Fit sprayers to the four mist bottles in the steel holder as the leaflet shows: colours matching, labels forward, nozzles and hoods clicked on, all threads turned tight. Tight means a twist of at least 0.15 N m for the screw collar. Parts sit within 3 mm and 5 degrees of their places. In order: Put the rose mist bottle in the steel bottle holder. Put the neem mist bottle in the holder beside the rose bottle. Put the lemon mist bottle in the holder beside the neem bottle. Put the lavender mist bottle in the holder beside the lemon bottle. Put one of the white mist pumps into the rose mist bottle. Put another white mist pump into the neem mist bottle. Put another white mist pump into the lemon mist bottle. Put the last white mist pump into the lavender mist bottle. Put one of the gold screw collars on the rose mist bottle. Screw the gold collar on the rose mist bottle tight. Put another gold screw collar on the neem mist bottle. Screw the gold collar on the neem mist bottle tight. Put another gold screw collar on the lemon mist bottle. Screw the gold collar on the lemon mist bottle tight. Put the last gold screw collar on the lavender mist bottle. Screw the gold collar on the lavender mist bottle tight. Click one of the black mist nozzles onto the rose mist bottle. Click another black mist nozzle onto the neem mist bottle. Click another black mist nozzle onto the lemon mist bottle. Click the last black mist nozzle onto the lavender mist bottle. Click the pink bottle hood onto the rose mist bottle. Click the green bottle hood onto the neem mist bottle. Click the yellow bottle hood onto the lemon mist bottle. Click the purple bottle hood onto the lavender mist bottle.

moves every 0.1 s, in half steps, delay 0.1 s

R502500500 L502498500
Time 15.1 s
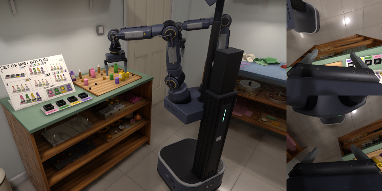C528 R568616631500600500411500454110e644545617 L461615541500600500411500454110e538548536

R502494500 L502494500
R502484500e500484500 L504482500e500484500
R504468500e500466500 L504466500e502466500
R504456500e502458500 L502454500e500458500
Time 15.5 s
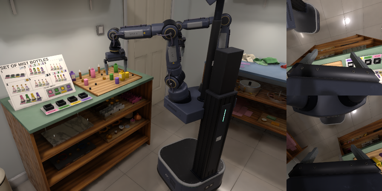C528 R568613631500600500411500454110e644544617 L461612541500600500411500454110e538547536

R502446500e502458500 L502446500e500460498
R502450500e502460500 L504450500e502460498
R504456500e500460500 L504456500e502460500
R504462500e500460500 L502460500e500460500
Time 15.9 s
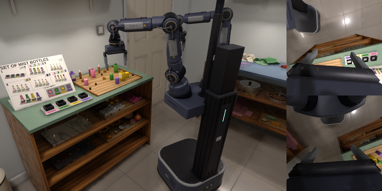C528 R568603631500600500411500454110e644535617 L461601541500600500411500454110e539538536

R502458500e500458500 L502458500e500458500
R502462498e500458500 L502460498e500458502
R502458500e500458500 L504456500e500458500
R504462500e500460500 L504462500e500460500
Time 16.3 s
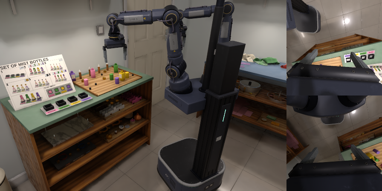C528 R568594631500600500411500454110e644526617 L460593541500600500411500454110e538529536

R504472500e500460500 L502472500e500460500
Le498476502
hold
hold
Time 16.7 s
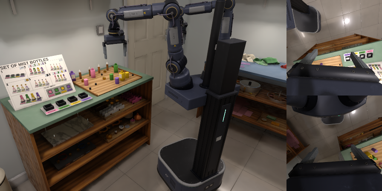C528 R568589631500600500411500454110e644518617 L461588541500600500411500454110e538521536

hold
hold
hold
B500502506
B501505518
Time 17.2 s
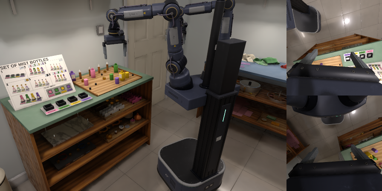C528 R568589631500600500411500454110e644518617 L460588541500600500411500454110e538521536

L502498498 B502509530
B502513542
B502516552
B502519561
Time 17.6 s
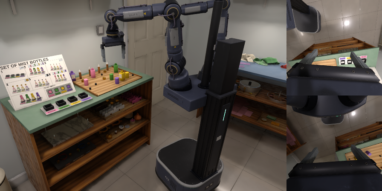C528 R557589625500600500416500445110e636518619 L460588525500600500416500445110e537521529

B502521569
B503522572
B503523575
B503524576
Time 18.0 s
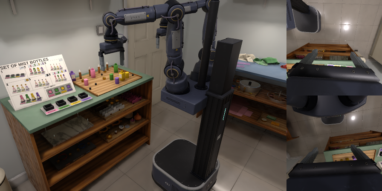C528 R537589610500600500430500429110e617518620 L463588491500600500429500429110e538521513

B502523575
B502522572
B502520566
B503518558
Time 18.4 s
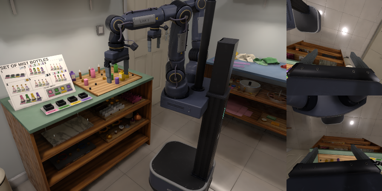C528 R520589589500600500447500415110e595518616 L474588456500600500447500415110e542521494

B502515550
B502512538
B501508526
B501504513
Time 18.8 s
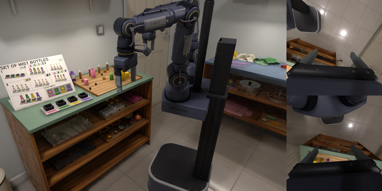C528 R512589575500600500459500409110e581518611 L484588437500600500459500409110e547521483

B501501507
B504500509
B507499518
B511499528
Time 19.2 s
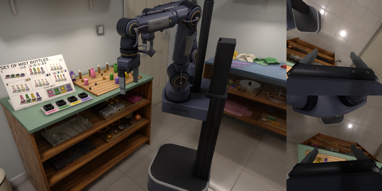C528 R510589573500600500462500408110e578518611 L487588434500600500462500408110e549521481

B515498538
B518498545
B521498554
B524499562
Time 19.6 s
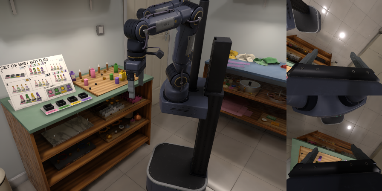C528 R501589567500600500473500404110e566518613 L495588426500600500473500404110e550521481

B526499568
B528498571
B530498577
B531499578
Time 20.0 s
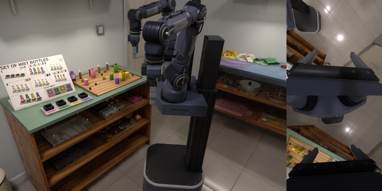C528 R488589554500600500494500400110e543518612 L511588415500600500494500400110e554521480

B532499581
B532498582
B531498581
B530499578
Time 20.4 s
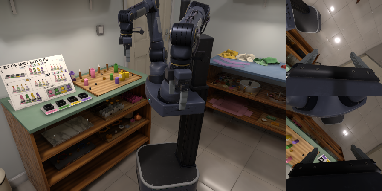C528 R477589536500600500518500402110e516518606 L533588407500600500518500402110e559521480

B529499575
B529499573
B527498568
B524498561
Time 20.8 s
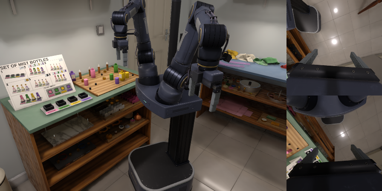C528 R471589517500600500540500408110e493518594 L554588404500600500540500408110e563521481

B520498553
B518499546
B515499537
B511499528
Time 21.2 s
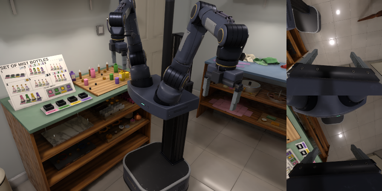C528 R469589504500600500553500416110e478518582 L569588405500600500553500415110e566521483

B507499519
B503500509
hold
hold
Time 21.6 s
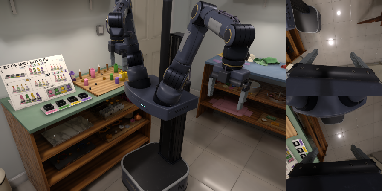C528 R469589500500600500557500418110e473518577 L573588406500600500557500418110e567521484

hold
R481504517500500500460
R462508532500502500460
R441512550498504500460
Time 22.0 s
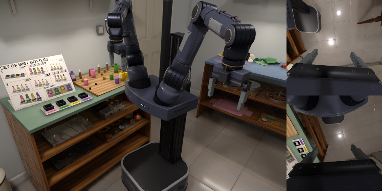C528 R466590502500600500557500418110e472518578 L573588406500600500557500418110e567521484

R425516560
R418518565500504500500
R414518567502504500460
R412518569500504500464
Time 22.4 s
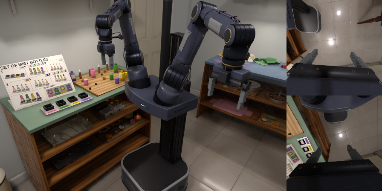C528 R450594514500600500555500416079e470519588 L573588406500600500557500418110e567521484

R414518569500504502500
R412520571500504502500
R412520571500504500500
R414518567500504500500
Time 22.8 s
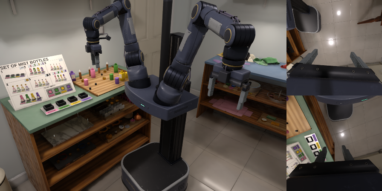C528 R431598529500600500552499415050e469520595 L573588406500600500557500418110e567521484

R414518569500504502500
R418520573502504502500
R422520577500504502500
R429522584500504500500
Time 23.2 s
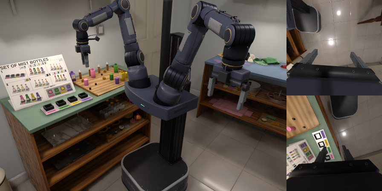C528 R412602544500600500550500413050e467521596 L573588406500600500557500418110e567521484

R437520592500504500500
R448522597500504502500
R456522601500506502500
R466520602
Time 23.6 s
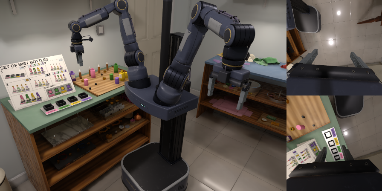C528 R399607564500600499547499412050e465522596 L573588406500600500557500418110e567521484

R472520608502504500500
R478520607502504502500
R484522609500506502500
R490520611
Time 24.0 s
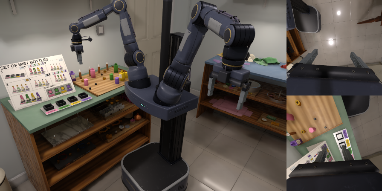C528 R393612587500600500544500410050e464522598 L573588406500600500557500418110e567521484

R495520613500504500500
R499520612502504500500
R501520612502504500500
R504520608500504500500e467510492
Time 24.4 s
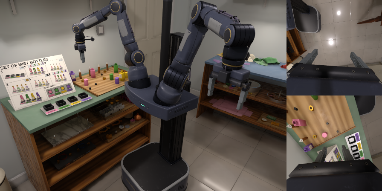C528 R391617611500600500542500409050e461523598 L573588406500600500557500418110e567521484

R504520608500504502500
R504518610500504502500
R505520612502504500500
R505520612502504500500
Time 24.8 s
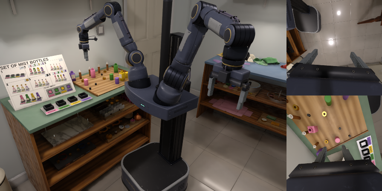C528 R392621635500600499539499408050e453527598 L573588406500600500557500418110e567521484

R504520610500504500500
R506526608500504500500
R504538598
R504560574502502502500
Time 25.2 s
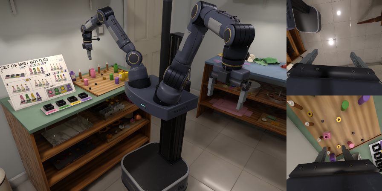C528 R393627658501600499536499407050e440535603 L573588406500600500557500418110e567521484

R502574542502502502500
R503570520
R500548504
R502526498
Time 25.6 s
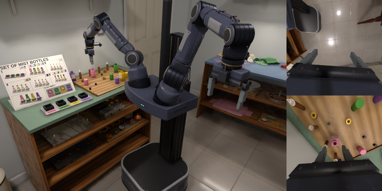C528 R393641667500600500535500406050e432545610 L573588406500600500557500418110e567521484

hold
hold
hold
hold
hold
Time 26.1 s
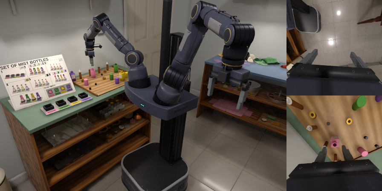C528 R393643667500600500535500406050e431546610 L573588406500600500557500418110e567521484

hold
R500496500
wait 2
R502500500
R502504500
R502520498
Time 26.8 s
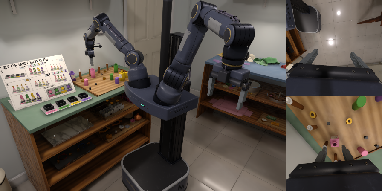C528 R393643667500600500535500406050e431546610 L573588406500600500557500418110e567521484

R502540498
R502560498
R502570500
R502562500e476534507
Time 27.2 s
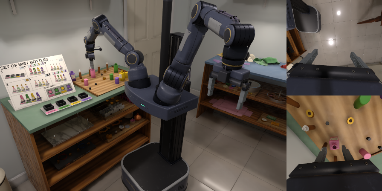C528 R393651666500600500535500406050e429550612 L573588406500600500557500418110e567521484

R502546498
R502522498
hold
hold
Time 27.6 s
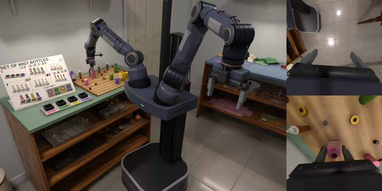C528 R393661666500600500535500406050e425555613 L573588406500600500557500418110e567521484

R502498500498500500460
R502498500498500500460
R500498502500500500460
R500498500
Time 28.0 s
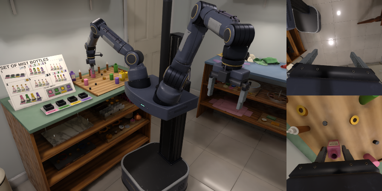C528 R393661666500600499535499406047e425555613 L573588406500600500557500418110e567521484

R502498500500500500460
hold
hold
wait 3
R500478500
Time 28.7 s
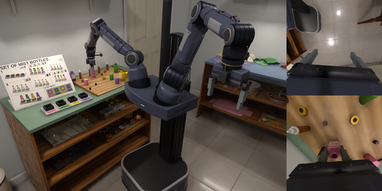C528 R393661666500600499535499406037e425555613 L573588406500600500557500418110e567521484

R500454500
R502426500
R502410496
R498412474500506500500
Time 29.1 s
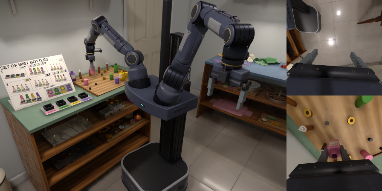C528 R393650666500600500535500406037e428550612 L573588406500600500557500418110e567521484

R497428448500512500500
R495456422500518500500
R492484402500524498500e519464447
R490500396500524498500e515472447
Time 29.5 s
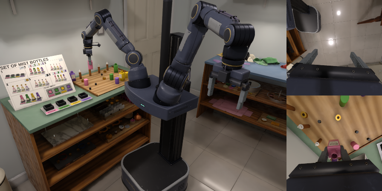C528 R392637653500600500525500403037e436539604 L573588406500600500557500418110e567521484

R490506392500524500500e517474451
R492508394498526500500e515478455
R490506396498526500500
R486506395500526500500
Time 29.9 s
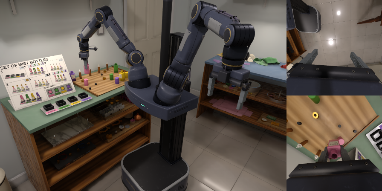C528 R390638630500600500506500400037e439534593 L573588406500600500557500418110e567521484

R482506399500524500500
R478506399498524500500
R476506399498524500500
R472506399500526500500
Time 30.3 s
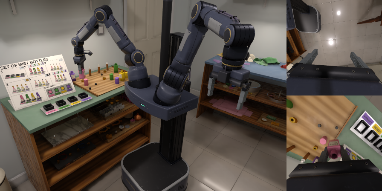C528 R385640608500600500488500401037e440532583 L573588406500600500557500418110e567521484

R468506398500526500500
R464506400498526500500
R460508402498526500500e482526433
R456508404500526500500
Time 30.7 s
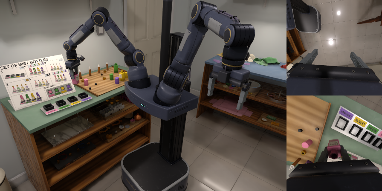C528 R378641585500600500468500405037e438534571 L573588406500600500557500418110e567521484

R454506407500524500500
R455506409498524500500
R453506409498524502500
R449506409500524502500
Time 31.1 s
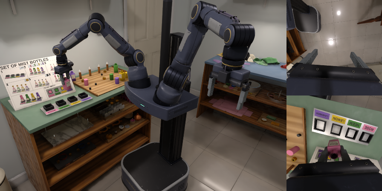C528 R368643565500600500451500413037e434542557 L573588406500600500557500418110e567521484

R449506411500524500500
R447506409498526500500
R449508413498524500500
R453512419498522502500
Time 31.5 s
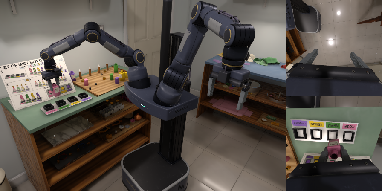C528 R357645544501600500436500423037e429553546 L573588406500600500557500418110e567521484

R458518428500520502500
R471526452500514500500
R487530479498508500500
R496518494
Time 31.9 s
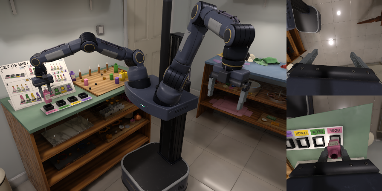C528 R349650531501600500427501432037e423566540 L573588406500600500557500418110e567521484

R500504500
Re502506492
hold
hold
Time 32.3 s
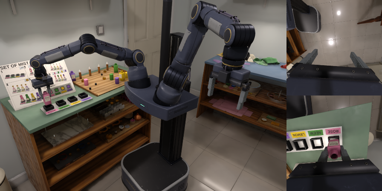C528 R349651530500600499426500433037e422568540 L573588406500600500557500418110e567521484

R497512510
R493526514502498500500
R495532510
R498528504
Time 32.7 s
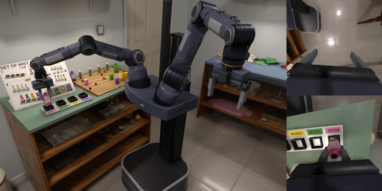C528 R348655532501600500427501432037e421570540 L573588406500600500557500418110e567521484

R502530502
R502540502
R502542502
hold
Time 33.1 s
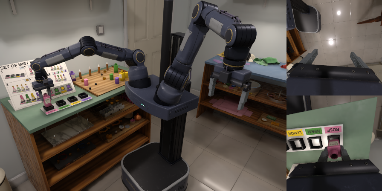C528 R348656532498600501427500432037e421572539 L574588406500600500557500418110e567521484

hold
R502520504
R502500504
R502482504
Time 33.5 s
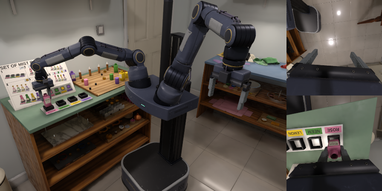C528 R348656532499600501427500432037e421571539 L573588406500600500557500418110e567521484

R502468502
R502470500
hold
R502498502
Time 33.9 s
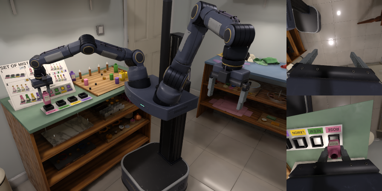C528 R348651532500600500427500432037e421569540 L573588406500600500557500418110e567521484

hold
hold
hold
R502498504
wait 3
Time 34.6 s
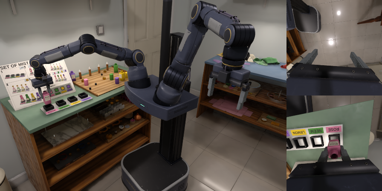C528 R348651532500600500427500432037e422568540 L573588406500600500557500418110e567521484

R504514496
R508528492
R506532494
R502528498
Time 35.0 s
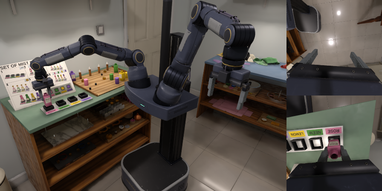C528 R349655531500600500427501432037e422570539 L573588406500600500557500418110e567521484

R502526502
R502524502
R500514502
hold
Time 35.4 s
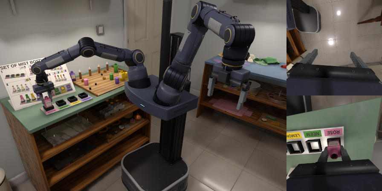C528 R349661530500600500427500432037e421572539 L573588406500600500557500418110e567521484

hold
R502500502500500500515
R500494502
R500476502
R502454506500500500515
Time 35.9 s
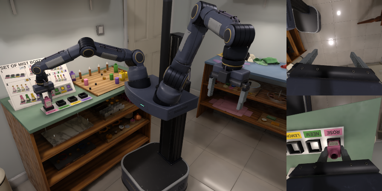C528 R349660530500600500427501432045e421573539 L573588406500600500557500418110e567521484

R509436516498498500500
R518432531500496500500e522450507
R531452558500492500500
R547482581500488500500
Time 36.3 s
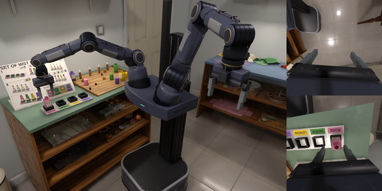C528 R350648534500600500428500431060e424564541 L573588406500600500557500418110e567521484

R552498595500486500500
R554498597500486500500
R554498595500486500500
R554500595500486500500
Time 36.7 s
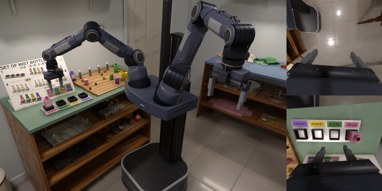C528 R360646552500600499435500424060e429551548 L573588406500600500557500418110e567521484

R552500593502486500500e516464539
R552500595502488498500e514468541
R554498597500488498500e515468549
R554498597500486500500
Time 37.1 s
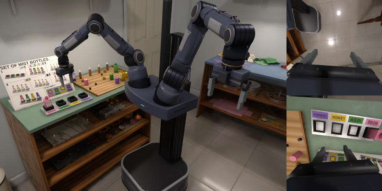C528 R372646573500600500443500418060e433542558 L573588406500600500557500418110e567521484

R554500593500486500500
R554500593502486500500
R554500595502486500500
R552498593500488500500
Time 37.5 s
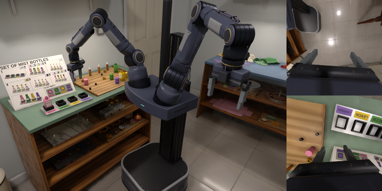C528 R383646593500600500452500412060e436535570 L573588406500600500557500418110e567521484

R552498595500488500500
R554500597500486498500
R554500593500486498500
R554500593500486500500
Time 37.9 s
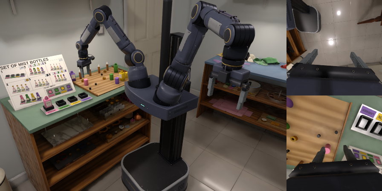C528 R394646614500600500461500408060e440532584 L573588406500600500557500418110e567521484

R554498595502488500500
R554498595502488500500e506502540
R552500593500486500500
R552500593500486500500
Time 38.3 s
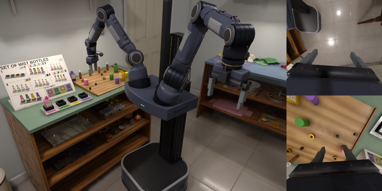C528 R405646634500600500470500404060e442532594 L573588406500600500557500418110e567521484

R554500595500486500500
R554498595500486500500
R554500593500486500500
R552500593502486500500
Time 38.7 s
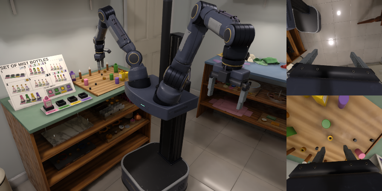C528 R416646655500600499481499402060e442534604 L573588406500600500557500418110e567521484

R552500593502488500500
R552500593500488500500
R554500593500486500500
R554500593502486500500
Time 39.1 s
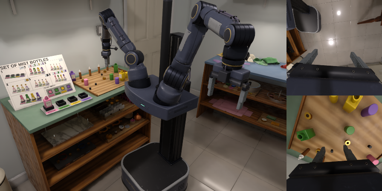C528 R427647675500600499491499400060e441540615 L573588406500600500557500418110e567521484

R549498587502488500500e499540552
R545498578500488500500e501540550
R536500560500490500500e504532542
R527500545
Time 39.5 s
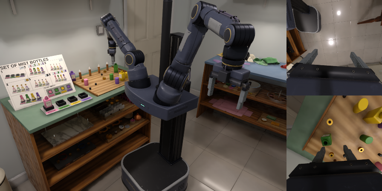C528 R438647694501600499501499400060e441549627 L573588406500600500557500418110e567521484

R513498521502498502500
R504498506
hold
hold
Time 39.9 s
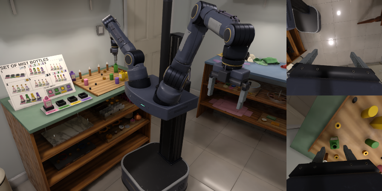C528 R441647700500600500503500400060e442551631 L573588406500600500557500418110e567521484

hold
hold
R498500498
hold
hold
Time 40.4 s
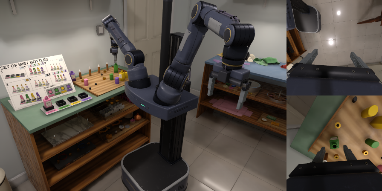C528 R441647700500600500503500400060e442551631 L573588406500600500557500418110e567521484

hold
R500516498
R500534498500498500500
R500548498
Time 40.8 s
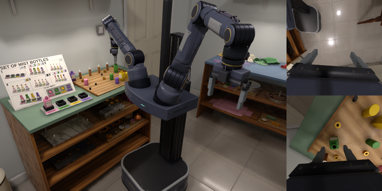C528 R441649700500600500503500400060e441552631 L573588406500600500557500418110e567521484

R500552500500498500500
R500548500500496500500
R500536500
R500518500
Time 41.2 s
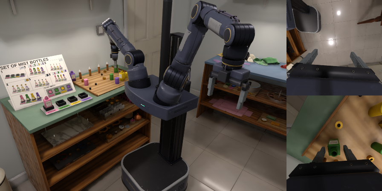C528 R440660700500600500506500400060e440557634 L573588406500600500557500418110e567521484

hold
hold
R502496498500500500460
R502498498500500500460
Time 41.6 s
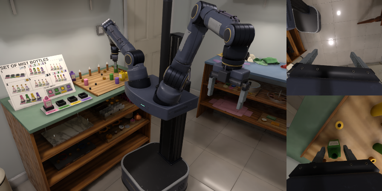C528 R440661700500600500506500400060e439559635 L573588406500600500557500418110e567521484

R500498500500500500460
hold
hold
R502500498500500500460
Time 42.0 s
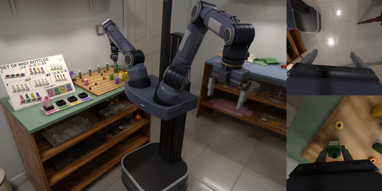C528 R440661700500600500506500400039e439558635 L573588406500600500557500418110e567521484

R502500498500500500490
R500500500500500500490
R500500500500500500490
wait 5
R502476498
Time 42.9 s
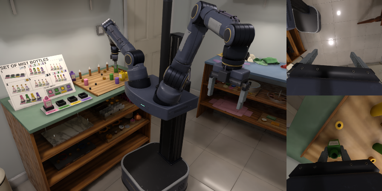C528 R440661700500600500506500400037e439558635 L573588406500600500557500418110e567521484

R500450498
R498424494500502500500
R491414481500504500500
R475430449500508500500e503446444
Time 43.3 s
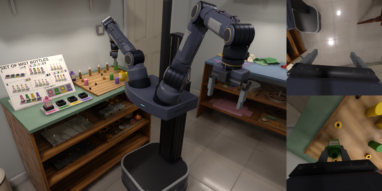C528 R440652699500600500505500400037e441553632 L573588406500600500557500418110e567521484

R461454420500512500500
R452476405500514498500
R452488403500516498500
R452494403498516500500
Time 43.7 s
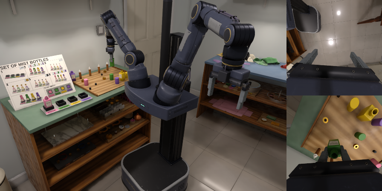C528 R433641684500600501497501400037e443541618 L573588406500600500557500418110e567521484

R450496401498516500500
R452496405500516500500
R450496403500516500500
R452494403498516500500
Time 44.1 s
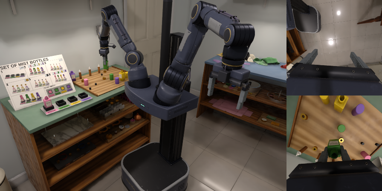C528 R422640663500600501485501401037e447532607 L573588406500600500557500418110e567521484

R452494403498518500500
R450496403500518500500e510484465
R452496403500516500500e504488464
R452496401498516500500
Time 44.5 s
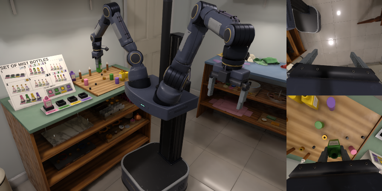C528 R411639641500600500472501404037e451528599 L573588406500600500557500418110e567521484

R450496399498516500500
R452494405500516500500
R450494403500516502500
R452496403498516500500
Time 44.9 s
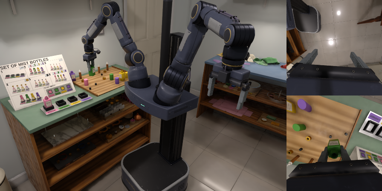C528 R401638619501600500461501408037e450526591 L573588406500600500557500418110e567521484

R450496399498516500500
R450494401500516500500
R450494403500516502500
R452496405498516502500e478516437
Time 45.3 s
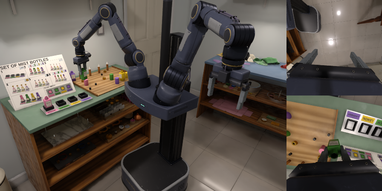C528 R390637597501600501450501413037e446528580 L573588406500600500557500418110e567521484

R452496401498518500500e478522433
R450494403500516500500
R450494403500516500500
R450494401498516500500
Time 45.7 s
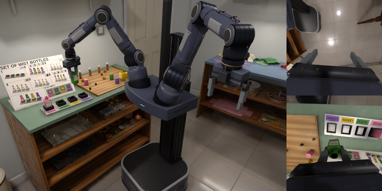C528 R379636576501600501440501420037e442532566 L573588406500600500557500418110e567521484

R452496403498516502500
R452504407500516502500
R455516409500516500500
R466544434498512500500
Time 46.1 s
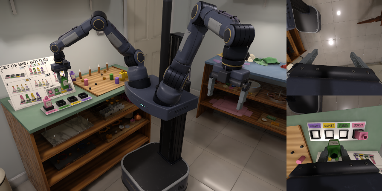C528 R369636555500600500430500428037e437540554 L573588406500600500557500418110e567521484

R482568461498506502500
R493568486
R498548498
R500524504
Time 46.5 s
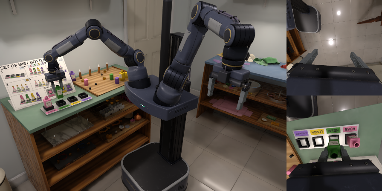C528 R364648544500600500426500432037e431550547 L573588406500600500557500418110e567521484

hold
R502500502
hold
hold
hold
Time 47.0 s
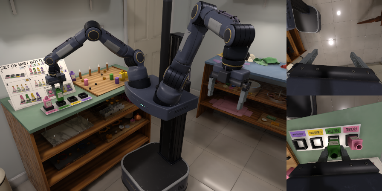C528 R364652544500600500426500432037e430551547 L573588406500600500557500418110e567521484

R502498504
hold
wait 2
R498512506
R495524510
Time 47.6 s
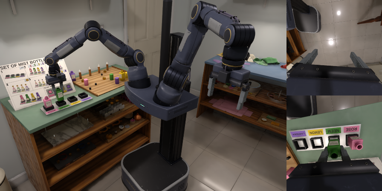C528 R364652545500600500426500432037e430551547 L573588406500600500557500418110e567521484

R494528508
R498528506
R500528502
R502538502e487522489
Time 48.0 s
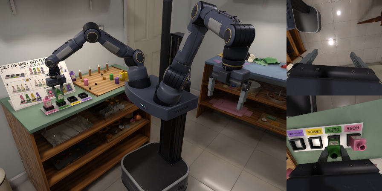C528 R363656546500600500426500432037e428553547 L573588406500600500557500418110e567521484

R500540504
R500540504
hold
hold
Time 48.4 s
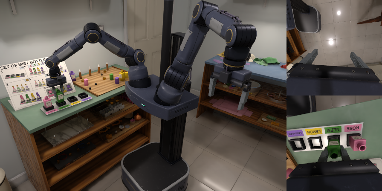C528 R363656545499600501426500432037e428554545 L574588406500600500557500418110e567521484

R500520504
R500500504
R500484504
R502470504
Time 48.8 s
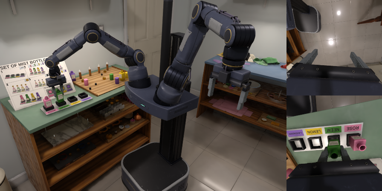C528 R363656546500600500426500432037e428554546 L573588406500600500557500418110e567521484

R504472500
hold
hold
hold
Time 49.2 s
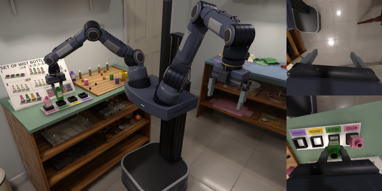C528 R363651546500600500426500432037e429551547 L573588406500600500557500418110e567521484

R504514500
R508526496
R506530496
R502528498
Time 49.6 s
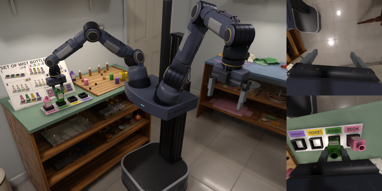C528 R364655545500600500426500432037e429552546 L573588406500600500557500418110e567521484

R500526502
R502524502
R502514502
hold
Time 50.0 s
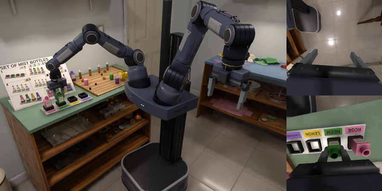C528 R364661545500600500426500432037e427555545 L573588406500600500557500418110e567521484

hold
R500500502500500498515
R500494502
R502476502
R502454504
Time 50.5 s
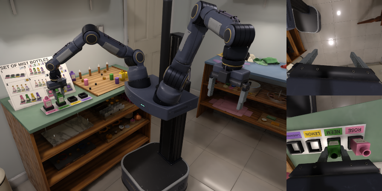C528 R364660545501600500426500432044e426555545 L573588406500600500557500418110e567521484

R506432508500502502500
R513422515500506500508
R536442540500514500500
R558470565500524500500e541452520
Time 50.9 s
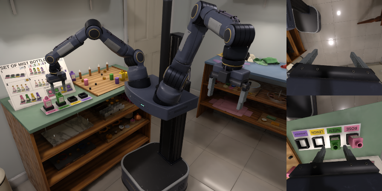C528 R365647546500600500425500434060e432548548 L573588406500600500557500418110e567521484

R571490578500530500500
R573498580500532500500
R571502580500530498500
R571502580500530498500
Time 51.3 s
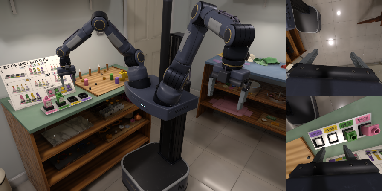C528 R379644561500600500413499451060e440537554 L573588406500600500557500418110e567521484

R573502580502532500500
R573502580502532500500
R571502578500530500500
R573502580500530500500
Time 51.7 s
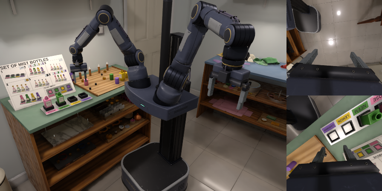C528 R394644578500600500404500472060e447530562 L573588406500600500557500418110e567521484

R573502578500530498500
R573502580500532498500e522484535
R571502580502532500500
R571502580502530500500
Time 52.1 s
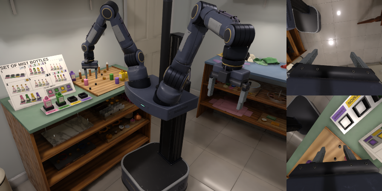C528 R409645596500600499400500495060e452526572 L573588406500600500557500418110e567521484

R573502580500530500500
R571502578500530498500
R573502580502532498500
R573502580502532500500
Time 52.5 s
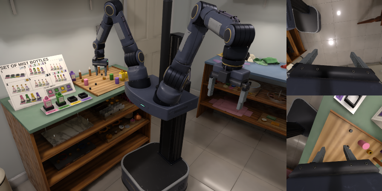C528 R425645613500600499402500518060e457523581 L573588406500600500557500418110e567521484

R571502580500530500500
R571500580500530498500
R571500580502530498500
R571502578502530500500
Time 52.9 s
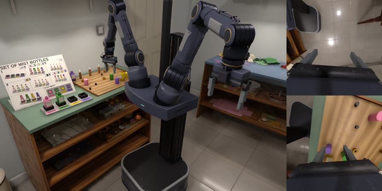C528 R440646630500600499409500541060e461522592 L573588406500600500557500418110e567521484

R562500568502526500500e575498578
R551500557500522500500e599500580
R543502550500520500500e580506563
R535502542502516498500
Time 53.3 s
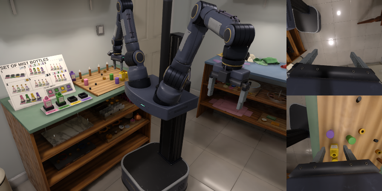C528 R454646644499600499419500558060e475522608 L573588406500600500557500418110e567521484

R522502527502510498500
R511500511
hold
hold
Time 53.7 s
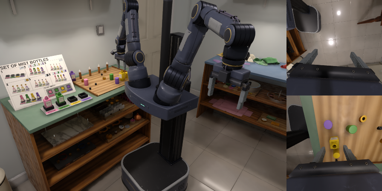C528 R459647651500600500424500565060e481523613 L573588406500600500557500418110e567521484

hold
hold
hold
R498500500
R496500498
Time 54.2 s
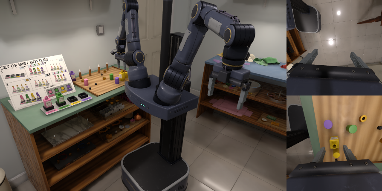C528 R459646651500600500424500565060e481523613 L573588406500600500557500418110e567521484

hold
R500500500
hold
R500502500
R500514502
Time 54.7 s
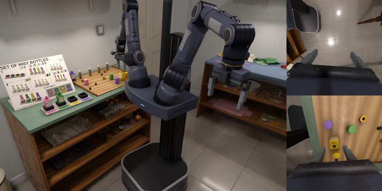C528 R459647651500600500424500565060e481523613 L573588406500600500557500418110e567521484

R500530502500502500500
R502548502
R502556502
R500550500
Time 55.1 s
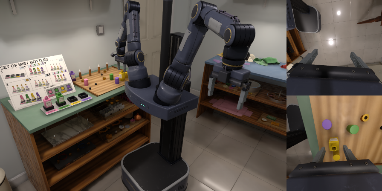C528 R459653651500600500424500565060e485527621 L573588406500600500557500418110e567521484

R500538500
R500522500
hold
hold
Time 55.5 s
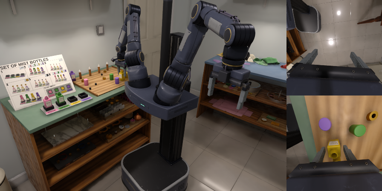C528 R459661651500600500424500565060e485532629 L573588406500600500557500418110e567521484

R500498500500500500460
R500498500500500500460
R500500500500500500460
hold
hold
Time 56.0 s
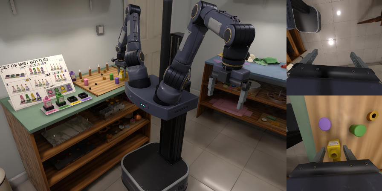C528 R459661651500600500424500565054e485532629 L573588406500600500557500418110e567521484

R500498500500500500460
R500498500500500500490
R500500500500500500490
R500500500500500500490
hold
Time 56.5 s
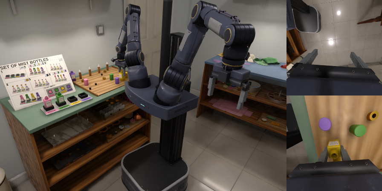C528 R459661651500600500424500565037e485532629 L573588406500600500557500418110e567521484

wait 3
R500476500
R500452500
R496436496
R492426494500496500500e459458408
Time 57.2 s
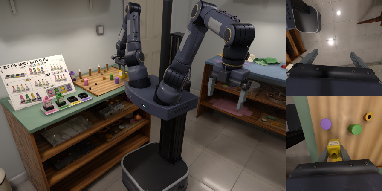C528 R459655651500600500424500565037e485529624 L573588406500600500557500418110e567521484

R473430480498488500500e409464387
R442450459498476500500e373484379
R418470443500468500500e389500390
R414482433500464502500
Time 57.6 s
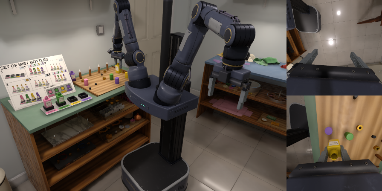C528 R450642645501600500417501555037e467522601 L573588406500600500557500418110e567521484

R422490428498462502500
R423494422498462500500
R425494418498462500500
R429494418500464500500e506496460
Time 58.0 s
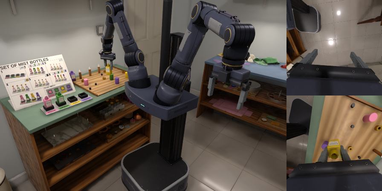C528 R433640628501600500405501530037e458523585 L573588406500600500557500418110e567521484

R431494418500464502500
R431494416498462502500
R433494416498462500500
R431492414498462500500
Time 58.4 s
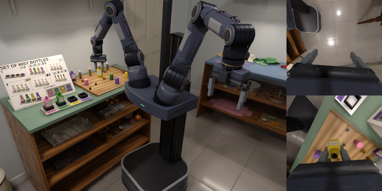C528 R418639610500600500400500503037e458523576 L573588406500600500557500418110e567521484

R431492414500462502500
R433494414500464502500
R433494416498464500500
R433494416498462500500
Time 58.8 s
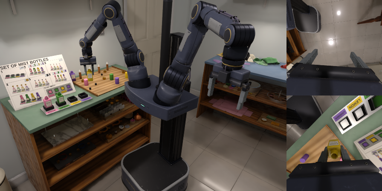C528 R403637591500600501403500475037e455525567 L573588406500600500557500418110e567521484

R433494416498462500500
R433492414498464502500
R433498414500464502500
R437506418500464500500
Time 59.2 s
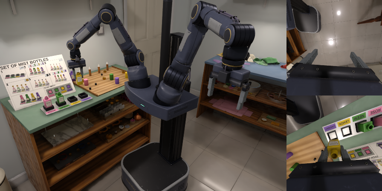C528 R389636572500600500414500449037e450529560 L573588406500600500557500418110e567521484

R448528433498470500500
R465558458498480502500
R483570481498490502500
R494558494e471532482
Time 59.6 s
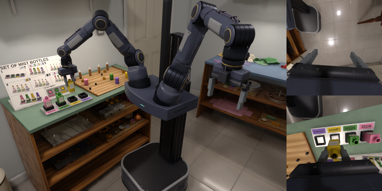C528 R379645559501600500426501433037e441537552 L573588406500600500557500418110e567521484

R500536502e483520487
Re492508494
R502502502
hold
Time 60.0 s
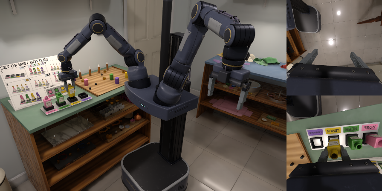C528 R378652558500600500426500433037e437542550 L573588406500600500557500418110e567521484

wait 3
R502498504
hold
R502498502
hold
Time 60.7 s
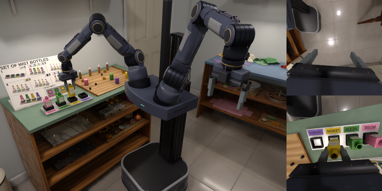C528 R379652558500600500426500433037e437542550 L573588406500600500557500418110e567521484

hold
R502512502500498500500
R502526502500496500500
R502530502
R500528502
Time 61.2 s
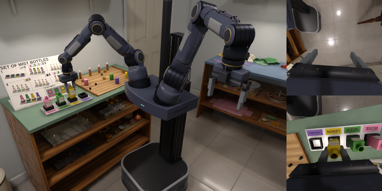C528 R379655558500600500427500431037e436543550 L573588406500600500557500418110e567521484

R500526502
R502524502
R502514502
hold
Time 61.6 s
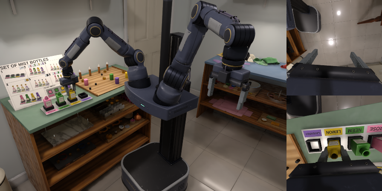C528 R379661558500600500427500432037e433546549 L573588406500600500557500418110e567521484

hold
R502500502500500500515
R500494502
R500476502
R502454504500500500523
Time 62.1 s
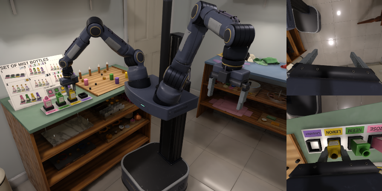C528 R379660559500600500427500432039e433546549 L573588406500600500557500418110e567521484

R507436516
R510430535
R516454567500502500500
R521484593
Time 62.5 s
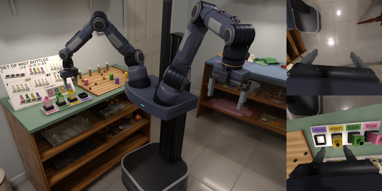C528 R380647564500600500427500432060e439539553 L573588406500600500557500418110e567521484

R520500609500504498500
R515500611
R509500612500502500500
R505500612500502500500
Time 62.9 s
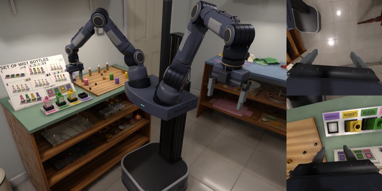C528 R383646586500600500426500433060e438535565 L573588406500600500557500418110e567521484

R497500612
R490498609500502500500e473518546
R484498607e470524542
R478500605500502500500
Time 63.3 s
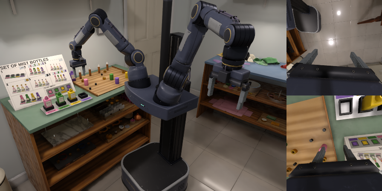C528 R382646610501600500425500434060e433537576 L573588406500600500557500418110e567521484

R470500604500504500500
R460500603
R447500593500504502500
R437500586502508502500
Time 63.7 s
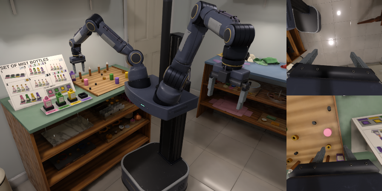C528 R374646632501600499423500436060e425546587 L573588406500600500557500418110e567521484

R428500568502508502500
R425500550500508502500
R436500532500508500500
R455498517500506500500
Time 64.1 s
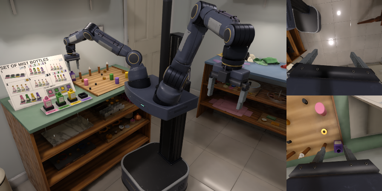C528 R359647646501600500419500441060e415561597 L573588406500600500557500418110e567521484

R474498508
hold
hold
R502496500500500502500
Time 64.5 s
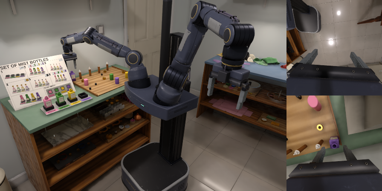C528 R354647647501600500418501442060e413568600 L573588406500600500557500418110e567521484

R502500500
R502514500
R502532500
R502548500
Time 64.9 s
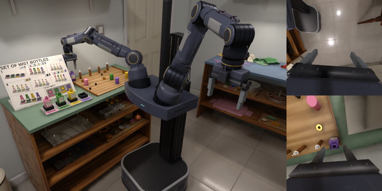C528 R354649647500600500418500442060e413568600 L573588406500600500557500418110e567521484

R502554500
R502546500
R502534500
R502516500
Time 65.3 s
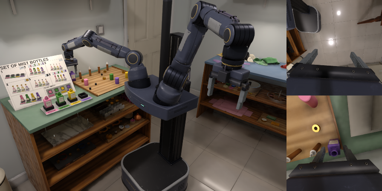C528 R354660647501600500418500442060e411573601 L573588406500600500557500418110e567521484

hold
R502498500
R502498500500500500460
R502498500500500500460
R502498500500500500460
hold
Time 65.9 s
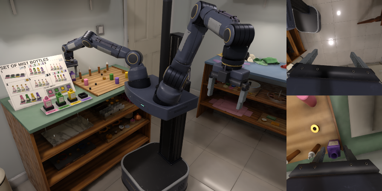C528 R354661647501600500418500442060e410574601 L573588406500600500557500418110e567521484

R502498500500500502460
R502498502500500502462
hold
hold
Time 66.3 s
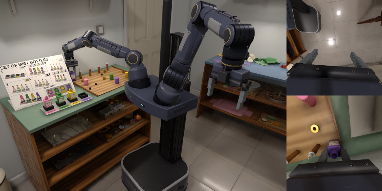C528 R354661647500600500418500442037e411574601 L573588406500600500557500418110e567521484

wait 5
R504498498
hold
hold
hold
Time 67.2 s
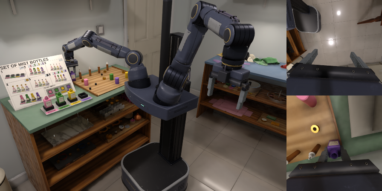C528 R354661646500600500418500442037e411574601 L573588406500600500557500418110e567521484

R502476500e500494492
R502450500
R500424500
R506408500
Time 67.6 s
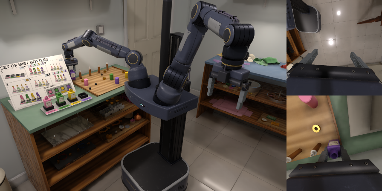C528 R354656646500600500418500442037e411571599 L573588406500600500557500418110e567521484

R523408483500498498500
R542420461
R563450440500496500500
R576478429500496500500
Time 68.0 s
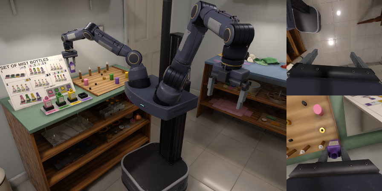C528 R358638642500600500419500442037e417558595 L573588406500600500557500418110e567521484

R582492425500496498500
R580496425500496498500e559432454
R582498423500496500500
R580500423500496500500
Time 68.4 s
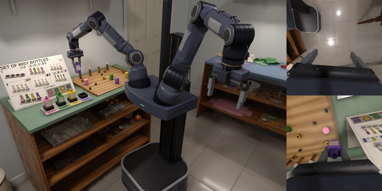C528 R375635627500600500421500439037e430540585 L573588406500600500557500418110e567521484

R577500419500496498500
R573498418500496498500
R565498412500496498500
R555498407500496500500e557472479
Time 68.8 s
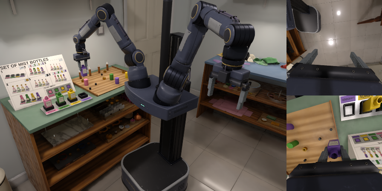C528 R391635609500600500423500437037e446528580 L573588406500600500557500418110e567521484

R534498402500496500500e542482467
R512500399500496498500e522494459
R488508399498496498500e497508446
R472520405498496500500e477518441
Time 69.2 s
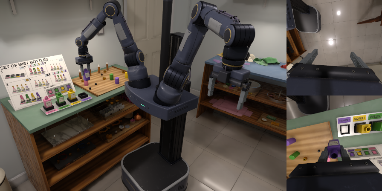C528 R399635588500600501425501434037e455524573 L573588406500600500557500418110e567521484

R474546431
R484568463
R493566486
R500550498
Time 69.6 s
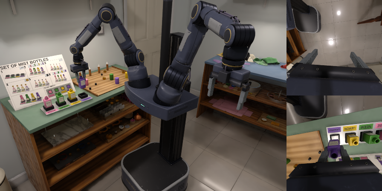C528 R394644572500600501426501433037e448530562 L573588406500600500557500418110e567521484

R502524504
R502506504
hold
R500498502500498500500
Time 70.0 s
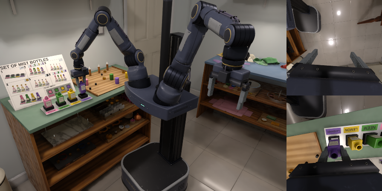C528 R394651572500600500426500433037e443533561 L573588406500600500557500418110e567521484

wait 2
R502500502
hold
R500506504
R494518508
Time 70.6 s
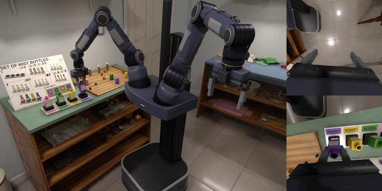C528 R394651572500600500426500432037e443533561 L573588406500600500557500418110e567521484

R493526510
R496530506
R500528504
R502534502
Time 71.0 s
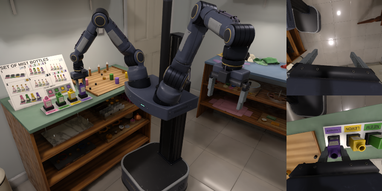C528 R393655573500600500426500432037e439535561 L573588406500600500557500418110e567521484

R502540502
hold
hold
R500520504
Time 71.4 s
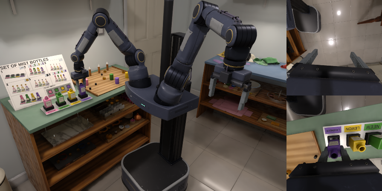C528 R393656573498600502426500432037e439535560 L574588406500600500557500418110e567521484

R500500504
R502482504
R502468502
R504474500
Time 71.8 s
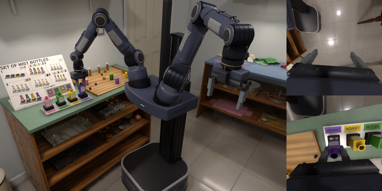C528 R393654573500600500426500432037e440535562 L572588406500600500557500418110e567521484

hold
R500498502
hold
hold
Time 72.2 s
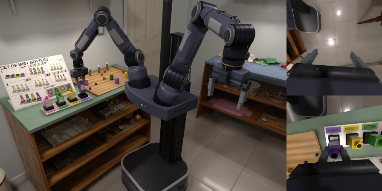C528 R393651573500600500426500432037e442533562 L573588406500600500557500418110e567521484

hold
R506512500
R508526496500502500500
R506530496
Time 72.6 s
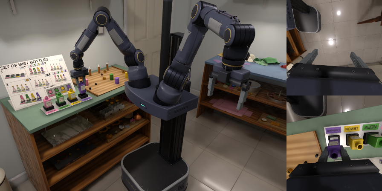C528 R394653573500600500426500432037e442533562 L573588406500600500557500418110e567521484

R504528500
R502526502
R502524502
R502514502
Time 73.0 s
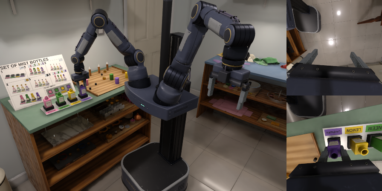C528 R394659572500600500426500433037e438536561 L573588406500600500557500418110e567521484

R502504502
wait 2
R500500502500500500515
R500494502
R500476502
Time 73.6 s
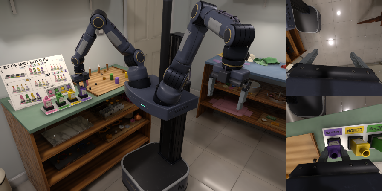C528 R394660572500600500426500433037e437537561 L573588406500600500557500418110e567521484

R500454502
R502430502
R499418510500500500478e551464511
R488428541e533474524
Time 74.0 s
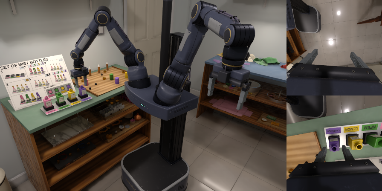C528 R394649572500600500426500433052e443532562 L573588406500600500557500418110e567521484

R480452573e506490536
R474476596
R472492600
R470500602
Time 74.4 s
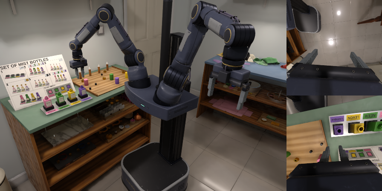C528 R389640588500600500426500433030e446529569 L573588406500600500557500418110e567521484

R470500604
R472500602
R470498604
R470500604
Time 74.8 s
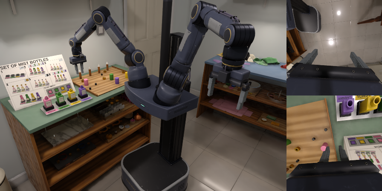C528 R382640610500600500426500433030e438534578 L573588406500600500557500418110e567521484

R472500602
R472500602
R472498600
R472498600
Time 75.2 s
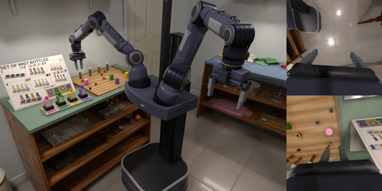C528 R376640632500600500426500433030e429541588 L573588406500600500557500418110e567521484

R470500602
R473510590e465560550
R477520580e469562548
R487528551e478548533
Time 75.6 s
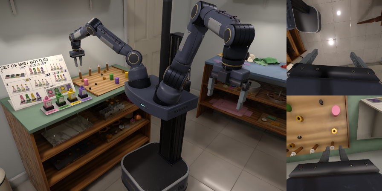C528 R369641652501600500426500433030e421553599 L573588406500600500557500418110e567521484

R494530528
R498520508
hold
hold
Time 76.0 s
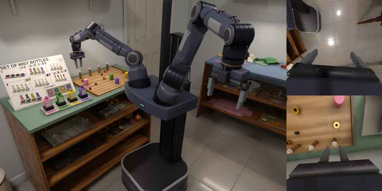C528 R367647658500600500426500433030e417561604 L573588406500600500557500418110e567521484

hold
R502516500
R502534500
R502540500
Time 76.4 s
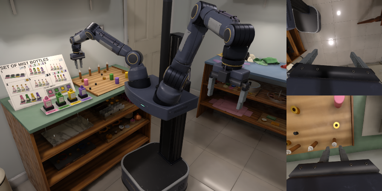C528 R367649658500600500426500433030e417562604 L573588406500600500557500418110e567521484

R500534500
R502518500
R502504500
R502498500
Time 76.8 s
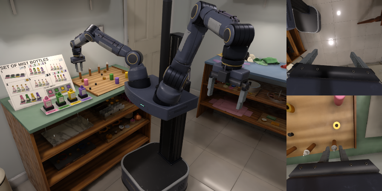C528 R367655658500600500426500433030e416565605 L573588406500600500557500418110e567521484

R502498500500500500470
hold
hold
hold
hold
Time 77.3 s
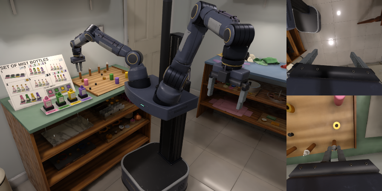C528 R367655657500600500426500433012e416565605 L573588406500600500557500418110e567521484

hold
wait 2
R502476500
R502448500
R502420500
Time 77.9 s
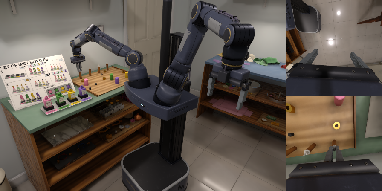C528 R367654657500600500426500433009e416564605 L573588406500600500557500418110e567521484

R504408492
R514422459
R528452424
R534474402
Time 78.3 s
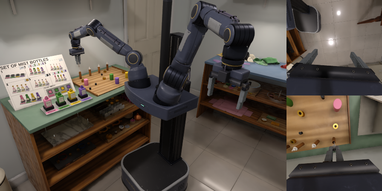C528 R368637654500600500426500433009e421554601 L573588406500600500557500418110e567521484

R536488394e542436435
R536494394e543446441
R534496392e545452447
R528496390
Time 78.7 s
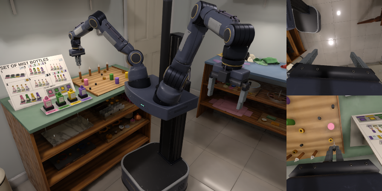C528 R376633632500600500426500433009e431540588 L573588406500600500557500418110e567521484

R518496391
R508496389
R501496388
R491494388
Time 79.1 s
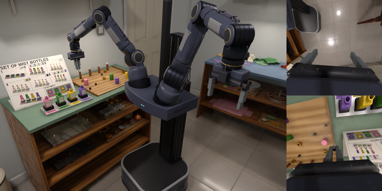C528 R380633608500600500426500433009e439532578 L573588406500600500557500418110e567521484

R482494393
R474496395
R466496398
R458496394
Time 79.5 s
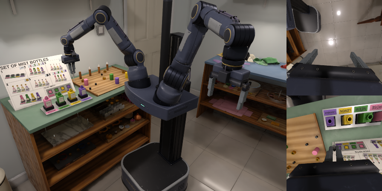C528 R376632584500600501426500433010e441532568 L573588406500600500557500418110e567521484

R452496401e479532443
R450496403e475538445
R446496405e471544452
R446496407e469550458
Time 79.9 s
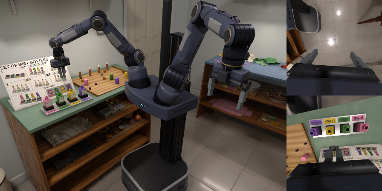C528 R366631561500600501426501433010e437539556 L573588406500600500557500418110e567521484

R446496407e466554460
R447496411
R451498419
R464504440
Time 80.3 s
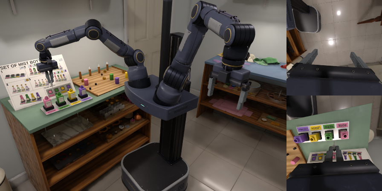C528 R354630540501600501426501433009e429551547 L573588406500600500557500418110e567521484

R478508461
R489506483
R498500496
hold
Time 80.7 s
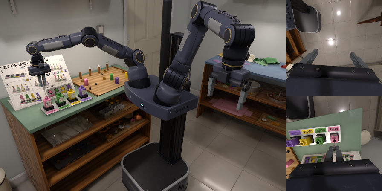C528 R348631531500600500426500433009e424559544 L573588406500600500557500418110e567521484

hold
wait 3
R500498504
hold
hold
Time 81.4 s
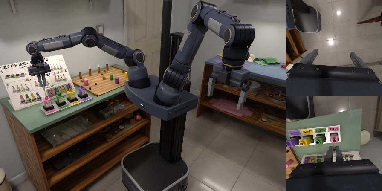C528 R348631531500600500426500433010e424559545 L573588406500600500557500418110e567521484

R502500502
hold
R502510502
R504528500
R504546500
R502552500
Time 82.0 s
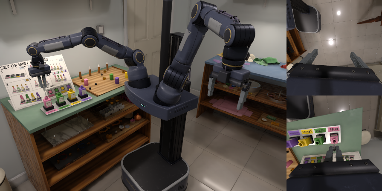C528 R349634531500600500426500433009e424560544 L573588406500600500557500418110e567521484

R500550502
R500540502
R502530504
R502528502
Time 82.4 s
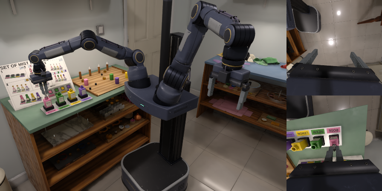C528 R349645530500600500426500433010e423564543 L573588406500600500557500418110e567521484

R500520502
hold
hold
hold
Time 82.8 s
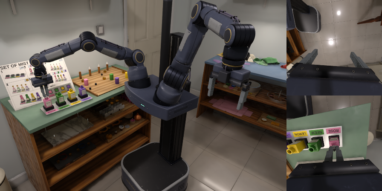C528 R349649530500600500426500433009e422565542 L573588406500600500557500418110e567521484

R502500502500500500516
R502494502
R502476502
R504458508500500500520
R518460537
R532472568e525448519
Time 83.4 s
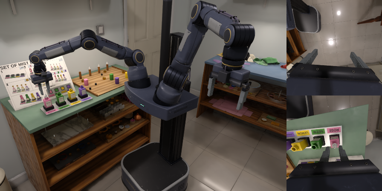C528 R349643532500600500426500433029e423563543 L573588406500600500557500418110e567521484

R539486590e527444524
R544496594e524448533
R546502599e520452539
R548502599e518458541
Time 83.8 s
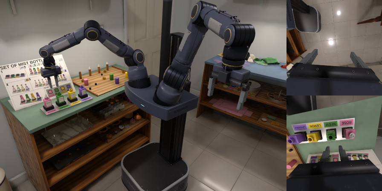C528 R358641551500600500426500433029e428551549 L573588406500600500557500418110e567521484

R546500599e516462541
R546502601
R542502598
R540502600
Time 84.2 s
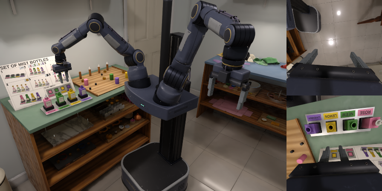C528 R368642572500600500426500433029e432542558 L573588406500600500557500418110e567521484

R538502602
R534502606
R530500602
R528500605
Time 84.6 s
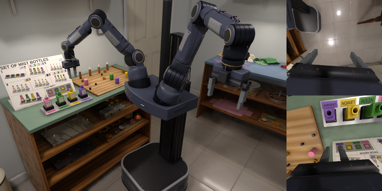C528 R375642594500600500426500433029e434538570 L573588406500600500557500418110e567521484

R526502607
R522502605
R518502607
R516502607
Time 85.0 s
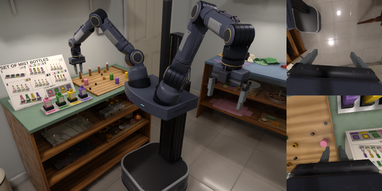C528 R380643617500600500426500433029e433537581 L573588406500600500557500418110e567521484

R512502607e483522545
R510502608e481528545
R510502606e481530549
R510502610e481534553
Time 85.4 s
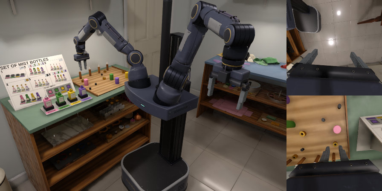C528 R382644640500600500426500433029e429542592 L573588406500600500557500418110e567521484

R508502606e481538555
R510502608e483544559
R508500600e487544559
R507502592e491544557
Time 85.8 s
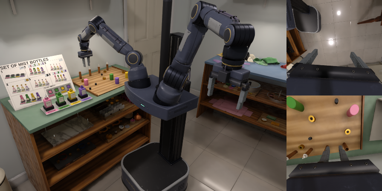C528 R384644663501600500426500433029e425551604 L573588406500600500557500418110e567521484

R506508566e492536543
R506512542
R503508520
hold
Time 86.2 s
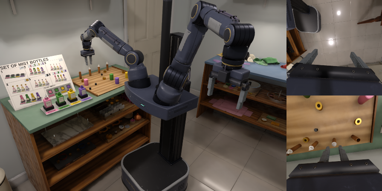C528 R384646676501600500426500433029e423559614 L573588406500600500557500418110e567521484

hold
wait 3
R502498498
hold
hold
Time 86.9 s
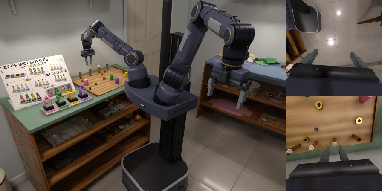C528 R384646676500600500426500433029e423559614 L573588406500600500557500418110e567521484

hold
R500516498
R500534498
R502542498
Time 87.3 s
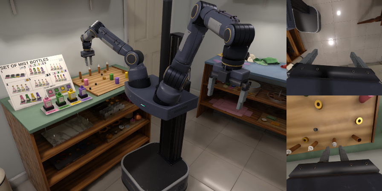C528 R384649676500600500426500433029e422560614 L573588406500600500557500418110e567521484

R502534500
R502518500
hold
hold
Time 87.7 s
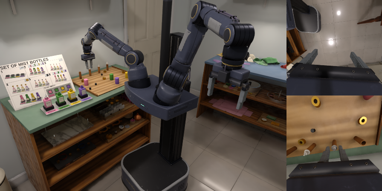C528 R384655676500600500426500433029e421563615 L573588406500600500557500418110e567521484

R500498498500500500470
hold
hold
hold
hold
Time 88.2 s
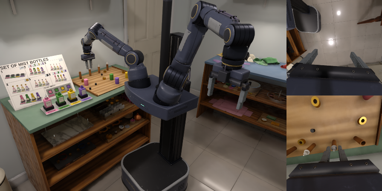C528 R384655676500600500426500433018e421563615 L573588406500600500557500418110e567521484

R502500500
hold
hold
R502476500
R502450500
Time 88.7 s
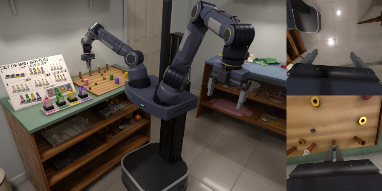C528 R384655676501600500426500433009e421563615 L573588406500600500557500418110e567521484

R502422500
R502410494
R500424460
R495450422
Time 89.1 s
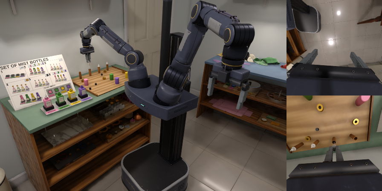C528 R384638674500600500426500433009e424556613 L573588406500600500557500418110e567521484

R494472400500500500500
R494488390e520450435
R495494388e522458437
R494496390e525462444
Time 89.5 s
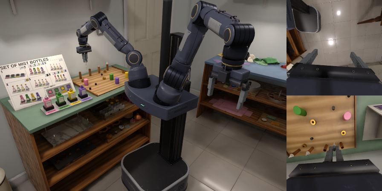C528 R383633652500600500426500433009e429544600 L573588406500600500557500418110e567521484

R494496390e527466450
R494496390e527468452
R493496388e525474454
R492494390e521480457
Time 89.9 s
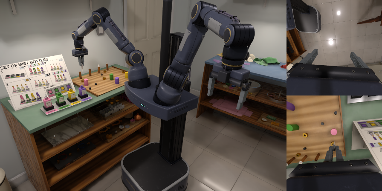C528 R381633629500600501426500433009e435536589 L573588406500600500557500418110e567521484

R490496390e519484455
R488496393
R486496391
R482494393
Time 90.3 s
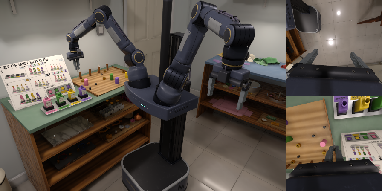C528 R379632604500600501426500433009e440532579 L573588406500600500557500418110e567521484

R480496395
R478496393
R476496391
R474496395
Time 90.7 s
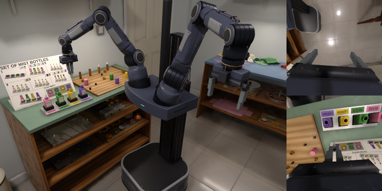C528 R374631581500600501426501433009e441533569 L573588406500600500557500418110e567521484

R470496396
R470494398
R470496404
R473498411
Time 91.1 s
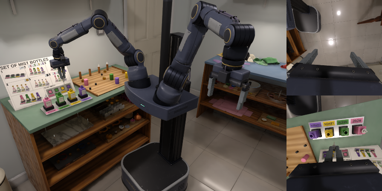C528 R368630558500600501426501433009e438537558 L573588406500600500557500418110e567521484

R480502433
R487506457e492520472
R495506482
R500502496
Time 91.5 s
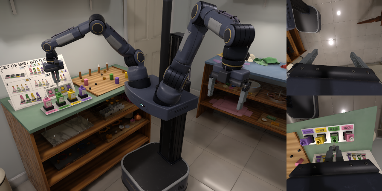C528 R364631544500600500426500433009e436542550 L573588406500600500557500418110e567521484

hold
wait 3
R500498504
hold
hold
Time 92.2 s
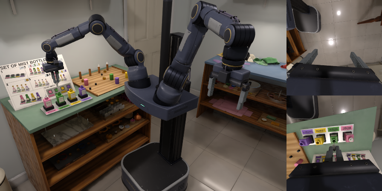C528 R364631544500600500426500433010e436543550 L573588406500600500557500418110e567521484

R502500504
hold
hold
R502518502
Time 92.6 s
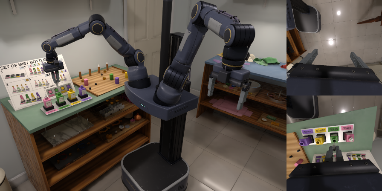C528 R364631545500600500426500433010e436543550 L573588406500600500557500418110e567521484

R502540502
R502554502
R502552502
R502544502
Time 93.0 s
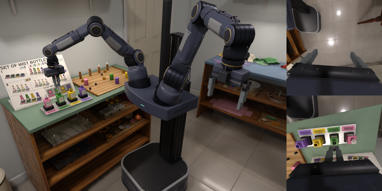C528 R364640545500600500426500433009e434545549 L573588406500600500557500418110e567521484

R500534502
R502528500
R502524502
hold
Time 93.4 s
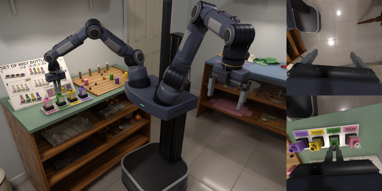C528 R364648544500600500426500433010e431548548 L573588406500600500557500418110e567521484

R500504502
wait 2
R502500502500500500516
R502494502
R502476504
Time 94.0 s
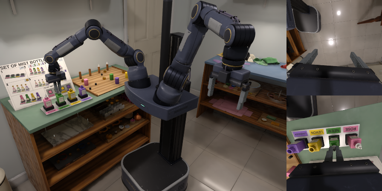C528 R364649545500600500426500433009e431549547 L573588406500600500557500418110e567521484

R503458510500500500520
R510460541
R520472575
R526486599
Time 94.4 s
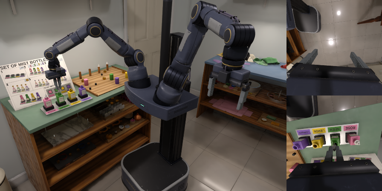C528 R365642548500600500426500433016e433545550 L573588406500600500557500418110e567521484

R526498607e507474546
R528502609e505480546
R528502605e503482548
R528502609e503484552
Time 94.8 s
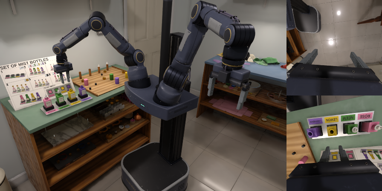C528 R370641569500600500426500433029e435539560 L573588406500600500557500418110e567521484

R528502607500500500500e501488552
R528502607
R528502609
R528502607
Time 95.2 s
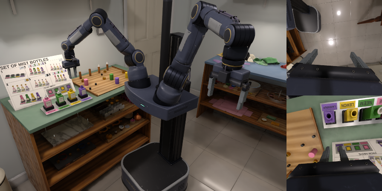C528 R376642593500600500426500433029e435536572 L573588406500600500557500418110e567521484

R528502607
R528502605
R528502609
R528502605
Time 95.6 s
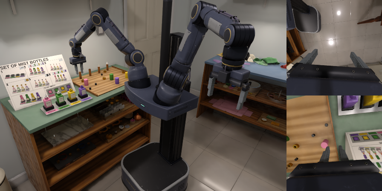C528 R382642616500600500426500433029e434536584 L573588406500600500557500418110e567521484

R528500609
R528500605
R528502605
R530502606
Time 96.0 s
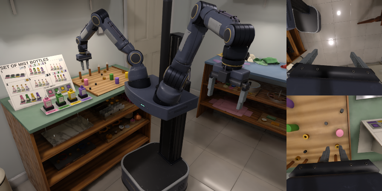C528 R387643638500600500426500433029e433539594 L573588406500600500557500418110e567521484

R528502607
R528502609
R528502605
R528502605e487542555
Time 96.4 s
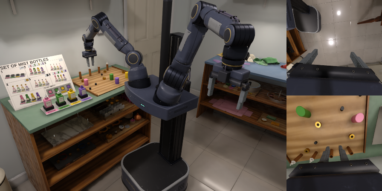C528 R393644662500600500426500433029e430545606 L573588406500600500557500418110e567521484

R528502603e489548557
R528502599
R525502591
R518508567
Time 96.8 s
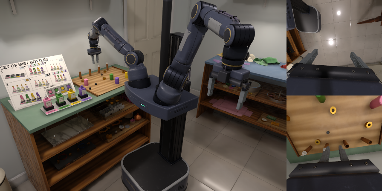C528 R399644684500600500426500433029e428555619 L573588406500600500557500418110e567521484

R512512541
R505508520
hold
hold
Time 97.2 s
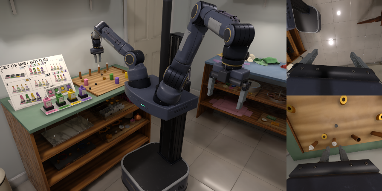C528 R401646695500600500426500433029e429562626 L573588406500600500557500418110e567521484

hold
R502498500
hold
R502498498
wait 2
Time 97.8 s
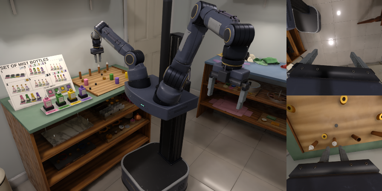C528 R401646694500600500426500433029e429562626 L573588406500600500557500418110e567521484

R502498498
hold
R502500500
R502516500
R502534498
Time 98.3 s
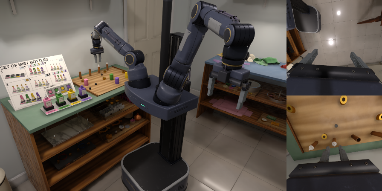C528 R401646694500600500426500433029e429561626 L573588406500600500557500418110e567521484

R502540498
R500536498
R502520498
R502504500
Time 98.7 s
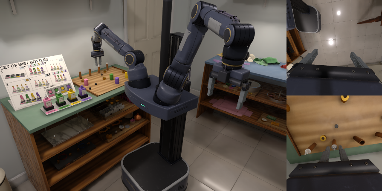C528 R401654694500600500426500433029e427565627 L573588406500600500557500418110e567521484

hold
R502498500500500500470
hold
hold
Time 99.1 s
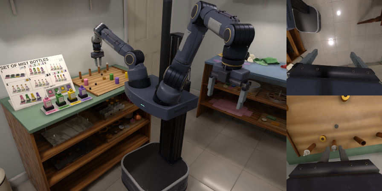C528 R401655694500600500426500433029e427565627 L573588406500600500557500418110e567521484

hold
hold
hold
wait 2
R500478498
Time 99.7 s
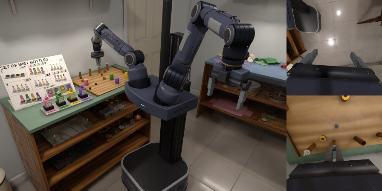C528 R402655694500600500426500433009e427565627 L573588406500600500557500418110e567521484

R500454500
R502426500
R502414494
R494422464
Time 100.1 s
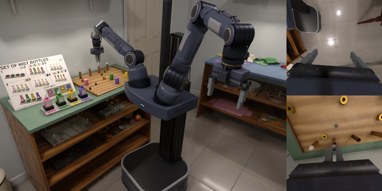C528 R402643694500600500426500433009e429561626 L573588406500600500557500418110e567521484

R490444432
R485468409
R484486399e510446431
R484494397
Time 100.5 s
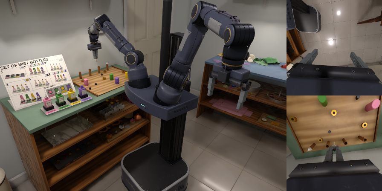C528 R399633679500600500426500433009e432548616 L573588406500600500557500418110e567521484

R484496397
R484496397
R484496397
R484496395
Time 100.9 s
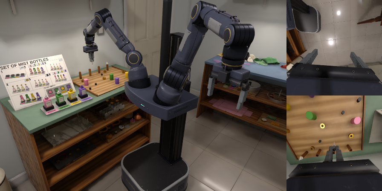C528 R395633656500600500426500433009e436538603 L573588406500600500557500418110e567521484

R484494397
R482494397
R484496395
R484496395
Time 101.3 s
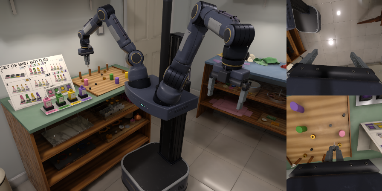C528 R391632633500600500426500433009e443531594 L573588406500600500557500418110e567521484

R484496399
R482496395e510490461
R484496399
R484496395
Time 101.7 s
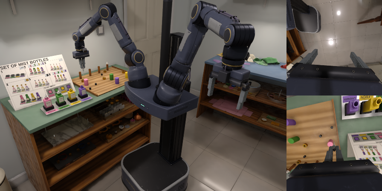C528 R388631610500600500426500433009e447528587 L573588406500600500557500418110e567521484

R482496399
R482496399
R484496397
R484496395
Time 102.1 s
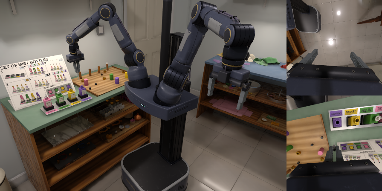C528 R384630588500600500426500433009e447527578 L573588406500600500557500418110e567521484

R484496397
R484496403
R485498415
R488502435
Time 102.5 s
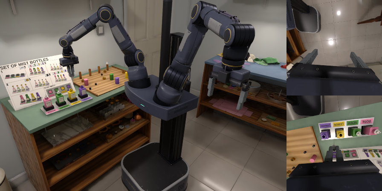C528 R380630566500600500426501433009e446529568 L573588406500600500557500418110e567521484

R494506458
R499506482
hold
hold
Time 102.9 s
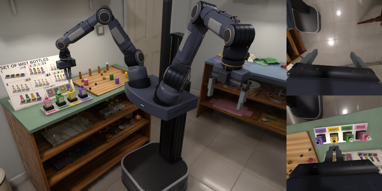C528 R379631558500600500426500433009e445531563 L573588406500600500557500418110e567521484

R500498502
R500502502
R500520502
R500538504
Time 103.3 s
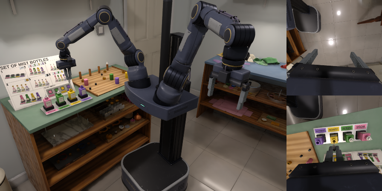C528 R379632558500600500426500433009e445531563 L573588406500600500557500418110e567521484

R500550504
R502552502
R502546502
R502534502
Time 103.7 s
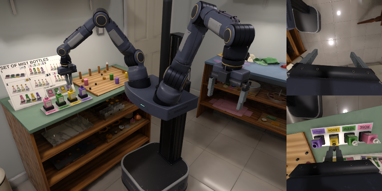C528 R379643558500600500426500433009e440535560 L573588406500600500557500418110e567521484

R502528502
R500524502
R500514502
hold
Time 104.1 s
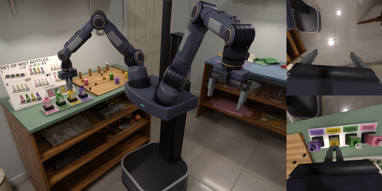C528 R379649558500600500426500433009e437538559 L573588406500600500557500418110e567521484

hold
hold
R500498500500500500516
R500494502
R502474504e514490497
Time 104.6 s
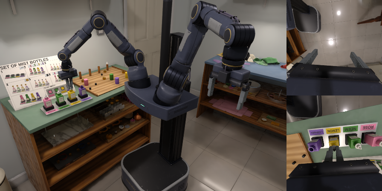C528 R379649558500600500426500433010e437538559 L573588406500600500557500418110e567521484

R505456510500500500513
R512460541
R521476579
R526490603
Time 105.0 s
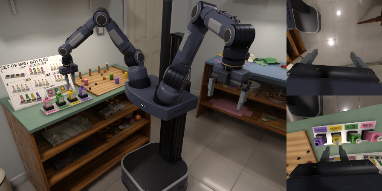C528 R380641564500600500426500433029e441534561 L573588406500600500557500418110e567521484

R529498611
R531502610
R530502608
R531502610
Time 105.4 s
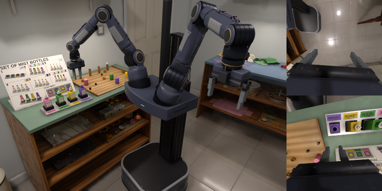C528 R386641588500600500426500433029e443530574 L573588406500600500557500418110e567521484

R528502609
R529502611
R531502610
R530502608
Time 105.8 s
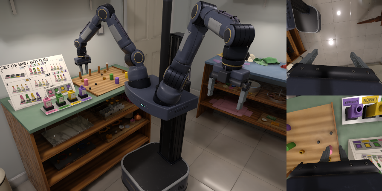C528 R392642611500600500426500433029e444530585 L573588406500600500557500418110e567521484

R528502609
R528502609
R530502606
R531502610
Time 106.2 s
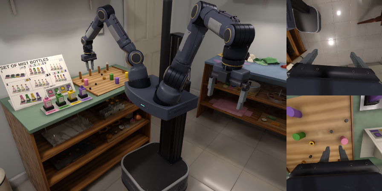C528 R398642635500600500426500433029e442532595 L573588406500600500557500418110e567521484

R529502611
R531502610
R530502606
R531502610
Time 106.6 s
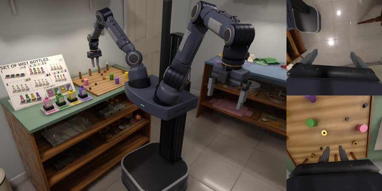C528 R404643658500600500426500433029e438537604 L573588406500600500557500418110e567521484

R528502609
R530502608
R530502608
R530502608
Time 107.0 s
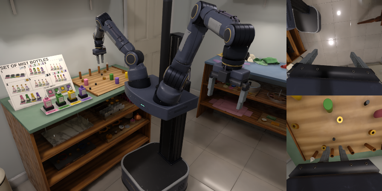C528 R410644682501600500426500433029e435546616 L573588406500600500557500418110e567521484

R528502607
R528502603
R525502591
R520508571
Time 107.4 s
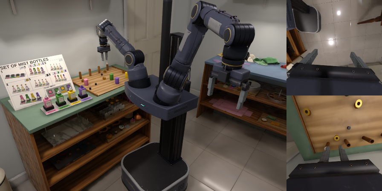C528 R416644705501600500426500433029e435559631 L573588406500600500557500418110e567521484

R513512545
R507508522
hold
hold
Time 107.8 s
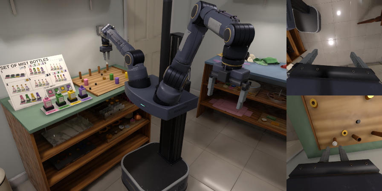C528 R419646713500600500426500433029e437568640 L573588407500600500557500418110e567521484

hold
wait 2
R500498498
R498498498
hold
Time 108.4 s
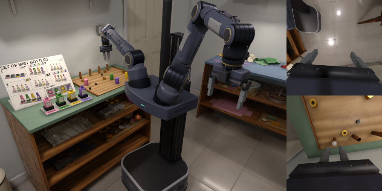C528 R418646713500600500426500433029e437568640 L573588406500600500557500418110e567521484

hold
hold
R502518498
R502536496e488518501
R502542496
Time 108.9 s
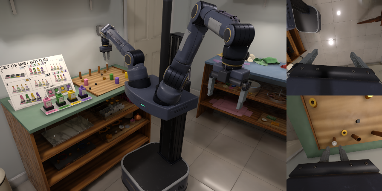C528 R418647713500600500426500433029e437568640 L573588406500600500557500418110e567521484

R502534498
R502520498
hold
hold
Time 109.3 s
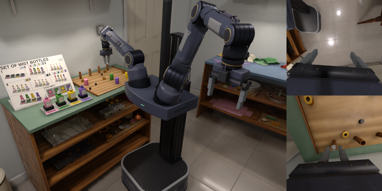C528 R418655712500600500426500433029e435572640 L573588406500600500557500418110e567521484

R502498498500500500470
hold
hold
hold
hold
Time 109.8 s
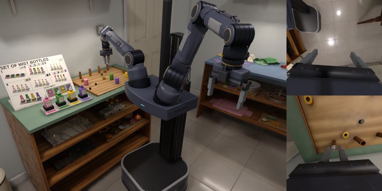C528 R418655712500600500426500433020e435572640 L573588406500600500557500418110e567521484

hold
hold
hold
R500476500
R500452500
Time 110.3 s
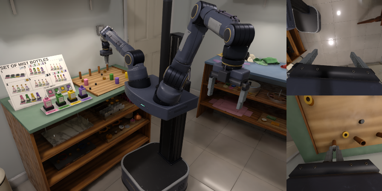C528 R418655712500600500426500433009e435572640 L573588406500600500557500418110e567521484

R502424500
R502412492
R496422460
R488446427
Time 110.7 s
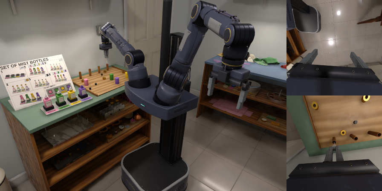C528 R418639711500600500426500433009e437565638 L573588407500600500557500418110e567521484

R482470403
R482488393
R482494393
R482496393
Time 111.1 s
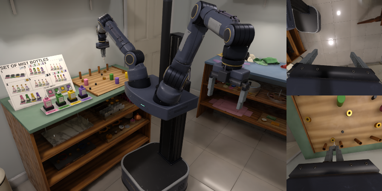C528 R414633690500600501426500433009e437548623 L573588406500600500557500418110e567521484

R482496391
R482496391
R482494393
R482496393
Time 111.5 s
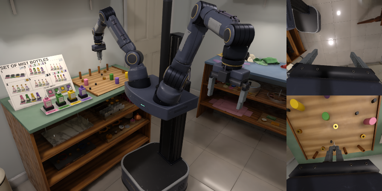C528 R410633667500600501426500433009e443536609 L573588406500600500557500418110e567521484

R482496393
R482496395
R482496391
R482496395
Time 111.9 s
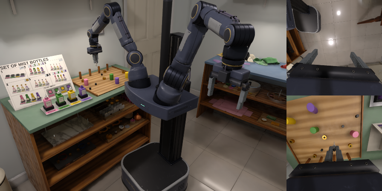C528 R406632644500600501426501433009e452528601 L573588406500600500557500418110e567521484

R482496393
R482496395
R482496395
R482496395
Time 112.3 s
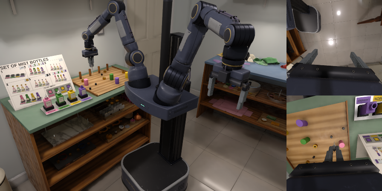C528 R402631620500600501426501433010e459524599 L573588406500600500557500418110e567521484

R482496395
R482496393e494498474
R482496395e488498467
R482496393
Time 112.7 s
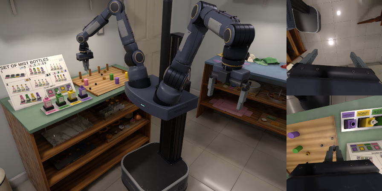C528 R398630597500600501426501433010e460523595 L573588406500600500557500418110e567521484

R482496401
R485498409
R488502431
R493508456
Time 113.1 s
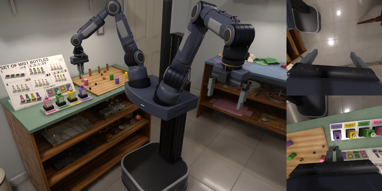C528 R395630576501600501426501433010e456523587 L573588406500600500557500418110e567521484

R497506480
hold
hold
hold
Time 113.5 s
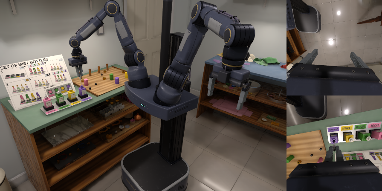C528 R394631572500600500426500433010e454524584 L573588406500600500557500418110e567521484

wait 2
R502500504
hold
R502500504
hold
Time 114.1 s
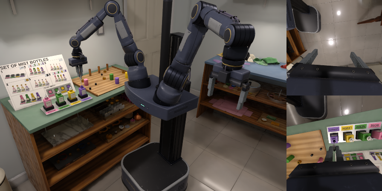C528 R394631572500600500426500433010e454524584 L573588406500600500557500418110e567521484

hold
hold
R500518502
R500540502
R500554500
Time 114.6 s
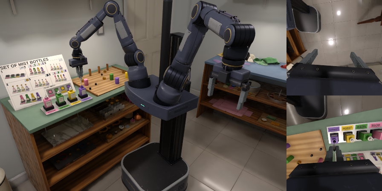C528 R394634572500600500426500433009e453524583 L573588406500600500557500418110e567521484

R500552500
R502544502
R502534502
R502528502
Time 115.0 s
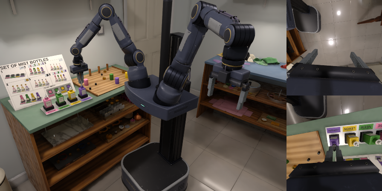C528 R394645572500600500426501433009e447528579 L573588406500600500557500418110e567521484

R502524500
R502514502
hold
hold
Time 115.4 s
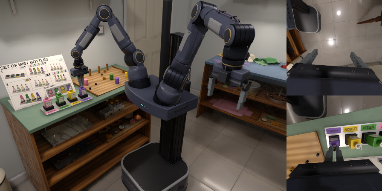C528 R394649572500600500426500433009e443530577 L573588406500600500557500418110e567521484

hold
R500500502500500500516
R500494502
R500476502
R498460508500500500533
R492466541500498500500
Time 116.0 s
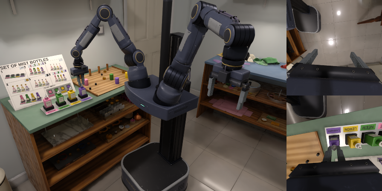C528 R394647572500600500426500433024e445529578 L573588406500600500557500418110e567521484

R484482573
R477498593500498500500
R476508602500496500500
R476514602500496500500
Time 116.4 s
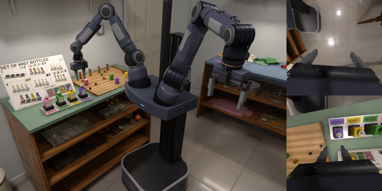C528 R391642586500600500427500432042e446528584 L573588406500600500557500418110e567521484

R476516604500496500500
R476514604
R478514601500496502500
R478514601
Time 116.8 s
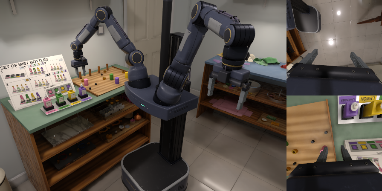C528 R385646608501600500429500430042e439533591 L573588406500600500557500418110e567521484

R476516602500496500500
R476518604
R478526599500498502500
R482544575502498502500
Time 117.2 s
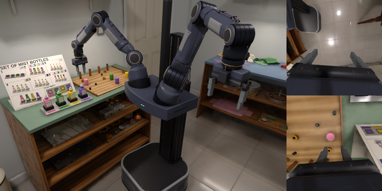C528 R379649630501600499431500428042e431542599 L573588406500600500557500418110e567521484

R489560553
R494558528500498500500
R499542510
R502522500
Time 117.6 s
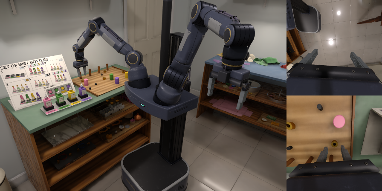C528 R376661642501600500432500427042e424552606 L573588406500600500557500418110e567521484

hold
hold
R500498500
R500502500
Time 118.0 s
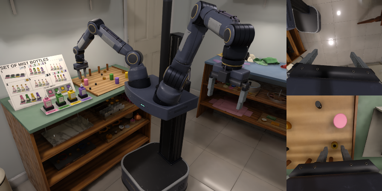C528 R376664642500600500432500427042e423554606 L573588406500600500557500418110e567521484

R502516500
R502528500
R502534500
R500530500
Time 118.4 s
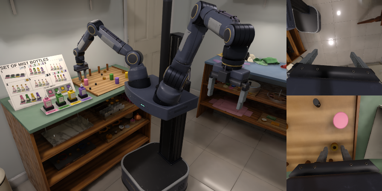C528 R376668642500600500432500427042e422556606 L573588406500600500557500418110e567521484

R500518498
hold
hold
R502498500500500502460
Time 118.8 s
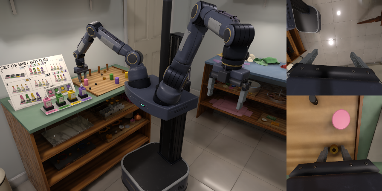C528 R376671642500600500432500427042e420558607 L573588406500600500557500418110e567521484

R502498502500500502460
R502498502500500500460
hold
hold
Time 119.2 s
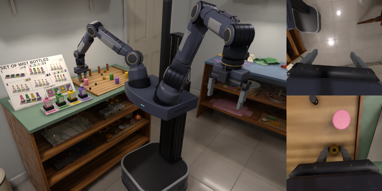C528 R376671642500600500432500427037e420558607 L573588406500600500557500418110e567521484

R502498500500500500470
hold
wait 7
R502498498
hold
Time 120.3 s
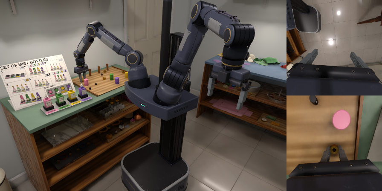C528 R376671642500600500432500427026e420558607 L573588406500600500557500418110e567521484

hold
hold
R500476500
R502450500
R504422496500498500500
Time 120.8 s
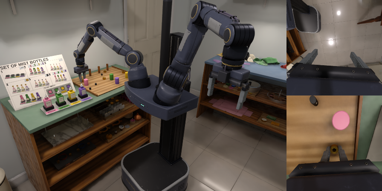C528 R376670642500600500432500427026e421557607 L573588406500600500557500418110e567521484

R505408486500492500500
R513422453500472500500
R519444423500452500500
R522466403500440498500
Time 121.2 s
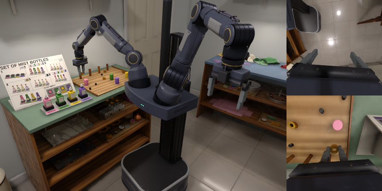C528 R377653637499600500439500421026e429545603 L573588406500600500557500418110e567521484

R520482395500436498500
R514490393500434500500
R506490395500434500500
R498490398500434500500
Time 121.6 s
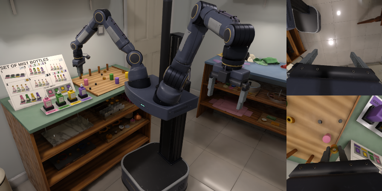C528 R381648615500600500482500402026e437536597 L573588406500600500557500418110e567521484

R490490398500434500500
R482490401500434500500
R476490403498436498500
R468490404498436500500
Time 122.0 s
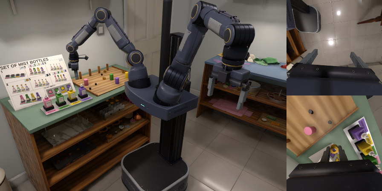C528 R379646593500600501532501405026e438535593 L573588406500600500557500418110e567521484

R462490404500436500500
R458490404500434500500
R452488405500434500500
R450488405498436502500
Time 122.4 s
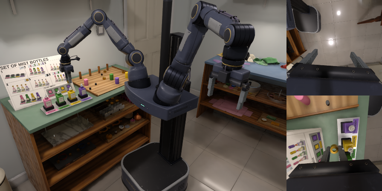C528 R371643571500600500573500432026e432538586 L573588406500600500557500418110e567521484

R446490405498434502500
R447490409500436500500
R446490405500434500500
R449490411500438502500
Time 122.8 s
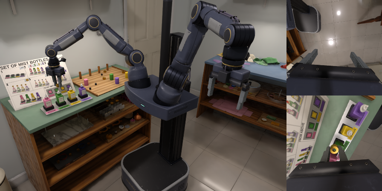C528 R360641551500600500597500474026e424547578 L573588406500600500557500418110e567521484

R453492421500444502500
R466498440498458500500
R478506459498472500500
R489506483500486502500
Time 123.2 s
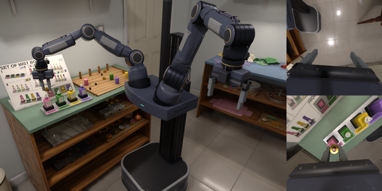C528 R350640533500600500599499515026e416559568 L573588406500600500557500418110e567521484

R498500496500496502500
hold
hold
hold
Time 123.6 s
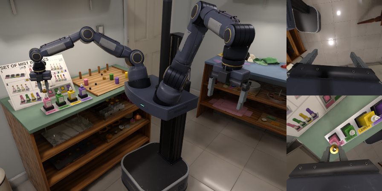C528 R349641531500600500598500521026e415561566 L573588406500600500557500418110e567521484

hold
hold
R500500504
hold
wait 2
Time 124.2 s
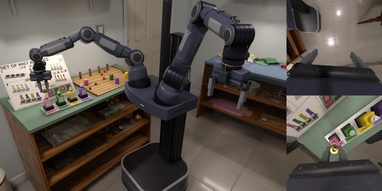C528 R348641531500600500598500521026e415561567 L573588406500600500557500418110e567521484

R504512500
R504526500
R502528500
R500520502
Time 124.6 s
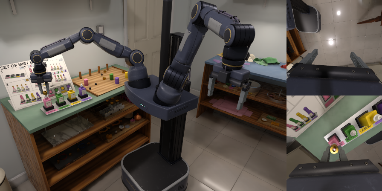C528 R349645531500600500598500521026e415562566 L573588406500600500557500418110e567521484

R502518502
R502516502
R502516502
R502516502
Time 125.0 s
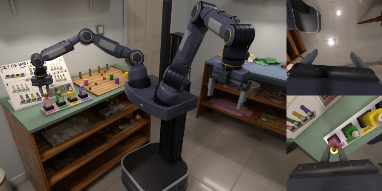C528 R349649531500600500598500521026e414564566 L573588406500600500557500418110e567521484

hold
hold
R500502502500546500500
R500502502500592500500
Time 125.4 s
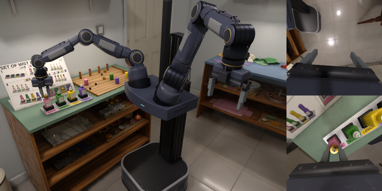C528 R349650531500600500599500517026e413564566 L573588406500600500557500418110e567521484

R502502502500610500500
R502502502500612500500
R502502502500612500500
R502502502500612500500
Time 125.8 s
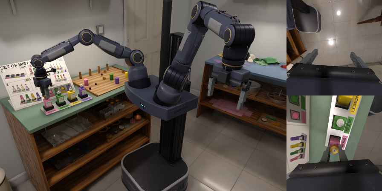C528 R349650531500600500581500441026e415564563 L573588406500600500557500418110e567521484

R502502502500614500500
R502502502500612500500
R502502502500612500500
R502502502500612500500
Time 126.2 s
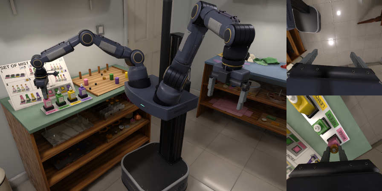C528 R349651531500600500510500401026e416563559 L573588406500600500557500418110e567521484

R502502502500612500500
R502502502500614500500
R502502502500614500500
R502502502500612500500
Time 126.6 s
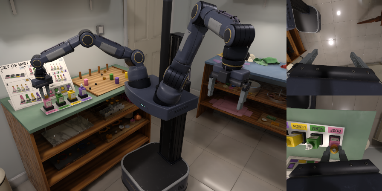C528 R348651531500600500433500426026e418563554 L573588406500600500557500418110e567521484

R502502502500612500500
R502502500500614500500
R502502500500612500500
R502502500500614500500e508510471
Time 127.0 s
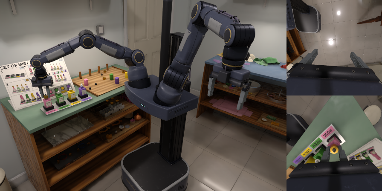C528 R349651531500600500400500499026e419564550 L573588406500600500557500418110e567521484

R502502502500614500500
R502502502500604500500
R502502502500568500500
R502502502500526500500
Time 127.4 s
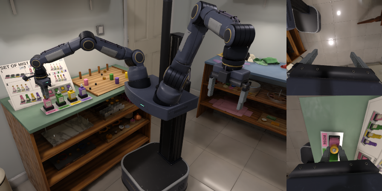C528 R349651531500600500428500569026e421565545 L573588406500600500557500418110e567521484

hold
hold
R502502500500500500510
hold
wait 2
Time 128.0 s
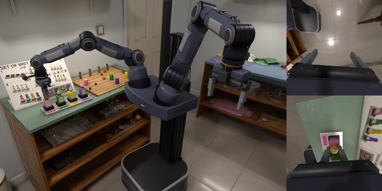C528 R349651531500600500431500572030e421565545 L573588406500600500557500418110e567521484

hold
hold
R502496502500478500500
R500498502500436500500
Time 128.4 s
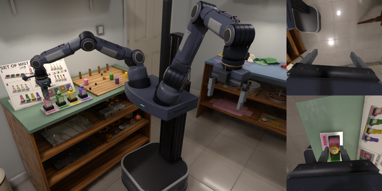C528 R349651531500600500430500571036e421565545 L573588406500600500557500418110e567521484

R500498502500406500500
R500498502500394500500
R500498502500394500500
R502500502498396500500
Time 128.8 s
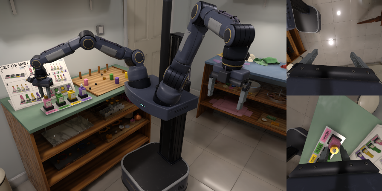C528 R349651531500600501400500510036e420564548 L573588406500600500557500418110e567521484

R502498502498394500500
R502498502500392500500
R500498502500396500500
R500500502500394500500
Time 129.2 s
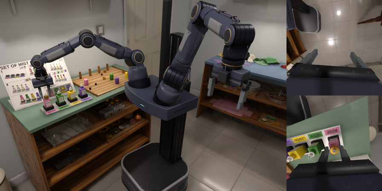C528 R349651530500600500423500436036e419563552 L573588406500600500557500418110e567521484

R502498502500394500500
R502498502500396500500
R502498502500396500500
R500500502500394500500
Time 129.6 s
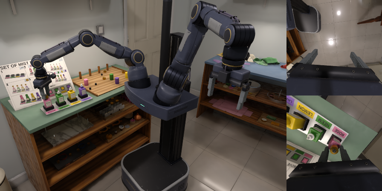C528 R349651530500600500492500400036e417563556 L573588406500600500557500418110e567521484

R500500502500396500500
R502498502500396500500
R502498502500394500500
R502500502500394500500
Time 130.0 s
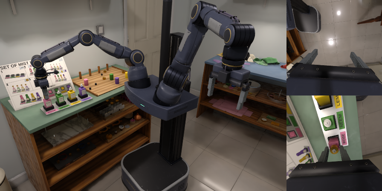C528 R349651531500600500565500424036e415563560 L573588406500600500557500418110e567521484

R500500502500396500500
R502498500500394500500
R502498502500396500500
R502498502500394500500
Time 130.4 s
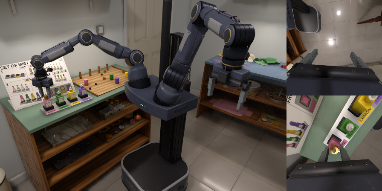C528 R349651530500600500600500493036e414564564 L573588406500600500557500418110e567521484

R500498502500396500500
R500498500500394500500
R502500502500394500500
R502500502498396500500
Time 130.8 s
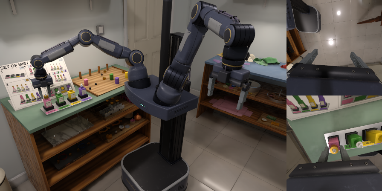C528 R349651531500600500574500567036e413566567 L573588406500600500557500418110e567521484

R502498502498420500500
R500498502500460500500
hold
R502500500
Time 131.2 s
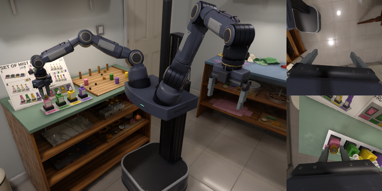C528 R349651531500600500536500593036e412567570 L573588406500600500557500418110e567521484

R502500500500502500464
R502498502
hold
hold
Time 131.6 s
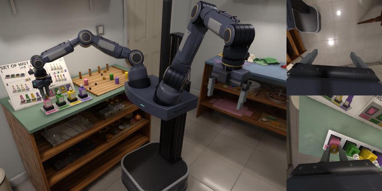C528 R349651531500600500537500593026e412567570 L573588406500600500557500418110e567521484

hold
hold
R502498502500522500500
R502498502500564500500
R502498502500596502500
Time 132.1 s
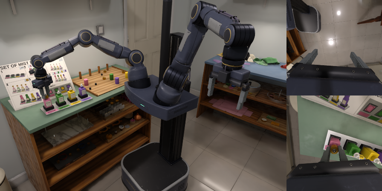C528 R349651531500600500549500587026e412567570 L573588406500600500557500418110e567521484

R502500502500604500500
R500498502500604500500
R500498502500606500500
R502498502500604500500
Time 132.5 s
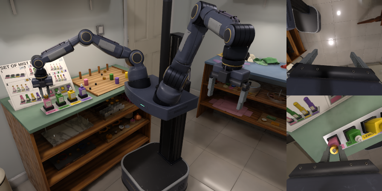C528 R349651531500600500596500528026e413565567 L573588406500600500557500418110e567521484

R502498502500606500500
R500498502500606500500
R500498502500606500500
R502500502502604500500
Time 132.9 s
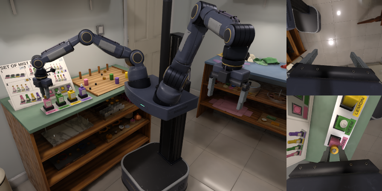C528 R349651531500600499587500451026e414564563 L573588406500600500557500418110e567521484

R502500502500604500500
R502500502500604500500
R502498502500606498500
R502498502500606498500
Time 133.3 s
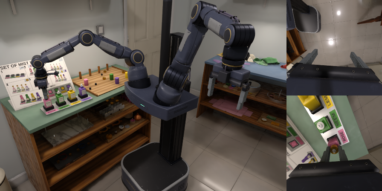C528 R349651530500600500527500404026e416563559 L573588406500600500557500418110e567521484

R502500502500606500500
R502500502500606500500
R502498502500606500500
R502498502500604500500
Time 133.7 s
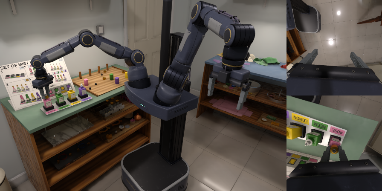C528 R349651531500600500450500413026e417563555 L573588406500600500557500418110e567521484

R502498502500606500500
R502500502500608498500
R502500502500606498500
R502498502500604500500
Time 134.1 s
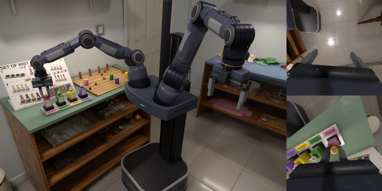C528 R349651531500600500403500475026e419564551 L573588406500600500557500418110e567521484

R502498502500606500500
R502498502500608500500
R502500502500606500500
R502500500500580500500
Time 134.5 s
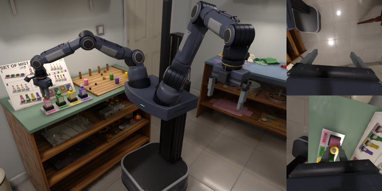C528 R349651531500600500414500551026e420564547 L573588406500600500557500418110e567521484

R502498500500540500500
R502498502
hold
hold
R502498502500500500510
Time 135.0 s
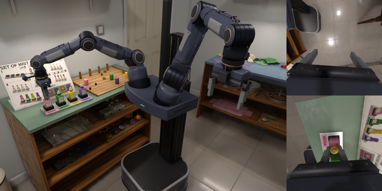C528 R349651531500600500431499573026e421565545 L573588406500600500557500418110e567521484

hold
hold
hold
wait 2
R500500502498476500500
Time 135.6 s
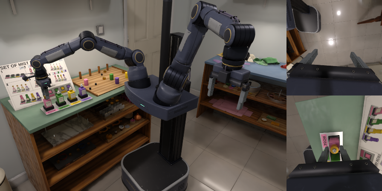C528 R349651531500600500431499573036e421565545 L573588406500600500557500418110e567521484

R500500502500434500500
R500498502500406500500
R500498502500396500500e495500512
R502498502500394500500
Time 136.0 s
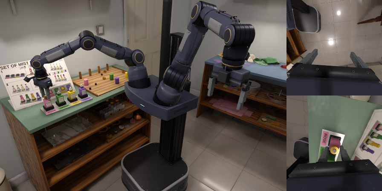C528 R349651531500600500408500539036e420564547 L573588406500600500557500418110e567521484

R502500502500394500500
R502498502500394500500
R502498502500394500500
R500498502500394500500
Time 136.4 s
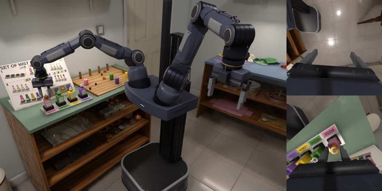C528 R349652531500600500408500462036e419563551 L573588406500600500557500418110e567521484

R500500502500394500500
R502498502500392500500
R502498502500394500500
R500498502500394500500
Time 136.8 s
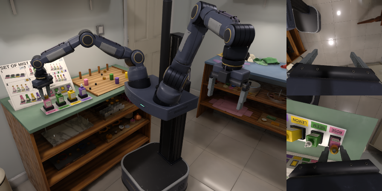C528 R349651531500600500463500407036e417563555 L573588406500600500557500418110e567521484

R500498502500396500500
R502500502500396500500
R502500502500396500500
R502498502500394500500
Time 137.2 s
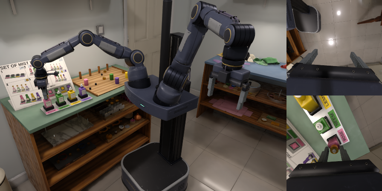C528 R349651531500600500540500408036e416563559 L573588406500600500557500418110e567521484

R502498500500396500500
R502500502500396500500
R500500502500394500500
R500498502500394500500
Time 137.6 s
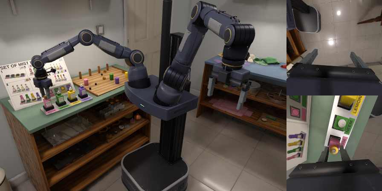C528 R349652531500600500593500464036e414564563 L573588406500600500557500418110e567521484

R502498500500398500500
R502498502500396500500
R502498502500394500500
R502500502500394500500
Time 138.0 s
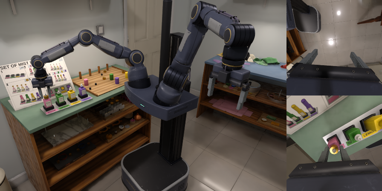C528 R349651531500600500591500541036e413566567 L573588406500600500557500418110e567521484

R502500500500394500500
R500498500498418500500
R500498502498460500500
R502500502500490502500
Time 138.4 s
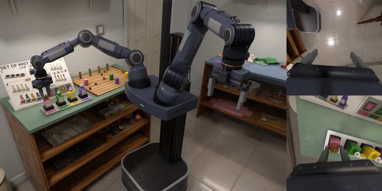C528 R349651531500600500541500591036e412567570 L573588406500600500557500418110e567521484

hold
R502498500500500500464
hold
R500498502
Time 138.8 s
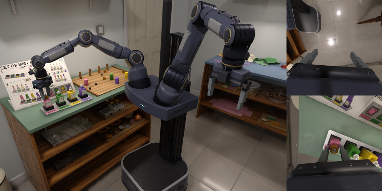C528 R349651531500600500536500593036e412567570 L573588406500600500557500418110e567521484

hold
hold
hold
R502498502500524500500
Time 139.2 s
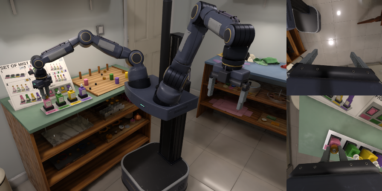C528 R349651531500600500536500593026e412567570 L573588406500600500557500418110e567521484

R502498502500566500500
R502500502500596500500
R502500502500604500500
R502500502500608500500
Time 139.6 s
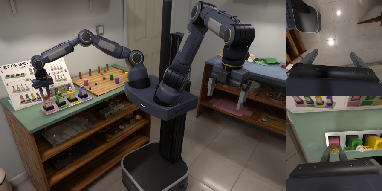C528 R349651531500600500578500563026e412566568 L573588406500600500557500418110e567521484

R502500502500604500500
R502500502500604500500
R502500502500606500500
R502500502500608500500
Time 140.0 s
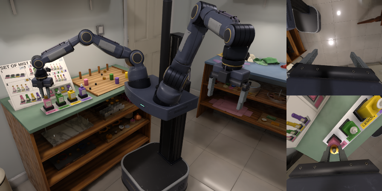C528 R349652531500600500599500489026e414565565 L573588406500600500557500418110e567521484

R502500502500606498500
R502500502500604498500
R502500502500606500500
R502500502500608500500
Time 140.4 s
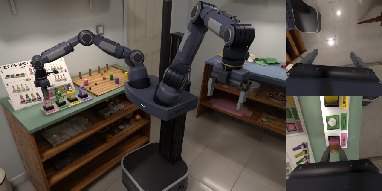C528 R349652531500600500562500421026e415564561 L573588406500600500557500418110e567521484

R502500502500606498500
R502500502500606498500
R502500502500604500500
R502498502500604500500
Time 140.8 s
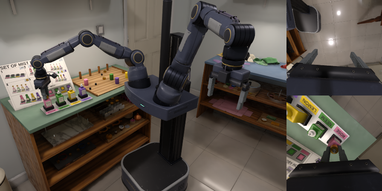C528 R349652531500600500487500401026e416563557 L573588406500600500557500418110e567521484

R502498502500606500500
R502500502500604500500
R502500502500606500500
R502500502500606500500
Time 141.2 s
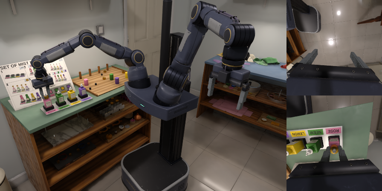C528 R349652531499600500421500439026e418563553 L573588406500600500557500418110e567521484

R502500502500606500500
R502500502500604500500
R502498502500604500500
R502498502500606500500
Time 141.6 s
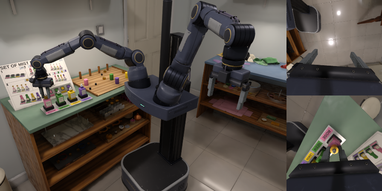C528 R349652531499600500401499514026e420564549 L573588406500600500557500418110e567521484

R502500502500608500500
R502500502500582500500
R500498502500540500500
hold
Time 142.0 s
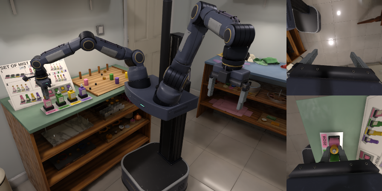C528 R349652531500600500430499572026e421565545 L573588406500600500557500418110e567521484

hold
R502498502500500500510
hold
hold
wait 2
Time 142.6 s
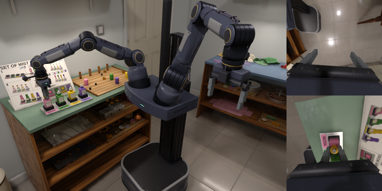C528 R349652531500600500431499573030e421565545 L573588406500600500557500418110e567521484

hold
R500500502498492500500
R500500502498456500500
R500500502500418500500
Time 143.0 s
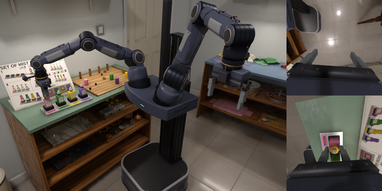C528 R349652531500600500430500571036e421565545 L573588406500600500557500418110e567521484

R502498502500398500500
R502498502500394500500
R502498502500394500500
R500498502500394500500
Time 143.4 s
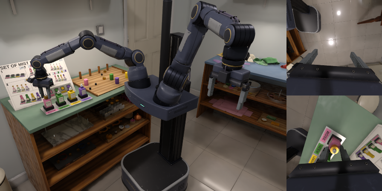C528 R349652530500600500400500510036e419564549 L573588406500600500557500418110e567521484

R500498502500396500500
R502498502500396500500
R502500502500394500500
R502500502500392500500
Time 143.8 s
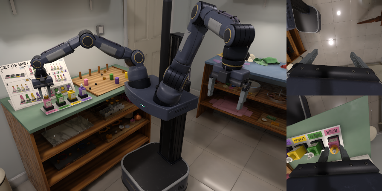C528 R349652531500600500423500437036e418563553 L573588406500600500557500418110e567521484

R500498502500394500500e495502510
R500498502500394500500
R502498502500396500500
R502498502500394500500
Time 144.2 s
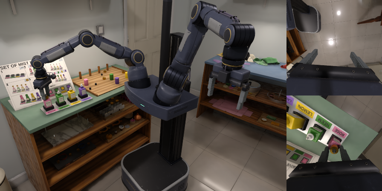C528 R349652530500600500492500400036e417563556 L573588406500600500557500418110e567521484

R500498500500396500500
R500500502500394500500
R502500502500396500500
R502498502500394500500
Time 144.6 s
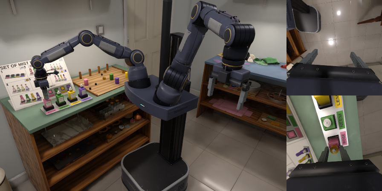C528 R349652531500600500565500424036e415564560 L573588406500600500557500418110e567521484

R502498502500394500500
R502500502500396500500
R502500502500396500500
R502498500500394500500
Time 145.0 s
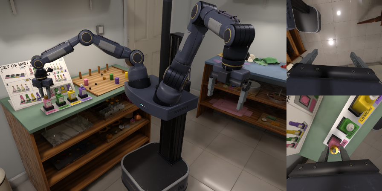C528 R349652531500600500600500492036e414565564 L573588406500600500557500418110e567521484

R500498502500396500500
R500498502500396500500
R502500502500396500500
R502500502500402500500
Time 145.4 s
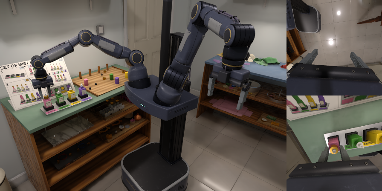C528 R349652531500600500575500567036e412566568 L573588406500600500557500418110e567521484

R502500502500440500500
R500498502498478500500
hold
R500498500500500500464
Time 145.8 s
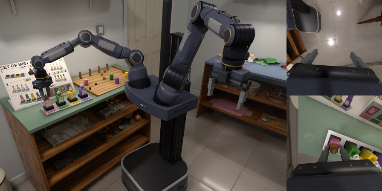C528 R349652531500600500536500593036e412567570 L573588406500600500557500418110e567521484

R502498500
hold
hold
hold
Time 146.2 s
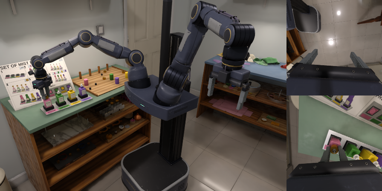C528 R349652531500600500536500593026e412567569 L573588406500600500557500418110e567521484

hold
R500498502500508502500
R500498502500544502500
R500498502500582500500
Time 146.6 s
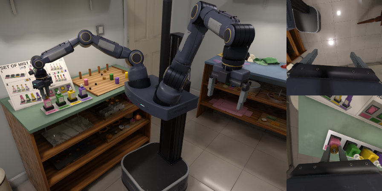C528 R349652531500600500542500591025e412567569 L573588406500600500557500418110e567521484

R502498502500602500500
R502500502500602500500
R502500502500604500500
R502498502500604500500
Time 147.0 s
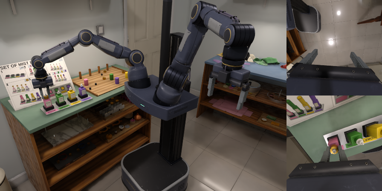C528 R349652531500600500592500538025e413566567 L573588406500600500557500418110e567521484

R502498502500604500500
R502498502500604500500
R502498502500604500500
R502498502500604498500
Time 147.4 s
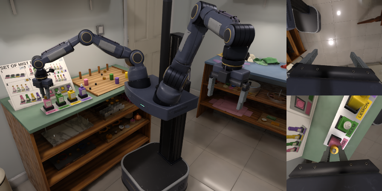C528 R349652530499600500593500462025e414564563 L573588406500600500557500418110e567521484

R502500502500604498500
R502500502502602500500
R502500502500604500500
R502498502500604500500
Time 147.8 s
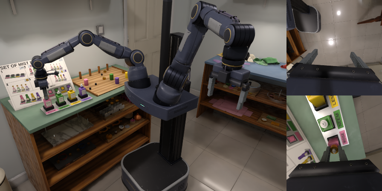C528 R349652530499600500539500408025e416564559 L573588406500600500557500418110e567521484

R502500502500602498500
R502500502500602498500
R502498502500602500500
R502498502500604500500
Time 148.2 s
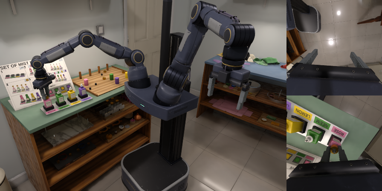C528 R349652531500600500464500407025e417564556 L573588406500600500557500418110e567521484

R502498502500606500500
R502500502500604500500
R502500502500596500500
R502498502500590500500
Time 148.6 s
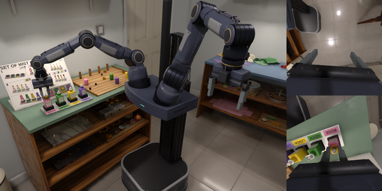C528 R349652531500600500409500459025e418564552 L573588406500600500557500418110e567521484

R502498502500576500500
R502498502500566500500
R502500502500560500500
R502500502500552500500
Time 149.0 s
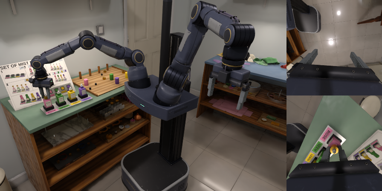C528 R349652531500600500401500513025e419564549 L573588406500600500557500418110e567521484

R502500502500546500500
R502500502500538500500
R502500502500524500500
hold
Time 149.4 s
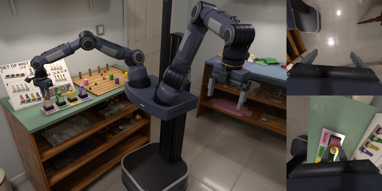C528 R349652531500600500409499542025e420565547 L573588406500600500557500418110e567521484

hold
R500498502500504500516
R500494502
R502474502
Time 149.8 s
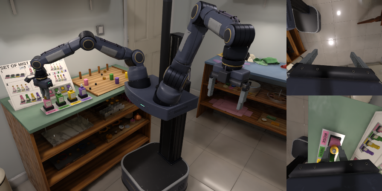C528 R349652531500600500410499544025e420565547 L573588406500600500557500418110e567521484

R504452506498500500500
R516444525498494500500
R529454550500486498500
R542474574500480498500
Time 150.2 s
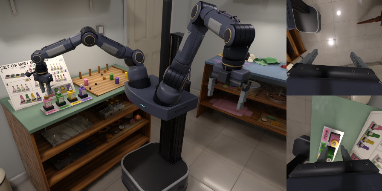C528 R351643534500600500409500541041e422559549 L573588406500600500557500418110e567521484

R549496589500474500500
R556506597500472500500
R556506597502472500500
R554506595502472500500
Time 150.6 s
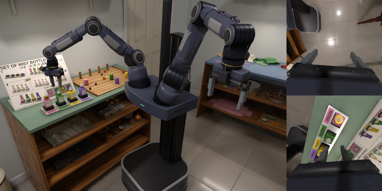C528 R361642553500600500403500523041e429546559 L573588406500600500557500418110e567521484

R556506597500472500500
R556506597500472500500
R556506597500472498500
R556508595500472498500
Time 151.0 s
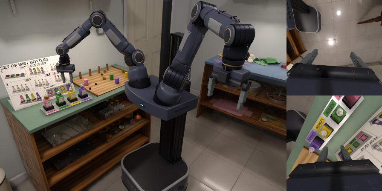C528 R373644574499600500400499502041e434537571 L573588406500600500557500418110e567521484

R556508595500472500500
R554506595502474500500
R556506597502472500500
R556506595500472500500
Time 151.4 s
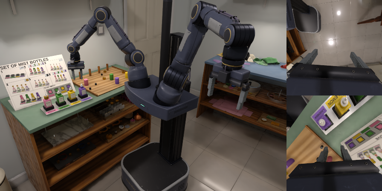C528 R385646594500600500402500481041e439533584 L573588406500600500557500418110e567521484

R556506595500472500500
R554508595500472500500
R556508597500472498500
R556508597502472498500
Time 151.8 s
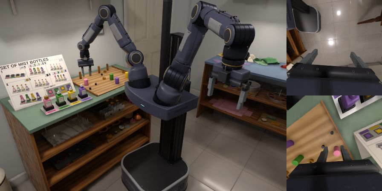C528 R396648615500600500408499460041e445530595 L573588406500600500557500418110e567521484

R554506593502472500500
R556506595500472500500
R556508597500472500500
R556512595500472500500
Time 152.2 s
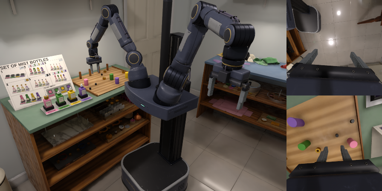C528 R408649636500600500418500442041e448531604 L573588406500600500557500418110e567521484

R553518591500472500500
R543538576500478500500
R531556554502484500500
R518558531502490500500
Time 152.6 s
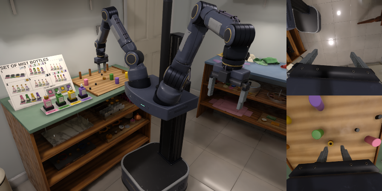C528 R418656653500600499430499429041e446535612 L573588406500600500557500418110e567521484

R507546510
R500524500
hold
hold
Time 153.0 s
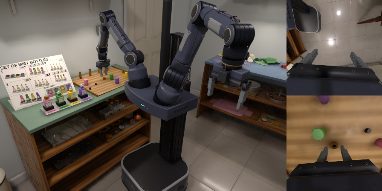C528 R419664656500600500432500427041e441541617 L573588406500600500557500418110e567521484

R502498500
hold
R502508500
R500524500
R500534500
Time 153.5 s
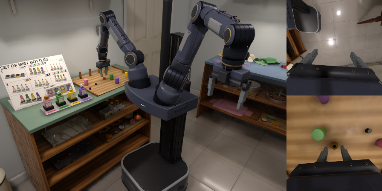C528 R419665656500600500432500427041e441541617 L573588406500600500557500418110e567521484

R500534500
R500524500
R502510500
hold
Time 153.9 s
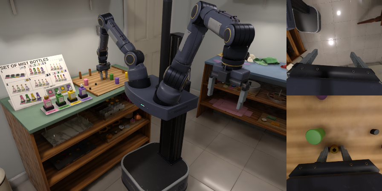C528 R419671656500600500432500427041e438546620 L573588406500600500557500418110e567521484

hold
R500498500500500500460
hold
hold
hold
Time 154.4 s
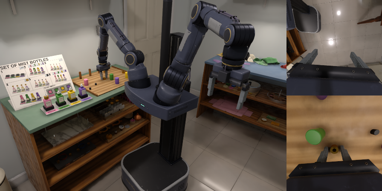C528 R419671656500600500432500427033e438546620 L573588406500600500557500418110e567521484

hold
hold
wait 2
R500476500
R500450500
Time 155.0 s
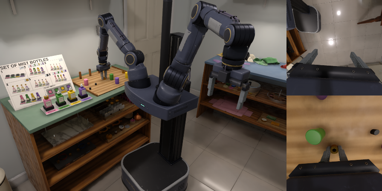C528 R419671656500600500432500427026e438546620 L573588406500600500557500418110e567521484

R500424496500498500500
R495410486500492500500
R481418457500472500500
R466444426500452498500
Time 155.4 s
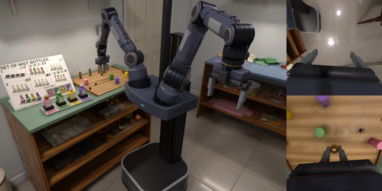C528 R418654654499600500436500423026e445536614 L573588406500600500557500418110e567521484

R455468409500440498500
R450484403498436500500
R450490403498436500500
R450490403500436500500
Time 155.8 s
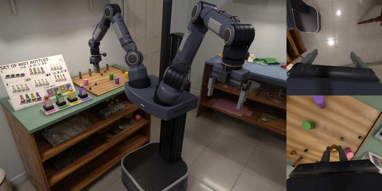C528 R408648634500600500476500403026e451530607 L573588406500600500557500418110e567521484

R450490399500434500500
R450490399498434500500
R450490399498434500500
R450490401500434500500
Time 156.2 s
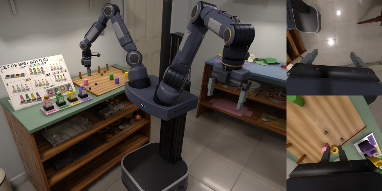C528 R397646612500600500525500403026e450529603 L573588406500600500557500418110e567521484

R450490401500434502500
R450490399498434502500
R450490401498436500500
R450490401500436500500
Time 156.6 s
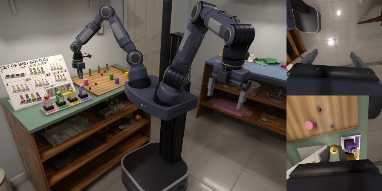C528 R386644590500600500569500427026e444531599 L573588406500600500557500418110e567521484

R452490403500436500500
R452490403500436500500
R450490401498434502500
R450490403498434502500
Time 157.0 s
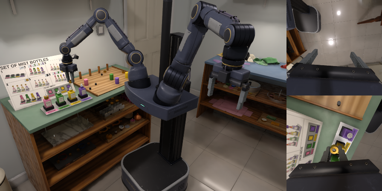C528 R375642568500600500595500469026e435536592 L573588406500600500557500418110e567521484

R455490411500438500500
R457492414500444500500
R468498436500458502500
R479504457498472502500
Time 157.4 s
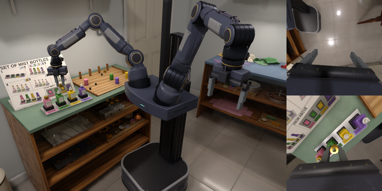C528 R366640548500600500599500512026e426544584 L573588406500600500557500418110e567521484

R491504481498486500500
hold
hold
hold
R500514504
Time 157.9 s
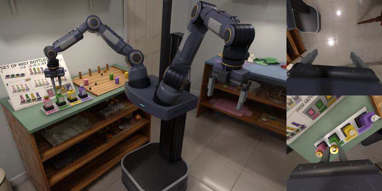C528 R364641544500600500598500521026e423547581 L573588406500600500557500418110e567521484

R500526504
R500528504
R500520502
R502518502
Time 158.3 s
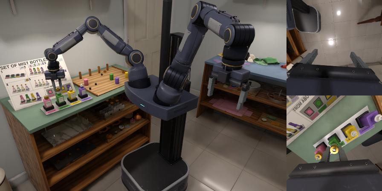C528 R363645545500600500598500521026e422549581 L573588406500600500557500418110e567521484

R502518502
R502518502
R502514502
R502508502
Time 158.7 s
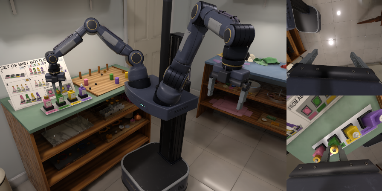C528 R364649545500600500598500521026e421550580 L573588406500600500557500418110e567521484

hold
hold
R500502502500544500500
R500502502500590500500
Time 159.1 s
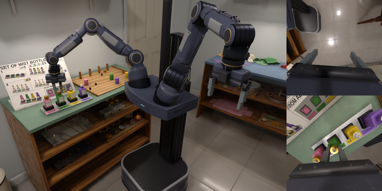C528 R364650545500600500598500518026e420551580 L573588406500600500557500418110e567521484

R500502502500610500500
R502502502500612500500
R502502502500610500500
R500502502502610500500
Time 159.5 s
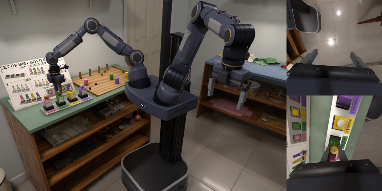C528 R364650545500600500581500441026e422549575 L573588406500600500557500418110e567521484

R500502502502610500500
R500502502500612502500
R500502502500612502500
R500502502500612500500
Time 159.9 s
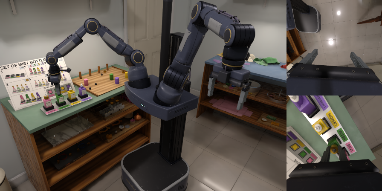C528 R364650545500600500512500401026e424548569 L573588406500600500557500418110e567521484

R500502502500612500500
R500502502500610500500
R500502502500612502500
R500502502500610502500
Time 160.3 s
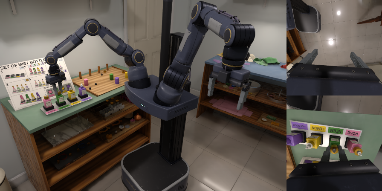C528 R364650545500600500435500424026e426548562 L573588406500600500557500418110e567521484

R500502502500612500500
R500502502500612500500
R500502502500612500500
R500502502500610500500
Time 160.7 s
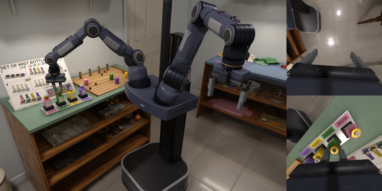C528 R364651545500600500400500496026e428548555 L573588406500600500557500418110e567521484

R500502502500610500500
R500502502500604502500
R500502502500566502500
R500502502500524500500
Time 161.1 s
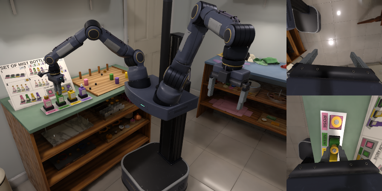C528 R364651545500600500425500566026e430550548 L573588406500600500557500418110e567521484

hold
hold
R500500502
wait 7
R500498502500500500510
R500500502
hold
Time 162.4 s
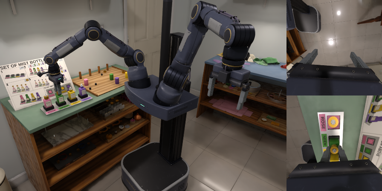C528 R363651545501600500428501569026e430550547 L573588406500600500557500418110e567521484

R502502502500500502500
hold
R502498502500472500500
R500498502500430500500
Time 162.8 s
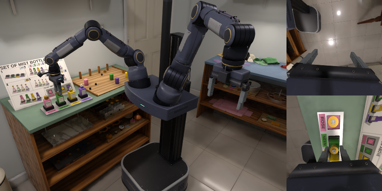C528 R364651545500600500426500567036e430550547 L573588406500600500557500418110e567521484

R500500502500404500500
R500500502500394500500
R500498502500394500500
R502498502500394500500
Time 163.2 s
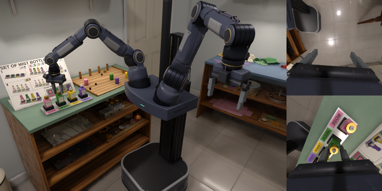C528 R363651545500600500400500503036e428549553 L573588406500600500557500418110e567521484

R502498502500394500500
R502500502500396500500
R500498502500396500500
R500498502500394500500
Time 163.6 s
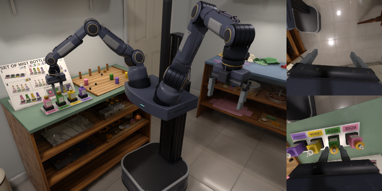C528 R364651545500600500428500430036e426548560 L573588406500600500557500418110e567521484

R502498502500394500500
R502500502500394500500
R502500502500396500500
R500500502500396500500
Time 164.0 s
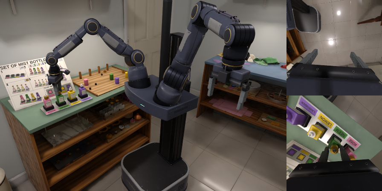C528 R364651545500600500500500400036e425548566 L573588406500600500557500418110e567521484

R500498502500394500500
R500498502500394500500
R502498500500394500500
R502498500500394500500
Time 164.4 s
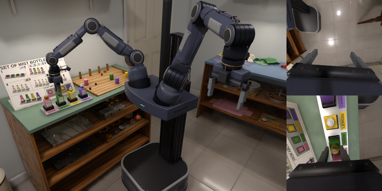C528 R363651545500600500571500430036e423549573 L573588406500600500557500418110e567521484

R502498502500396500500
R500500502500396500500
R502500502500394500500
R502500502500396500500
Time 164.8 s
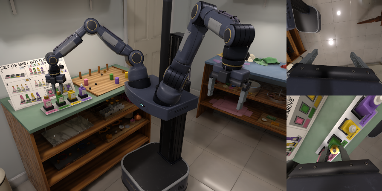C528 R363651545500600500600500502036e421550578 L573588406500600500557500418110e567521484

R502498502500394500500
R500498500500394500500
R500500500500394500500
R502500502500394500500
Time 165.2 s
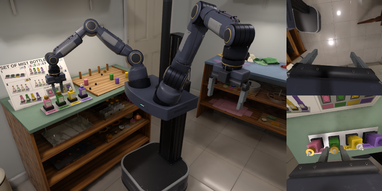C528 R363651545500600500569500572036e419553583 L573588406500600500557500418110e567521484

R502498502500422500500
R502498502500466500500
hold
R500498502500500502464
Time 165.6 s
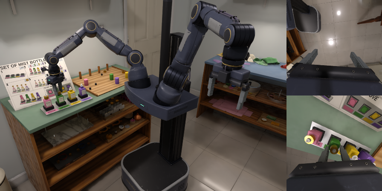C528 R364651545500600500530500595036e418554586 L573588406500600500557500418110e567521484

hold
R502498500
hold
hold
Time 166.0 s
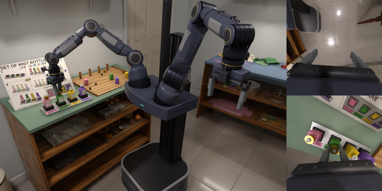C528 R363651545500600500530500595026e418554586 L573588406500600500557500418110e567521484

hold
hold
R502500502500528500500
R502500502500570500500
R500500502500598500500
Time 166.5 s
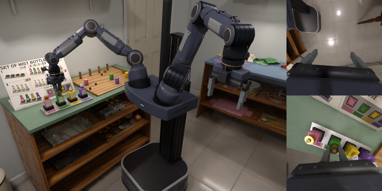C528 R364651545500600500537500593025e418554586 L573588406500600500557500418110e567521484

R500500502498604500500
R500500502498606500500
R500500500500604500500
R500500500500604500500
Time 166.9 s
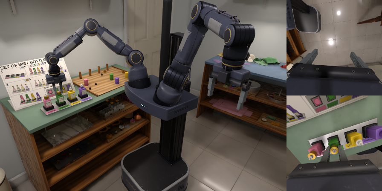C528 R364651545500600500591500541025e420552581 L573588406500600500557500418110e567521484

R500500500500606502500
R500500502500608502500
R500500502500606502500
R500500502500606500500
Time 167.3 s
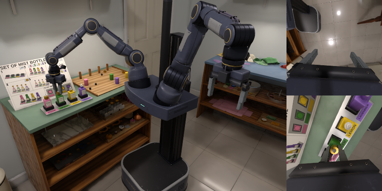C528 R364651545500600500593500464025e421550576 L573588406500600500557500418110e567521484

R500500502500608500500
R500500502500608502500
R500500502500606502500
R500500502500606502500
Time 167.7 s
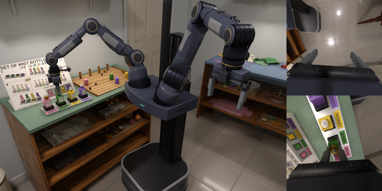C528 R364651544500600500539500408025e423549570 L573588406500600500557500418110e567521484

R500500502500606500500
R500500502500606500500
R500500502500606500500
R500500502502606502500
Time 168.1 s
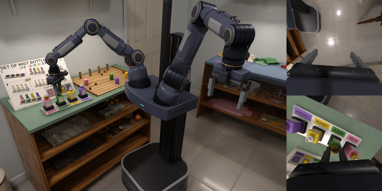C528 R364651544500600500462500407025e425548564 L573588406500600500557500418110e567521484

R500500504502606500500
R502500504500606500500
R502500504500604500500
R502500502502606500500
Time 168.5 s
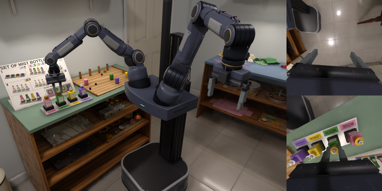C528 R363651544500600499407500462025e427548558 L573588406500600500557500418110e567521484

R500500502502606500500
R500500502500604502500
R500500502500606502500
R500500502500580500500
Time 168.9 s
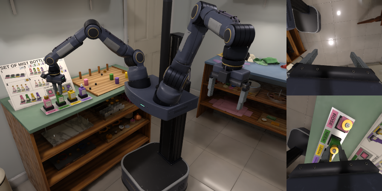C528 R364651545500600500408500539025e429550551 L573588406500600500557500418110e567521484

R500500502500538500500
hold
hold
R500500502500500500511
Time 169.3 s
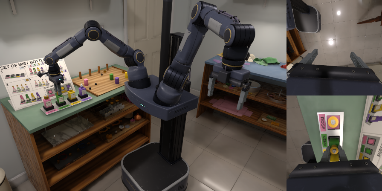C528 R364651544500600500428500569025e430551547 L573588406500600500557500418110e567521484

hold
hold
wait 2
R502498502
R502498502500490500500
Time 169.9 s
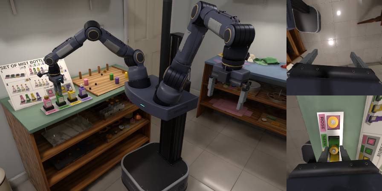C528 R363651545500600500428500569036e429551547 L573588406500600500557500418110e567521484

R502498502500450500500
R500498502500412500500
R500500502500398500500
R500500502500394502500
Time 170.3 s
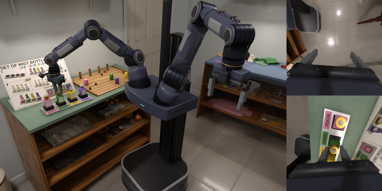C528 R364651545500600500409500541036e429550550 L573588406500600500557500418110e567521484

R502498502500394500500
R502498502500392500500
R500498502500394500500
R502500502500396500500
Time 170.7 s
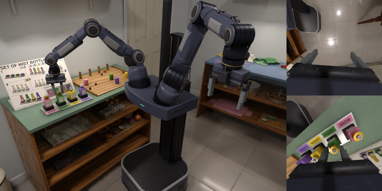C528 R363651545500600500407500463036e427548557 L573588406500600500557500418110e567521484

R500498502500394500500
R502498502500396500500
R500498500500394500500
R500498500500396498500
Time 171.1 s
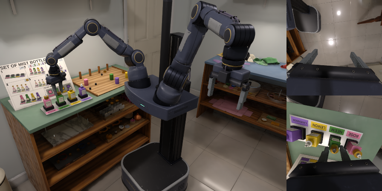C528 R364651545500600500461500408036e425548564 L573588406500600500557500418110e567521484

R502500502500394498500
R502500504500392500500
R502498502500394500500
R502498500500396500500
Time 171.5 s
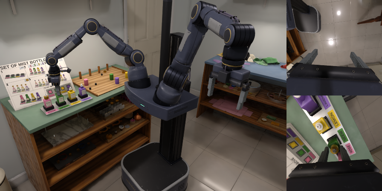C528 R363651545500600500539500408036e423549570 L573588406500600500557500418110e567521484

R500500500500396500500
R500500502500396500500
R502498502500396500500
R502498502500396500500
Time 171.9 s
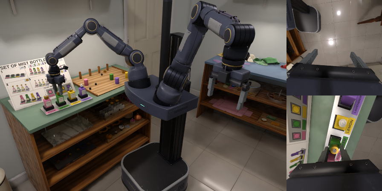C528 R363651545500600500593500463036e421550576 L573588406500600500557500418110e567521484

R502498502500394500500
R502500502500394500500
R502500502500394500500
R500500502500396500500
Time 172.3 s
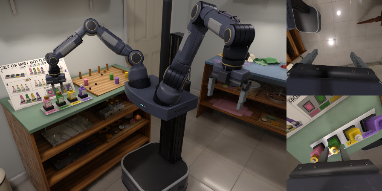C528 R364651545500600500591500540036e420552581 L573588406500600500557500418110e567521484

R500498500500394500500
R500498500500404500500
R502498502500444500500
hold
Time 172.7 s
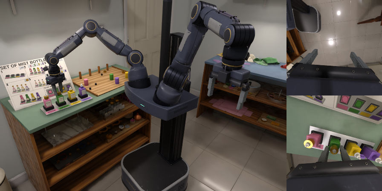C528 R363651544500600500539500592036e418554586 L573588406500600500557500418110e567521484

hold
R500498500498500500464
hold
R502500502500500500500
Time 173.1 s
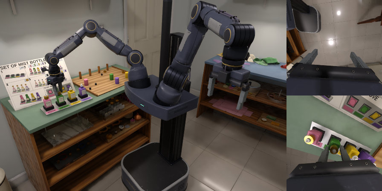C528 R363651545500600500530500595036e418555586 L573588406500600500557500418110e567521484

R502500502
R502500502500510500500
R502500502500548500500
R502500502500586500500
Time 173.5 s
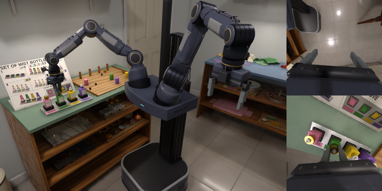C528 R363651545500600500533500594025e418554586 L573588406500600500557500418110e567521484

R502500502500604500500
R502500502500608500500
R502500500500604500500
R500500500500606500500
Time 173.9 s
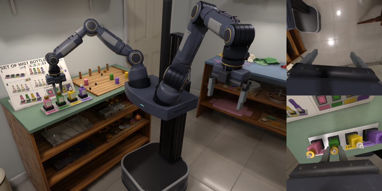C528 R364651545500600500587500550025e420552582 L573588406500600500557500418110e567521484

R500500500500606500500
R500500500500608500500
R500500502498606500500
R500500502498604502500
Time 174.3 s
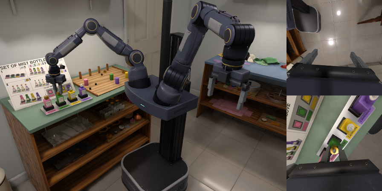C528 R364651545500600501596500473025e421550576 L573588406500600500557500418110e567521484

R500500500500604502500
R500500500500606500500
R500500502500606500500
R500500502500604502500
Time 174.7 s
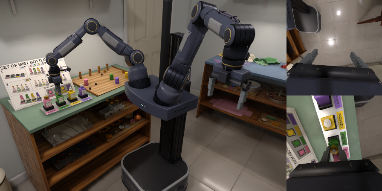C528 R364651545501600500548500412025e423549571 L573588406500600500557500418110e567521484

R500500502500606502500
R500500502500604502500
R498500502500606502500
R498500502500606502500
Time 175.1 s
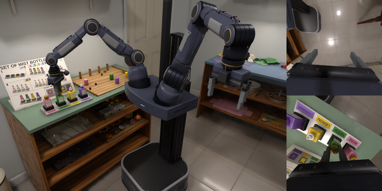C528 R364651544500600500472500404025e425548565 L573588406500600500557500418110e567521484

R500500504500606500500
R500500504500606500500
R500500504502604502500
R500500502502604502500
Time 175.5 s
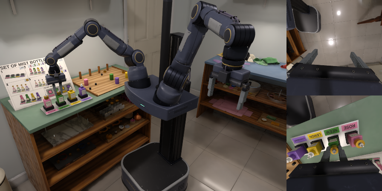C528 R364652544501600499411500454025e426548558 L573588406500600500557500418110e567521484

R500500502502604500500
R500500504500606500500
R500500504500606502500
R500500502502594502500
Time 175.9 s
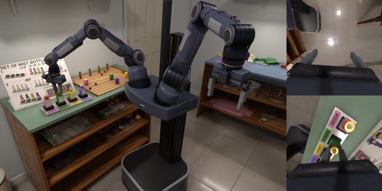C528 R364652544501600500405501531025e428550551 L573588406500600500557500418110e567521484

R500500502502556500500
R500500502500520500500
hold
hold
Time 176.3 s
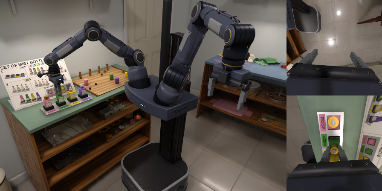C528 R363652544500600500428500569025e429551547 L573588406500600500557500418110e567521484

R502500502500500502511
hold
hold
R500500502
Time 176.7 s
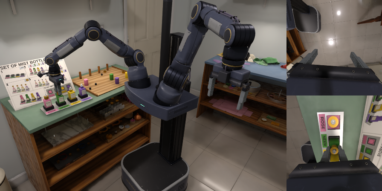C528 R364652544500600500428500569025e430551547 L573588406500600500557500418110e567521484

hold
hold
R502498502500488500500
R502498502500450500500
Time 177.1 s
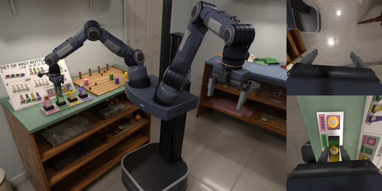C528 R364652545500600500427500569036e430551547 L573588406500600500557500418110e567521484

R500498502500414500500
R500500502500398500500
R500500502500396500500
R502498502500394500500
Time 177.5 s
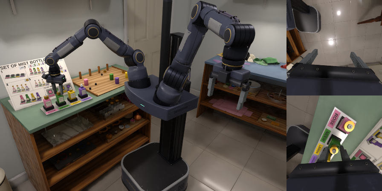C528 R364652545500600500401500513036e428549552 L573588406500600500557500418110e567521484

R500498502500394500500
R500498502500396500500
R500500502500396500500
R502498502500392500500
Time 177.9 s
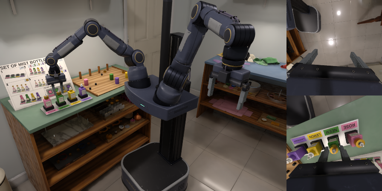C528 R363652545500600500421500438036e426548559 L573588406500600500557500418110e567521484

R502498502500394500500
R502500502500396500500
R500500502500396500500
R500498502500394500500
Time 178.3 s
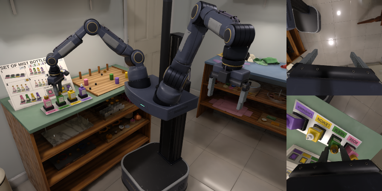C528 R364652545500600500490500401036e424548566 L573588406500600500557500418110e567521484

R502498502500396500500
R502500500500396500500
R502500500500394500500
R500498502500394500500
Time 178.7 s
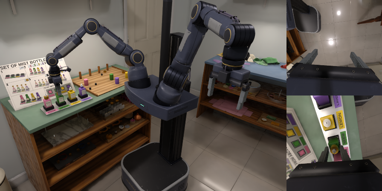C528 R363652544500600500563500422036e422549572 L573588406500600500557500418110e567521484

R502498502500392500500
R502498502500394500500
R502498502500396500500
R500500502500396500500
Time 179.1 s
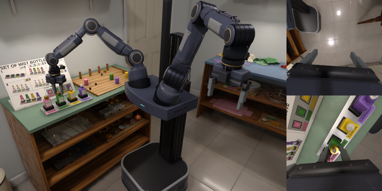C528 R364652545500600500600500492036e421551578 L573588406500600500557500418110e567521484

R500500502500396500500
R502500500500392500500
R502498500500396500500
R502498502500394500500
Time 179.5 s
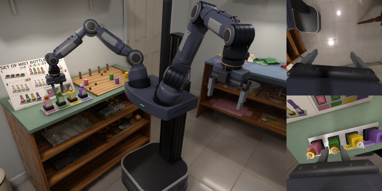C528 R364652544500600500576500565036e419553583 L573588406500600500557500418110e567521484

R500498502500404500500
R502500502500440500500
hold
hold
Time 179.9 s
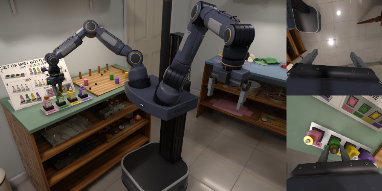C528 R364652545500600501530499595036e418555586 L573588406500600500557500418110e567521484

R500498500498502500464
hold
R502498502500500500500
hold
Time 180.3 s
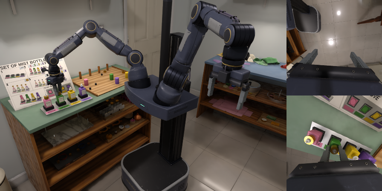C528 R363652545500600500531500595026e418555587 L573588406500600500557500418110e567521484

hold
hold
R502498502500510500500
R502500502500548500500
R502500502500586500500
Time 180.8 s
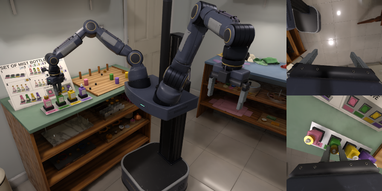C528 R363652545500600500533500594026e418555586 L573588406500600500557500418110e567521484

R502500502500602500500
R502500502500602500500
R500500502500606500500
R500500500500604500500
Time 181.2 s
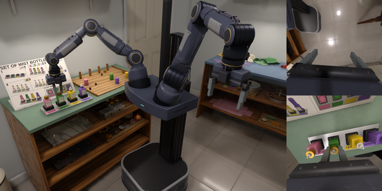C528 R364652545500600500586501551025e419552582 L573588406500600500557500418110e567521484

R500500500500604500500
R500500500500604500500
R500500502500604500500
R500500502500606500500
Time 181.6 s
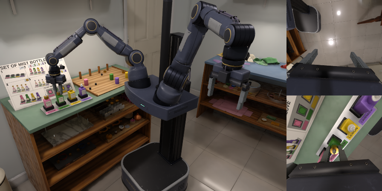C528 R364652545500600500597500476025e421550577 L573588406500600500557500418110e567521484

R500500502500606500500
R500500502500606502500
R500500502500604502500
R500500502500604500500
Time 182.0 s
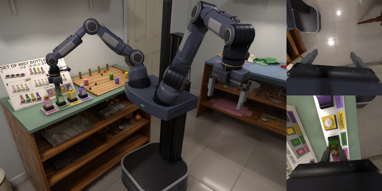C528 R364652545500600500551500414025e422549571 L573588406500600500557500418110e567521484

R500500502500604500500
R500500502500604502500
R500500502500604502500
R500500502500604500500
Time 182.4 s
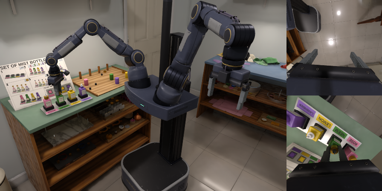C528 R364652545500600500475500403025e424548565 L573588406500600500557500418110e567521484

R500500502500606500500
R500500502500600502500
R500500502500596502500
R500500502500588502500
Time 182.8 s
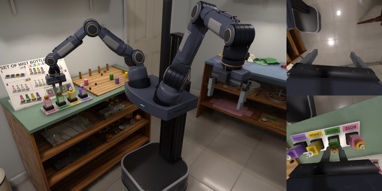C528 R364652545500600500415500448025e426548559 L573588406500600500557500418110e567521484

R500500502500578500500
R500500502500566500500
R500500502500556502500
R500500502500552502500
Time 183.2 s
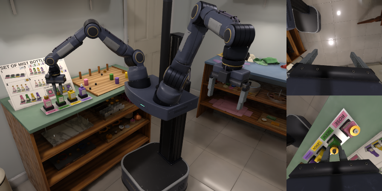C528 R364652545501600500400501504025e427549554 L573588406500600500557500418110e567521484

R500500502500546502500
R500500502500538502500
R500500502500522502500
hold
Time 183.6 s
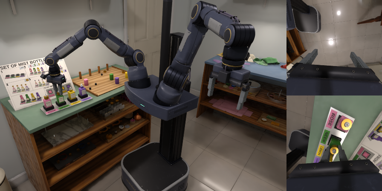C528 R364652544500600500407500536025e428550551 L573588406500600500557500418110e567521484

R500500502500504500500
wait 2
R500498502500502500515
R500494504
R500476504
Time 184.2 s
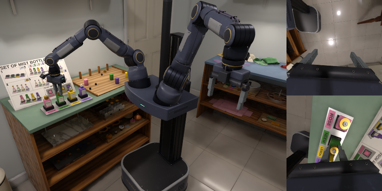C528 R364652544500600500408500539025e428550550 L573588406500600500557500418110e567521484

R502454508500502502516
R509446523500496502500
R519450549500490500500
R527472579500484500500
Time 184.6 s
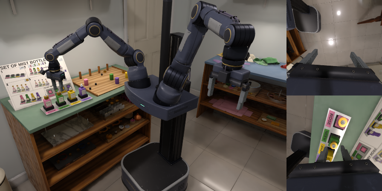C528 R364644547499600500408500538042e432545553 L573588406500600500557500418110e567521484

R532494596500478500500
R534504604500476500500
R534504602500476498500
R536504602502476498500
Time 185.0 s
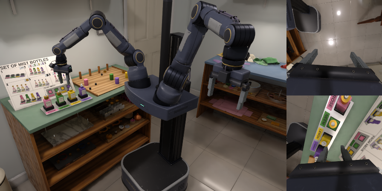C528 R370641566499600500403499524042e435538565 L573588406500600500557500418110e567521484

R536504602502476500500
R536504602500478500500
R536506604500478500500
R536506604500476500500
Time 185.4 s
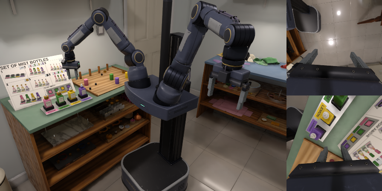C528 R378643587500600500400500507042e437534577 L573588406500600500557500418110e567521484

R536504602500476500500
R534504602500476500500
R534504602500476500500
R536504602500478500500
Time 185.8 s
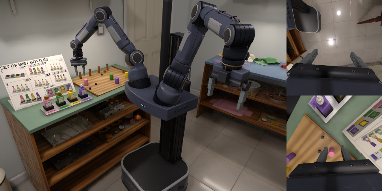C528 R385644610500600500401500489042e439533589 L573588406500600500557500418110e567521484

R536504602502478500500
R536504604502476500500
R534504604500476500500
R536504602500476500500
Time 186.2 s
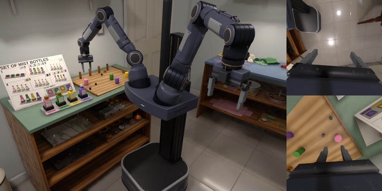C528 R392645632500600500404500472042e440534599 L573588406500600500557500418110e567521484

R536504600500476500500
R536504602500476500500
R536506602500476500500
R534506602502476500500
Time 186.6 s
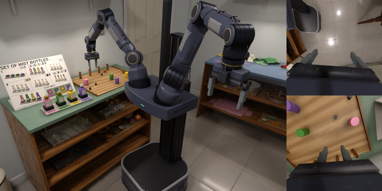C528 R400646654500600499411500455042e439538608 L573588406500600500557500418110e567521484

R534504600502476500500
R536504600500476500500
R536506602500476502500
R536512602500478502500
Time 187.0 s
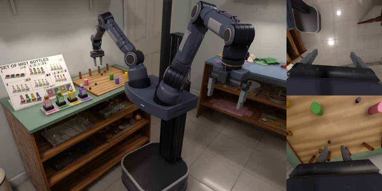C528 R407647676500600500420500440042e438545619 L573588406500600500557500418110e567521484

R534524596502478500500
R524546569502484500500
R517564543500490500500
R505562520
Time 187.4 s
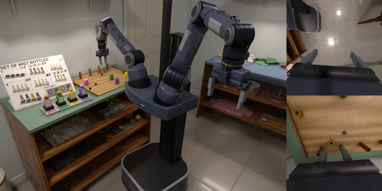C528 R413653696500600500430500428042e438556632 L573588406500600500557500418110e567521484

R502546506
R500524498
hold
hold
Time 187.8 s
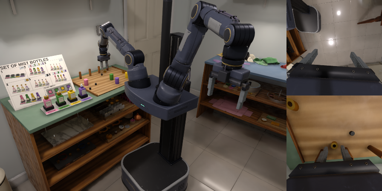C528 R414664698500600499432500427042e436564636 L573588406500600500557500418110e567521484

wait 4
R502498498
hold
hold
hold
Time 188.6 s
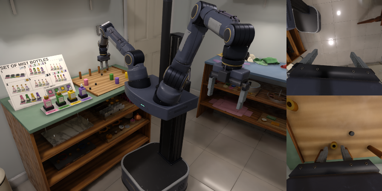C528 R414664698500600500432500427042e436563636 L573588406500600500557500418110e567521484

R500514500
R502530500
R502536498
R502530500
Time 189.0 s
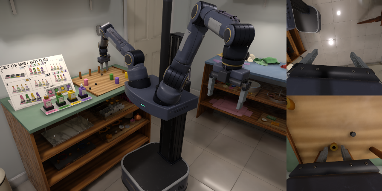C528 R414668698500600499432500427042e436565637 L573588406500600500557500418110e567521484

R502516500
hold
hold
R500498500502500500460
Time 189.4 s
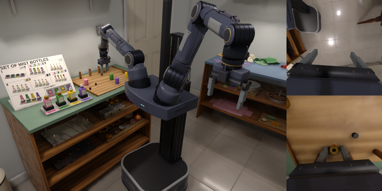C528 R414671698500600500432500427042e435568638 L573588406500600500557500418110e567521484

R502498500502500500460
R502498500500500500460
hold
hold
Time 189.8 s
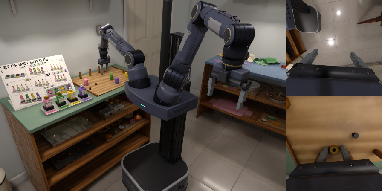C528 R414671698500600500432500427035e435567638 L573588406500600500557500418110e567521484

R500500498500500500472
hold
hold
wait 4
R502476500
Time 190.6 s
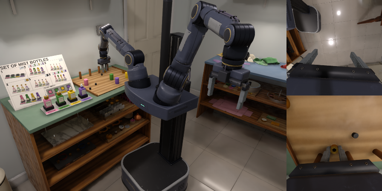C528 R414671698500600500432500427026e435567638 L573588406500600500557500418110e567521484

R502450500
R502422498
R500410492500496500500
R490412465500482500500
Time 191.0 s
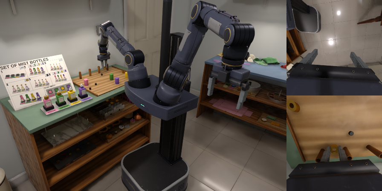C528 R414659698500600500432500427026e437562635 L573588406500600500557500418110e567521484

R484432433500468500500
R477458409500458500500
R474480397500452500500
R472490391498450498500
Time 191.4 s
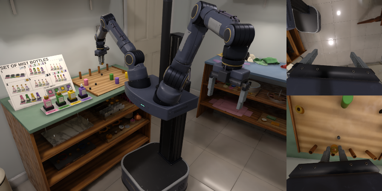C528 R410647682499600501453500412026e441547625 L573588406500600500557500418110e567521484

R474492393498452498500
R474492393500450500500
R474492391500450500500
R474492393500450500500
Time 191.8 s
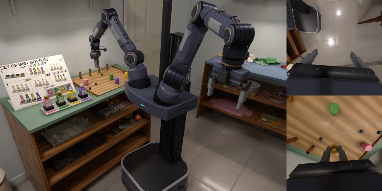C528 R404645659500600501488501401026e445538615 L573588406500600500557500418110e567521484

R472494393498450500500
R474494397498452500500
R474494393500450500500
R474492395500450500500
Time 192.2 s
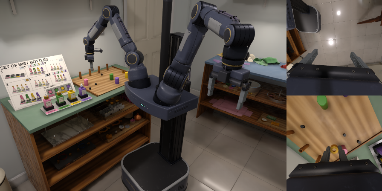C528 R398644636500600500526500403026e448532609 L573588406500600500557500418110e567521484

R474492393498450500500
R472492391498450500500
R474494393500450500500
R474494393500450500500
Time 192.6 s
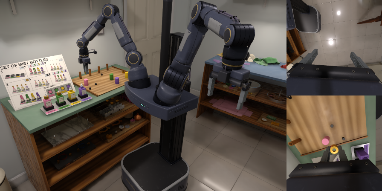C528 R392642612500600500560500420026e449530605 L573588406500600500557500418110e567521484

R474492395500452500500
R474492393500452500500
R474492393498450500500
R474494397498450500500
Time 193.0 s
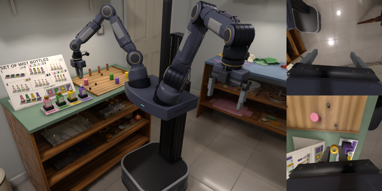C528 R387641589500600501585500448026e446531600 L573588406500600500557500418110e567521484

R472494397500450500500
R474494397500452500500
R477494409500458500500
R484500431498468502500
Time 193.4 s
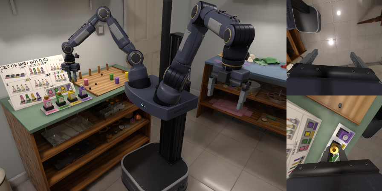C528 R381640566500600500598500482026e439534594 L573588406500600500557500418110e567521484

R489506457498478502500
R495504480
R500500494500498500500
hold
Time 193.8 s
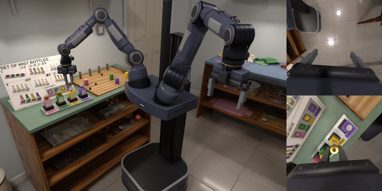C528 R379641558500600500600500495026e435537590 L573588406500600500557500418110e567521484

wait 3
R502500504
R502500506
hold
hold
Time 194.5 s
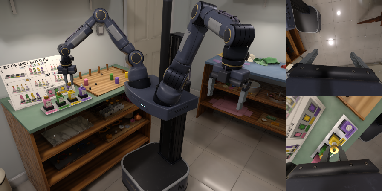C528 R379641558500600500600500495026e434537590 L573588406500600500557500418110e567521484

hold
R502512502
R502524504
R502528504
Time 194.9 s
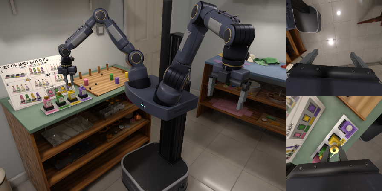C528 R379643558500600500600500495026e434537589 L573588406500600500557500418110e567521484

R500522502
R500516502
R502516502
R502516502
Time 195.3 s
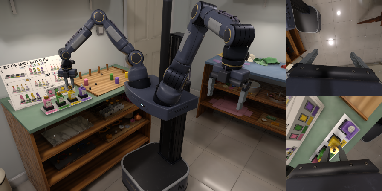C528 R379648559500600500600500495026e432539589 L573588406500600500557500418110e567521484

R502516502
hold
hold
hold
R500502502500542500500
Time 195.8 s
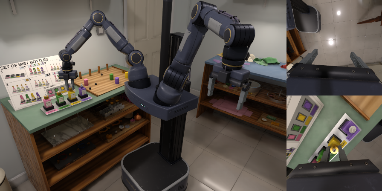C528 R379650559500600500600500495026e430540588 L573588406500600500557500418110e567521484

R502502502500586500500
R502502502500602500500
R502502502500602500500
R502502502500604500500
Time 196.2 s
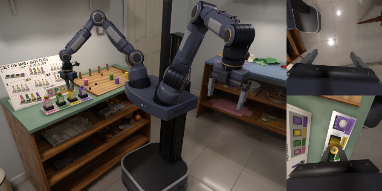C528 R379650559500600500586500448026e431539585 L573588406500600500557500418110e567521484

R502502502500606500500
R502502502500606500500
R502502502500606500500
R502502502500604500500
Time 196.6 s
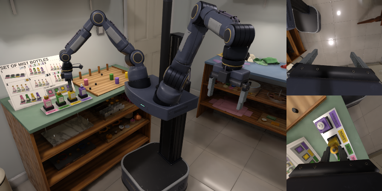C528 R379650559500600500524500403026e432538579 L573588406500600500557500418110e567521484

R502502502500604500500
R502502502500606500500
R502502502500604500500
R502502502500604500500
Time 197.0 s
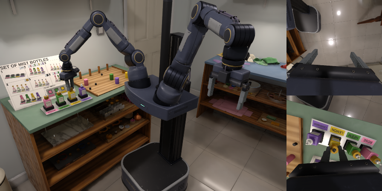C528 R379650558500600500450500414026e434537572 L573588406500600500557500418110e567521484

R502502502500604500500
R502502502500606500500
R502502502500606500500
R502502502500606500500
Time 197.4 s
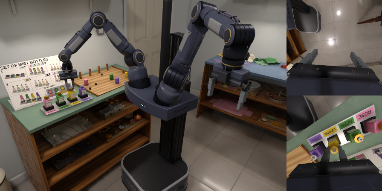C528 R379650558500600500404500472026e435538565 L573588406500600500557500418110e567521484

R502502502500606500500
R502502502500606500500
R502502502500596500500
R500502502500560500500
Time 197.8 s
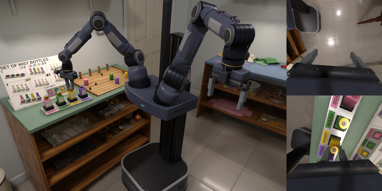C528 R379650558500600500412500548026e437539557 L573588406500600500557500418110e567521484

R500502502500524500500
hold
hold
R500500502
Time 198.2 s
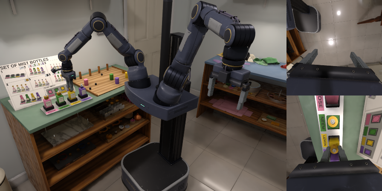C528 R379650558500600500429500570026e437540553 L573588406500600500557500418110e567521484

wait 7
R500498502500500500510
R502500502
hold
hold
hold
hold
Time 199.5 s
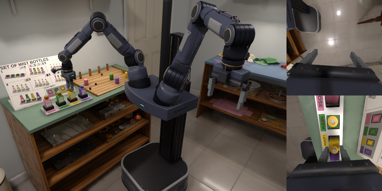C528 R379651558500600500429500570036e437540553 L573588406500600500557500418110e567521484

hold
R502500502500472500500
R500500502500428500500
R500500502500400500500
R500498502500394500500
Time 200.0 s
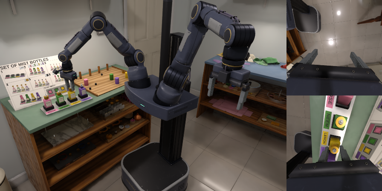C528 R379651559500600500409500542036e437539556 L573588406500600500557500418110e567521484

R502498502500392500500
R500498502500392500500
R500500502500392500500
R500500500500392500500
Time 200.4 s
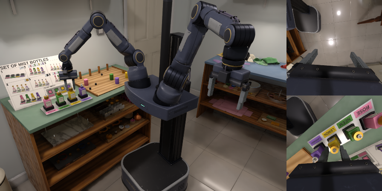C528 R379651559500600500407500463036e435538565 L573588406500600500557500418110e567521484

R502498500500392500500
R502498502500392500500
R502500502500392500500
R500500502500394500500
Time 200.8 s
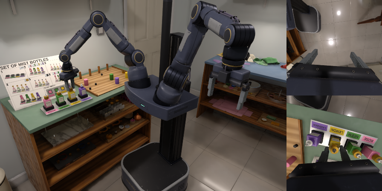C528 R379651559500600500463500407036e434538572 L573588406500600500557500418110e567521484

R500498502500392500500
R502498502500394500500
R502498502500392500500
R502500500500394500500
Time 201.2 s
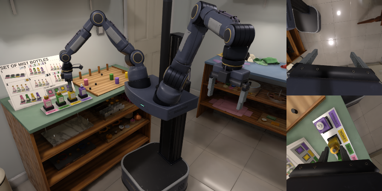C528 R379651559500600500541500409036e432538579 L573588406500600500557500418110e567521484

R502500500500392500500
R502498502500392500500
R500498502500392500500
R500500502500392500500
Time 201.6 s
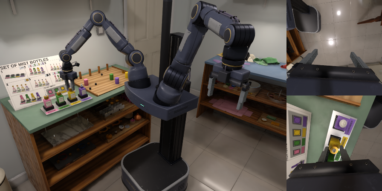C528 R379651559500600500594500467036e431539586 L573588406500600500557500418110e567521484

R502500502500394500500
R502498502500392500500
R502498502500392500500
R500500502500392500500
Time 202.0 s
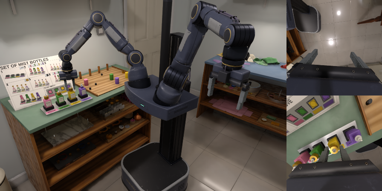C528 R379651559500600500590500545036e429541591 L573588406500600500557500418110e567521484

R500500502500392500500
R502498500500394500500
R502498500500422500500
R502498502500462500500
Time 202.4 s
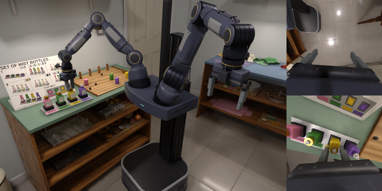C528 R379651558500600500532500595036e428544596 L573588406500600500557500418110e567521484

hold
R502498502500500502464
hold
hold
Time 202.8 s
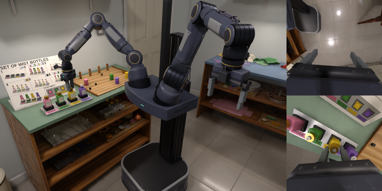C528 R379651558500600500523500597036e428544597 L573588406500600500557500418110e567521484

R500500502
hold
hold
hold
R502500502498528500500
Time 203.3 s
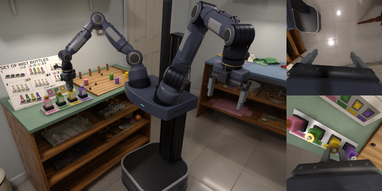C528 R379651558500600500523500597026e428544597 L573588406500600500557500418110e567521484

R502500502498572500500
R502500502500598500500
R502500500500606500500
R502500500500608500500
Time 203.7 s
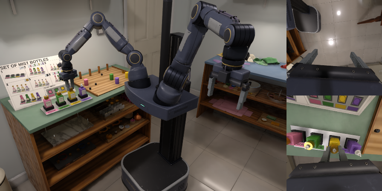C528 R379651559500600500563500578026e429543594 L573588406500600500557500418110e567521484

R500500502500608500500
R500500502500608500500
R500500502500606500500
R502500502500608500500
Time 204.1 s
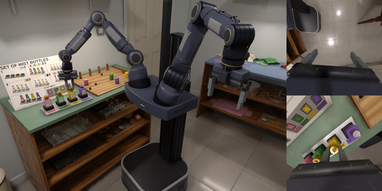C528 R379651558500600500600500508026e430541589 L573588406500600500557500418110e567521484

R502500502500606500500
R502500502500610500500
R500500502500606500500
R500500502500608500500
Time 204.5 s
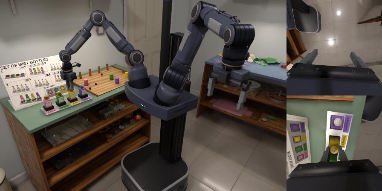C528 R379651558500600500575500434026e431539583 L573588406500600500557500418110e567521484

R502500502500608500500
R502500502500606500500
R502500502500608500500
R502500502502608500500
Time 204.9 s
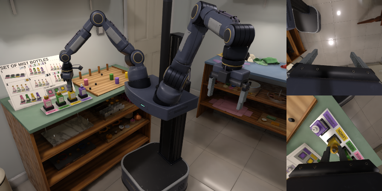C528 R379651558500600499504499400026e432538577 L573588406500600500557500418110e567521484

R502500502502608500500
R502500502500608500500
R502500504500608500500
R502500502500608500500
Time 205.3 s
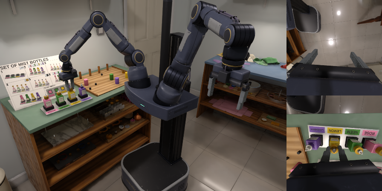C528 R379651558500600500430500429026e434537570 L573588406500600500557500418110e567521484

R502500502500606500500
R502500502500606498500
R502500502500606498500
R500500502500608500500
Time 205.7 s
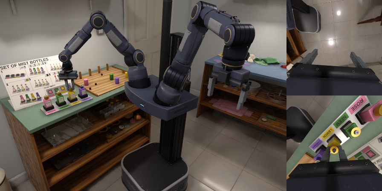C528 R379651558500600500400500501026e436538562 L573588406500600500557500418110e567521484

R502500502502606500500
R502500502502580500500
R500500502500536500500
hold
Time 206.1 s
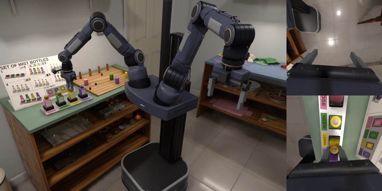C528 R379651558500600500426500567026e437540553 L573588406500600500557500418110e567521484

hold
R502500502500498500510
hold
hold
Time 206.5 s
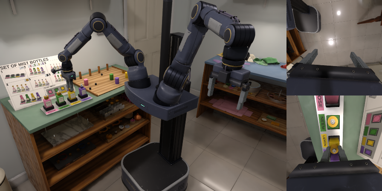C528 R379651558500600500429500570026e437540553 L573588406500600500557500418110e567521484

hold
hold
hold
hold
R500498502500472500500
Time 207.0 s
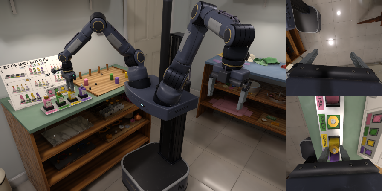C528 R379651558500600500428500570036e437540553 L573588406500600500557500418110e567521484

R500498502500430500500
R500500502500402500500
R500500502500394500500
R500498502500394500500
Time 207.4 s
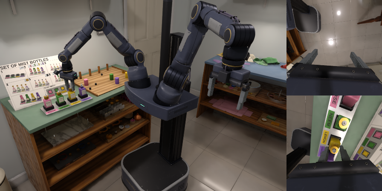C528 R379651558500600500405500532036e436539558 L573588406500600500557500418110e567521484

R502498502500394500500
R502498502500394500500
R500498502500392500500
R500500502500392500500
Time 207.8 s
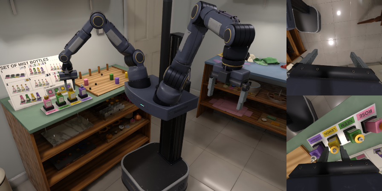C528 R379651559500600500411500454036e435538566 L573588406500600500557500418110e567521484

R502500502500392500500
R502500500500394498500
R502498500500394498500
R500498502500394500500
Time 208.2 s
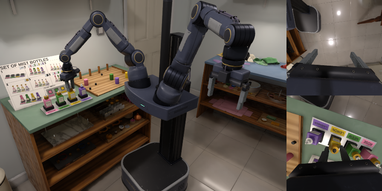C528 R379651558500600500472500404036e433538574 L573588406500600500557500418110e567521484

R502498502500392500500
R502500502500394500500
R502500502498394500500
R500498502500392500500
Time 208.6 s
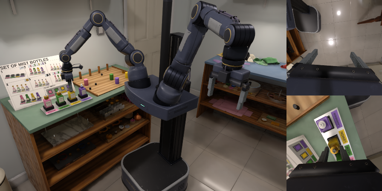C528 R379651558500600500549500413036e431539581 L573588406500600500557500418110e567521484

R500498502500394500500
R500500500500392500500
R502500502500394500500
R502498502500392500500
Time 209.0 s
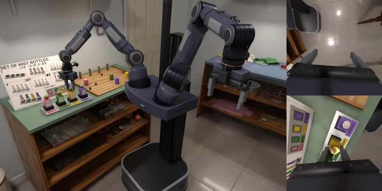C528 R379651558500600500597500476036e430540587 L573588406500600500557500418110e567521484

R502498502500394500500
R500500502500394500500
R502500502500392500500
R502498500500394500500
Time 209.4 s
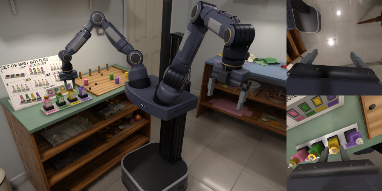C528 R379651559500600500584500554036e429542592 L573588406500600500557500418110e567521484

R502498500500394500500
R500500502500422500500
R500500502500464500500
hold
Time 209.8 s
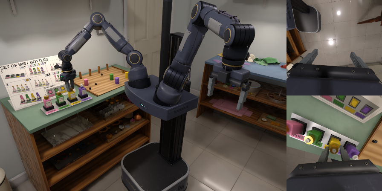C528 R379651559500600501528499596036e427545597 L573588406500600500557500418110e567521484

R502498502498500500464
hold
hold
hold
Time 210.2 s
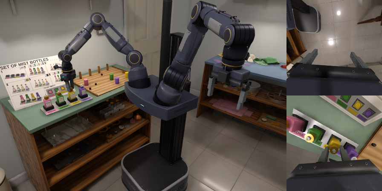C528 R379651559500600500524500597036e428545597 L573588406500600500557500418110e567521484

hold
hold
hold
R502498502500528500500
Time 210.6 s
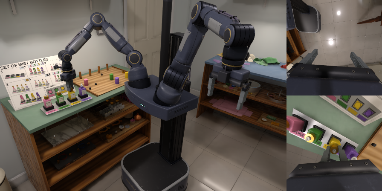C528 R379651559500600500524500597026e427545597 L573588406500600500557500418110e567521484

R502498502500572500500
R502498502500598500500
R502498502500606500500
R502498502502606500500
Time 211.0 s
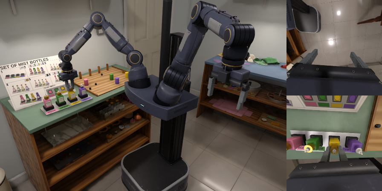C528 R379651559500600499571500570026e428543594 L573588406500600500557500418110e567521484

R500500502502606500500
R500500502500606500500
R500498502500608500500
R500498502502606500500
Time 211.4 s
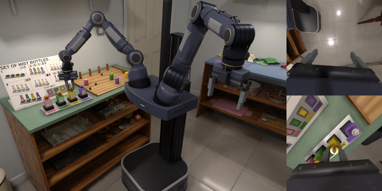C528 R379651559500600499600500498026e429541589 L573588406500600500557500418110e567521484

R500498502502608500500
R502500502500608502500
R502500502500608502500
R500498502500608500500
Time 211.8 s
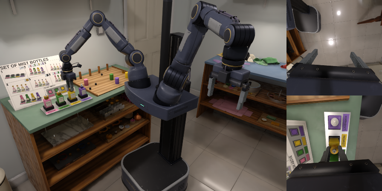C528 R379651558500600499568500426026e431539583 L573588406500600500557500418110e567521484

R500498502500608500500
R502500502502606500500
R502500502502606500500
R502500502500606500500
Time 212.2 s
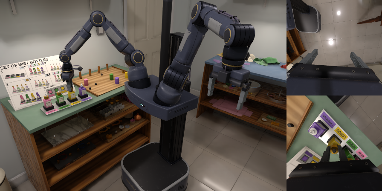C528 R379651558500600500494500400026e432538577 L573588406500600500557500418110e567521484

R502500502500610500500
R502498502500608500500
R502498502500606500500
R502500502500608498500
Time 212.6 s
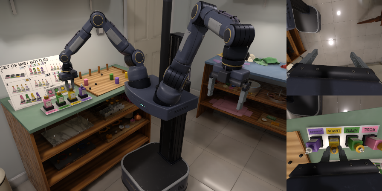C528 R379651558499600500423499436026e434538570 L573588406500600500557500418110e567521484

R502500502500608498500
R502500502502608500500
R502498502502608500500
R502498502500604500500
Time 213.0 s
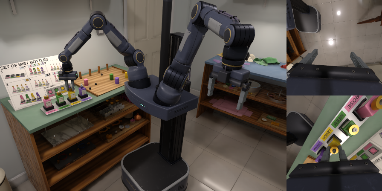C528 R379652558500600500401500512026e435538561 L573588406500600500557500418110e567521484

R500500502500606500500
R502500502500578500500
R502500502500536500500
hold
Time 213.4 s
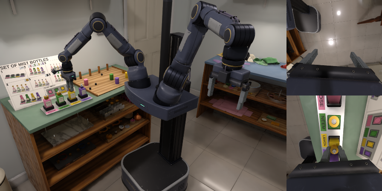C528 R379652558499600500428500569026e437540553 L573588406500600500557500418110e567521484

hold
R500498502500500498510
hold
hold
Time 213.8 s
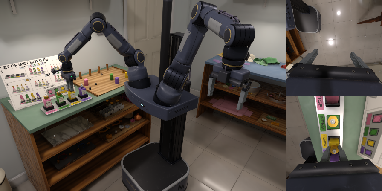C528 R379652558500600500429500570026e437540553 L573588406500600500557500418110e567521484

hold
R502500502500490500500
R502500502500452500500
R502498502500412500500
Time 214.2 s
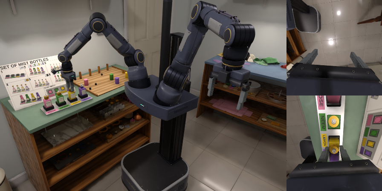C528 R379652558500600500424500565036e437541553 L573588406500600500557500418110e567521484

R500498502500394500500
R500500502500392500500
R500500502498390500500
R500498502498394500500
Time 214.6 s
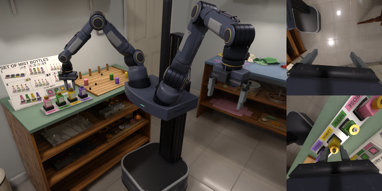C528 R379652558500600500400500492036e435539561 L573588406500600500557500418110e567521484

R502498502500394500500
R502498502500392500500
R502500502500392500500
R500498502500392500500
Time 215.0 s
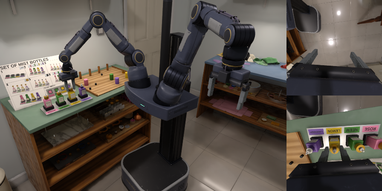C528 R379652559500600500436500423036e434538569 L573588406500600500557500418110e567521484

R500498502500392500500
R500498502500392500500
R502500502500392500500
R502500500500392500500
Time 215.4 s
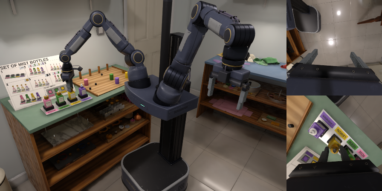C528 R379651559500600500511500401036e432538577 L573588406500600500557500418110e567521484

R502500502500392500500
R500498502500392500500
R502498502500390500500
R502498500500394500500
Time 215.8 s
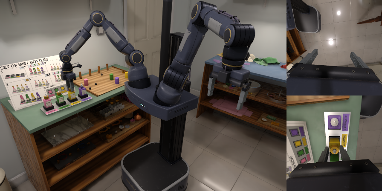C528 R379652559500600500580500440036e431539583 L573588406500600500557500418110e567521484

R502500502500392500500
R500500502500394500500
R502500502500394500500
R502498500500392500500
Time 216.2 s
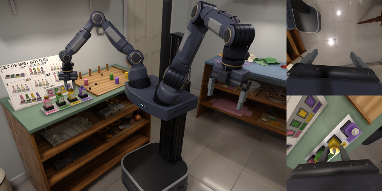C528 R379652559500600500599500516036e429541589 L573588406500600500557500418110e567521484

R502498500500392500500
R500500502500392500500
R500500502500394500500
R502498502500402500500
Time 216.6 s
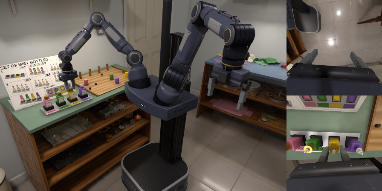C528 R379652559500600500556500583036e428543594 L573588406500600500557500418110e567521484

R502498502500444500500
R502498500500480500500
hold
R502498502498500500464
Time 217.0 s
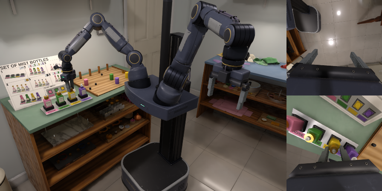C528 R379652558500600500523500597036e427545597 L573588406500600500557500418110e567521484

hold
R502500502500502500500
hold
R500500500500510500500
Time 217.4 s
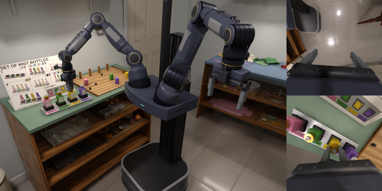C528 R379652559500600500524500597026e427545597 L573588406500600500557500418110e567521484

R500500502500548500500
R502500502500588500500
R502500502500606502500
R500500502500604502500
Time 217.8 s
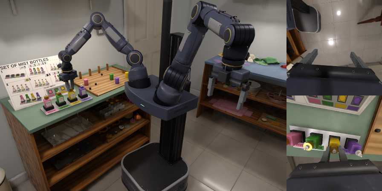C528 R379652558500600500563500577026e428544595 L573588406500600500557500418110e567521484

R500500502500606500500
R500500502500606500500
R500500502500608500500
R500500502500608500500
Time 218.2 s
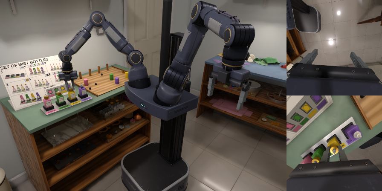C528 R379652558500600500600500509026e429542590 L573588406500600500557500418110e567521484

R500500502502606502500
R500500502502606502500
R500500502502608500500
R500500504500608500500
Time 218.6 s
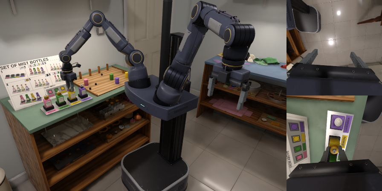C528 R379652558500600500576500435026e430540584 L573588406500600500557500418110e567521484

R500500504500608502500
R502500504502604502500
R502498502502606500500
R502500502502608500500
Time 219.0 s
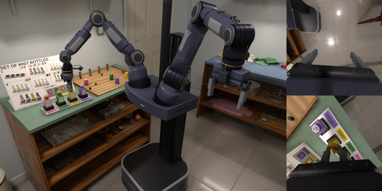C528 R379652558500600500507500400026e432539578 L573588406500600500557500418110e567521484

R502500502500608500500
R502500502500604500500
R502500502500604500500
R502500502500604498500
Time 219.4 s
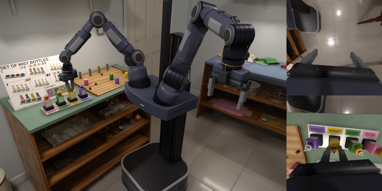C528 R379652558499600500433499426026e433538571 L573588406500600500557500418110e567521484

R502500502500598498500
R502500502500588500500
R502500502502576500500
R502500502500568498500
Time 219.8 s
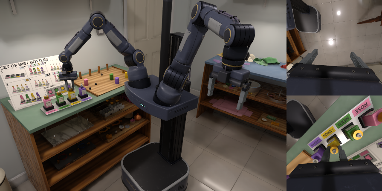C528 R379652558499600500401499487026e435538564 L573588406500600500557500418110e567521484

R502498502500560498500
R502500502500552500500
R502500502500544500500
R502500502500536500500
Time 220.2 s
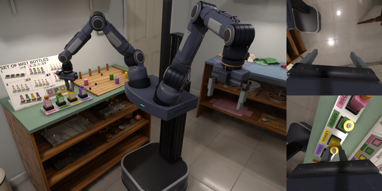C528 R379652558499600500404499528026e436539559 L573588406500600500557500418110e567521484

R502500502500524498500
hold
hold
R502498502500502500515
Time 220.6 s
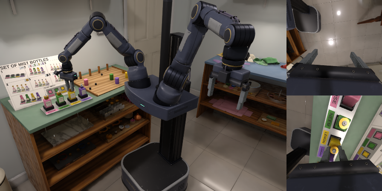C528 R379652558500600500409500541026e436540557 L573588406500600500557500418110e567521484

R502494502
R502474502
R504452506500502500516
R516446527500500500500
R531454552
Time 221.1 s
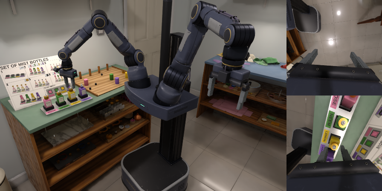C528 R380645559500600500409500541042e439537558 L573588406500600500557500418110e567521484

R545476576500498500500
R553498589500496500500e524472565
R556506595500496500500e520478567
R556506597500496500500
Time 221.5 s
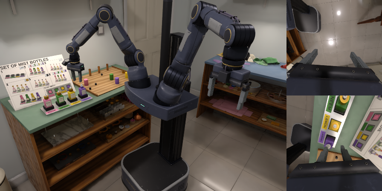C528 R389642576499600500408500539042e445530569 L573588406500600500557500418110e567521484

R556506595500496500500
R558508595500496498500
R558508597500496498500
R556506595502496500500
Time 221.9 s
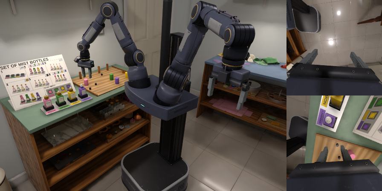C528 R401643597500600499407500536042e450526582 L573588406500600500557500418110e567521484

R558506599502496500500
R558506597500496500500
R558506597500496500500
R556506595500496500500
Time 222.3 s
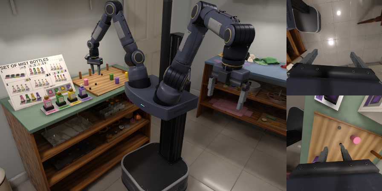C528 R413645618500600500406500533042e455525593 L573588406500600500557500418110e567521484

R556506593500496500500
R556508595502496500500
R558508597502496498500
R558508595500496498500
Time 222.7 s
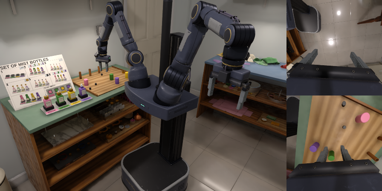C528 R425646638499600500405500531042e456526600 L573588406500600500557500418110e567521484

R556506597500496500500
R558506597502496500500
R556508593502496500500
R558508597500496500500
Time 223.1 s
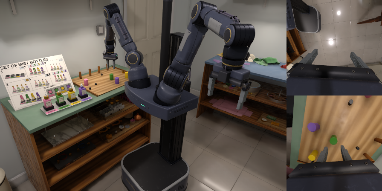C528 R437648659500600500404500528042e450530607 L573588406500600500557500418110e567521484

R558506597500496500500
R558506597500496500500
R558510595502494500500
R555518591
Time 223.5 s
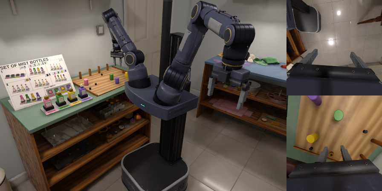C528 R450650680500600499403500525042e445539619 L573588406500600500557500418110e567521484

R547538575500498500500
R533556554500498500500
R518556529
R507546510
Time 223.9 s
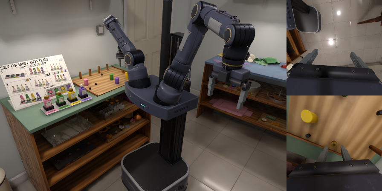C528 R458659695500600499403500523042e444552633 L573588407500600500557500418110e567521484

R500524500
hold
hold
hold
hold
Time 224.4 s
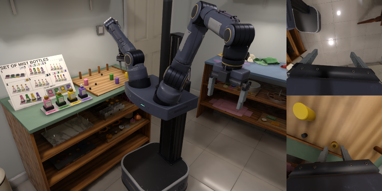C528 R459664695500600500403500523042e443556636 L573588406500600500557500418110e567521484

hold
R500500498
hold
R498498498
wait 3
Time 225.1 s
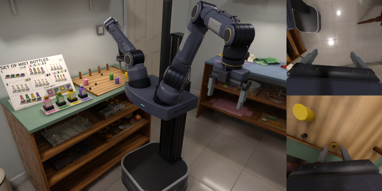C528 R458664695500600500403500523042e443556636 L573588406500600500557500418110e567521484

R502516500
R502532500
R502536500
R502530498
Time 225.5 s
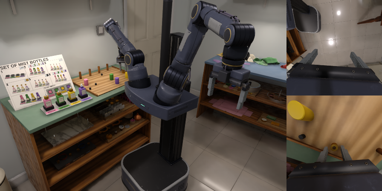C528 R458668695500600500403500523042e443558637 L573588406500600500557500418110e567521484

R502516498
hold
R500500500
R500500500500500500460
R500498500500500500460
R500498500500500500460
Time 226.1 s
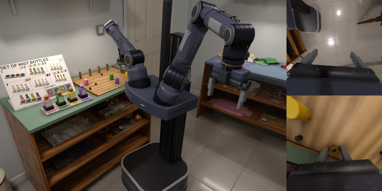C528 R458671695500600500403500523042e442560639 L573588406500600500557500418110e567521484

hold
hold
R502500498500500500473
hold
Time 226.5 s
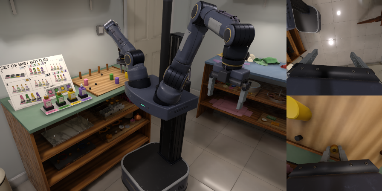C528 R458671695500600500403500523026e442560639 L573588406500600500557500418110e567521484

hold
R500498500
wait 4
R500476498
R500450498
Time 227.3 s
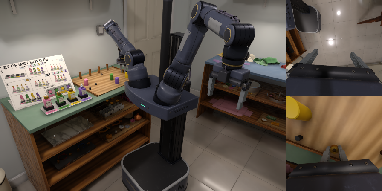C528 R459671695500600500403500523026e442560639 L573588406500600500557500418110e567521484

R498424496500496500500
R493410486500490500500
R480420459500470500500
R464442430500450500500
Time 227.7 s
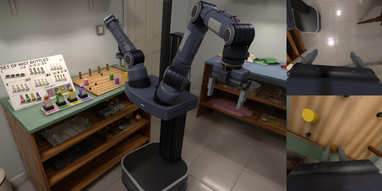C528 R457654693500600500401500516026e444551633 L573588407500600500557500418110e567521484

R455470414500440500500
R453486409498436500500
R453492409498434500500
R450492407500432500500
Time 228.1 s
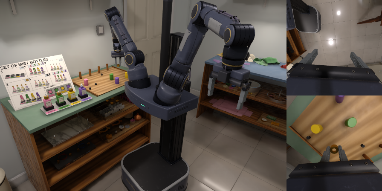C528 R448648674500600500404500471026e450537619 L573588406500600500557500418110e567521484

R451490409500436500500
R450490407500434500500
R453492411500436500500
R451492409498434500500
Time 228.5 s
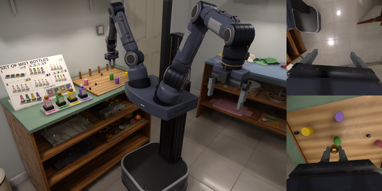C528 R437646654499600501430500429026e458528610 L573588406500600500557500418110e567521484

R450492407498434498500
R453492409500436498500
R453492411500436500500
R451492409498434502500
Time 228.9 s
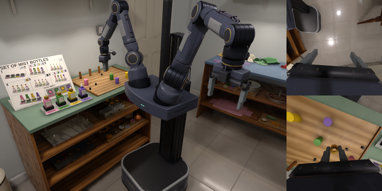C528 R426645634500600501472501404026e464524606 L573588406500600500557500418110e567521484

R451492409498434500500
R451492409500434500500
R453492409500434500500
R453492409498434500500
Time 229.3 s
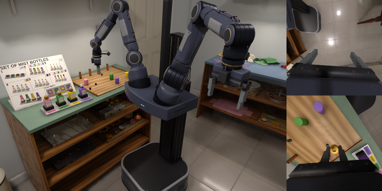C528 R416643614500600501522501402026e465524604 L573588406500600500557500418110e567521484

R451490409498434500500
R451492411500436500500
R453492409500434500500
R453492411500434500500
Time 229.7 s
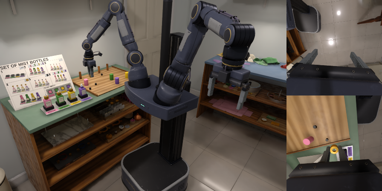C528 R405641594500600501566500425026e459525602 L573588406500600500557500418110e567521484

R455492416498440500500
R457494420498444500500
R469500442498458502500
R480506461500470502500
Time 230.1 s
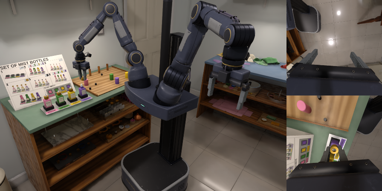C528 R396640576500600500592500461026e450528598 L573588406500600500557500418110e567521484

R491504483500486500500
hold
hold
R502500502
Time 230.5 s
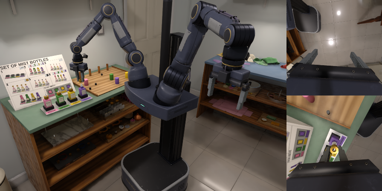C528 R394641572500600500595500470026e446529596 L573588406500600500557500418110e567521484

hold
hold
R502500504
hold
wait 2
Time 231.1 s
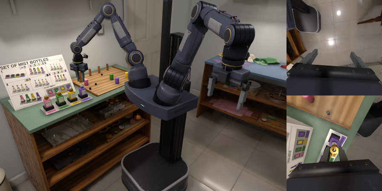C528 R394641572500600500595500470026e446529596 L573588406500600500557500418110e567521484

R502512504
R502526504
R502528504
R500520502
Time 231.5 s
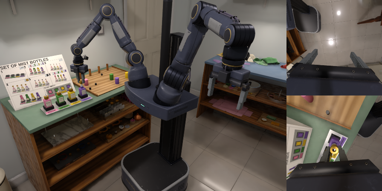C528 R394645573500600500595500470026e445530595 L573588406500600500557500418110e567521484

R502518502
R502518502
R502516502
R500514500
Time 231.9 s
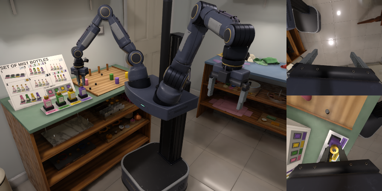C528 R394649573500600500595500470026e442532594 L573588406500600500557500418110e567521484

R502514502
R502512502500500500500
hold
hold
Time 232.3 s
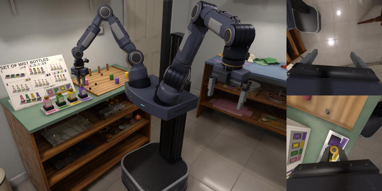C528 R394649573500600500595500470026e442532594 L573588406500600500557500418110e567521484

R502490500
R502470500
R500456500
R502460500
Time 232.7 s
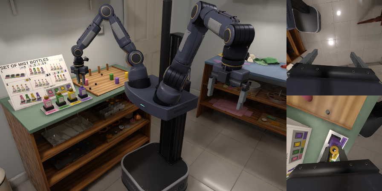C528 R394645573500600500595500470026e444531595 L573588406500600500557500418110e567521484

R502474500
hold
hold
R500500502
hold
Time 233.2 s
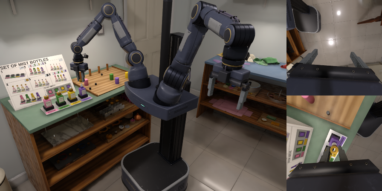C528 R394641572500600500595500470026e447529596 L573588406500600500557500418110e567521484

R500500502508500498500
R500500502516500495500
R500498500520500493500
R502498502520500495500
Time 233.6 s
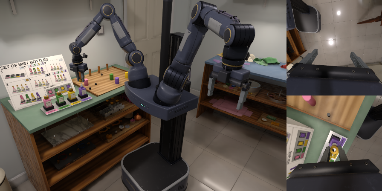C528 R394641573502600507595500470026e445530594 L573588406500600500557500418110e567521484

R502500502514500497500
hold
hold
R502514502
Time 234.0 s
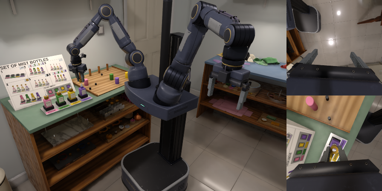C528 R394641573504599516595500470026e443531591 L573588406500600500557500418110e567521484

R502526502
R502526502
R500520502
R502520502
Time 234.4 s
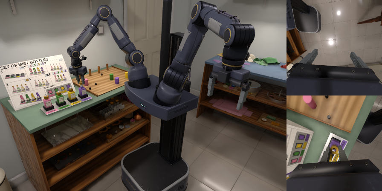C528 R394646573505599515595500470026e441532590 L573588406500600500557500418110e567521484

R502518502
R500516502
R500516502
hold
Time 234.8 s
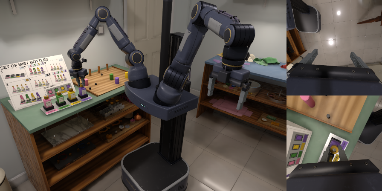C528 R394650573505599515595500470026e438534588 L573588406500600500557500418110e567521484

R502502502
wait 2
R502500502500500498514
R502500502498500500500
R502500502490500503500
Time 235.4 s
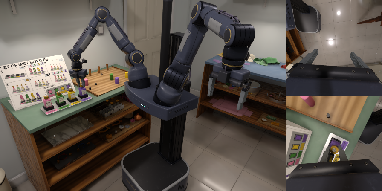C528 R394650573505599515595500470026e437534588 L573588406500600500557500418110e567521484

R502500500484500505500
R502500500480500507500
R500498500480492505500
R500498500486454503500
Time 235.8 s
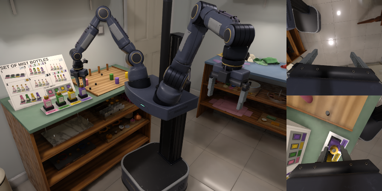C528 R394651572502600506595500470040e440533592 L573588406500600500557500418110e567521484

R502500500494414500500
R502498500500394500500
R500498502500390500500
R500498502500390500500
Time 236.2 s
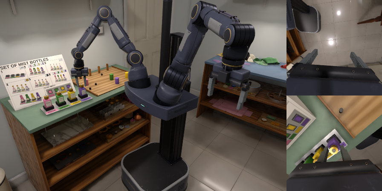C528 R394651572500600500597500523040e440534597 L573588406500600500557500418110e567521484

R500500502500388500500
R502500502500392500500
R502500502500390500500
R502498500498388500500
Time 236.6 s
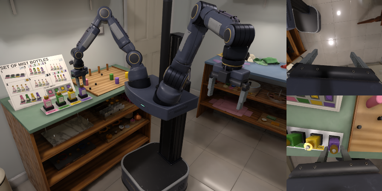C528 R394651572500600500549500587040e440535602 L573588406500600500557500418110e567521484

R502498500498396500500
R500500502500436500500
R500500502500478500500
hold
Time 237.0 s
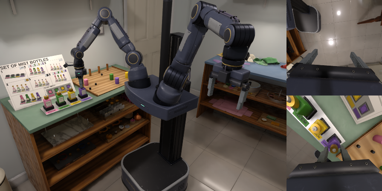C528 R394651572500600500482500598040e439537605 L573588406500600500557500418110e567521484

R502498502500500500460
hold
R502500500
hold
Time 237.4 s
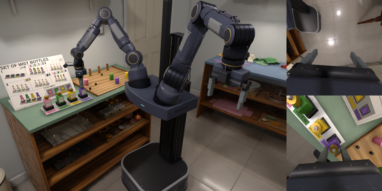C528 R394650573500600500480500598033e439537605 L573588406500600500557500418110e567521484

hold
hold
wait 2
R500500502500546500500
R500500502500590502500
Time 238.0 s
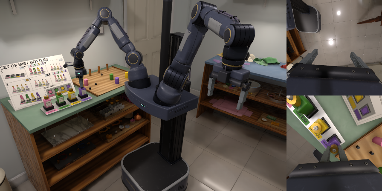C528 R394651572500600500485500599026e439537605 L573588406500600500557500418110e567521484

R502500502500604502500
R502500502500606500500
R500500502500606500500
R500500502500606500500
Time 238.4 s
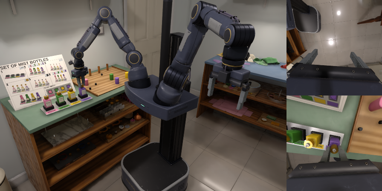C528 R394651572500600500558500581026e440535602 L573588406500600500557500418110e567521484

R500500502500608500500
R502500502500604500500
R502500502502608500500
R502500502502608500500
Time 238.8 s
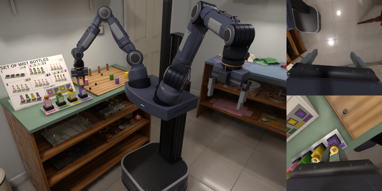C528 R394651572500600499599500514026e440534598 L573588406500600500557500418110e567521484

R502500502500606500500
R502500504500608500500
R502500502500604498500
R502500502500606498500
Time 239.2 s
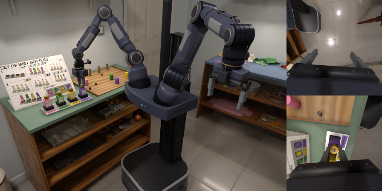C528 R394651572499600500579500438026e441532593 L573588406500600500557500418110e567521484

R502500502500604500500
R502500502500606500500
R502500502500608498500
R502500502500608498500
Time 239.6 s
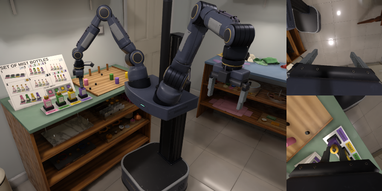C528 R394651572499600500511500401026e441531588 L573588406500600500557500418110e567521484

R502500502500606500500
R502500502500604500500
R502500502500606498500
R502500502500608498500
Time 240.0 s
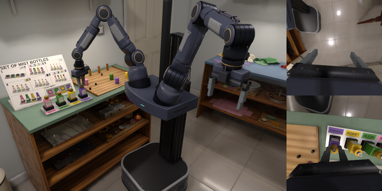C528 R394651572499600499437499423026e442531582 L573588406500600500557500418110e567521484

R502500502502606500500
R502500502502606500500
R502500502500608500500
R502500502500608500500
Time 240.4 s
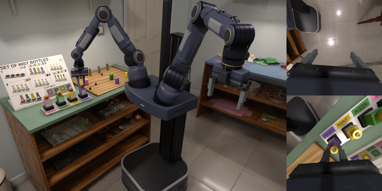C528 R394651572500600500400500491026e443531575 L573588406500600500557500418110e567521484

R502500502500606498500
R502500502500598498500
R502500502500564500500
hold
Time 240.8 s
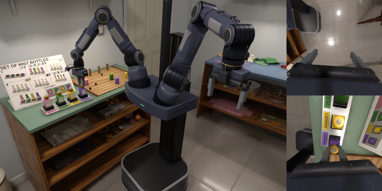C528 R394651572500600500421500561026e443532566 L573588406500600500557500418110e567521484

hold
hold
R500500502500500500510
hold
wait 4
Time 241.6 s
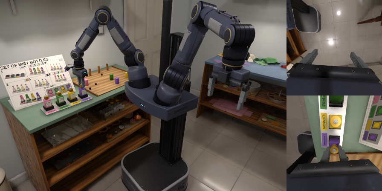C528 R394651572500600500423500564026e443532565 L573588406500600500557500418110e567521484

hold
hold
R502498502500476500500
R502498502500436500500
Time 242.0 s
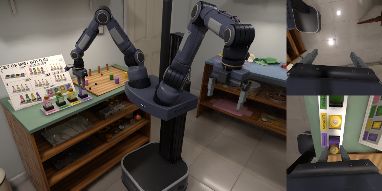C528 R394651572500600500422500563036e443532565 L573588406500600500557500418110e567521484

R502498502500406500500
R500500502500398500500
R500500502500398500500
R500498502500398500500
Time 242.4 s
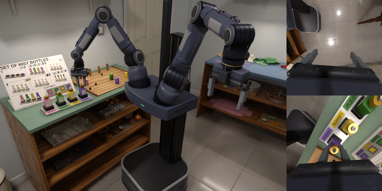C528 R394651572500600500400500498036e443531572 L573588406500600500557500418110e567521484

R502498502500398500500
R502498502500398500500
R502500502500396500500
R502500502500398500500
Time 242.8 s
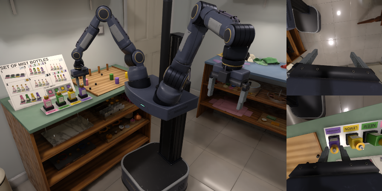C528 R394651572500600500430500429036e442531579 L573588406500600500557500418110e567521484

R500498502500398500500
R500498502500398500500
R500500500500394500500
R502500500500396500500
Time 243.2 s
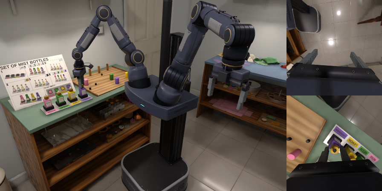C528 R394651572500600500500500400036e441531586 L573588406500600500557500418110e567521484

R502498502500398500500
R502498502500398500500
R502500502500398500500
R500500502500396500500
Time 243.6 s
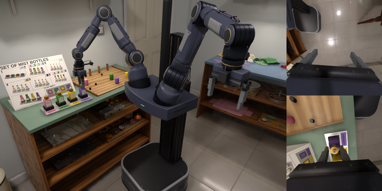C528 R394651572500600500570500429036e441532591 L573588406500600500557500418110e567521484

R500498502500396500500
R500498502500398500500
R502500500500398500500
R502500500500396500500
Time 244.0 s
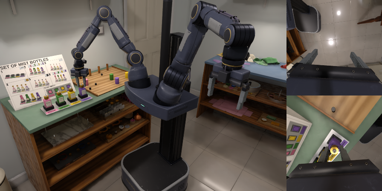C528 R394651572500600500600500499036e440533596 L573588406500600500557500418110e567521484

R502498502500398500500
R502498502500396500500
R500500502500420500500
R502500502500460500500
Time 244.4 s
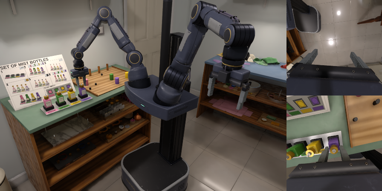C528 R394651572500600500574500568036e440535600 L573588406500600500557500418110e567521484

hold
hold
R500498500500500500464
hold
hold
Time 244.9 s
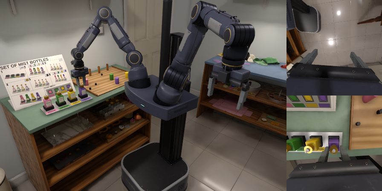C528 R394651572500600500567500574036e439535600 L573588406500600500557500418110e567521484

hold
hold
hold
hold
R502500502
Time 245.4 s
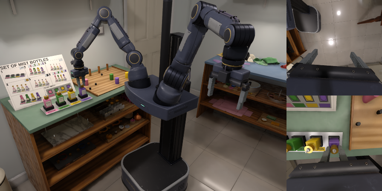C528 R394651572500600500567500574026e439535600 L573588406500600500557500418110e567521484

hold
hold
R502500502500524500500
R502500502500564500500
R502500502500594500500
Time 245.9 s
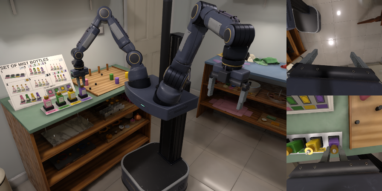C528 R394651572500600500576500565026e440535600 L573588406500600500557500418110e567521484

R500500502500602500500
R500500502500602500500
R500500502500602500500
R502500502500604500500
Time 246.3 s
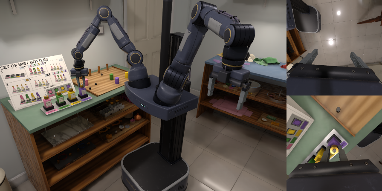C528 R394651572500600500600500494026e440534596 L573588406500600500557500418110e567521484

R502500502502604500500
R502500502502606500500
R500500502500604500500
R500500502500604500500
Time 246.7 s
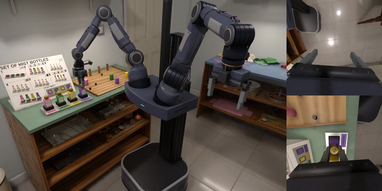C528 R394651572500600500567500425026e441532592 L573588406500600500557500418110e567521484

R500500502502602500500
R500500502502602500500
R502500502502604500500
R502500504502604500500
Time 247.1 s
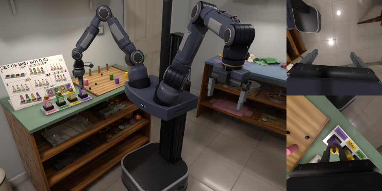C528 R394651572500600500495500400026e441532587 L573588406500600500557500418110e567521484

R502500504500604500500
R502500504500604500500
R502500502502602500500
R502500502502602498500
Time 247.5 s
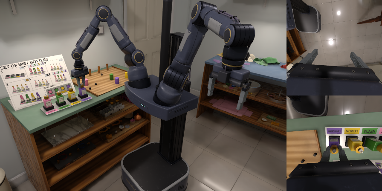C528 R394651572500600499426499433026e442531581 L573588406500600500557500418110e567521484

R502500502502602498500
R502500504500606498500
R504500504500604500500
R504500502502604500500
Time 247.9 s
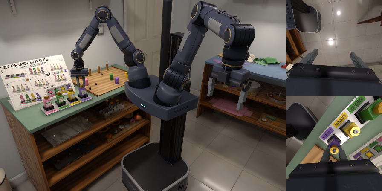C528 R394651572500600499400500504026e442531574 L573588406500600500557500418110e567521484

R504500502502602498500
R502500502500580498500
R502500502500538498500
hold
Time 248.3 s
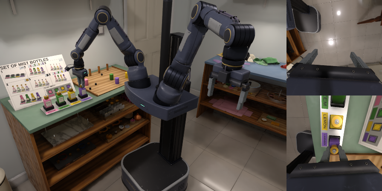C528 R394651572500600500423500563026e443532565 L573588406500600500557500418110e567521484

R502500502500500500500
hold
hold
R502500502500500500510
hold
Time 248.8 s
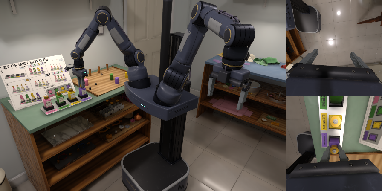C528 R394651572500600500423500564026e443532564 L573588406500600500557500418110e567521484

hold
hold
hold
hold
R500498502500476500500
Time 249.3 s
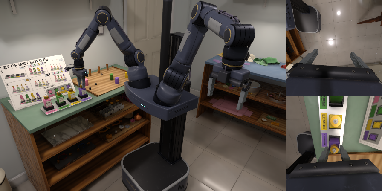C528 R394651572500600500423500564036e443532564 L573588406500600500557500418110e567521484

R500500502500434500500
R500500502500406500500
R500498502500398500500
R500498502500398500500
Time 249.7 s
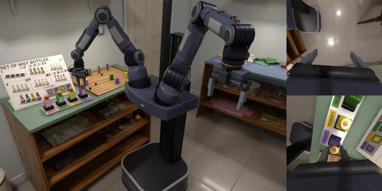C528 R394652572500600500404500527036e442531569 L573588406500600500557500418110e567521484

R502498502500396500500
R502498502500398500500
R502500502500396500500
R502500502500398500500
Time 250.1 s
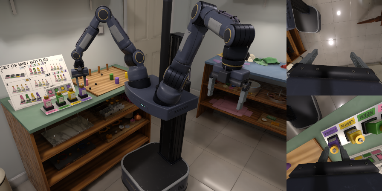C528 R394651572500600500412500452036e442531577 L573588406500600500557500418110e567521484

R502498502500398500500
R500498500500398500500
R500500500500398500500
R502500502500398500500
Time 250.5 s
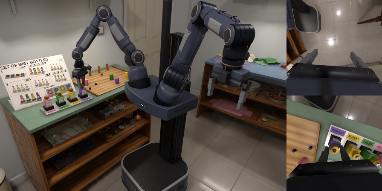C528 R394651572500600500471500404036e441531584 L573588406500600500557500418110e567521484

R502498502500396500500
R500498502500396500500
R500500502500396500500
R502500502500396500500
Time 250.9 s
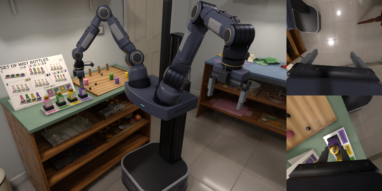C528 R394651572500600500546500411036e441532590 L573588406500600500557500418110e567521484

R502498502500396500500
R502498502500396500500
R500500502500394500500
R500500500500398500500
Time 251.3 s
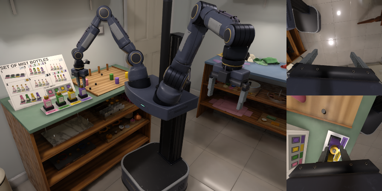C528 R394651572500600500595500470036e440533595 L573588406500600500557500418110e567521484

R502498500500398500500
R502498502500394500500
R502500502500398500500
R500500502500422502500
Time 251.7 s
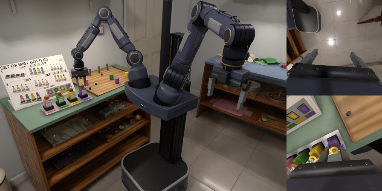C528 R394651572500600500589500546036e439535599 L573588406500600500557500418110e567521484

R502500502500462500500
R502498502500490500500
hold
R500498500498500500464
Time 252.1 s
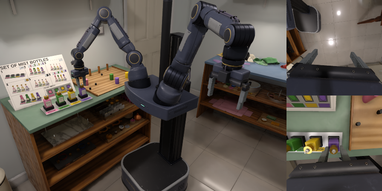C528 R394651573500600500567500574036e439535601 L573588406500600500557500418110e567521484

hold
R502500502500500500500
R502500502
hold
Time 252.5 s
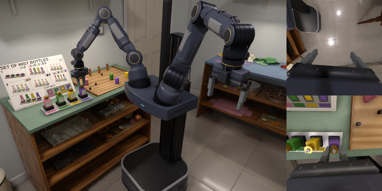C528 R394651572500600500567500574026e439535601 L573588406500600500557500418110e567521484

hold
R502500502500524500500
R502500502500564500500
R502500500500594500500
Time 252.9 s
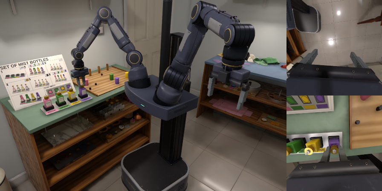C528 R394651572500600500576500565026e439535600 L573588406500600500557500418110e567521484

R502500500500604500500
R500500502500602500500
R500500502500604500500
R500500502500604500500
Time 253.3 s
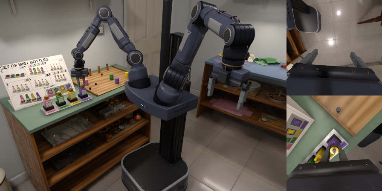C528 R394651572500600500600500494026e440534596 L573588406500600500557500418110e567521484

R502500502500604500500
R502500502500604500500
R500500502500602500500
R500500502502602500500
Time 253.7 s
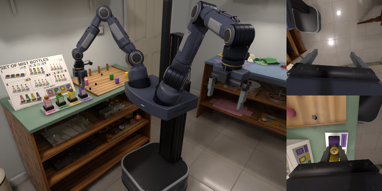C528 R394651572500600499567500426026e440533592 L573588406500600500557500418110e567521484

R500500502502604500500
R500500502500604500500
R502500504500604500500
R502500502502604500500
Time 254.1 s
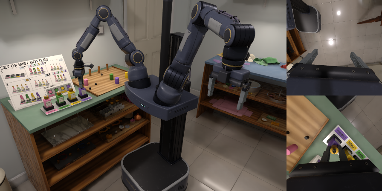C528 R394652572500600499496499400026e441532587 L573588406500600500557500418110e567521484

R502500502502604500500
R502500502500602500500
R502500504500604500500
R502500504500604498500
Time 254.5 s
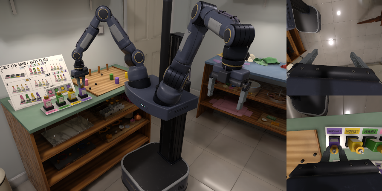C528 R394652572499600500427499432026e441531581 L573588406500600500557500418110e567521484

R502500502500604498500
R502500502502604498500
R502500502502604500500
R504500502500604500500
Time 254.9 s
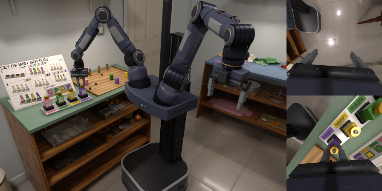C528 R394652572500600500400500504026e442531573 L573588406500600500557500418110e567521484

R504500504500602500500
R502500504500580498500
R502500502500540498500
hold
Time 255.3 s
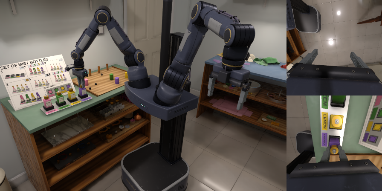C528 R394652572500600500423500563026e443532565 L573588406500600500557500418110e567521484

hold
R502500502500498500510
hold
hold
hold
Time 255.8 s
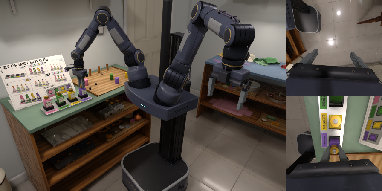C528 R394652572499600500423500564026e443532564 L573588406500600500557500418110e567521484

R500500502500494498500
R500498502500458500500
R500498502500418500500
R502498502500400500500
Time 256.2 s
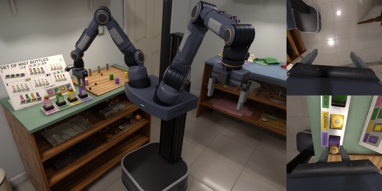C528 R394652572500600500415500553036e442532566 L573588406500600500557500418110e567521484

R500500502500398500500
R500500502500400500500
R500498502500398500500
R502498500500400500500
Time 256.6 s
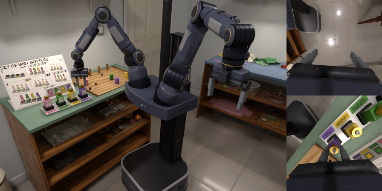C528 R394652572500600500402500480036e442531574 L573588406500600500557500418110e567521484

R502498500500398500500
R502498502500398500500
R502500502498398500500
R502500502500398500500
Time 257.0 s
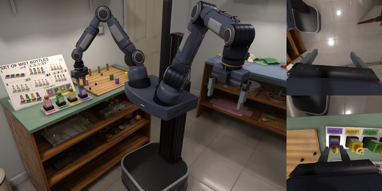C528 R394652572500600500443500418036e441531581 L573588406500600500557500418110e567521484

R500498502500400500500
R500498500500398500500
R500500502500398500500
R502500502500398500500
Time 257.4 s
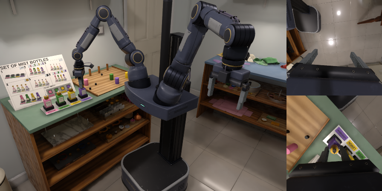C528 R394652572500600500516500401036e441532587 L573588406500600500557500418110e567521484

R502498502500398500500
R502498502500398500500
R502500502500398500500
R500500502500398500500
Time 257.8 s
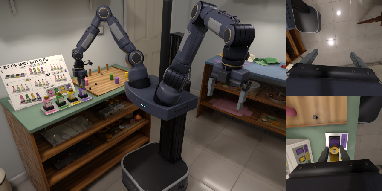C528 R394652572500600500580500440036e440533592 L573588406500600500557500418110e567521484

R500500500500396500500
R500498500500398500500
R502498502500396500500
R502498502500398500500
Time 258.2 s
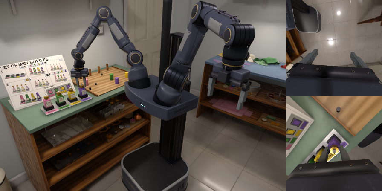C528 R394652572500600500599500513036e439534597 L573588406500600500557500418110e567521484

R502500502500406500500
R502500500500440500500
R502500500500478500500
hold
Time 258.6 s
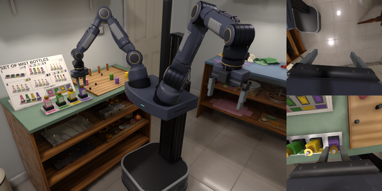C528 R394652572500600500572500569036e439535600 L573588406500600500557500418110e567521484

R500498502498500500464
hold
hold
hold
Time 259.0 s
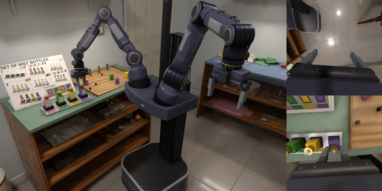C528 R394652572500600500571500571036e439535600 L573588406500600500557500418110e567521484

hold
hold
R502500502500508500500
R502500502500542500500
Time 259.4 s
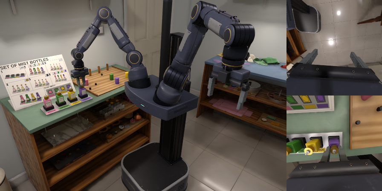C528 R394652572500600500571500571026e439535600 L573588406500600500557500418110e567521484

R502500500500580500500
R502500500500598500500
R502500500500602500500
R502500502500602500500
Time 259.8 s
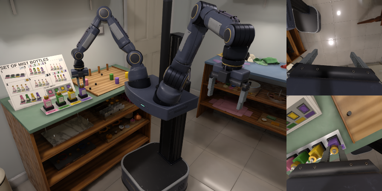C528 R394652572500600500596500528026e439534598 L573588406500600500557500418110e567521484

R500500502500602500500
R500500502500600500500
R500500502500602500500
R500500502500600500500
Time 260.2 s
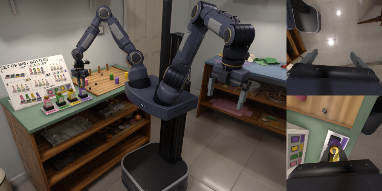C528 R394652572500600500589500454026e440533593 L573588406500600500557500418110e567521484

R500500502500602500500
R500500502502602500500
R502500502502602500500
R502500502500602500500
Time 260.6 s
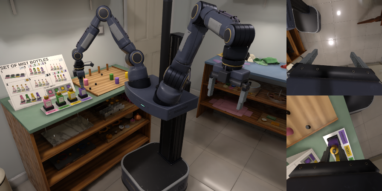C528 R394652572500600500533500406026e440532588 L573588406500600500557500418110e567521484

R500500504500600500500
R500500504502602500500
R502500502502602500500
R502500502500602500500
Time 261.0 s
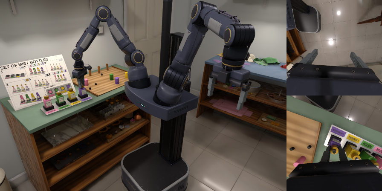C528 R394652572500600500459500409026e441531583 L573588406500600500557500418110e567521484

R502500502500600500500
R502500502500596500500
R502500502502586500500
R502500502500576498500
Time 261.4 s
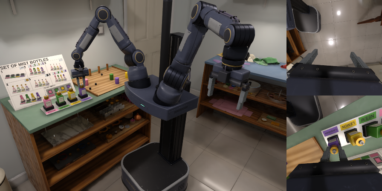C528 R394652572499600500408499461026e442531576 L573588406500600500557500418110e567521484

R502500504500568498500
R502500504500558500500
R502500502500554500500
R502500502500546500500
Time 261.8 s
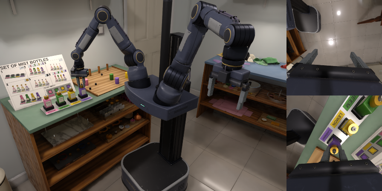C528 R394652572500600500401500512026e442531571 L573588406500600500557500418110e567521484

R502500502500540500500
R502500502500524500500
hold
hold
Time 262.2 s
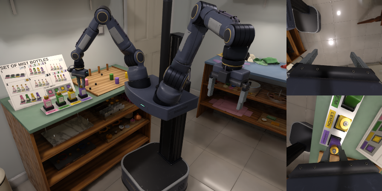C528 R394652572500600500407500538025e442532568 L573588406500600500557500418110e567521484

R502500502500502500516
R502496502
R502478502
R502458506500502498504
R503448522500504500500e534476530
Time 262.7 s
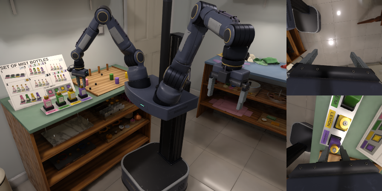C528 R394650572500600500408500539042e444531568 L573588406500600500557500418110e567521484

R507446544500508500500
R514466571500512500500
R517490589500514500500
R520506601500516500500
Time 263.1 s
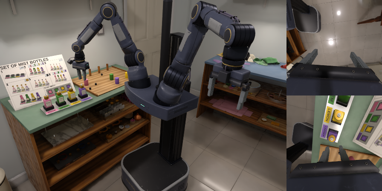C528 R396640581500600500410500544032e450526576 L573588406500600500557500418110e567521484

R520516597500514500500
R514540575500512500500
R509566552500508500500
R506580526
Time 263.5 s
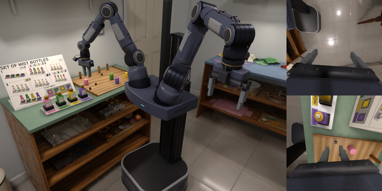C528 R399645601500600499415500553032e448527583 L573588406500600500557500418110e567521484

R503580510
R502564502
R502544502
R502520500
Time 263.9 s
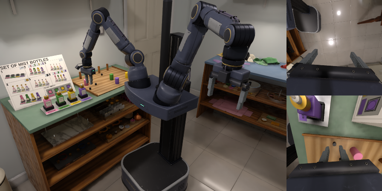C528 R400661604500600500416500554032e435536583 L573588406500600500557500418110e567521484

R502506500500502500500
hold
hold
hold
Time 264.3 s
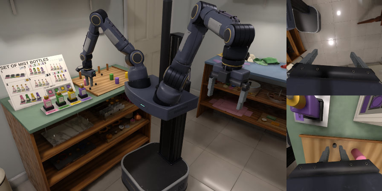C528 R400664604500600500416500555032e433538583 L573588406500600500557500418110e567521484

hold
R500514502
R500528502
R500534502
R500528502
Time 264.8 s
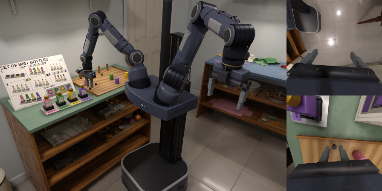C528 R400668604500600500416500555032e431540584 L573588406500600500557500418110e567521484

R500516504
hold
hold
R502498500500500500468
hold
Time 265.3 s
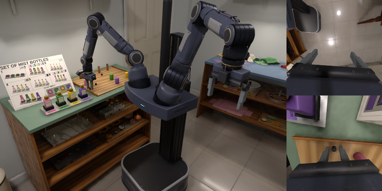C528 R400671604500600500416500555032e428542585 L573588406500600500557500418110e567521484

hold
hold
hold
hold
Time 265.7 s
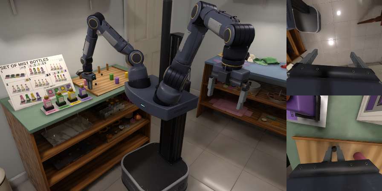C528 R400671604500600500416500555014e428542584 L573588406500600500557500418110e567521484

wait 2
R500478502
R500452502
R502428500
R502412500500498500500
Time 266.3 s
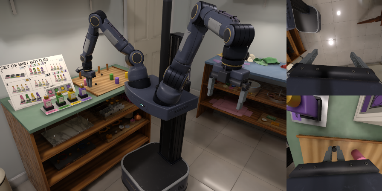C528 R400665604500600500416500555014e431539584 L573588406500600500557500418110e567521484

R500400498500496500500
R493402490500492500500
R476422465500474500500
R456450438500452498500
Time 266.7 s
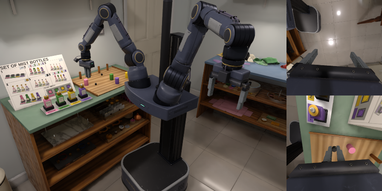C528 R398644602499600500413499550014e446528583 L573588406500600500557500418110e567521484

R445474423502440498500
R443492421500438500500
R443498419498438502500
R443500419498438500500
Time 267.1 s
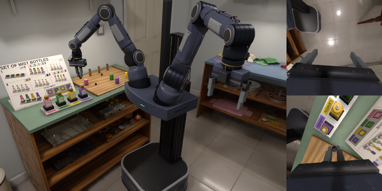C528 R387639586500600500400500508014e446528579 L573588406500600500557500418110e567521484

R443500419500438500500
R445500421500438502500
R445498421498438502500
R445498421498440500500
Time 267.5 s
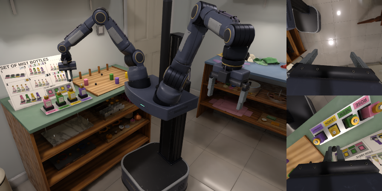C528 R374639568500600500408500462014e438534572 L573588406500600500557500418110e567521484

R443498421500438500500
R443498421500438502500
R445498421498438502500
R445498421498438500500
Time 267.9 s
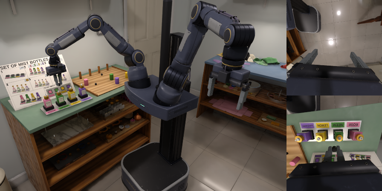C528 R362639550500600500435500424014e430542566 L573588406500600500557500418110e567521484

R448498425500442500500
R452500433500448500500
R463500450500460502500
R476498465498472502500
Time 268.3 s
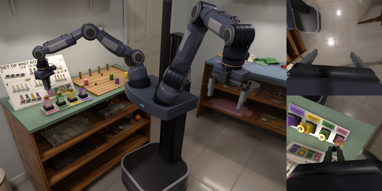C528 R351639535501600500471501404014e422554559 L573588406500600500557500418110e567521484

R489498481498484500500
hold
hold
hold
R500504502500508502500
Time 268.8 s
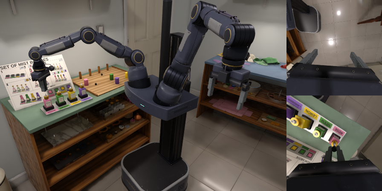C528 R349639531500600500481500402014e419558557 L573588406500600500557500418110e567521484

R500512502500514502500
R502522500500512500500
R500526500500508500500
R500530502
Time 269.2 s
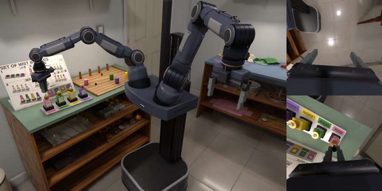C528 R349642531500600500474500403014e419559556 L573588406500600500557500418110e567521484

R502526502
R502522502
hold
hold
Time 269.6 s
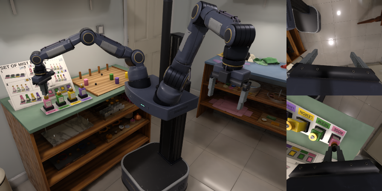C528 R349646531499600500472500404014e418561556 L573588406500600500557500418110e567521484

hold
R502504502
R502496502
R502492502
R502490502
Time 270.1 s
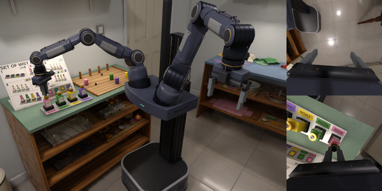C528 R349646531500600500472500404014e418561556 L573588406500600500557500418110e567521484

hold
R500494502
hold
hold
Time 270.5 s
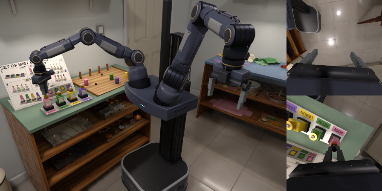C528 R349644531500600500472500404014e419560556 L573588406500600500557500418110e567521484

R502504502
R502506502500500500515
R502504502
hold
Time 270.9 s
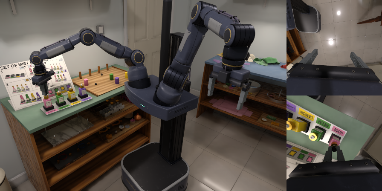C528 R349645531500600500472500404014e418561556 L573588406500600500557500418110e567521484

hold
hold
hold
R500496502
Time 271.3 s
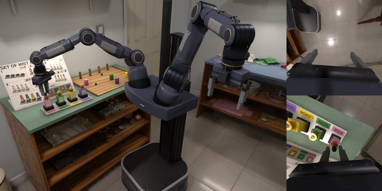C528 R349645531500600500472500404029e418561556 L573588406500600500557500418110e567521484

R500476502
R504456508500504500503
R522452535500520500500
R542462564500536500500
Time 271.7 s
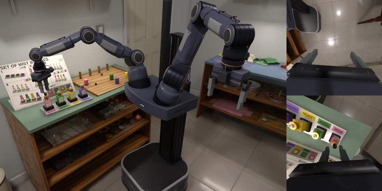C528 R349639532500600500470500405032e420558557 L573588406500600500557500418110e567521484

R553478585500546500500
R558494595500550500500
R560500597500554498500
R562500597500554500500
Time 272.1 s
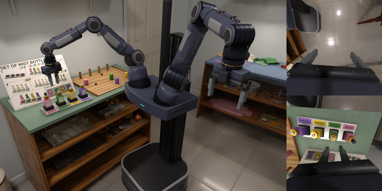C528 R360636550500600500439500421032e428544565 L573588406500600500557500418110e567521484

R560500595500552500500
R560500597500554498500
R560500599500556498500
R560500597500554500500
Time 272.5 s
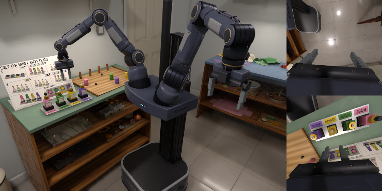C528 R373636571500600500412500452032e437535574 L573588406500600500557500418110e567521484

R560500595500552500500
R560500595500552500500
R560500595500552500500
R562500599502554498500
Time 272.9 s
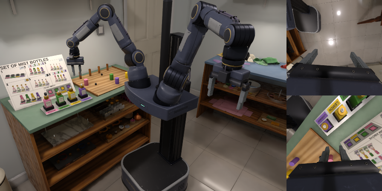C528 R386636591499600499400499490032e445529583 L573588406500600500557500418110e567521484

R560500597502554498500
R558502595500554500500
R558506595500552500500
R558516593500550500500
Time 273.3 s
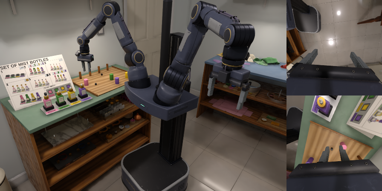C528 R398637612500600500405500531032e452526591 L573588406500600500557500418110e567521484

R546548571500540500500
R531578548500526500500
R513592523502512498500
R505594510
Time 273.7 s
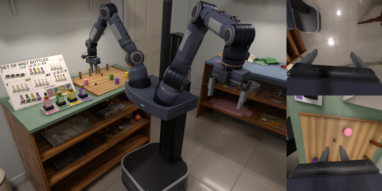C528 R406649626500600499416500554032e447529594 L573588406500600500557500418110e567521484

R502574500
R502550500
R502524500
R500506500
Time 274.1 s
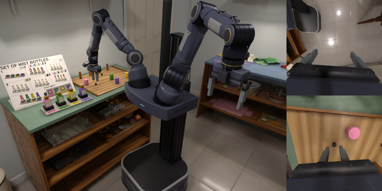C528 R407664626501600500416500555032e434538595 L573588406500600500557500418110e567521484

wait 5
R500498500
hold
hold
hold
R502514500
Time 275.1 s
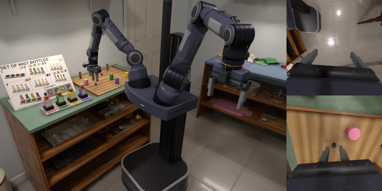C528 R406664626500600500416500554032e433539595 L573588406500600500557500418110e567521484

R502530500
R502536502
R502530502
R502516500
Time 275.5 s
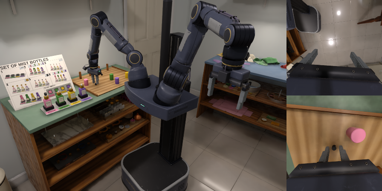C528 R406670626500600500416500555032e430542596 L573588406500600500557500418110e567521484

hold
hold
R502500500500500502468
hold
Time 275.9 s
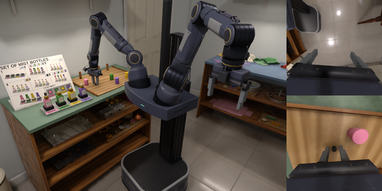C528 R407671626500600500416500554032e429543597 L573588406500600500557500418110e567521484

hold
R500498502
hold
hold
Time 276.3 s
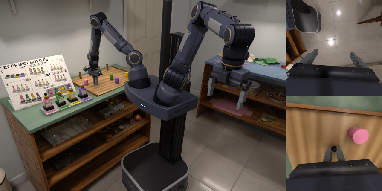C528 R406671626500600500416499554015e429543598 L573588406500600500557500418110e567521484

hold
hold
R502478500
R502452500
R502426500
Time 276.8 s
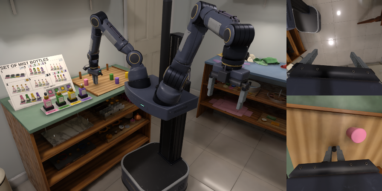C528 R406668626499600500416499554014e430542597 L573588406500600500557500418110e567521484

R500408500
R498400496500496498500
R493400488500490498500
R482422463500470498500
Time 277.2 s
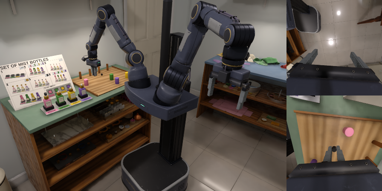C528 R406648625500600500415499553014e443531593 L573588406500600500557500418110e567521484

R468450438500450500500
R460476426500440500500
R457492420500436500500
R457500420500438500500
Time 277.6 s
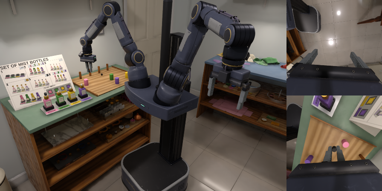C528 R399639612500600500402500518014e452526592 L573588406500600500557500418110e567521484

R457498422500438500500
R457498420498436500500
R457500420498436500500
R459500422500438500500
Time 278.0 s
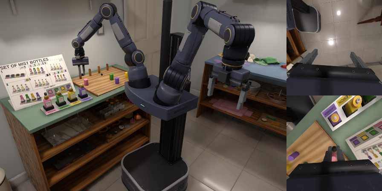C528 R390639594500600500405500470014e448527587 L573588406500600500557500418110e567521484

R459498422500438500500
R459498420500436500500
R459498420498436500500
R459498422498438500500
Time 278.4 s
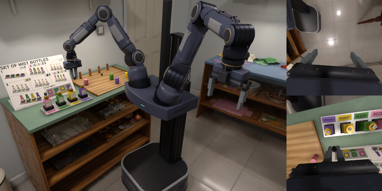C528 R381639577500600501429501429014e442531581 L573588406500600500557500418110e567521484

R457500422500438500500
R457500422500436502500
R459498424498438502500
R462498428498442500500
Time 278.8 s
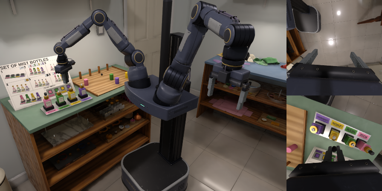C528 R371639559500600500470500405014e435536575 L573588406500600500557500418110e567521484

R464498434500448500500
R473498448500458500500
R482498465500470502500
R491500484
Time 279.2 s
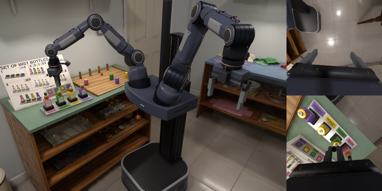C528 R364639546500600500505500400014e429542569 L573588406500600500557500418110e567521484

R498500496498496500500
hold
R502498502
hold
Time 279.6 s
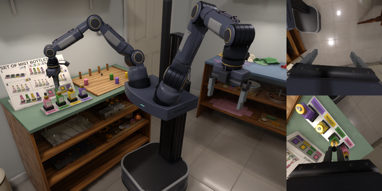C528 R364639544500600500509500400014e428543569 L573588406500600500557500418110e567521484

hold
R502512502
R502524502
R502528502
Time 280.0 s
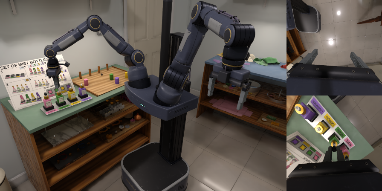C528 R364641544500600500509500400014e428543569 L573588406500600500557500418110e567521484

R502524502
R502522502
R502522502
R502522502
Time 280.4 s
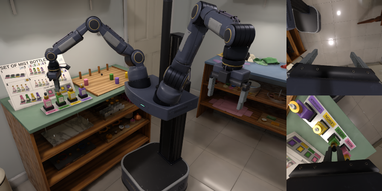C528 R364645544499600500509500400014e427545568 L573588406500600500557500418110e567521484

hold
hold
R504502502
R502496502
R502492502
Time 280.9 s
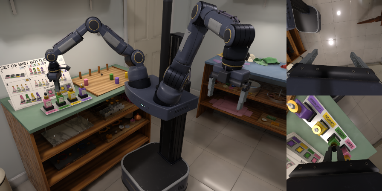C528 R364646544500600500509500400014e426546568 L573588406500600500557500418110e567521484

R502490502
R502492502
hold
hold
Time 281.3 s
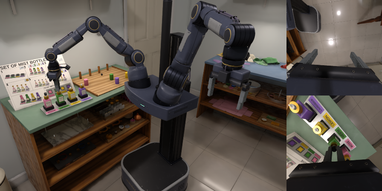C528 R364645544500600500509500400014e427545568 L573588406500600500557500418110e567521484

R502502502
R502506502500500500515
hold
hold
hold
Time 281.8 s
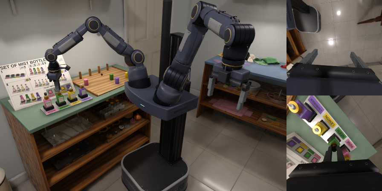C528 R364646544500600500509500400014e426545568 L573588406500600500557500418110e567521484

hold
hold
R500496502
R500476502
R504456508
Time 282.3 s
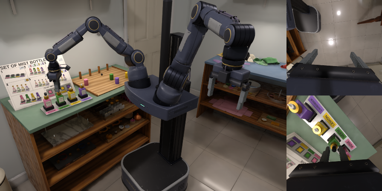C528 R364645544500600500509500400029e426545568 L573588406500600500557500418110e567521484

R514454537500508500503
R526466571500518500500
R534484594500524500500
R536498604500526500500
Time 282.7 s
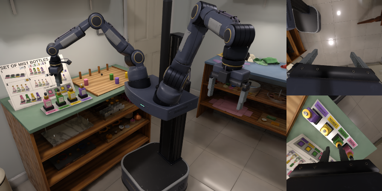C528 R367637552500600500503500400029e431539573 L573588406500600500557500418110e567521484

R536506604500526500500
R538506606500526500500
R538506606500526500500
R538506608500528500500
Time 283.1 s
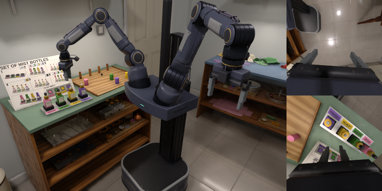C528 R374638574500600500483500401032e438534583 L573588406500600500557500418110e567521484

R538506604500528498500
R538508606500526498500
R538508606502526500500
R538506606502526500500
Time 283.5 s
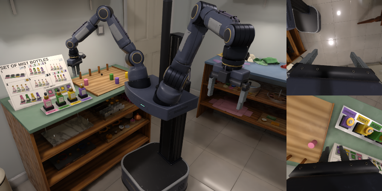C528 R382639597500600499464499407032e442531592 L573588406500600500557500418110e567521484

R538504604500526500500
R538506608500528500500
R536506606500526500500
R536506604500526500500
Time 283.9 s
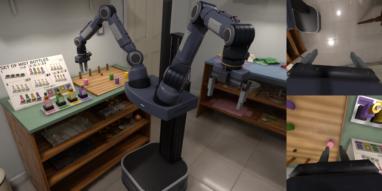C528 R390641620500600500445500416032e445531598 L573588406500600500557500418110e567521484

R538508606500526500500
R538508606500526500500
R536506602502526500500
R538506604502528500500
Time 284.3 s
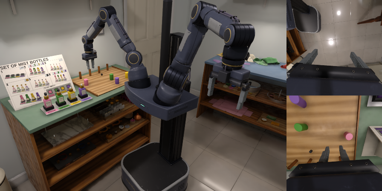C528 R397642643500600499430499428032e443534605 L573588406500600500557500418110e567521484

R538506606500528500500
R538510606500526500500
R534522600500524500500
R533538592502522500500
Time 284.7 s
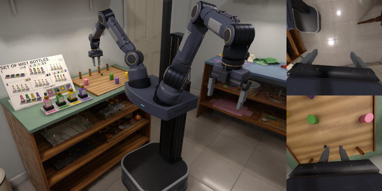C528 R405644665500600499417500444032e440540612 L573588406500600500557500418110e567521484

R521562559502516502500
R510578527
R504572508500502500500
R502550500
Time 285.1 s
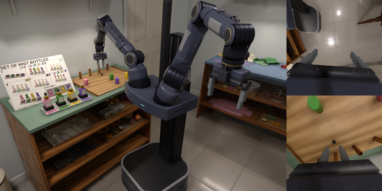C528 R410657679500600500411500454032e434551622 L573588406500600500557500418110e567521484

R500524498
hold
hold
hold
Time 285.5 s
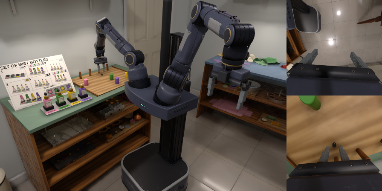C528 R410664679500600500411500454032e432555624 L573588406500600500557500418110e567521484

hold
R502514498
R502530498
R502536498
R500528500
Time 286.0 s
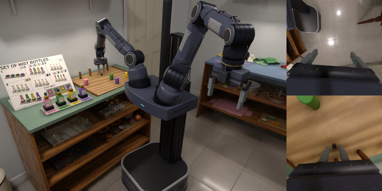C528 R410667679500600500411500454032e431557625 L573588406500600500557500418110e567521484

R500516500
hold
hold
R502498498500500500468
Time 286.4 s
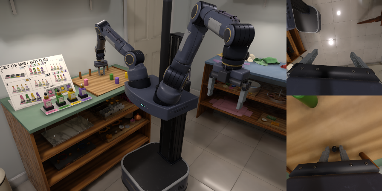C528 R410671679500600500411500454032e430559626 L573588406500600500557500418110e567521484

hold
R500498500
hold
hold
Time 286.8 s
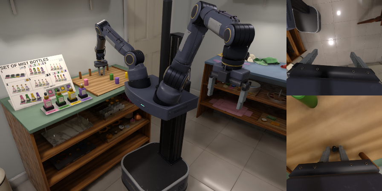C528 R410671679500600500411500454023e430559626 L573588406500600500557500418110e567521484

hold
hold
hold
R502478500
R502454500
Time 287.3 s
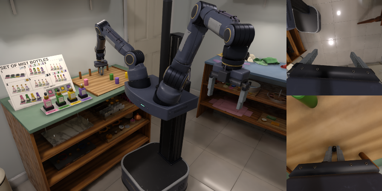C528 R410671679500600500411500454014e430559626 L573588406500600500557500418110e567521484

R502428498
R502414494500500500500
R494412472500496500500
R487428445500492500500
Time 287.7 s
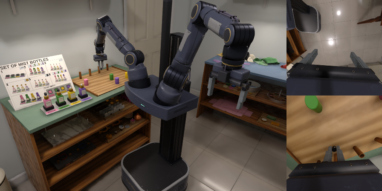C528 R410655678500600500411500454014e434551622 L573588406500600500557500418110e567521484

R479452419500488500500
R476476405500486498500
R474488399500486498500
R472490397498486500500
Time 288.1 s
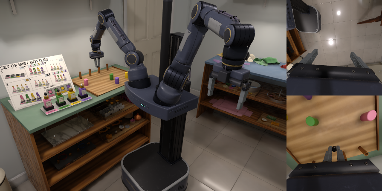C528 R405646660500600501416500446014e440539612 L573588406500600500557500418110e567521484

R474492395498484500500
R474492399500484500500
R474492399500486500500
R474492397500486500500
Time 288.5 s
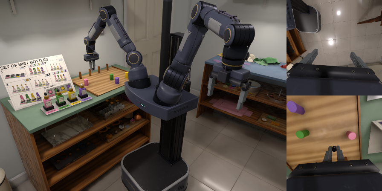C528 R399645638500600500423500437014e444533603 L573588406500600500557500418110e567521484

R474492401498486500500
R474492401498484500500
R474492399500484500500
R474492399500486500500
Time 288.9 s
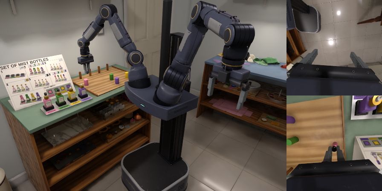C528 R394643616500600500430500428014e446530597 L573588406500600500557500418110e567521484

R474492397498486500500
R474492399498484500500
R474492399500484500500
R474492397500486500500
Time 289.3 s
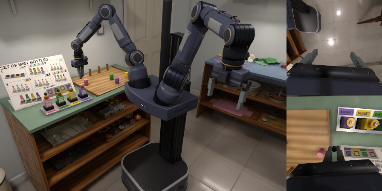C528 R388641593500600500439500421014e445529591 L573588406500600500557500418110e567521484

R474492401500486500500
R476492403498486500500
R477492407498486500500
R479494417498486500500
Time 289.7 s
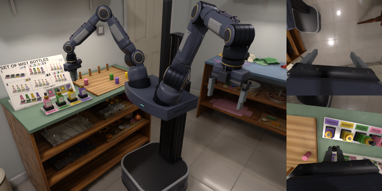C528 R382640571500600500447500415014e442531582 L573588406500600500557500418110e567521484

R482494435500490502500
R487496455500494502500e492506470
R495498478e497504480
R500498494
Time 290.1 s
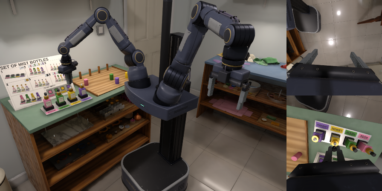C528 R379639558500600500453500412014e439533575 L573588406500600500557500418110e567521484

hold
hold
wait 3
R500500504
hold
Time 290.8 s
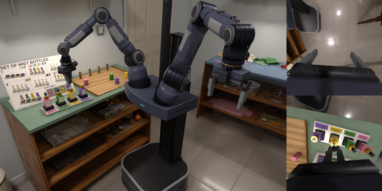C528 R379639558500600500453500412014e439533574 L573588406500600500557500418110e567521484

hold
hold
R502512500
R502524500500502500500
R502528502
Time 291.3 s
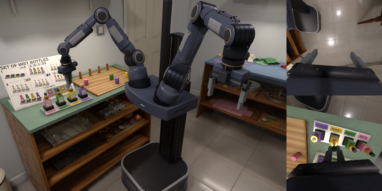C528 R379640558500600500453500412014e439533574 L573588406500600500557500418110e567521484

R502524502
R502522502
R502522502
R502520502
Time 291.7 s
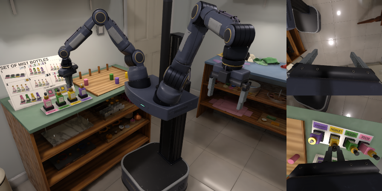C528 R379645558499600500452500412014e437535573 L573588406500600500557500418110e567521484

hold
hold
R502504502
R502498502
R502492502
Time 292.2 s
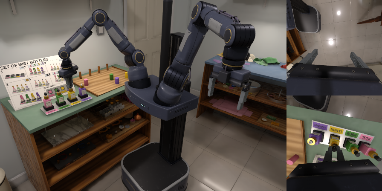C528 R379646558499600500452500412014e436535572 L573588406500600500557500418110e567521484

R502490500
hold
R500496502
hold
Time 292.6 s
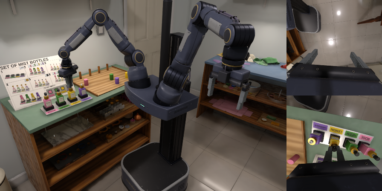C528 R379645558500600500452500412014e437535573 L573588406500600500557500418110e567521484

hold
R502502502
R502506502500500500515
R502506502
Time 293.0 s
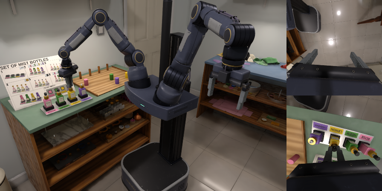C528 R379645558500600500452500412014e437535573 L573588406500600500557500418110e567521484

hold
hold
hold
hold
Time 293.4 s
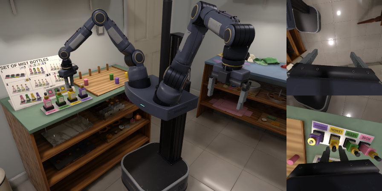C528 R379646558500600500452500412029e436535572 L573588406500600500557500418110e567521484

R500496502
R500476502
R504456508500504500503
R524454533500512500500
R546466563500522500500
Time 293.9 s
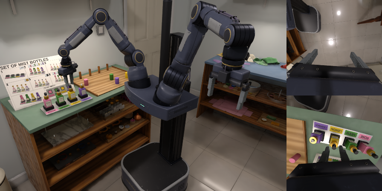C528 R379641559500600500451500413032e439533574 L573588406500600500557500418110e567521484

R559484583500530500500
R561500589500532500500
R566508594500534500500
R566508592500532500500
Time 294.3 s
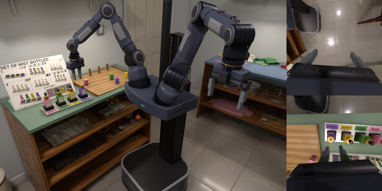C528 R390637575499600500435500424032e449527584 L573588406500600500557500418110e567521484

R566508594500532498500
R564508592500532498500
R566508594500534500500
R566508594500534500500
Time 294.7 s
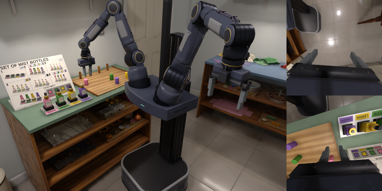C528 R404639595500600500418500442032e458524594 L573588406500600500557500418110e567521484

R566508594500532500500
R564506592500532500500
R565506590502532498500
R566508592502534498500
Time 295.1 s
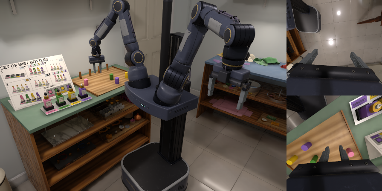C528 R418641615499600499407499464032e467523602 L573588406500600500557500418110e567521484

R564508592500534500500
R566508592500534500500
R565508590502532500500
R569510590502532500500
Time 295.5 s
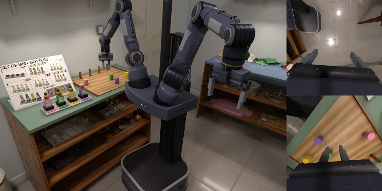C528 R432642635500600499401499489032e469523604 L573588406500600500557500418110e567521484

R571510586500534500500
R575508584500534498500
R581508579500534498500
R582508573502532500500
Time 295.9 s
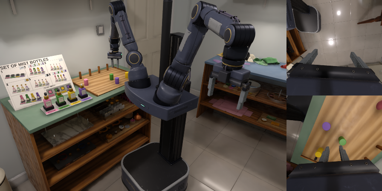C528 R447644654500600499401500515032e458526605 L573588406500600500557500418110e567521484

R588508569502534500500
R592510563500534500500
R598518558500534500500
R591528551500530500500
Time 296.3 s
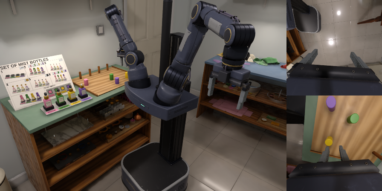C528 R466646669500600500408500539032e450534615 L573588406500600500557500418110e567521484

R566552536500522500500
R539572522502514498500
R519568509502506498500
R506552502
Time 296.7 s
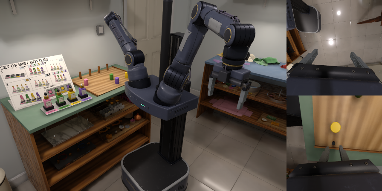C528 R480657677500600499416500554032e446547630 L573588406500600500557500418110e567521484

R500526500
hold
hold
hold
hold
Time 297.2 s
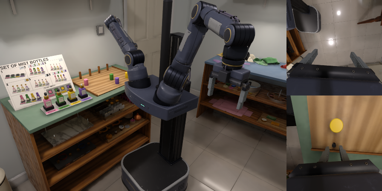C528 R481664678500600500416500554032e445551634 L573588406500600500557500418110e567521484

R500500498
R500500496
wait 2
R500498500
hold
R500508500
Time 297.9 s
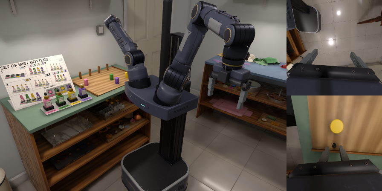C528 R481664677500600500416500554032e445551634 L573588406500600500557500418110e567521484

R500522500
R500532500
R500532500
R502522500
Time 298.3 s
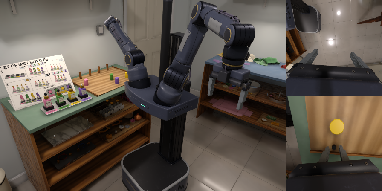C528 R481668677500600500416500554032e445554636 L573588406500600500557500418110e567521484

R502510500
hold
hold
R500498500500500500468
hold
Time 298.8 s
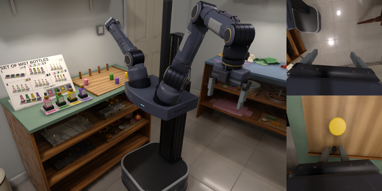C528 R481671677500600500416500554032e445556638 L573588406500600500557500418110e567521484

hold
hold
hold
R500500498
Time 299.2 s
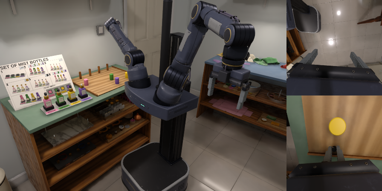C528 R481671678500600500416500554014e445556638 L573588406500600500557500418110e567521484

hold
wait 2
R500476500
R500450500
R498424496
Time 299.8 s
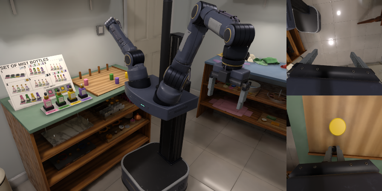C528 R481669678500600500416500554014e445555637 L573588406500600500557500418110e567521484

R491410488500498500500
R470422464500492500500
R448444437498486500500e515430415
R435468422498482500500e521434415
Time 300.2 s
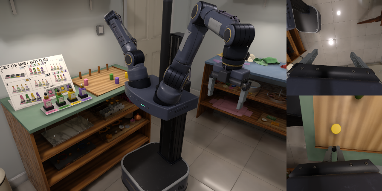C528 R478652674500600500415500552014e448541624 L573588406500600500557500418110e567521484

R431484416500480500500
R427490412500480500500
R429492414498482500500
R429492414498480500500
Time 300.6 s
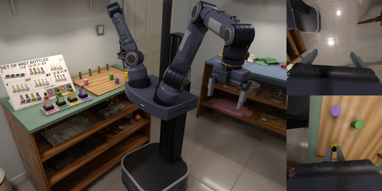C528 R464647656500600501408500540014e456528608 L573588406500600500557500418110e567521484

R427490412498480500500e612470499
R427490414500480500500e589486511
R429488418502482500500
R427490414500482500500
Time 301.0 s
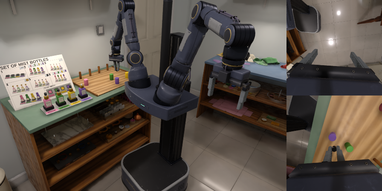C528 R448646637500600500403500526014e476522606 L573588406500600500557500418110e567521484

R427490414498480500500
R429492414498480500500
R429492414498482500500
R427490412498482500500
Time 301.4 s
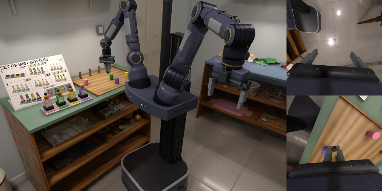C528 R433644619500600500401500511014e477522606 L573588406500600500557500418110e567521484

R427490414500480502500
R429492414500480502500
R429492414498480500500
R429490416498482500500
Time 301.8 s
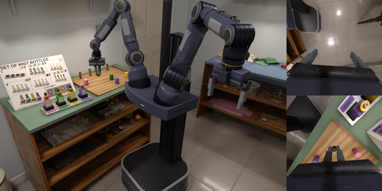C528 R417642600500600501400500497014e467523603 L573588406500600500557500418110e567521484

R429490416498482500500
R433492420498482500500
R438492426500482500500
R453494445500486502500
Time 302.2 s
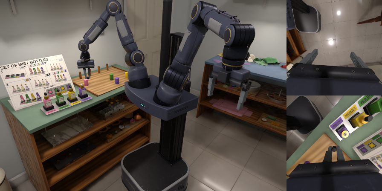C528 R402640581501600500402501483014e454525595 L573588406500600500557500418110e567521484

R468494460498490502500
R485496481
hold
R500500502
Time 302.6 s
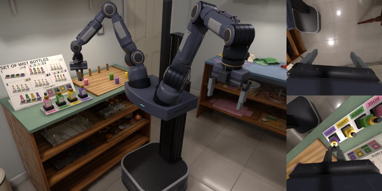C528 R394639572500600500403500475014e449527590 L573588406500600500557500418110e567521484

hold
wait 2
R502498504
hold
R502500504
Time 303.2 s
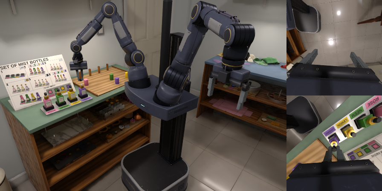C528 R394639572500600500403500475014e449527590 L573588406500600500557500418110e567521484

hold
hold
hold
R500512502500502500500
R500524502
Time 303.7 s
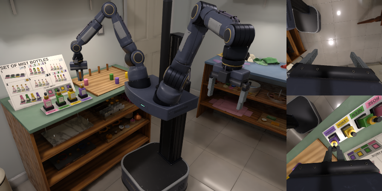C528 R394639572500600500403500475014e449527590 L573588406500600500557500418110e567521484

R502528502
R502524502
R502522502
R502522502
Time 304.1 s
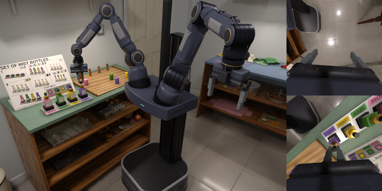C528 R394644572500600500403500476014e446529589 L573588406500600500557500418110e567521484

R502520502
hold
hold
R502504500
R502496500
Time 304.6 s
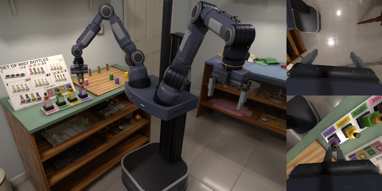C528 R394646572500600500403499476014e445529588 L573588406500600500557500418110e567521484

R500494502
R500490502
hold
hold
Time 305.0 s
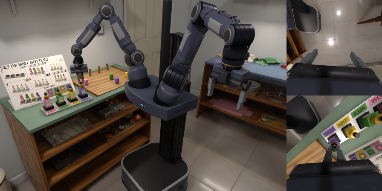C528 R394645572500600500403500476014e445529588 L573588406500600500557500418110e567521484

hold
R502504502
R502506502500500500515
R502504502
hold
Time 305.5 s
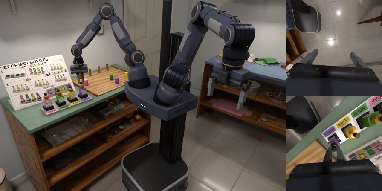C528 R394645572500600500403500476014e445529588 L573588406500600500557500418110e567521484

hold
hold
hold
R500496502
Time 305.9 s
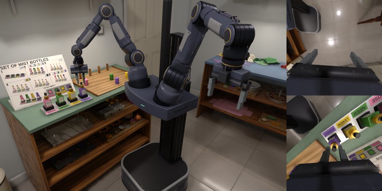C528 R394645572500600500403500476029e445529588 L573588406500600500557500418110e567521484

R500480504
R501466510500498500523
R496474540500492500500
R492492573500484500500
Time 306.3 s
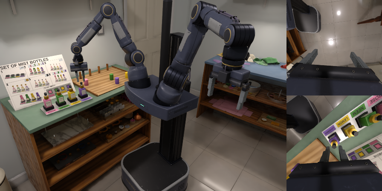C528 R394641574500600500403500475029e447528590 L573588406500600500557500418110e567521484

R491510593500480500500
R490518597500478500500
R490520601500478500500
R490520599500478500500
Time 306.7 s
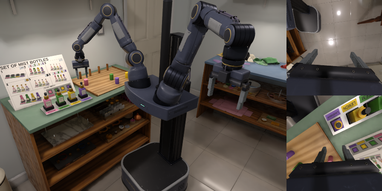C528 R391643594500600500408500461052e447529595 L573588406500600500557500418110e567521484

R490522599500478500500
R490522599500478502500
R491524591502480502500
R494526576502482500500
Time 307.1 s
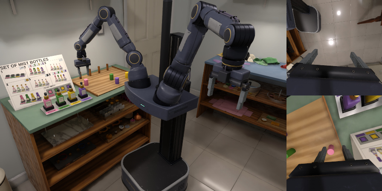C528 R389648615500600499416500446052e443533601 L573588406500600500557500418110e567521484

R495530550500488500500
R497530524500494500500
R500520508
R502506502
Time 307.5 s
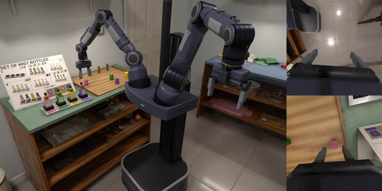C528 R388655624500600500420500440052e438538605 L573588406500600500557500418110e567521484

hold
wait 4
R502498498
hold
hold
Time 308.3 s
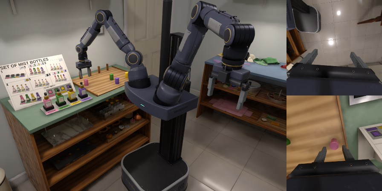C528 R388655624500600500420500440052e437538605 L573588406500600500557500418110e567521484

hold
R500512502
R500528502
R500540502
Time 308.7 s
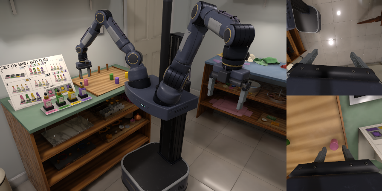C528 R388657624500600500420500440052e437539605 L573588406500600500557500418110e567521484

R502542502
R502536502
R502528502
R500512500
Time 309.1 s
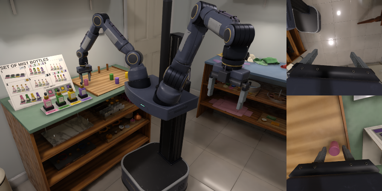C528 R388665624500600500420500440052e432544606 L573588406500600500557500418110e567521484

R502504500
hold
R502498502500500500460
R502498502500500500460
R500498500500500500460
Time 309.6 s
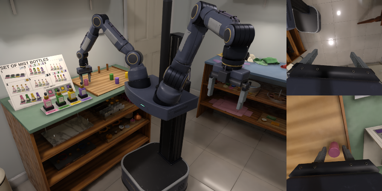C528 R388666624500600500420500440052e431545607 L573588406500600500557500418110e567521484

R502498500500500500460
R502500500500500500465
hold
hold
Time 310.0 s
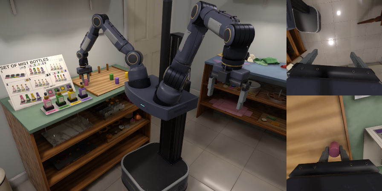C528 R388666624500600500420500440033e431545607 L573588406500600500557500418110e567521484

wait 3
R500476502
R500452502
R502426500
R502408496
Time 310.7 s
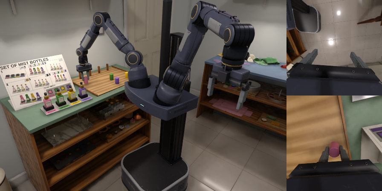C528 R388660624500600500420500440033e433542606 L573588406500600500557500418110e567521484

R495402484500500500500
R488410469
R474434439
R463464414
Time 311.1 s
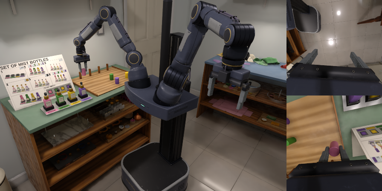C528 R386640619500600500420500440032e444533603 L573588406500600500557500418110e567521484

R458484402
R458492400
R460494402
R460494402
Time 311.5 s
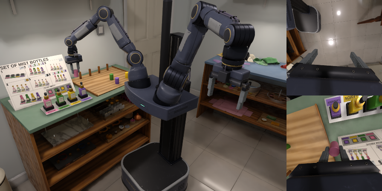C528 R377636598500600500420500440032e442533597 L573588406500600500557500418110e567521484

R458494400
R458494402
R460494402
R460494402
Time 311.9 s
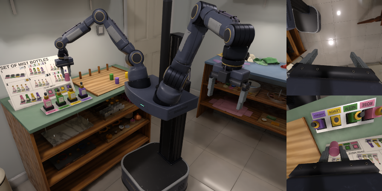C528 R368635576500600500420501440032e435536588 L573588406500600500557500418110e567521484

R458492398
R458492402
R458494398
R460494402
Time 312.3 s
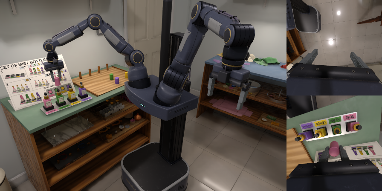C528 R358634554500600500420501440032e428543576 L573588406500600500557500418110e567521484

R460494406
R465494418
R474500437
R484504459
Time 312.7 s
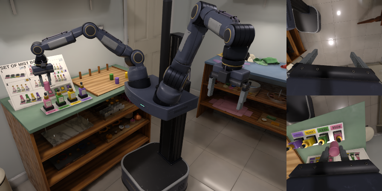C528 R350633534500600500420501440032e421553564 L573588406500600500557500418110e567521484

R493504480
hold
hold
hold
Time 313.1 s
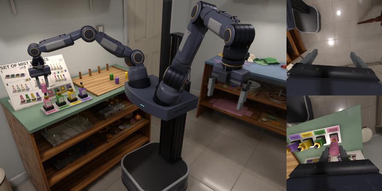C528 R349634530500600500420500440032e419557560 L573588406500600500557500418110e567521484

R500498502
hold
R500510504
R500530504
R500540504
R500538502
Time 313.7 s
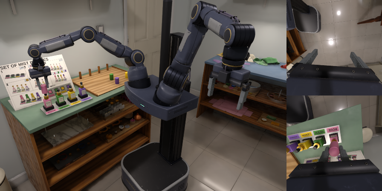C528 R349637531500600500420500440032e418558560 L573588406500600500557500418110e567521484

R500532502
R502530502
R502530502
R502528502
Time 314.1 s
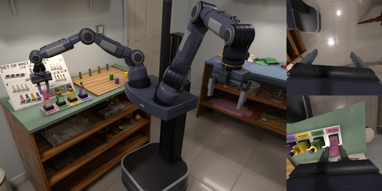C528 R348644531500600500420500440032e417561559 L573588406500600500557500418110e567521484

R500520502
R500516502
hold
hold
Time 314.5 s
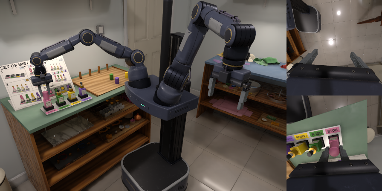C528 R349647531500600500420500440032e416562559 L573588406500600500557500418110e567521484

hold
R500506502
R500496502
R500492502
R500490502
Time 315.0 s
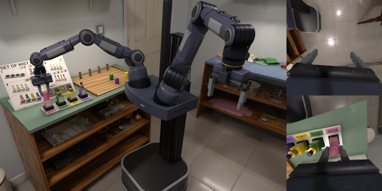C528 R348647531500600500420500440032e416562559 L573588406500600500557500418110e567521484

R502490502
hold
hold
R500498502
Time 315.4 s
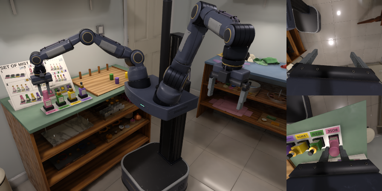C528 R349646531500600500420500440032e417561559 L573588406500600500557500418110e567521484

hold
R500502502
R500506502500500502515
hold
R500500502
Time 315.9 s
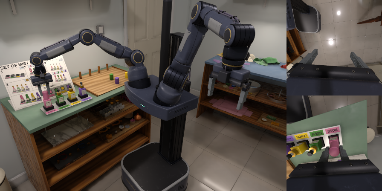C528 R348647531500600500420500440032e417562559 L573588406500600500557500418110e567521484

hold
R502500502500500500500
hold
R502496502
R502476502
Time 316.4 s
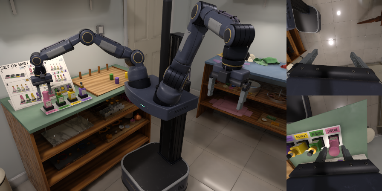C528 R348647531500600500420500440047e417562559 L573588406500600500557500418110e567521484

R502452502500500500504
R507430510
R515422521
R537446550e531440544
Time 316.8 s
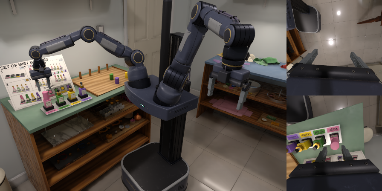C528 R349636532500600500420500440047e419558560 L573588406500600500557500418110e567521484

R557478577
R563496590
R566498592
R565498590
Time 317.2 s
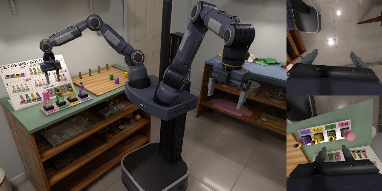C528 R360631548500600500420500440051e427544572 L573588406500600500557500418110e567521484

R568498592
R566500592
R565500590
R565498588
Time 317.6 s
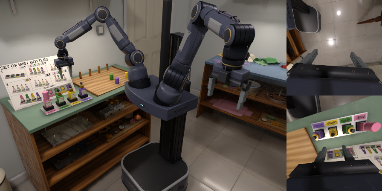C528 R374631567499600500420500440051e438533584 L573588406500600500557500418110e567521484

R568498592
R565498590
R565498590
R565500590
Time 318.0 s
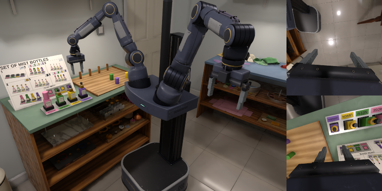C528 R388631587500600500420500440051e450527595 L573588406500600500557500418110e567521484

R565500590
R563498588
R565498590
R565500590
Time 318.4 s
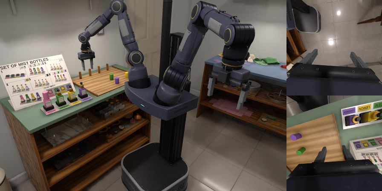C528 R402631606500600500420500440051e462524602 L573588406500600500557500418110e567521484

R565500590
R566500592
R565500590
R563498588
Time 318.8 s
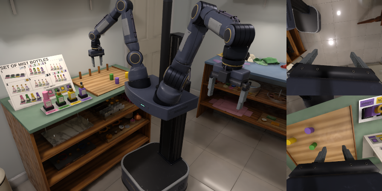C528 R416631626500600500420500440051e472522605 L573588406500600500557500418110e567521484

R565500590
R563500590
R561506585
R548534567
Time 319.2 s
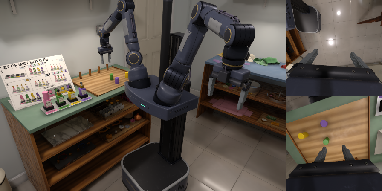C528 R430631645500600500420500440051e474522605 L573588406500600500557500418110e567521484

R531566544
R513586521
R504588508
R502574502
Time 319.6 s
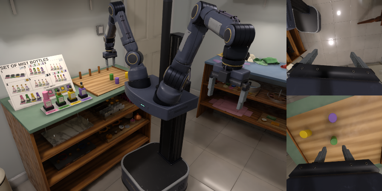C528 R435646654500600500420500440051e459527607 L573588406500600500557500418110e567521484

R502552500
R502524500
hold
hold
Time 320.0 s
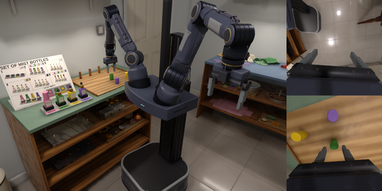C528 R436655654500600500420500440051e449533610 L573588406500600500557500418110e567521484

hold
hold
R500512500
R500528500
R500540500
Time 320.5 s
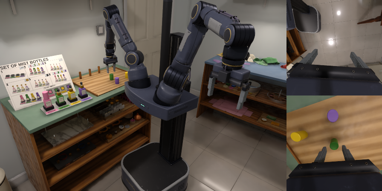C528 R436656654500600500420500440051e448533611 L573588406500600500557500418110e567521484

R500542500
R500536502
R500526502
R502514500
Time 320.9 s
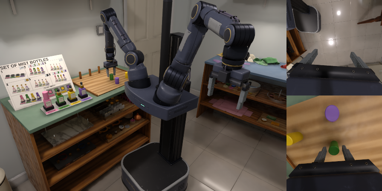C528 R436665654500600500420500440051e443539615 L573588406500600500557500418110e567521484

hold
hold
R500498500500500500460
R500498500500500500460
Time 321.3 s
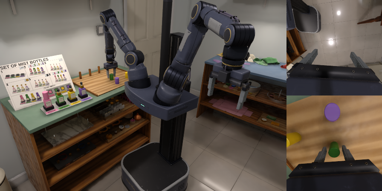C528 R436666654500600500420500440051e442540616 L573588406500600500557500418110e567521484

R500500500500500500460
hold
R500500500500500500460
R500498502500500500465
hold
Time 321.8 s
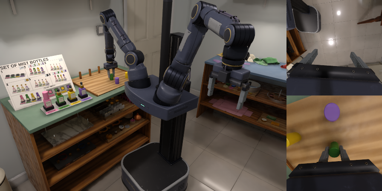C528 R436666654500600500420500440033e442540616 L573588406500600500557500418110e567521484

hold
hold
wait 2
R502478500
R500452498
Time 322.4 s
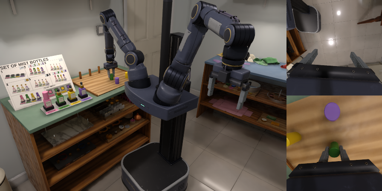C528 R436666654500600500420500440033e442540616 L573588406500600500557500418110e567521484

R498426494
R493412486
R476422461
R458442434
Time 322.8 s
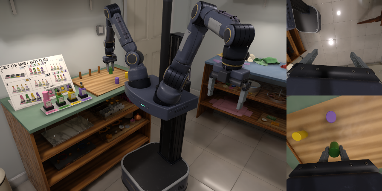C528 R434650652500600501420500440033e451531609 L573588406500600500557500418110e567521484

R447466417
R439480411
R439486409
R438486407
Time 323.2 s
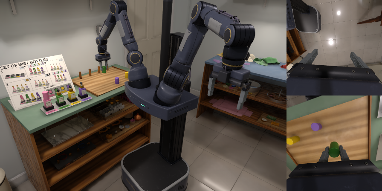C528 R422643634500600501420501440032e461524603 L573588406500600500557500418110e567521484

R441486409
R441486411
R441486409
R441486409
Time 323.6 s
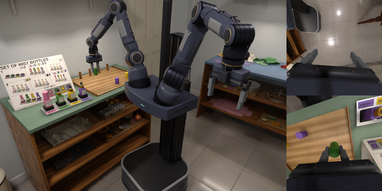C528 R409640614500600501420501440032e461524600 L573588406500600500557500418110e567521484

R441486411
R441486411
R441486409
R441486411
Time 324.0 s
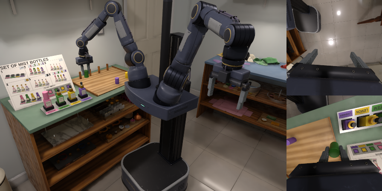C528 R396637594500600501420501440032e455525594 L573588406500600500557500418110e567521484

R441486411
R441486411
R441486411
R441486409
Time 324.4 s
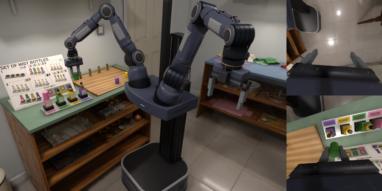C528 R383634574500600501420501440032e446528584 L573588406500600500557500418110e567521484

R441486411
R441486413
R445488417
R452494427
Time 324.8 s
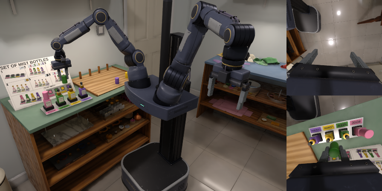C528 R370631555501600501420501440032e438534572 L573588406500600500557500418110e567521484

R465508448
R480520473
R493516490
hold
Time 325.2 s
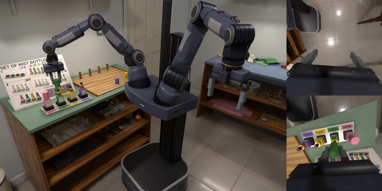C528 R364634545500600500420501440032e432541564 L573588406500600500557500418110e567521484

hold
R500498502
hold
R500502502
R502520500
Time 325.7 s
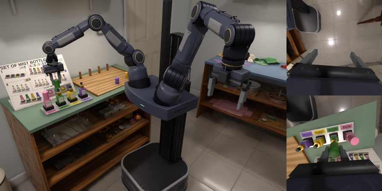C528 R363634544500600500420500440032e431541564 L573588406500600500557500418110e567521484

R504540500
R502544502
R500540502
R502534502
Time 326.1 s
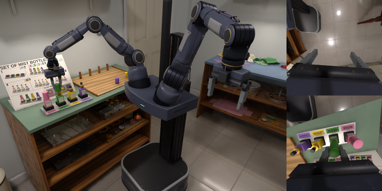C528 R364642544500600500420500440032e429544563 L573588406500600500557500418110e567521484

R502532502
R500528502
R500526502
R502516502
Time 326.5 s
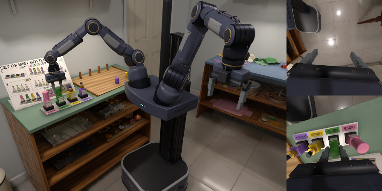C528 R364648544500600500420500440032e427547562 L573588406500600500557500418110e567521484

hold
hold
hold
R500506502
R500496502
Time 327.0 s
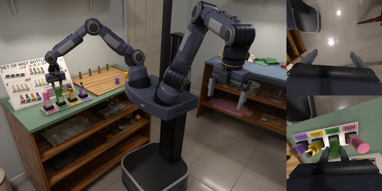C528 R364648544500600500420500440032e427547561 L573588406500600500557500418110e567521484

R500492502
R502490502
hold
hold
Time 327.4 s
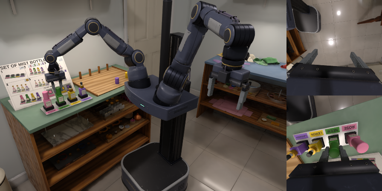C528 R364647544500600500420500440032e427546562 L573588406500600500557500418110e567521484

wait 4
R500498502
hold
hold
R502502502
R502506502500500500516
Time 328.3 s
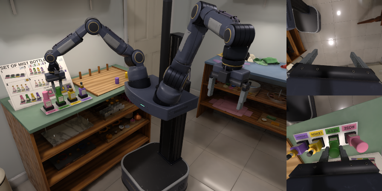C528 R364647544500600500420500440032e427546562 L573588406500600500557500418110e567521484

hold
hold
hold
R500496502
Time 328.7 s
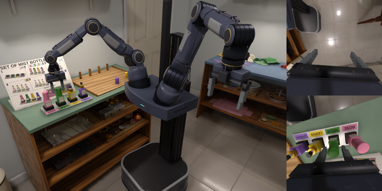C528 R364648544500600500420500440048e427547562 L573588406500600500557500418110e567521484

R500478502
R500456506500500500504
R499438522
R497436544
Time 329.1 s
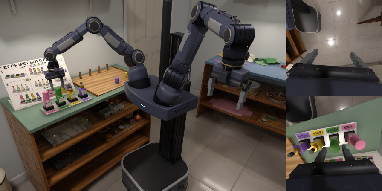C528 R364642545500600500420501440052e428545563 L573588406500600500557500418110e567521484

R494462574
R498494598
R506510608
R518510609
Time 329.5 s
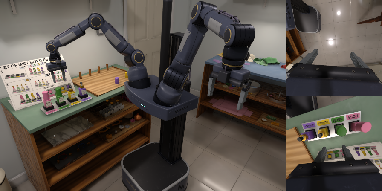C528 R363636562500600500420500440052e431540571 L573588406500600500557500418110e567521484

R532508602
R544508600
R554510597
R561510591
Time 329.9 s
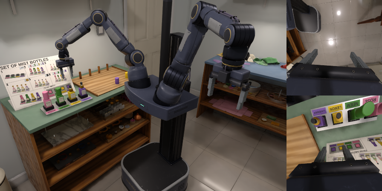C528 R370638584500600500420500440052e434536582 L573588406500600500557500418110e567521484

R569510586
R573508584
R577508576
R583510575
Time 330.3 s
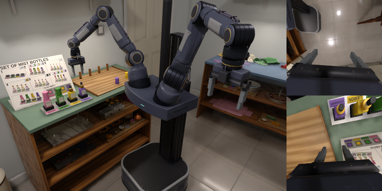C528 R384640603500600500420500440052e442532591 L573588406500600500557500418110e567521484

R584508569500500500500
R586508565
R588508565
R590508565
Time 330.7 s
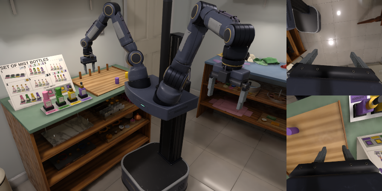C528 R403642618500600500420500440052e452527599 L573588406500600500557500418110e567521484

R588508561
R590510563
R590510563
R588508563
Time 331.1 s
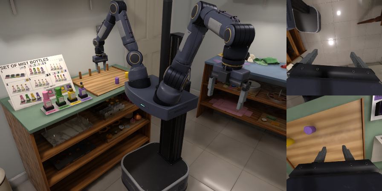C528 R422645631500600500420500440052e461525603 L573588406500600500557500418110e567521484

R588508563
R590510563
R588510563
R590510563
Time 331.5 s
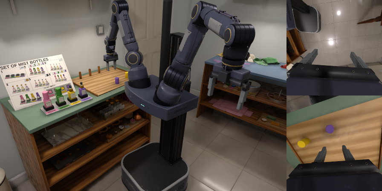C528 R441647645500600500420500440052e464524605 L573588406500600500557500418110e567521484

R590508563
R588510561
R582514557
R571520550
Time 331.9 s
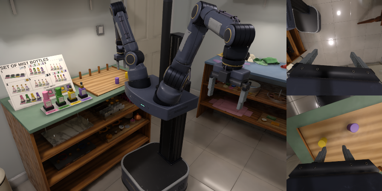C528 R460649658500600500420500440052e460527610 L573588406500600500557500418110e567521484

R550528537
R525532519
R510520505
R502506500
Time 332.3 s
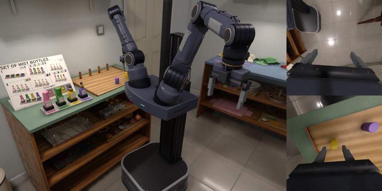C528 R469655665500600500420500440052e454534619 L573588406500600500557500418110e567521484

hold
hold
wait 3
R498500498
hold
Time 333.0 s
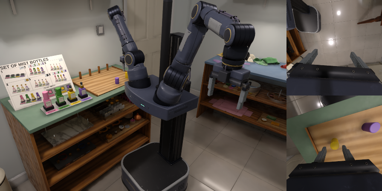C528 R469655665500600500420500440052e454535619 L573588406500600500557500418110e567521484

hold
hold
R500512500
R500526500
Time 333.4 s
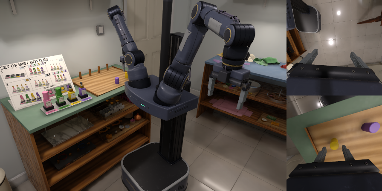C528 R469655665500600500420500440052e454534619 L573588406500600500557500418110e567521484

R500538500
R500542500
R502538500
R500526500
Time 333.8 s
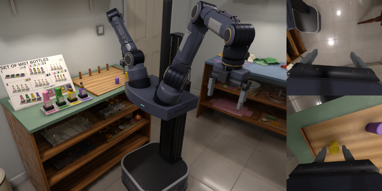C528 R469664665500600500420500440052e451539624 L573588406500600500557500418110e567521484

R500514498
hold
hold
R500498500500500500460
R500498500500500500460
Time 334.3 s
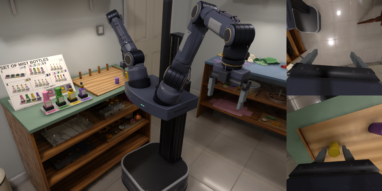C528 R469666664500600500420500440052e450542627 L573588406500600500557500418110e567521484

R500500500500500500460
R500500500
R500500500500500500460
R500498500500500500465
hold
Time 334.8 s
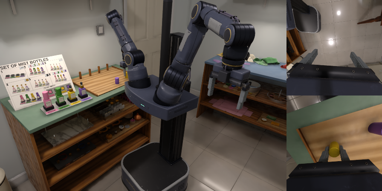C528 R469666664500600500420500440033e450542627 L573588406500600500557500418110e567521484

hold
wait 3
R500478500
R500452500
R500426500
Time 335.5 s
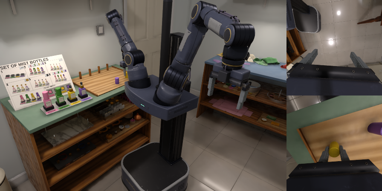C528 R469664665500600500420500440033e450540626 L573588406500600500557500418110e567521484

R498410496
R481410477
R463426456
R446452435
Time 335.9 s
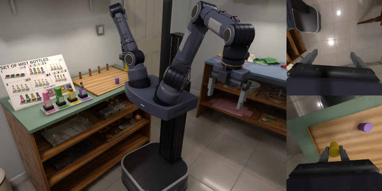C528 R467647663500600500420500440032e459528612 L573588406500600500557500418110e567521484

R435476424
R429488418
R427490418
R429490418
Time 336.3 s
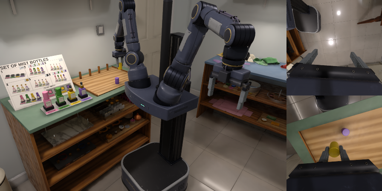C528 R454640647500600501420501439032e477521603 L573588406500600500557500418110e567521484

R429490416
R429490416
R429490418
R427490416
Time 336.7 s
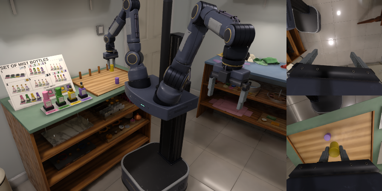C528 R439637629501600501420501439032e483520603 L573588406500600500557500418110e567521484

R427492416
R429492418
R429492420
R429490420
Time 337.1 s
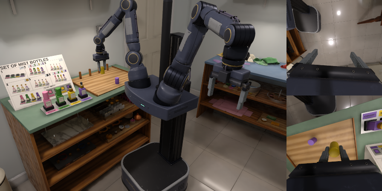C528 R423635611501600501420501440032e477521604 L573588406500600500557500418110e567521484

R429490418
R429490418
R429492418
R429490416
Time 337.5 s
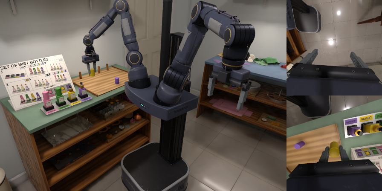C528 R408633593501600501420501440032e465524604 L573588406500600500557500418110e567521484

R431490420
R429490420
R431492420e434526476
R433492422
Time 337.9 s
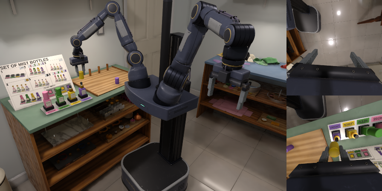C528 R392631575501600500420501440032e451528599 L573588406500600500557500418110e567521484

R442496433
R459510452
R476520473
R491516490
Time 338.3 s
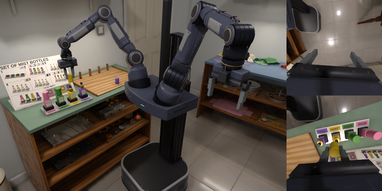C528 R380631560501600500420501440032e439534593 L573588406500600500557500418110e567521484

hold
R502500502
hold
hold
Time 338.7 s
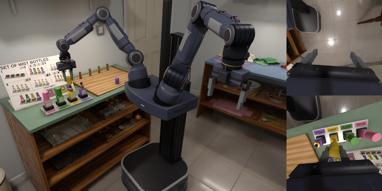C528 R379634558500600500420500440032e437535592 L573588406500600500557500418110e567521484

hold
R502498504
hold
hold
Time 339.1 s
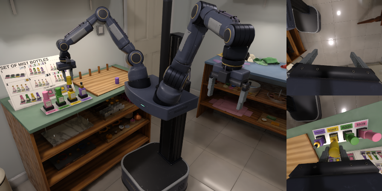C528 R379634558500600500420500440032e437535592 L573588406500600500557500418110e567521484

R502498502
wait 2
R504520502
R504542502
R502546502
R502540502
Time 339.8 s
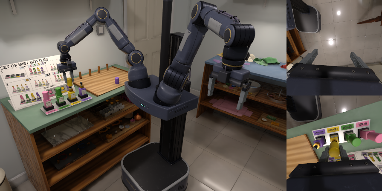C528 R379638558500600500420500440032e435536591 L573588406500600500557500418110e567521484

R502534502
R502530502
R500528502
R502526502
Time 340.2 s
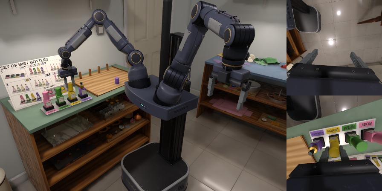C528 R379646558500600500420500440032e432539590 L573588406500600500557500418110e567521484

R502516502
hold
hold
R502506502500500500500
R502496502
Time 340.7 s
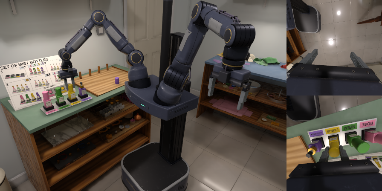C528 R379648558500600500420500440032e431540589 L573588406500600500557500418110e567521484

R502492502
R502490502
R502492502
hold
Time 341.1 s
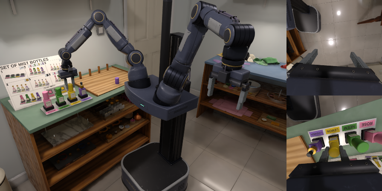C528 R379647558500600500420500440032e431539590 L573588406500600500557500418110e567521484

hold
hold
R502502502
R502506502500500500515
hold
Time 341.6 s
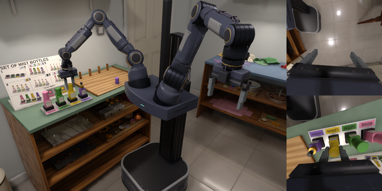C528 R379647558500600500420500440032e432539590 L573588406500600500557500418110e567521484

hold
hold
hold
hold
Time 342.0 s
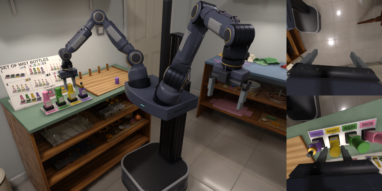C528 R379648559500600500420500440047e431539590 L573588406500600500557500418110e567521484

R500496500
R500478500
R502454502500500500505
R511430509
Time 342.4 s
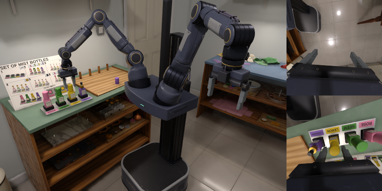C528 R379645558500600500420500440052e432539590 L573588406500600500557500418110e567521484

R521422521
R543442544
R564468566
R575490580
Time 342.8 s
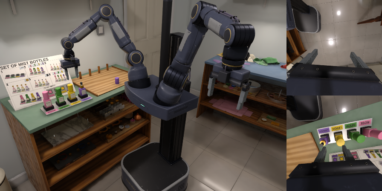C528 R385631565499600500420500440052e442532594 L573588406500600500557500418110e567521484

R577498580
R575500578
R577498580
R577498582
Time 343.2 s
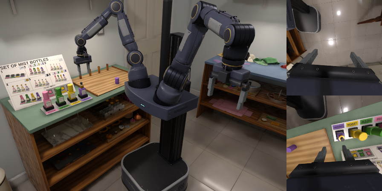C528 R402631582499600500420500440052e458525602 L573588406500600500557500418110e567521484

R575500578
R577500580
R577500580
R575500578
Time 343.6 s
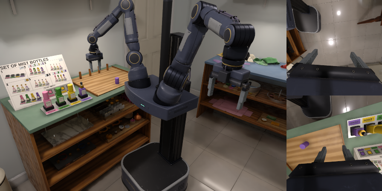C528 R418631600499600500420499440052e475521605 L573588406500600500557500418110e567521484

R573500578
R575498580e555494481
R577500580
R575502578
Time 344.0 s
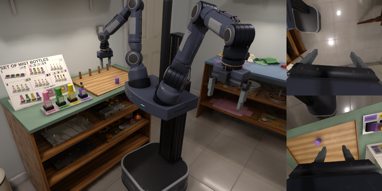C528 R434631617499600500420499440052e489520603 L573588406500600500557500418110e567521484

R573510578
R560536565
R541566546
R519584523500500498500
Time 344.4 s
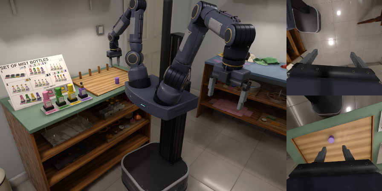C528 R448636631499600499420499440052e493519601 L573588406500600500557500418110e567521484

R504586508
R500572504
R500548504502500500500
R502524502
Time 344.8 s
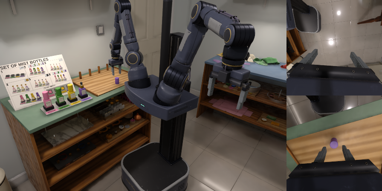C528 R450653633500600499420500440052e469523605 L573588406500600500557500418110e567521484

hold
hold
hold
hold
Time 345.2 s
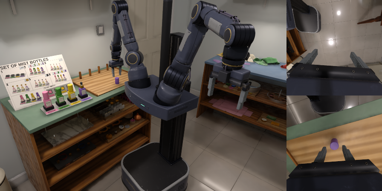C528 R450655633500600500420500440052e464524606 L573588406500600500557500418110e567521484

hold
R498500500
R498500498
hold
R500500500
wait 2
R500514502
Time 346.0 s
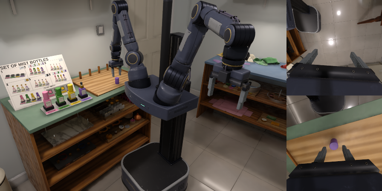C528 R450655633500600500420500440052e464524606 L573588406500600500557500418110e567521484

R500528502
R500538502
R500542502
R502538502
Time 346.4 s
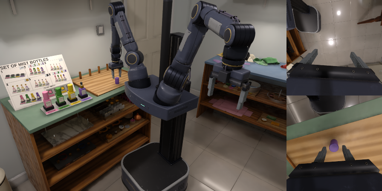C528 R449660633500600500420500440052e457528608 L573588406500600500557500418110e567521484

R502528502
R500514500
hold
hold
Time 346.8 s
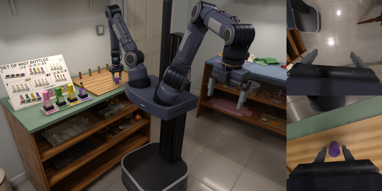C528 R450666633500600500420500440052e452532613 L573588406500600500557500418110e567521484

R502498500500500500460
R502500500500500500460
R500500500500500500460
R500500502500500500460
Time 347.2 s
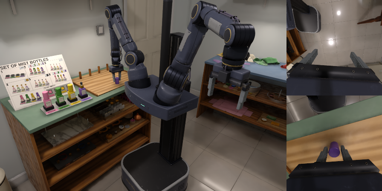C528 R450666633500600500420500440035e452532613 L573588406500600500557500418110e567521484

R500498502500500500490
R500500500500500500490
R500500500500500500490
hold
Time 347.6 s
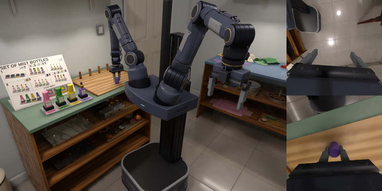C528 R450666633500600500420500440032e452532613 L573588406500600500557500418110e567521484

hold
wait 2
R500478500
R498454498
R493432490
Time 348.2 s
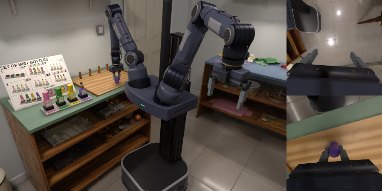C528 R449663634500600500420500440032e453531612 L573588406500600500557500418110e567521484

R487424483
R470434464
R449448445
R434464432
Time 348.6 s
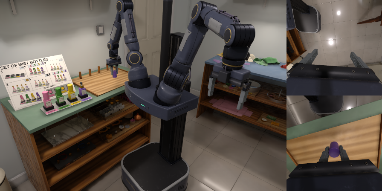C528 R444649627500600500420500440032e472522605 L573588406500600500557500418110e567521484

R430474426
R427478422
R429480422
R429480422
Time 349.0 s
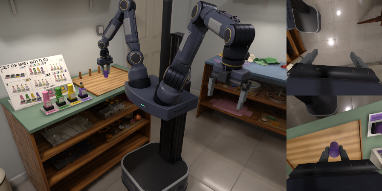C528 R429643611500600500420501440032e476522606 L573588406500600500557500418110e567521484

R429480424
R430480426
R432480426
R429480424
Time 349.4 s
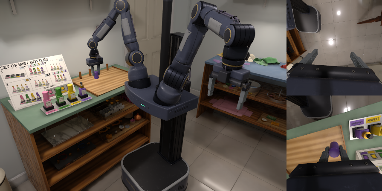C528 R414639595500600500420500440032e468523603 L573588406500600500557500418110e567521484

R429480424
R434480428
R440482437
R455490453
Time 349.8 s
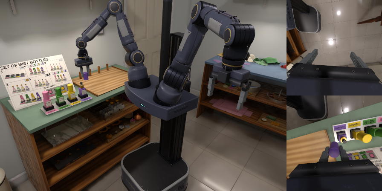C528 R399634578500600500420500440032e457524597 L573588406500600500557500418110e567521484

R470498468
R485502485
hold
hold
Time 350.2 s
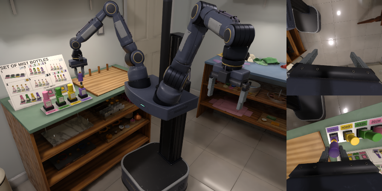C528 R394634572500600500420500440032e451526593 L573588406500600500557500418110e567521484

R502498502
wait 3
R502498504
hold
hold
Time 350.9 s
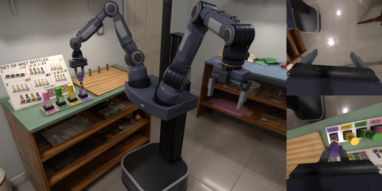C528 R394634572500600500420500440032e451526593 L573588406500600500557500418110e567521484

hold
R502522500e488508501
R502542500e476512495
R502546500
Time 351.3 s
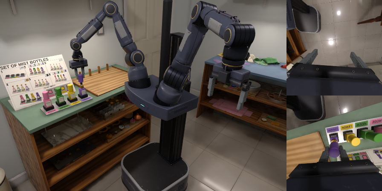C528 R394637572500600500420500440032e450527593 L573588406500600500557500418110e567521484

R502538500
R502534502
R502530502
R502530502
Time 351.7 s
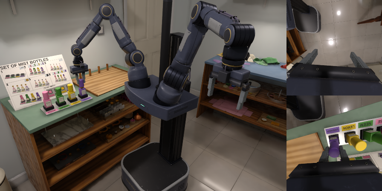C528 R394646572500600500420500440032e445530591 L573588406500600500557500418110e567521484

R500526502
R500518502
hold
hold
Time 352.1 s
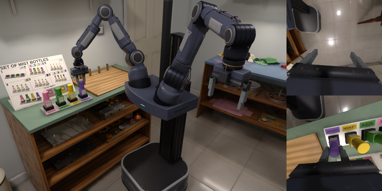C528 R394648572500600500420500440032e442531589 L573588406500600500557500418110e567521484

hold
R502506502
R502498502
R502492502
R502490500
hold
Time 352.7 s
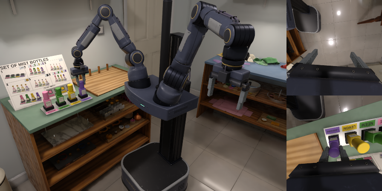C528 R394648572500600500420500440032e443531590 L573588406500600500557500418110e567521484

hold
hold
R500502502
R500506502500500500516
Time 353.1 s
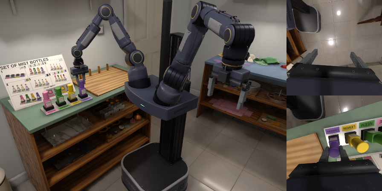C528 R394647572500600500420500440032e443530590 L573588406500600500557500418110e567521484

hold
hold
hold
hold
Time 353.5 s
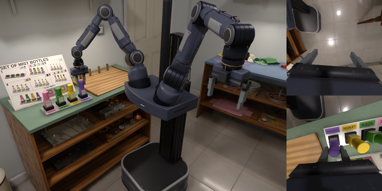C528 R394648572500600500420500440043e443531589 L573588406500600500557500418110e567521484

hold
R502496500
R502480502
R504458500
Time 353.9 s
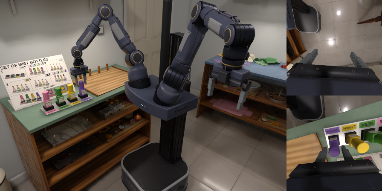C528 R394647572500600500420500440048e443531589 L573588406500600500557500418110e567521484

R510436493
R521422483500500500532
R538428466
R555438451
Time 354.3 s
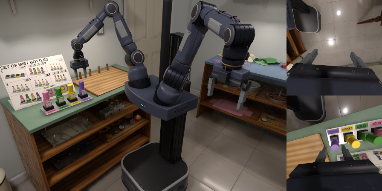C528 R397633569500600500420500440048e452526593 L573588406500600500557500418110e567521484

R561454444
R559464446
R546474459
R532482472
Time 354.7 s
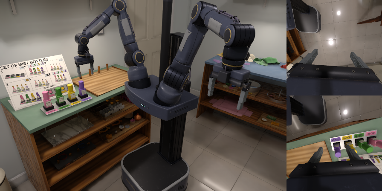C528 R409624558500600500420500440080e462523597 L573588406500600500557500418110e567521484

R517492487
hold
hold
hold
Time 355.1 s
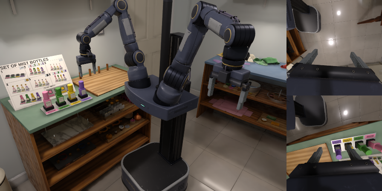C528 R412622555500600500420500440080e464522598 L573588406500600500557500418110e567521484

hold
hold
hold
hold
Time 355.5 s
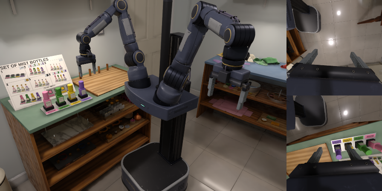C528 R412622555500600500420500440080e463522598 L573588406500600500557500418110e567521484

hold
hold
hold
hold
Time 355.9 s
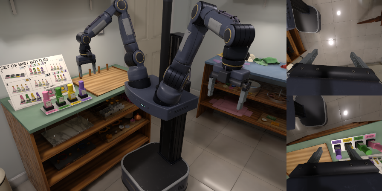C528 R412622555500600500420500440080e463522598 L573588406500600500557500418110e567521484

done
